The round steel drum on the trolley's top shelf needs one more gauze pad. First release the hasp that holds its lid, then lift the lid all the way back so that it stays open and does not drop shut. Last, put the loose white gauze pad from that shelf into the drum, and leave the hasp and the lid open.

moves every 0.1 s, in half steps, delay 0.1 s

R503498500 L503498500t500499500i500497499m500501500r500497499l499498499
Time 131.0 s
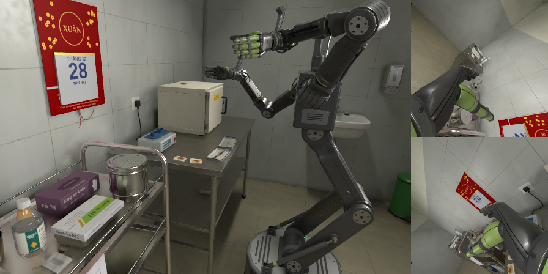C518 R518516611472498404404489528096t515488623i521606624m504606625r487607622l472604602e605577655 L525483482400504502501482598096t515512623i521394624m504394625r487393622l472396602e612470446

Lt503484501i502486493m500517500r498481492l495490493
Lt504478501i502486493m500526500r498480491
Li502487493m500525500l496492494
Li501488493m500518500
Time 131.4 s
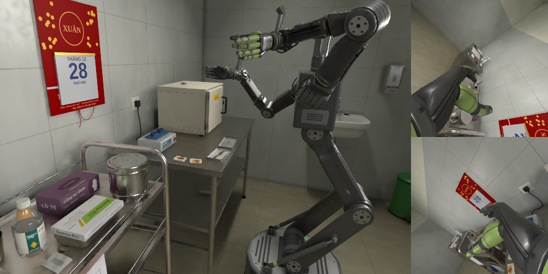C518 R518516611472498404404489528096t515488623i521606624m504606625r487607622l472604602e605577655 L525483482400504501501482598081t518495625i523385620m504413626r486375614l467387596e612470446

Li501489493l500499499
hold
hold
hold
hold
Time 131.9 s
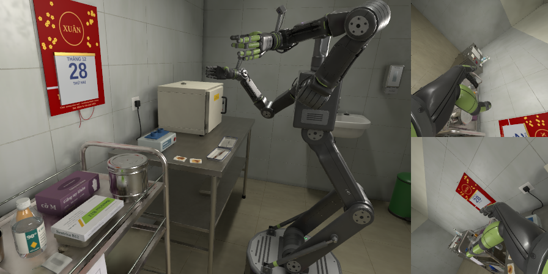C518 R518516611472498404404489528096t515488623i521606624m504606625r487607622l472604602e605577655 L525483482400504501501482598073t519490624i523377615m504426626r486373613l467385595e612470446

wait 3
L503498500
L503496500
hold
hold
L503498500
L503500500
L501504493505498497500
L497512482512496492500
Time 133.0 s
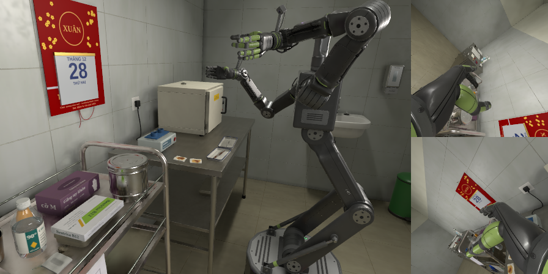C518 R518516611472498404404489528096t515488623i521606624m504606625r487607622l472604602e605577655 L525483482400504502501482598073t519490624i523377615m504426626r486373613l467385595e613470446

L493520471519494490500e500514484
L488530461529492485500e501518480
L488540456535490480500e498526475
L486552454542490475500e495534469
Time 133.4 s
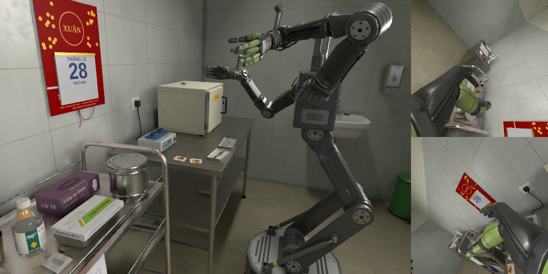C518 R518516611472498404404489528096t515488623i521606624m504606625r487607622l472604602e605577655 L523488476401513498494468595073t519490624i523376615m504426626r486373613l467385595e612473442

L485562453550490472500e493540465
L484572457559490471500e491544464
L483580465566492469500e488550461
L484586476570492467500e481556460
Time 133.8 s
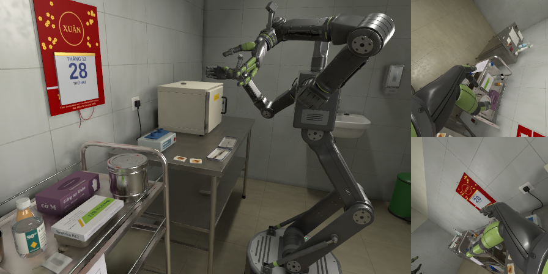C518 R518516611472498404404489528096t515488623i521606624m504606625r487607622l472604602e605577656 L519503466406533500479438575073t519490624i523376615m504426626r485373613l467385595e611482435

L482586487575494467500e479560463
L479584500580494468500e474564465
L476578513581494469500e469566468
R502498501 L472574524583494470500e462568473
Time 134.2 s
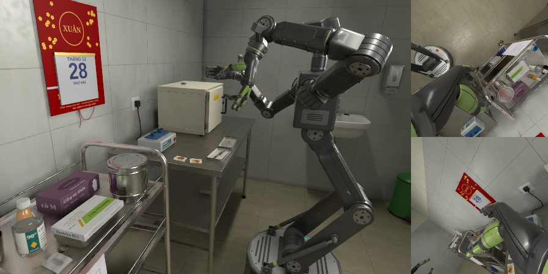C518 R518516611472498404404489528096t515488623i521606624m504606625r487607622l472604602e605577655 L515523463416550521457415530073t519490624i523376615m504426626r485373613l467385595e606496426

L467566530583494470500
L460556534581492472500
L453548536579488472500e451568490
L448544537574486474500e446566496
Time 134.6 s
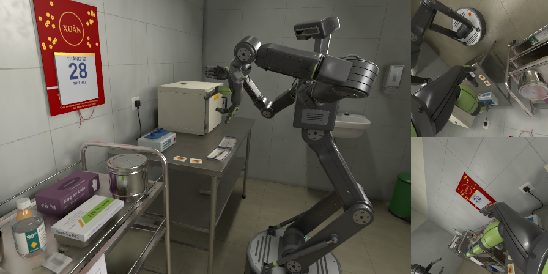C518 R517516611472498404404489528096t515488623i521606624m504606625r487607622l472604602e605577655 L507538470425545549439426474073t519490624i523376615m504426626r485373613l467385595e597510421

L442540535569486474500e446560502
L439538529563484475500e444552507
L435538527556482477500e446542512
L434540522548480478500e447540516
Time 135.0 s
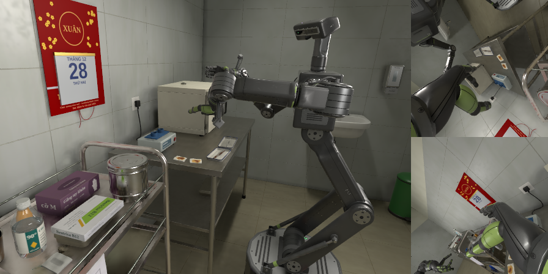C518 R517516611472498404404489528096t515488623i521606624m504606625r487607622l472604602e605577655 L493547477426530561432464436073t519490624i523376615m504426626r485373613l467385595e584524422

L435538518541480480500e449536517
L439538516534480482500e452532520
Re500498500 L444534513528480482500e456522521
L448532511523482485500e460516519
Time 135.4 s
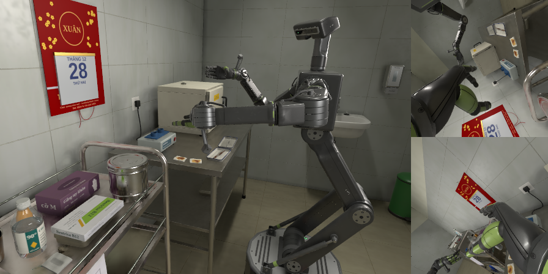C518 R517516611472498404404489528096t515488623i521606624m504606625r487607622l472604602e606577655 L478556481422522558440499420073t519490624i523376615m504426626r485373613l467385595e573532426

L454526508518484489500e462514520
L462526507513486488500e469510518
L469520505511488491500e473508516
L476514503505490494500e478504513
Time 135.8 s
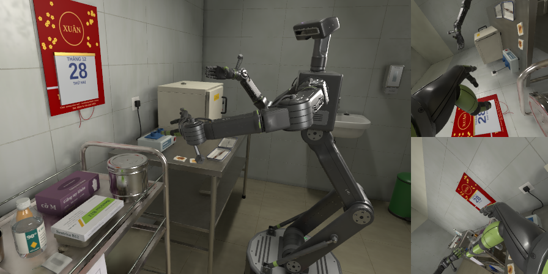C518 R517516611472498404404489528096t515488623i521606624m504606625r487607622l472604602e605577656 L467563482418523552451518415073t519490624i523376615m504426626r485373613l467385595e565535430

L485510503504492495500
L493504502
hold
hold
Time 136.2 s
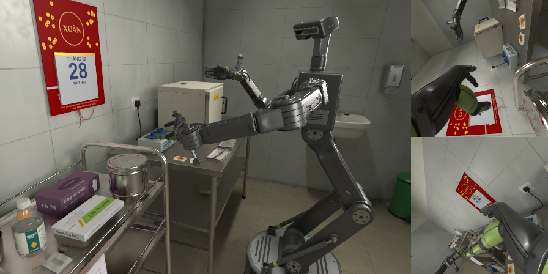C518 R517516611472498404404489528096t515488623i521606624m504606625r487607622l472604602e606577656 L462566482416524548457523413073t519490624i523376615m504426626r485373613l467385595e562536432

hold
hold
L503496503
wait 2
L503500503505496497500i500496497
L502504504511494493500
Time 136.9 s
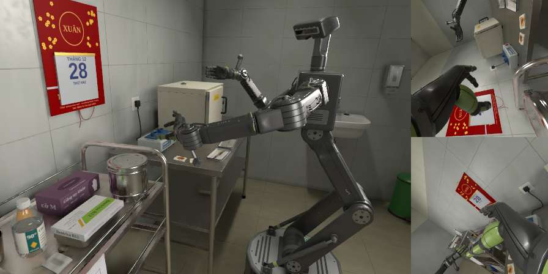C518 R517516611472498404404489528096t515488623i521606624m504606625r487607622l472604602e606577656 L462566483416524548457524413074t519490624i523376615m504426626r485373613l467385595e562536432

L499510507518492491500
L499514510525488489500
L499518510526486488500
L498518509527486486500
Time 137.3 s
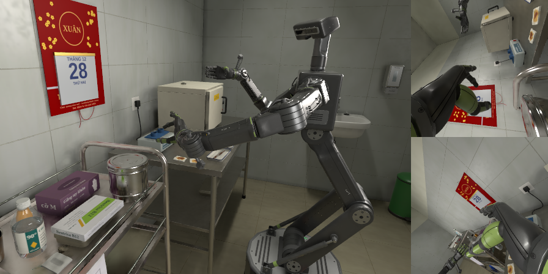C518 R517516611472498404404489528096t515488623i521606624m504606625r487607622l472604602e606577656 L462569484414523545466540415074t519490624i523375614m504426626r485373613l467385595e562538433

L497518510529486488500
L498518509529486488500
L499520510527486486500
L498518512527484486500
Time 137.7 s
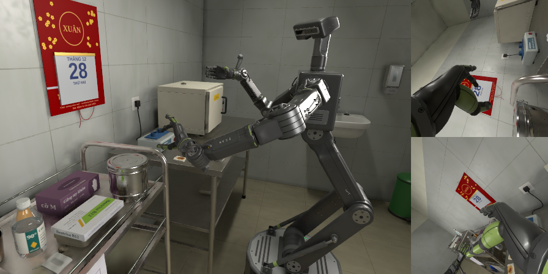C518 R517516611472498404404489528096t515488623i521606624m504606625r487607622l472604602e606577656 L460574486412523541480561423074t519490624i523374614m504426626r485373613l467385595e561542433

L498518509529484488500
L498518509529486488500e492516509
L498518512527486486500
L497518510527486486500
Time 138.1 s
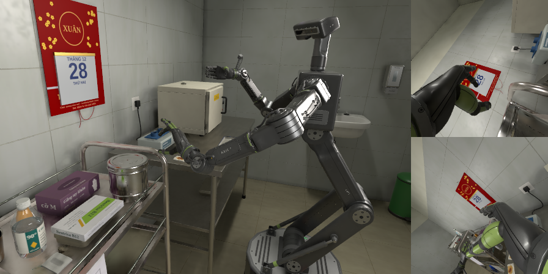C518 R517516611472498404404489528096t515488623i521606624m504606625r487607622l472604602e606577656 L459578487410523536495577437074t519490624i523374614m504426626r485373613l467385595e561545435

L497520510529486488500
L494520510529486488500
L488524511526486488500
L483528514524486487500
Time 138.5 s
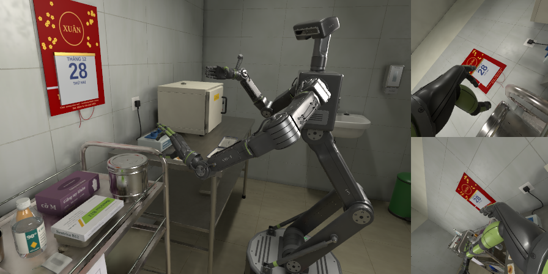C518 R517516611472498404404489528096t515488623i521606624m504606625r487607622l472604602e605577656 L457584489409525532509589456074t519490624i523374614m504426626r485373613l467385595e559550437

L479532516523488488500
L477532515523488488500
L478530513522488490500
L481524513518490491500
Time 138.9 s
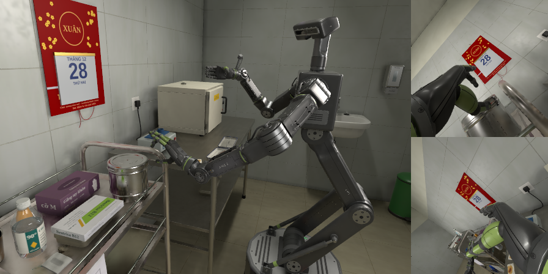C518 R517516611472498404404489528096t515488623i521606624m504606625r487607622l472604602e605577656 L452591492409528529521594474074t519490624i523374614m504426626r485373613l467385595e556558443

L487516510512494495500
L492510506508496496500
hold
Li500498499
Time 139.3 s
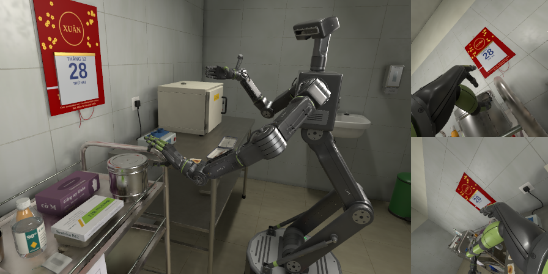C518 R517516611472498404404489528096t515488623i521606624m504606625r487607622l472604602e605577656 L449596494408530527526595484075t519490624i523374614m504426626r485373613l467385595e554563448

hold
Li500499500
L499498502
L489502507502498501500i500501501e486504517
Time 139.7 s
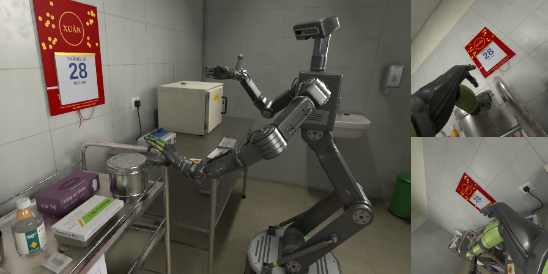C518 R517516611472498404404489528096t515488623i521606624m504606625r487607622l472604602e605577656 L449595493408530527526595484075t519490624i523372612m504426626r485373613l467385595e554563448

L477506512503498500500
L469508515
L467510514502500501500
L473506514
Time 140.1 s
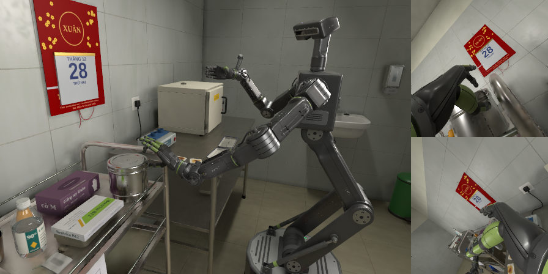C518 R517516611472498404404489528096t515488623i521606624m504606625r487607622l472604602e605577656 L443598496408529527526595485075t519490624i523373613m504426626r485373613l467385595e550565453

L480500512
L484498510
L488496508
L493496505
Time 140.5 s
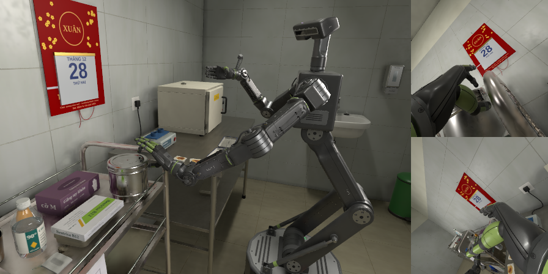C518 R517516611472498404404489528096t515488623i521606624m504606625r487607622l472604602e605577656 L438599498408529527525596486075t519490624i523373613m504426626r485373613l467385595e547567460

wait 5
L503498500
hold
hold
hold
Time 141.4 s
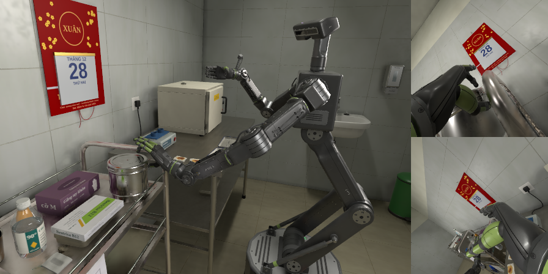C518 R517516611472498404404489528096t515488623i521606624m504606625r487607622l472604602e605577656 L437599498408529527526596486075t519490624i523373613m504426626r485373613l467385595e546568462

Lt501488501m500508500r498489491l497497496
Ll497497497
Lt501490500m500508500l497496496
Lm500505499r499496497l497494493
Lt501496499m500508498l498496495
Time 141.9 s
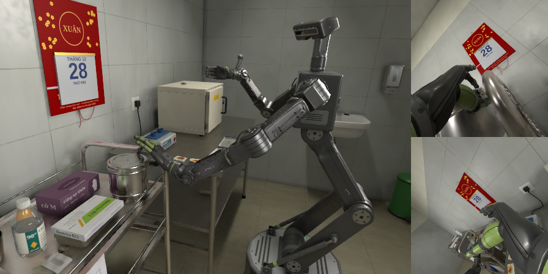C518 R517516611472498404404489528096t515488623i521606624m504606625r487607622l472604602e605577656 L437599498408529527526596486063t520481625i523373613m504432626r484363604l464382591e546568462

Lt501496500m500510497l498496495
Lm500511496
Lt500496501m501512495
Lt499495500
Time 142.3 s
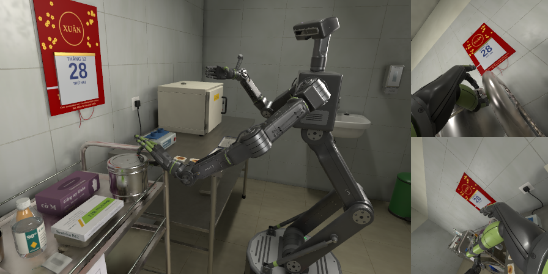C518 R518516611472498404404489528096t515488623i521606624m504606625r487607622l472604602e605577656 L437598498408528527525596486061t522480625i523373613m503434626r483361603l462377585e546568462

L503500500501498498500t499493499
hold
L504502498500500500500
hold
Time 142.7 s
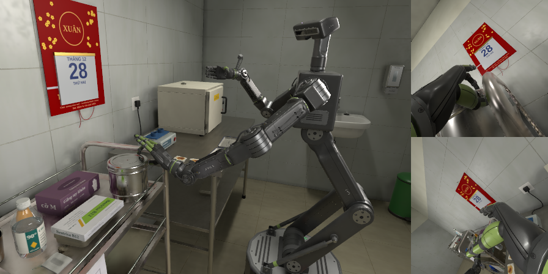C518 R518516611472498404404489528096t515488623i521606624m504606625r487607622l472604602e605577656 L437598498408528527526596487056t523476625i523373613m504436625r483361603l462377585e546568462

hold
Lt493504501m500498501
Lt490508501m499497501
Lt490510500m499497501
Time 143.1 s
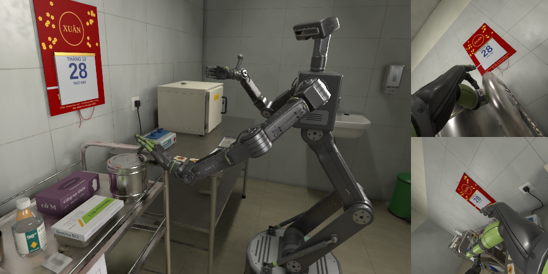C518 R518516611472498404404489528096t515488623i521606624m504606625r487607622l472604602e605577656 L437598498408528527525596486056t522475625i523373613m504435625r483361603l462377585e546568462

Lt491512500
Lt495509500m500502499
Lt500502500m501505498
L501498498
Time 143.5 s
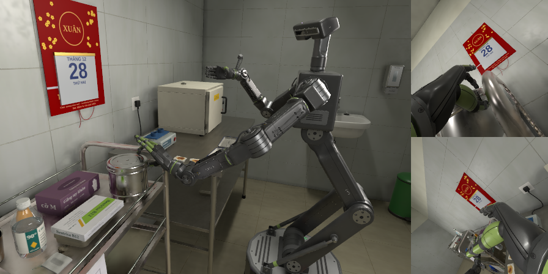C518 R517516611472498404404489528096t515488623i521606624m504606625r487607622l472604602e605577656 L437599498408528527526596486068t514486625i523373613m503432626r483361603l462377585e546568462

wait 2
Lt499499500m500503500
Lt498497500m500505499
Lt496496500m500507499
Lt500507499m500509499
Lt498499499m499507501
Lt496499499
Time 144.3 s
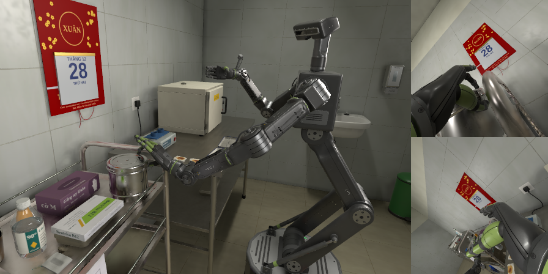C518 R518516611472498404404489528096t515488623i521606624m504606625r487607622l472604602e605577656 L437598498408528527525596486066t515485625i523373613m504434626r483361603l462377585e546568462

Lt494496499m499508499
Lt492499499m500509498
Lt492500499
Lt491500499
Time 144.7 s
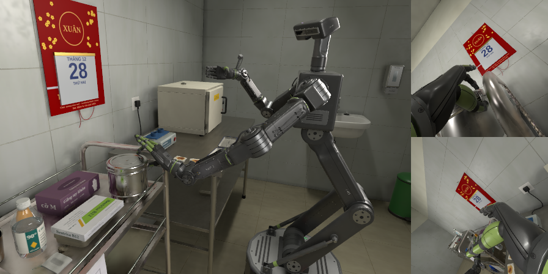C518 R518516611472498404404489528096t515488623i521606624m504606625r487607622l472604602e605577656 L437598498408528527525596487066t513485624i523373613m502435628r483361603l462377585e546568462

hold
hold
hold
hold
L501502498505500494500t499501500
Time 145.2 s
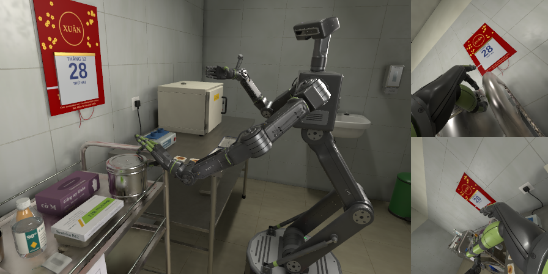C518 R518516611472498404404489528096t515488623i521606624m504606625r487607622l472604602e605577656 L437598498408528527525596487066t511486624i523373613m502435629r483361603l462377585e546568462

L501500498512500489500
L501500498515500489500t501501500
L502500501515500489500t503500500
L502500501515500489500t503500500
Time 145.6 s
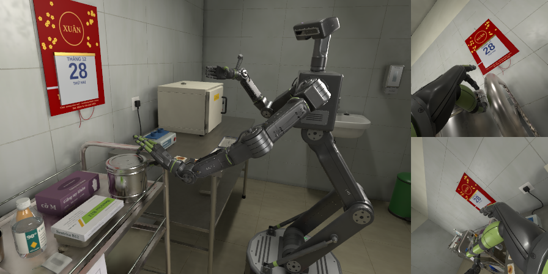C518 R518516611473498404404489528096t515488623i521606624m504606625r487607622l472604602e605577656 L437598498409530529530595494067t510487624i523373613m502435629r483361603l462377585e547567460

L503500500515502489500t501500500
L503500500513502490500t499500500
Lt498500500
hold
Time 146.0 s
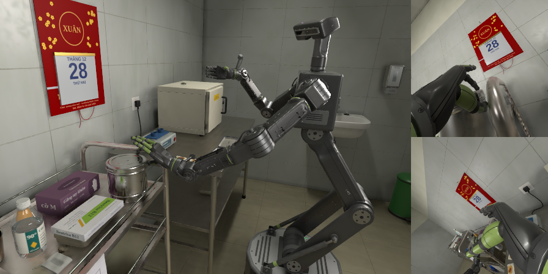C518 R518516611472498404404489528096t515488623i521606624m504606625r487607622l472604602e605577656 L437597498412533533536593504067t512487624i523373613m502436628r483361603l462377585e548567459

L503498500500500500500
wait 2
Lm500507498
hold
L502502501497500500500m500508498
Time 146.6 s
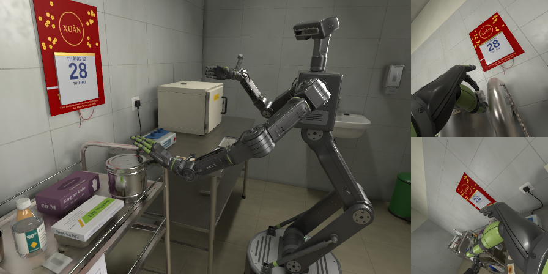C518 R518516611472498404404489528096t515488623i521606624m504606625r487607622l472604602e605577656 L437596498412533533536593505066t511487624i523373613m502437628r483361603l462377585e548567458

L502504501490500505500
L502508501487500510500
L500510500484500510500
L500508500485500508500
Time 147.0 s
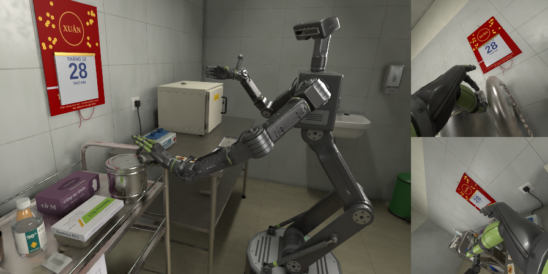C518 R518516611472498404404489528096t515488623i521606624m504606625r487607622l472604602e605577656 L437597498410530531531595498066t511487624i523373613m502438629r483361603l462377585e547567460

L500508500488500505500t501500500
L498506499492500504500t501499499
L500504500496500502500
L500504500t499499499
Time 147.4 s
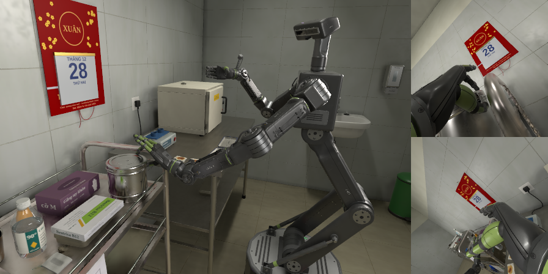C518 R518516611472498404404489528096t515488623i521606624m504606625r487607622l472604602e605577656 L437597498408528528527596490067t512488624i523373613m501438629r483361603l462377585e546568462

hold
L500504500
L500504500497500500500
L500506500492500504500
L500508500490502505500
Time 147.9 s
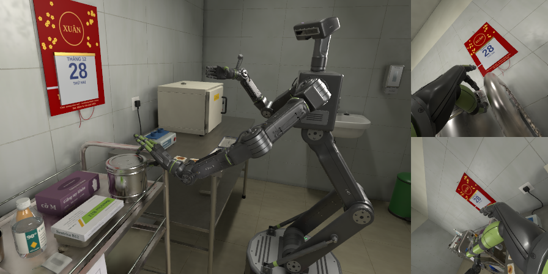C518 R518516611472498404404489528096t515488623i521606624m504606625r487607622l472604602e605577656 L437597498408528527525596488067t512488623i523373613m501438629r483361603l462377585e546568462

L500506500493502502500
hold
hold
hold
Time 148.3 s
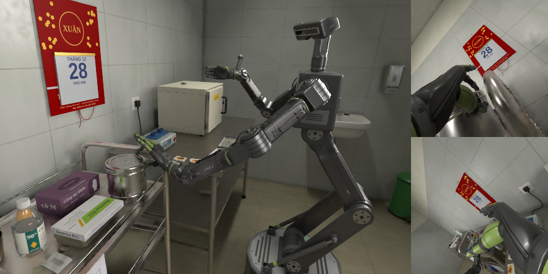C518 R517516611472498404404489528096t515488623i521606624m504606625r487607622l472604602e605577656 L436598497407526527523596484067t512487623i523373613m501437629r483361603l462377585e546568463

Lt503498501m502502497
Lt503485501m504514492
Lt502485501
L503502505500500500500
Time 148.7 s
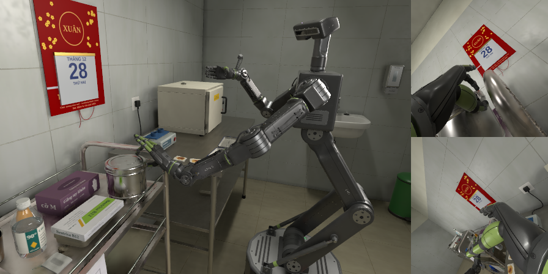C518 R517516611472498404404489528096t515488623i521606624m504606625r487607622l472604602e605577656 L436598497407527527523596484062t515482625i523373613m504437627r483361603l462377585e546568463

Lt495498500m500512495
Lt492505500
Lt491507500m500510496
Lt492508500m500507497
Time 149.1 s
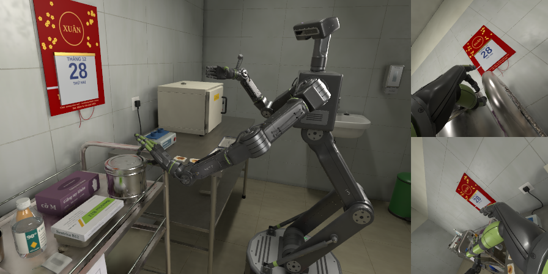C518 R518516611472498404404489528096t515488623i521606624m504606625r487607622l472604602e605577656 L436598498407526527523596484052t512475625i523373613m504443625r483361603l462377585e546569464

Lt492506500
Lt497492498m501508495
Lt503489499m501508495
Lt508490499m501507495
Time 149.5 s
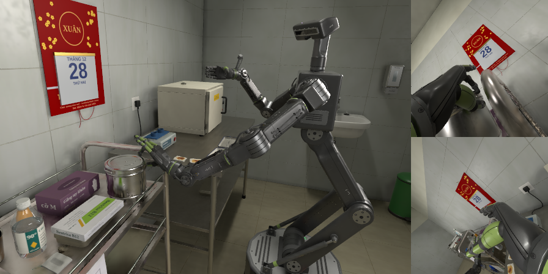C518 R517516611472498404404489528096t515488623i521606624m504606625r487607622l472604602e605577656 L436599498407527527523596484052t506478625i523373613m505449622r483361603l462377585e546569464

Lt508496500m500505496
Lt504499500
Lt498500500m500502498
L503496500
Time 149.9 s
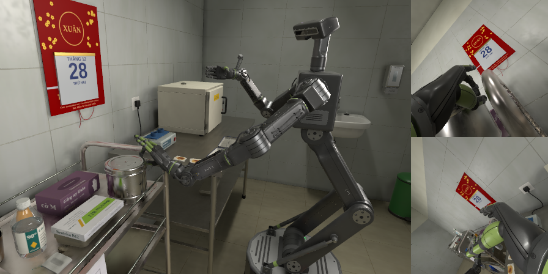C518 R518516611472498404404489528096t515488623i521606624m504606625r487607622l472604602e605577656 L436599498407527527523596484042t514472624i523373613m505455617r483361603l462377585e546569463

Lt496499499
hold
L503496500
hold
L507486498498500499500
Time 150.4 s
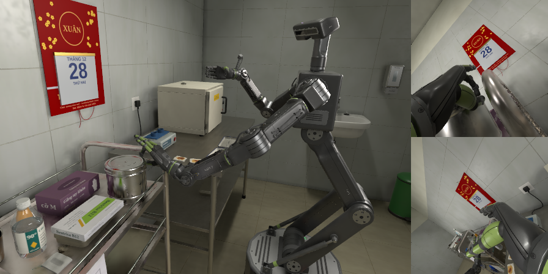C518 R517516611472498404404489528096t515488623i521606624m504606625r487607622l472604602e605577656 L436599498407527527523596484041t510471623i523373613m505455617r483361603l462377585e546569463

L518470497495500493500
L521452494492500488500
L516436487487500484500
L510438488487502484500
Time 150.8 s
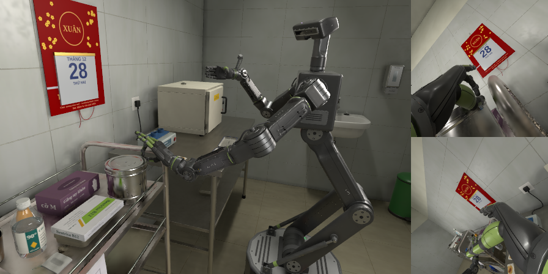C518 R517516611473498404404489528096t515488623i521606624m504606625r487607622l472604602e605577656 L439593497409532525528594481041t510471623i523373613m505456616r483361603l462377585e549564454

L506452492491502489500e510460467
L504472495495500493500e504474483
L503486500
hold
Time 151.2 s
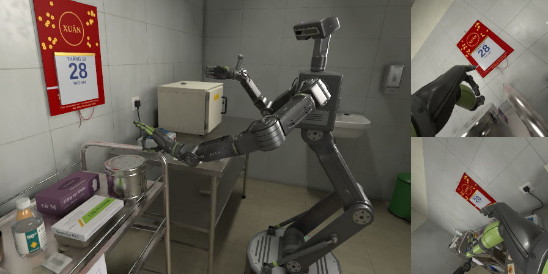C518 R517516611472498404404489528096t515488623i521606624m504606625r487607622l472604602e605577656 L440584495412542523536590474041t510470623i523373613m505456616r483361603l462377585e552555445

hold
hold
hold
L500496506498502499500
L495494512495504496500
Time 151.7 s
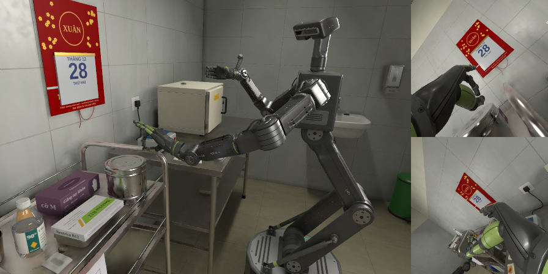C518 R517516611472498404404489528096t515488623i521606624m504606625r487607622l472604602e605577656 L440583495413543523537589474041t510470623i523373613m505456616r483361603l462377585e552555445

L492492519492506494500
L488490527492508491500
L485486530489508488500e487496512
L486484532486510486500e486496514
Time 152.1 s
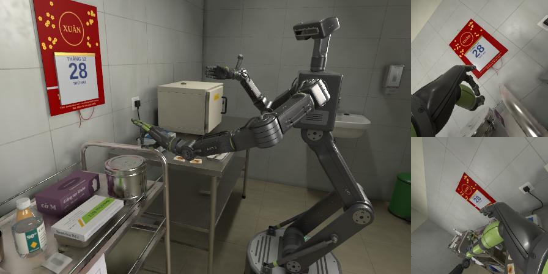C518 R517516611472498404404489528096t515488623i521606624m504606625r487607622l472604602e605577656 L437582499417549525541585467041t510470623i523373613m505456616r483361603l462377585e550553447

L484482534483510483500e481492516
L484480534480510480500e480488517
L485478530478508479500e479486519
L486474522477506478500e476482522
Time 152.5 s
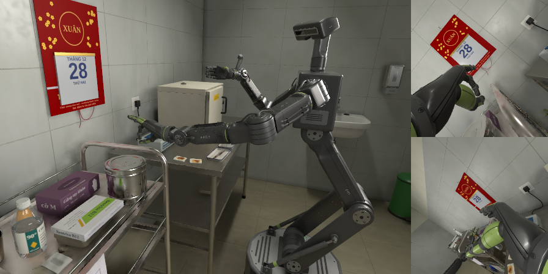C518 R517516611472498404404489528096t515488623i521606624m504606625r487607622l472604602e605577656 L434580506426564523549574453041t510470623i523373613m505456616r483361603l462377585e547552450

L490472518475504476500e479482522
L495468509473502477500e479480522
L498466499473498477500e480478520
L504464493474496475500e479476522
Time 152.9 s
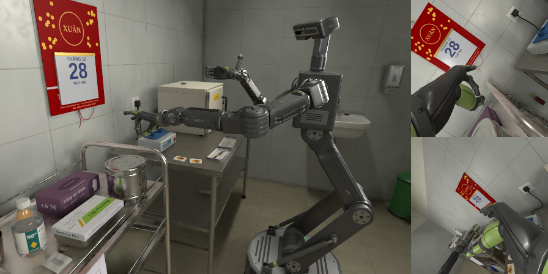C518 R517516611472498404404489528096t515488623i521606624m504606625r487607622l472604602e605577656 L431575508440579511559553440041t510470623i523373613m505456616r483361603l462377585e542548454

L508464488477494475500e482478521
L510460482477494478500e483474520
L514460478477492478500e482474521
L518460476480490478500e485478521
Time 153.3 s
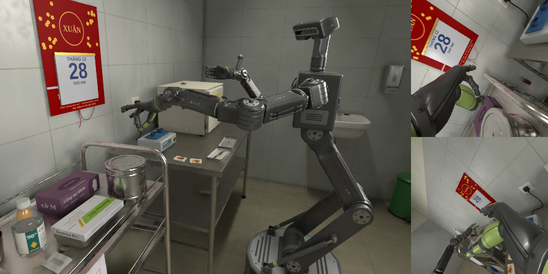C518 R517516611472498404404489528096t515488623i521606624m504606625r487607622l472604602e605577656 L433567504455589493570530435041t510470623i523373613m505456616r483361603l462377585e538542458

L519462477483490480500e486478520
L521466478485490484500e490482515
L520470480488490487500e491486513
L516474485491492489500
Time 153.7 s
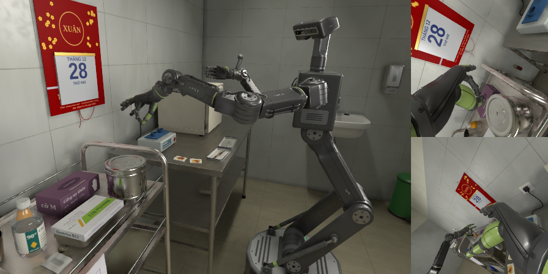C518 R517516611472498404404489528096t515488623i521606624m504606625r487607622l472604602e605577656 L438560499469593479578512438041t510470623i523373613m505456616r483361603l462377585e536537461

L512480489494494492500
L510488495497496495500
L507494498
hold
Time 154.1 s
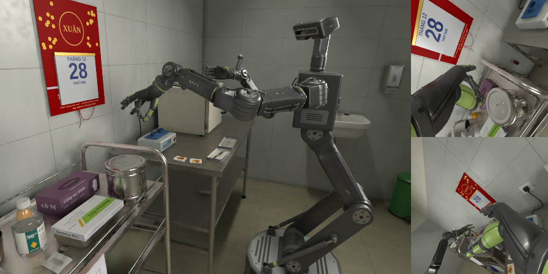C518 R517516611472498404404489528096t515488623i521606624m504606625r487607622l472604602e605577656 L440557496475593474581505441041t510470623i523373613m505456616r483361603l462377585e535535462

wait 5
L503498503
hold
hold
L503498500
hold
Lt500503501i499502501m500501499
Lt501514503i496508505m499505489r501516510l501504505
Lt504526503i494515508m500506474r503560516l505529518
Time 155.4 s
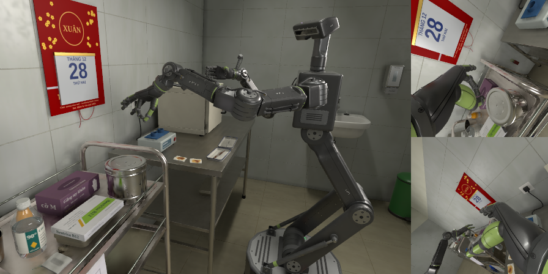C518 R517516611472498404404489528096t515488623i521606624m504606625r487607622l472604602e605577656 L440557496475593474581505441041t509472624i523375614m505456616r483361603l462377585e535535462

Lt505535500i493518509m500501465r506592487l514569509
Lt505528497m502496470r506579455l515578476
Lt503518497r505541449l511553459
Lt501508498l504519468
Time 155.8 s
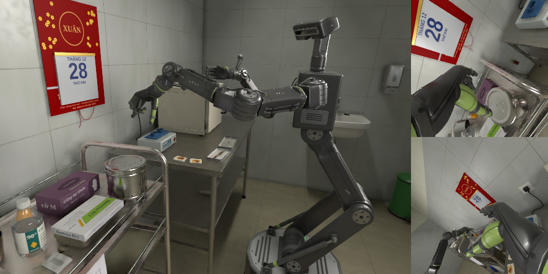C518 R517516611472498404404489528096t515488623i521606624m504606625r487607622l472604602e605577656 L440557496475593474581505441066t515507624i515393623m506458577r490457584l477454585e535535462

Lm500499499
Lt500497501i500507502r500500497l501500494
L504504501t500486501i500517502
L504514501497502500500
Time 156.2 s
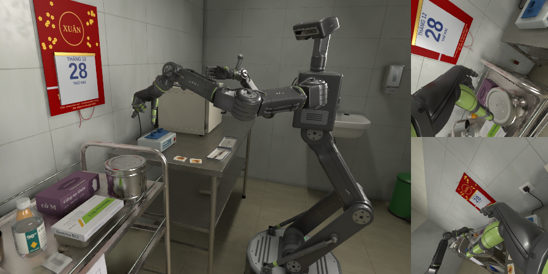C518 R517516611472498404404489528096t515488623i521606624m504606625r487607622l472604602e605577656 L440557496475593474581505441068t515510624i515398625m506457575r490460567l479461562e535535462

L504520501t500488500i500512500l500500499
L504520501500500500500t500490500i500510500
L503512500t500487500i500511500
Lt500487500i500511500
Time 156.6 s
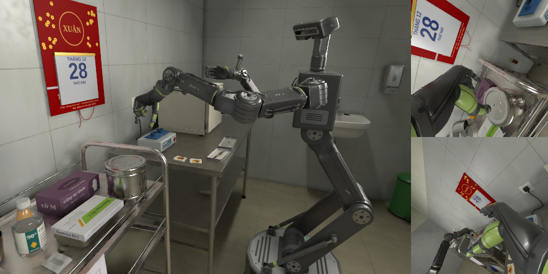C518 R517516611472498404404489528096t515488623i521606624m504606625r487607622l472604602e605577656 L440562496475593473580505440043t515494625i515416626m506457575r490460566l479461560e536537461

Lt500489500i500511500
Lt500491500i500512500
Lt500491500i500506500
R503502500 L503500503t500491500i500506500
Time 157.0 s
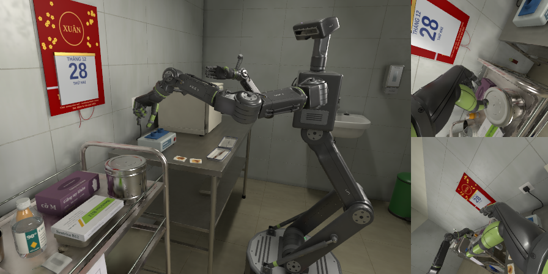C518 R517516611472498404404489528096t515488623i521606624m504606625r487607622l472604602e605577656 L440562496475593474580505441022t515480625i515430626m506457575r490460566l479461560e536537461

R503512500e498514499 L503510503t501488497i502515496m500500499r500500499l500500499e498516506
R504526501e497530500 L503526500t500498500i500503500r500499500l501500500e498532506
R503540503e498542499 L503540500t501487497i502514496m500500499r500500499l500500499e497544503
R502548501e503546497 L503548500t502474490i503523489m500500497r500500497l500500498e499546502
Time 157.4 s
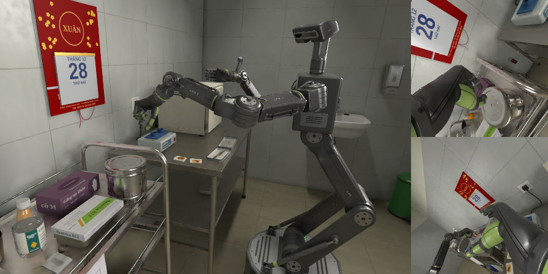C518 R518520611472498404404489528096t515488623i521606624m504606625r487607622l472604602e606580656 L440567496475593474580504441008t516471624i516439624m506457574r490460566l479461559e536541461

R503546500e503544497 L503544503t500502501i499495501m500500501r500500501l500500501e499542502
R503538500e498540499 L502536501t499511503m500500501r500500501l500500501e497538503
R504536501e497540500 L503534500e497540503
R502540501e498542499 L504540501i497494501e497544503
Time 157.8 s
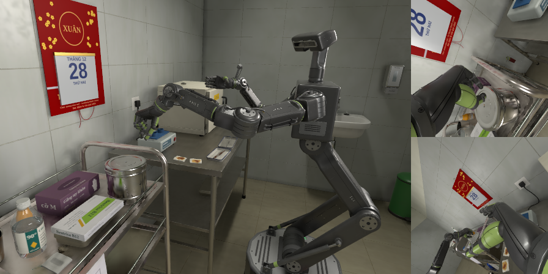C518 R518530611472498404404489528096t515488623i521606624m504606625r487607622l472604602e606590655 L440577496475593474580505441007t515469624i517437625m506457574r490460566l479461560e536550461

R502538501e498540499 L503536500e497542503
R503536500e497538500 L502534501e497538503
R503530500e496536502 L502530501e497536503
R504516501e493524502 L503516500e496526505
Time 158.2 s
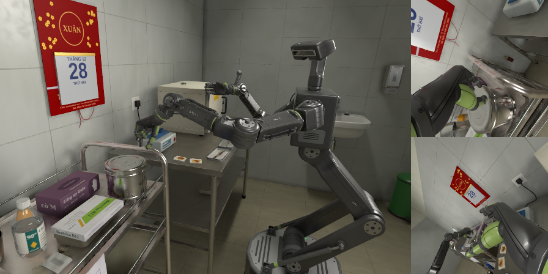C518 R517539611473498404404489528096t515488623i521606624m504606625r487607622l472604602e606599655 L440586496475593474580505441012t515472624i515434625m506456574r490460566l479461560e536559461

hold
hold
R502498501
hold
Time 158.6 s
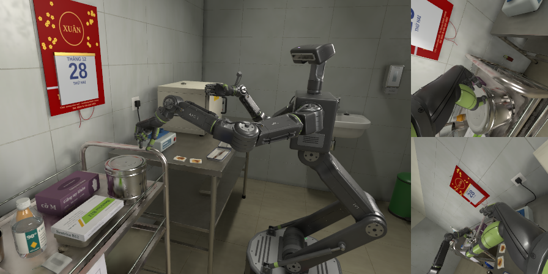C518 R518540611472498404404489528096t515488623i521606624m504606625r487607622l472604602e605602656 L440587496475593474580505441012t515473624i515434625m506456574r490460566l479461560e536562462

hold
L501514498
L501530496498502499500
L501536493
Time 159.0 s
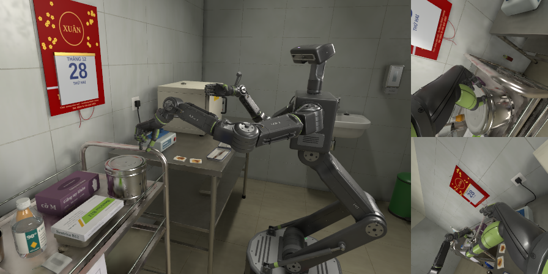C518 R517541611472498404404489528096t515488623i521606624m504606625r487607622l472604602e605602656 L440590496475593473580504440012t515473624i515434625m506456574r490460566l479461560e536563461

L501536493498502499500
L500534494497502500500
L500530497
L500524497497500503500
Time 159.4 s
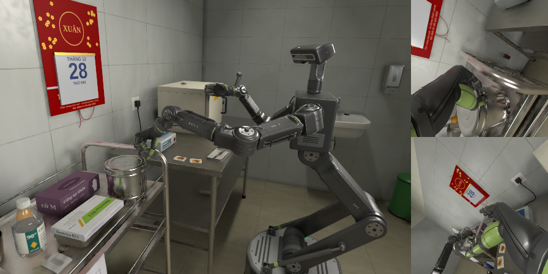C518 R517541611472498404404489528096t515488623i521606624m504606625r487607622l472604602e605602656 L439598494476593472579503439012t515473624i515434625m506456574r490460566l479461560e536566461

L500520497497500503500
L500514497
L498506496499500502500
L500502497
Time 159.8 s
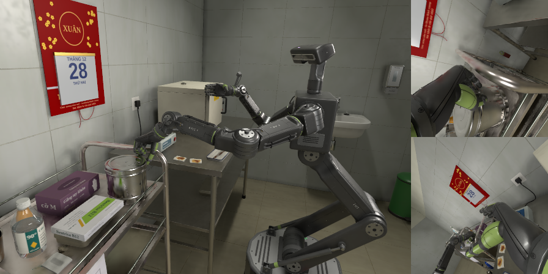C518 R517541611472498404404489528096t515488623i521606624m504606625r487607622l472604602e605602656 L439602494474592471579503439012t515473624i515434625m506456574r490460566l479461560e537568461

hold
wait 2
L503496500t500494500i500505500
L501496498
L501496498i501505500
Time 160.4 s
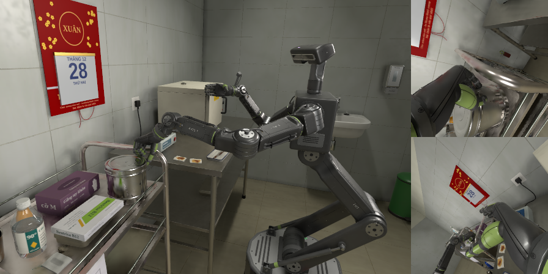C518 R517541611472498404404489528096t515488623i521606624m504606625r487607622l472604602e605602656 L438603493474592471579503439011t515472624i515435625m506456574r490460566l479461560e537569461

Lt500495500i501505500
Lt499495500i500505500
Lt499495500i500505500
Lt499498499i500502499
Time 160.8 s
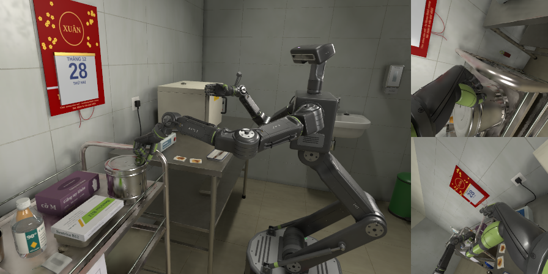C518 R517541611472498404404489528096t515488623i521606624m504606625r487607622l472604602e605602656 L438602493474592471579503439002t516466625i516441626m506457574r490460566l479461560e537569461

Lt502476490i505523489m500500498r500500499l500500499
Lt505458476i509540474m500500497r500500497l501500497
L503496500t505461478i508537477
Lt503468485i506530484m500500497r500500497l501499497
Lt502473488i505527487m500500497r500500497l501499497
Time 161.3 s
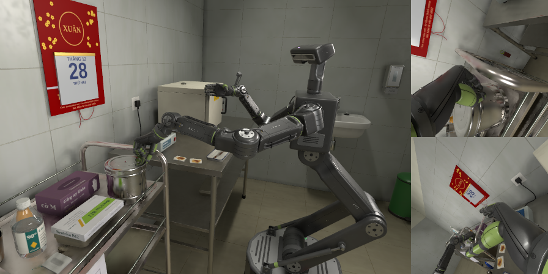C518 R517541611472498404404489528096t515488623i521606624m504606625r487607622l472604602e605602656 L438602493474592471579503439000t516463624i516443625m506456572r490460564l479461557e537569461

Lm500500497r500500497
Lm500500497r500500497l500500498
Lm500500497r500500497l500500498
hold
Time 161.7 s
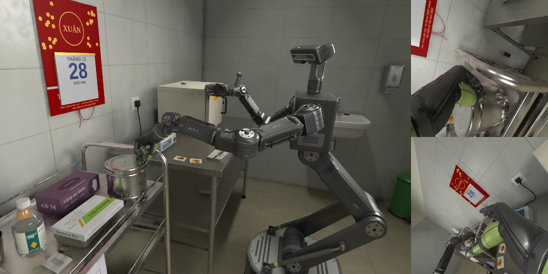C518 R517541611472498404404489528096t515488623i521606624m504606625r487607622l472604602e605602656 L438602493474592471579503439000t516463624i517443625m506456568r491460560l479460554e537569461

Lm500500497r500499498l500499498
hold
L502494501504500498500
L503494503512500492500m500499498r499499499l500499499
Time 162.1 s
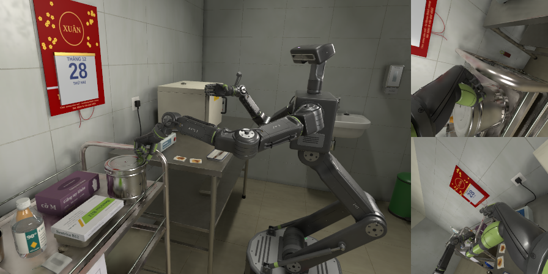C518 R517541611472498404404489528096t515488623i521606624m504606625r487607622l472604602e605602656 L438602493474592471579503439000t516463624i517443625m506456565r491459558l479459552e537569461

L505494504516502487500
L506496505517502486500r499499499
L506494505517500486500i505528486r500499499
L505494504517498486500t503474488i504524487
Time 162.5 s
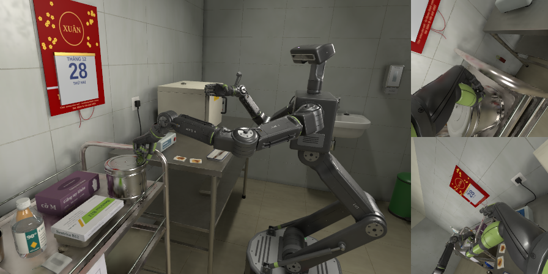C518 R517541611472498404404489528096t515488623i521606624m504606625r487607622l472604602e605602656 L439602494483597483579503439000t515458623i518450623m506455563r490458557l478458551e536568462

L505494504519500487500t505472485i505526485r500498499
L505496504518500489500t501500502i499497503m500501511r500502510l501503509
L504496501509500492500
L504496501503500497500t501499502i499500501l500502507
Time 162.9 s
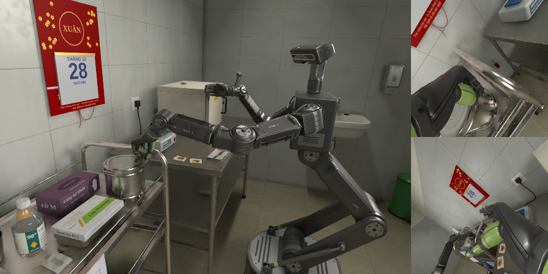C518 R517541611472498404404489528096t515488623i521606624m504606625r487607622l472604602e605602656 L440602495492600496580504440000t514459624i517448625m506456568r490459561l479460555e534567466

Lt503482493i503518492m500500502r500500502l500500501
L502498501t504476489i505525488m500500499r500499499
L500498503499498502500t503488494i502512494m500500499r500500499
L496498505496494502500t501506499i498495499m500500501r500500501
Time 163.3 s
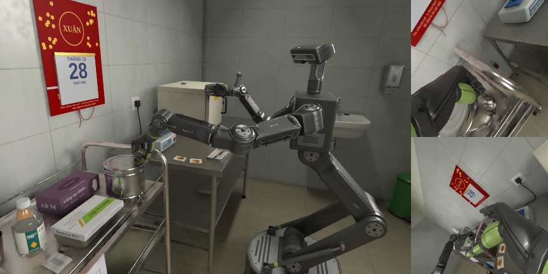C518 R517541611472498404404489528096t515488623i521606624m504606625r487607622l472604602e605602656 L440602495493600496580503440000t513457624i518449625m506456573r490460565l479461559e534567466

L496498505495494503500t502516500i498484500l500500501
L496496507496494505500t501515501i498484501
L496496505497494503500
L496496505497494503500i499495501
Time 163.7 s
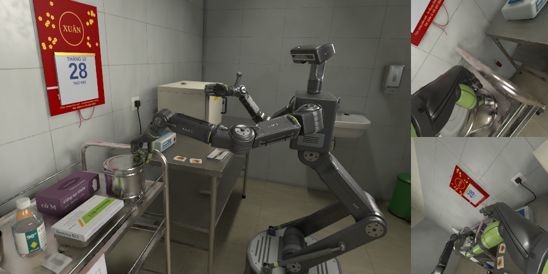C518 R517541611472498404404489528096t515488623i521606624m504606625r487607622l472604602e605602656 L438602496491599493582503444010t515471624i516435625m506456574r490460566l479461560e534567467

L496498505495492503500
L495498506495492503500
L495496506493494505500
L496496505492494506500t500499500
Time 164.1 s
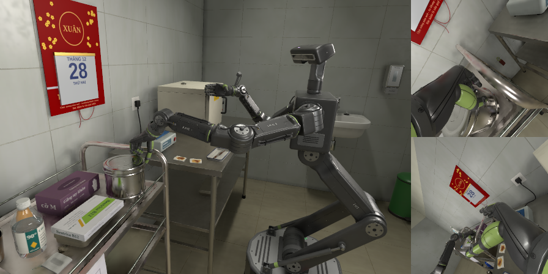C518 R517541611472498404404489528096t515488623i521606624m504606625r487607622l472604602e605602656 L437602497489599489585503448014t515474624i515432626m506456574r490460566l479461560e533567468

L498498506492494506500
L497498503490494505500
L497498503490494505500
L499498502490496505500
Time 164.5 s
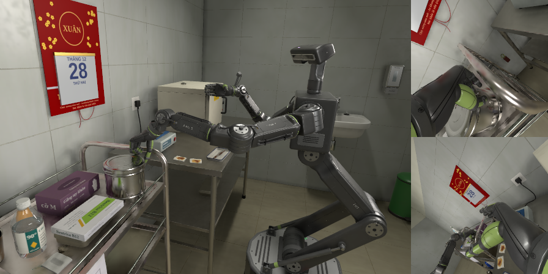C518 R517541611472498404404489528096t515488623i521606624m504606625r487607622l472604602e605602656 L435602497486597481588504452013t515473624i515432626m506456574r490460566l479461560e533567469

L500498500488498505500
L501498498486500507500
L501498498488500508500
L503500497489500507500
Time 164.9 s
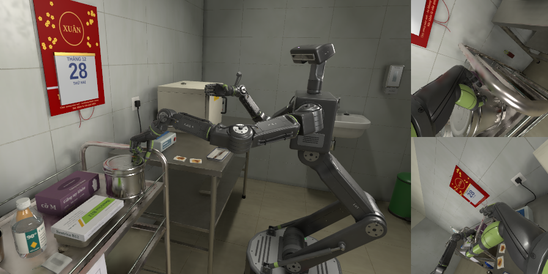C518 R517541611472498404404489528096t515488623i521606624m504606625r487607622l472604602e605602656 L435602497482594473588503453013t515473624i515432626m506456574r490460566l479461560e533567469

L503498497490500505500
L501498498492500504500
L501498498495500503500
L501498498496500502500
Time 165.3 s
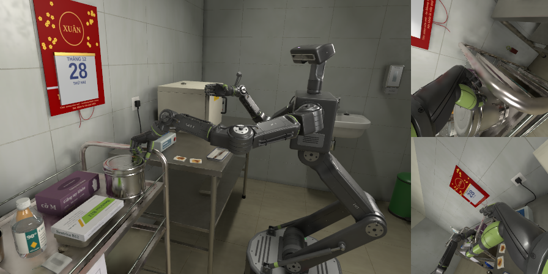C518 R517541611472498404404489528096t515488623i521606624m504606625r487607622l472604602e605602656 L434602496479592466588503453013t515473624i515432626m506456574r490460566l479461560e533567468

L501498498496500502500
L501496498497500503500
L501496498497500503500
L501498498496500502500
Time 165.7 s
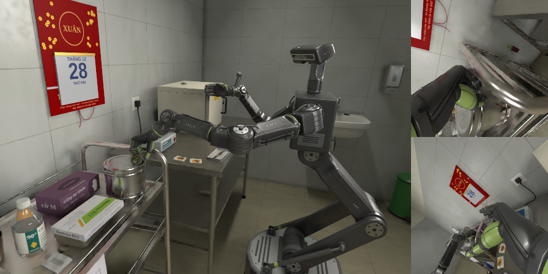C518 R517541611472498404404489528096t515488623i521606624m504606625r487607622l472604602e605602656 L434602495477590464588503453013t515473624i515432626m506456574r490460566l479461560e533567468

hold
hold
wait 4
L501498498505502497500
L501496498510502495500
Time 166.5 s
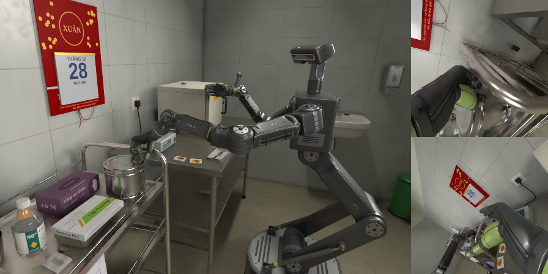C518 R517541611472498404404489528096t515488623i521606624m504606625r487607622l472604602e605602656 L434602495477590462588503453014t515473624i515432626m506456574r490460566l479461560e533567468

L501496498512500495500
L501496498512500495500
L501496496512500495500
L501496496512500495500
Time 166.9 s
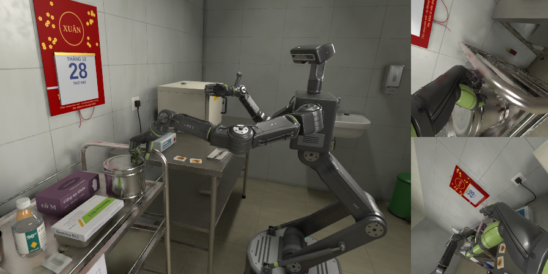C518 R517541611472498404404489528096t515488623i521606624m504606625r487607622l472604602e605602656 L434602495480593470588503452013t515473624i515432626m506456574r490460566l479461560e533567468

L501496496511500493500
L503496497510500495500
L501498498
hold
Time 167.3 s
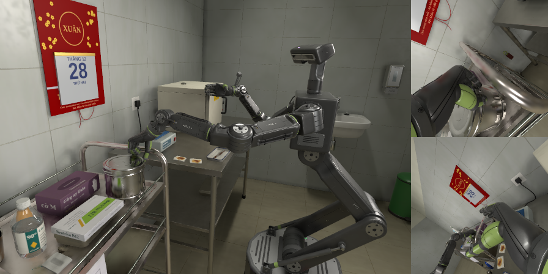C518 R517541611472498404404489528096t515488623i521606624m504606625r487607622l472604602e605602656 L434602495484596479588504452013t515473624i515432626m506456574r490460566l479461560e533567469

Lm499500501
hold
hold
L504500498497500500500
L504500498493500502500
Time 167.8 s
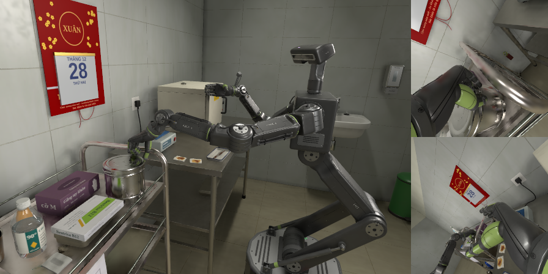C518 R518541611472498404404489528096t515488623i521606624m504606625r487607622l472604602e605602656 L434602495484596479588504452013t515473624i516433626m506456574r490460566l479461560e533567469

L501502498490500505500m500500501
L503502500490500505500
L504502498493500502500m500500502
L503502497496498502500
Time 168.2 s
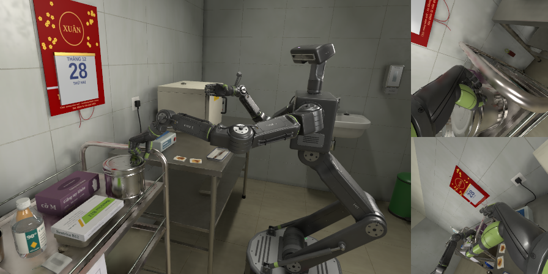C518 R518541611472498404404489528096t515488623i521606624m504606625r487607622l472604602e605602656 L434602495481594472588503452013t515473624i516433626m506456574r490460566l479461560e533567469

Lm501500502
L501502498497500500500
hold
hold
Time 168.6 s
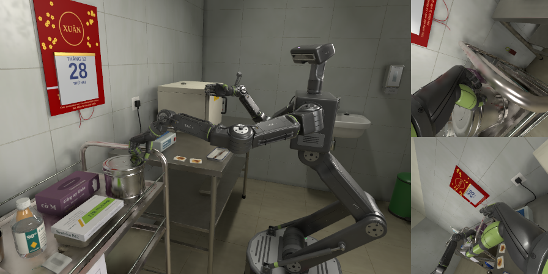C518 R518541611472498404404489528096t515488623i521606624m504606625r487607622l472604602e605602656 L434602494481593470588503453013t515473624i515433626m507457574r490460566l479461560e533567469

hold
Lt500495500i500506500m499500500
hold
L501500496t500495500i500507500
Lt500495500i501507500
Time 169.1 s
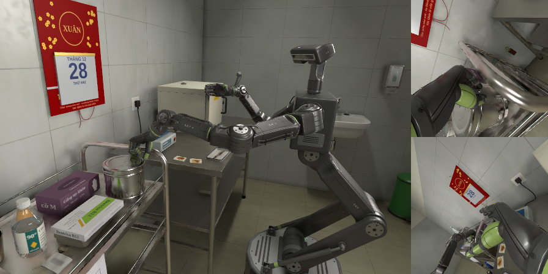C518 R517541611472498404404489528096t515488623i521606624m504606625r487607622l472604602e605602656 L434602494481593470588502453007t515469624i516437626m506457574r490460566l479461560e533567469

L501500498t500496500i501506500
Lt500498500i501507500
hold
Lt502477491i504524489m500500499r500500498l500500499
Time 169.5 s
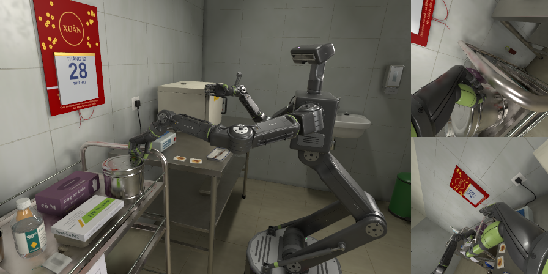C518 R518541611472498404404489528096t515488623i521606624m504606625r487607622l472604602e605602656 L434603494481593470588502453002t515467625i516443627m506457574r490460566l479461560e533567469

Lt506457476i509542471m500500497r500500497l501500497
Lt508450467i511547462
Lt506456474i509541471m500500497r500500497l501499497
Lt505461479i508538476m500500497r500500497l501499497
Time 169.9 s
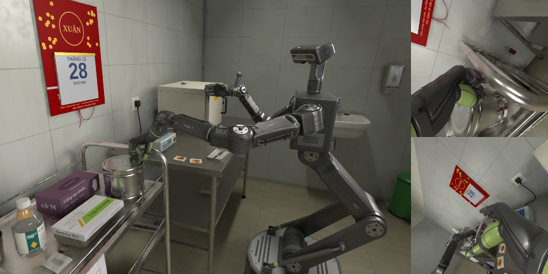C518 R517541611472498404404489528096t515488623i521606624m504606625r487607622l472604602e605602656 L434603494481593470588502453000t515463624i516444626m506457571r490460564l479461557e533567469

L502494501t506465480i510544471m500500497
Lt507475486i507533480m500500497r500500497l500500498
Lt502504504i499500501m500500505r500500505l500501505
Lt503503504m500500506
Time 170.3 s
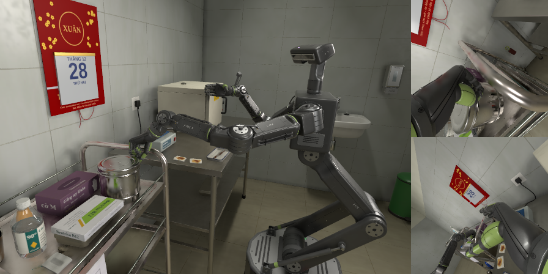C518 R517541611472498404404489528096t515488623i521606624m504606625r487607622l472604602e605602656 L434603494481593470588502453000t512455621i517449624m506456568r490460560l479460554e533567469

Lt502501503
Lt503486494i503517493m500500501r500499501l500500501
L503490500t506465480i508537478m500500497r500500497l500500498
L503472503502496501500t506464478i508538476l501500497
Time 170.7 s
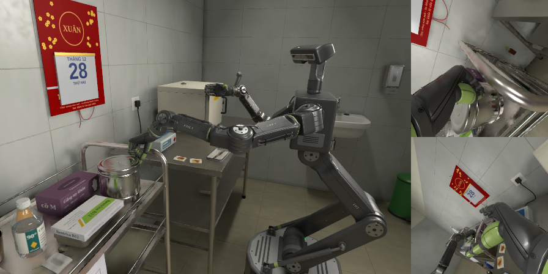C518 R517541611472498404404489528096t515488623i521606624m504606625r487607622l472604602e605602656 L434603494481594470588502453000t514457624i517448625m506457573r490460566l479461559e533567469

L503456503506490502500t505473486i506529484m500500497
L505452497513482503500t506482491i504520490m500500497r500500497l501499497
L506456492517476504500t507495497i502506497m500500497
L506464490519472506500t505507503i499490504m500500497r500500497l500500498
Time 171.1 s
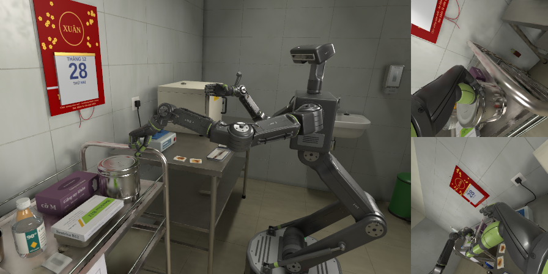C518 R517541611472498404404489528096t515488623i521606624m504606625r487607622l472604602e605602656 L434594494482595475592507462000t509449619i519462620m506456570r491460562l480461556e533565468

L503470487519470506500t505508504i500490505m500500497r500500497l500500498
L504474485520470504500m500500497
L505472488522470505500t504506503i500493503m500500499r499499499l500499499
L506474487519470506500t504506502r499498500l500499500
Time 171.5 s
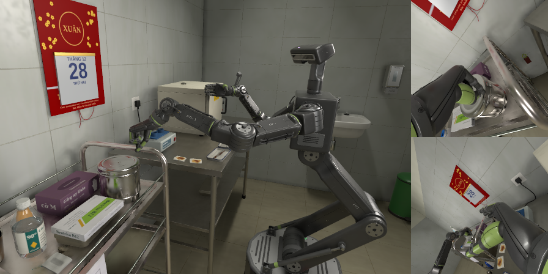C518 R517541611472498404404489528096t515488623i521606624m504606625r487607622l472604602e605602656 L435588491483597486598515485000t509452620i519457623m506456566r491460559l479461553e534564465

L504476485519470506500i501493502m500500503r499499502l500500502
L497482485522470505500t504505502m500500504r500500503l500500503
L490490484520472504500t503504502i501494503
L486496486519472506500m500500501r500500501l500500501
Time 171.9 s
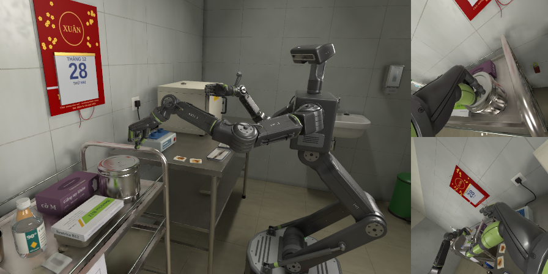C518 R518541611472498404404489528096t515488623i521606624m504606625r487607622l472604602e605602656 L434584488481598497598519511000t509453620i520457623m506456569r490459561l479460555e535564464

L483498483519470506500i501494502
L481498482519470506500t503503501i501495502
L483496483520470507500m500500499r500500499l501500499
L485498484520470507500
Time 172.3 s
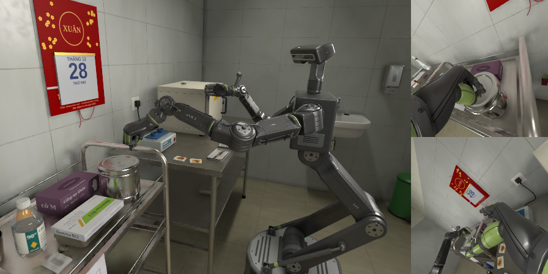C518 R517541611472498404404489528096t515488623i521606624m504606625r487607622l472604602e605602656 L429584485477597507592519535000t509453621i521455624m506456569r490459562l478460556e534564466

L484500481519470506500t502504501
L483500483519470506500
L483498483519470506500e492488519
L483498483519472506500
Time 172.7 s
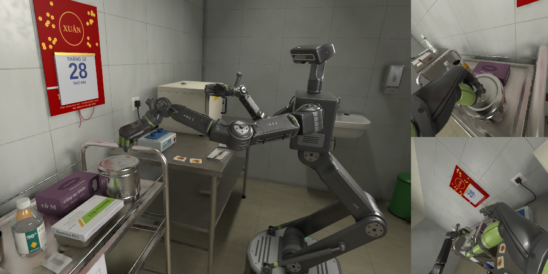C518 R517541611472498404404489528096t515488623i521606624m504606625r487607622l472604602e605602656 L425585481470594516580515558000t509453620i521455624m506456568r490459561l479460555e532564469

L485498484519472506500
L488498487516476506500i501496501
L489498488512480505500
L494498492509486502500
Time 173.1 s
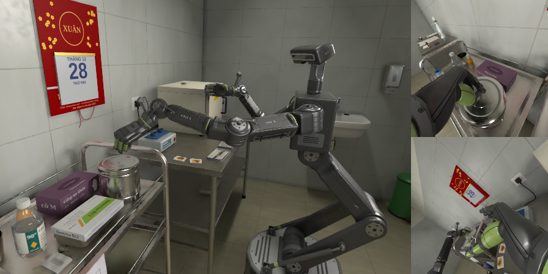C518 R517541611472498404404489528096t515488623i521606624m504606625r487607622l472604602e605602656 L421585478463590522567509574000t509454620i521454624m506456568r490459561l479460555e530562474

L498498496506490502500
L501496498i500498501
Li500499501
hold
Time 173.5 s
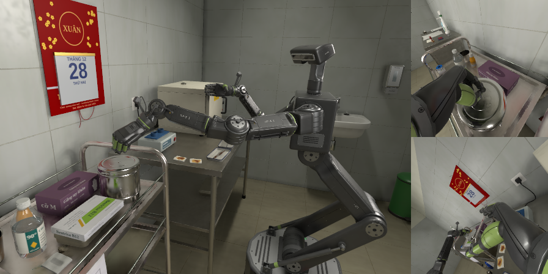C518 R517541611472498404404489528096t515488623i521606624m504606625r487607622l472604602e605602656 L420585477460589523562507578000t510455621i521451625m506456568r490459561l479460555e530561476

Lt502496499i501506498
Lt503487495i500516492m500500499r500499499l500500499
Lt503482493i502518491m500500497r500499498l500499498
Lt503489496i501512494r500499497
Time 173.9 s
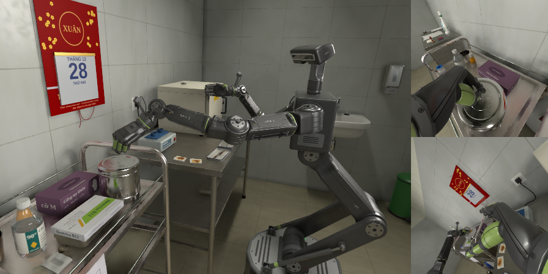C518 R517541611472498404404489528096t515488623i521606624m504606625r487607622l472604602e605602656 L420585477460589523562507578000t508453620i518456623m506456568r490459561l479460555e530561476

L504496501t504499500i504498501m500500497l500499498
Lt503507503i503490505m500500497r500499497l500499498
Lm500499499r500499499l500500499
Lm500500501r500500501l500500501
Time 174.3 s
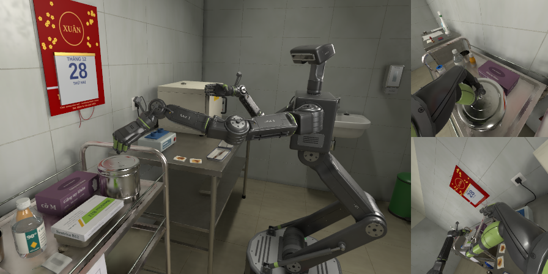C518 R517541611472498404404489528096t515488623i521606624m504606625r487607622l472604602e605602656 L420585477460589523562507578000t509452620i521456623m506456564r490458557l478459552e530561476

Lt502508502m499503501r499502502l501501502
Lt504516502i502494502m500500505r499501504l501500504
Lt506521504m500500505r499500504
Lt505524504i501493502m500500505r499500505l500501504
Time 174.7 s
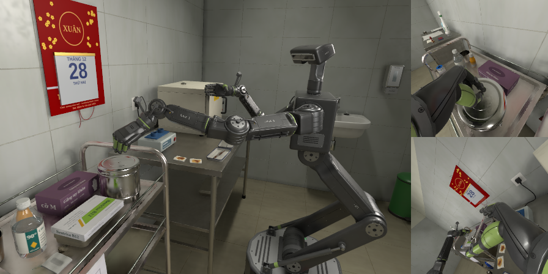C518 R517541611472498404404489528096t515488623i521606624m504606625r487607622l472604602e605602656 L420585477460589523562507578000t512463622i523450626m506457567r490459560l479459555e530561476

Lt504526502i501492502m500499505r499500505l500500504
Lt503525500i500495501m499499505r499500505l500500504
Lt504525498i500495501m499499505r499500505l500500504
Lt502519498i499495501m500499505r499499505l500500504
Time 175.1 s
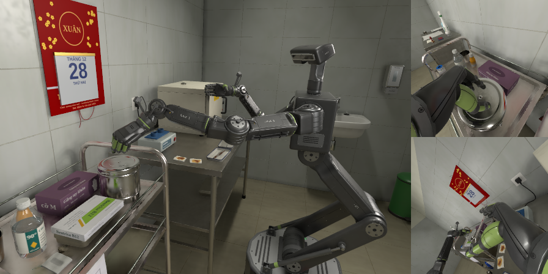C518 R517541611472498404404489528096t515488623i521606624m504606625r487607622l472604602e605602656 L420585477460589523562507578029t517493625i523442628m505456574r488459566l478460560e530561476

Lt501515498i499495501m500498505r500499505l500500504
Lt500513497i499495500m500498505r500499505l500499504
Lt500512497i498495501m500498505r500499505l500499504
Lt499512496m500498505r500498505l500499504
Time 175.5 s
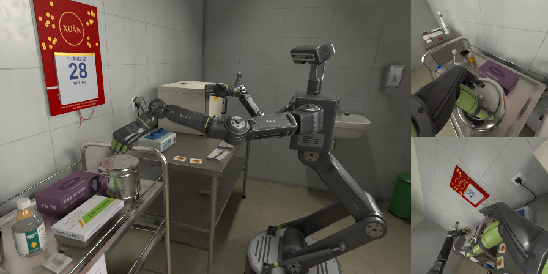C518 R517541611472498404404489528096t515488623i521606624m504606625r487607622l472604602e605602656 L420585477460589523562507578052t519513622i522438628m505454580r488458573l478459565e530561476

Lt499512495i499495501m500497505r500498505l500499504
Lt500501500i499495501m500501502r501501502l501500502
Lt497504498i499496500m501504500r501503500l503501501
Lt499507496i499492500m500497505r500497505l501498504
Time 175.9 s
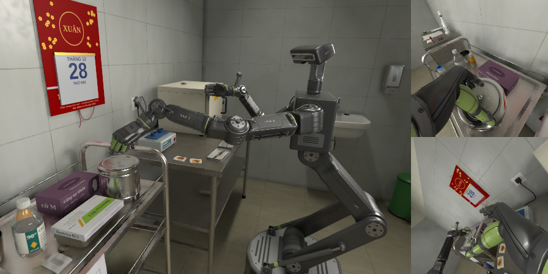C518 R517541611472498404404489528096t515488623i521606624m504606625r487607622l472604602e605602656 L420585477460589523562507578064t518522619i520433629m505453585r489457578l478459569e530561476

Lt499508495i500495500m500497505r500498505
Lt501507496i501495501m499497506r499497505l500498504
Li501495500m500496505r500497505l500498504
Lt500502499m500496505r500497505l500498504
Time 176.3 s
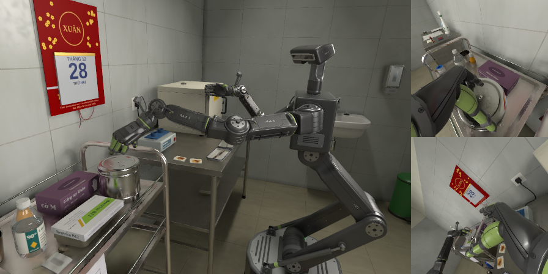C518 R517541611472498404404489528096t515488623i521606624m504606625r487607622l472604602e605602656 L420585477460589523562507578074t517530615i520430629m505451590r488455583l479457573e530561476

Li501496500m500496505r500497505l500498504
Li501493500m501495505r500496505l499498504
Li500493500m500495505r500496505l499498504
Li500493500m500495505r500496505l499497504
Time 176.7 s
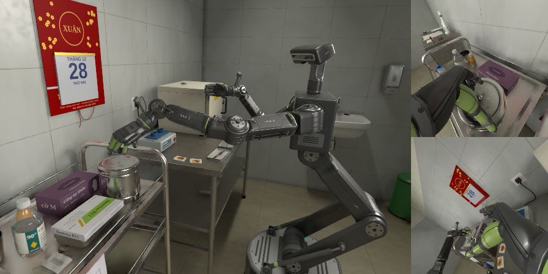C518 R517541611472498404404489528096t515488623i521606624m504606625r487607622l472604602e605602656 L420585477460589523562507578080t517530615i522424629m505445597r488451589l478455578e530561476

Li500493499m500495505r500495505l499497504
Li500493499m500494504r500495505l499497504
Li501494499m500494504r500495504l501497503
Li500492499m500495503
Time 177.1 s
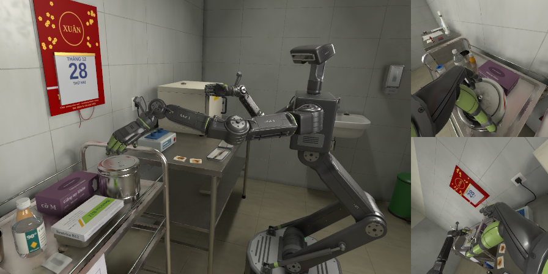C518 R517541611472498404404489528096t515488623i521606624m504606625r487607622l472604602e605602656 L420585477460589523562507578088t517530615i521415628m505439603r488445596l477451583e530561476

Lt499503497i500481495m500487508r500494505l500498502
Lt502504496i500468488m499470511r500479514l499490511
Lt504506493i499464481m499446506r499448515l495461519
Lt498503495i499475485m499446497r499441506l493435504
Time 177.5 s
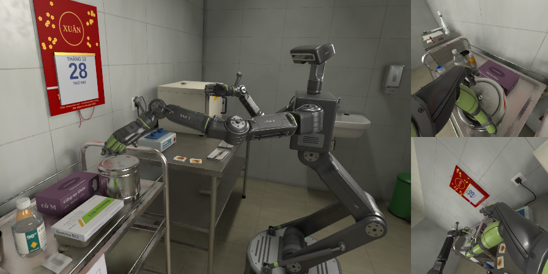C518 R517541611472498404404489528096t515488623i521606624m504606625r487607622l472604602e605602656 L420585477460589523562507578096t518534611i522390621m505417614r488431607l477445592e530561476

Lt497502496i499489491r500455496l494440490
Lt495501498i500495495m500484493l498466485
Lt496500499r500488494l500489490
Lt498500499i502502502m500502503r498498501l496497497
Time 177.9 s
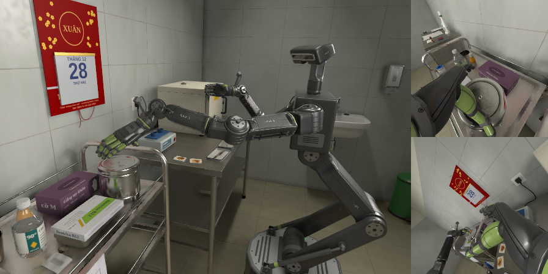C518 R517541611472498404404489528096t515488623i521606624m504606625r487607622l472604602e605602656 L420585477460589523562507578096t515536607i521372608m504371608r488377608l470379589e530561476

Li505496498r497503504l493498498
Li505494496r496500501
Li503492494m500503504r498497499l495499498
Li501494496m500503504r499495498l497498498
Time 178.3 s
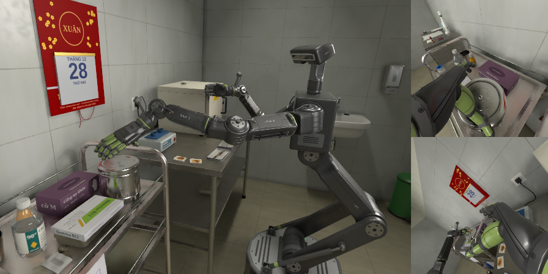C518 R517541611472498404404489528096t515488623i521606624m504606625r487607622l472604602e605602656 L420585477460589523562507578096t514536606i526367605m504373612r485376609l464378587e530561476

Lr500497499
Li500497498m500500502r499497499
Li500497497m500498500r499497499l499498497
Li500496497m500497500r499497498l500499499
Lm500497499r500497498
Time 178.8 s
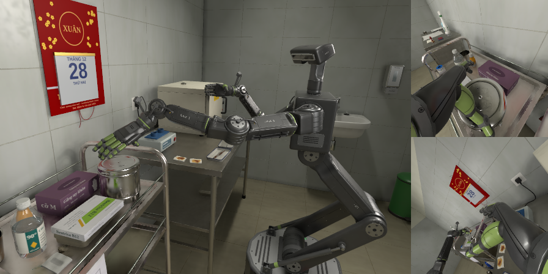C518 R517541611472498404404489528096t515488623i521606624m504606625r487607622l472604602e605602656 L420585477460589523562507578096t514536606i526361600m504374616r483369607l461376584e530561476

Li500498498m500497500r500497498l500501501
Li501498498m500497500r500498499l499499499
Lm500497500r500498500
Lm500492498r500494497l500501500
L502506501504500501500m500492497r500494496
L500518503510500501500m500492497r499493495
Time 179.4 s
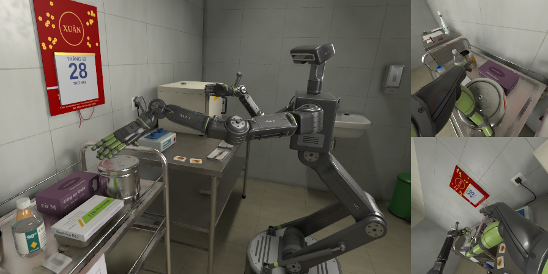C518 R517541611472498404404489528096t515488623i521606624m504606625r487607622l472604602e605602656 L420585477460589523562507578096t514536606i527356597m504365614r483362603l461376584e530561476

L499524502510502501500m500492496r499494495
L499520502509502502500m500493496
L502510501507500501500m500493496
L504502501m500494496
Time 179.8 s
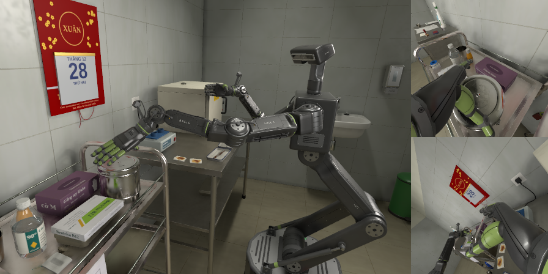C518 R517541611472498404404489528096t515488623i521606624m504606625r487607622l472604602e605602656 L419590477460587530562502578096t514536606i527356597m504356609r482356598l461377585e530563476

hold
hold
Li499502502m500496495
Li498506507m500496496
hold
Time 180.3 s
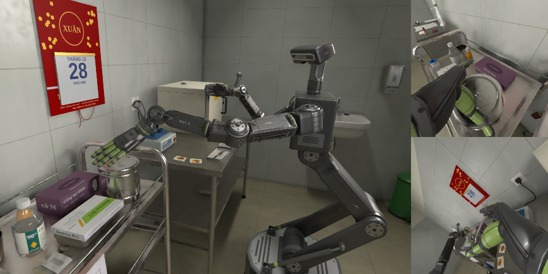C518 R517541611472498404404489528096t515488623i521606624m504606625r487607622l472604602e605602656 L419591477460586531562501578096t514536606i527357597m504350605r482355598l461377585e530563476

hold
hold
hold
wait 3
L502514501499500502500
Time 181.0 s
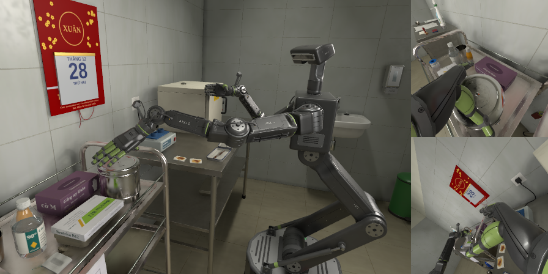C518 R517541611472498404404489528096t515488623i521606624m504606625r487607622l472604602e605602656 L419591477460587531562501578096t514536606i525362604m504347602r482355598l461377585e530563476

L502528504
L502528504
L500520503
L502518501
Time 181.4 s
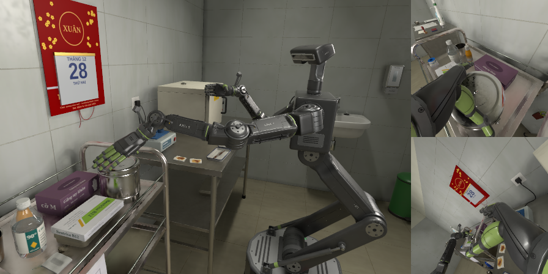C518 R517541611472498404404489528096t515488623i521606624m504606625r487607622l472604602e605602656 L419595478460586530562502578096t514536606i525362604m504347602r482355598l461377585e530566476

L504512501
L504506501
hold
hold
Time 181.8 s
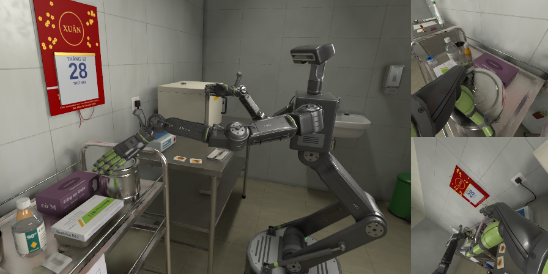C518 R518541611472498404404489528096t515488623i521606624m504606625r487607622l472604602e605602656 L419598478460586530562502578096t515537606i525362604m504347602r482355598l461377585e530567476

hold
Lt488495505m500510510
Lm500513513
Lt487489508m500514512
Lt486480510m500513509
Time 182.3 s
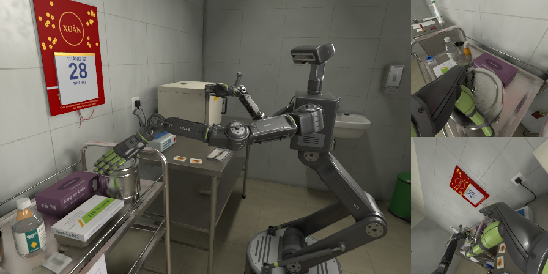C518 R518541611472498404404489528096t515488623i521606624m504606625r487607622l472604602e605602656 L419598479460586531562501578096t511535609i525362604m504354610r482355598l461377584e530567477

Lt485475510m500514509l502502504
Lt486473510m499516510l502503505
Lt486470508m497516510l503503505
Lt489469509m497515509l503504505
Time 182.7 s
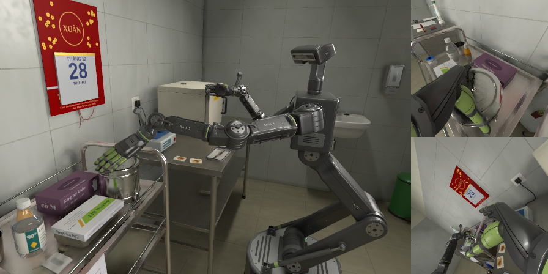C518 R518541612472498404405489528096t515488623i521606624m504606625r487607622l472604602e605602656 L419597479460586531562501578096t504529613i525362604m505359614r482355598l461376585e530566477

Lt491469509l503502502
Lt493470510l501498497
L501520490497500500500
Ll498500500
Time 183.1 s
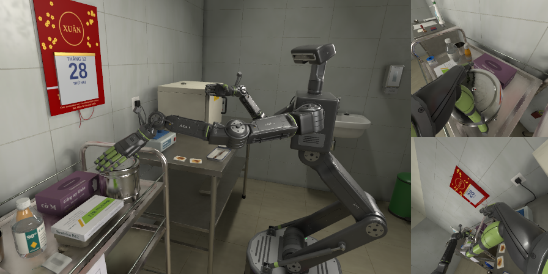C518 R518541612472498404404489528096t515488623i521606624m504606625r487607622l472604602e605602656 L419596479460586531562501578096t501527613i525362604m505360614r482355598l463376585e530566477

L499520489
Ll499502502
hold
Li500499499l499499499
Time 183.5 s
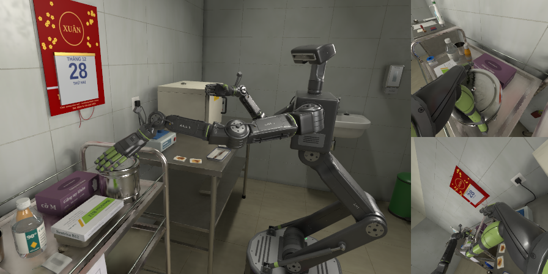C518 R518541612472498404404489528096t515488623i521606624m504606625r487607622l472604602e605602656 L419596480460586531562501578096t500527613i525362604m505360614r482355598l462376584e530566477

L501516490t496483507m498509506l500501500
L505510491l500501501
L510508495m498510507l500501501
L514508499t495484506i500499499l501501502
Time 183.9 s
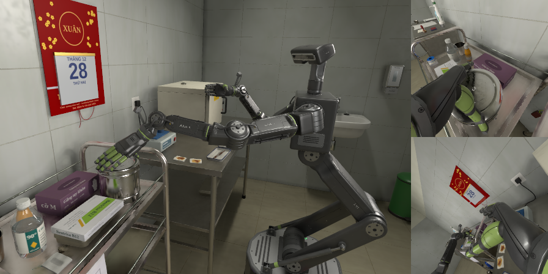C518 R517541611473498404404489528096t515488623i521606624m504606625r487607622l472604602e605602656 L420596480460586530562501578096t501526614i525362603m505359613r482355598l461376584e530566476

L520508501t494486505m497511507
L523510504
L519512503
L516512503t498495501i500499499l499499499
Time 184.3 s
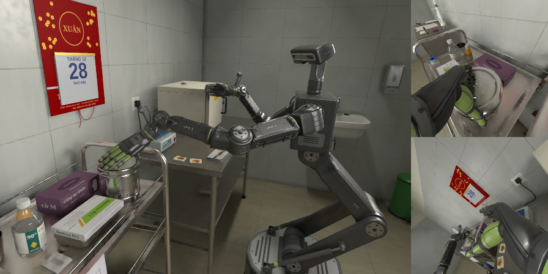C518 R518541611472498404404489528096t515488623i521606624m504606625r487607622l472604602e605602656 L423595481459586529562504578096t498516618i525361602m507360614r482355598l462377586e532570471

Lt500498501m494508505
L507510501t501500500m494507504
Lm493506504l500499498
Lt501501500m493506504
L504506498i500503503m493505504l500501500
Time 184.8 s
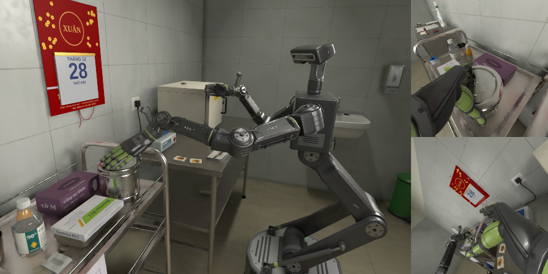C518 R518541611472498404404489528096t515488623i521606624m504606625r487607622l472604602e605602656 L424596481458586528562504578096t498514618i525360601m508360614r482355597l461376585e533571469

L503492497t501501500l500501501
L497476495503500497500t497497501m495510507
L482476484498506496500
L476484479496510499500
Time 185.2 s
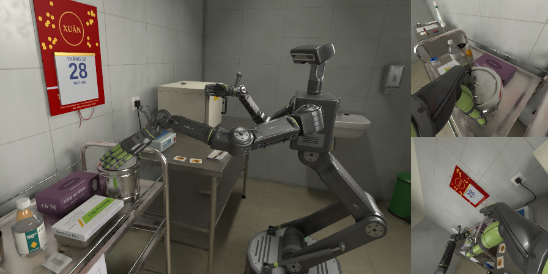C518 R517541611472498404404489528096t515488623i521606624m504606625r487607622l472604602e605602656 L423594480459587529563504578096t498514618i525363604m503364617r482355597l462377585e533570470

hold
L498496496
L501496498500500500500
hold
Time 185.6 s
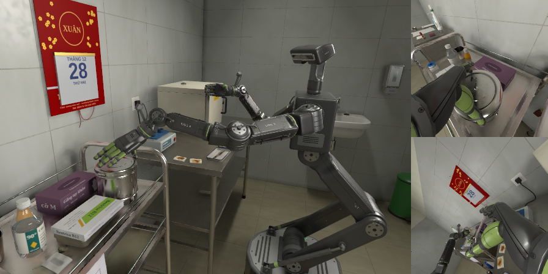C518 R517541611472498404404489528096t515488623i521606624m504606625r487607622l472604602e605602656 L420592478461588529566505575096t495514618i525363604m502369620r482355597l462377585e531566474

hold
L491490492496506502500
L482484484492510504500
L486486488493506505500
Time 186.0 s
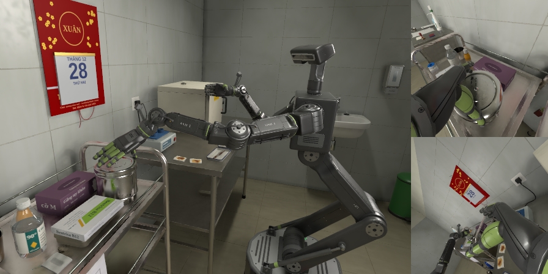C518 R518541611472498404404489528096t515488623i521606624m504606625r487607622l472604602e605602656 L419592477462588529568505573096t496516618i525363604m502369620r482355597l462377585e530564475

hold
L503496500t500499500
hold
Lt512502502i499506505m502508502r501506507l502502503
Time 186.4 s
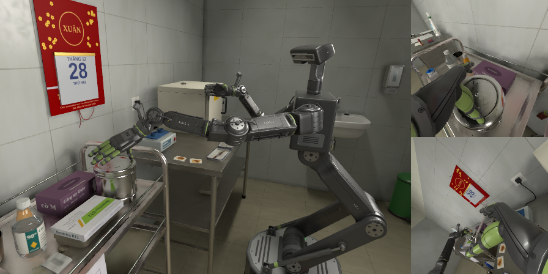C518 R517541611472498404404489528096t515488623i521606624m504606625r487607622l472604602e605602656 L417590475461588527570509571096t495512619i525363604m502369620r482355597l462377585e529562477

Lt520514498i498514511r503520517
Lt519519495i498514511m501508502
Lt520517493i498512508m500504501
Lt523510494i499506504r501505503
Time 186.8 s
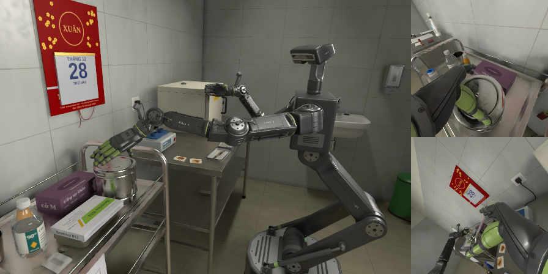C518 R517541611472498404404489528096t515488623i521606624m504606625r487607622l472604602e605602656 L417590475461588527570509571096t513522618i524374613m504377622r485371612l463379588e529562477

Lt526505494
Lt525502494
Lt525500492
Lt523499492
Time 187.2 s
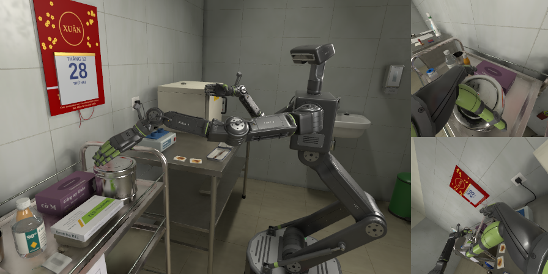C518 R517541611472498404404489528096t515488623i521606624m504606625r487607622l472604602e605602656 L417590475461588527570509571096t542532611i523380617m504380623r485376615l463379588e529562477

Lt521498492
Lt520497490
Lt517498490
hold
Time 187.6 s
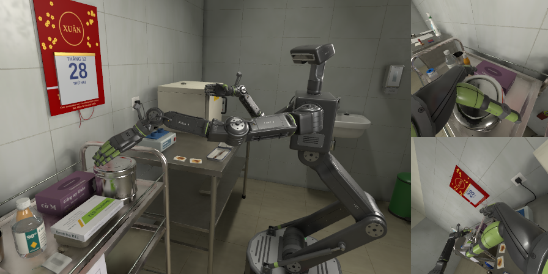C518 R517541611472498404404489528096t515488623i521606624m504606625r487607622l472604602e605602656 L417590475461588527570509571096t570528603i523380617m504380623r485376615l463379588e529562477

L501498498
L497498485498504506500
L494500474497508510500
L491510464495510512500
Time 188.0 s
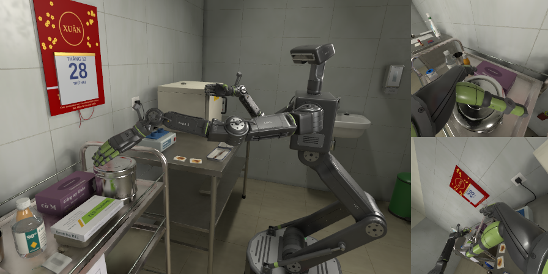C518 R517541611472498404404489528096t515488623i521606624m504606625r487607622l472604602e605602656 L416590474460587527570510570096t581525596i523380617m504380623r485376615l464379588e530562477

L493520465495510509500
L497530479498506506500
L501534496
L509530505
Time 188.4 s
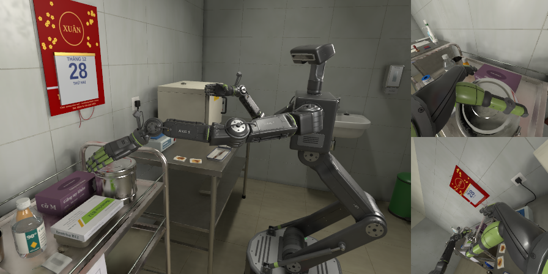C518 R517541611472498404404489528096t515488623i521606624m504606625r487607622l472604602e605602656 L414595467456585528574517565096t581525596i523380617m504380623r485376615l464379588e530564476

L515518510
L519506511
L521500515
L523498517
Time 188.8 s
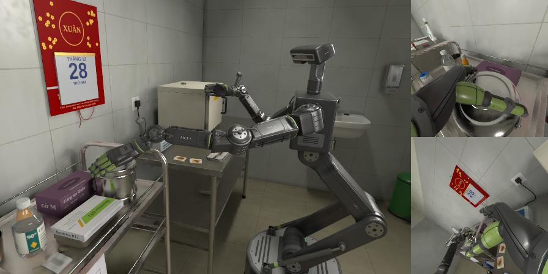C518 R517541611472498404404489528096t515488623i521606624m504606625r487607622l472604602e605602656 L416600469456585527574517565096t581525596i523380617m504380623r485376615l464379588e532570471

L522498514
L521498515i499504502
L523498517i499506504m501502500
L521496518i499510505m501504500
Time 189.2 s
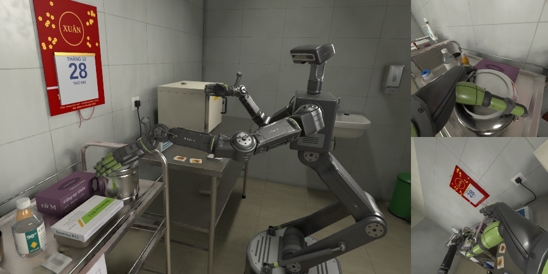C518 R517541611473498404404489528096t515488623i521606624m504606625r487607622l472604602e605602656 L420600471455585527573518566096t581525596i523377616m504379623r485376615l464379588e536574466

L520498514i499511506
L512498510i499512506m501503501
Li499511505m500500501
Li498509504m500498500
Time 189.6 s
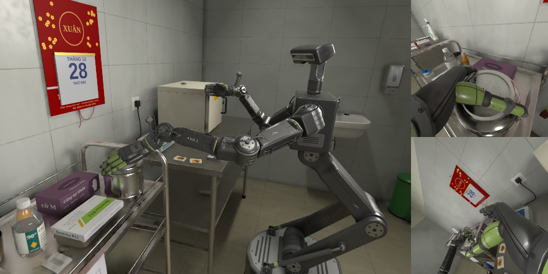C518 R518541611472498404404489528096t515488623i521606624m504606625r487607622l472604602e605602656 L423600474455585527573518565096t581525596i523382619m505382623r485376615l464379588e538576462

Li499502501
Li499498499
L503494500i500494497m499499500
L498482499i500490494
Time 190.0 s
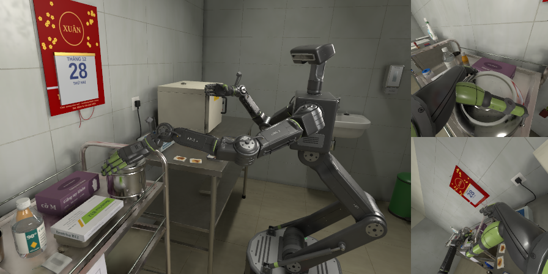C518 R517541611472498404404489528096t515488623i521606624m504606625r487607622l472604602e605602656 L423600474456585527574517565096t581525596i522386620m505381623r485376615l464379588e538576463

L495464496498502499500i501490494
L500444503494508498500i501496498
L507432514490512497500i501502501
L510440522485518496500e492466501
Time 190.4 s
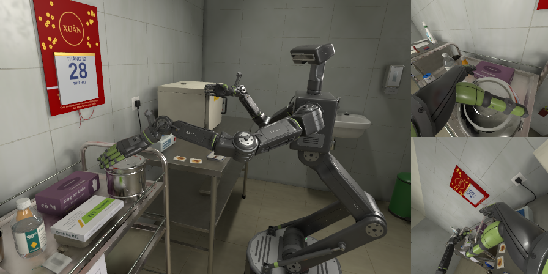C518 R517541611472498404404489528096t515488623i521606624m504606625r487607622l472604602e605602656 L422592474458587527576518562096t581525596i523376615m504380623r485376615l464379588e536573464

L512456529484522494500i500503502
L511468525484518494500
L509472523488516495500
L507480516491512495500
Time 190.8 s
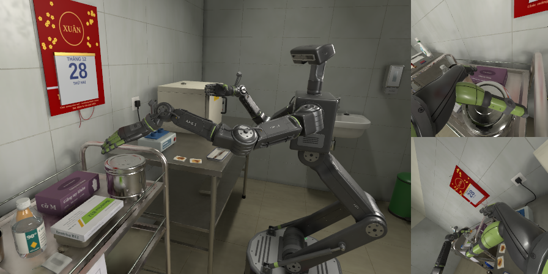C518 R517541611473498404404489528096t515488623i521606624m504606625r487607622l472604602e605602656 L425584479465591522585521548096t581525596i523380617m504380623r485376615l464379588e535567464

L505486510494506498500
L506492505
hold
hold
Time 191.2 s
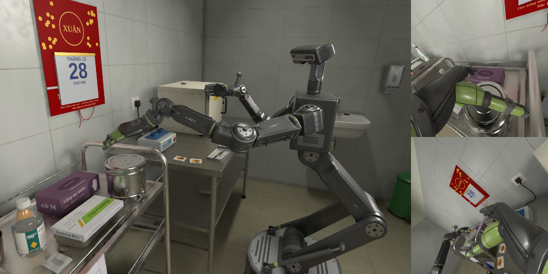C518 R517541611472498404404489528096t515488623i521606624m504606625r487607622l472604602e605602656 L425581481468593520587521544096t581525596i523380618m504380623r485376615l464379588e534565465

L502498501500502500500
hold
L502496501
hold
Lt494502503i499502501m500508502r500502501
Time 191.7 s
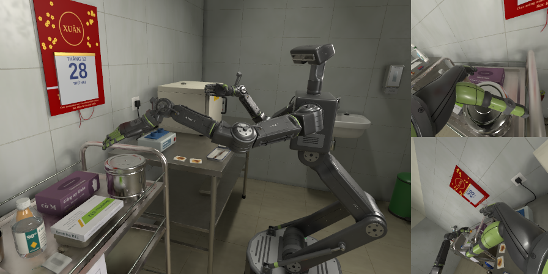C518 R517541611472498404404489528096t515488623i521606624m504606625r487607622l472604602e605602656 L425582481468593520588521543096t581525596i523380618m504380623r485376615l464379588e534565465

Lt475499515i496506503m500537500r501525507l501508507
Lt456494523i494511505m501563481r502566495l507540518
Lt449487522i494512505m502565457r504579464l514573500
Lt458487513m502540457r504555449l513572468
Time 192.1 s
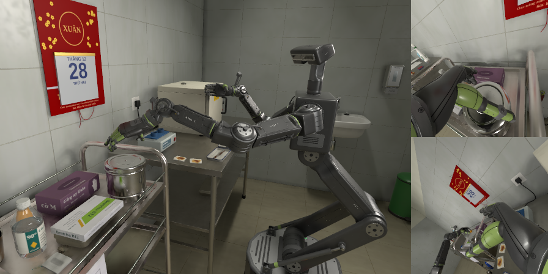C518 R517541611472498404404489528096t515488623i521606624m504606625r487607622l472604602e605602656 L425581481468593520588521543096t549524614i518388621m504431616r486423619l468402603e534565465

Lt475491505r503521456l507543459
Lm501503490l502511469
Lm500501494r500500494l501501492
Lt498489502i499506502m500500495r500500498l501500495
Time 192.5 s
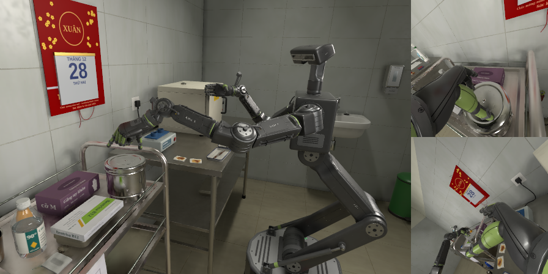C518 R517541611472498404404489528096t515488623i521606624m504606625r487607622l472604602e605602656 L425581481468593520588521543072t516512623i516394624m506457579r490460568l478461563e534565465

L505498507496504499500t499484500i499512501
L505498512491512498500t500484498i500512501r500500499
L507498519485520496500t500489493i500512497
L509500523480524493500t500489487i500512489
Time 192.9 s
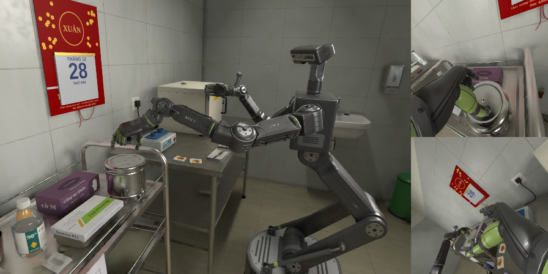C518 R517541611472498404404489528096t515488623i521606624m504606625r487607622l472604602e605602656 L426582483470594518591522537049t515496623i515407625m506457575r490460567l479461560e534565465

L509502529478526492500t501490486i501514483
L509502529478528492500t501488489i501511486
L511502527479528490500t501487494i501509492
L511502527479528490500t501491497i501509498
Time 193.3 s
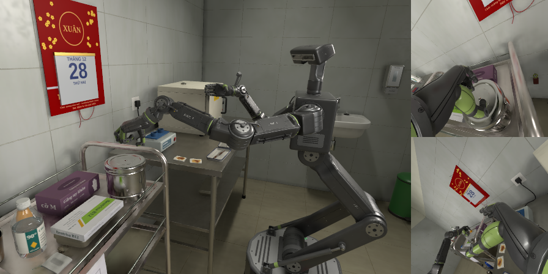C518 R517541611472498404404489528096t515488623i521606624m504606625r487607622l472604602e605602656 L427583488479598507597520514027t516482608i516423609m506457575r490460566l479461560e532563468

L509502529478528492500t501496499i501506499
L509502529478528492500i501505500
L511502527478528492500t500501500i501504500
L509502526478526492500i500503500
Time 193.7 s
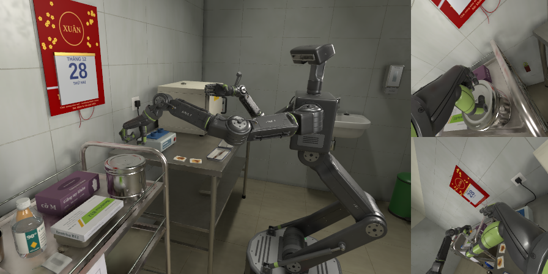C518 R517541611472498404404489528096t515488623i521606624m504606625r487607622l472604602e605602656 L429584494486599495599513490017t517476606i517431608m506457574r490460566l479461560e530561473

L509502523482524493500t500497500i500502500
L509502521484520494500t501496500
L507500514488514495500t500494499i501506498m500500499r500500499l500499499
L505498510494510498500t500498500i500501500m500499500
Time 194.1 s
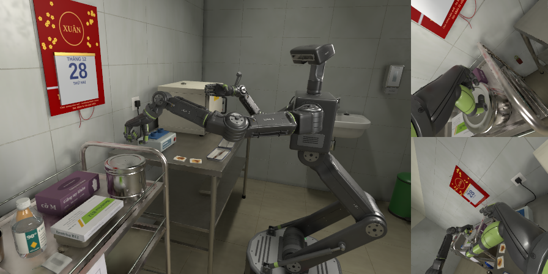C518 R517541611472498404404489528096t515488623i521606624m504606625r487607622l472604602e605602656 L431585498490598483596505472013t517474606i517434608m506457574r490460566l479461560e529559478

L505498504t500494498i501507497m500500499r500499498l500500499
L504498501t500501501i499497501m500500501r500500501l500500501
Lr500500501
Lt500503501
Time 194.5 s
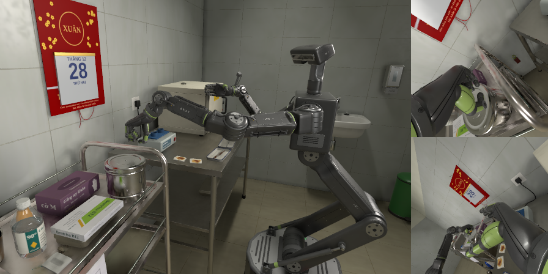C518 R517541611472498404404489528096t515488623i521606624m504606625r487607622l472604602e605602656 L431586499490598482595504469008t517470606i518437607m506457574r490460566l479461559e529558479

Lm500506503r500505504
Lm500502508r499501510
Lm499493515r499496514
Lm499492515r499494515
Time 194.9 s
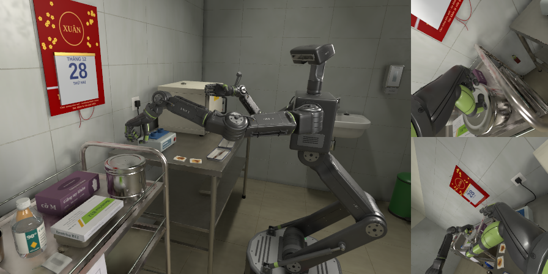C518 R517541611472498404404489528096t515488623i521606624m504606625r487607622l472604602e605602656 L431586499490598482595504469010t517472606i517433608m506460580r490463573l479461560e529558479

Lm499490515r499492514
Li500501500m500488514r499490514
Lm500486513r499488513
Lm500484512r499486512
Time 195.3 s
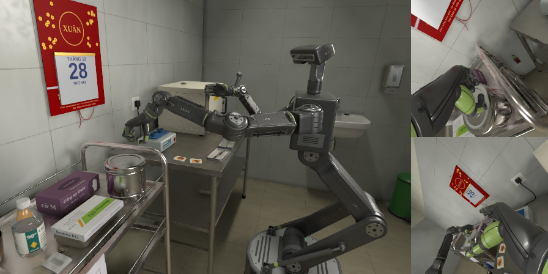C518 R517541611472498404404489528096t515488623i521606624m504606625r487607622l472604602e605602656 L431586499490598482595504469017t517472606i517433608m505447599r489452591l479461560e529558479

Lm500483511r499485511
Lm500481509r499483510
Lm500480507r499481508
Lm500478505r499480506
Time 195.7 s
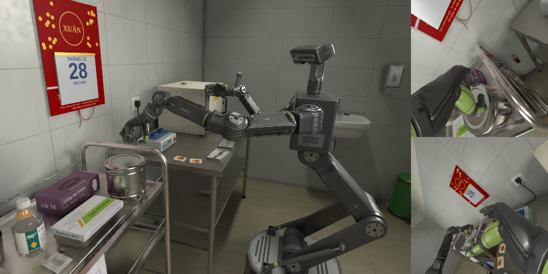C518 R517541611472498404404489528096t515488623i521606624m504606625r487607622l472604602e605602656 L431586499490598482595504469027t517472606i518434608m504426613r487433606l479461560e529558479

Lm500477503r499479504
Lm500496504r500496505
Lm500500505r501505505
Lm500494504r502502505
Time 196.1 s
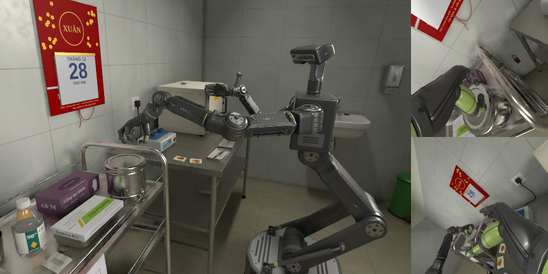C518 R517541611472498404404489528096t515488623i521606624m504606625r487607622l472604602e605602656 L431586499490598482595504469037t517472606i517434608m504406618r487415613l479461560e529558479

Lm500479499r500487502
Lm500475496r498476499
Lm500475493r497476497
Lm500481495r498476494
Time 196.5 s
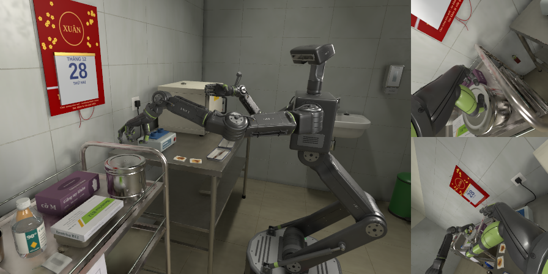C518 R517541611472498404404489528096t515488623i521606624m504606625r487607622l472604602e605602656 L431586499490598482595504469047t517472606i517434608m504386619r486401616l479461560e529558479

Lm500486496r498481494
Lm500490497r499485495
Lm500491497r499489497
Lm500492497r499492498
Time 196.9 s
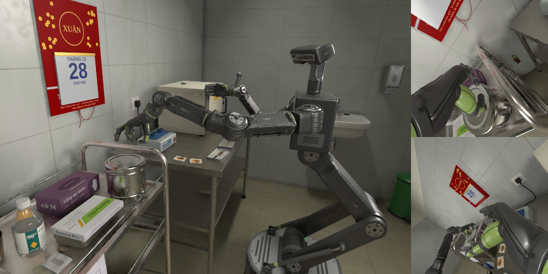C518 R517541611472498404404489528096t515488623i521606624m504606625r487607622l472604602e605602656 L431586499490598482595504469057t517472606i517434608m504367613r484377609l479461560e529558479

Lm500493498r499492497
Lm500493497r499492497
L503500500498500499500m500493497r500492496
L503516500m500493496r500493496
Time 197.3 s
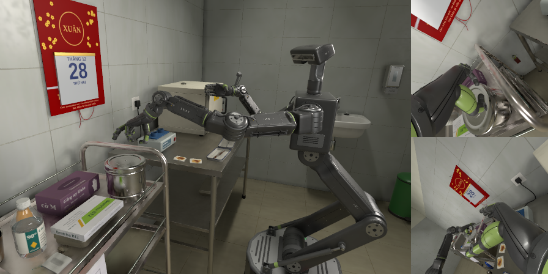C518 R517541611472498404404489528096t515488623i521606624m504606625r487607622l472604602e605602656 L431586499490598482595504469062t517472606i517434608m504357610r483366606l479461560e529558479

L503532503m500493495r500493495
L504544501500502500500m500493494r499493495
L504546501r499494495
L503544500
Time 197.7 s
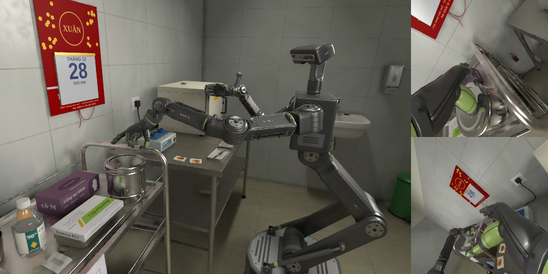C518 R517541611472498404404489528096t515488623i521606624m504606625r487607622l472604602e605602656 L431594499490598481595503468066t517472606i517434608m504348603r483357599l479461560e529562478

L501540498
L501534498
L501528498
L501522496
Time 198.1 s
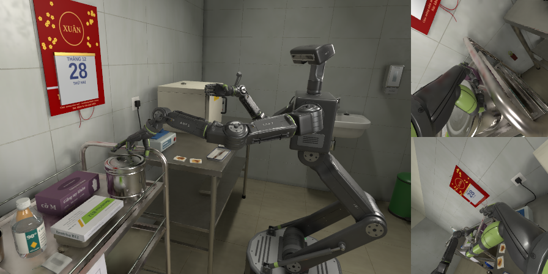C518 R517541611472498404404489528096t515488623i521606624m504606625r487607622l472604602e605602656 L431602499490598481595503468067t517472606i517434608m504347602r482355597l479461560e530567478

L501514493
L501508493
L501502493
hold
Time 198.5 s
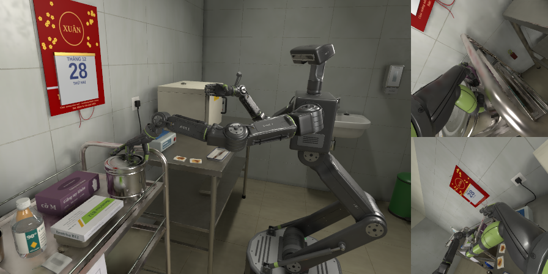C518 R517541611472498404404489528096t515488623i521606624m504606625r487607622l472604602e605602656 L430606497490598481595503468067t517472606i517434608m504347602r482355597l479461560e530568478

hold
L503498500
L503500497
hold
hold
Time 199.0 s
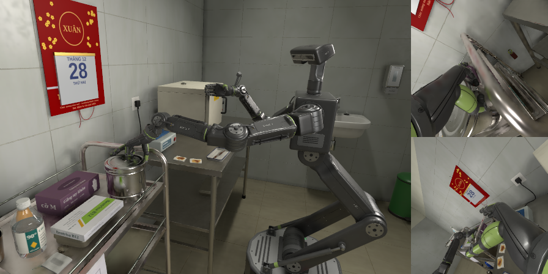C518 R517541611472498404404489528096t515488623i521606624m504606625r487607622l472604602e605602656 L430606497490598481595503468067t518472606i517434608m504347602r482355597l479461560e530568478

hold
hold
hold
L503498497
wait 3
Lt494498502i502503501
Lt496490499
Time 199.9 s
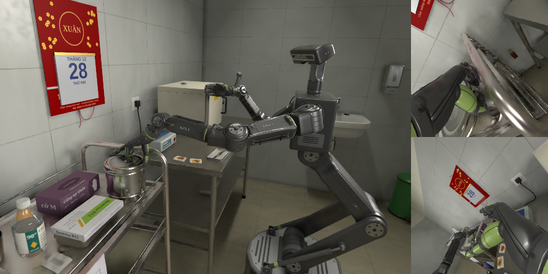C518 R517541611472498404404489528096t515488623i521606624m504606625r487607622l472604602e605602656 L430606496490598481595503468067t518472606i517434608m504347602r482355597l479461560e530568477

hold
Li501503501
Lt499496499i501503501
hold
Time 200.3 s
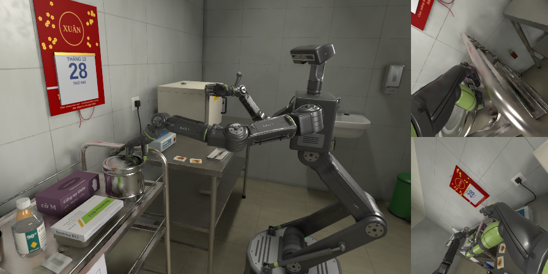C518 R517541611472498404404489528096t515488623i521606624m504606625r487607622l472604602e605602656 L430607496490598481595503468058t514464606i519437609m504347602r482355597l479461560e530568477

Li501503501
Li501503501
Li501503501
Li501503501
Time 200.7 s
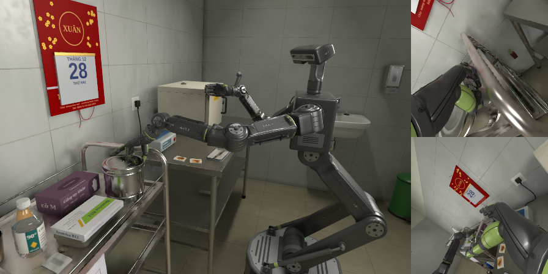C518 R517541611472498404404489528096t515488623i521606624m504606625r487607622l472604602e605602656 L430606496490598481595503468054t514462606i521440611m504347602r482355597l479461560e530568477

Li501503501
Li501503500
L503496500i500503500
L505486507i500503500
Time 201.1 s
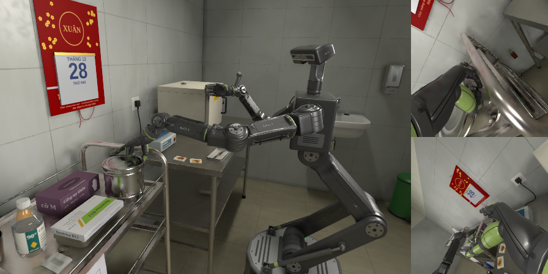C518 R517541611472498404404489528096t515488623i521606624m504606625r487607622l472604602e605602656 L430606496490598481595503468052t514462606i522444612m504347602r482355597l479461560e530568477

L505470512i499503500
L505448510i500503500e495470503
L503430505t500499500i499504500
L500426503
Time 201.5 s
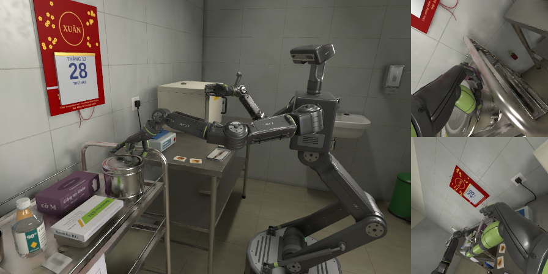C518 R517541611472498404404489528096t515488623i521606624m504606625r487607622l472604602e605602656 L431601498490598481595503468050t513462606i521447612m504347602r482355597l479461560e530565477

L499436504497502500500t500499500i499504499
L500452503i500505498
L502468501500500500500i500505498
L501482498i500505498
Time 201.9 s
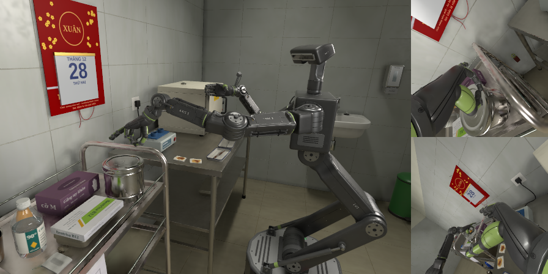C518 R518541611472498404404489528096t515488623i521606624m504606625r487607622l472604602e605602656 L430587499490598480594503467047t513461606i521451611m504347602r482355597l479461560e528558480

Li499505497
L503498500i499505497
Li500505497
hold
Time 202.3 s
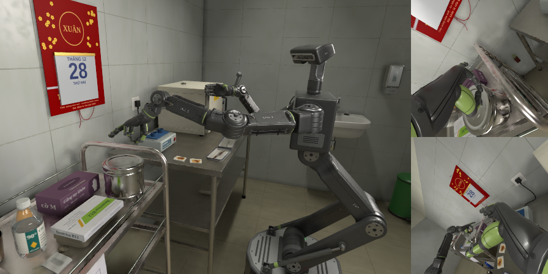C518 R517541611472498404404489528096t515488623i521606624m504606625r487607622l472604602e605602656 L430585498490598481594503467046t513462606i520454611m504347602r482355597l479461560e528557481

hold
hold
L503498503
hold
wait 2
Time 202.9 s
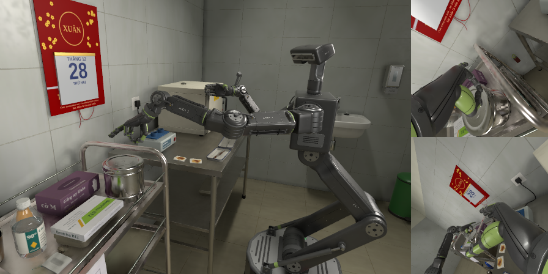C518 R517541611472498404404489528096t515488623i521606624m504606625r487607622l472604602e605602656 L430586499490598481594503467046t513462607i519454611m504347602r482355597l479461560e528557481

L503496500t504504500i499484497m499550524r502549523
L503494500t504509501i498480498m500595508r506593506
Li498483498m502602466r508597464
hold
Lt500502499
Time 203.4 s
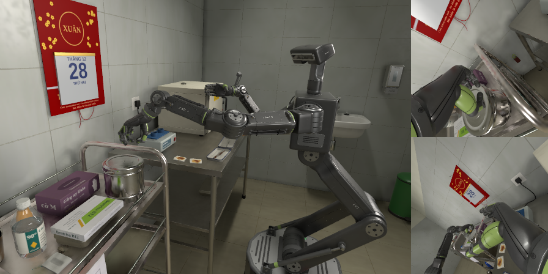C518 R517541611472498404404489528096t515488623i521606624m504606625r487607622l472604602e605602656 L430585499490598481594503467016t516469607i518437608m504438611r488444605l479461560e528557481

Lt500500499
Lt501498499i500501499m500500497r500500495
L503500497502496504500t501495498i500504498m500500498l500500499
L501502496504494508500t501499500i500501500
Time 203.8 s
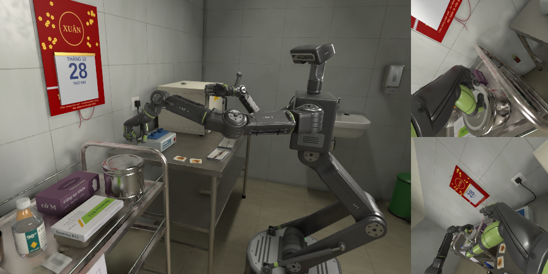C518 R517541611472498404404489528096t515488623i521606624m504606625r487607622l472604602e605602656 L430585499490598481594503467009t517470607i518436608m506457575r490460568l479461560e528557481

L501502496504494508500t501496498i501505498m500500498r500500498
L503500497504496508500t501492496i502508496m500500497r500500497l500500497
L503498500t500501501i500499501m500500501r500500501l500500501
Lr500500501
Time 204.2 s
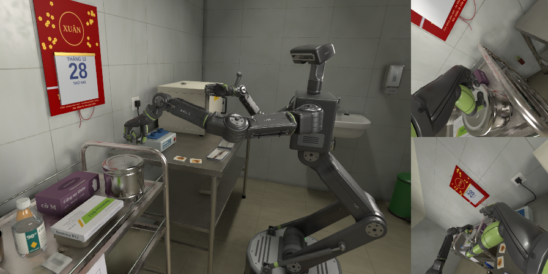C518 R517541611472498404404489528096t515488623i521606624m504606625r487607622l472604602e605602656 L429586498485597483595510471002t518465604i519441606m506457573r490460565l479461559e529560477

Ll500500502
hold
Lt500501500m500506503r500505504
Lm500502508r499501510
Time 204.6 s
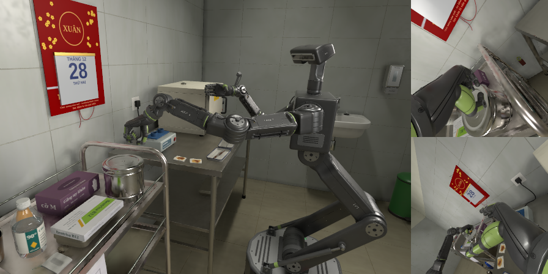C518 R517541611472498404404489528096t515488623i521606624m504606625r487607622l472604602e605602656 L429586498485597483595510472006t518468607i518437608m506457575r490460566l478461560e529560476

Lm499493515r499496514
Lm499492515r499495515
Lm499490515r499492514
Lm500488514r499490514
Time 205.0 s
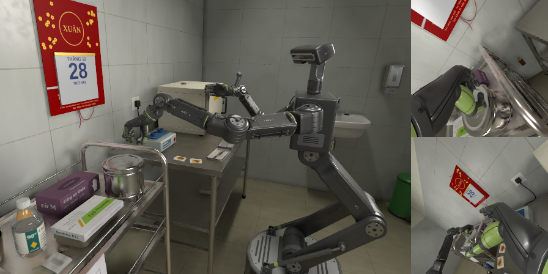C518 R517541611472498404404489528096t515488623i521606624m504606625r487607622l472604602e605602656 L429586498485597483595510472008t518469606i518436608m505455588r489459580l478461560e529560476

Lm500486513r499488513
Lm500484512r499487512
Lm500482511r499485511
Lm500481509r499483510
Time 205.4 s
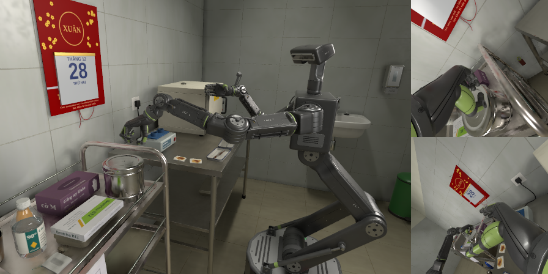C518 R517541611472498404404489528096t515488623i521606624m504606625r487607622l472604602e605602656 L429586498485597483595510472016t518469606i518436608m505440605r488446597l478461560e529560476

Lm500479507r499482508
Lm500478505r499480506
Lm500477502r499479504
Lm500496504r500496505
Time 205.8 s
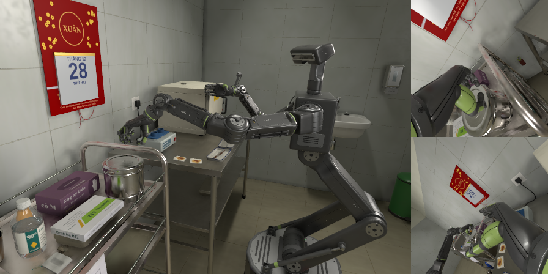C518 R517541611472498404404489528096t515488623i521606624m504606625r487607622l472604602e605602656 L429586498485597483595510472028t518469606i518437608m505415616r487424609l478461560e529560476

Lm500500505r501506505
Lm500494504r502502505
Lm500479499r500487502
Lm500475496r499476499
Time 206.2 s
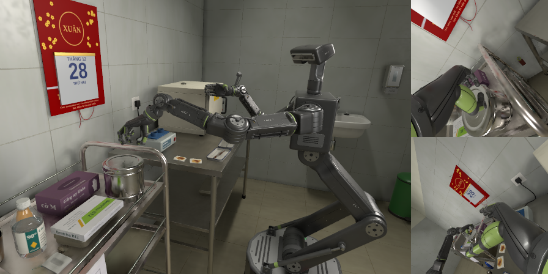C518 R517541611472498404404489528096t515488623i521606624m504606625r487607622l472604602e605602656 L429586498485597483595510472033t518469606i518437608m504405621r487420615l478461560e529560476

Lm500475493r497476498
Lm500482494r497476495
Lm500486496r498480494
Lm500490497r499484495
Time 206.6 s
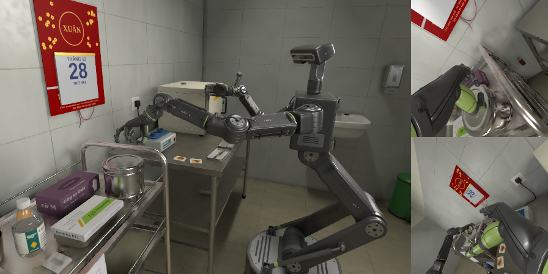C518 R517541611472498404404489528096t515488623i521606624m504606625r487607622l472604602e605602656 L429586498485597483595510472048t518469606i518437608m504375615r485392614l478461560e529560476

Lm500492498r499489496
Lm500492497r499491498
Lm500492497r499492497
Lm500493497r500493497
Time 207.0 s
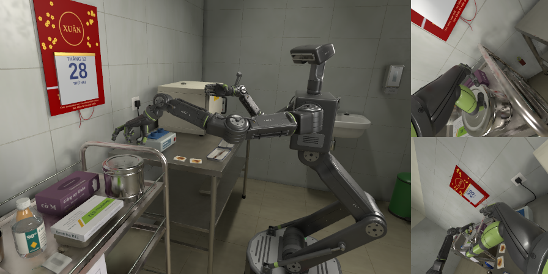C518 R517541611472498404404489528096t515488623i521606624m504606625r487607622l472604602e605602656 L429586498485597483595510472054t518469606i518437608m504363612r484374608l478461560e529560476

L503500500m500493496r500492496
L503514500500498500500m500493495r500493496
L503530500m500493495r499494496
L502542501m500494495r499494496
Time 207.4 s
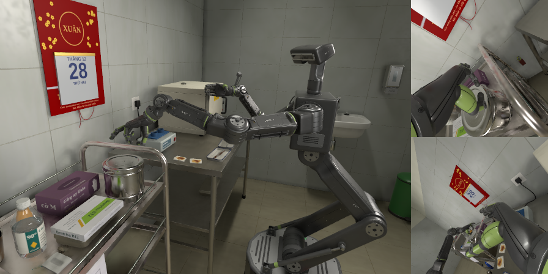C518 R518541611472498404404489528096t515488623i521606624m504606625r487607622l472604602e605602656 L429588498485597483596510472059t518469606i518437608m504353607r483363604l478461560e529561476

L502546501r499494496
L503542500r500495496
L503536497m500499499r500498498
L501530498
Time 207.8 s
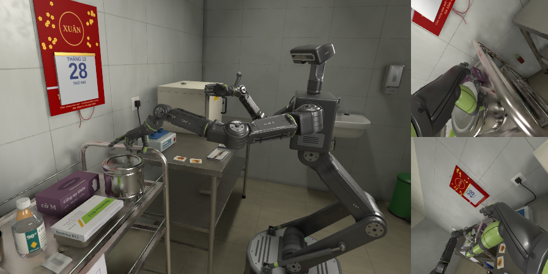C518 R517541611472498404404489528096t515488623i521606624m504606625r487607622l472604602e605602656 L429598498485597483596510472062t518469606i518437608m504347602r482356598l478461560e530566475

L501528498
L503522497
L501516493
L501508493
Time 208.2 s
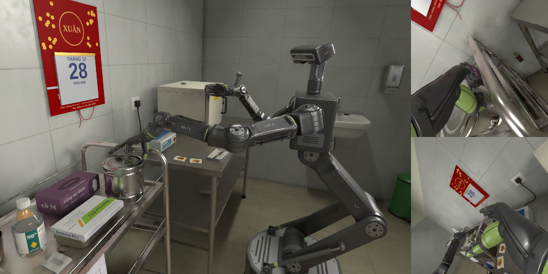C518 R517541611472498404404489528096t515488623i521606624m504606625r487607622l472604602e605602656 L429604497485597483596510472062t518469606i518437608m504347602r482355598l478461560e531569475

L501504496
L501500496
hold
hold
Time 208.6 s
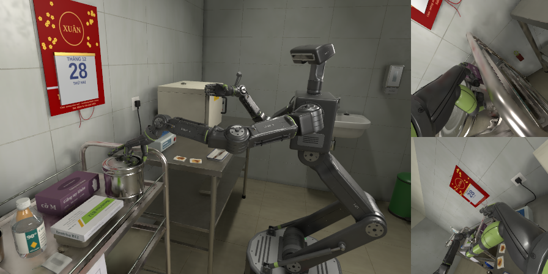C518 R517541611472498404404489528096t515488623i521606624m504606625r487607622l472604602e605602656 L428606496485597483596510472062t518469606i518437608m504347602r482355598l478461560e531570475

L504496498
L503496497499500502500
L503498497
hold
hold
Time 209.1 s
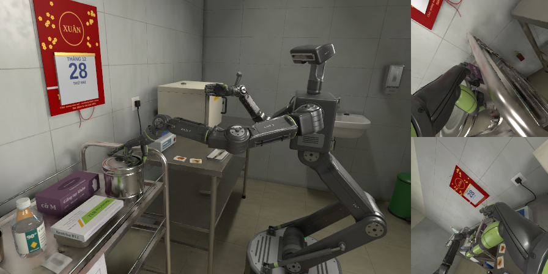C518 R517541611472498404404489528096t515488623i521606624m504606625r487607622l472604602e605602656 L428606495484597482596510472062t518469606i518437608m504347602r482355598l478461560e531570475

hold
hold
hold
L503496497
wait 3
Li503512501
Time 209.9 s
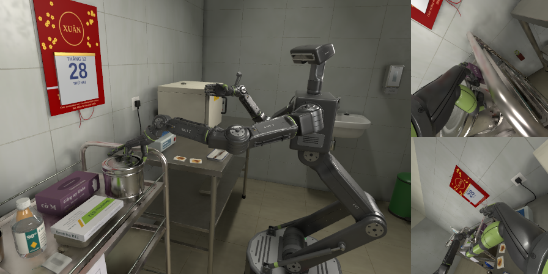C518 R517541611472498404404489528096t515488623i521606624m504606625r487607622l472604602e605602656 L428606495484597482596510472062t518469606i518437608m504347602r482355598l478461560e531570475

Li503513498
hold
hold
Li500503499
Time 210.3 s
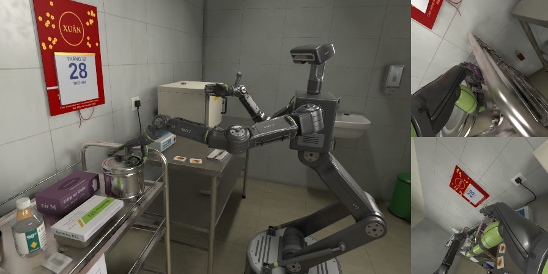C518 R517541611473498404404489528096t515488623i521606624m504606625r487607622l472604602e605602656 L428606495484597482596510472059t518470607i521447608m504347602r482355598l478461560e531570475

hold
Lt499498499
Li500502499
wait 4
L503496503
hold
hold
hold
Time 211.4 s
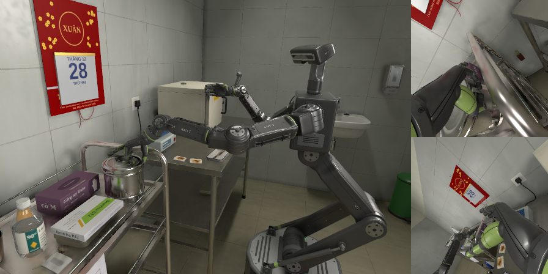C518 R517541611472498404404489528096t515488623i521606624m504606625r487607622l472604602e605602656 L428606495484597482596510472059t517470606i521447609m504347602r482355598l478461560e531570475

L503496500502496501500
L501496498502492501500
L503496497500490500500
L503496497500490500500
L503496497500490500500
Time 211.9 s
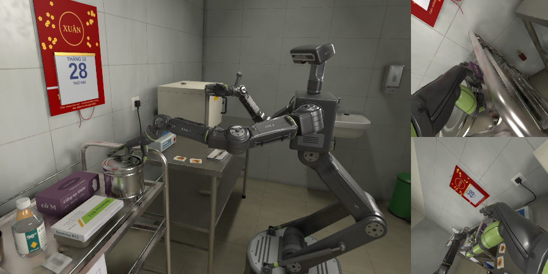C518 R517541611472498404404489528096t515488623i521606624m504606625r487607622l472604602e605602656 L428606495485597482597511477059t517470606i521447609m504347602r482355598l478461560e531570475

L501498498500490500500
L501498498500488500500
L503496497500488500500
L503496497497490500500
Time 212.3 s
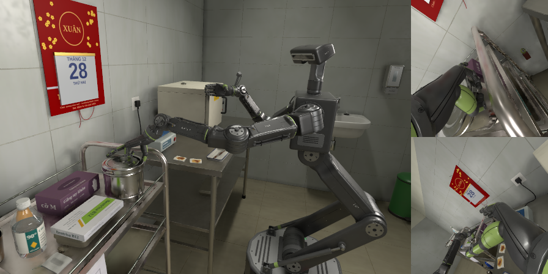C518 R517541611472498404404489528096t515488623i521606624m504606625r487607622l472604602e605602656 L428606494486597481598511486058t517470606i521447609m504347602r482355598l478461560e531570476

L503496497499492502500
L501496498500496500500
hold
hold
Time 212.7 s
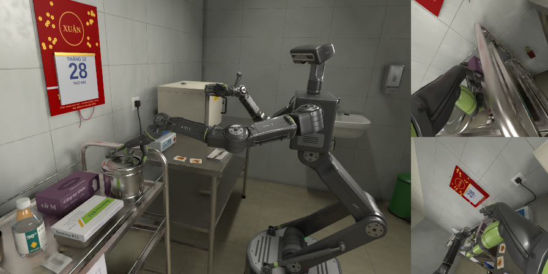C518 R517541611472498404404489528096t515488623i521606624m504606625r487607622l472604602e605602656 L428606494488597480599511491058t517470606i521447609m504347602r482355598l478461560e530569477

Lt503501508i499511500
Lt509491509i499516486
Lt511490507
L504498498t509487501i500509487
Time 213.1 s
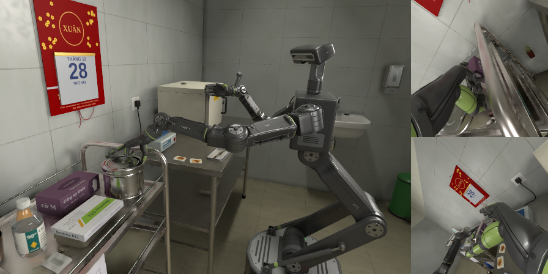C518 R517541611472498404404489528096t515488623i521606624m504606625r487607622l472604602e605602656 L428606494488597480599511491058t519473614i520452609m504347602r482355598l478461560e530569478

Lt503496502i499502496
Lt497499503i500503497
Lt494500503i499505494
Li499506492
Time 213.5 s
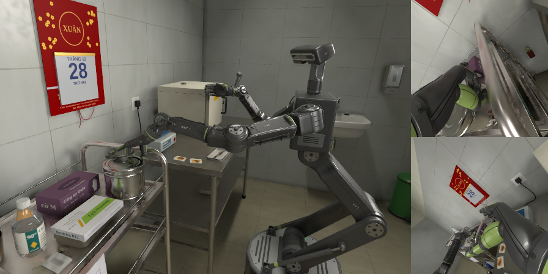C518 R517541611472498404404489528096t515488623i521606624m504606625r487607622l472604602e605602656 L428606494488597480599511491043t527462617i520462595m504347602r482355598l478461560e530569477

Lt495497501i499505493
Lt495495501
Lt495494502
Lt495494502
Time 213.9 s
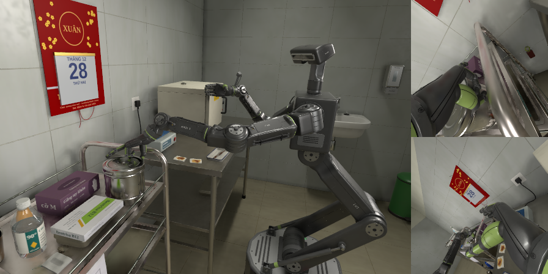C518 R517541611472498404404489528096t515488623i521606624m504606625r487607622l472604602e605602656 L428606494488597480599511491043t521464620i519466590m504347602r482355598l478461560e530569477

hold
Lt497493501
Lt498493501
L506494505t499493501
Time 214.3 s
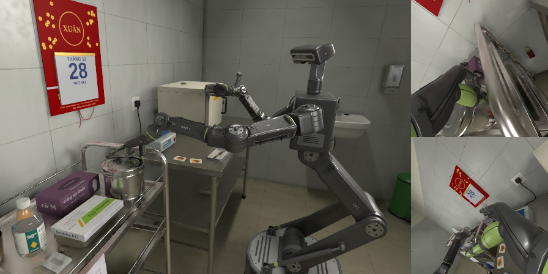C518 R517541611472498404404489528096t515488623i521606624m504606625r487607622l472604602e605602656 L428606494488597480599511491045t519466624i519465591m504347602r482355598l478461560e530569477

L510486516t500493500
L510468519t501492500e498482499
L508442512t503491499e494470500
L505428504
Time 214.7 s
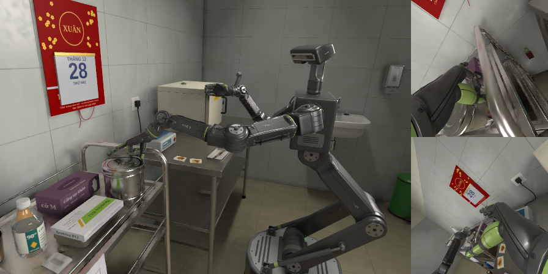C518 R517541611472498404404489528096t515488623i521606624m504606625r487607622l472604602e605602656 L429603496488597480599511491051t518471628i520464592m504347602r482355598l478461560e530568477

L503432503
L503444503
L503460500
L503476500
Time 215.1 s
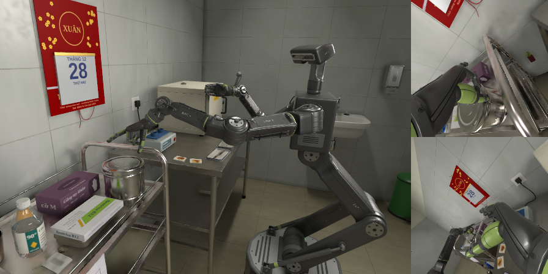C518 R518541611472498404404489528096t515488623i521606624m504606625r487607622l472604602e605602656 L430589497488597480599511491052t520472628i520463593m504347602r482355598l478461560e529561478

hold
hold
hold
hold
Li499505495
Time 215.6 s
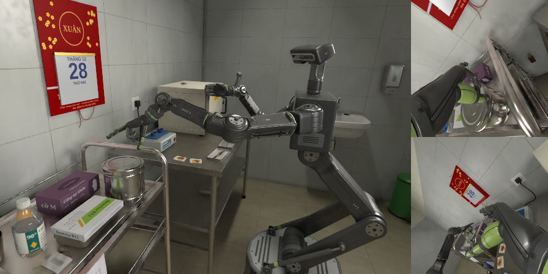C518 R517541611472498404404489528096t515488623i521606624m504606625r487607622l472604602e605602656 L430587497488597480599511491052t520472628i520463593m504347602r482355598l478461560e529560478

Lt501495499i500501506m500502502
Lt499510500i502482527m500513511r501505506l501502505
Lt497528499i502451535m500526519r503515513l501499526
Lt495538496i504443526m500537519r504523518l496476546
Lt496532495i500448505m500535513r504530518l492446541
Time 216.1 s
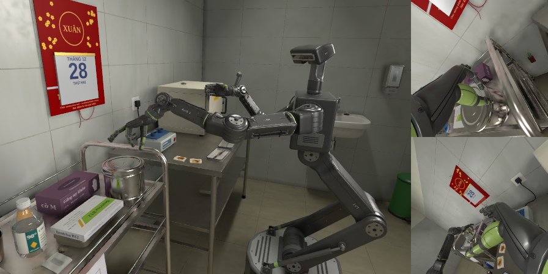C518 R517541611472498404404489528096t515488623i521606624m504606625r487607622l472604602e605602656 L430587497488597480599511491074t518488628i522433626m504365616r484365607l480463576e529560478

Lr502524511l492437517
Lr501515506l494457497
Ll501484494
Ll501494497
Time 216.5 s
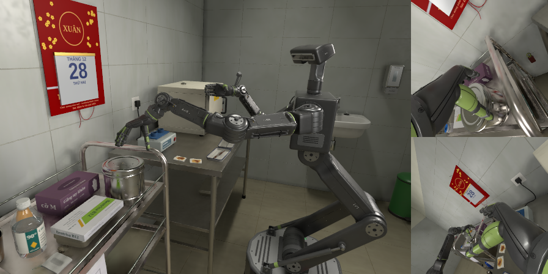C518 R517541611472498404404489528096t515488623i521606624m504606625r487607622l472604602e605602656 L430587497488597480599511491096t515512623i521397625m504393625r487392621l470400605e529560478

L504496498502494504500
L505498494502488507500
L508500488504482511500
L509500484506476515500
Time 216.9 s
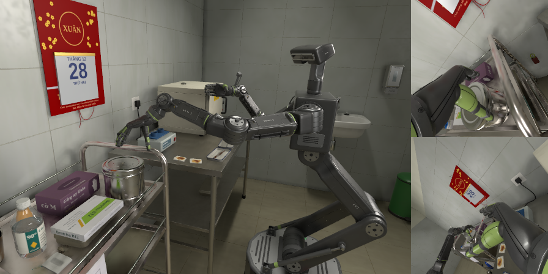C518 R517541611472498404404489528096t515488623i521606624m504606625r487607622l472604602e605602656 L430587496486597480599514497096t515512623i521396625m504394625r487393622l472396602e529561477

L510502482506474515500
L510502482504472517500
L510502485504472517500
L509500484506472518500
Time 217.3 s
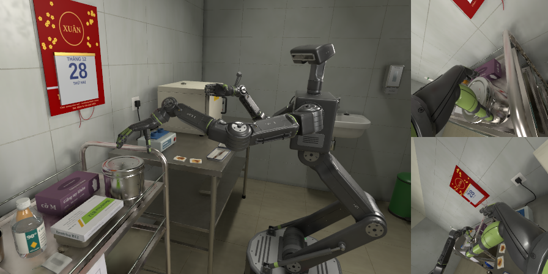C518 R517541611472498404404489528096t515488623i521606624m504606625r487607622l472604602e605602656 L431587492477595480595526518096t515512623i521396625m504394625r487393622l472396602e531565471

L509500484507472516500
L510500482506472515500
L510502482504470517500
L509502484504470517500e500506503
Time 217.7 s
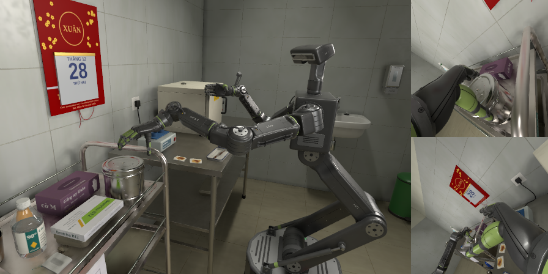C518 R517541611472498404404489528096t515488623i521606624m504606625r487607622l472604602e605602656 L433588488470593478584537539096t515512623i521396625m504394625r487393622l472396602e533569469

L509502487506472515500
L509502484506474515500
L503514481504478514500
L496526480502484510500
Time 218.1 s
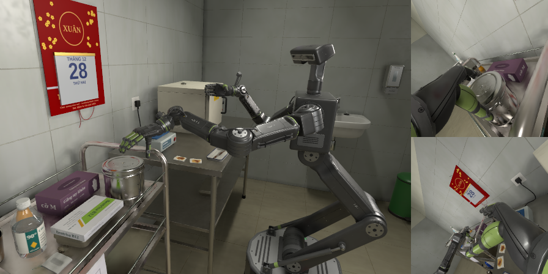C518 R517541611472498404404489528096t515488623i521606624m504606625r487607622l472604602e605602656 L434589484464590475569544557096t515512623i521396625m504394625r487393622l472396602e533570470

L492532485502492504500
L491530489
L492524491
L495518490
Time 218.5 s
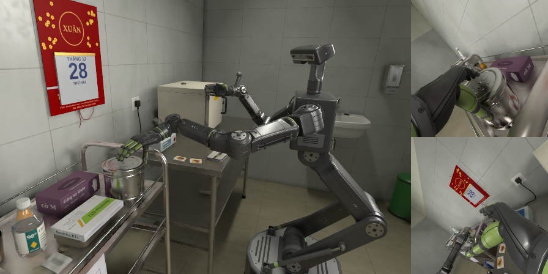C518 R517541611472498404404489528096t515488623i521606624m504606625r487607622l472604602e605602656 L431596481462589474565545561096t515512623i521396625m504394625r487393622l472396602e533573471

L500508494
hold
L502496501
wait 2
L501502498
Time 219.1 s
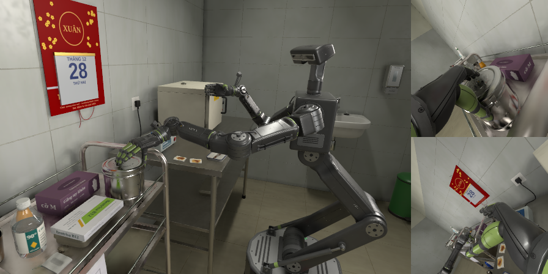C518 R517541611472498404404489528096t515488623i521606624m504606625r487607622l472604602e605602656 L430598480462589474565545561096t515512623i521396625m504394625r487393622l472396602e533574472

L500506497
L500508497
L500508497
L500506497i499498499
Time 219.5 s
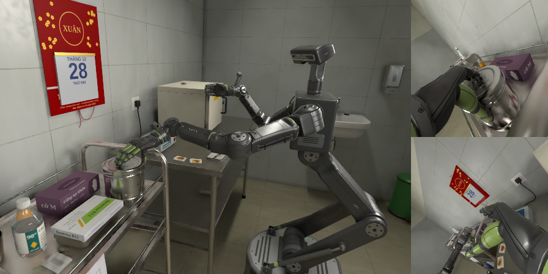C518 R518541611472498404404489528096t515488623i521606624m504606625r487607622l472604602e605602656 L430599480462589474564546561096t515513623i521396625m504393625r487393622l472396602e533575472

Li499498499
Li499497499
Lt501499501i500497499
Li500497499
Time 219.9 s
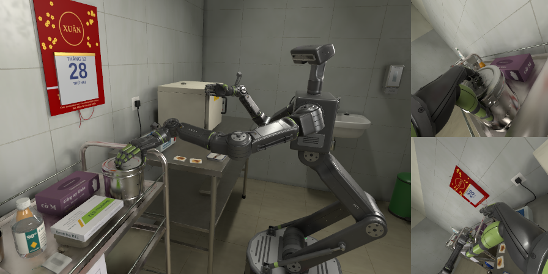C518 R518541611472498404404489528096t515488623i521606624m504606625r487607622l472604602e605602656 L430600479462588473564546561096t515513623i521395624m504392625r487393622l472396602e533575472

Lm499502501
Lt500498501i500502501m499504501r500501500
Lt499499500i500506502m500507501r500505500l500503502
hold
Li500505501r500505500l500503502
Lt500497501i500507501r500505500l500503502
Li500507501r500505500l500503502
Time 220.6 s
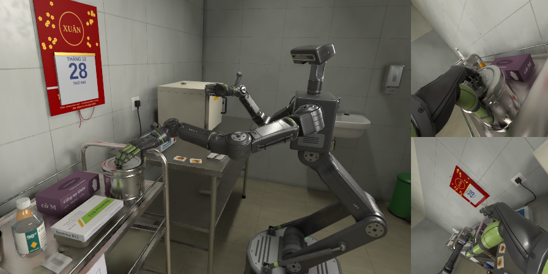C518 R518541611472498404404489528096t515488623i521606624m504606625r487607622l472604602e605602656 L430599480462588473564546561096t515516621i521396625m504393625r487397622l472399604e533575472

Lt500493503i500503501m500501501
Lt500488504i500505502m500503501
Lt500487505
hold
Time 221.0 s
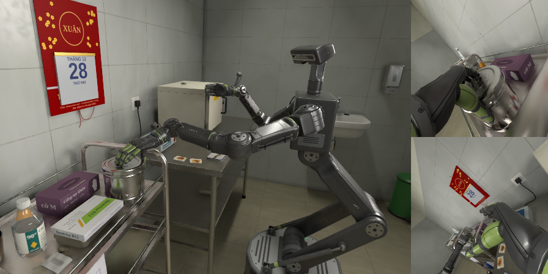C518 R518541611472498404404489528096t515488623i521606624m504606625r487607622l472604602e605602656 L430599480461588473564547561096t516514622i521397625m504393625r487400621l472403606e533575472

hold
Lt499492502
hold
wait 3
L504504495501506498500
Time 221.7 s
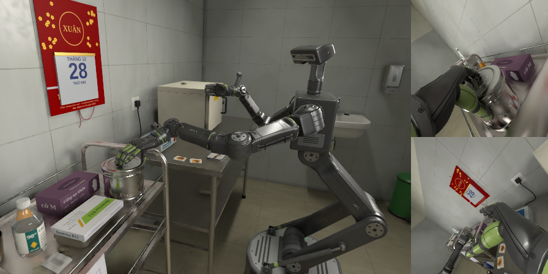C518 R518541611472498404404489528096t515488623i521606624m504606625r487607622l472604602e605602656 L430599480461588473564547561096t516510624i521397625m505393625r487400621l472403606e533575472

L504504495501512498500
L507504495503516497500
L505504497503516497500
L505504497503518497500
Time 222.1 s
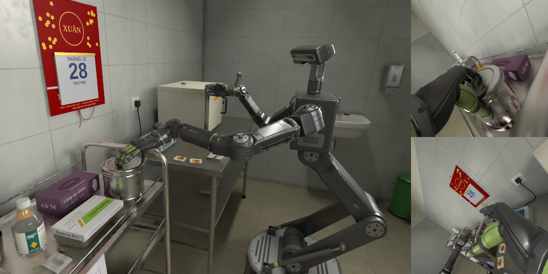C518 R518541611473498404404489528096t515488623i521606624m504606625r487607622l472604602e605602656 L430599479459588476568547556096t516509624i521398625m504394625r487400621l472403606e535576468

L507506498501518498500
L507506498501518498500t499494501i500506501m500504500r500503500l500499500
L505504497503518497500
L504504498501520496500t498495501i500506501
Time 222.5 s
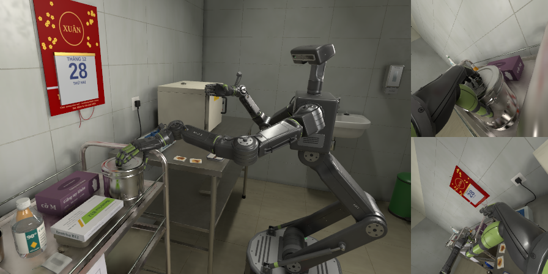C518 R518541611472498404404489528096t515488623i521606624m504606625r487607622l472604602e605602656 L431599479456588481575547547095t517507625i520398625m504395625r487401621l472403606e538576462

L504506498500518497500t498494502i500506501m500504501r500503501l500501500
L506506500501518498500
L507506498501520498500
L505506497500520497500
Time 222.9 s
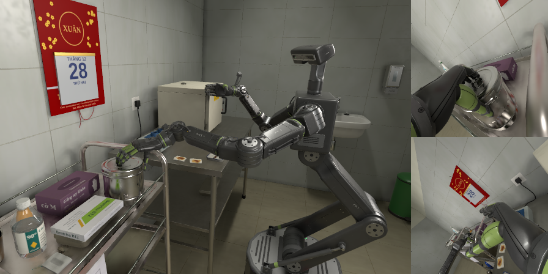C518 R518541611472498404404489528096t515488623i521606624m504606625r487607622l472604602e605602656 L432599479455588487580547537092t517506625i520401625m504396625r487402621l472404606e541576457

L504504495501518496500
L504504498501514496500
L504506501500512497500
hold
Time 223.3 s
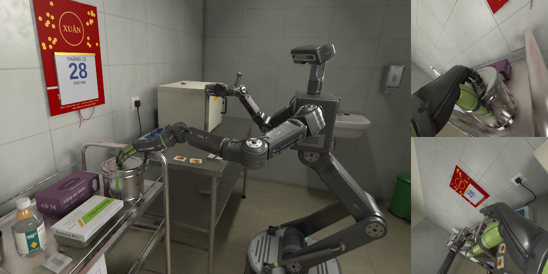C518 R518541611472498404404489528096t515488623i521606624m504606625r487607622l472604602e605602656 L432598478454588493584546527090t517504625i520401626m504397626r487403622l472404606e543575453

hold
L502506501
L502508501
L502510501
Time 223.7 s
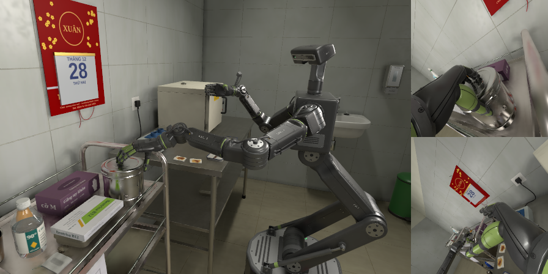C518 R518541611472498404404489528096t515488623i521606624m504606625r487607622l472604602e605602656 L432598478453588494585547525090t516504625i520401626m504397626r487403622l472404606e544575452

L502512501
L502514501
Lm500503500
L502514501
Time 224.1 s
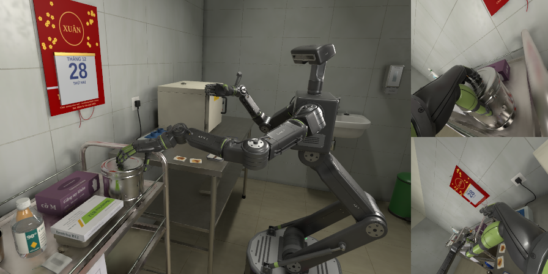C518 R518541611472498404404489528096t515488623i521606624m504606625r487607622l472604602e605602656 L432599478453588494585547525090t515504625i520401625m504397626r487403622l472404606e544575452

hold
Li501505501
hold
L502514504
L502514504501502496500
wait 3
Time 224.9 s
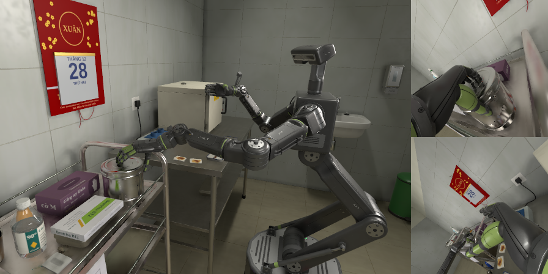C518 R518541611472498404404489528096t515488623i521606624m504606625r487607622l472604602e605602656 L432599478453588494585547524090t515503625i520401625m504396625r487402622l472404606e544575452

hold
hold
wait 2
L506494505
L515490510501500496500t500499500i501503501r501501500l500498500
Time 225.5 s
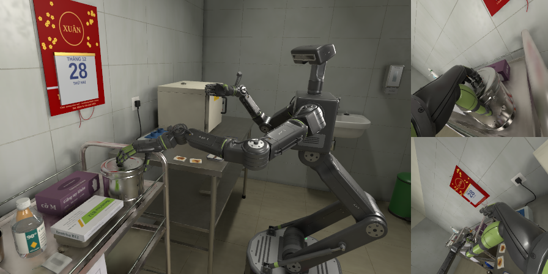C518 R518541611472498404404489528096t515488623i521606624m504606625r487607622l472604602e605602656 L433599478453588494585547524089t515503626i520401625m504397625r487402622l472404606e544575452

L518490516501494496500t500503499i501499500m500501500r501497500l500496499
L520488517504488495500t500506499i500498500r500494500l500496498
L508486515504480495500t500506499i500498500r500495500
L495488512504472495500i500497500l500498499
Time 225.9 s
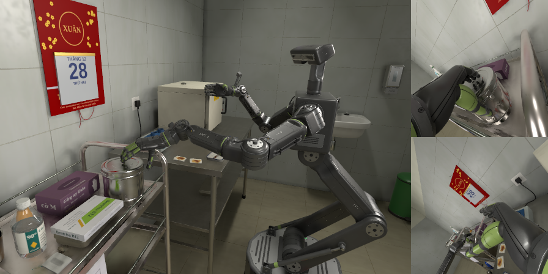C518 R517541611472498404404489528096t515488623i521606624m504606625r487607622l472604602e605602656 L436597481456589493584544531091t515506625i521401626m504399625r487399622l472402605e544575452

L488492511504470495500
L488492511504470495500
L489492509505468494500
L489490509505468497500
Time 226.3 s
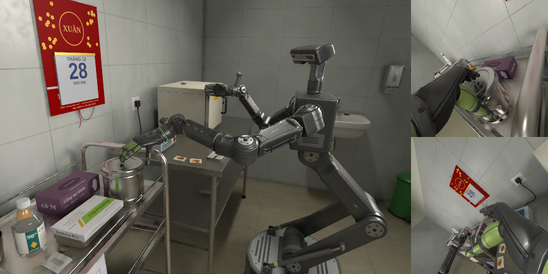C518 R517541611472498404404489528096t515488623i521606624m504606625r487607622l472604602e605602656 L433596483462592487577539551094t515508624i521399626m504399625r487398622l472399604e537575462

L489492509503472497500
L489496507501476498500
L490498505500478500500
L492500504500478500500
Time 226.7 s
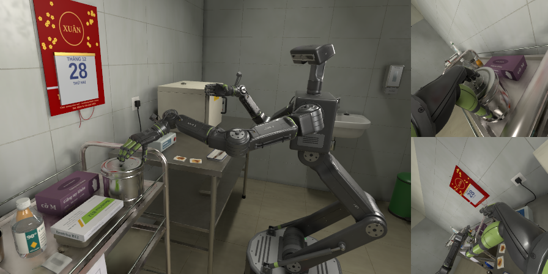C518 R517541611472498404404489528096t515488623i521606624m504606625r487607622l472604602e605602656 L431596484468593482565536567094t515508624i521399626m504399625r487398622l472399604e532573475

L490500502500480500500
L489500501499482502500
L490504494499488502500
L490508487500494500500
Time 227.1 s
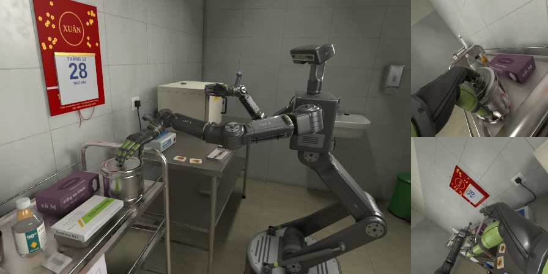C518 R517541611472498404404489528096t515488623i521606624m504606625r487607622l472604602e605602656 L428596485470593477555536576094t515508624i521399626m504399625r487398622l472399604e528570486

L490508484
L494508485
L498508490
hold
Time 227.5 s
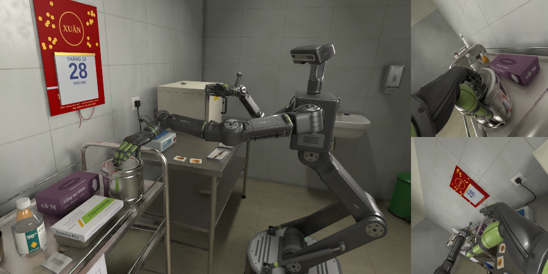C518 R518541611472498404404489528096t515488623i521606624m504606625r487607622l472604602e605602656 L426597482471593476553536576095t515508624i521399626m504397625r487398622l472399604e528568490

Lm500502501
hold
Lt500495500i500502500m500507501r500504500l500504502
L501506496i500507500m500506501
L500506494i500503500r500504500l500504502
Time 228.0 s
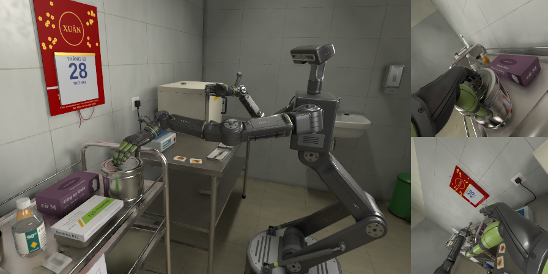C518 R518541611472498404404489528096t515488623i521606624m504606625r487607622l472604602e605602656 L426598482470592476553537576091t515505625i521400626m504398625r488400622l472401605e528568491

Lt500501500i500503500m500506501r500504500
Li500502499
Lm501506500
Lt500497501i500499500m501501501r500502500l500502501
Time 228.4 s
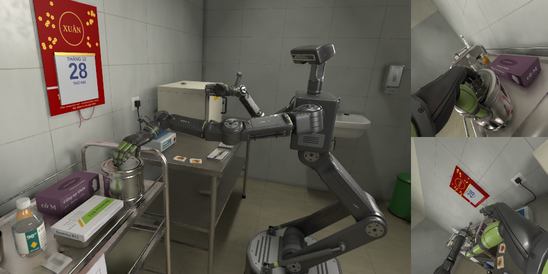C518 R518541611472498404404489528096t515488623i521606624m504606625r487607622l472604602e605602656 L425597482470592476553537576090t515507624i521405625m503400625r488405622l472404607e527567491

Lt500492502i500500501m501502501r500502500
Lt500488502i500503501m500503501
hold
L502508494501502498500
L505506494501508498500
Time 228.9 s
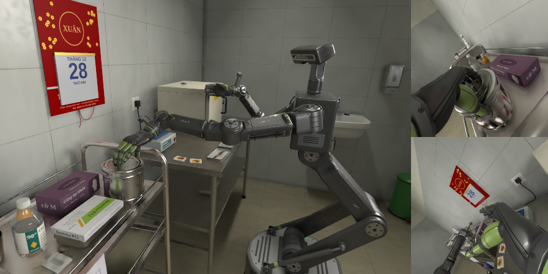C518 R518541611472498404404489528096t515488623i521606624m504606625r487607622l472604602e605602656 L425597482470592476553537576087t516504625i521405626m504399625r487404622l472406607e527567491

L508506494504512498500
L508506494504516498500
L510506495503518497500
L508506496503518497500
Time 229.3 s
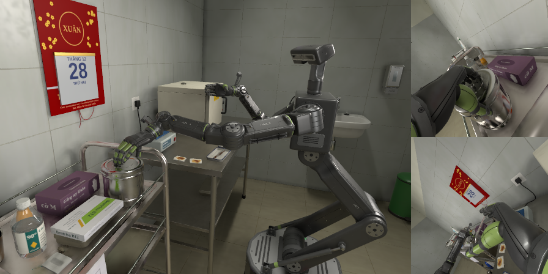C518 R518541611473498404404489528096t515488623i521606624m504606625r487607622l472604602e605602656 L426597481468592478559537572086t516503625i521405626m503399625r487405622l472406607e529570484

L508504496503520497500
L508504496503520497500
L508506496504518498500
L508504496504518498500
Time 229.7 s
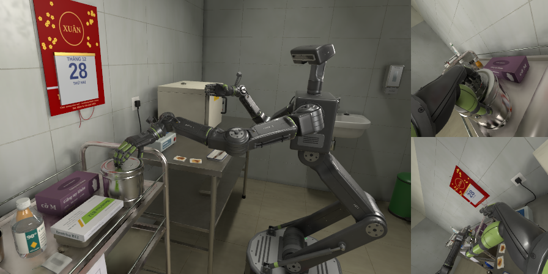C518 R518541611472498404404489528096t515488623i521606624m504606625r487607622l472604602e605602656 L427597481466592482568538563084t516501625i521405626m503399625r487405622l472406607e531573476

R501498498 L508504496503520497500
L507504495503520497500
L507504495503520497500
L508504496503520497500
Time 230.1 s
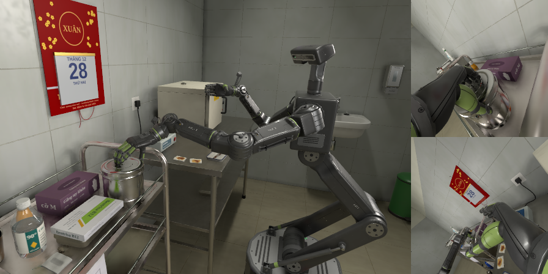C518 R518541611472498404404489528096t515488623i521606624m504606625r487607622l472604602e605602656 L428597481464592487576537554083t517501625i521406626m503399625r487405622l472406607e534574469

L508504496503520497500
L507504495503518497500
L508504494501518498500
L507504495501516498500
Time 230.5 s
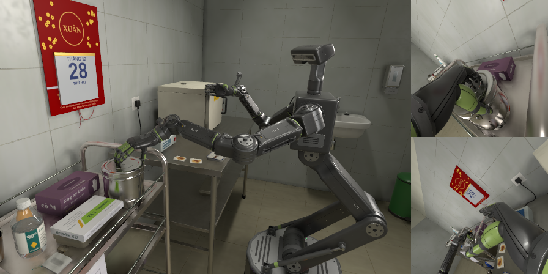C518 R518541611472498404404489528096t515488623i521606624m504606625r487607622l472604602e605602656 L429597480463592492582537543083t517501625i521406626m503400625r487405622l472406607e537575463

L505504497501512496500
hold
hold
hold
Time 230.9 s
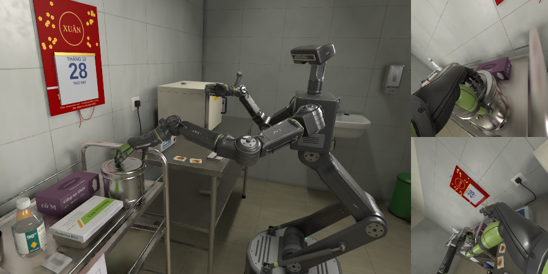C518 R518541611472498404404489528096t515488623i521606624m504606625r487607622l472604602e605602656 L430597480462592495585537537082t517501625i521407626m503400625r487405622l472406607e539575460

hold
hold
hold
hold
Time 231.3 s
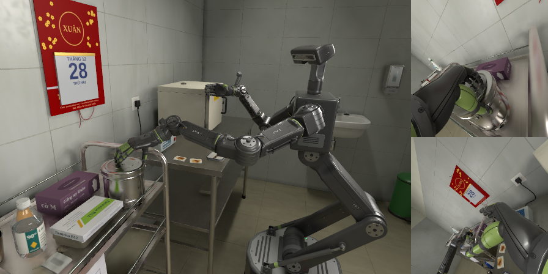C518 R518541611472498404404489528096t515488623i521606624m504606625r487607622l472604602e605602656 L430597480462592495585537537082t517501625i521407626m503400625r487405622l472406607e539575460

hold
hold
hold
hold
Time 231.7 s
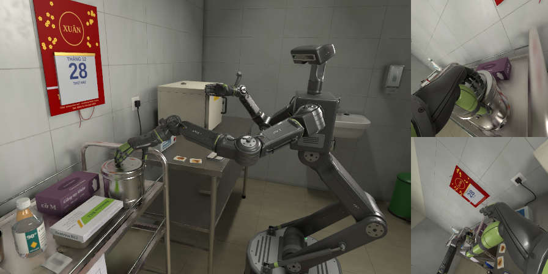C518 R518541611472498404404489528096t515488623i521606624m504606625r487607622l472604602e605602656 L430597480462592495585537537082t517501625i521407626m503400625r487405622l472406607e539575460

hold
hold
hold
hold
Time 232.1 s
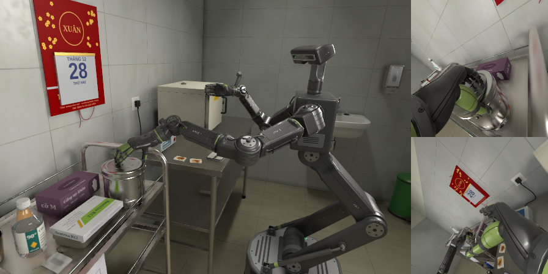C518 R518541611472498404404489528096t515488623i521606624m504606625r487607622l472604602e605602656 L430597480462592495585537537082t517501625i521407626m503400625r487405622l472406607e539575460

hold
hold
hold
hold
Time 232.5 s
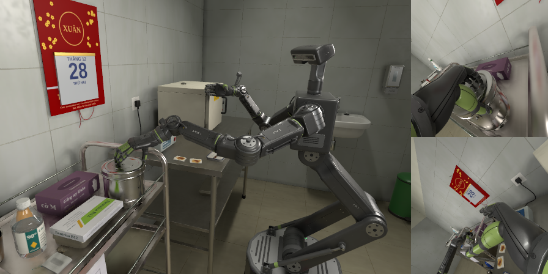C518 R518541611472498404404489528096t515488623i521606624m504606625r487607622l472604602e605602656 L430597480462592495585537537082t517501625i521407626m503400625r487405622l472406607e539575460

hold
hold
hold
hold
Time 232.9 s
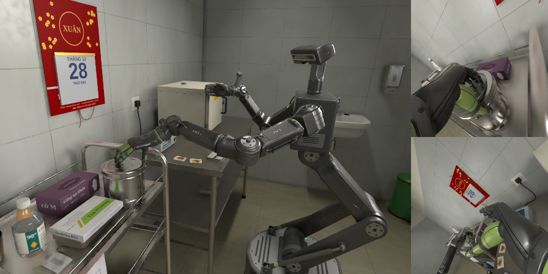C518 R518541611472498404404489528096t515488623i521606624m504606625r487607622l472604602e605602656 L430597480462592495585537537082t517501625i521407626m503400625r487405622l472406607e539575460

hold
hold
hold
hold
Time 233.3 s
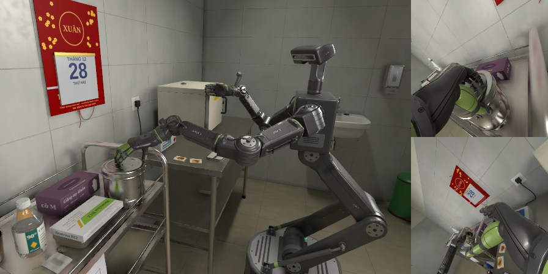C518 R518541611472498404404489528096t515488623i521606624m504606625r487607622l472604602e605602656 L430597480462592495585537537082t517501625i521407626m503400625r487405622l472406607e539575460

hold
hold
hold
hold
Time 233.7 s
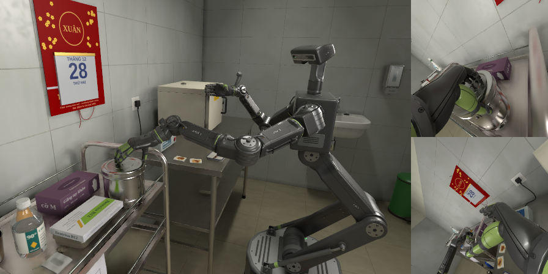C518 R518541611472498404404489528096t515488623i521606624m504606625r487607622l472604602e605602656 L430597480462592495585537537082t517501625i521407626m503400625r487405622l472406607e539575460

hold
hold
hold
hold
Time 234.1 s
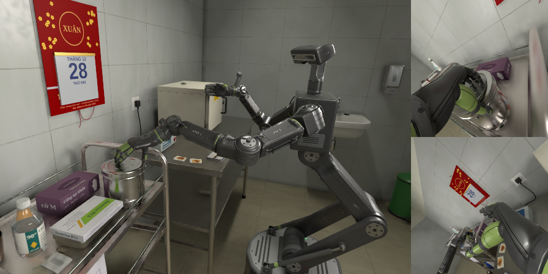C518 R518541611472498404404489528096t515488623i521606624m504606625r487607622l472604602e605602656 L430597480462592495585537537082t517501625i521407626m503400625r487405622l472406607e539575460

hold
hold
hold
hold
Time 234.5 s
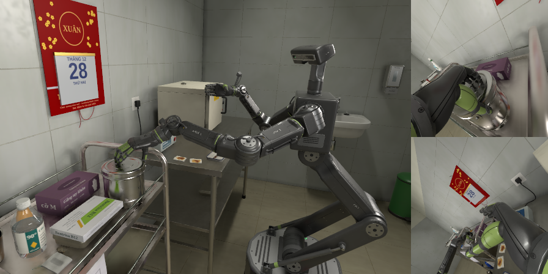C518 R518541611472498404404489528096t515488623i521606624m504606625r487607622l472604602e605602656 L430597480462592495585537537082t517501625i521407626m503400625r487405622l472406607e539575460

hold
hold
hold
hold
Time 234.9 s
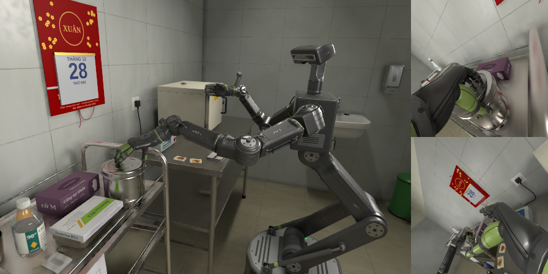C518 R518541611472498404404489528096t515488623i521606624m504606625r487607622l472604602e605602656 L430597480462592495585537537082t517501625i521407626m503400625r487405622l472406607e539575460

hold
L506490505501500498500
L512480510t498501500i500496500m501500501r500497500l500496498
L512452508t499509498i500490499m501495500r500491500l500492496
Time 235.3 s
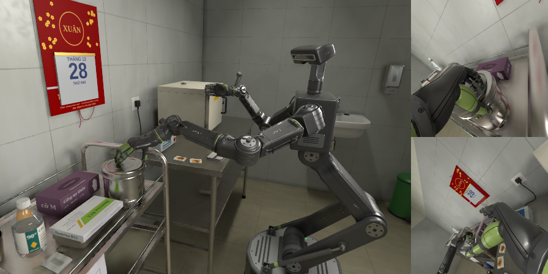C518 R517541611472498404404489528096t515488623i521606624m504606625r487607622l472604602e605602656 L430596480463593495585537537081t516500626i521407626m503401625r487406622l472406607e539575460

L508432499506500500500t499513497i500488498m500492499r500488500l500491496
L499442486516494503500m500494499l500492496
L491466471525488505500r500495500
L486484464529486503500l500498499
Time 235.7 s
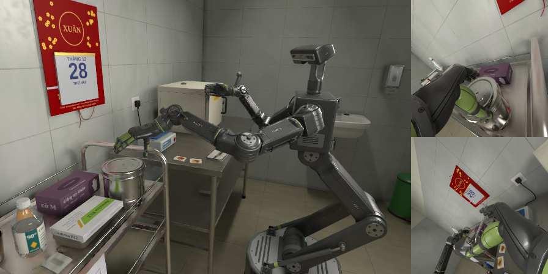C518 R518541611472498404404489528096t515488623i521606624m504606625r487607622l472604602e605602656 L431586480462592500584535541096t515510623i521395624m504395625r487395622l472398603e538571460

L484490463529486503500
L487490468525486505500
L491490474522488505500
L493492481516492503500
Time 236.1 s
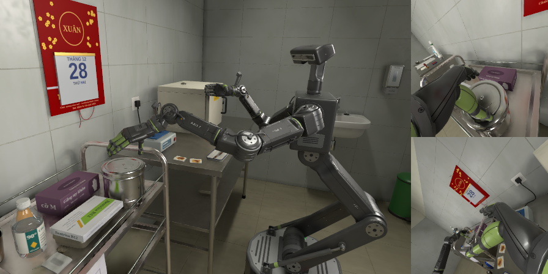C518 R517541611472498404404489528096t515488623i521606624m504606625r487607622l472604602e605602656 L427583473458590515579527556096t515512623i521395624m504394625r487393622l472396602e538571460

L496494489510494503500
L500496497
hold
L503496500500500500500
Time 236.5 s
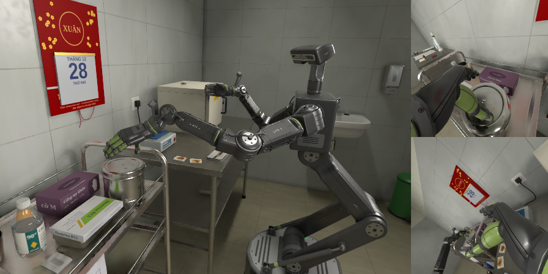C518 R517541611472498404404489528096t515488623i521606624m504606625r487607622l472604602e605602656 L426583470456587521575524562096t515512623i521395624m504394625r487393622l472396602e538571460

hold
Lt504501500m500498500r500497499l499499499
Lt523502498i502485493m500486498r499492497l497492495
Lt528502497
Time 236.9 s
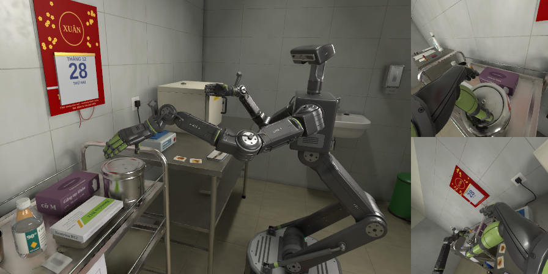C518 R517541611472498404404489528096t515488623i521606624m504606625r487607622l472604602e605602656 L426583470456587521575523562096t515512623i521395624m504394625r487392622l472396602e538570460

Lt525501497l497493495
Lt520500496
Lt520499495
Lt524498491
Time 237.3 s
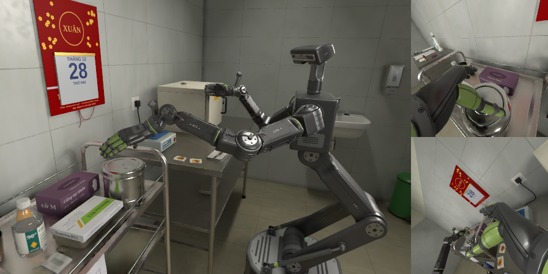C518 R517541611472498404404489528096t515488623i521606624m504606625r487607622l472604602e605602656 L426583470456587521575523562096t546514619i523380617m504381623r486385619l469391599e538570460

Lt525497488
Lt525496487
Lt518496490
hold
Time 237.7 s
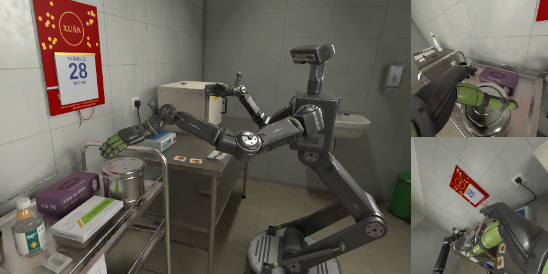C518 R517541611472498404404489528096t515488623i521606624m504606625r487607622l472604602e605602656 L426583470456587521575523562096t576511607i523380617m504380623r486385619l469392600e538570460

hold
L498516493502498501500
L493536484505496504500
L488554480506494505500
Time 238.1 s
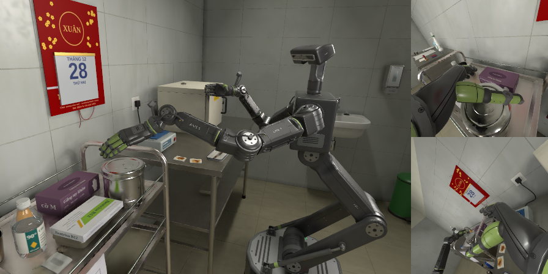C518 R517541611472498404404489528096t515488623i521606624m504606625r487607622l472604602e605602656 L425584469455587521575523562096t586509601i523380617m504380623r486385619l469392600e538571460

L488560480505492504500
L495556488e503518505
L503544500500498503500e505514497
L511524509500500503500
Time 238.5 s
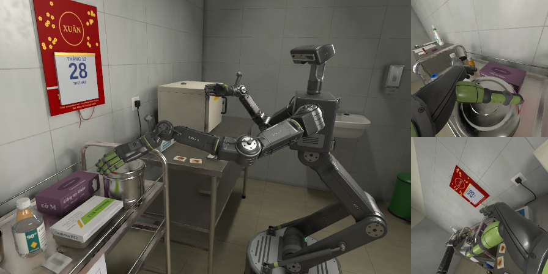C518 R517541611472498404404489528096t515488623i521606624m504606625r487607622l472604602e605602656 L423597465453585522572523566096t586509601i523380617m504380623r486385619l469392600e539576461

L513508516500502500500
L508500515500508500500
L502498513500512500500
L501496511500512500500i500501501r501500500l499497497
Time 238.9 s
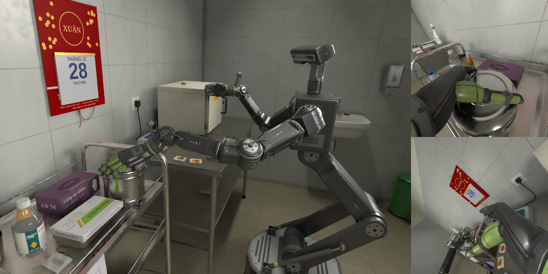C518 R518541611472498404404489528096t515488623i521606624m504606625r487607622l472604602e605602656 L424601467452585523573524564096t586509601i523379617m504380623r486385619l469391599e540577459

L500496513500512500500i500502501l499494495
L501496511500512500500i499505503r502501500l498493494
L501496511500512500500i499506503
L502498510500512500500i499507504r502502501l499498499
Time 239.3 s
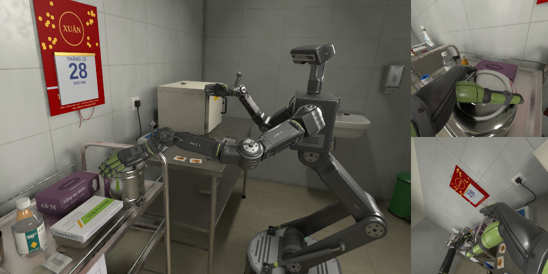C518 R517541611472498404404489528096t515488623i521606624m504606625r487607622l472604602e605602656 L424601470455585527578523557096t586509601i523379617m504380623r487384618l469389597e540577459

L501498511500514500500i500506503r500502501l500501500
L501498511500514500500i501505503l500501501
L501498511500512500500i501502501r498501501
L501500511500512500500i502498499r499499500
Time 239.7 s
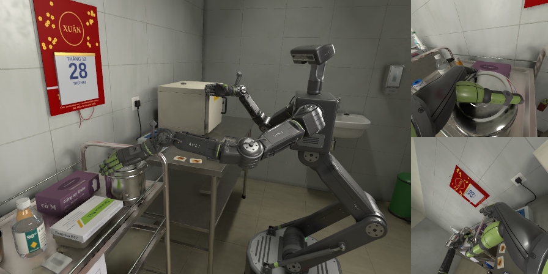C518 R517541611472498404404489528096t515488623i521606624m504606625r487607622l472604602e605602656 L423600471457585531583524550096t586509601i522383619m504380623r488386619l468388597e540577459

L501500508500510500500i501495497
L502498504i500492495
Li499495496
Li499498499
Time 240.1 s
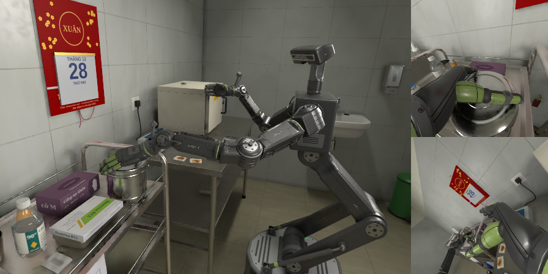C518 R517541611472498404404489528096t515488623i521606624m504606625r487607622l472604602e605602656 L423601473459585534587524544096t586508601i524380618m504380623r487385619l468388597e540577459

Li500501500
L503496503500502500500
L502496504500506500500
L502496507500508500500
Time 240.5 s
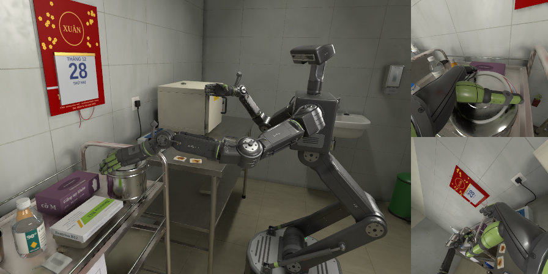C518 R517541611472498404404489528096t515488623i521606624m504606625r487607622l472604602e605602656 L423601473460585535587524543096t586509601i523380617m504380623r487385619l468388597e540576459

L502496507500510500500
L502496507500512500500
L504496508500512500500r500500499
L504496508500512500500
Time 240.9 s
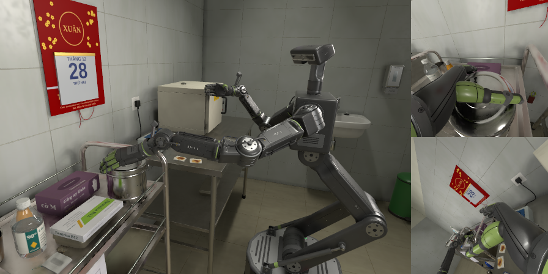C518 R517541611472498404404489528096t515488623i521606624m504606625r487607622l472604602e605602656 L423601475463585538590523536096t586509601i523380617m504380623r486384619l468388597e539576460

L501496508500512500500r501501500
L499496507500512500500r502502501l501500500
L502498507500510500500r502503502l501501500
L502498507500510500500l502501500
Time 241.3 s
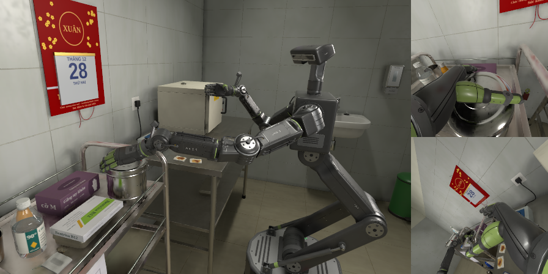C518 R517541611472498404404489528096t515488623i521606624m504606625r487607622l472604602e605602656 L423601476467585541593523527096t586509601i523380617m504380623r487384618l468388597e537575462

L500496506500512500500r500503502l501501500
L501496508500512500500l500499500
L501498508500512500500r499502501l499499500
L500496506500512500500r499501501
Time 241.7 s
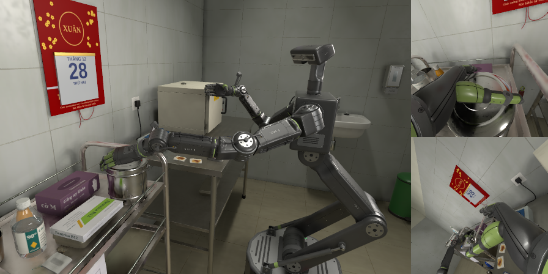C518 R517541611472498404404489528096t515488623i521606624m504606625r487607622l472604602e605602656 L422601478471585544595523519096t586509601i523380617m504380623r487385619l469388597e536573465

L500496506500512500500r499500500
L502496507499510502500r499498499
L502496507499510502500r500497498
L505496507500510500500r500498499e474442546
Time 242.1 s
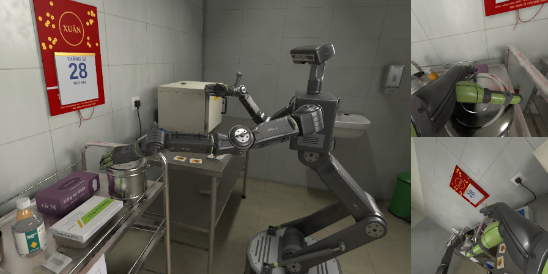C518 R517541611472498404404489528096t515488623i521606624m504606625r487607622l472604602e605602656 L422601479474585546597524510096t586509601i523380617m504380623r486385619l469388597e533569470

L506494508500508500500r501500500e482452537
Le493482515
hold
hold
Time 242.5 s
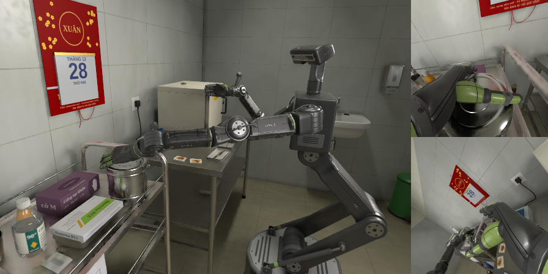C518 R517541611473498404404489528096t515488623i521606624m504606625r487607622l472604602e605602656 L422601480477585548597523506096t586509601i523380617m504380623r487384619l469388597e529561476

Ll500501501
Ll499501500
Ll499499499
Ll498497497
Ll498493494
Ll498493494
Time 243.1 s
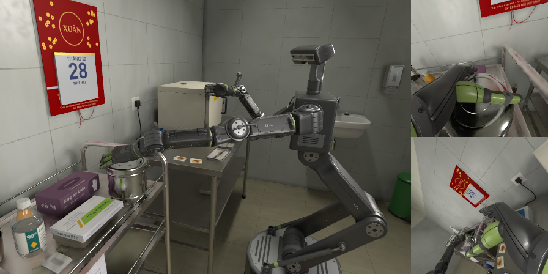C518 R517541611472498404404489528096t515488623i521606624m504606625r487607622l472604602e605602656 L422601480477585548597523506096t586509601i523380617m504380623r487384619l468388597e529561476

Ll499495495
L503494503l501503502
L503478503l502505504e501504496
L501460498500498500500l502505504e503500490
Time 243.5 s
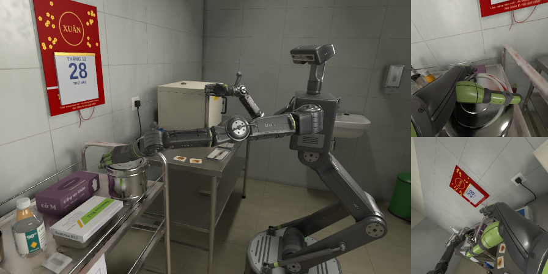C518 R517541611472498404404489528096t515488623i521606624m504606625r487607622l472604602e605602656 L422600480477585548597523506096t586509601i523380617m504380623r487384619l467385594e529561476

L503456497497492500500e512522468
L510462503496490499500e520542452
L518472510495490496500e523532454
L516468509497488497500
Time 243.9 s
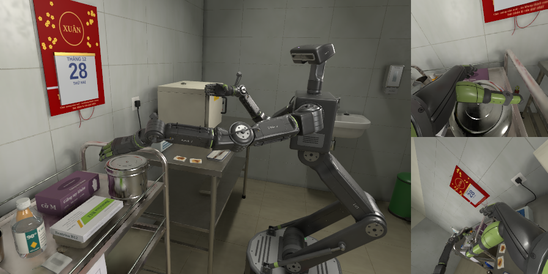C518 R517541611473498404404489528096t515488623i521606624m504606625r487607622l472604602e605602656 L423593479475586544597523511096t586509601i523380617m504380623r487384619l469388597e532566470

L516460509497486497500
L521454510494480498500
L519450508494480498500
L516460506496484499500
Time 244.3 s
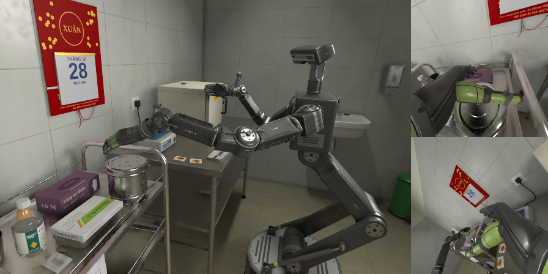C518 R517541611472498404404489528096t515488623i521606624m504606625r487607622l472604602e605602656 L426584481471588537595521523096t586509601i523380617m504380623r487384619l469388597e536568462

L512472505497490497500
L507486504498496499500
hold
hold
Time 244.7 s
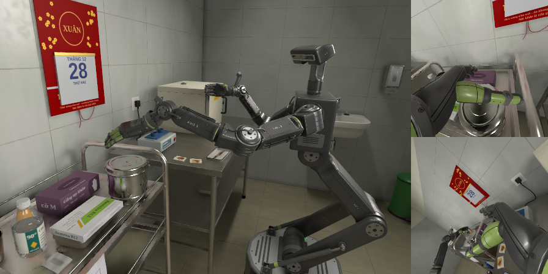C518 R517541611472498404404489528096t515488623i521606624m504606625r487607622l472604602e605602656 L428580481470589533594521528096t586509601i523380617m504380623r487384619l469388597e537566460

hold
Lt499500501i499500501
Lt489503507i498503502m500514503r500505501l500500501
Lt468505516i495508504m500543497r500530502l501515509
Lt450505520i494512506m501569472r502568480l507549507
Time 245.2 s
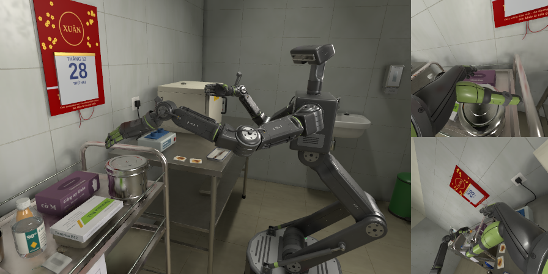C518 R517541611472498404404489528096t515488623i521606624m504606625r487607622l472604602e605602656 L428580481470589533594521528096t580510605i522381618m504388625r487388620l469388597e537566460

Lt445502515i494511505m502559453r503568453l510570482
Lm501532460r503542447l508555455
Lt482499502
Lt491499500m501502493l500502478
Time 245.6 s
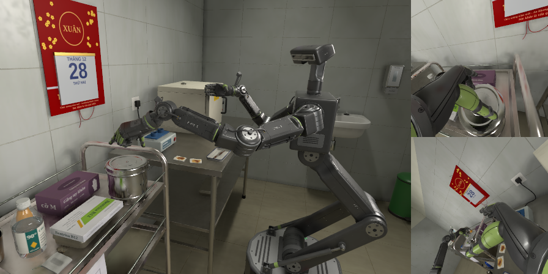C518 R517541611472498404404489528096t515488623i521606624m504606625r487607622l472604602e605602656 L428580481470589533594521528073t522513623i515394624m505455581r490460573l479461573e537566460

Lm501501494r500499497l500500494
Lr500500499l500500498
L504498501500496500500t498484501i500511501l501500498
L509498502501490498500t499483499i500512501
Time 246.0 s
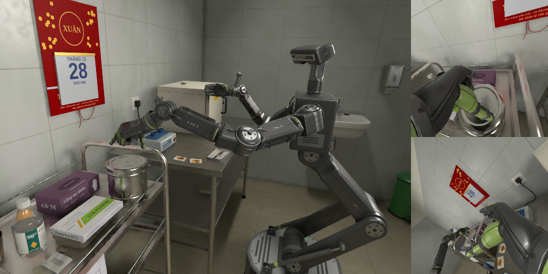C518 R517541611472498404404489528096t515488623i521606624m504606625r487607622l472604602e605602656 L428580481470589533594521529071t516512623i515396624m506457575r490460567l478461561e537566460

L514500502501482496500t499484497i500513500
L519502503501472496500t500489491i500511490
L523502504503466497500t501488485i501513484
L525500505503464497500t501489486i501511484
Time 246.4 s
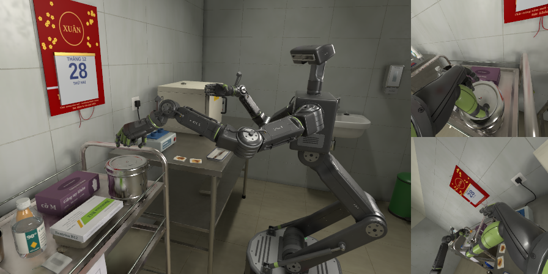C518 R517541611472498404404489528096t515488623i521606624m504606625r487607622l472604602e605602656 L430581481467590529588518544040t515491618i515415621m506457574r490460566l479461560e538567459

L523502504503464497500t501489491i501510491
L523502504504464495500t501490496i501510497
L523502504502464494500t501495499i501507499
L523502504501464496500i501505500
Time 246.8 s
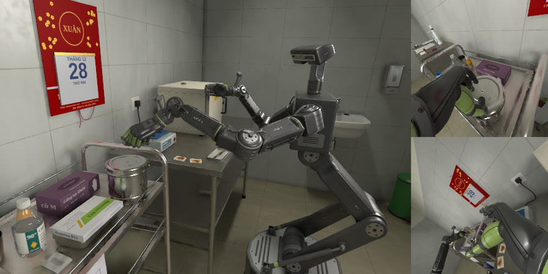C518 R517541611472498404404489528096t515488623i521606624m504606625r487607622l472604602e605602656 L435582481462590521573514567020t517478607i517428608m506457574r490460566l479461560e538569459

L523502504501464496500i501504500
L523502504502464494500i500503500
L522502505504464495500t500497500e486494525
L523502504504462495500t500496500e486490525
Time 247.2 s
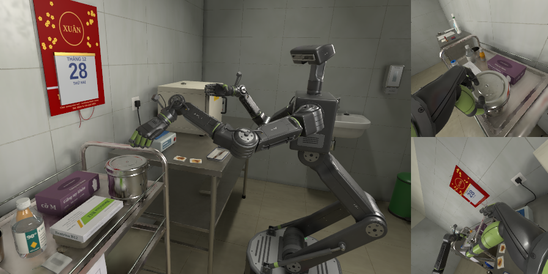C518 R517541611472498404404489528096t515488623i521606624m504606625r487607622l472604602e605602656 L439583482461591512552511585017t517477606i517433608m506457574r490460566l479461560e536569463

L521502502502462494500t500496499i501505498m500500499r500500499l500500499e486494532
L521502502501464496500t500498500i500501500m499500500
L520504504503466497500t500495498i501506498m500500499l500500499
L517504504503468497500t500500501i500498501m500500501l500500501
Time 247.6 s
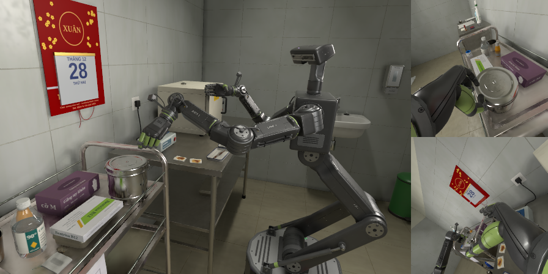C518 R517541611472498404404489528096t515488623i521606624m504606625r487607622l472604602e605602656 L444584482461592503526507596012t517473606i518436607m506457574r490460566l479461559e533568469

L516506503504468495500r500500501l500500501
L514508502505468497500t500502501i499496501
L513508503504470498500
L513508503504470498500
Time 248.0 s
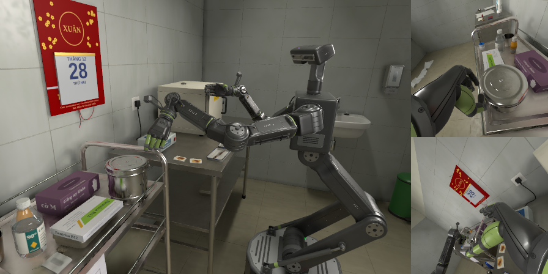C518 R517541611472498404404489528096t515488623i521606624m504606625r487607622l472604602e605602656 L447586482464593498502503600012t517473607i517434608m506457574r490460566l478461560e530568476

L513506503504470498500
L513506503504472498500
L512506502501478498500
L509504502501484498500
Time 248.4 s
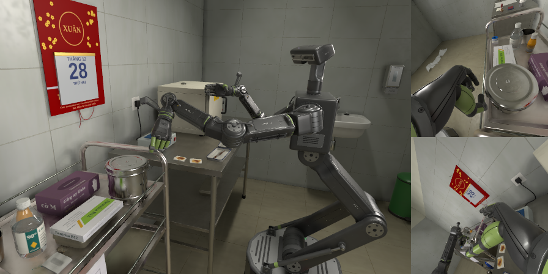C518 R517541611472498404404489528096t515488623i521606624m504606625r487607622l472604602e605602656 L449588483466594493481501598013t517473606i517433608m506457575r490460566l478461560e528566483

L507500501501490498500
hold
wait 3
L501498498
hold
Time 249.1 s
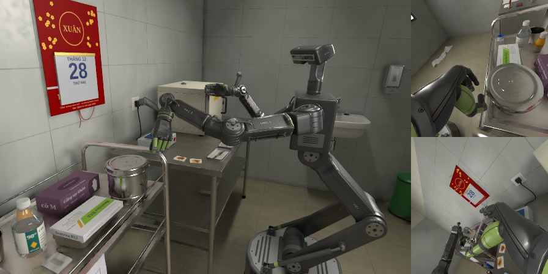C518 R517541611472498404404489528096t515488623i521606624m504606625r487607622l472604602e605602656 L450589483467594491475500597013t517473606i517433608m506457575r490460566l478461560e528566486

L501498498
hold
hold
L501512498501502498500
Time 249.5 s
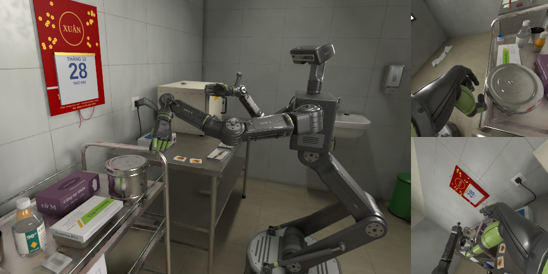C518 R517541611472498404404489528096t515488623i521606624m504606625r487607622l472604602e605602656 L450589483467594491475500597013t517473606i517433608m506457575r490460566l478461560e528565486

L500528497503502497500
L500538494502502494500
L498538496502502494500
L497536497502502494500
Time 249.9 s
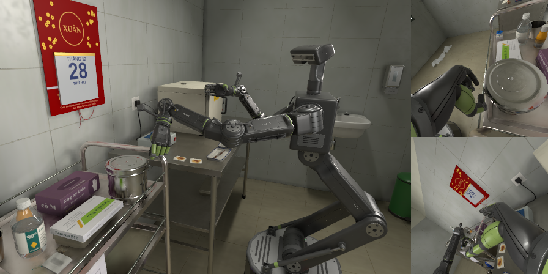C518 R517541611472498404404489528096t515488623i521606624m504606625r487607622l472604602e605602656 L449596482470595493476500597013t517473606i517433608m506457575r490460566l478461560e528567486

L497530497501502496500
L497526497500502494500
L496522499500500494500
L496516499
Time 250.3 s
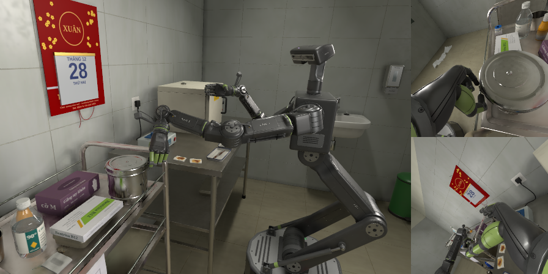C518 R517541611472498404404489528096t515488623i521606624m504606625r487607622l472604602e605602656 L448603481475597494477500597013t517473606i517433608m506457575r490460566l478461560e528569489

L494512498501500498500
L494506498
L496500499
hold
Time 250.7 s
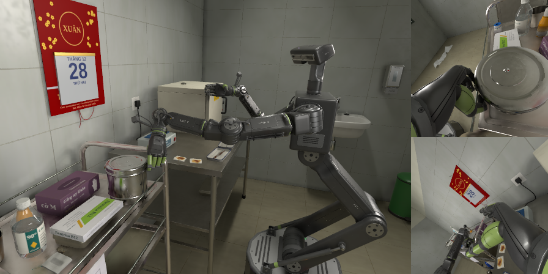C518 R518541611472498404404489528096t515488623i521606624m504606625r487607622l472604602e605602656 L446606481476597495477500597013t517473606i517433608m506457575r490460566l478461560e527567493

hold
Lt501500500
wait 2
L503500500i500501500
L502502501
L497502500
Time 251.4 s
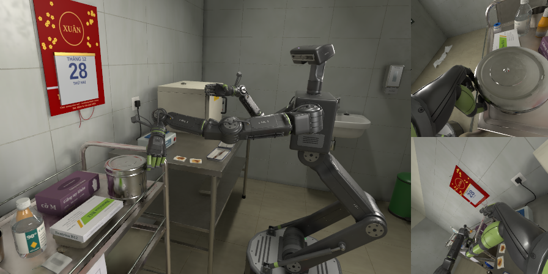C518 R518541611472498404404489528096t515488623i521606624m504606625r487607622l472604602e605602656 L446606481476597495477500597013t517473606i517433608m506457575r490460566l478461560e527566494

L496498499
hold
hold
hold
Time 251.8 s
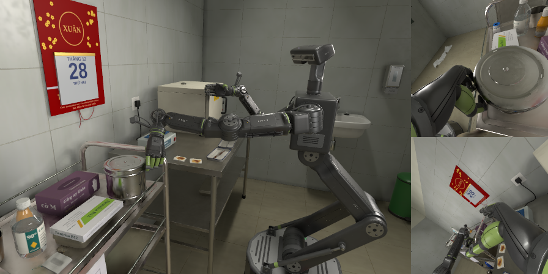C518 R517541611472498404404489528096t515488623i521606624m504606625r487607622l472604602e605602656 L445607481476597495477500597013t517473606i517434608m506457575r490460566l478461560e527564497

Li500499500
L504498498
L507498498
hold
Li500501500
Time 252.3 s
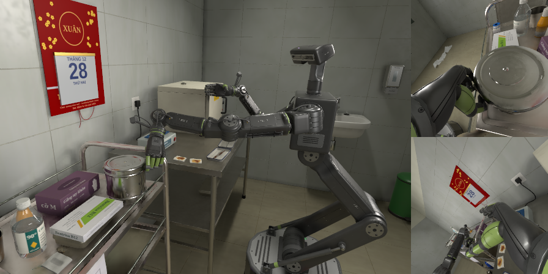C518 R517541611472498404404489528096t515488623i521606624m504606625r487607622l472604602e605602656 L445607481476597494477500597013t517473606i517433608m506457575r490460566l478461560e527565496

hold
hold
Lt500495500i501505500
hold
L503496500i501505500
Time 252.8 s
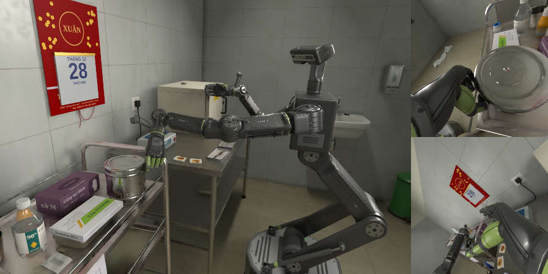C518 R517541611472498404404489528096t515488623i521606624m504606625r487607622l472604602e605602656 L445607481476597495477500597010t518471607i518436608m506457575r490460566l478461560e527565495

Li500505500
Lt500498500i500505500
Lt500502500i500505500
Lt500503500i501506500
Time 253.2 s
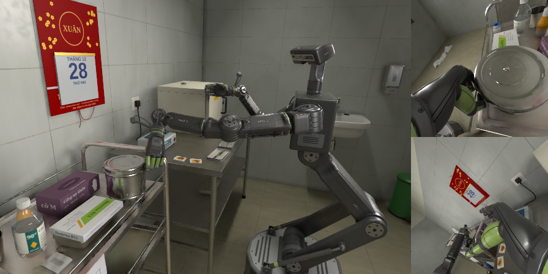C518 R518541611472498404404489528096t515488623i521606624m504606625r487607622l472604602e605602656 L445607481476597495477500597004t517468607i518441608m506457575r490460566l478461560e527565496

L503498500i501506500
Li501506499
Lt501494497i501505496m500500499r500500499l501500499
Lt502484493i503512491m500500497r500500497l501500497
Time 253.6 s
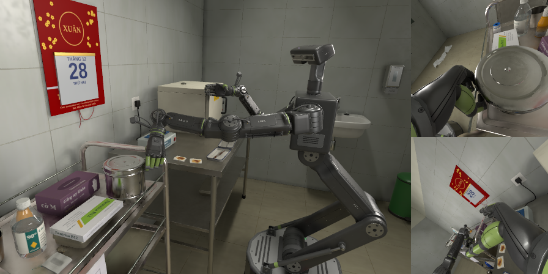C518 R517541611472498404404489528096t515488623i521606624m504606625r487607622l472604602e605602656 L445607481476597495477500597004t517471607i519446609m506457574r490460566l478461560e527565496

Lt502482492i503513490
Li503515490m500500497r500500497
Lt501485492m500500497r500500497l501500497
Lt501485492m500500497
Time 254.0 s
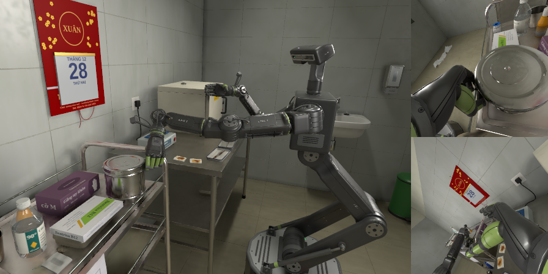C518 R517541611472498404404489528096t515488623i521606624m504606625r487607622l472604602e605602656 L445607481476597495477500597000t519462604i520451605m507457571r490460563l479461557e527565496

Li502511493m500500497r500500497
Lt501487493i502512493m500500497r500500497l500500498
Lm500500497l500500498
L503496500t501486492i503513491m500500497r500499497l500500498
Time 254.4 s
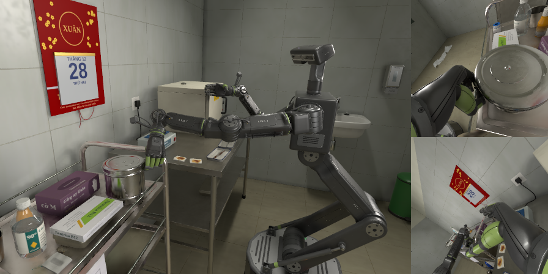C518 R517541611472498404404489528096t515488623i521606624m504606625r487607622l472604602e605602656 L445607481476597495477500597000t518462605i520451606m507457567r490461560l479461554e527565496

Lt501485492i503514491m500500497l500499498
L503496500
Li503514490m500499498r500499499
Lt501484490r500499499l500499499
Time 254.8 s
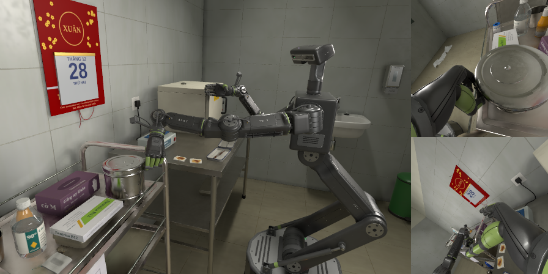C518 R517541611472498404404489528096t515488623i521606624m504606625r487607622l472604602e605602656 L445607481476597495477500597000t518462606i520452607m507456564r490459557l478460552e527565496

Lt502484490m500499499
Li503514489r499499499l500499499
L507496501r499498499
L512494502
L516494503
L519494503
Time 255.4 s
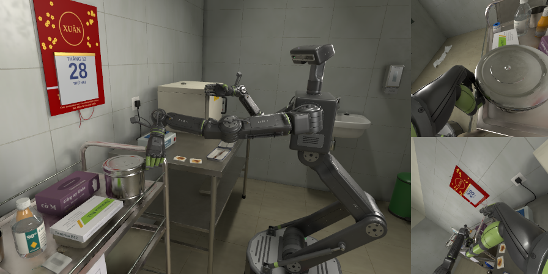C518 R517541611472498404404489528096t515488623i521606624m504606625r487607622l472604602e605602656 L445607481476597495477500597000t518461606i520452607m507455563r490457556l478458551e527566495

L514492502
hold
hold
hold
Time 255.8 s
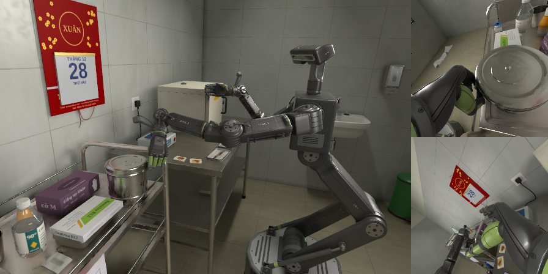C518 R517541611472498404404489528096t515488623i521606624m504606625r487607622l472604602e605602656 L447606481476597495477500597000t518461606i520452607m507455563r490457556l478458551e528569491

hold
L503500500t501486492i503512491m500500501r500500501l500500501
L503502500t500496498i500500496m500502503r500502503l501501503
Lt499507500i498486500m500501507r500502505l501502507
Lt499512501i498481501r500502508l501502505
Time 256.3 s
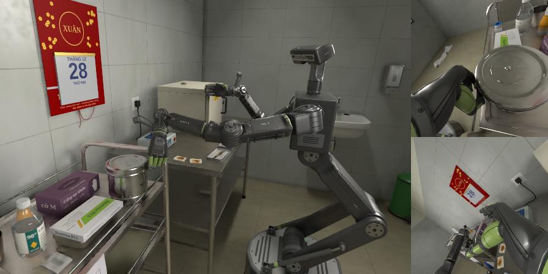C518 R517541611472498404404489528096t515488623i521606624m504606625r487607622l472604602e605602656 L447607481476597495477500597000t518461606i520451607m507456564r490458557l478459552e528569491

Li498483501m500500504l500501503
Li499489501m500500502r500500504l500500502
Lt500503500i499494500m500500505r500500502
hold
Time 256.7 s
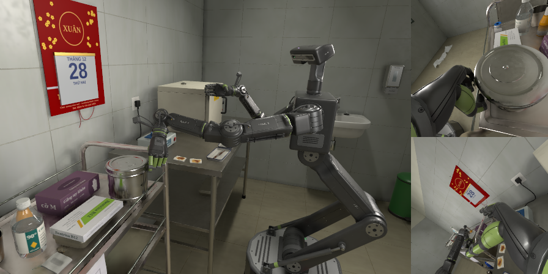C518 R517541611472498404404489528096t515488623i521606624m504606625r487607622l472604602e605602656 L447607481476597495477500597013t517472607i517432608m507457570r490460565l478461557e528569491

Li500501500r500500501l501500501
Li500503500
Ll501500501
Li500502500
L504498501
hold
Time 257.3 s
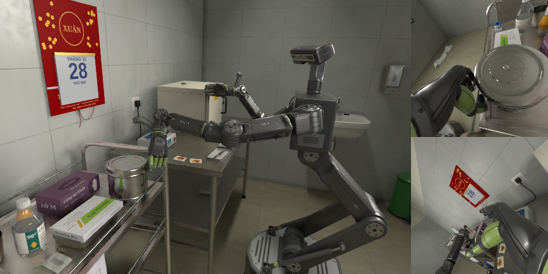C518 R517541611472498404404489528096t515488623i521606624m504606625r487607622l472604602e605602656 L447607481476597495477500597015t517474607i517432608m507457575r490460566l479461559e528569491

Li500501500
hold
Li500502500
hold
L502498501
Li500501499
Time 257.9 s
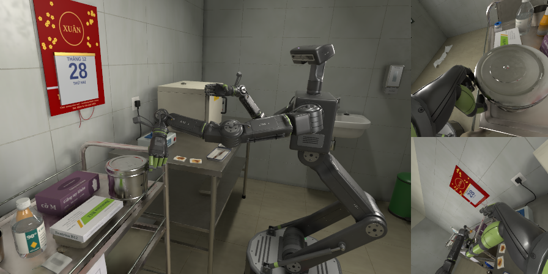C518 R517541611472498404404489528096t515488623i521606624m504606625r487607622l472604602e605602656 L448607481476597495477500597014t517474607i517433608m507457575r490460566l479461559e528569491

hold
L504496501i500500499
hold
L506496500
L517490504500502500500
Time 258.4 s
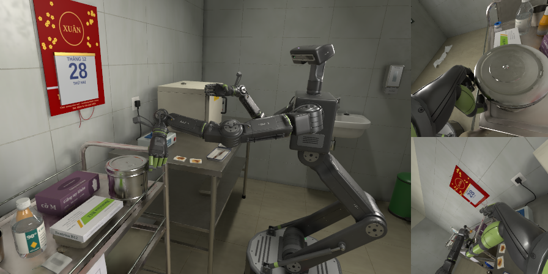C518 R517541611472498404404489528096t515488623i521606624m504606625r487607622l472604602e605602656 L447607482476597495477500597014t517474607i517433607m507457575r490460566l479461559e528569491

L529478506498506499500e507512461
L527454505494514500500
L520434504492524501500
L513438503492530501500i500499501
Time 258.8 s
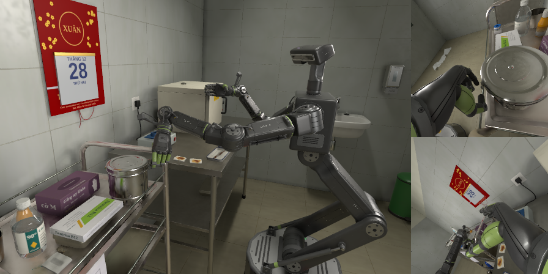C518 R517541611473498404404489528096t515488623i521606624m504606625r487607622l472604602e605602656 L451602483475597494483502598014t517474607i517433607m507457575r490460566l479461559e529571484

L509454502490532499500
L507470501489532501500
L506480500489534501500
L506482500490534499500
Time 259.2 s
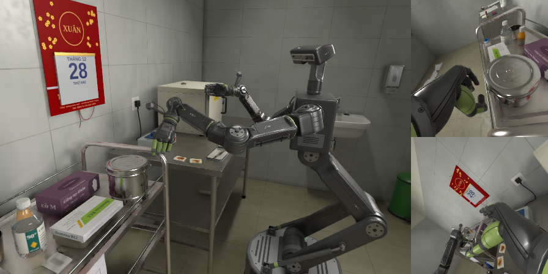C518 R517541611472498404404489528096t515488623i521606624m504606625r487607622l472604602e605602656 L453591483473596492506510599014t517474607i517432608m507457575r490460566l479461559e531570475

L504482501490532499500
L504482501489532501500
L504482501490534502500
L504482501490532502500e517492462
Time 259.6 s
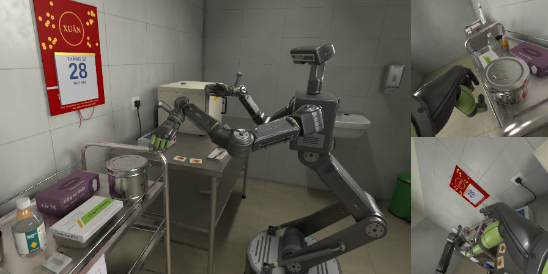C518 R517541611472498404404489528096t515488623i521606624m504606625r487607622l472604602e605602656 L454588483471595491531518593014t517474607i517432608m507457575r490460566l479461559e534571468

L506482500489532501500
L506482500489534501500
L506484502490532499500
L504488501490530499500
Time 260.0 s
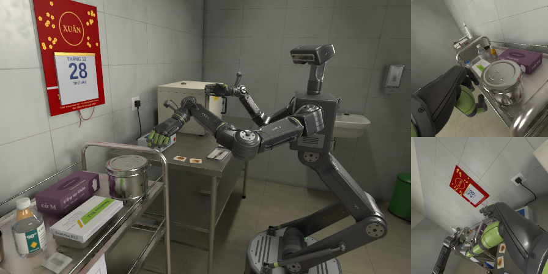C518 R517541611473498404404489528096t515488623i521606624m504606625r487607622l472604602e605602656 L454584483468594491553526581014t517474607i517432608m507457575r490460566l479461559e538570459

L502494501488528498500
L502498501487528497500
L502498501485526496500
L502498501485526496500
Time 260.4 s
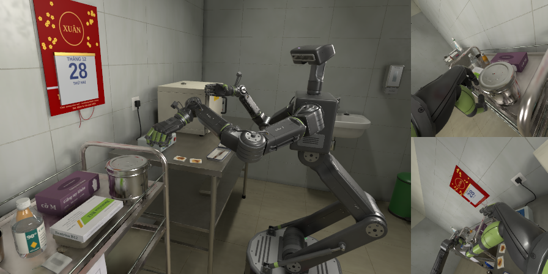C518 R517541611472498404404489528096t515488623i521606624m504606625r487607622l472604602e605602656 L454583483468594489570531564014t517474607i517432608m507457575r490460566l479461559e541569454

L502496501487528497500
L504498501487528497500
L504498501487526497500
L502498501487526497500
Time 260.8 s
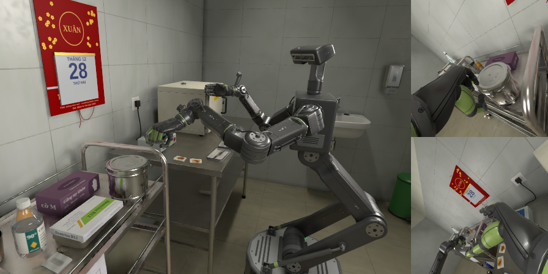C518 R517541611472498404404489528096t515488623i521606624m504606625r487607622l472604602e605602656 L454583483468594486582535545014t517474607i517432608m507457575r490460566l479461559e544568450

L502496501485526496500
L503496503485528496500
L504496501487528497500
L504498501488526495500
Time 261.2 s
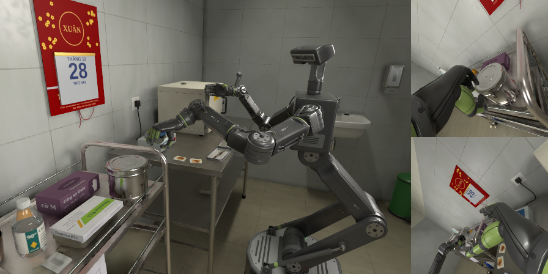C518 R517541611472498404404489528096t515488623i521606624m504606625r487607622l472604602e605602656 L454583483468593482591536523014t517474607i517432608m507457575r490460566l479461559e546567447

L503498500488526495500
L502498501487526497500
L502498501485526496500
L502498501485528496500e510488488
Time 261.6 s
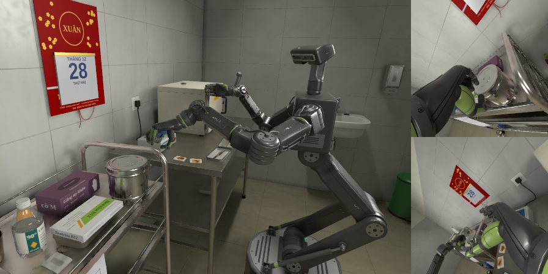C518 R517541611472498404404489528096t515488623i521606624m504606625r487607622l472604602e605602656 L454583483467592479594534500014t517474607i517432608m507457575r490460566l479461559e549566444

L503496500487528497500
L504496501487526497500
L503498503487526497500
L500502503486530501500
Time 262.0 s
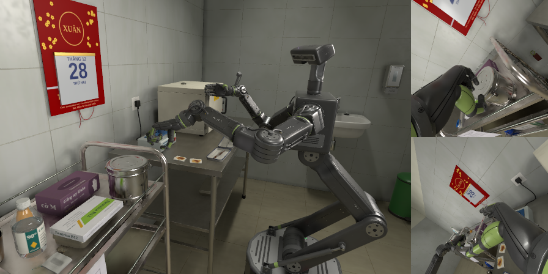C518 R517541611472498404404489528096t515488623i521606624m504606625r487607622l472604602e605602656 L454583483465591476593529477014t517474607i517432608m507457575r490460566l479461559e551564441

L500506500486532504500
L500510500485532506500
L500510500485532506500
L500510500486532507500
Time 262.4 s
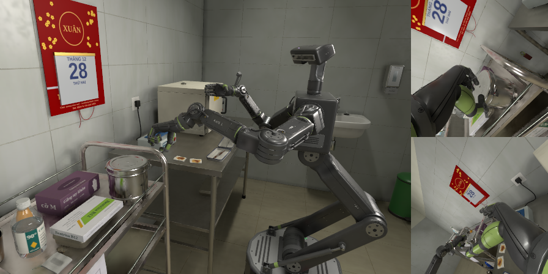C518 R517541611472498404404489528096t515488623i521606624m504606625r487607622l472604602e605602656 L454585483458587475584527453014t517474607i517432608m507457575r490460566l479461559e553564439

L499510502486532507500
L499510502485532506500
L498510499485532506500
L498510499485532506500
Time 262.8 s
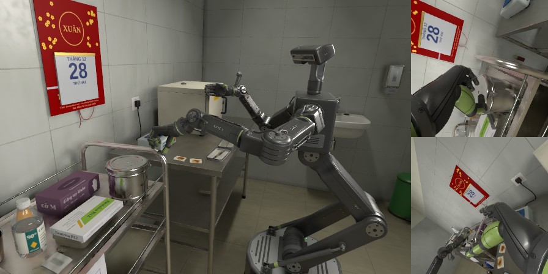C518 R517541611472498404404489528096t515488623i521606624m504606625r487607622l472604602e605602656 L452587483448582477569524431014t517474607i517432608m507457575r490460566l479461559e556563437

L500510500485532506500
L498508499485532506500
L497508500485532506500
L497508500485532506500
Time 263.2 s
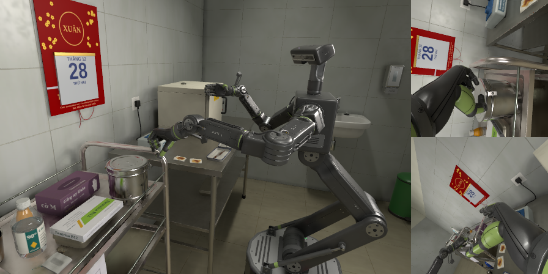C518 R517541611472498404404489528096t515488623i521606624m504606625r487607622l472604602e605602656 L451590483440578481549517414014t517474607i517432608m507457575r490460566l479461559e557563436

L498508499486532507500
L500506500488528505500
L500506500489522504500
L500504500492516504500
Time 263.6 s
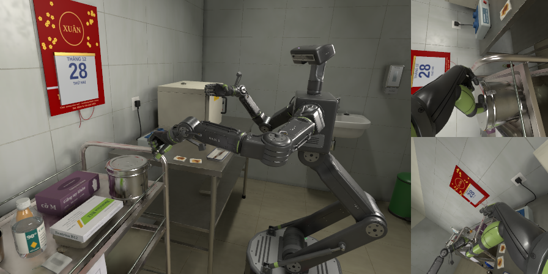C518 R517541611472498404404489528096t515488623i521606624m504606625r487607622l472604602e605602656 L450592483433573488527509404014t517474607i517432608m507457575r490460566l479461559e556565437

L500500500495512503500
L502498501
hold
hold
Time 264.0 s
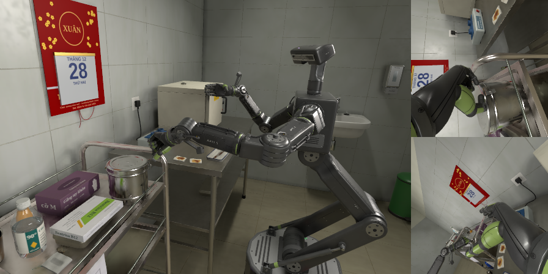C518 R517541611472498404404489528096t515488623i521606624m504606625r487607622l472604602e605602656 L449593483431572491518505402014t517474607i517432608m507457575r490460566l479461559e555566438

hold
L500516500497500503500
L498534499498500506500
L497544497499500507500e504510498
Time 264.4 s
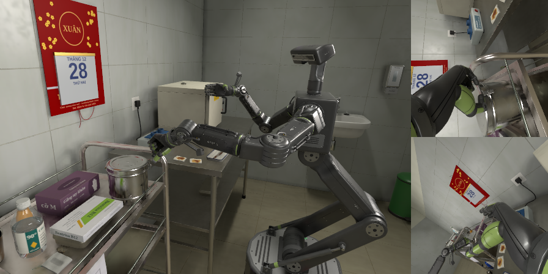C518 R517541611472498404404489528096t515488623i521606624m504606625r487607622l472604602e605602656 L449596483430571490518504402014t517474607i517432608m507457575r490460566l479461559e555566438

L494542495499500507500e499508502
L488530495
L487518497
L488506498
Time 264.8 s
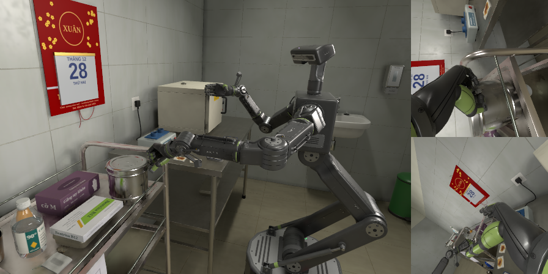C518 R517541611472498404404489528096t515488623i521606624m504606625r487607622l472604602e605602656 L447604482427568490518505402014t517474607i517432608m507457575r490460566l479461559e555568438

L493498499
L496496499m499500500
hold
hold
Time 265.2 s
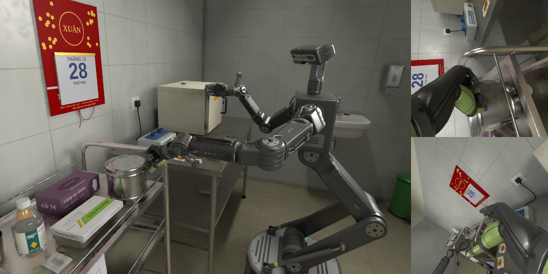C518 R517541611472498404404489528096t515488623i521606624m504606625r487607622l472604602e605602656 L445605481427568490518505402014t517474607i517432608m506457574r490460566l479461559e553569440

Lm500500501
hold
L502498501
Lm500499501
L499498502
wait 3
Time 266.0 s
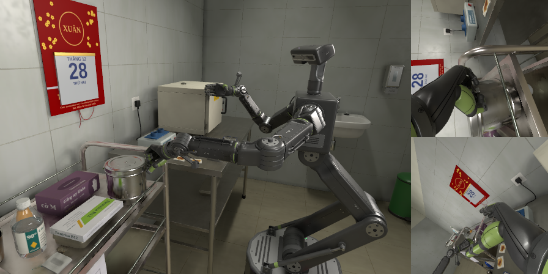C518 R517541611472498404404489528096t515488623i521606624m504606625r487607622l472604602e605602656 L445605481427568490518505402015t517474607i517432608m506456574r490460566l479461559e553570440

hold
L502498501497500510500
L500500500495500522500
L500500500494500526500
L500498500494500526500m500500501
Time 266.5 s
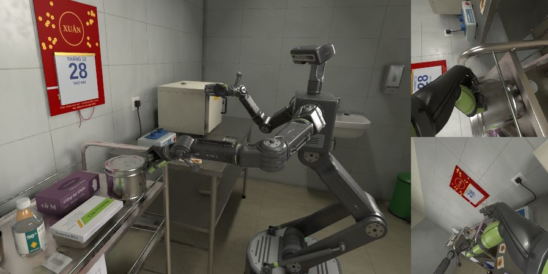C518 R517541611472498404404489528096t515488623i521606624m504606625r487607622l472604602e605602656 L444605481421560488518504402015t517474607i517432608m506456574r490460566l479461559e555570439

L500498500495500525500
L498498499496500523500
L500498500496500515500m500501500
L502498501498500506500
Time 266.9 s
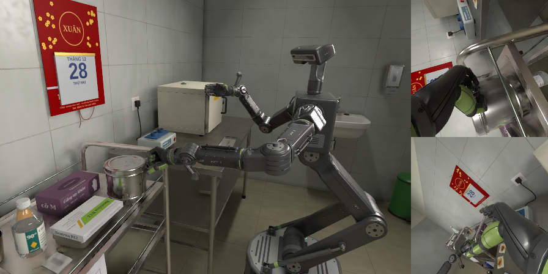C518 R517541611472498404404489528096t515488623i521606624m504606625r487607622l472604602e605602656 L443605481412545486517503401015t517474607i517432608m506456575r490460566l479461559e558572437

hold
Lm501500500
L502496501t500495500i500505500
Lm500499500
Li500505500
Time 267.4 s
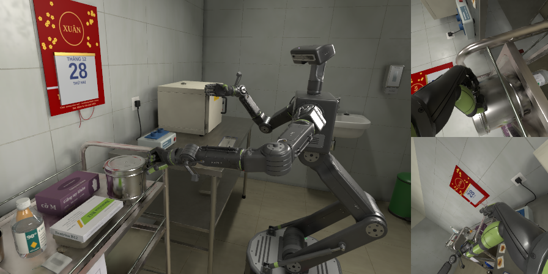C518 R517541611472498404404489528096t515488623i521606624m504606625r487607622l472604602e605602656 L443605481411543486517503401013t517473607i517433608m507457575r490460566l479461559e558572437

Li501505500m499500500
Li501505500
Lt501499500i501506500
Lt500497500i500506500
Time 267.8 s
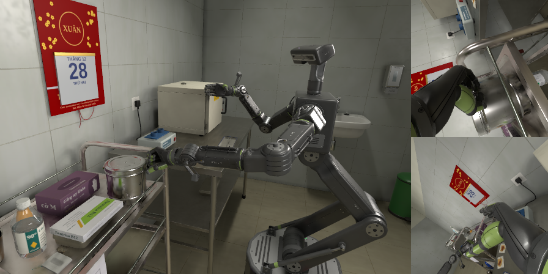C518 R517541611472498404404489528096t515488623i521606624m504606625r487607622l472604602e605602656 L443604481411543486517503401006t517469607i518439608m506457574r490460566l479461559e558572437

Lt500496500i500506500
Lt500496500i501506500
Lt500497500i501505499
Lt500497500
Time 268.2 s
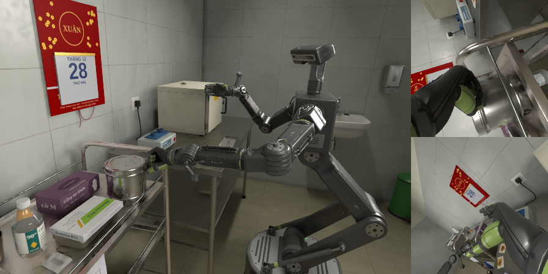C518 R517541611472498404404489528096t515488623i521606624m504606625r487607622l472604602e605602656 L443604481411543486517503401000t518465607i519446609m506457574r490460566l479461559e558572437

Lt500497500
Lt500496497i501506496
Lt502484489i504517487m500500497r500500497l500500498
Lt504474479i506525476
Lt504476482i506521481m500500497r500500497l501500497
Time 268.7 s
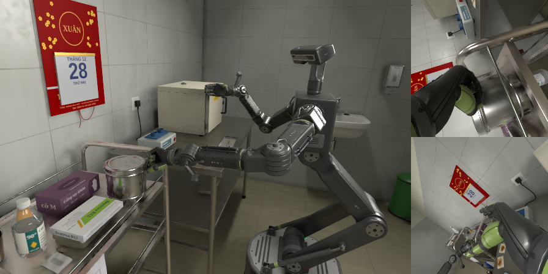C518 R517541611472498404404489528096t515488623i521606624m504606625r487607622l472604602e605602656 L443605481411543486517503401000t518462605i520451607m506457573r490460566l479461559e558572437

Lt503478485i504518485m500500497r500500497
L503496503m500500497r500500497l501499498
Lt504477484i505519484m500500497l500500498
L503494503t504477483m500500497r500500497l500500498
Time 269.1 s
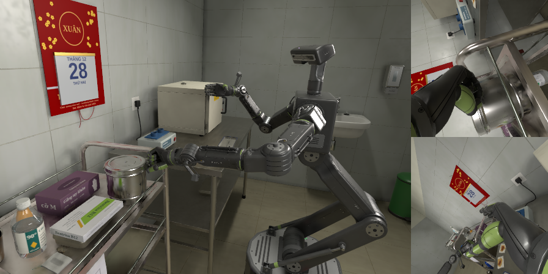C518 R517541611472498404404489528096t515488623i521606624m504606625r487607622l472604602e605602656 L443604481411544486517503401000t518461605i520451607m506457569r490460562l479460556e558572437

Lt504476482i505520482m500500497l500500498
Lt504477483i505520483m500500497r500499497l500499498
Lt504476482i505520482m500500497l500499498
Lm500499498r500499498
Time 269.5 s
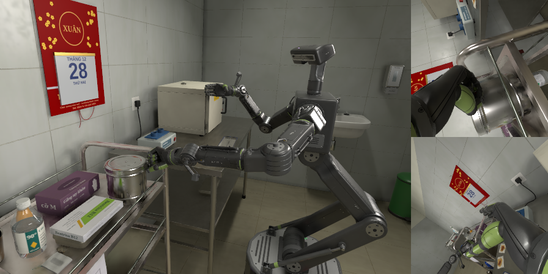C518 R517541611472498404404489528096t515488623i521606624m504606625r487607622l472604602e605602656 L443604481411544486517503401000t518460606i520451607m506457565r490460559l479460553e558572437

Lr500499498l500499499
Lt504476481i505521481
Lt504475481r500499499
Lr500499500
Lt504476481
Lt504477483i505520483
Lt504477482i505520482
Lm500500501
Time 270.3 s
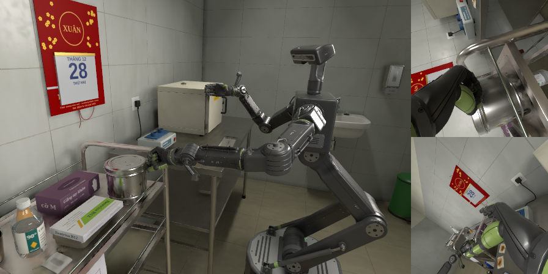C518 R517541611472498404404489528096t515488623i521606624m504606625r487607622l472604602e605602656 L443604481411543486517503401000t518460606i520451607m506456563r490458557l478458551e558572437

L503494500t504476481i505521481
hold
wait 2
L502496501502500491500
L500496503504500483500
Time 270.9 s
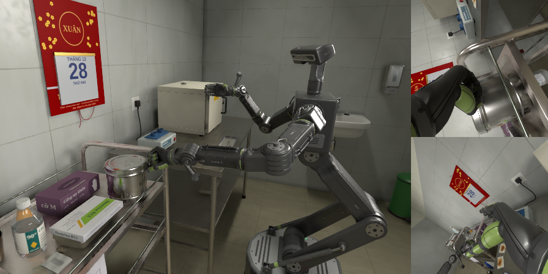C518 R517541611472498404404489528096t515488623i521606624m504606625r487607622l472604602e605602656 L443604481411543486517503401000t518460606i520451607m506456564r490458557l478458551e558572437

L500496503504500480500
L502496501504500480500
L502496501504500480500r499500501
L502496501504500480500
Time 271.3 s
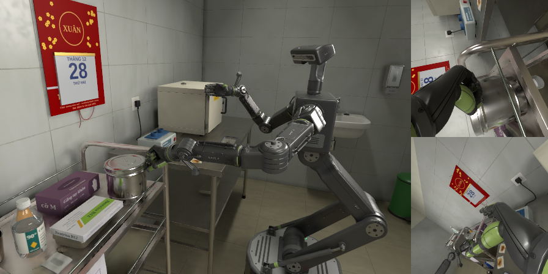C518 R517541611472498404404489528096t515488623i521606624m504606625r487607622l472604602e605602656 L443604481418556488517504402000t518460606i520451607m506456564r490458557l478458551e556571438

L502496501506500481500t504476482i505520482l501500501
L501496498506500481500t504477483
L500498500504500480500t503479485i504518485
L500498500504500480500t503481486i504517486m500500501l500501501
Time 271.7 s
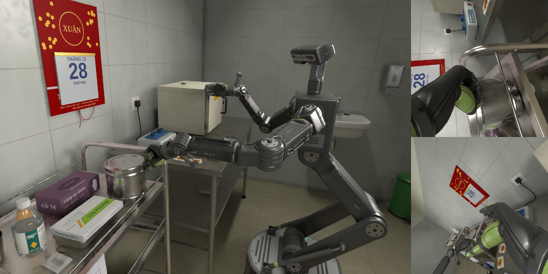C518 R518541611472498404404489528096t515488623i521606624m504606625r487607622l472604602e605602656 L444604481427568490518505402000t518460606i520451607m506456564r489458558l478458552e552570441

L500498500504500480500t503483488i504515488
L500496500504500480500t502485490i503513490
hold
L502498501500498494500t503483488i504514488
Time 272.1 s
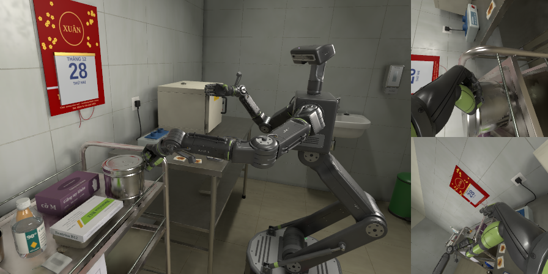C518 R517541611472498404404489528096t515488623i521606624m504606625r487607622l472604602e605602656 L444605481438578493518506402000t518460606i519451607m506456565r489458558l478459553e548570445

Li504515488l501500500
L502496501500500500500t503482488
Lt503482487i504516487
Lt503483489i504514489m500500499l500499499
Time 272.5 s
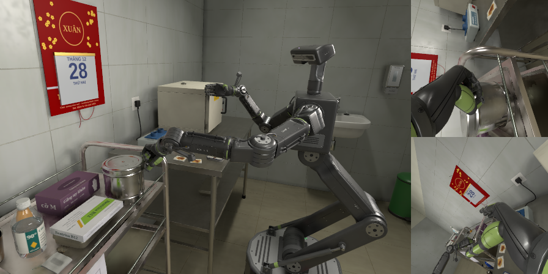C518 R517541611472498404404489528096t515488623i521606624m504606625r487607622l472604602e605602656 L444605481439579493519505402000t518460606i519451607m506456565r489458558l478459553e548569446

Lt502487491i503512491r500499499
L502498501499500502500t502488492i503510492
L500500500499500504500
L501500498499500504500t502486491i503511491
L501500498499500504500t503483489i504514489
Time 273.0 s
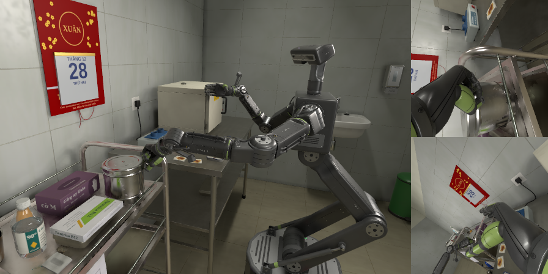C518 R517541611472498404404489528096t515488623i521606624m504606625r487607622l472604602e605602656 L443605481438578493518505402000t518460606i519450607m506456564r490457557l478458552e548570445

L500500500499500504500m500499499r500500499l501500499
L500498500499500504500t502485490i503513490
L497494500499500504500t503482488i504516488
L496492499t504479485i505518485m500500499
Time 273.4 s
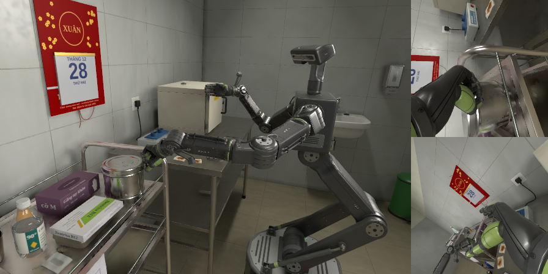C518 R518541611472498404404489528096t515488623i521606624m504606625r487607622l472604602e605602656 L443605481435576492518505402000t518460606i519450607m506455563r490457556l478458551e549570445

L497494500t504476482i505521482
Lt505475479i506522479
L502496501t505474478i506523478
Lt505475479i506523479m500500501
Lt504478482i505520482m500499498r500499498l500499499
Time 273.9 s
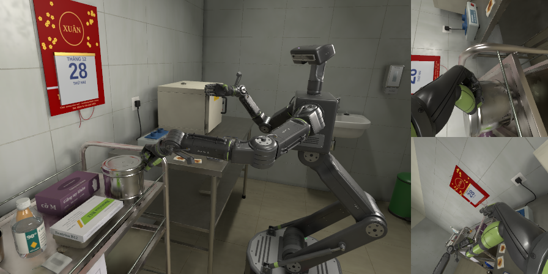C518 R517541611472498404404489528096t515488623i521606624m504606625r487607622l472604602e605602656 L442605480435575492518505402000t518459606i520450607m506454562r490457555l478458550e548570445

Lt503483487i504516487l500499498
Lt502487490i503512490r500499498
Lt502490491i503509492m500499498r500499498l500499498
Lt501492493i502507494m500499498r500499498
Lt501496496i502504497m500499498r500499498l499499498
L503496503501498498500t500501499i501499500m500499498
L502496507501492496500t500502500i500498501m500501502r500500502l501501502
L501496508501490493500m500502505r500501504l502502504
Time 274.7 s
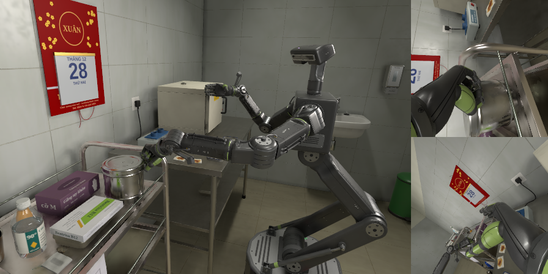C518 R517541611472498404404489528096t515488623i521606624m504606625r487607622l472604602e605602656 L442605481435576492519505402000t518461605i522450606m506453559r490456553l477456547e548570445

L501496511502488491500m500502507r500501505l502503505
L501494511503486490500t502489493i502509493m500501506r500502505l501502505
L501494511503486490500t504477484i505520483e492484506
L501494514502488491500t505471476i507524476m501500500r499500500l500500501e491488508
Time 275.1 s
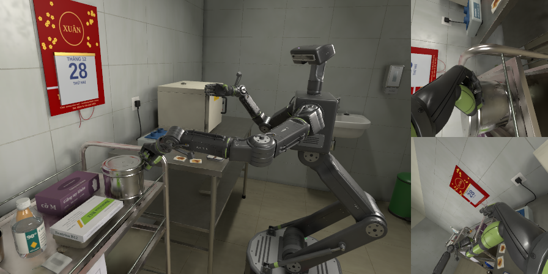C518 R517541611472498404404489528096t515488623i521606624m504606625r487607622l472604602e605602656 L442605482441580487528506404000t518461605i520449606m506456565r490458558l479459552e547569447

L500494513502488491500t505474480i506522481m500500497r500499497l500499498e491494511
L500498513503488490500t504477483i505519484
L499496510505486491500m499499497l500499498
L501494511505486491500t505475479i506522480r500499499
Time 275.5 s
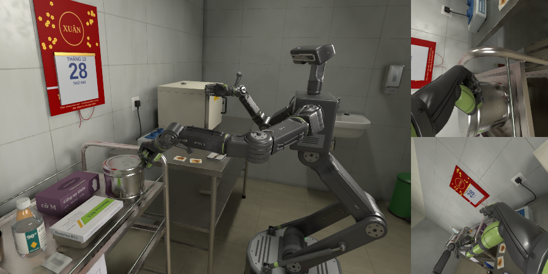C518 R517541611472498404404489528096t515488623i521606624m504606625r487607622l472604602e605602656 L442605485448584484537506407000t518460605i520450606m507455563r490458557l478459552e545567448

L501494511505486491500t505473476i506524477
L498496512505488491500t506471474i507525475
L498496512505488491500i507526475m500501500
L498496509505486491500
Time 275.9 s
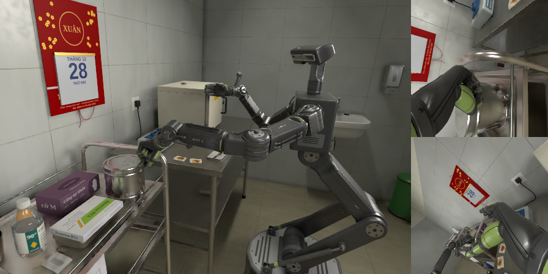C518 R517541611472498404404489528096t515488623i521606624m504606625r487607622l472604602e605602656 L441604487456588483547507412000t518459605i520450607m506454562r490457556l478458551e543566451

L499496510505486491500t504478482i505520482m500500498r499499498l500499498
L498496509505486491500t503484487i504516487
L497496510506486490500t502488490i503512491m501499497
L497496510506486490500t502491492i503509493r500499498l500499498
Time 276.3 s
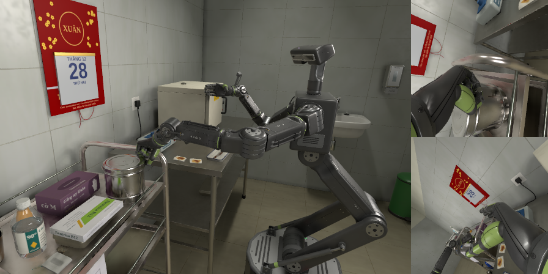C518 R517541611472498404404489528096t515488623i521606624m504606625r487607622l472604602e605602656 L440604489463591483556507417000t518459606i520450607m506454561r490456555l478457550e541565453

L497496510505486491500t501492493i502507494m500499498r500499498
L497494510506486492500t501495496i502503497m500499498r500499498
L497494510506486492500t500500499i501499500m500499498l500499499
L497496510508486491500t500498498i501501499m500501502r500500501l501501502
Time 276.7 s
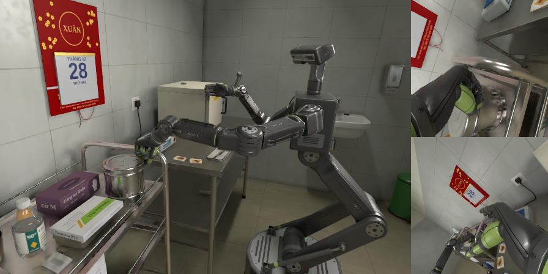C518 R517541611472498404404489528096t515488623i521606624m504606625r487607622l472604602e605602656 L439604491471594484564507423000t518461605i520450606m506453559r490456554l477456548e538564457

L497496510508486491500t502485488i502511490m500502505r500501503l501502504
L495494509506486492500t505475477i505520479
L494494508506488492500t505474475i506521477
L495496509509488492500t505477479i506519481m500499498r500499499l500499499
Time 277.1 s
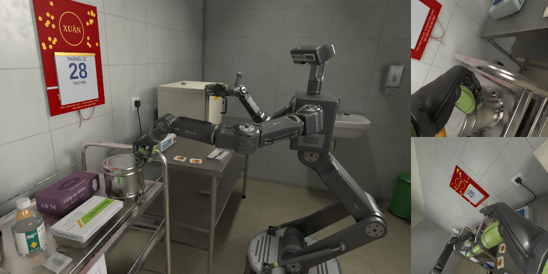C518 R517541611472498404404489528096t515488623i521606624m504606625r487607622l472604602e605602656 L438604493478597487572507431000t517460604i520450605m506455563r490457556l478458551e536564460

L495498509509486492500t504481483i505516484r500499498
L494498508506486492500t503485487i504513488l500499498
L494496508506486492500t502489491i503509492m500499497r499499498l500499498
L495494506508488494500t502493494i502505495r499499498
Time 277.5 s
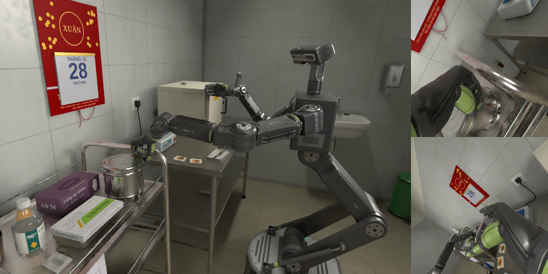C518 R517541611472498404404489528096t515488623i521606624m504606625r487607622l472604602e605602656 L437603495484598491578507438000t517460604i520450605m506454561r490456555l478457550e534563464

L496494505508490494500t501498497i502501499l500499498
L497496503507492495500t500502500i501496502m500499498r500499498
Lt501493495i502504497m500501502r500500501l501501501
Lt504481484i504514486m500501504r500501502l501502503
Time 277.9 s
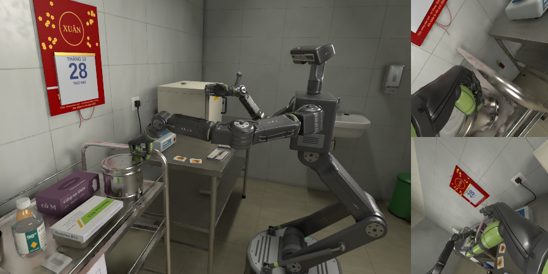C518 R517541611472498404404489528096t515488623i521606624m504606625r487607622l472604602e605602656 L435603497488599495583507445000t518462604i521450605m506454559r489456554l477456548e533562467

Lt505473476i504521478
Lt506474478i503518484
Lt506474479i506522480
Lt506473478i506523479
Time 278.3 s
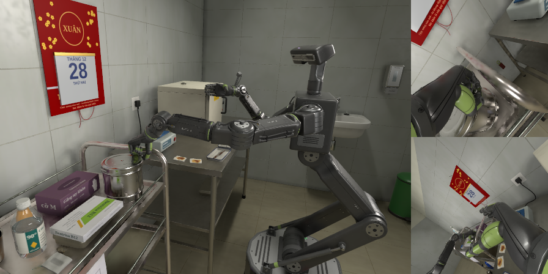C518 R518541611473498404404489528096t515488623i521606624m504606625r487607622l472604602e605602656 L435603497487599495583508445000t517460603i520450605m506455563r490457555l478458550e533563467

Li507523477
L503498500497500500500t507473476i507524476
L503498500490500505500t507473476
L503500500487500510500
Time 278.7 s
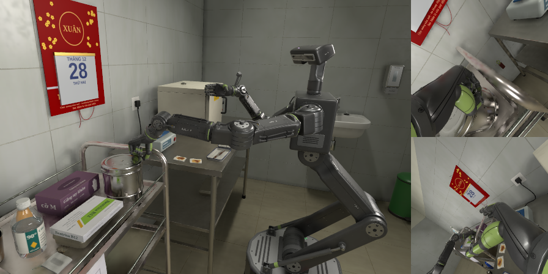C518 R517541611472498404404489528096t515488623i521606624m504606625r487607622l472604602e605602656 L435603497487599494583508445000t517459604i520450606m506455563r490457556l478458551e533563467

L503498500487500512500t506474477i506523477m500500499r500499499
L503498500487500512500t505477481i506521481m500499497r500499498l500499498
L503498500487500512500t504481485i505517485e505494488
L503498500488500511500t504485488i504514489r500499498
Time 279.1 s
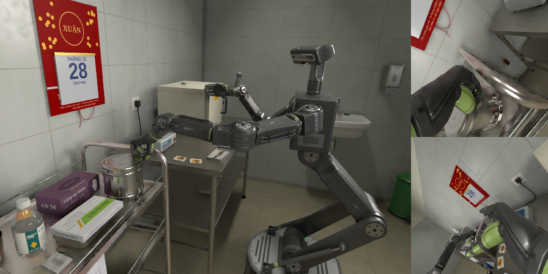C518 R517541611472498404404489528096t515488623i521606624m504606625r487607622l472604602e605602656 L435603496479596483582509444000t517459605i520450606m506454562r490456555l478458550e535563463

Lt503489492i503510493m500499498r500499498l500499498
Lt502494495i502506496m500499498r500499498
Lt501499498i501501499m500499498l500499499
Lt501503500i501497501m501500500r499499500l500500501
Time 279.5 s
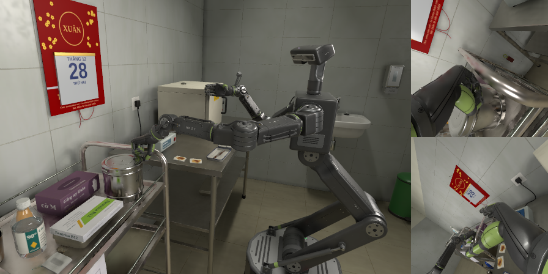C518 R517541611472498404404489528096t515488623i521606624m504606625r487607622l472604602e605602656 L435603496474594478582510444000t517460604i520450606m506453559r490456553l477456548e535562462

L502492501501498498500i501496501m500501503r500500503l501502503
L502482504504494498500i500497501m500502506r500501504l502503505
L502468504507490498500t502490494i502509494m500502507r500502505l502503505
L500456503510490498500t504478484i504520484
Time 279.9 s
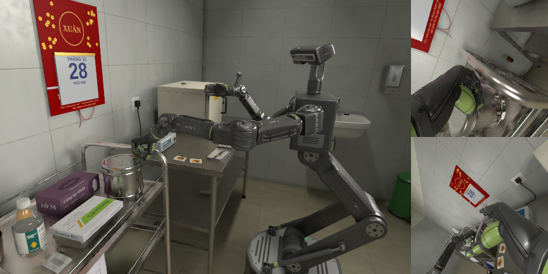C518 R517541611472498404404489528096t515488623i521606624m504606625r487607622l472604602e605602656 L435602496475595479583510446000t517463605i520447607m506455562r490457555l478458550e535562462

L497442497508492499500t505472476i507524476m500500501r500500501l500500501
L491428492500498503500t504475480i506520482m500500497r500499497l500499498
L488424492491504508500t503479484i505518485r500499497
L488436492481506510500t503483488i505515489m500500497l500499498
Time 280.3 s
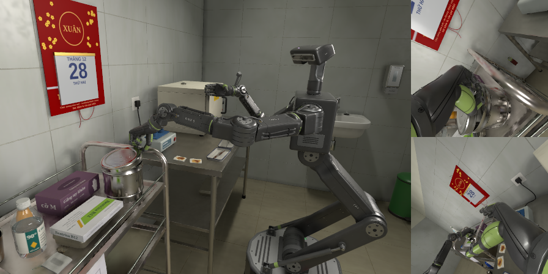C518 R517541611472498404404489528096t515488623i521606624m504606625r487607622l472604602e605602656 L433591495476596482586512450000t518460604i520450605m507456565r490457558l478459553e534557463

L488448492475508511500t502488491i504511492m500499497r500499498l500499498
L487454491474510512500t501492494i503507495r500499498
L485456487473510514500t501497497i502503498m500499497r500499498l500499498
L485458484474510515500t500501500i501498501r500499498l500499498
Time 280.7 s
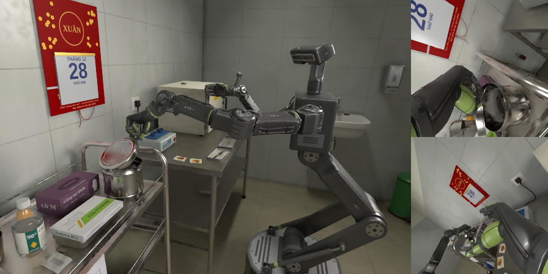C518 R517541611472498404404489528096t515488623i521606624m504606625r487607622l472604602e605602656 L430579493468589469582510443000t518460604i520450605m507455561r490456555l478458550e533552466

L486460483474510515500t499503501i500496502m500500501r499500500l500499500
L487464481474508515500i499497502m500501504r500501503l501501503
L486466480476506516500t500498498i500502499m500501506r500502505l501502505e499484502
L484468479476506516500t502484489i503515489m500501506
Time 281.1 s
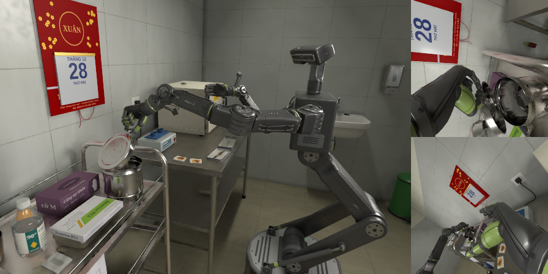C518 R517541611472498404404489528096t515488623i521606624m504606625r487607622l472604602e605602656 L425570488456578455577507436000t517463605i520447607m507455561r490457555l478457549e533550467

L484470476476506516500t505473479i506524478m500500503
L481474476476506519500t505475480i506522479m500500499r500499498l500499499
L479474475476506519500t505478484i506519483m500500497l500499498
L479476475476506519500t504483487i505516487m500500497
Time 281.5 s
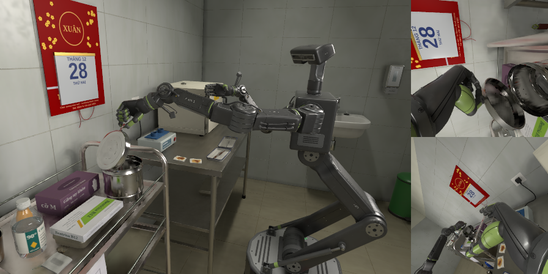C518 R517541611472498404404489528096t515488623i521606624m504606625r487607622l472604602e605602656 L420563483445562444573504432000t517459603i520449605m507456566r490458558l478459553e533548467

L479478475479506519500t503487490i504513490m500500497r500499498l500499498
L481482473479506519500t502491493i503509493m500499497r500499498l500499498
L481486473479504519500t501496496i502505496r500499498
L482488474482504519500t500500499i501500499m500499497r499499498l500499498
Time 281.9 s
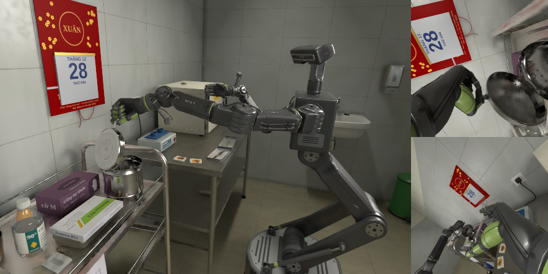C518 R517541611472498404404489528096t515488623i521606624m504606625r487607622l472604602e605602656 L415558476435543438570502428000t517459603i520449606m507455562r490456555l478457550e533548466

L483488477484504515500t500504502i500496502m500499498r499499498
L484490479484504515500m500500502r500501501l501501501
L486492483486504514500m500501505r500501503l501502504
L487492481488504514500t501490495i501510494m500502507r500502505l501503505
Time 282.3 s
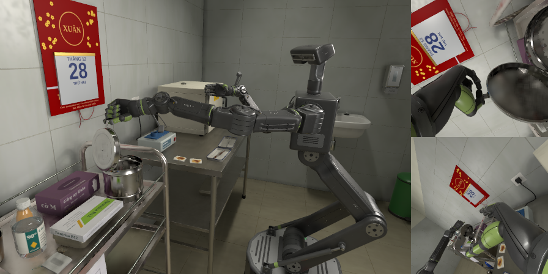C518 R517541611472498404404489528096t515488623i521606624m504606625r487607622l472604602e605602656 L410556471429526435567501426000t518462604i521447607m507454560r490456554l477457549e533550466

L487492481488502514500t499500501i499500501m499502513r500503511l501503510
L490494484490502512500t500500502i500499502
L490496487490502512500
L492496488491502511500t500499501i500499501m500499502
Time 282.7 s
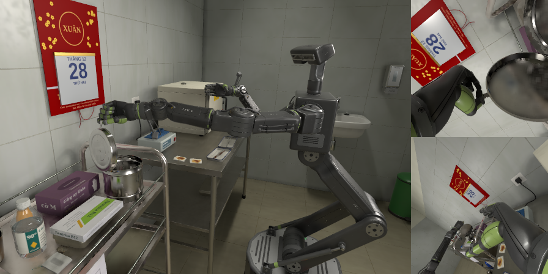C518 R517541611472498404404489528096t515488623i521606624m504606625r487607622l472604602e605602656 L407555467425513435566500425000t517461605i519447607m506457572r490460564l479461558e532552467

L492496488492502509500t500498500
L492496488492502509500t500500501i500501500
L491502489494502508500t502489493i502511492m500500498r500500498l500500498
L490502487496502505500t504478483i505521482m500500497r500500497l501500497
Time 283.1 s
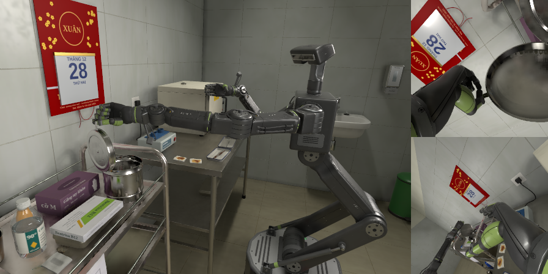C518 R517541611472498404404489528096t515488623i521606624m504606625r487607622l472604602e605602656 L404554463424503435565500424000t517460606i519446608m506456574r490460566l479461560e531554470

L493496486497502503500t505473477i506524477m500500497r500500497
L498490493t504478482i505520483m500500497r500500497l501499497
Lt503481486i504517487m500500497r500500497
Lt503486489i504513490m500500497r500500497l500500498
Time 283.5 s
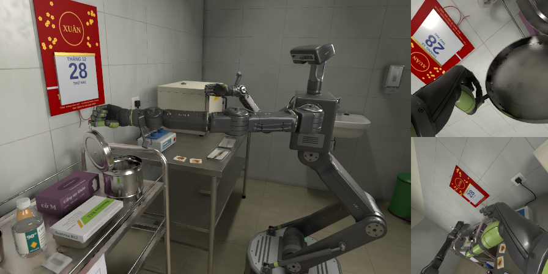C518 R517541611472498404404489528096t515488623i521606624m504606625r487607622l472604602e605602656 L401555461423500436564500423000t518459605i519449606m506456571r490460563l479461557e529553476

Lt502490492i503510493m500500497r500500497l500500498
Lt501495495i502505496m500500497l500500498
L506498502t500500498i501501499m500500497r500499497l500499498
L509498502t500502500i500498501m500500497r500499497l500499498
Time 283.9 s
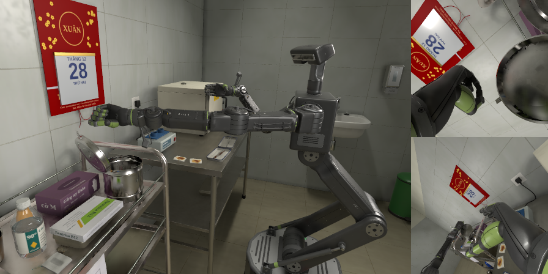C518 R517541611472498404404489528096t515488623i521606624m504606625r487607622l472604602e605602656 L401554461423500436564500423000t518459605i520449606m506456567r490460559l479460554e529553476

Li498497502m500500497r500499498
L506498500i499498501m500499500r500498500
Lt501490494i502509494m500500502r500499502l501500502
Lt504478484i505520483
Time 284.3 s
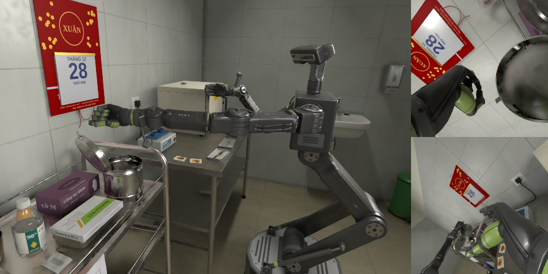C518 R517541611472498404404489528096t515488623i521606624m504606625r487607622l472604602e605602656 L402554461423500436564500423000t518461605i520447607m506456564r490459557l478459552e530554474

Lt505473476i507524476m500500501r499500500l500500501
Rr500499500 Lm500499498r499499498l500499498
Ri501500500m501500500r500482501l500495503 Li507523478
Ri502500500r501452490l503467506 Li507523478m500499498r500499498
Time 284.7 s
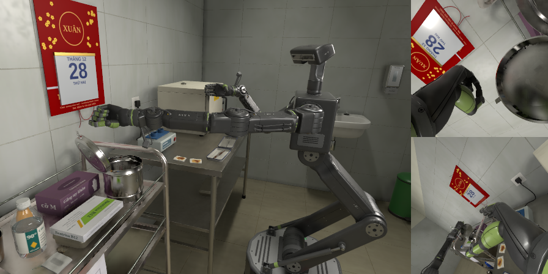C518 R517541611472498404404489528096t515488623i521606624m504606625r487607622l472604602e605602656 L402555461423500436564500423000t518459604i520449605m506456566r490458558l478459553e530554474

Rm502500500r502437461l507440489 Lt505475476i507523478m500500498l500500499
Ri502500500r502455449l507441460 Lt505476476i507522478
Rr502480458l502468454 Lm500500499
Rr501497482l501494468 Lt505477476
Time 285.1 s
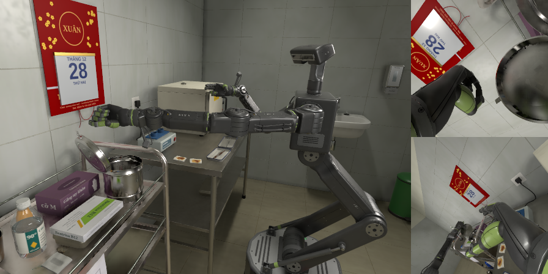C518 R517541611472498404404489528096t515488623i523605624m506606625r489542588l478545593e605602656 L402555461423500436564500423000t518458604i519449605m506455563r490457556l478458551e530554474

Rr500499496l501501491 Li507521478
Rt500504501i500494501m500495500r500501496l501501496 Lt505478476
R507504504507500498500t500512501i500485501m500488500r500501496 L510504506507500498500t503484484i505513486m500500502r500500501l500500501
R513512509514500496500t500511501i500486501m500488500 L517510511515502497500t500500496i501496498m500500504r500500504l501501504
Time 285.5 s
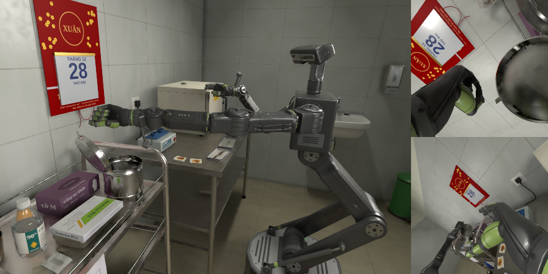C518 R517541611472498404404489528096t515488623i524604625m506605625r490540570l479539562e605602656 L402555461423500436564500423000t518459604i520449605m507455563r490457556l478458551e530554474

R520522514522500493500t500513500i500489500m500488500l500500499 L524516521524504497500t499516503i499481504m500501509r500501506l501502507
R523530517529500491500t500512500i500489500m500488500 L528520532532506496500t499519504i498479505m500501506r500501504l501501504
R524534518535498490500t500513500i500489500m500488500 L530518541534506497500t499517506i498485505m500500506r500501503
R524536518536498489500t500513500i500489500m500488500 L530516549534508497500t500506501i499496501m500500504r500500502l500500502
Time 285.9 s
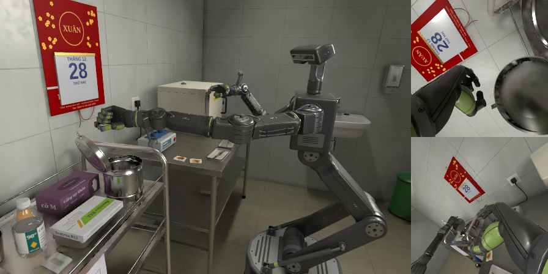C518 R521546613473515405404490526069t515504624i524587626m506590625r490540566l479539560e609599661 L406559465421513440562512422010t518470605i519434607m507456570r490458562l479460557e533558466

R524536518536500489500t500512500i500488500m500488500 L530512549535508499500t500499500r500500502l500500502
R524534518536500489500t500510500i500495500m500488500 L530508549537508497500i500502499r500500502
R524536518536498489500t500508500i500494500m500495500 L530508551535510496500t500498500i500502500l500500501
R524536518536498489500t500502500m500496500 L533506551534510497500t500498500i500502500r500501501
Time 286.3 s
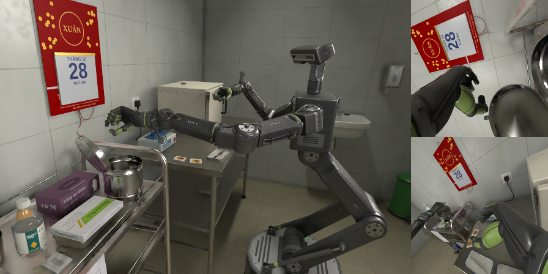C518 R526556617476542413403492523040t515519624i524573626m506575625r490540566l479539560e614592668 L412563477418530450558532425017t517475606i518430608m507456574r490458564l478460558e536564460

R525536516535500490500t500499500i500498500m500499500 L533506554534510497500i500502500r500501501e513516485
R524536515535500490500t500507499i499494499m500494499r500500499l500500499 L533504554535510496500l501501501
R524536515536498489500t500502500i500499500m500499500l501500500 L534504553535510493500t500499500r500501501
R523536517536498489500t500509499i500496499m500496499r500500499l500500499 L536504554534510494500t500499500
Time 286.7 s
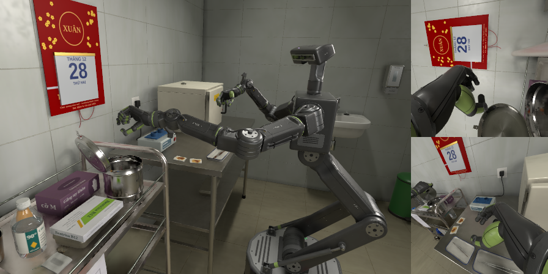C518 R531565622481566427402494520033t515522624i524570626m506570625r490540566l479539559e618587672 L418565489416543466553550431014t517473606i518433608m507456574r490459565l478460559e539568457

R522538514536500489500t500498500i500502500m500502500r500500501l500500501 L536504554534510494500i500501500
R522538514536500489500i500502500 L537502552533512492500t500499500i499502500
R522540514536500489500 L537500552533512492500
R521544512535500490500e499494502 L538502551533512492500
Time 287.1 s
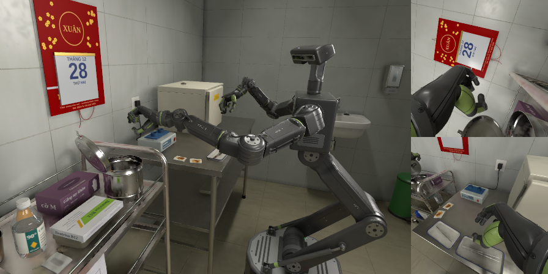C518 R536575626488585448402497519029t515525624i523569625m506570625r490540566l479539560e620582674 L426567501417554486551564442012t517472606i518434608m507456574r490460566l479461560e541572455

R515550507535500490500r500500499 L540502552533512489500
R512556502533500492500 L541500551533512489500
R507562498532500493500 L543500552532512487500
R503566497531500495500 L544502550532512487500
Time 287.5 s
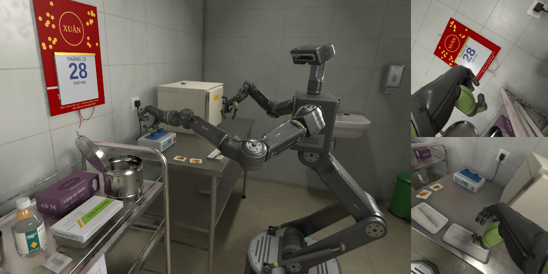C518 R539587629495596472402500518032t515523624i524570625m506570625r490540566l478539560e620581675 L434568514421560508551573455012t517472606i517435608m507456574r490460566l479461560e543577455

R501564496528500495500 L544498550532512487500
R501560496525500495500 L544498547531512485500
R503546497520500496500 L545498546530512483500
R503528497514500496500 L546498544530512483500
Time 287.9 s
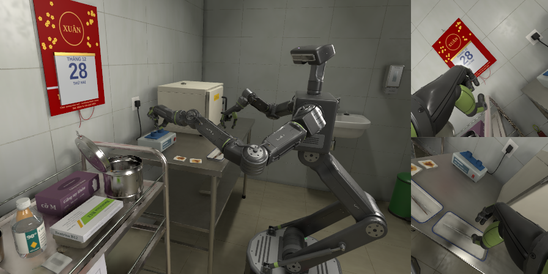C518 R539601629499600493402500518032t515523624i524570625m506570625r490540566l478539560e618584673 L443568526429564530556577468012t517472606i517435608m507456574r490460566l479461560e544582455

R501512498508500499500 L549498544530512483500
L548496543530514483500e507514501
L548496543528514482500e507512501
R503498500 L549496541528512482500e507518504
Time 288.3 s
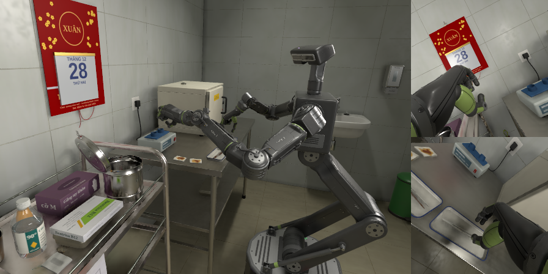C518 R539606629500600500402500518032t515523624i524570625m506570625r490540566l478539560e617585672 L454568536441563551563575480012t517472606i517435608m507456574r490460566l479461560e546586455

L549496539527512481500
L548494536528512479500
L550492534528512479500
L552494534525514479500
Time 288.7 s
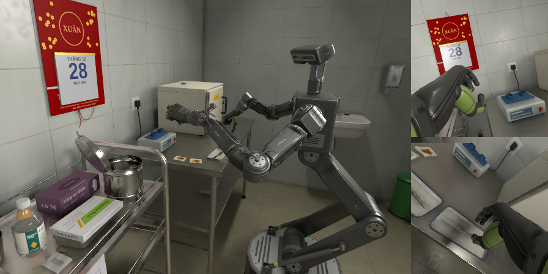C518 R540606629500600500402500518032t515523624i524570625m506570625r490540566l478539560e617585672 L465568546456557569572568490012t517472606i517435608m507456574r490460566l479461560e548590456

L551494533525514477500
L549494531525512477500
L549492529525512477500
L550492527525512477500
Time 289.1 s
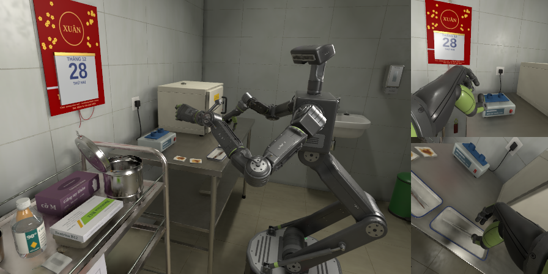C518 R540606629500600500402500518032t515523624i524570625m506570625r490540566l478539560e617585672 L476567554472548583582557495012t517472606i517435608m507456574r490460566l479461560e549594458

L552492526522512477500
L552492526524514475500
L549490523522514474500
L548490520522514474500
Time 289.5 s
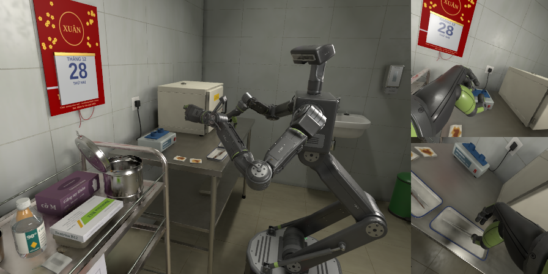C518 R540606629500600500402500518032t515523624i524570625m506570625r490540566l478539560e617585672 L488565560488535593591542496012t517472606i517435608m507456574r490460566l479461560e551599460

L548490520522512474500
L550492519520512473500
L548490517519514474500
L548488517519514474500
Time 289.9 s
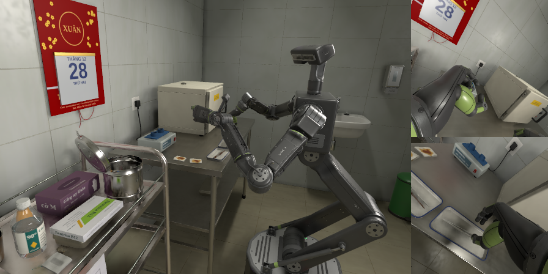C518 R540606629500600500402500518032t515523624i524570625m506570625r490540566l478539560e617585672 L499563565503520598597523492012t517472606i517435608m507456574r490460566l479461560e554604463

L545490515518512473500
L541490511516512475500
L533492507513510482500e504506501
L520494504508506488500e503502500
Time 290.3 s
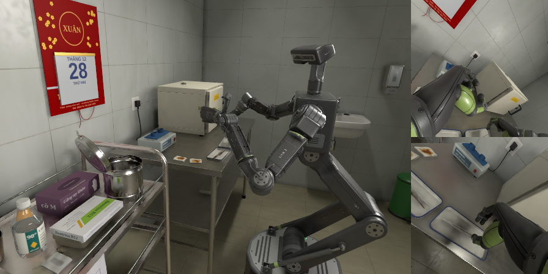C518 R540606629500600500402500518032t515523624i524570625m506570625r490540566l478539560e617585672 L509560568515505599599505484012t517472606i517435608m507456574r490460566l479461560e556608466

L512496502
L506498500501502498500
hold
hold
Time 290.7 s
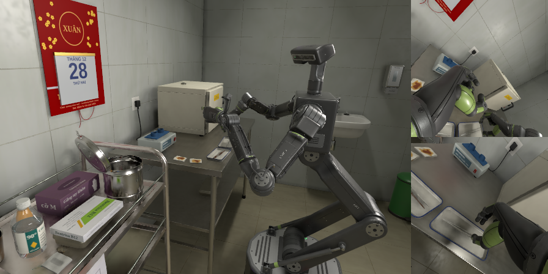C518 R540606629500600500402500518032t515523624i524570625m506570625r490540566l478539560e617585672 L512560569518500598598500482012t517472606i517435608m507456574r490460566l479461560e557609466

hold
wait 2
L498498499
hold
hold
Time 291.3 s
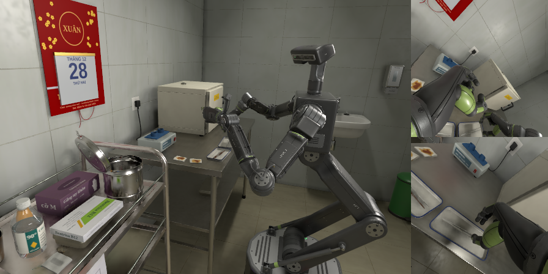C518 R540606629500600500402500518032t515523624i524570625m506570625r490540566l478539560e617585672 L511560569519500598598500481012t517472606i517435608m507456574r490460566l479461560e556608466

hold
R503510500t500504500i500498500m500498500l500500499
R504526498t502523494i499489498m500489497r500500498l500500498
R504540498t500508499i500496499m500496499r500500499l500500499e517522496 L501498498
R504546498t503526490i499486496m500487495r500500498l501500498
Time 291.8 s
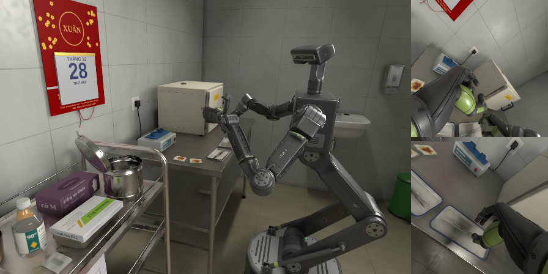C518 R540608629500600500402500518023t515529623i523567625m506567625r490540565l478539559e618586672 L511560569519500598598500481012t517472606i517435608m507456574r490460566l479461560e556608466

R503544497t499489503i501504501m500504502r500500501l501500501
R503538500
R502528501r500500502
R501518498
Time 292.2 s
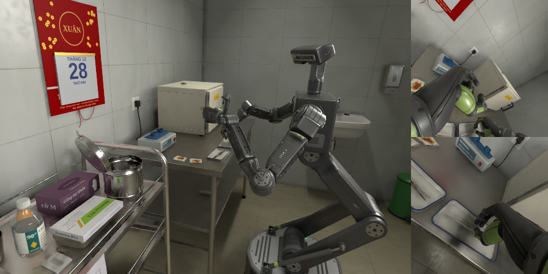C518 R540618628500600500402500518015t516534623i524564624m506564624r490540565l479539559e622590671 L511560569519500598598500481012t517472606i517435608m507456574r490460566l479461560e556608466

R501510498
hold
hold
hold
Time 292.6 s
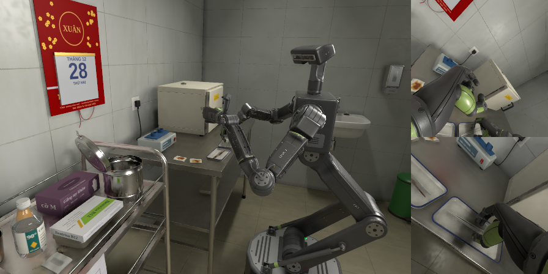C518 R540621628500600500402500518025t515527624i524567625m506567625r490540566l479539560e623591671 L511560569519500598598500481012t517472606i517435608m507456574r490460566l479461560e556608466

hold
R503500500
R503502500
R501504498
R500504500
R500506500
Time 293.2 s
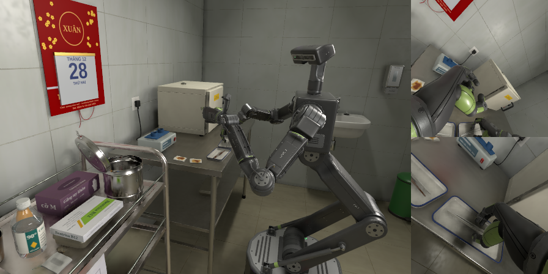C518 R540622628500600500402500518025t515527624i524567625m506567625r490540566l479539560e623592671 L511560569519500598598500481012t517472606i517435608m507456574r490460566l479461560e556608466

R501506498
R501504498
R503504500
R501498498
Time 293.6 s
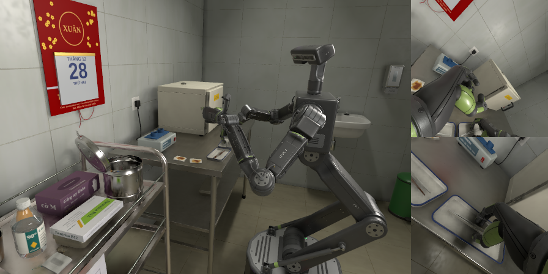C518 R540623628500600500402500518025t515527624i524567625m506567625r490540566l479539560e623592670 L511560569519500598598500481012t517472606i517435608m507456574r490460566l479461560e556608466

hold
Rt500499500
R503498500
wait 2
Rm500499500
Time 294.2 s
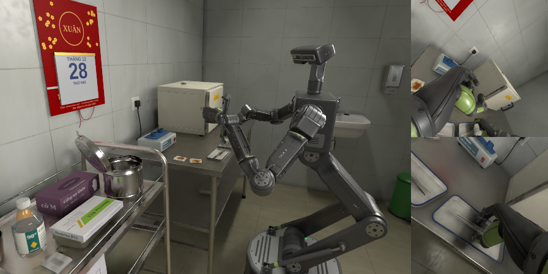C518 R540623628500600500402500518026t515526624i524567625m506567625r490540566l479539560e623592670 L511560569519500598598500481012t517472606i517435608m507456574r490460566l479461560e556608466

Rt500504500i500496500m500495500
hold
Rt500504500i500496500m500495500
Rt500504500i500496500m500495500
Rt500504500i500496500m500495500
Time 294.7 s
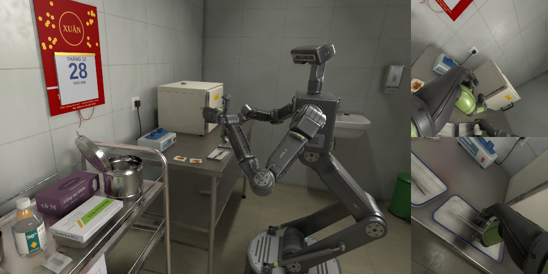C518 R540623628500600500402500518018t515529624i524563625m506562625r490540566l479539560e623592671 L511560569519500598598500481012t517472606i517435608m507456574r490460566l479461560e556608466

Ri500496500m500495500
Rt500504500i500495500m500495500
Rt500504500i500496500m500495500
Rt500504500i500495500m500495500
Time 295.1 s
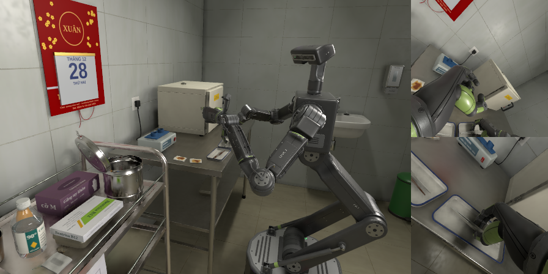C518 R540623628500600500402500518009t515533624i524558625m506556625r490540566l479539560e623592671 L511560569519500598598500481012t517472606i517435608m507456574r490460566l479461560e556608466

Rt500505500i500495500m500495500
Rt499500500i500495500
Rt500504499i499499499m500499499
Rt501509496i498498498m500497497r500500498l500500498
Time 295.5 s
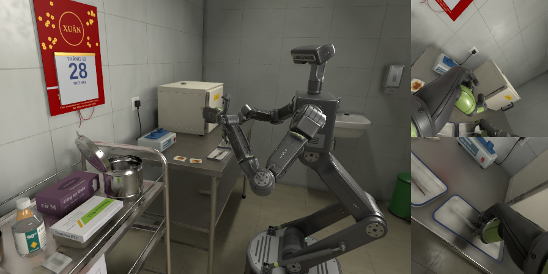C518 R540623628500600500402500518002t515535625i525554626m506551626r490540566l479539560e623592671 L511560569519500598598500481012t517472606i517435608m507456574r490460566l479461560e556608466

Rt502515495i498496498m500495497r500500497
Ri499495498m500494497l501500497
Ri499494498r500500497
Rm499493496r500500497l501500498
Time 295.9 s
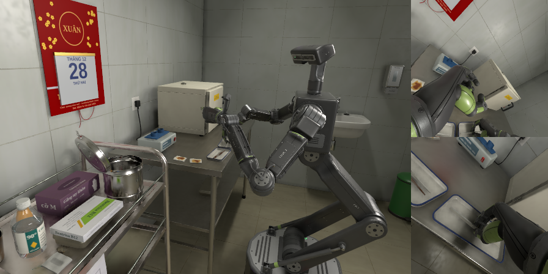C518 R540624628500600500402500518000t515539623i523554625m507551625r490540564l479539557e623592670 L511560569519500598598500481012t517472606i517435608m507456574r490460566l479461560e556608466

Rt501512496l500500498
Rr500500497l500500498
R501496498
R501492498m499494497r500501497l500501498
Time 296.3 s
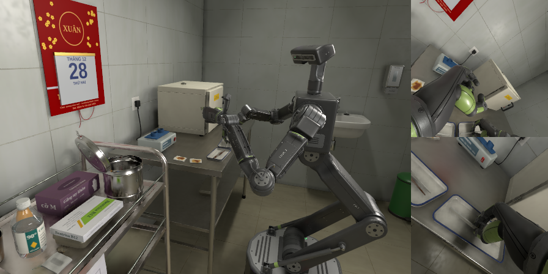C518 R540623628500600500402500518000t516538624i523553625m507551625r490540561l479539555e623592671 L511560569519500598598500481012t517472606i517435608m507456574r490460566l479461560e556608466

R501488498
R502488501
R502488501r499501498l500501498
R501488498
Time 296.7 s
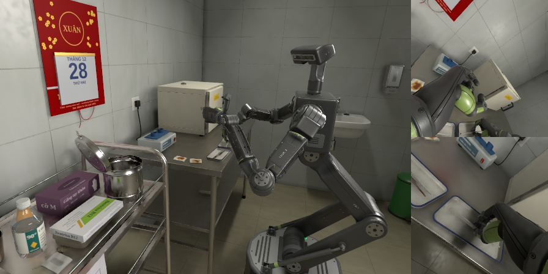C518 R540622628500600500402500518000t515539624i523553625m506551625r491541558l479540553e623591671 L511560569519500598598500481012t517472606i517435608m507456574r490460566l479461560e556608466

R501488498
R501488498r500502499l500501499
R501488498
R501488498
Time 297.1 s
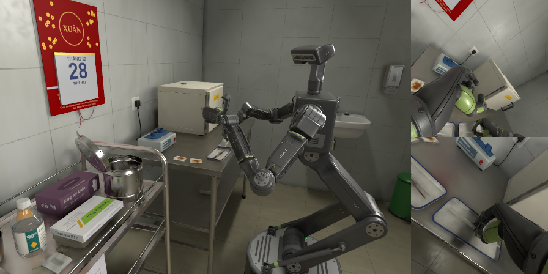C518 R540620628500600500402500518000t515539624i523553625m506551625r490542556l478541551e622591671 L511560569519500598598500481012t517472606i517435608m507456574r490460566l479461560e556608466

hold
R502496501
hold
hold
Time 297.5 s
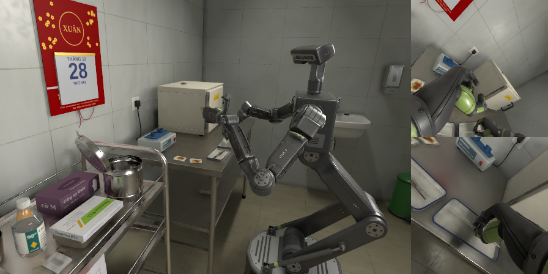C518 R540619628500600500402500518000t515539624i523553625m506551625r490543556l478542551e622590671 L511560569519500598598500481012t517472606i517435608m507456574r490460566l479461560e556608466

hold
Rt500509497i499496498m500496498
Rt500507498i500497499
Rt500505498m500497499
Rt500504499i500498500
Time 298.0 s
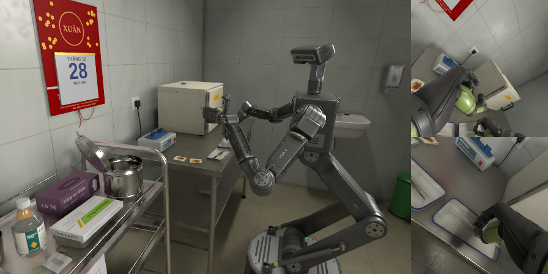C518 R540619628500600500402500518000t515538624i524554625m506551625r490543556l478542551e622590671 L511560569519500598598500481012t517472606i517435608m507456574r490460566l479461560e556608466

Rr500500501l501499501
Rt500504499r500499502l501499502
Ri499499499m499498499
Rt500504499r500499502
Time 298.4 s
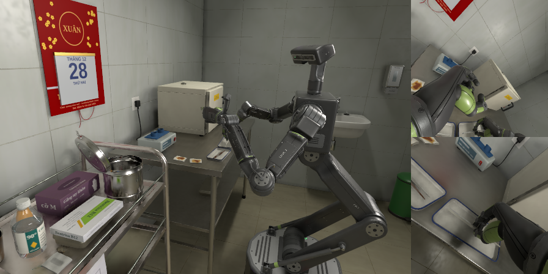C518 R540619628500600500402500518000t515537624i524553625m506551625r490542557l479541552e622590671 L511560569519500598598500481012t517472606i517435608m507456574r490460566l479461560e556608466

Rl500499501
Rt500503499m500498499l500499501
Rm500499499r500500501
Rt499502500r500500502l500500501
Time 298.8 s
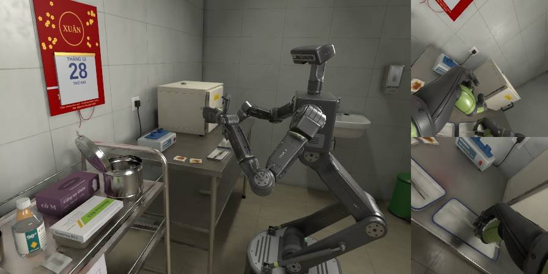C518 R540619628500600500402500518000t515537624i523554625m506551625r490542559l478540553e622590671 L511560569519500598598500481012t517472606i517435608m507456574r490460566l479461560e556608466

Ri500499500l501500502
hold
Rt500502499r500499501
Rr500499501l500500501
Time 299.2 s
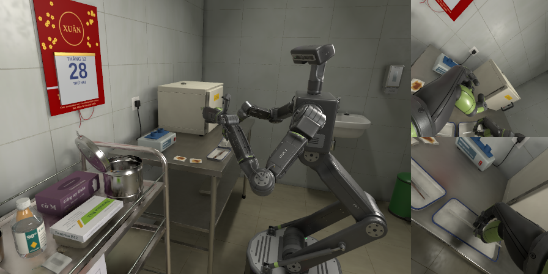C518 R540619628500600500402500518001t515537625i523554625m506552625r490541561l479540555e622590671 L511560569519500598598500481012t517472606i517435608m507456574r490460566l479461560e556608466

Rr500499501
Rr500500501
Rl500500501
Rm500499500r500500501
hold
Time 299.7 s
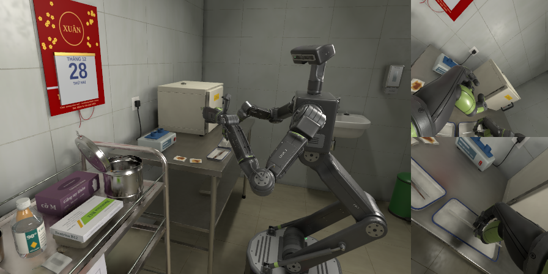C518 R540619628500600500402500518001t515537624i523554625m506552625r490541562l478540556e622590671 L511560569519500598598500481012t517472606i517435608m507456574r490460566l479461560e556608466

Rt500503499
Rt501508498i499497499m500496498
R501494498t501513496i499494498m500494497r500501498l500500498
R500476497m500493497r500500497
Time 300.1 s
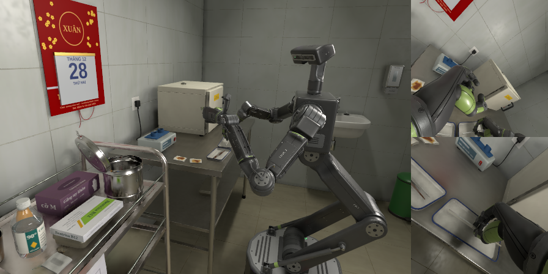C518 R540618628500600500402500518000t515538624i523554625m506552625r490541563l478540557e622590671 L511560569519500598598500481012t517472606i517435608m507456574r490460566l479461560e556608466

R497458495t501513496i499494498l501501498
R495442490497500500500i499494498m499492497r500500497l501501498
R492434488496500502500l501501498
R488428487490500502500m499492496r500501497l500500498
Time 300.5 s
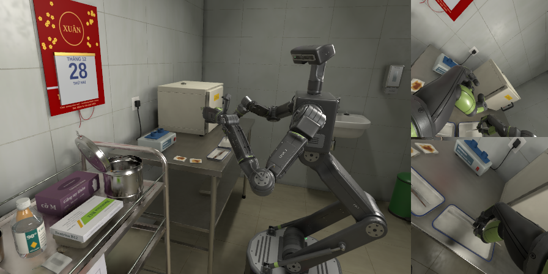C518 R539609627500600499402500518000t515538624i524553625m506551626r490541559l479541554e618588671 L511560569519500598598500481012t517472606i517435608m507456574r490460566l479461560e556608466

R483428486485500503500
R477436483478498505500t501513495m500493496r499501498l500501498
R474448481474498506500e478500489 L503500503
R474454481471498507500 L506504515
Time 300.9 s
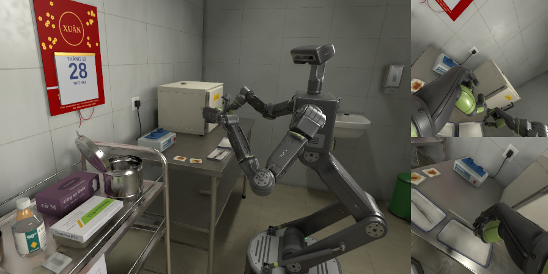C518 R534595623497599486402500518000t515538624i524552625m507551626r490542557l478542552e611584671 L511560569519500598598500481012t517472606i517435608m507456574r490460566l479461560e556608466

R474458481469496505500 L508510531
R473460482469498505500 L510516540
R471462481471498507500 L512518544
R474460481469498508500 L512518544
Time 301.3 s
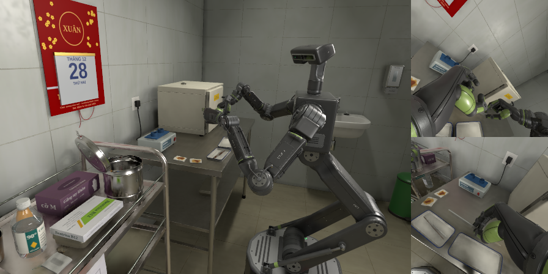C518 R528585618494593463401500516000t515538624i524552625m507551625r490542556l478542551e608584668 L513563576519500598598500481012t517472606i517435608m507456574r490460566l479461560e556611471

R474460481469498508500 L511518543500498500500
R476464482472498505500 L510514535
R479468482475498505500 L509510526
R485476487482498506500 L504504514
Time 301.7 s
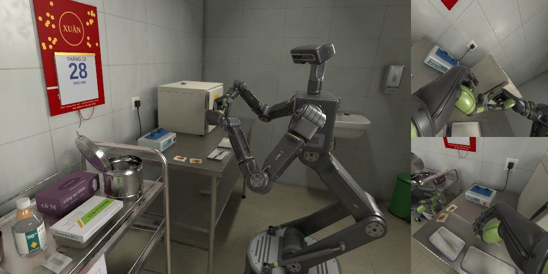C518 R522577614491582444401499515000t515538624i524552625m507551625r490542556l478542551e604586666 L514567585518500598598500482012t517472606i517435608m507456574r490460566l479461560e558616481

R489484491489500504500
hold
R501496496497500500500 L503498497
hold
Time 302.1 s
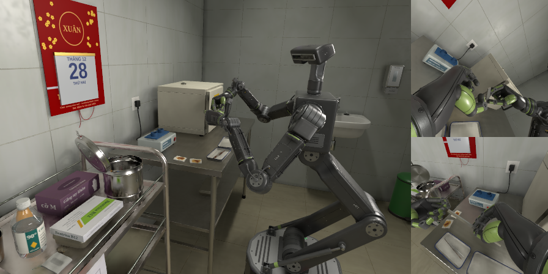C518 R519574612489577438401498514000t515538624i524552625m507551625r490542556l478542551e602587664 L515567586518500598598500482012t517472606i517435608m507456574r490460566l479461560e558617483

hold
L502496510497502500500
L502496523
Rt502513495i499495498m498492495r500501499 L504496529494502500500
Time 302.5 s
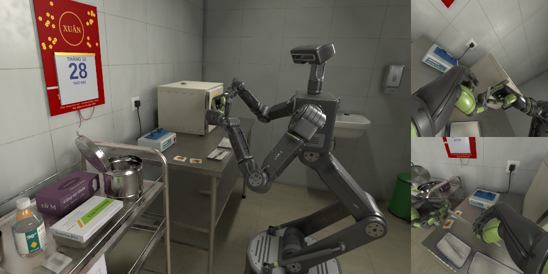C518 R519574612489577437401498514000t515538624i524552625m507551625r490542556l478542551e602587664 L515567588519501598598500481012t517472606i517435608m507456574r490460566l479461560e558616483

L504496529493502499500
L504494529494502500500
Rm500494497 L504496527494502500500
L505496525494502500500
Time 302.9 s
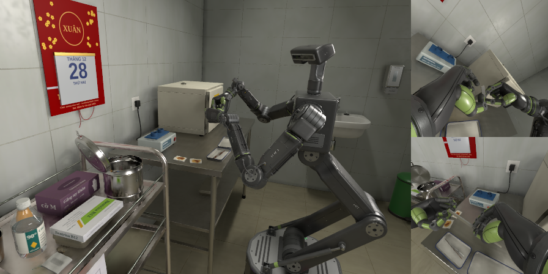C518 R519574612489577437401498514000t515538624i524552625m506550625r490543556l478542551e602587664 L515567595520506598598499480012t517472606i517435608m507456574r490460566l479461560e555615490

L503496521494500500500
L502496513497500500500
Rm499493496
hold
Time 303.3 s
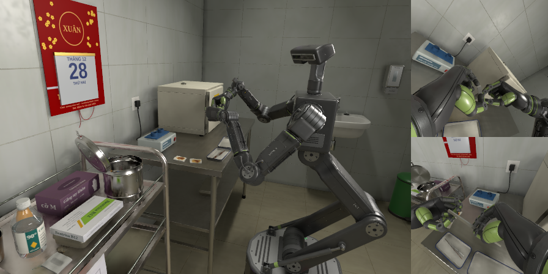C518 R519574612489577437401498514000t516538624i524552625m507551625r490543556l478542551e602587664 L515567599521509597598498479012t517472606i517435608m507456574r490460566l479461560e553614494

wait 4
L500498497
hold
hold
hold
Lt500496500i501505500
hold
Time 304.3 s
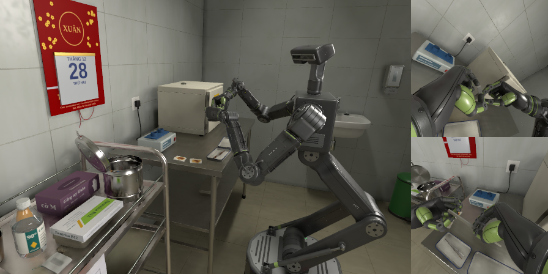C518 R519574612489577437401498514000t516538624i524552625m507550625r490543556l478542551e602587664 L515567599521509597598498479012t517472606i517435608m507456574r490460566l479461560e552614494

Li501505500
Lt500497500i500505500
Li500505500
Lt500502500i500505500
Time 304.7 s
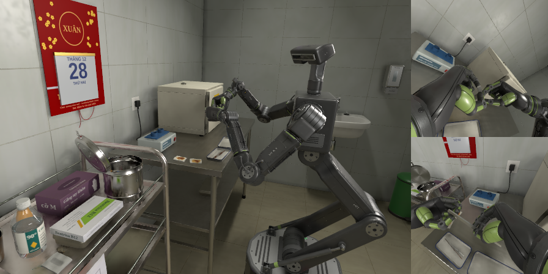C518 R519574612489577437401498514000t516538624i524552625m507550625r490543556l478542551e602587664 L515567599521509597598498479004t517467606i518441608m507456574r490460566l479461560e552614494

Lt500504500i501505500
Li501505499
Lt500497499i500502498
Lt501490496i501506495m500500498r500499498l500500498
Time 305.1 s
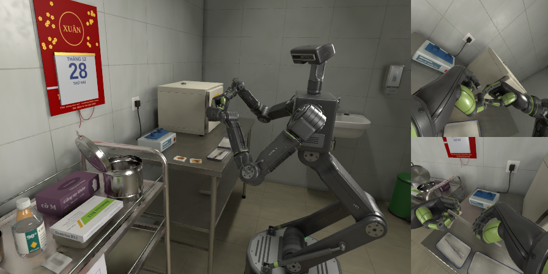C518 R519574612489577437401498514000t516538624i524552625m507551625r490543556l478542551e602587664 L515567599521509597598498479004t517470606i519447608m507456574r490460566l479461560e552614494

Lt500495500i500502500m500500501r500499500l500500499
Lt500497501m500500501r500500501l500499500
Lt500497499i500503499m499500500r500500501
Lt501490494i502509493m500500497r500500497l500499498
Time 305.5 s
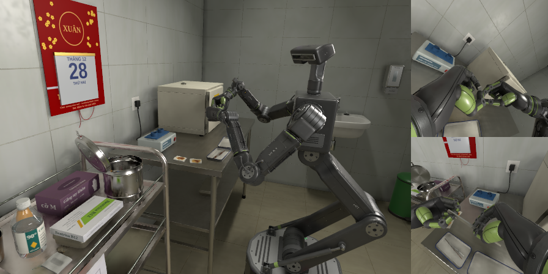C518 R519574612489577437401498514000t516538624i524552625m507551625r490543556l478542551e602587664 L515567599521509597598498479000t518465606i519448608m507456574r490460566l479461559e552614494

Lt502484489i504515488r500500497
Lm500500497r500500497l501500497
Lt502483490i504517488m500500497r500500497l501499498
Lm500500497l501499498
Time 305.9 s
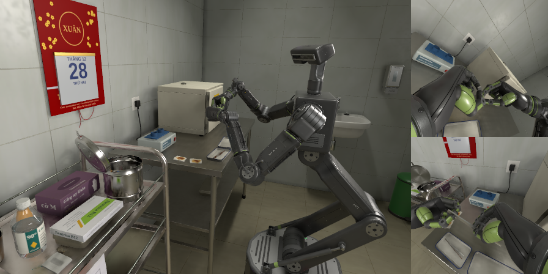C518 R519574612489577437401498514000t516538624i524552625m507551625r490543556l478542551e602587664 L515567599521509597598498479000t518463605i519449607m506456571r490460563l479460557e552614494

Lm500500497r500500497l500500498
Lm500500497r500500497l500500498
hold
Lm500500497r500499497l500499498
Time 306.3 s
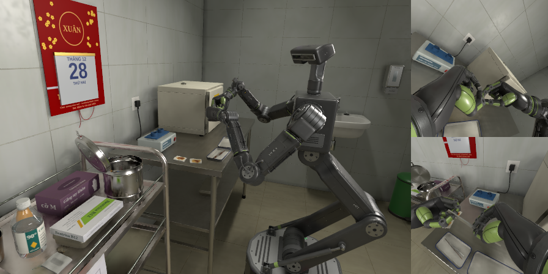C518 R520574612489577437401498514000t516538624i524552625m507550625r490543556l478542551e602587664 L515567598521509597598498479000t518463606i519449607m507456567r490460559l479459554e552614494

hold
Rt502514496i499497499
Rt502510497m499494497 Lm500499498r499499499l500499498
Rt501504499i500499500m499498499
Rt500499500i500501500m500501500
Rt500497500i500503500m500503500 Li504517486r500499499
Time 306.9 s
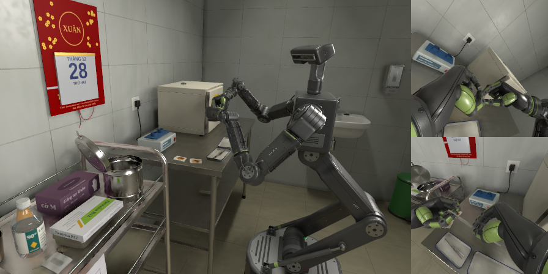C518 R520574612489577437401498514000t516537624i524552625m507551625r490543556l478542551e603587664 L515567598521509597598498479000t518463606i519449607m507455563r490458557l478458551e553614494

Rt500496500i500506500m501505500
Rt500483499i500518500m500521500r500499504l500498502
Rt500480499i500517500r500499503l500499503
Rt500486499r500498507l501498506
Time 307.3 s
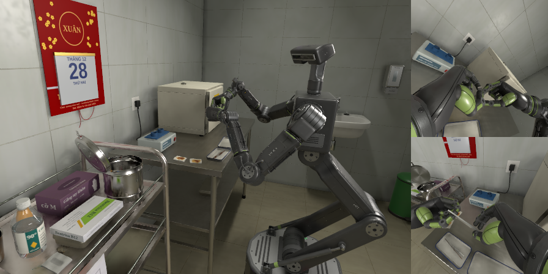C518 R519574612489577437401498514013t516531625i524559625m508558625r490542556l478542551e602587664 L515567599521509597598498479000t517463606i519449608m507455563r490457556l478458551e553614494

R501498498t499498500m499505500r500499504l500499503
hold
R503496500r500500502l500500502
R504484508t500502500r500500502
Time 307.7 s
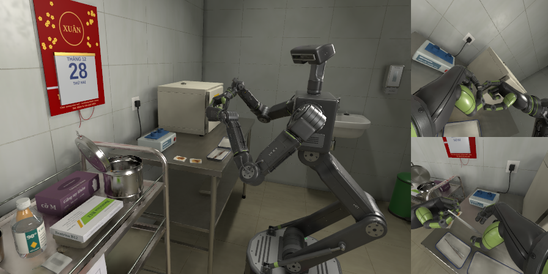C518 R519574612489577437401498514038t515519624i524572625m507572625r490541562l478540556e602587664 L515567599521509597598498479000t517463606i519449608m507455563r490457556l478458551e552614494

R506472518r500500502
R506464526r500500502l500500502
R508460528r500500502
R505468522e495486503
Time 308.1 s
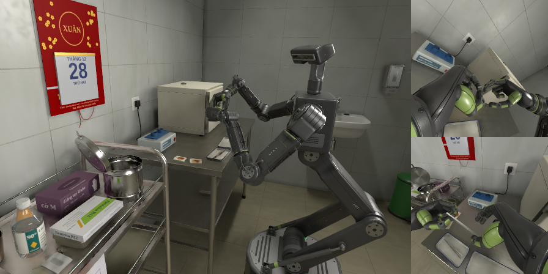C518 R520570616489577437401498514036t515521624i524572625m506572625r490541564l478540558e602584666 L515567599521509597598498479000t517463606i519449608m507455563r490457556l478458551e552614494

R504476514l501499501e494492500 L503498497
R503488505
hold
hold
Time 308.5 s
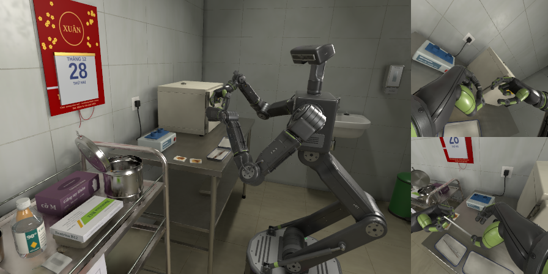C518 R521565620489577437401498514036t515521624i524572625m506572625r490541566l479539560e602582667 L515567598521509597598498479000t517463606i519449608m507455563r490457556l478458551e552614494

hold
hold
hold
R501498496
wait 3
R504476501 L482490487499494504500
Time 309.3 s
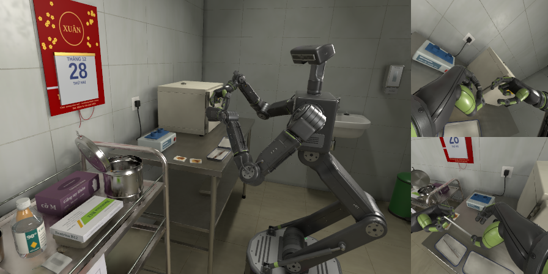C518 R521565620489577437401498514036t515521624i524572625m506572625r490541566l479539560e602582667 L515567598521509597598498479000t517463606i519449608m507455563r490457556l478458551e553614494

R510452503 L461482475496488507500
R515432504 L440476460495482512500
R516420509 L425474449496476515500e480476478
R518412510 L417470443494474516500t503483491i504517485
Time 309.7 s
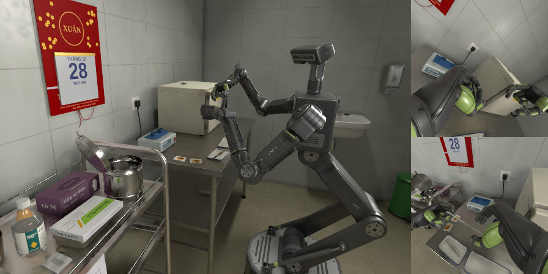C518 R523554621489577437401498514036t515521624i524572625m506572625r490541566l479539560e600576667 L505563592510512599599504490000t517463606i519449608m507455563r490457556l478458551e550612492

R519410508 L420466440494474516500
R519410508 L424462438496472515500
R519410508e478442492 L427460438497472513500
R518410510e478440489 L429460435497474513500
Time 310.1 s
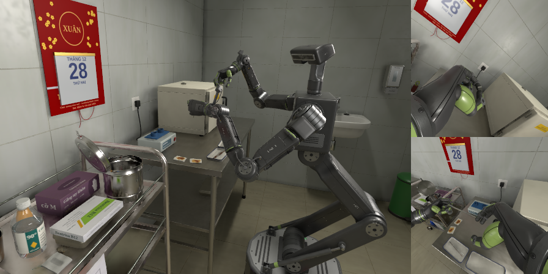C518 R526535624489577437401498514036t515521624i524572625m506572625r490541566l479539560e596563668 L486556579488516598598516510000t517463606i519449608m507455563r490457556l478458551e546606488

R518412507e491430495 L432458432497474513500e491492492
R518418507e504428498 L437458429495474512500e484476481
R516426509e504436495 L440454428497474510500e482468474
R513444506e504450495 L441454424498474512500
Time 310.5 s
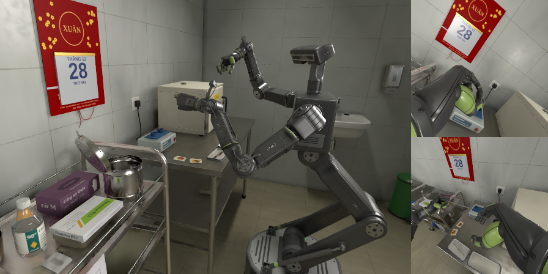C518 R530516626489577437401498514036t515521624i524572625m506572625r490541566l479539560e594548666 L470547564468517593593525528000t517463606i519449608m507455563r490457556l478458551e543601484

R509462502e508462499 L444454424499476510500
R504482501e510480503 L448454422499476510500
R503494500 L451454422499474510500
L454454419499474510500
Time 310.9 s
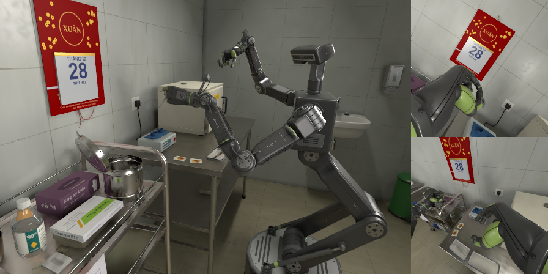C518 R531510627489577437401498514036t515521624i524572625m506572625r490541566l479539560e595540666 L457537546450515585584532544000t517463606i519449608m507455563r490457556l478458551e540595480

L458454417501476508500
L462454412501476508500
L464456412500474506500
L466456411500474506500e492474485
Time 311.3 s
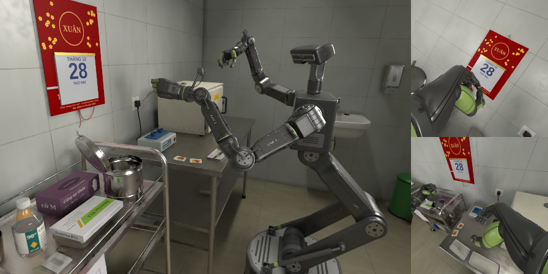C518 R531510627489577437401498514036t515521624i524572625m506572625r490541566l479539560e595540666 L447528527434511574572537559000t517463606i519449608m507455563r490457556l478458551e538591478

L468458410502476507500e493474484
L474460407502476507500e493478486
L477462407503474505500e493478489
L478464405503474503500e495478490
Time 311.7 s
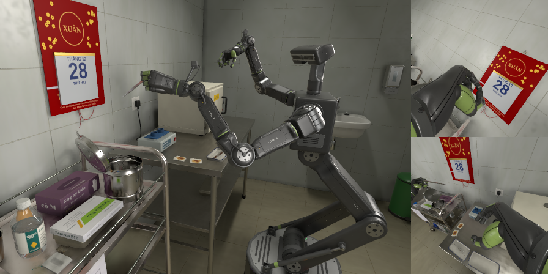C518 R531510627489577437401498514036t515521624i524572625m506572625r490541566l479539560e595540666 L439519506421507561558539571000t517463606i519449608m507455563r490457556l478458551e536585474

L482464404503476503500e495476490
L483468402503476503500e496478489
L485470401505476504500e498480490
L489476402506476502500e498480490
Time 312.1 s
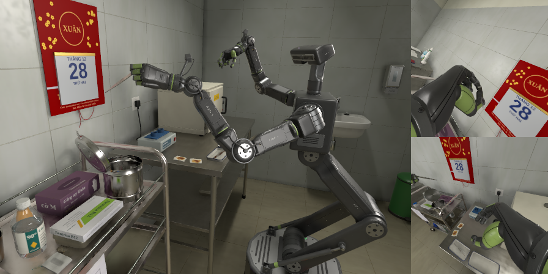C518 R531510627489577437401498514036t515521624i524572625m506572625r490541566l479539560e595540666 L434512484411504545543538582000t517463606i519449608m507455563r490457556l478458551e535580471

L492478399506474500500i504518484e496474489
L494482398506474500500
L497486398506476500500
L497492398507476498500
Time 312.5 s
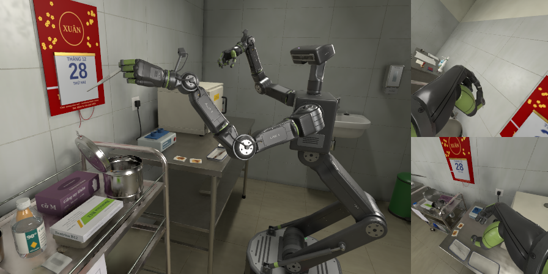C518 R531510626489577437401498514036t515521624i524572625m506572625r490541566l479539560e595540666 L432508461404503528527534590000t517463606i520449608m507455563r490457556l478458551e535575468

L501498396508476496500
L503504398507476495500e504480485
L504510399508476494500e504476483
L506518400509476492500
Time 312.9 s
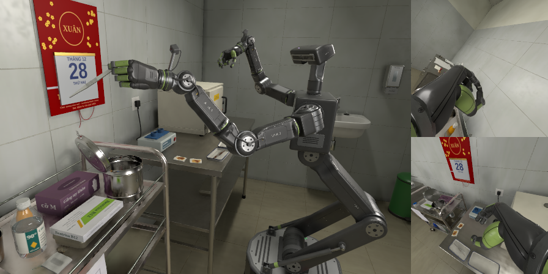C518 R531510626489577437401498514036t515521624i524572625m506572625r490541566l479539560e595540666 L431509437401505511512529595000t517463606i520449608m507455563r490457556l478458551e535570465

L507524401511478493500t503484492
L508534404511478491500
L509540408512478489500
L510550414512480486500
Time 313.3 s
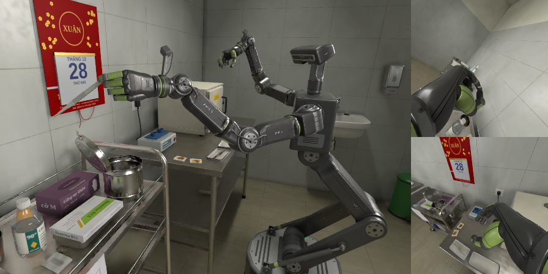C518 R531510626489577438401498514036t515521624i524572625m506572625r490541566l479539560e595540666 L432517414401512495498520598000t517463606i520449608m507455563r490457556l478458551e535565462

L509558421513482485500
L510564432513484485500
L510562445512486486500
L507548464509490487500
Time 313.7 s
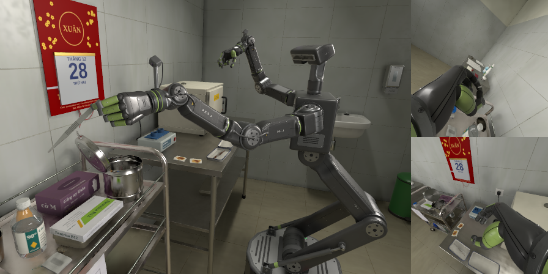C518 R531510626489577438401498514036t515521624i524572625m506572625r490541566l479539560e595540666 L434531397404524485487512598000t517463606i520449608m507455563r490457556l478458551e536561460

L507530480505494491500
L505514491
L504502498501498498500
hold
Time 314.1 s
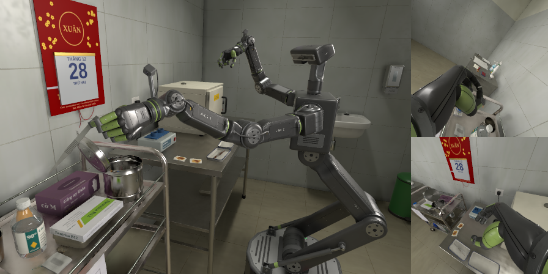C518 R531510626489577438401498514036t515521624i524572625m506572625r490541566l479539560e595540666 L434538393406529482484509598000t517463606i520449608m507455563r490457556l478458551e537559459

hold
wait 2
R503498503 L505496504i504518483
R505498504 L505494507
hold
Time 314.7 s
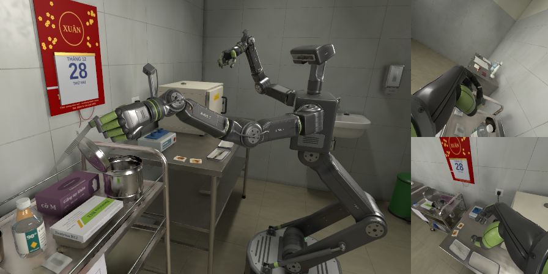C518 R531510626489577438401498514036t515521624i524572625m506572625r490541566l479539560e595540666 L434538393406530482483509598000t517463606i520449608m507455563r490457556l478458551e537559459

R505498504 L505496504
hold
hold
hold
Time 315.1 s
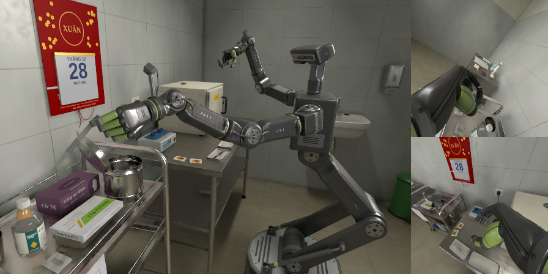C518 R531510627489577438401498514036t515521624i524572625m506572625r490541566l479539560e596540666 L434538394406530482483509598000t517463606i520449608m507455563r490457556l478458551e536560459

R503504503e498506499 L504502501e502506494
R503514503e498516499 L504512501e502514494
R504524501e498526499 L504522501e500524500
R503532500e498536499 L503530503e499534502
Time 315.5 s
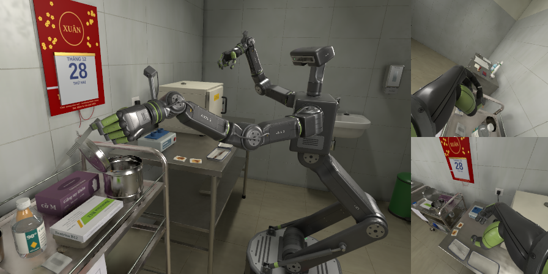C518 R531512627489577438401498514036t515521624i524572625m506572625r490541566l479539560e596542666 L435540393406530481483509598000t517463606i520449608m507455563r490457556l478458551e537561458

R502542501e500544500 L503540503e499544502
R503550503e500550503 L503548503e500550500
R504548501e500548503 L503546503e500546500
R503540503e502542501 L504538501e500540500
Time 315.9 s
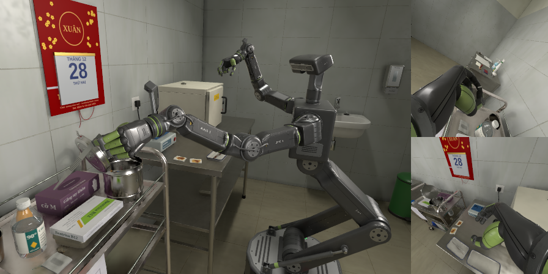C518 R531522627489577438401498514036t515521624i524572625m506572625r490541566l479539560e596551667 L434551393406530482483509598000t517463606i520449608m507455563r490457556l478458551e537571458

R503538503e500538500 L504534501e500538500
R504534501e498538499 L503532503e500536500
R504536501e498538499 L503534503e500536500
R502536501e500538500 L503534500e500536500
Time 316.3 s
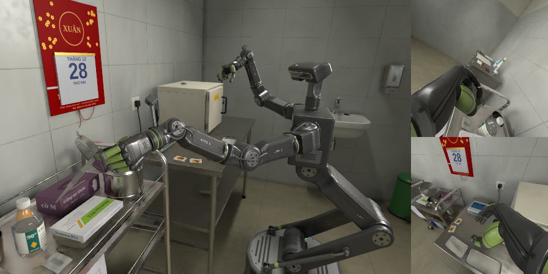C518 R531531627489577437401498514036t515521624i524572625m506572625r490541566l479539560e596560667 L435559394406530482483509598000t517463606i520449608m507455563r490457556l478458551e537580458

R502538501e500540500 L503536500e499540502
R503540503e498542499 L503538503e499542502
R503542503e498544499 L503538503e500544500
R502540501e498542499 L503538503e500542500
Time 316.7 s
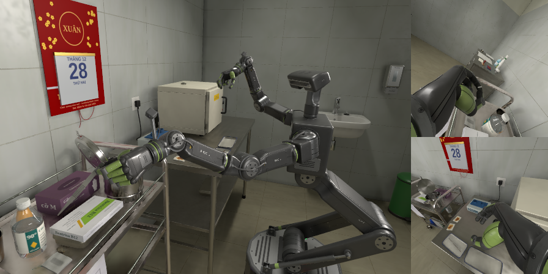C518 R531540627489577438401498514036t515521624i524572625m506572625r490541566l479539560e596569667 L435569393406530482483509598000t517463606i520449608m507455563r490457556l478458551e537589458

R503540500e498542499 L504538501e500542500
R504538501e500540500 L502536501e499540502
R503540503e500542500 L502538501t504485493i505518482e499540502
R503540503e498542499 L503538503e500544500
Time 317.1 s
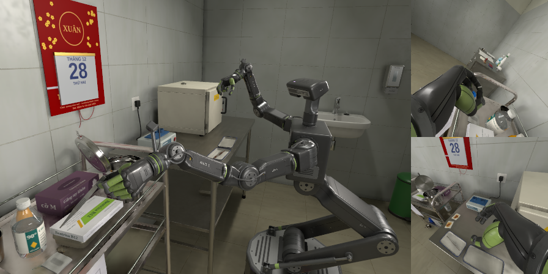C518 R531550627489577438401498514036t515521624i524572625m506572625r490541566l479539560e596579667 L434578393406530482483509598000t517463606i520449608m507455563r490457556l478458551e537598458

R502542501e498544499 L504540501e500544500
R502540501e498542499 L503538500t503483491i505517483e500542500
R504540501e498542499 L502536501t501481489i504515486e499540502
R504536501e497538497 L503532503e499538502
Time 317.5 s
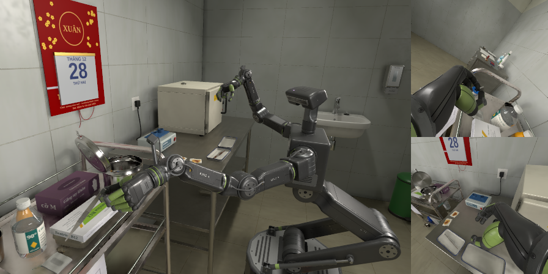C518 R531559627489577438401498514036t515521624i524572625m506572625r490541566l479539560e596588667 L435587393406530482483509598000t520465608i520451605m507455563r490457556l478458551e537608458

R502526501e498530496 L503524503e499530502
R502516501e497518497 L502514501t501481488i504515488e499520502
hold
hold
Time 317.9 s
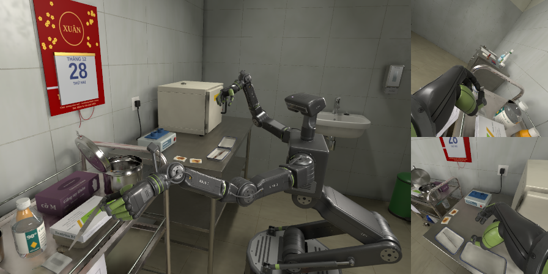C518 R531564627489577437401498514036t515521624i524572625m506572625r490541566l479539560e595595666 L435593393406530482483509598000t520465608i520451605m507455563r490457556l478458551e537614459

hold
hold
L504498501
L503500500t501478485i504516487
L500510497t502472478i505521481
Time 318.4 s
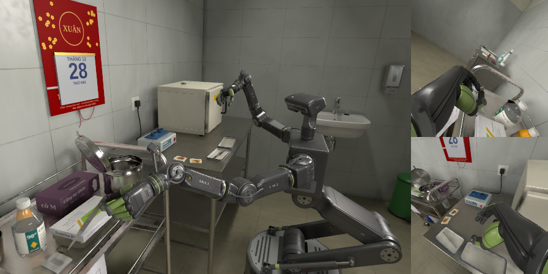C518 R531564627489577438401498514036t515521624i524572625m506572625r490541566l479539560e595595666 L435593394406530482483509598000t520465608i520451605m507455563r490457556l478458551e537614459

L497520495t502471477
L496526492t503470477i506522480
L498524493
L500518497t502470476i506523479
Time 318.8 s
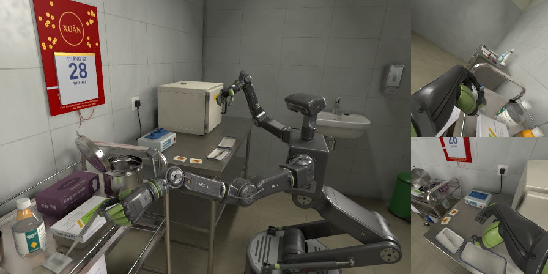C518 R531564627489577438401498514036t515521624i524572625m506572625r490541566l479539560e595595666 L434597392406530482483509598000t520465608i520451605m507455563r490457556l478458551e537615458

L501510498
L503506500
L503504503
L503502503
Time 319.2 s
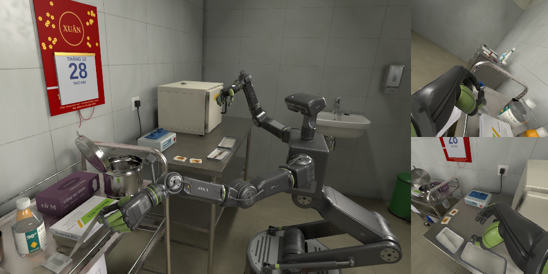C518 R531564627489577438401498514036t515521624i524572625m506572625r490541566l479539560e595595666 L433600391406530482483509598000t520464609i520451606m507455563r490457556l478458551e537616458

hold
hold
Lt502470474i506523479
L502496501
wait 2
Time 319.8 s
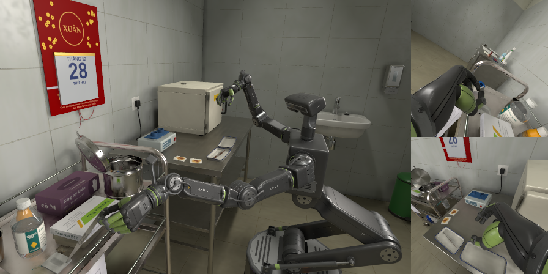C518 R531564627489577438401498514036t515521624i524572625m506572625r490541566l479539560e595595666 L433601391406530481483509598000t520464609i520451606m507455563r490457556l478458551e537617458

L505498504
L507500504
L510500503i506523480
L510498506
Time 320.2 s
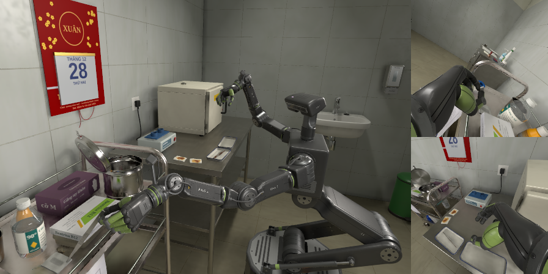C518 R531565627489577438401498514036t515521624i524572625m506572625r490541566l479539560e595595666 L434601392406530481483509598000t520464609i520451606m507455563r490457556l478458551e538619458

L510496506
L512496505
L512498505
L510498506t502470472i506523480
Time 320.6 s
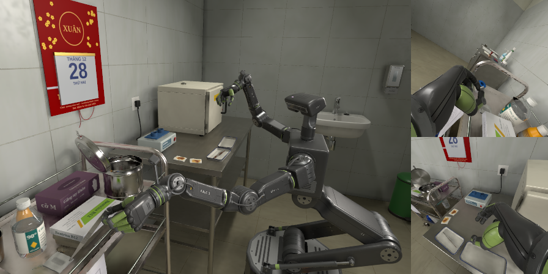C518 R531565627489577438401498514036t515521624i524572625m506572625r490541566l479539560e595595666 L436602393406530481483509598000t520464609i520451606m507455563r490457556l478458551e539622457

hold
hold
hold
hold
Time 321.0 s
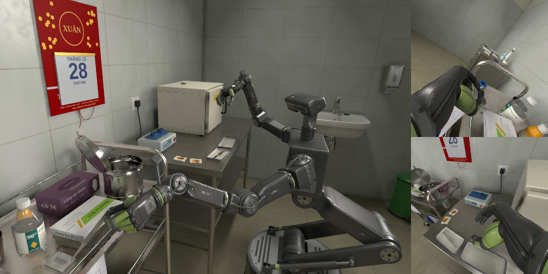C518 R531565627489577438401498514036t515521624i524572625m506572625r490541566l479539560e595595666 L437602393406530481483509598000t520464609i520450606m507455563r490457556l478458551e539624456

L497490500497502500500
L493486499496506502500
L487490500493508502500
L483498499490508502500
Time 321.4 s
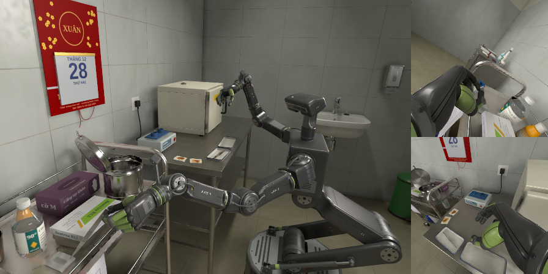C518 R531565627489577438401498514036t515521624i524572625m506572625r490541566l479539560e595595666 L435600393406529483486511598000t519464609i520450606m507455563r490457556l478458551e539623456

L480502499489508504500
L483500499489508504500t502471471i505523481
L489504501490508502500
L494506500
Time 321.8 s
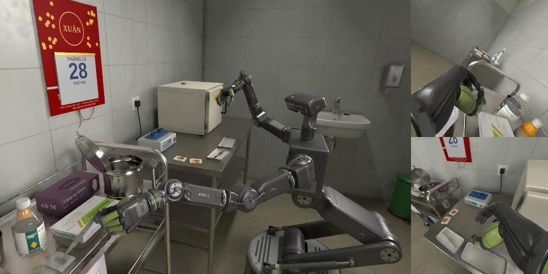C518 R531565627489577438401498514036t515521624i524572625m506572625r490541566l479539560e595595666 L431601393404526487492519598000t519464609i520450606m507455563r490457556l478458551e538619457

L497510500499502502500t503471473i506524479
L500506503t503473474i506525476
L506502505497498497500
L510496506497498495500
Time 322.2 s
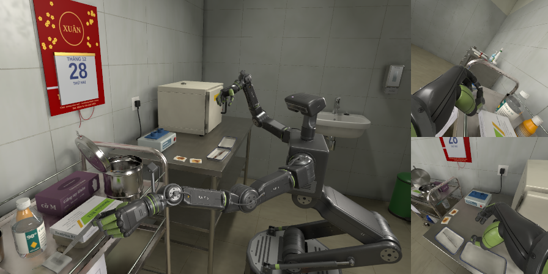C518 R531565627489577438401498514036t515521624i524572625m506572625r490541566l479539560e595595666 L430604393404525488493520598000t518462607i519449609m507455563r490457556l478458551e539620457

L512492508497498495500
L512492508500496494500
L511492509500496494500
L511492509497498495500
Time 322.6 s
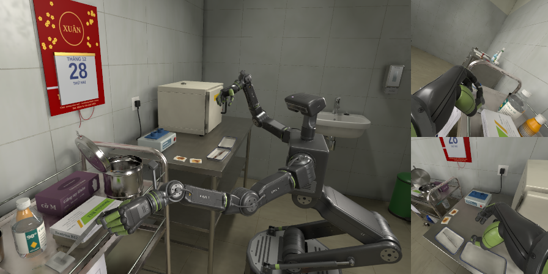C518 R531565627489577438401498514036t515521624i524572625m506572625r490541566l479539560e595595666 L432603394405529485492522597000t517462607i519449609m507455563r490457556l478458551e539623456

L512492508497498495500
L512492508498498493500
L512492508500498494500
L510492506500496494500
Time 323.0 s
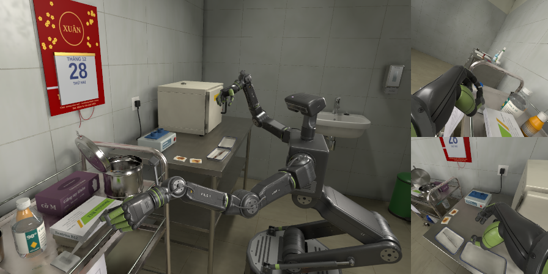C518 R531565627489577438401498514036t515521624i524572625m506572625r490541566l479539560e595595666 L434602396407533483491524597000t517462607i519449609m507455563r490457556l478458551e540625456

L510494506498496493500
L509494508498498493500
L510494506500498494500
L512492505500498494500t504473476i506526475
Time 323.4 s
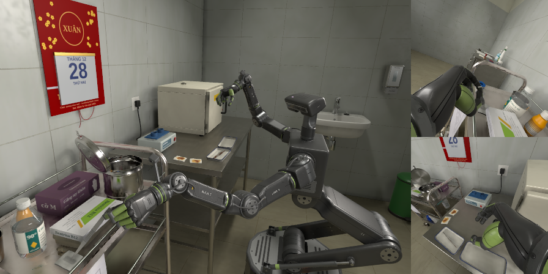C518 R531565627489577438401498514036t515521624i524572625m506572625r490541566l479539560e595595666 L436602397409537481490525596000t517462606i519449609m507455563r490457556l478458551e540626456

L512492505500496494500
L510492506500496494500
hold
hold
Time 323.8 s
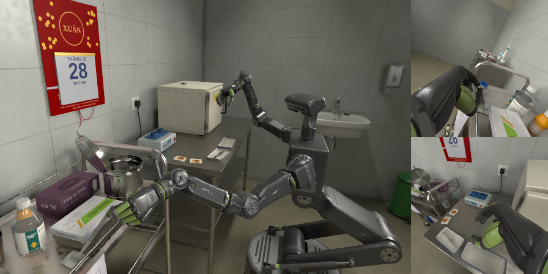C518 R531565627489577438401498514036t515521624i524572625m506572625r490541566l479539560e595595666 L438601398411541479489526596000t517462606i519449609m507455563r490457556l478458551e540626456

hold
hold
L503494505500500494500
L504490508498498490500
L502488510499498489500
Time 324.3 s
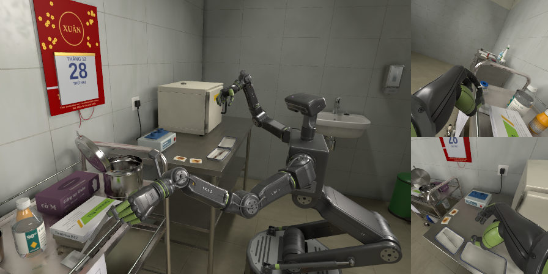C518 R531565627489577438401498514036t515521624i524572625m506572625r490541566l479539560e595595666 L438601398412543478489527596000t517462606i519449609m507455563r490457556l478458551e540626456

L502488510499498489500
L501490511498496487500t505474477i507526474
L500490513498496487500
L498490514499498489500
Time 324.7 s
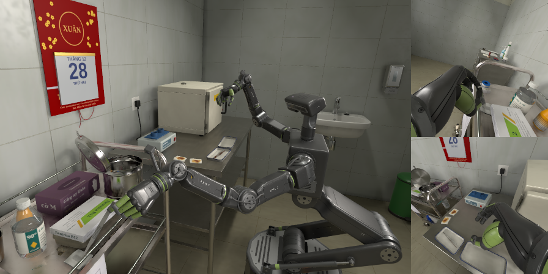C518 R531565627489577438401498514036t515521624i524572625m506572625r490541566l479539560e595595666 L438599400417551476490529595000t517462606i519449609m507455563r490457556l478458551e538622458

L500490513499498489500
L498490514499498489500
L497490519499498489500
L496490520499498489500
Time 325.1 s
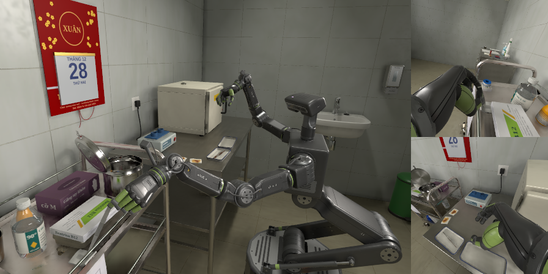C518 R531565627489577438401498514036t515521624i524572625m506572625r490541566l479539560e595595666 L437598403422558474491530595000t517462606i519449609m507455563r490457556l478458551e536617461

L496492517498498490500
L499494510498498493500
hold
hold
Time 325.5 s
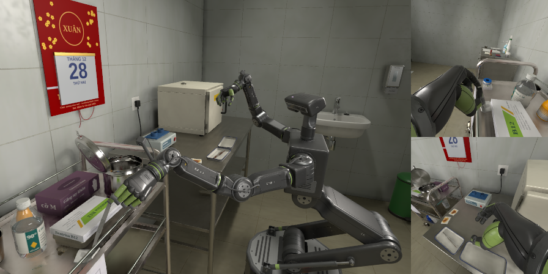C518 R531565627489577438401498514036t515521624i524572625m506572625r490541566l479539560e595595666 L436598406427562472492532594000t517462606i519449609m507455563r490457556l478458551e534613464

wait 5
L503498505500498500500
L504498514501496498500t505474478i507526473
L503496518501496498500
L503494518501496498500
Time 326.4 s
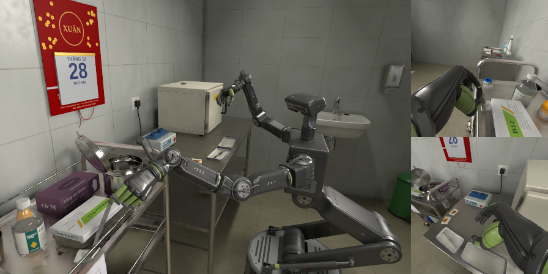C518 R531564627489577438401498514036t515521624i524572625m506572625r490541566l479539560e595595666 L437598407427562472490532594000t517462606i519449609m507455563r490457556l478458551e534614465

L506496518501494496500
L504496520
L504496520501496498500
L504496520501494498500
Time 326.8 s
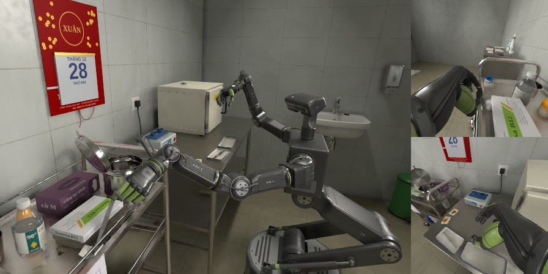C518 R531565627489577438401498514036t515521624i524572625m506572625r490541566l479539560e595595666 L437598411429564469488532594000t517462606i519449609m507455563r490457556l478458551e533613467

L505496522501494498500
L505496522500496497500
L505496522500496497500
L505498522503496497500
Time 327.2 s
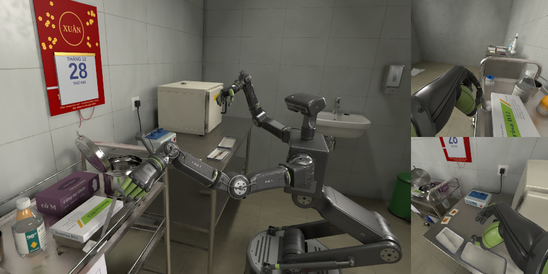C518 R531565627489577438401498514036t515521624i524572625m506572625r490541566l479539560e595595666 L438597415432565467485532594000t517462606i519449609m507455563r490457556l478458551e532614469

L503496524503496497500
L505496525501496498500
L505496525501496498500
L505496525501494498500
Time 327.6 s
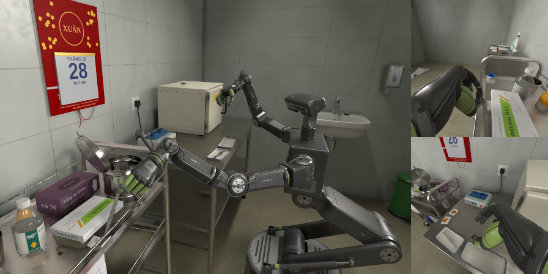C518 R531565627489577438401498514036t515521624i524572625m506572625r490541566l479539560e595595666 L438597420434566465482531593000t517462606i519449609m507455563r490457556l478458551e531614472

L504496527501494496500
L504496527501496496500
L505496528501496498500
L504496527501496498500
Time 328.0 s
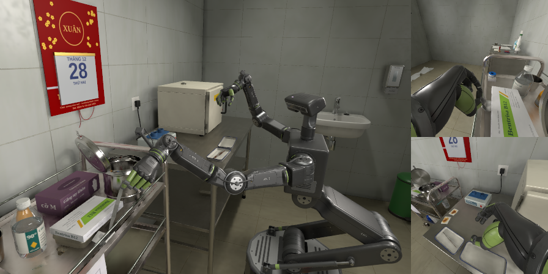C518 R531565627489577438401498514036t515521624i524572625m506572625r490541566l479539560e595595666 L439597426437568463479531593000t517462606i519449609m507455563r490457556l478458551e529613475

L504498517t505474479i507526472
hold
hold
hold
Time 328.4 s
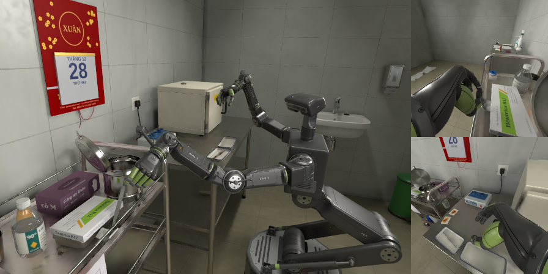C518 R531565627489577437401498514036t515521624i524572625m506572625r490541566l479539560e595595666 L439597429438569462478531593000t517462606i519449609m507455563r490457556l478458551e529613477

hold
hold
L500498500
hold
hold
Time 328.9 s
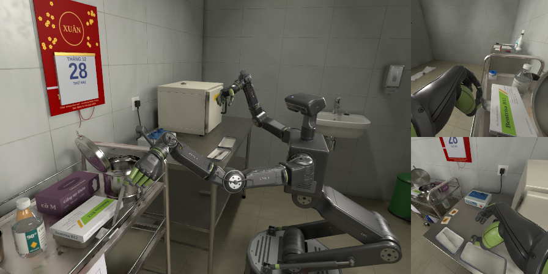C518 R531565627489577437401498514036t515521624i524572625m506572625r490541566l479539560e595595666 L439597429438569463478531593000t517462606i519449609m507455563r490457556l478458551e529613477

hold
L499498510495498496500
L498498521488498492500
L496498526487498491500
L498500524487496491500
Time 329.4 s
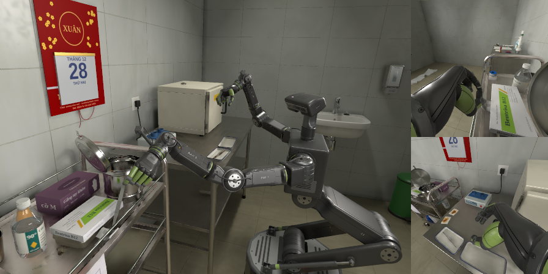C518 R531565627489577438401498514036t515521624i524572625m506572625r490541566l479539560e595595666 L438597431440569459478535591000t517462606i519449609m507455563r490457556l478458551e528612479

L499498523487496491500
L499498523487498491500
L499500523487498491500
L498502521487498491500t505474480i507526471
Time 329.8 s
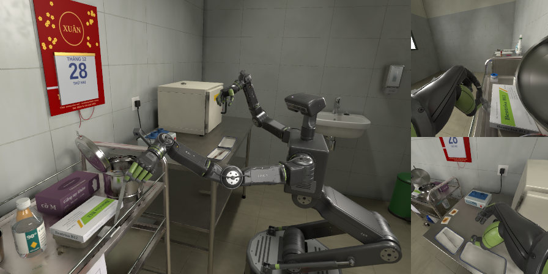C518 R531565627489577437401498514036t515521624i524572625m506572625r490541566l479539560e595595666 L438598436446568451479546586000t517462606i519449609m507455563r490457556l478458551e528611483

L500500513492498494500
hold
hold
hold
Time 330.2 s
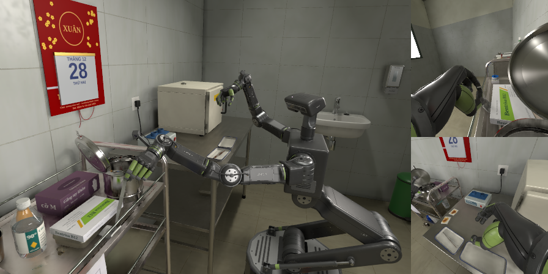C518 R531565627489577437401498514036t515521624i524572625m506572625r490541566l479539560e595595666 L437598439450567446480552583000t517462606i519449609m507455563r490457556l478458551e527611485

L503486500
L503476500
L505478494505502504500
L506486487509504508500
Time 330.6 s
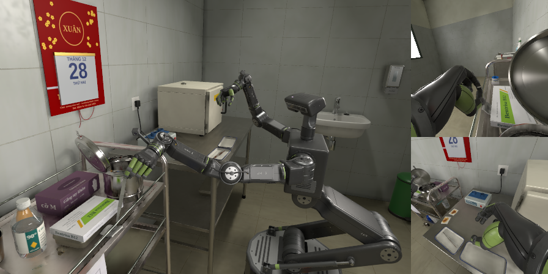C518 R531565627489577437401498514036t515521624i524572625m506572625r490541566l479539560e595595666 L437595439449567446480552583000t517462606i519449609m507455563r490457556l478458551e527609486

L504492483511504509500
L503496481511504509500
L506496481511504509500
L506494481511504509500
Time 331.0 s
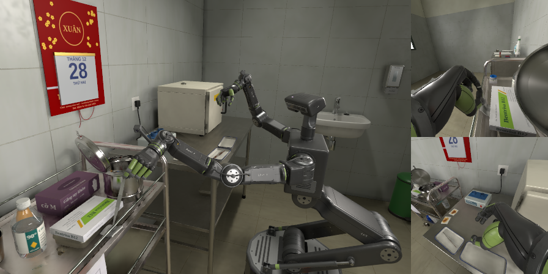C518 R531565627489577437401498514036t515521624i524572625m506572625r490541566l479539560e595595666 L438594435443568454480543588000t517462606i519449609m507455563r490457556l478458551e528609483

L504496483511504509500t506474481
L506496481511502509500
L506496484511502509500
L506496484511504509500
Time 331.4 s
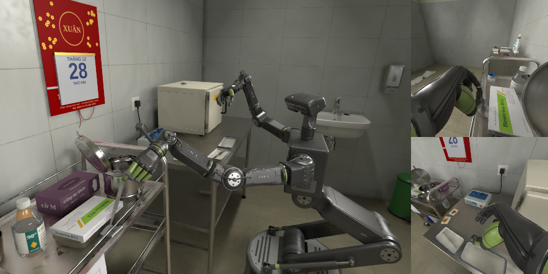C518 R531565627489577437401498514036t515521624i524572625m506572625r490541566l479539560e595595666 L438594431438567461479534592000t517462606i519449609m507455563r490457556l478458551e528611479

L505502488508504506500e503506481
L504506493
L501508498502500501500
L502510501
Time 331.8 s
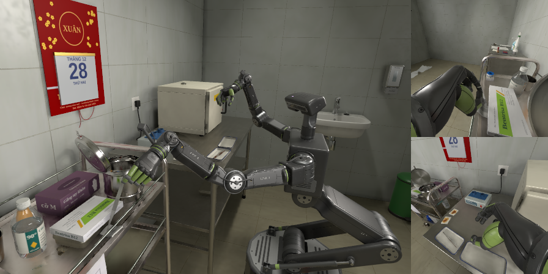C518 R531564627489577438401498514036t515521624i524572625m506572625r490541566l479539560e596595666 L438595429434567465480529593000t517462606i519449609m507455563r490457556l478458551e529612476

L503506503
L504506501
L508504499
L510500501
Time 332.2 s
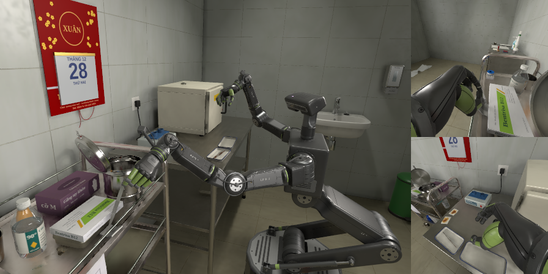C518 R531565627489577437401498514036t515521624i524572625m506572625r490541566l479539560e596595666 L438597429434567465479529594000t517462606i519449609m507455563r490457556l478458551e530614476

L512498502i508526470
L512498502
L513500500
L513500500
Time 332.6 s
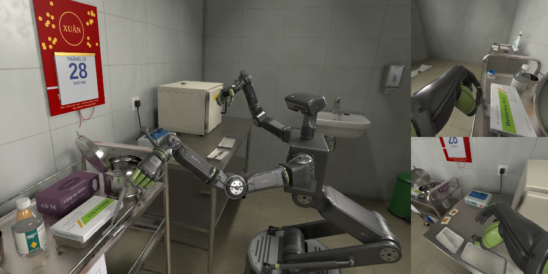C518 R531565627489577437401498514036t515521624i524572625m506572625r490541566l479539560e596595666 L441598429434567465479529594000t517462606i519449609m507455563r490457556l478458551e530617474

L512498502
L512498502
hold
hold
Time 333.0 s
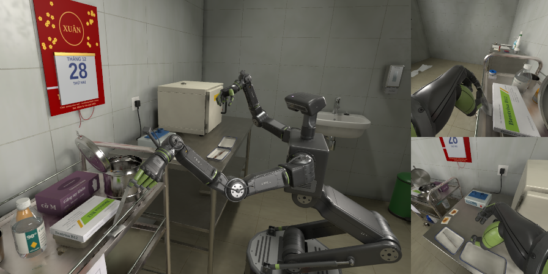C518 R531565627489577437401498514036t515521624i524572625m506572625r490541566l479539560e596595666 L443598430434566465479529594000t517462606i519449609m507455563r490457556l478458551e531620473

hold
R503496500 L503494500
R503486500e498490499 L503486500e498486499
R503472500e498476499 L502472501e500474500
R504460501e500462500 L503458500e500460500
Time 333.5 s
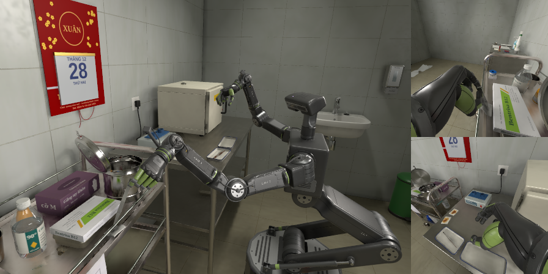C518 R531563627489577437401498514036t515521624i524572625m506572625r490541566l479539560e595594666 L443597429434567465479529594000t517462606i519449609m507455563r490457556l478458551e531619473

R503452503e500454500 L503448503t506474482e499452502
R502444501e498446496 L503440503e499446502
R503450500e498452496 L502448501e497452503
R503460500e498462499 L503460500e499462502
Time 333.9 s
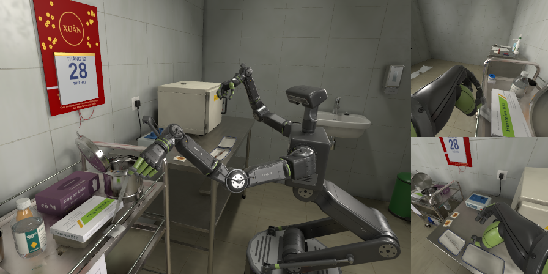C518 R531553627489577437401498514036t515521624i524572625m506572625r490541566l479539560e595583666 L443586430434567465479529594000t517462606i519449609m507455563r490457556l478458551e531609473

R502462501e500464500 L503460500e500462500
R502458501e498462499 L503456500e500460500
R504460501e500464500 L503460500e500462500
R504462501e500464500 L502460501e499462502
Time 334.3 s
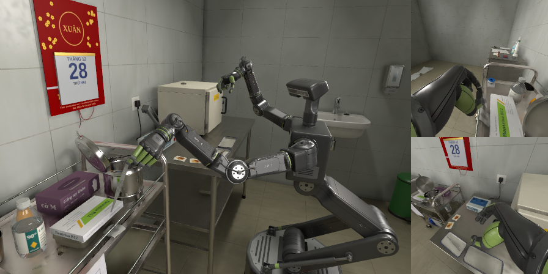C518 R531544627489577438401498514036t515521624i524572625m506572625r490541566l479539560e595575665 L443578429434567465479529594000t517462606i519449609m507455563r490457556l478458551e531600473

R502464501e500466500 L502464501e499466502
R502464501e500466500 L503464503e499466502
R503464500e499466502 L504462501e500466500
R504458501e500462500 L503456500e500460500
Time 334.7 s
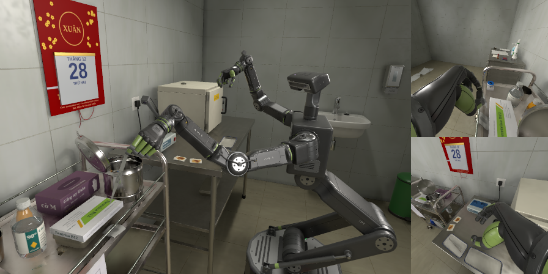C518 R531536627489577438401498514036t515521624i524572625m506572625r490541566l479539560e595567665 L443570430434567465479529594000t517462606i519449609m507455563r490457556l478458551e531592473

R504460501e500462500 L503458500e500460500
R503468500e500468503 L503466500e500466500
R502476501e502476504 L503476500e501474498
L503488503
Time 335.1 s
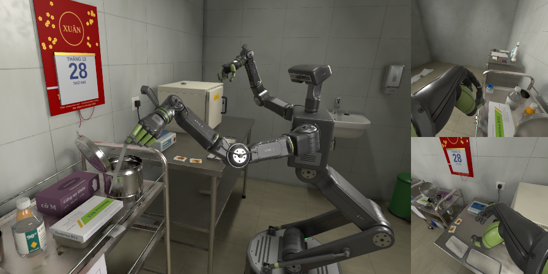C518 R531528627489577438401498514036t515521624i524572625m506572625r490541566l479539560e595559666 L443562429434567465479529594000t517462606i519449609m507455563r490457556l478458551e531584473

hold
hold
L503494500
Lt507474483i508526469
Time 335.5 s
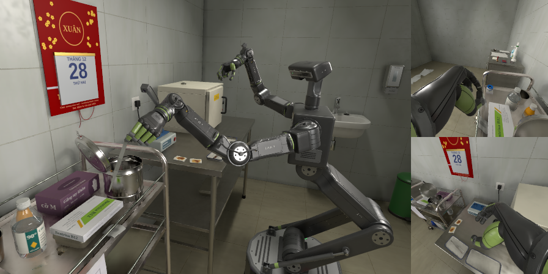C518 R531527627489577437401498514036t515521624i524572625m506572625r490541566l479539560e596558666 L443561430434567465479529594000t517462606i519449609m507455563r490457556l478458551e531583473

L503494503
L510486516504506501500
L519478537509512502500
L525472563512520502500
L530470586513526506500
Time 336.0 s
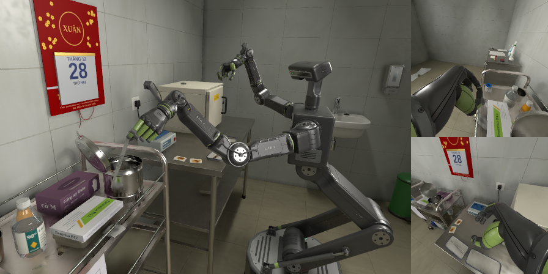C518 R531527627489577438401498514036t515521624i524572625m506572625r490541566l479539560e595557666 L444559433432567470483525595000t517462607i519449609m507455563r490457556l478458551e531584473

L529472596512530510500
L527478599511530512500
R503498500 L524480599511530515500e500528521
L522484600510532516500
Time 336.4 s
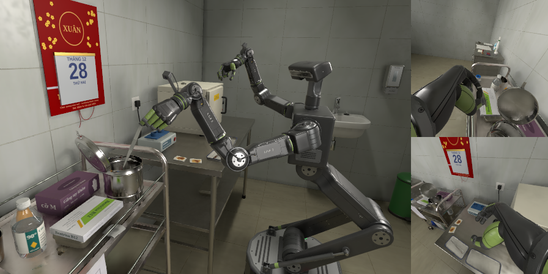C518 R531527627489577437401498514036t515521624i524572625m506572625r490541566l479539560e595557666 L450553454424564491503517599000t517462607i519449609m507455563r490457556l478458551e531590477

L522488600509532518500
L524490599509530518500
L524492599509530518500
L525494600509530521500e508536531
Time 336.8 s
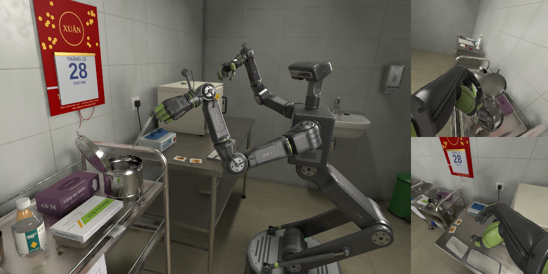C518 R531527627489577437401498514036t515521624i524572625m506572625r490541566l479539560e595557666 L454550477416553514524512596000t517462607i519449609m507455563r490457556l478458551e531597483

L527496599509530521500e511536527
L527496599509532518500
L528498597509532518500
L531500597509532518500
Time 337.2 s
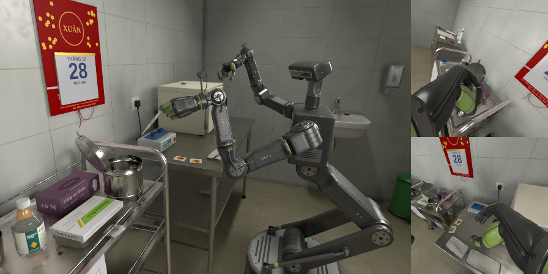C518 R531527627489577437401498514036t515521624i524572625m506572625r490541566l479539560e596557666 L459549500415539537544511589000t517462607i519449609m507455563r490457556l478458551e534605490

L532502595510532516500e517534533
L535502595510532513500e518532528
L536504594508532512500e519532530
L539508593508532512500e521534531
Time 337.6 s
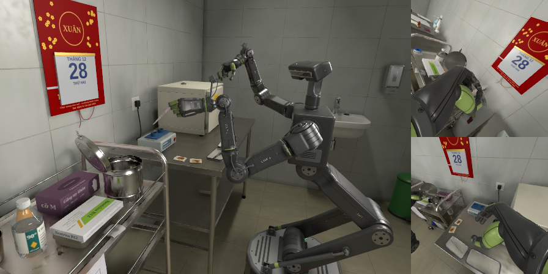C518 R531527627489577437401498514036t515521624i524572625m506572625r490541566l479539560e596557666 L466549523423526558562512577000t517462607i519449609m507455563r490457556l478458551e537613498

R498514496503500500500 L540510592509532511500e520530514
R495530490506500500500 L543512589508534509500e517524496
R492544488506502500500 L545514586508534506500e518524500
R492554488507502498500 L548518585508534506500e518522500
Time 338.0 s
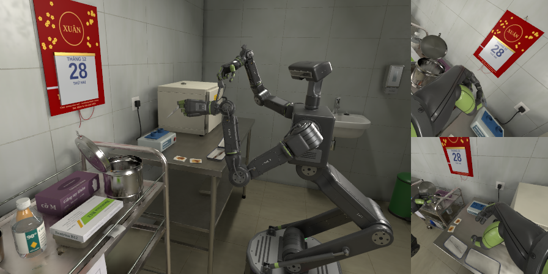C518 R530531627489579439401498514036t515521624i524572625m506572625r490541566l479539560e596560667 L475552544438516577578514561000t517462607i519449609m507455563r490457556l478458551e542620501

R492558488507500498500 L550520587506534505500e515520489
R490558487507500498500 L552526584506536502500e517520496
R490556487507502498500 L555528578506536500500e522524505
R490556487507502498500 L556530576506534500500e515516489
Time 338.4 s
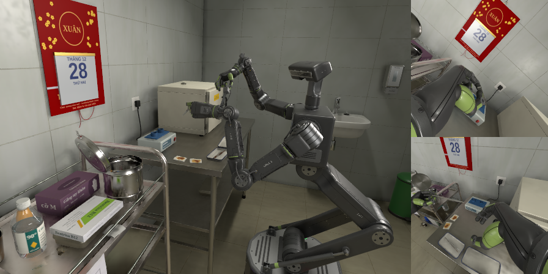C518 R528544624490582443401498515036t515521624i524572625m506572625r490541566l479539560e597567669 L486556564460510591591514539000t517462607i519449609m507455563r490457556l478458551e545624501

R490556487507502498500 L559534573505534497500e511514483
R489558485507502498500 L560540569504534495500e518520494
R489558485507502498500 L562544566504534495500
R490556487507500498500 L562546563504534493500
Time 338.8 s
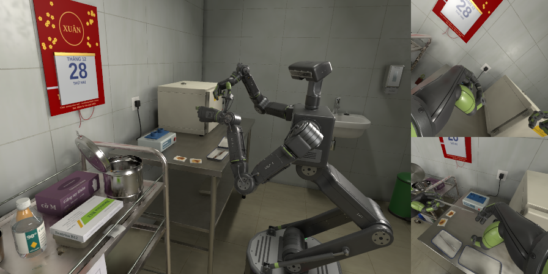C518 R526557622490585448401499517036t515521624i524572625m506572625r490541566l479539560e598574670 L500564582484507598598511515000t517462607i519449609m507455563r490457556l478458551e549629500

R492554488507500498500 L560548556502532491500
R492552488507502498500 L555548547501528490500
R493542489507502498500 L541538532501520493500
R495528490 L529524519502514494500
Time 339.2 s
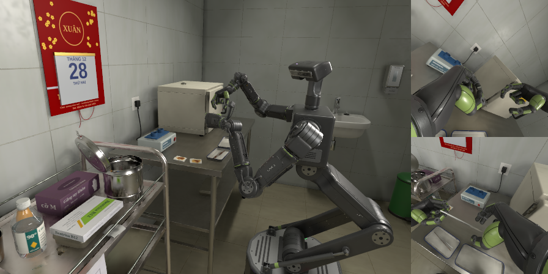C518 R523570620492587452401500517036t515521624i524572625m506572625r490541566l479539560e599580670 L514575595508506599600504491000t517462607i519449609m507455563r490457556l478458551e555634501

R498514493 L516512509501508496500
hold
R501498498
hold
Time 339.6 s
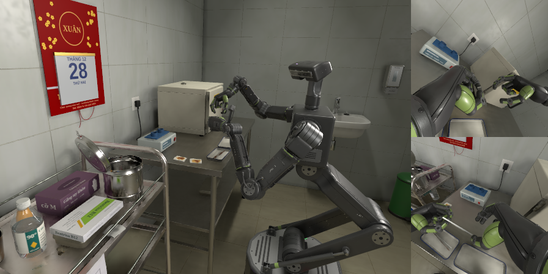C518 R523574619492588453402500517036t515521624i524572625m506572625r490541566l479539560e599581670 L518579598515505599599501485000t517462607i519449609m507455563r490457556l478458551e557635501

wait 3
R500496494 L501498496
hold
hold
R501498498
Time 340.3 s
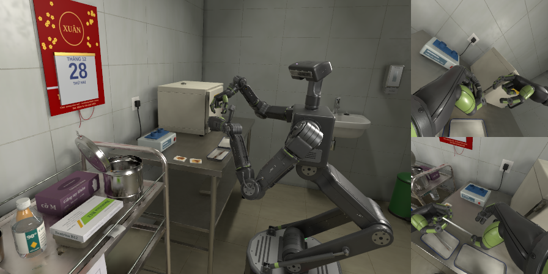C518 R522574618492588453402500517036t515521624i524572625m506572625r490541566l479539560e599581670 L518579598515505599599501485000t517462607i519449609m507455563r490457556l478458551e557635500

hold
R501502496
R501512490
R500522484
R500526482
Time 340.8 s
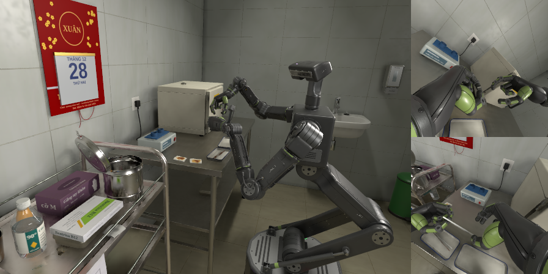C518 R522576617492588454402500517036t515521624i524572625m506572625r490541566l479539560e599582670 L518579598515505599599501485000t517462607i519449609m507455563r490457556l478458551e557635500

R500526482
R500528482
R500526482
R500520484
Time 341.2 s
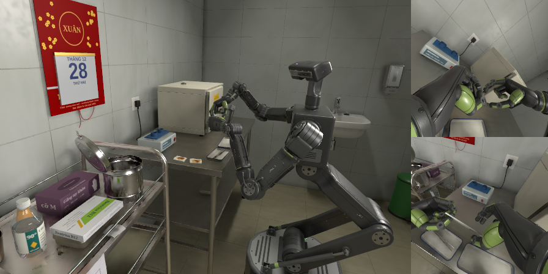C518 R522583614492588453402500517036t515521624i524572625m506572625r490541566l479539560e599586669 L518579598515505599599501485000t517462607i519449609m507455563r490457556l478458551e557635500

R501512490
R502504494
hold
hold
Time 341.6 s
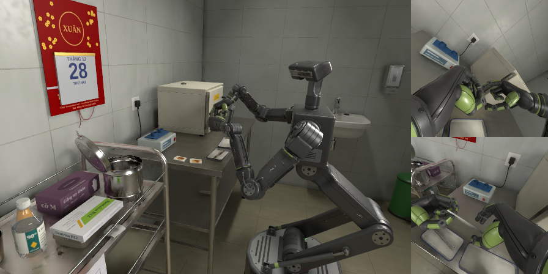C518 R522585612492588453402500517036t515521624i524572625m506572625r490541566l479539560e600587669 L518579598515505599599501485000t517462607i519449609m507455563r490457556l478458551e557635500

Rt500504500i499496500m500495500
hold
Rt500504500i500496500m500495500
Rt500504500i500496500m500495500
Ri500496500m500495500
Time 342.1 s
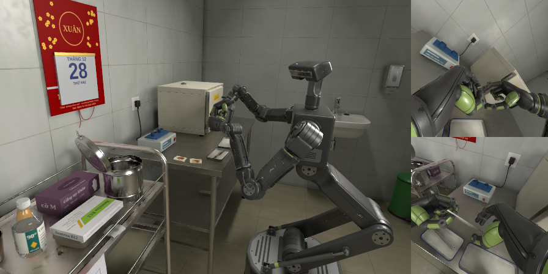C518 R522585612492588453402500517029t515524624i523568625m506568625r490541566l479539560e600587669 L518579598515505599599501485000t517462607i519449609m507455563r490457556l478458551e557635500

Rt500503500i500496500m500495500
Rt500503500i500496500m500495500
Rt500504500i500496500m500495500
Rt500504500i500496500m500495500
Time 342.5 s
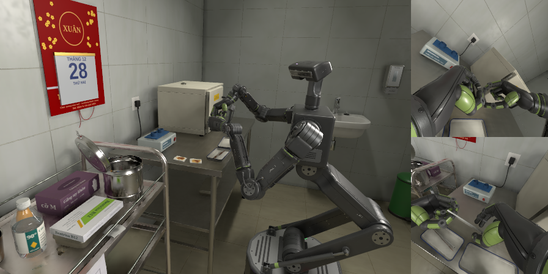C518 R522585612492588453402500517020t515528624i524563625m506562625r490541566l479539560e600587669 L518579598515505599599501485000t517462607i519449609m507455563r490457556l478458551e557635500

Rt500504500i500496500m500495500
Rt500504500i500496500m500495500
Rt500504500i500495500m500495500
Rt500504500i500495500m500495500
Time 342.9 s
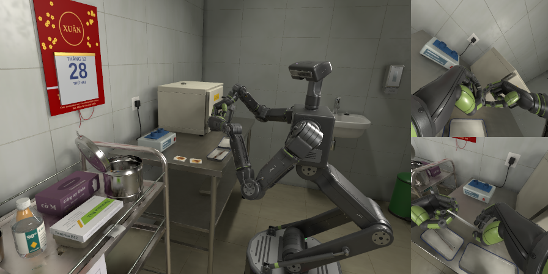C518 R522585612492588453402500517010t515532624i524559625m506556625r490541566l479539560e600587669 L518579598515505599599501485000t517462607i519449609m507455563r490457556l478458551e557635500

Rt500504500i500495500m500496500
Rt500504500i500495500
Rt500502500i500499500m500498499
Rt500507497i499498498m499496497r500500499l500501498
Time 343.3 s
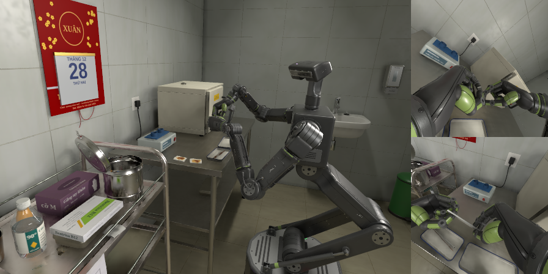C518 R522585612492588453402500517002t515536625i524553626m507552626r490541566l479539560e600587669 L518579598515505599599501485000t517462607i519449609m507455563r490457556l478458551e557635500

Rt501512495i498496497m499493496r500500497l501500497
Rt501513495m499493496
Ri499496499r500500497l501500497
Rr500500497
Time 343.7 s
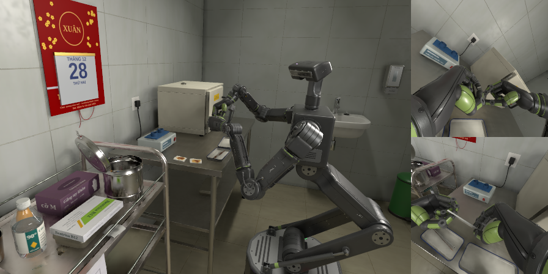C518 R522585612492588453402500517000t515537624i523552624m506551625r490540564l479539557e600587669 L518579598515505599599501485000t517462607i519449609m507455563r490457556l478458551e557635500

Rm499493497l500500497
Rr500500497l500500498
hold
Rr500501497l500501498
Lt507476485i507526474
Lt507478490i505524482
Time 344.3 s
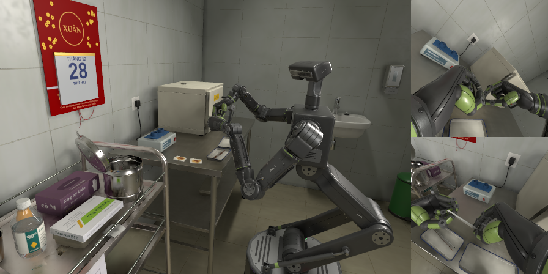C518 R522585612492588453402500517000t515537624i523551625m506551625r490541559l479540553e600587669 L518579598515505599599501485000t517462607i519449609m507455563r490457556l478458551e557635500

Rm500493496r500501498l500501499 Lt504493507i500505505m500500502r500500501l500501501
Lt497521518i496471518m500501507r500501504l501502502
Lt497544514i496451514m500501509r500503505l501501503
Rr499501499l500501499 Lt496547508i497451507r500501505l501502507
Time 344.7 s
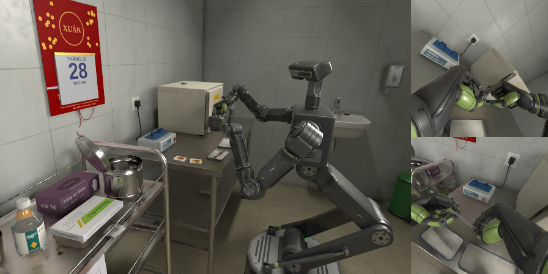C518 R522585612492588453402500517000t515538623i523552625m506551625r490542557l478541552e600587669 L518579597515505599599501485008t517470621i517437623m507456567r490458558l478459552e557635500

Lt500532499i500470497m499500505
Lt500514498i500488497r500500502
Lm500500502r500500502
Lr500500502l500500502
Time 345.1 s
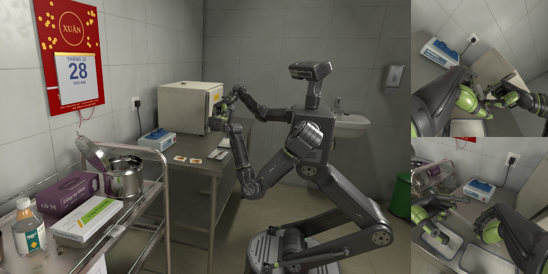C518 R522585612492588453402500517000t515538623i523552625m506551625r490542556l478542551e600587669 L518579598515505599599501485070t515511623i515395624m506456574r490459563l479461558e557635500

L495494490500498503500t500489501i500517502r500500503
L478488476498492506500t500484501i500518502
L458484459498484509500t500485501i500515501
L443482441497478510500t500488500i500511500e487490468
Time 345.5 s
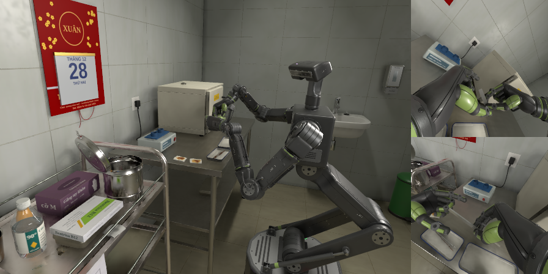C518 R522585612492588453402500517000t515538623i523552625m506551625r490542556l478542551e600587669 L514578594511506599599504489051t515500624i515411626m506456574r490459566l478461560e556635499

R503502500503500500500 L433482427497474510500t500487500i500511500e488488461
R510508506510500498500 L430484422498472512500t500487500i500511500e493492462
R521518512515502497500 L432488419499472510500t500489500i500511500e497494463
R527528518521502497500 L436488417499474507500t500491500i500506500e501496464
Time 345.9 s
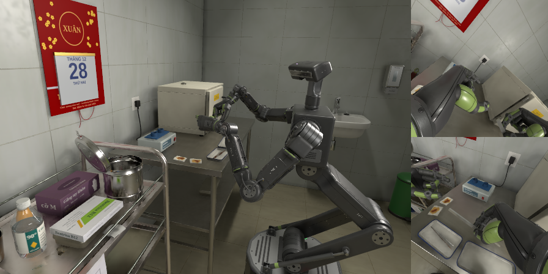C518 R523587613493590458402500518000t515538623i523552625m506551625r490542556l478542551e600587669 L498575579490508599599512509030t515485625i515423626m506456574r490459566l479461560e554632492

R532534522527500496500 L441488415499474507500t500492500i500506500e504496464
R532538524528500495500 L445492414499474507500t500497499i500507499l500500499
R533538523528500495500 L446494409499474507500t502481495i503524493m500500498r500500498l500500498
R533538523529500493500 L449494409502476507500t501494499i501508499m499500500r500501500l500500499
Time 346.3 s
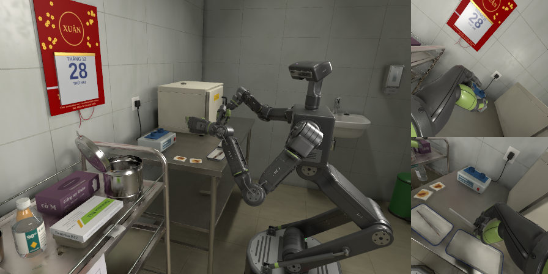C518 R530596619495597476402500518000t515538623i523552625m506551625r490542556l478542551e605587672 L484573559471508595595518527018t515477624i515432625m507456574r490459566l478461560e554632483

R533540523526500494500 L453496407503476505500t501480494i502517494m500500498r500500498l501500498
R530544523525502495500 L454498406503476505500t499508502i498486503m500500501r500500501l501500501
R527548520521502497500 L458500404502476507500r500500501e517500465
R520548514513500498500 L462500402504478508500i498485504
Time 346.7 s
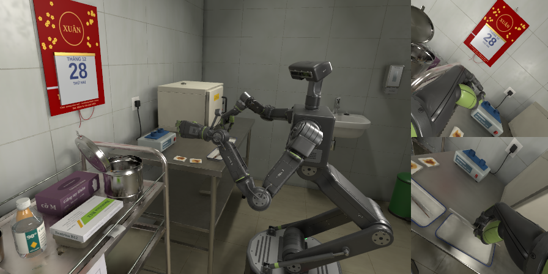C518 R537606625499600496402500519000t515538623i523552625m506551625r490542556l478542551e609587674 L473572538454505589587521544002t516466622i516441623m506456573r490460565l479461559e557632476

R515548510507500498500 L463502401505478507500
R511544509 L466506401506478505500
R508536506 L471506402506480505500
R507530504 L473506401505480507500
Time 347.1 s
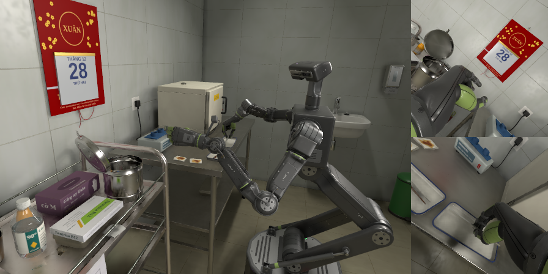C518 R539616628500600500402500519000t515538623i523552625m506551625r490542556l478542551e615590675 L464573516440499580578524558017t515475624i515431625m506456574r490460566l479461559e562632469

R506520502 L476510398505480507500e521502478
L477512397506480505500e521502478
L480512397506480505500e517502483
R501498498 L482516398506480505500e516504487
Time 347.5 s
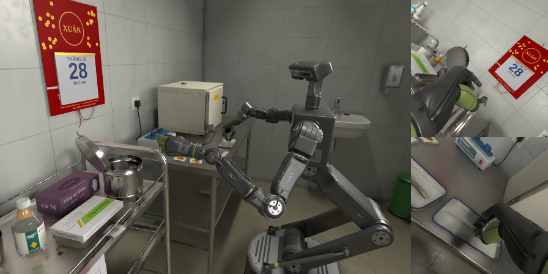C518 R540620628500600500402500519000t515538623i523552625m506551625r490542556l478542551e617592676 L458575493429493570567524570017t515475624i515431625m506456574r490460566l479461559e566633464

L483520399506480502500
L488524400504482501500
L489526402504482501500
L489530402504480498500
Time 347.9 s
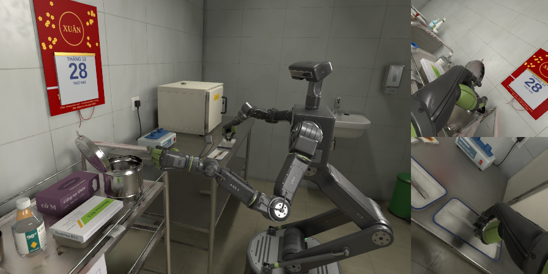C518 R540620628500600500402500519000t515538623i523552625m506551625r490542556l478542551e617592676 L454581470420490559556523580017t515475624i515431625m506456574r490460566l479461559e570633460

L491534403502480494500
L492538404502480491500
R502498501 L492544407503480490500
L494550411502480486500
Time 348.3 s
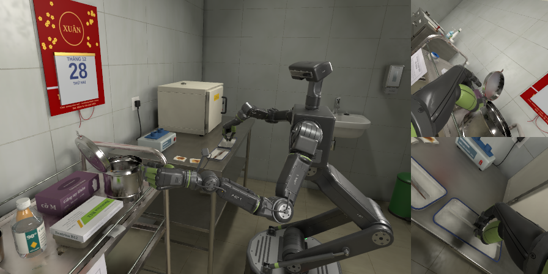C518 R540620628500600500402500519000t515538623i523552625m506551625r490542556l478542551e617592676 L452589448412492547545518588017t515475624i515431625m506456574r490460566l479461559e572632458

L497554416501480483500e503492487
L499558418501482480500e504492485
L501566422501484477500e501492490
L503572429502484473500e499492492
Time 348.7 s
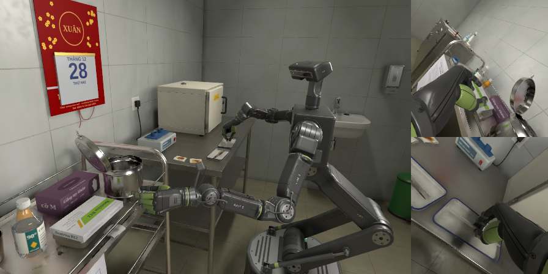C518 R540620628500600500402500519000t515538623i523552625m506551625r490542556l478542551e617592676 L450603428406504534534512593017t515475624i515431625m506456574r490460566l479461559e573631455

L505574439502484470500e501492490
L509574450502486470500
L508562462504490474500
L508544475503494481500
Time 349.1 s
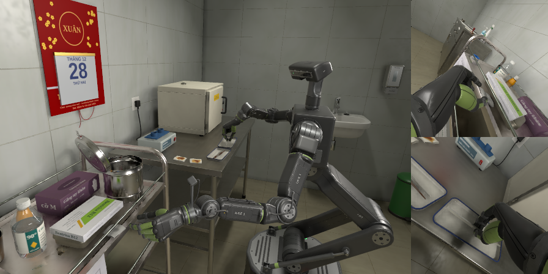C518 R540620628500600500402500519000t515538623i523552625m506551625r490542556l478542551e617592676 L452621415406524525526503596017t515475624i515431625m506456574r490460566l479461559e573629453

L506524487502496488500
L504510495
hold
L500496503
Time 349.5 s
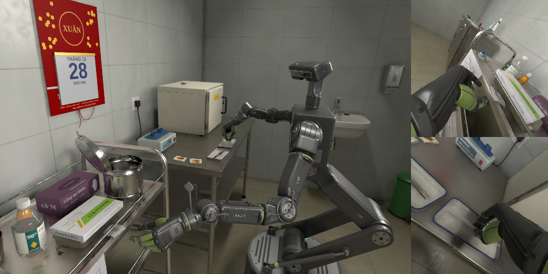C518 R540620628500600500402500519000t515538623i523552625m506551625r490542556l478542551e617592676 L452626412408531523524500597017t515475624i515431625m506456574r490460566l479461559e573628452

hold
hold
hold
R502500504 L503496505
hold
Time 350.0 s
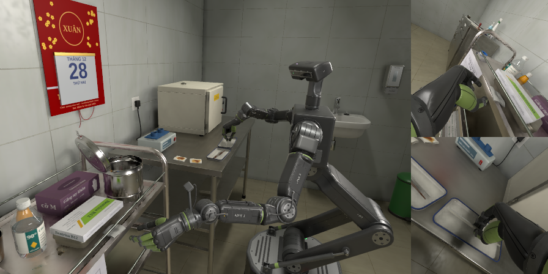C518 R540620628500600500402500519000t515538623i523552625m506551625r490542556l478542551e617592676 L452626412408531523524500597017t515475624i515431625m506456574r490460566l479461559e572628452

hold
hold
R502500501500496500500 L485494503500504500500
R502504501500494500500 L468492507500508500500
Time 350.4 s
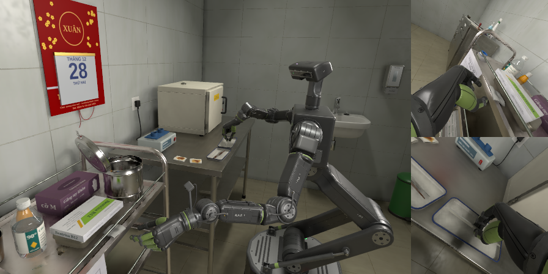C518 R540620628500600500402500519000t515538623i523552625m506551625r490542556l478542551e618592676 L452626413408531523524500597017t515475624i515431625m506456574r490460566l479461559e573628452

R502506501500494500500 L461492506500510497500
R502506501500494500500 L459494508501510498500
R502504501500494500500 L465494507500506500500
R502504501500494500500 L472496508
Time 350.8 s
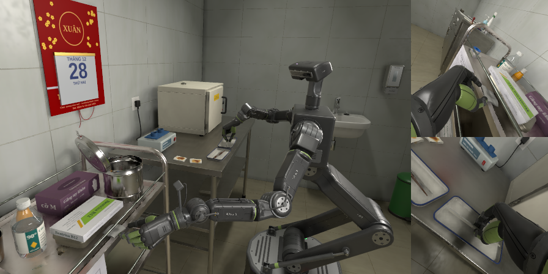C518 R540622628500600500401500514000t515538623i523552625m506551625r490542556l478542551e619592676 L443625415410531530531499595017t515475624i515431625m506456574r490460566l479461559e566621449

R503504503 L478496507
R503506503500496500500 L482498509
L484498507
R502504501 L486498507
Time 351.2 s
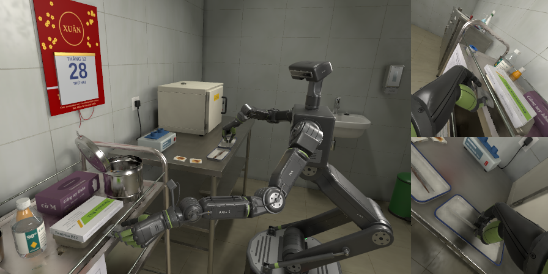C518 R540623628500600501401500510000t515538623i523552625m506551625r490542556l478542551e620593676 L438625416410531530531500595017t515475624i515431625m506456574r490460566l479461559e561618451

L493498505
hold
hold
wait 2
Rt500509498i500497499m500495498
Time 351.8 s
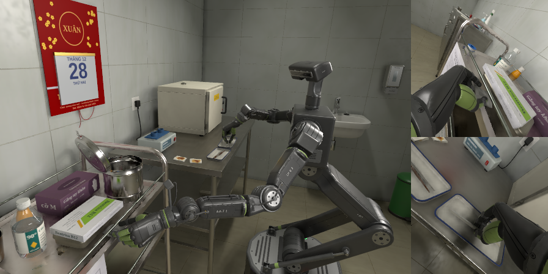C518 R540624628500600501401500510000t515538623i523552625m506551625r490542556l478542551e620593676 L436626416410531530531500595017t515475624i515431625m506456574r490460566l479461559e558617453

Rt500503499i500499499m500498499 L502498501
Rt500499500i500501500m500501500 L502500501
Rt500497500i500503500m500503500 L503500500
Rt500495500i500505500m500505500 L503500500
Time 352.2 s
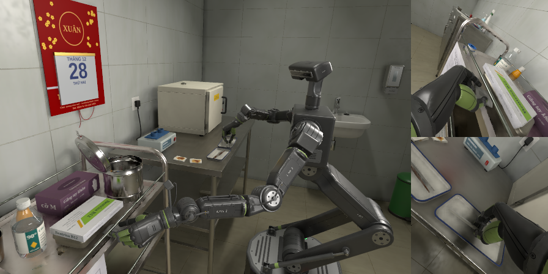C518 R540624628500600501401500510001t515536624i523553625m506552625r490542556l478542551e620593676 L436626417410531530531500595017t515475624i515431625m506456574r490460566l479461559e558617453

Rt500485500i500517500m500519499r500500503l500498504
Rt500484500i500515501m500520499r500499504l500499503 L502500501
R503496500t500491500i500510500m500513500r500498507l501498506
R503482500t501500500m500502500r500499504l501500503 Lt499500501
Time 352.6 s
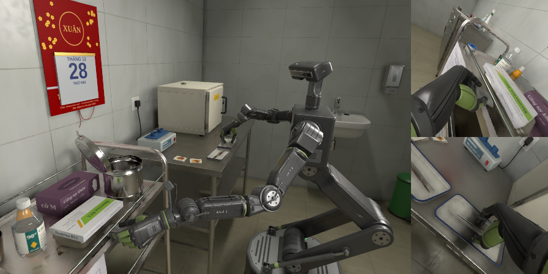C518 R540623628500600501401500510033t515522624i523568626m507570625r490542559l478540554e620593676 L436627416410531530531500595017t516475624i515431625m506456574r490460566l479461559e558617453

R502464501r500500504l500500503
R503450503497500500500t500503500m500498500r500500502l500500502 Lt499501501
R505442504496502502500r500500502
R506438508489506504500r500500502
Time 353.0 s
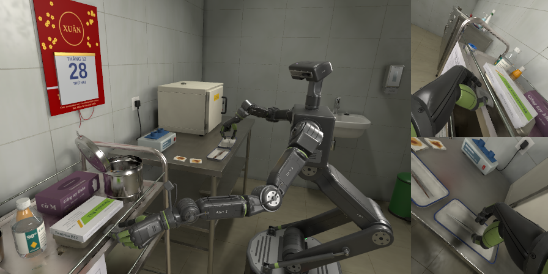C518 R540615629500600499401500511030t515524624i523569625m507569625r490541564l478540558e619590677 L436627416410531530531500595017t516475625i515431625m506456574r490460566l479461559e558617453

R509436511480508504500r500500502l501500501
R512438513476508503500 Lt498501499i500499500
R511442515475510505500r500499501
R511446515474512506500l500499501
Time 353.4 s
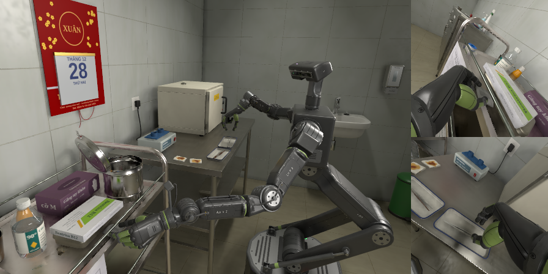C518 R542602630497599485401499517030t515524624i523569625m507569625r490541566l479540559e621586678 L436627416410531530531500595017t516476625i515431625m506456574r490460566l479461559e558617453

R514446514474512506500
R514446514474510506500
R511448515474510506500 Li499499500
R510452513475510505500 Lt498501500
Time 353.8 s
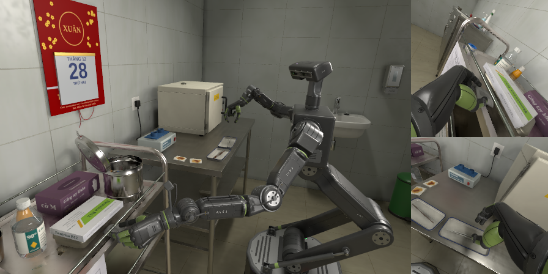C518 R544590633490594466403499525030t515524624i523569625m507569625r490540566l478539560e628583680 L436627416410531530531500595017t515476624i515431625m506456574r490460566l479461559e558617453

R511458512478508505500
R509468508483506504500
R506480505490504502500
R503488503
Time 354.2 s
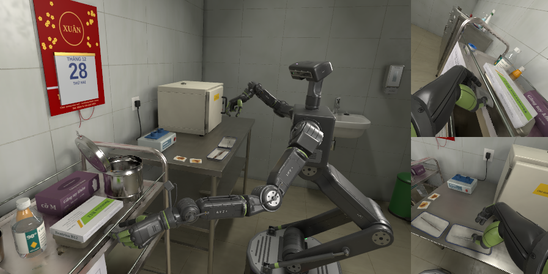C518 R546582634485587454405500531030t515524624i523569625m507569625r490540566l478539560e633581681 L436627416410531530531500595017t515476624i515431625m506456574r490460566l479461559e558617453

hold
R502498501499500502500 Lt498501501
hold
hold
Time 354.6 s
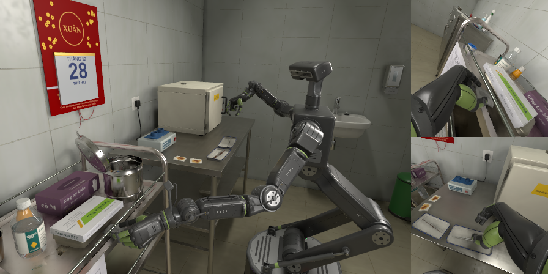C518 R546581634484586452405499532030t515524624i523569625m507569625r490540566l478539560e634581681 L436627416410531530531500595017t515476624i515431625m506456574r490460566l479461559e558617453

L502500501500502500500
hold
L500500500503500500500t498501500
L500502500504500498500i500500501
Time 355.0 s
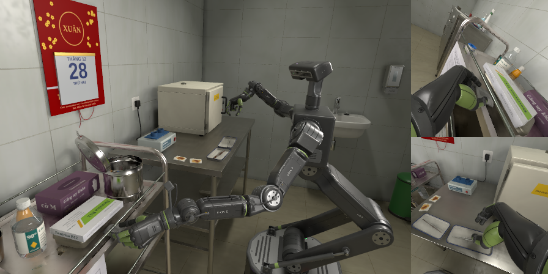C518 R546581634484586452405499532030t515524624i523569625m507569625r490540566l478539560e634581681 L436627416410531531532499595017t515476625i515431625m506456574r490460566l479461559e558617452

L502502501504500498500
Lt498501499
L500502500501500498500
hold
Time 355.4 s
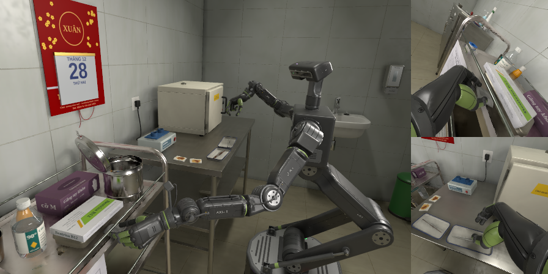C518 R546581634484586452405499532030t515524624i523569625m507569625r490540566l478539560e634581681 L436627416410531531532497595017t515476624i515431626m506456574r490460566l479461559e558617452

hold
Lt499496500i500507499
Lt500496500
Li500507499
L502500501t500496500i500505500
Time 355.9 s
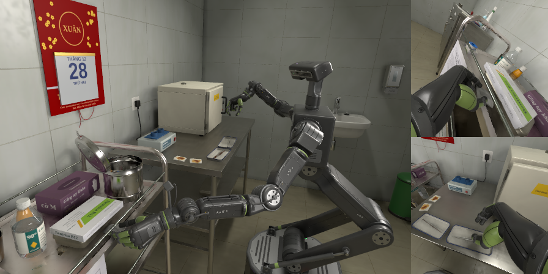C518 R546581634484586452405499532030t515524624i523569625m507569625r490540566l478539560e634581681 L436627416410531531532497595013t515474624i516436626m506456574r490460566l479461559e558616452

Li500504500
Lt499496500i500505500
Lt499496500i500505500
Lt499496500i500505500
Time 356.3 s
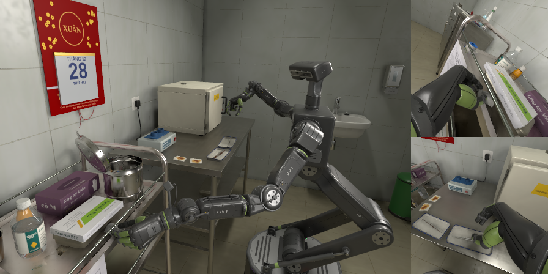C518 R546581634484586452405499532030t515524624i523569625m507569625r490540566l478539560e634581681 L436627416410531531532497595007t516470624i516441626m506456574r490460566l479461559e558616452

Lt499496500i501505500
Lt499496500i501506499
Lt499495500i501506499
Lt499495500
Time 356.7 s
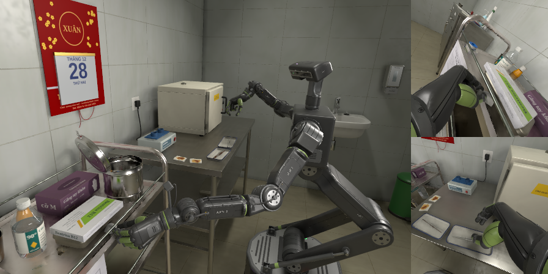C518 R546581634484586452405499532030t515524624i523569625m507569625r490540566l478539560e634581681 L436627416410531531532497595000t516466624i517447626m506456574r490460566l479461559e558616452

Lt499494500i501505499
Lt499493499
Lt499494498
Lt499487496i501512496m500500498r500500499l500500499
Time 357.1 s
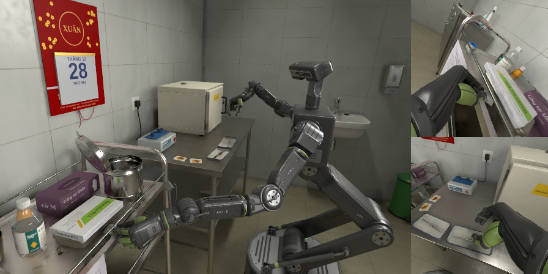C518 R546581634484586452405499532030t515524624i523569625m507569625r490540566l478539560e634581681 L436627416410531531532496595000t516465625i517448626m506456574r490460566l479461559e558617452

Lt500481493i503518493m500500497r500500497l500500497
Lt500478492i503520491m500500497
Lt501478492m500500497r500500497
Lm500500497r500500497l501499498
Lm500500497l501499498
Lm500500497r500500497l501499498
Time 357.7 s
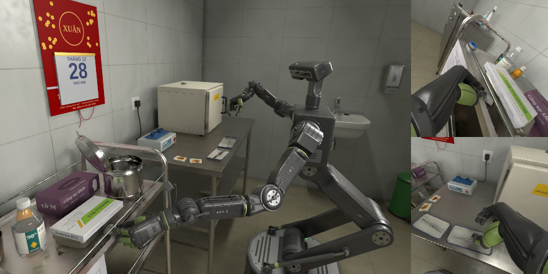C518 R546581634484586452405499532030t515524624i523569625m507569625r490540566l478539560e634581681 L436627416410532531532496595000t517464625i518448626m506456569r490460561l479460555e558617452

Lm500500497r500500497l500500498
Lm500500497l500500498
Lm500500497r500499497l500500498
Lm500500497l500499498
L502494501m500499498
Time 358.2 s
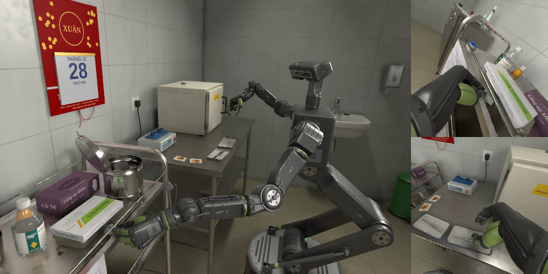C518 R546581634484586452405499532030t515524624i523569625m507569625r490540566l478539560e634581681 L436627416410532531532496595000t517464625i518448626m506456565r490460558l479460553e558617452

L503488500r499499499l500499499
L503486500
L503486500r499498499
hold
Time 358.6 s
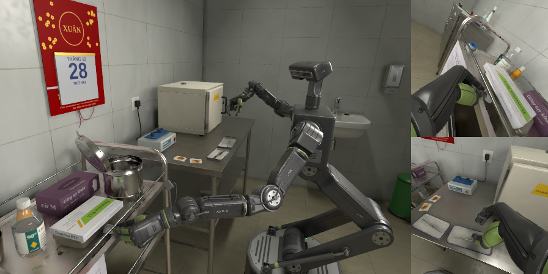C518 R545581634484586452405499532030t515524624i523569625m507569625r490540566l478539560e634581681 L437626416410532531532496595000t517464625i518448626m506455563r490459557l478459551e558617452

hold
hold
hold
L521496497
L539496491
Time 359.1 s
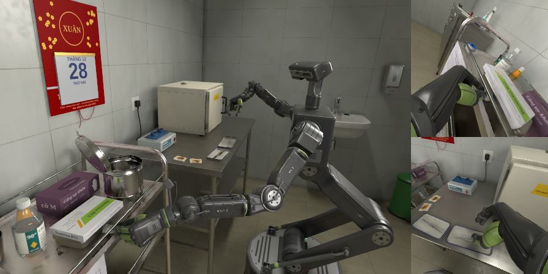C518 R545581634484586452405499532030t515524624i523569625m507569625r490540566l478539560e634581681 L437625416410532531532496595000t517464625i518448626m506455563r490457556l478458551e559617452

L549496489
L552496489
L553496487
L553492490
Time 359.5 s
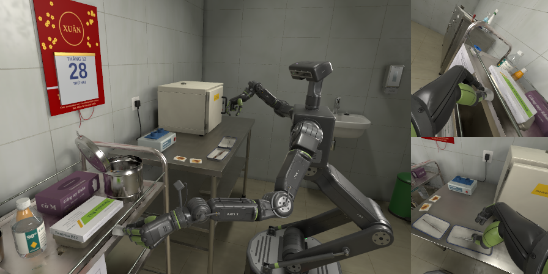C518 R546581634484586452405499532030t515524624i523569625m507569625r490540566l478539560e634581681 L446625414410532531532497595000t517464625i518448626m506455563r490457556l478458551e568621448

L555480500497504497500
L553462511492508494500
L534434531485512487500e534472460
L514414551480516483500e511450457
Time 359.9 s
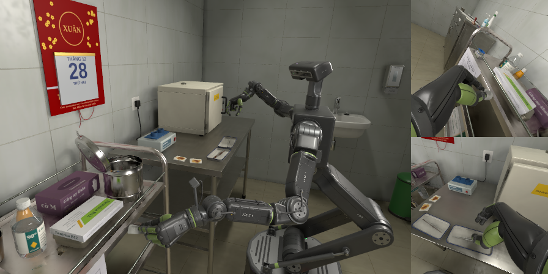C518 R546581634484586452405499532030t515524624i523569625m507569625r490540566l478539560e634581681 L458621414412535533534499594000t517464625i518448626m506455563r490457556l478458551e580623442

L506406560477518481500
L505406562477520481500
L502408562477520481500
L498410561477520481500e476404464
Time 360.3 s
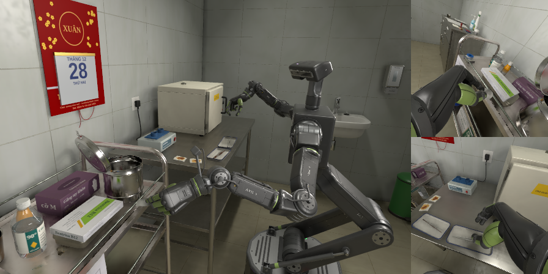C518 R546581634484586452405499532030t515524624i523569625m507569625r490540566l478539560e634580681 L461602426422552536546508588000t517464625i518448626m506455563r490457556l478458551e580611433

L493428554480516483500
L491448548483514486500
L489458543485512487500
L489464535488510490500e474444499
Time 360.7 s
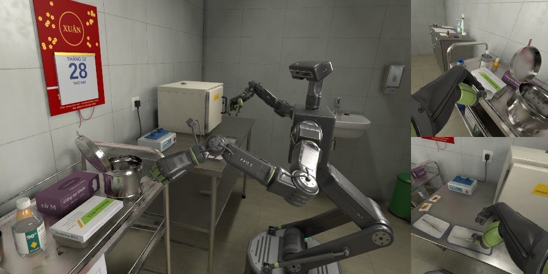C518 R546581634484586452405499532030t515524624i523569625m507569625r490540566l478539560e634580681 L460587438435567536558514580000t518464625i518448626m506455563r490457556l478458551e575591427

L488474527491508492500e468488513
L484480528491508492500e459514523
L484480531491508492500e453524531
L484478531491508492500e448524537
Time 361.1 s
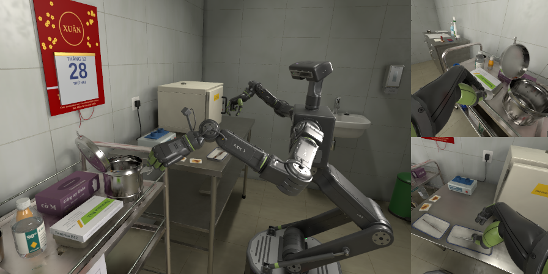C518 R546581634484586452405499532030t515524624i523569625m507569625r490540566l478539560e634581681 L457582444442574534564516575000t518464625i518448626m506455563r490457556l478458551e568585429

L476478540488510490500e436524551
R502500501 L461476556482514487500e414510571
L446478570479518485500e409486580
L439482575477518483500
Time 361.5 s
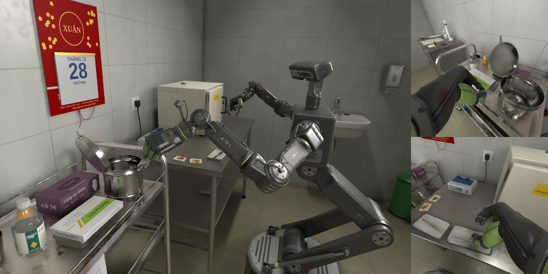C518 R546581634484586453405499532030t515524624i523569625m507569625r490540566l478539560e634581681 L452579453452582531572517568000t518464625i518448626m506455563r490457556l478458551e553589441

L438488573477518483500
L438490573477518483500
L440490567479516485500
L447492560480514486500
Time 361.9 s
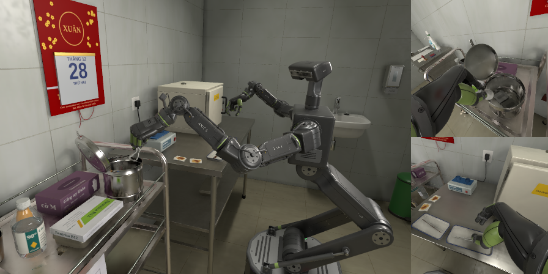C518 R545581634484586452405500532030t515524624i523569625m507569625r490540566l478539560e634581681 L438577469468592522583516554000t518464625i518448626m506455563r490457556l478458551e536581460

L458494546485510490500
L471494531490506494500
L484496515494504498500
L495498506
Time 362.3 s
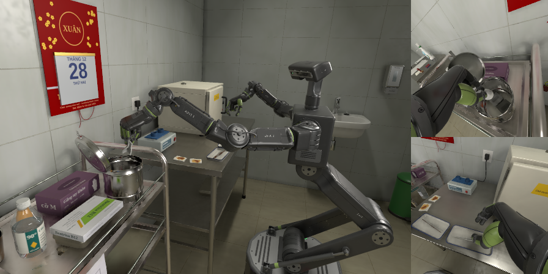C518 R545581635484586452405500532030t515524624i523569625m507569625r490540566l478539560e634581681 L429577480479597513589513544000t518464625i518448626m506455563r490457556l478458551e529568478

hold
hold
L501498498500500500500
hold
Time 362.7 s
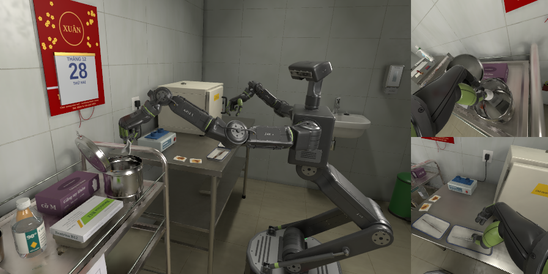C518 R545581634484586452405499532030t515524624i523569625m507569625r490540566l478539560e634581681 L428577480479597512589514543000t518464625i518448626m506455563r490457556l478458551e529567479

hold
hold
L498516499
L494536500
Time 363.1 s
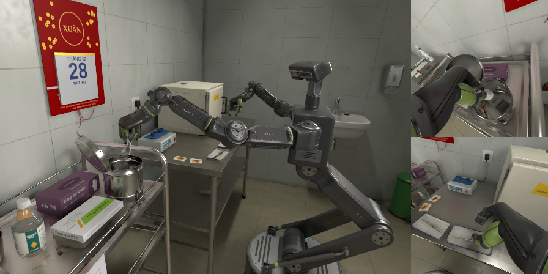C518 R545581634484586452405499532030t515524624i523569625m507569625r490540566l478539560e634581681 L428577481479597512589514543000t518464625i518448626m506455563r490457556l478458551e529566479

L489554501
L486564498
L487566500
L489562501
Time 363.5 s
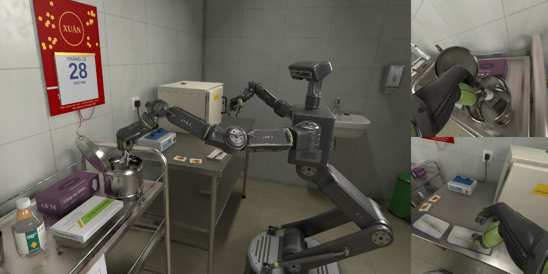C518 R545581634484586452405500532030t515524624i523569625m507569625r490540566l478539560e634581681 L425590480480597512589513543000t518464625i518448626m506455563r490457556l478458551e528572479

L492556501
L494550500
L496546502
L497542503
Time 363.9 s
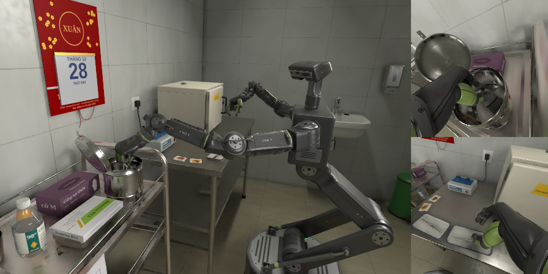C518 R545581634484586452405499532030t515524624i523569625m507569625r490540566l478539560e634581681 L423602481480597512589513543000t518464625i518448626m506455563r490457556l478458551e528578480

L499540502
L499536502
L499532502
L499524502
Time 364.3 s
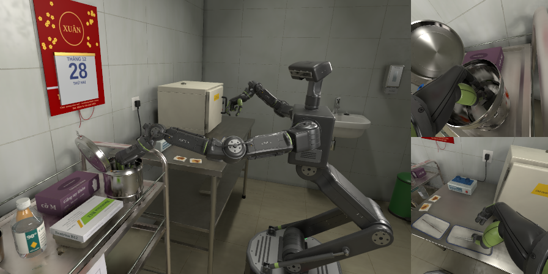C518 R545581634484586452405499532030t515524624i523569625m507569625r490540566l478539560e634581681 L422611481479597512589514543000t518464625i518448626m506455563r490457556l478458551e529583481

L502512501
hold
L503496500
hold
hold
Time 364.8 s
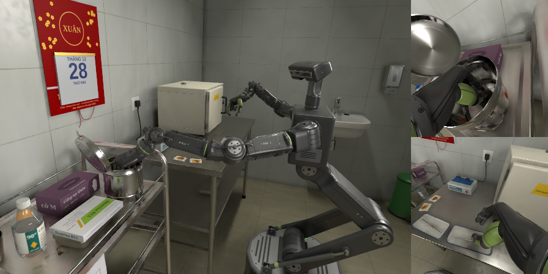C518 R545581634484586452405500532030t515524624i523569625m507569625r490540566l478539560e634581681 L422614482479597512589514543000t518464625i518448626m506455563r490457556l478458551e529584481

hold
hold
L503498497
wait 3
Lt499482493i502516493
Lt498496497i499501498m500501505r500501502l500500502
Lt497511499i498484500m500502508r500502505l501503505
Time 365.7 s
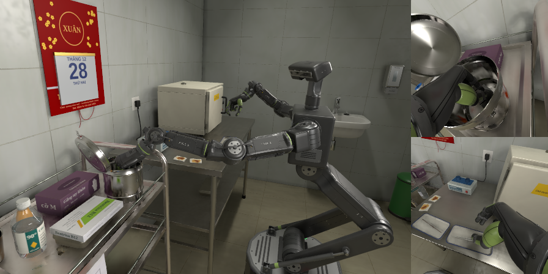C518 R545581634484586452405500532030t515524624i523569625m507569625r490540566l478539560e634581681 L422614481479597512589514543000t517464625i517448626m506455563r490457556l478458551e529584481

Lt498517500i499478500m500501507r500502509l501502505
Lt498519500i499477499l500501503
Lt499510500i499488500m500500502l500500502
Lt500503500i499497500m500500504r500500502l500500502
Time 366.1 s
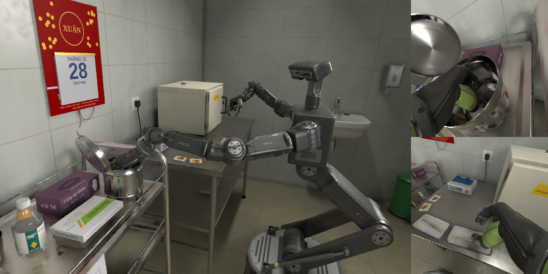C518 R545581634484586452405499532030t515524624i523569625m507569625r490540566l478539560e634581681 L422614481479597512589514543024t515480624i515426625m506456571r490460564l478460556e529584481

hold
Ll501500502
hold
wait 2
L503486500
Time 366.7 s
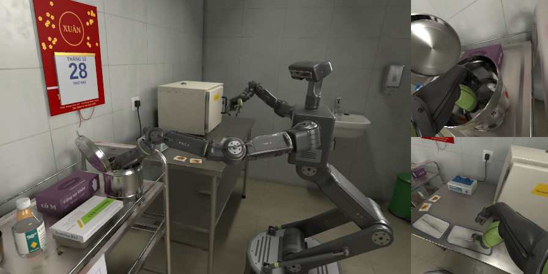C518 R545581634484586452405500532030t515524624i523569625m507569625r490540566l478539560e634581681 L422614481479597512589514543025t515481625i515425625m506457574r490460566l479461559e529584481

L504468498
L505452497
L507442495
L507436495
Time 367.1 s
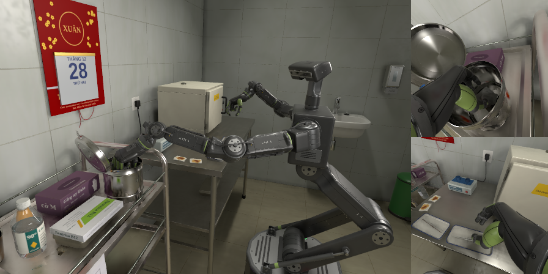C518 R545581634484586452405500532030t515524624i523569625m507569625r490540566l478539560e634581681 L422607481479597512589514543025t515481625i515425625m506457574r490460566l479461559e529582480

L508434496
L515428497
L521420500
L527416499502500501500e503468484
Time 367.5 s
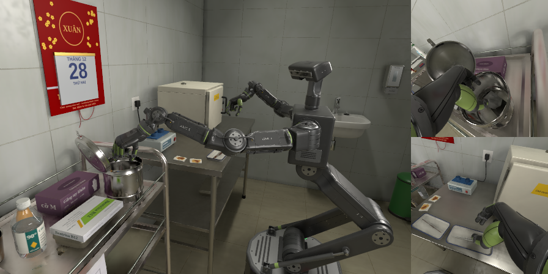C518 R545581634484586452405500532030t515524624i523569625m507569625r490540566l478539560e634581681 L424592480479597512589514543025t515481625i515425625m506457574r490460566l479461559e528575480

L533416502506502502500
L534420503509504502500
L532428506512506502500
L528444508512508502500
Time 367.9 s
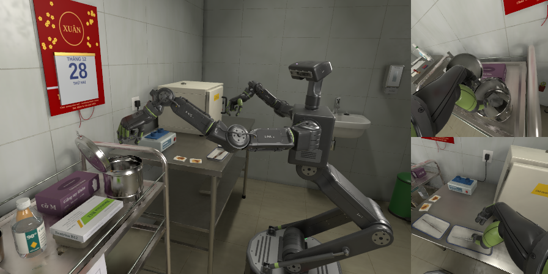C518 R546581634484586452405499532030t515524624i523569625m507569625r490540566l478539560e634580681 L431574481478596517590513542025t515481625i515425625m506457574r490460566l479461559e529570476

L520460504510506503500
L512476502
hold
L503496503
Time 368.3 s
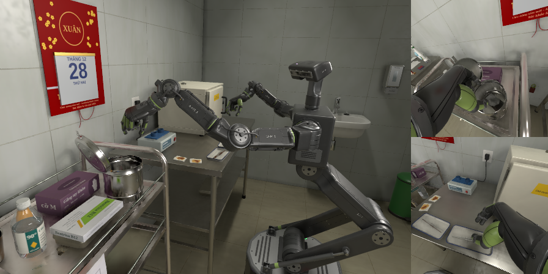C518 R545581634484586452405500532030t515524624i523569625m507569625r490540566l478539560e634580681 L434567482477594523591512540025t515481625i515425625m506457574r490460566l479461559e530568474

hold
L503498500
L511496499503502500500
L527492502506502502500
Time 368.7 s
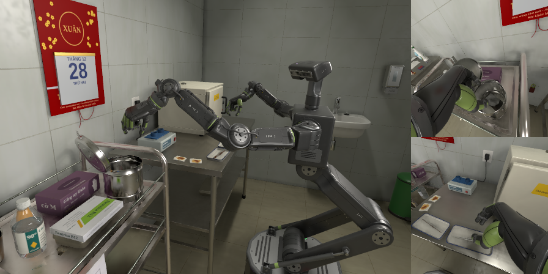C518 R545581634484586452405500532030t515524624i523569625m507569625r490540566l478539560e634580681 L434567483477594524591512540025t515481625i515425625m506457574r490460566l479461559e530568474

L547486506512504505500
L566482512517508504500
L581478513519510503500
L585476514520510504500e528534448
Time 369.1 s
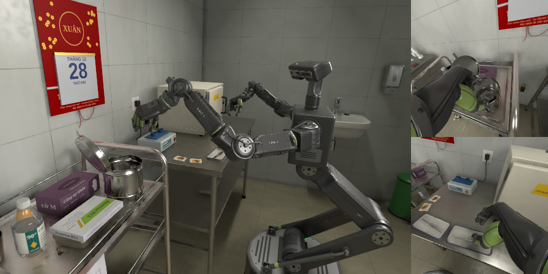C518 R545581634484586452405499531030t515524624i523569625m507569625r490540566l478539560e634580681 L445564485475591533592511537025t515481625i515425625m506457574r490460566l479461559e533575466

L586476516522510505500
L586478516521510502500
L581480513520510501500
L569482511517510501500
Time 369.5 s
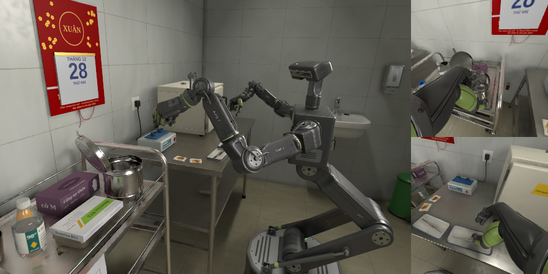C518 R546581634484586452405499532030t515524624i523569625m507569625r490540566l478539560e634581681 L464559489475584548594510533025t515481625i515425625m506457574r490460566l479461559e539583456

L555484510513508503500
L539488507510506503500
L523492504
hold
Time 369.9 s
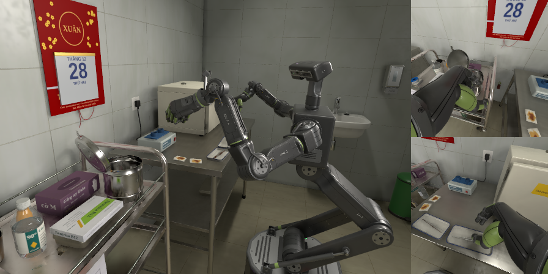C518 R546581634484586452405500532030t515524624i523569625m507569625r490540566l478539560e634581681 L474556491475579556595510529025t515481625i515425625m506457574r490460566l479461559e543587451

L503496500501500498500
hold
L502498501
hold
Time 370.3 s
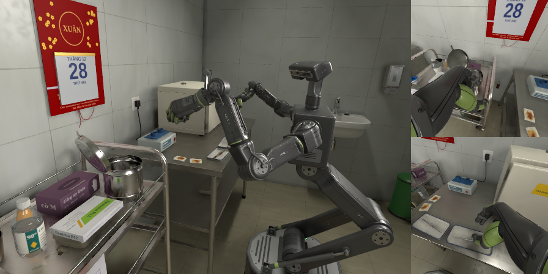C518 R545581634484586452405500532030t515524624i523569625m507569625r490540566l478539560e634581681 L475556491476578557595509529025t515481625i515425625m506457574r490460566l479461559e543587451

hold
hold
hold
hold
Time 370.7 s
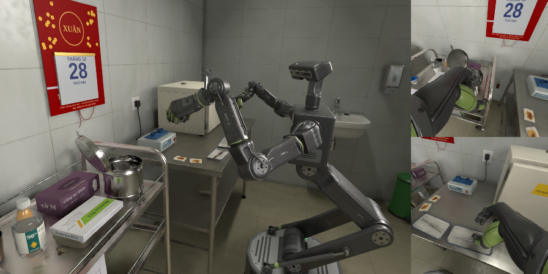C518 R545581634484586452405499532030t515524624i523569625m507569625r490540566l478539560e634581681 L475556491476578557595509529025t515481625i515425625m506457574r490460566l479461559e543587451

hold
hold
hold
hold
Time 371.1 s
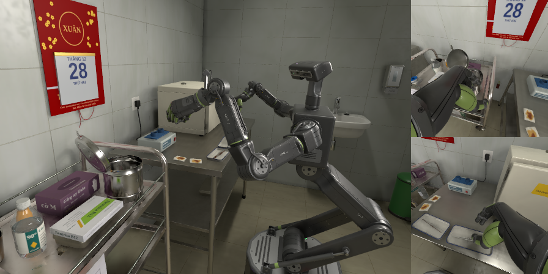C518 R545581634484586452405499532030t515524624i523569625m507569625r490540566l478539560e634581681 L474556491476578557595509529025t515481625i515425625m506457574r490460566l479461559e543587451

done
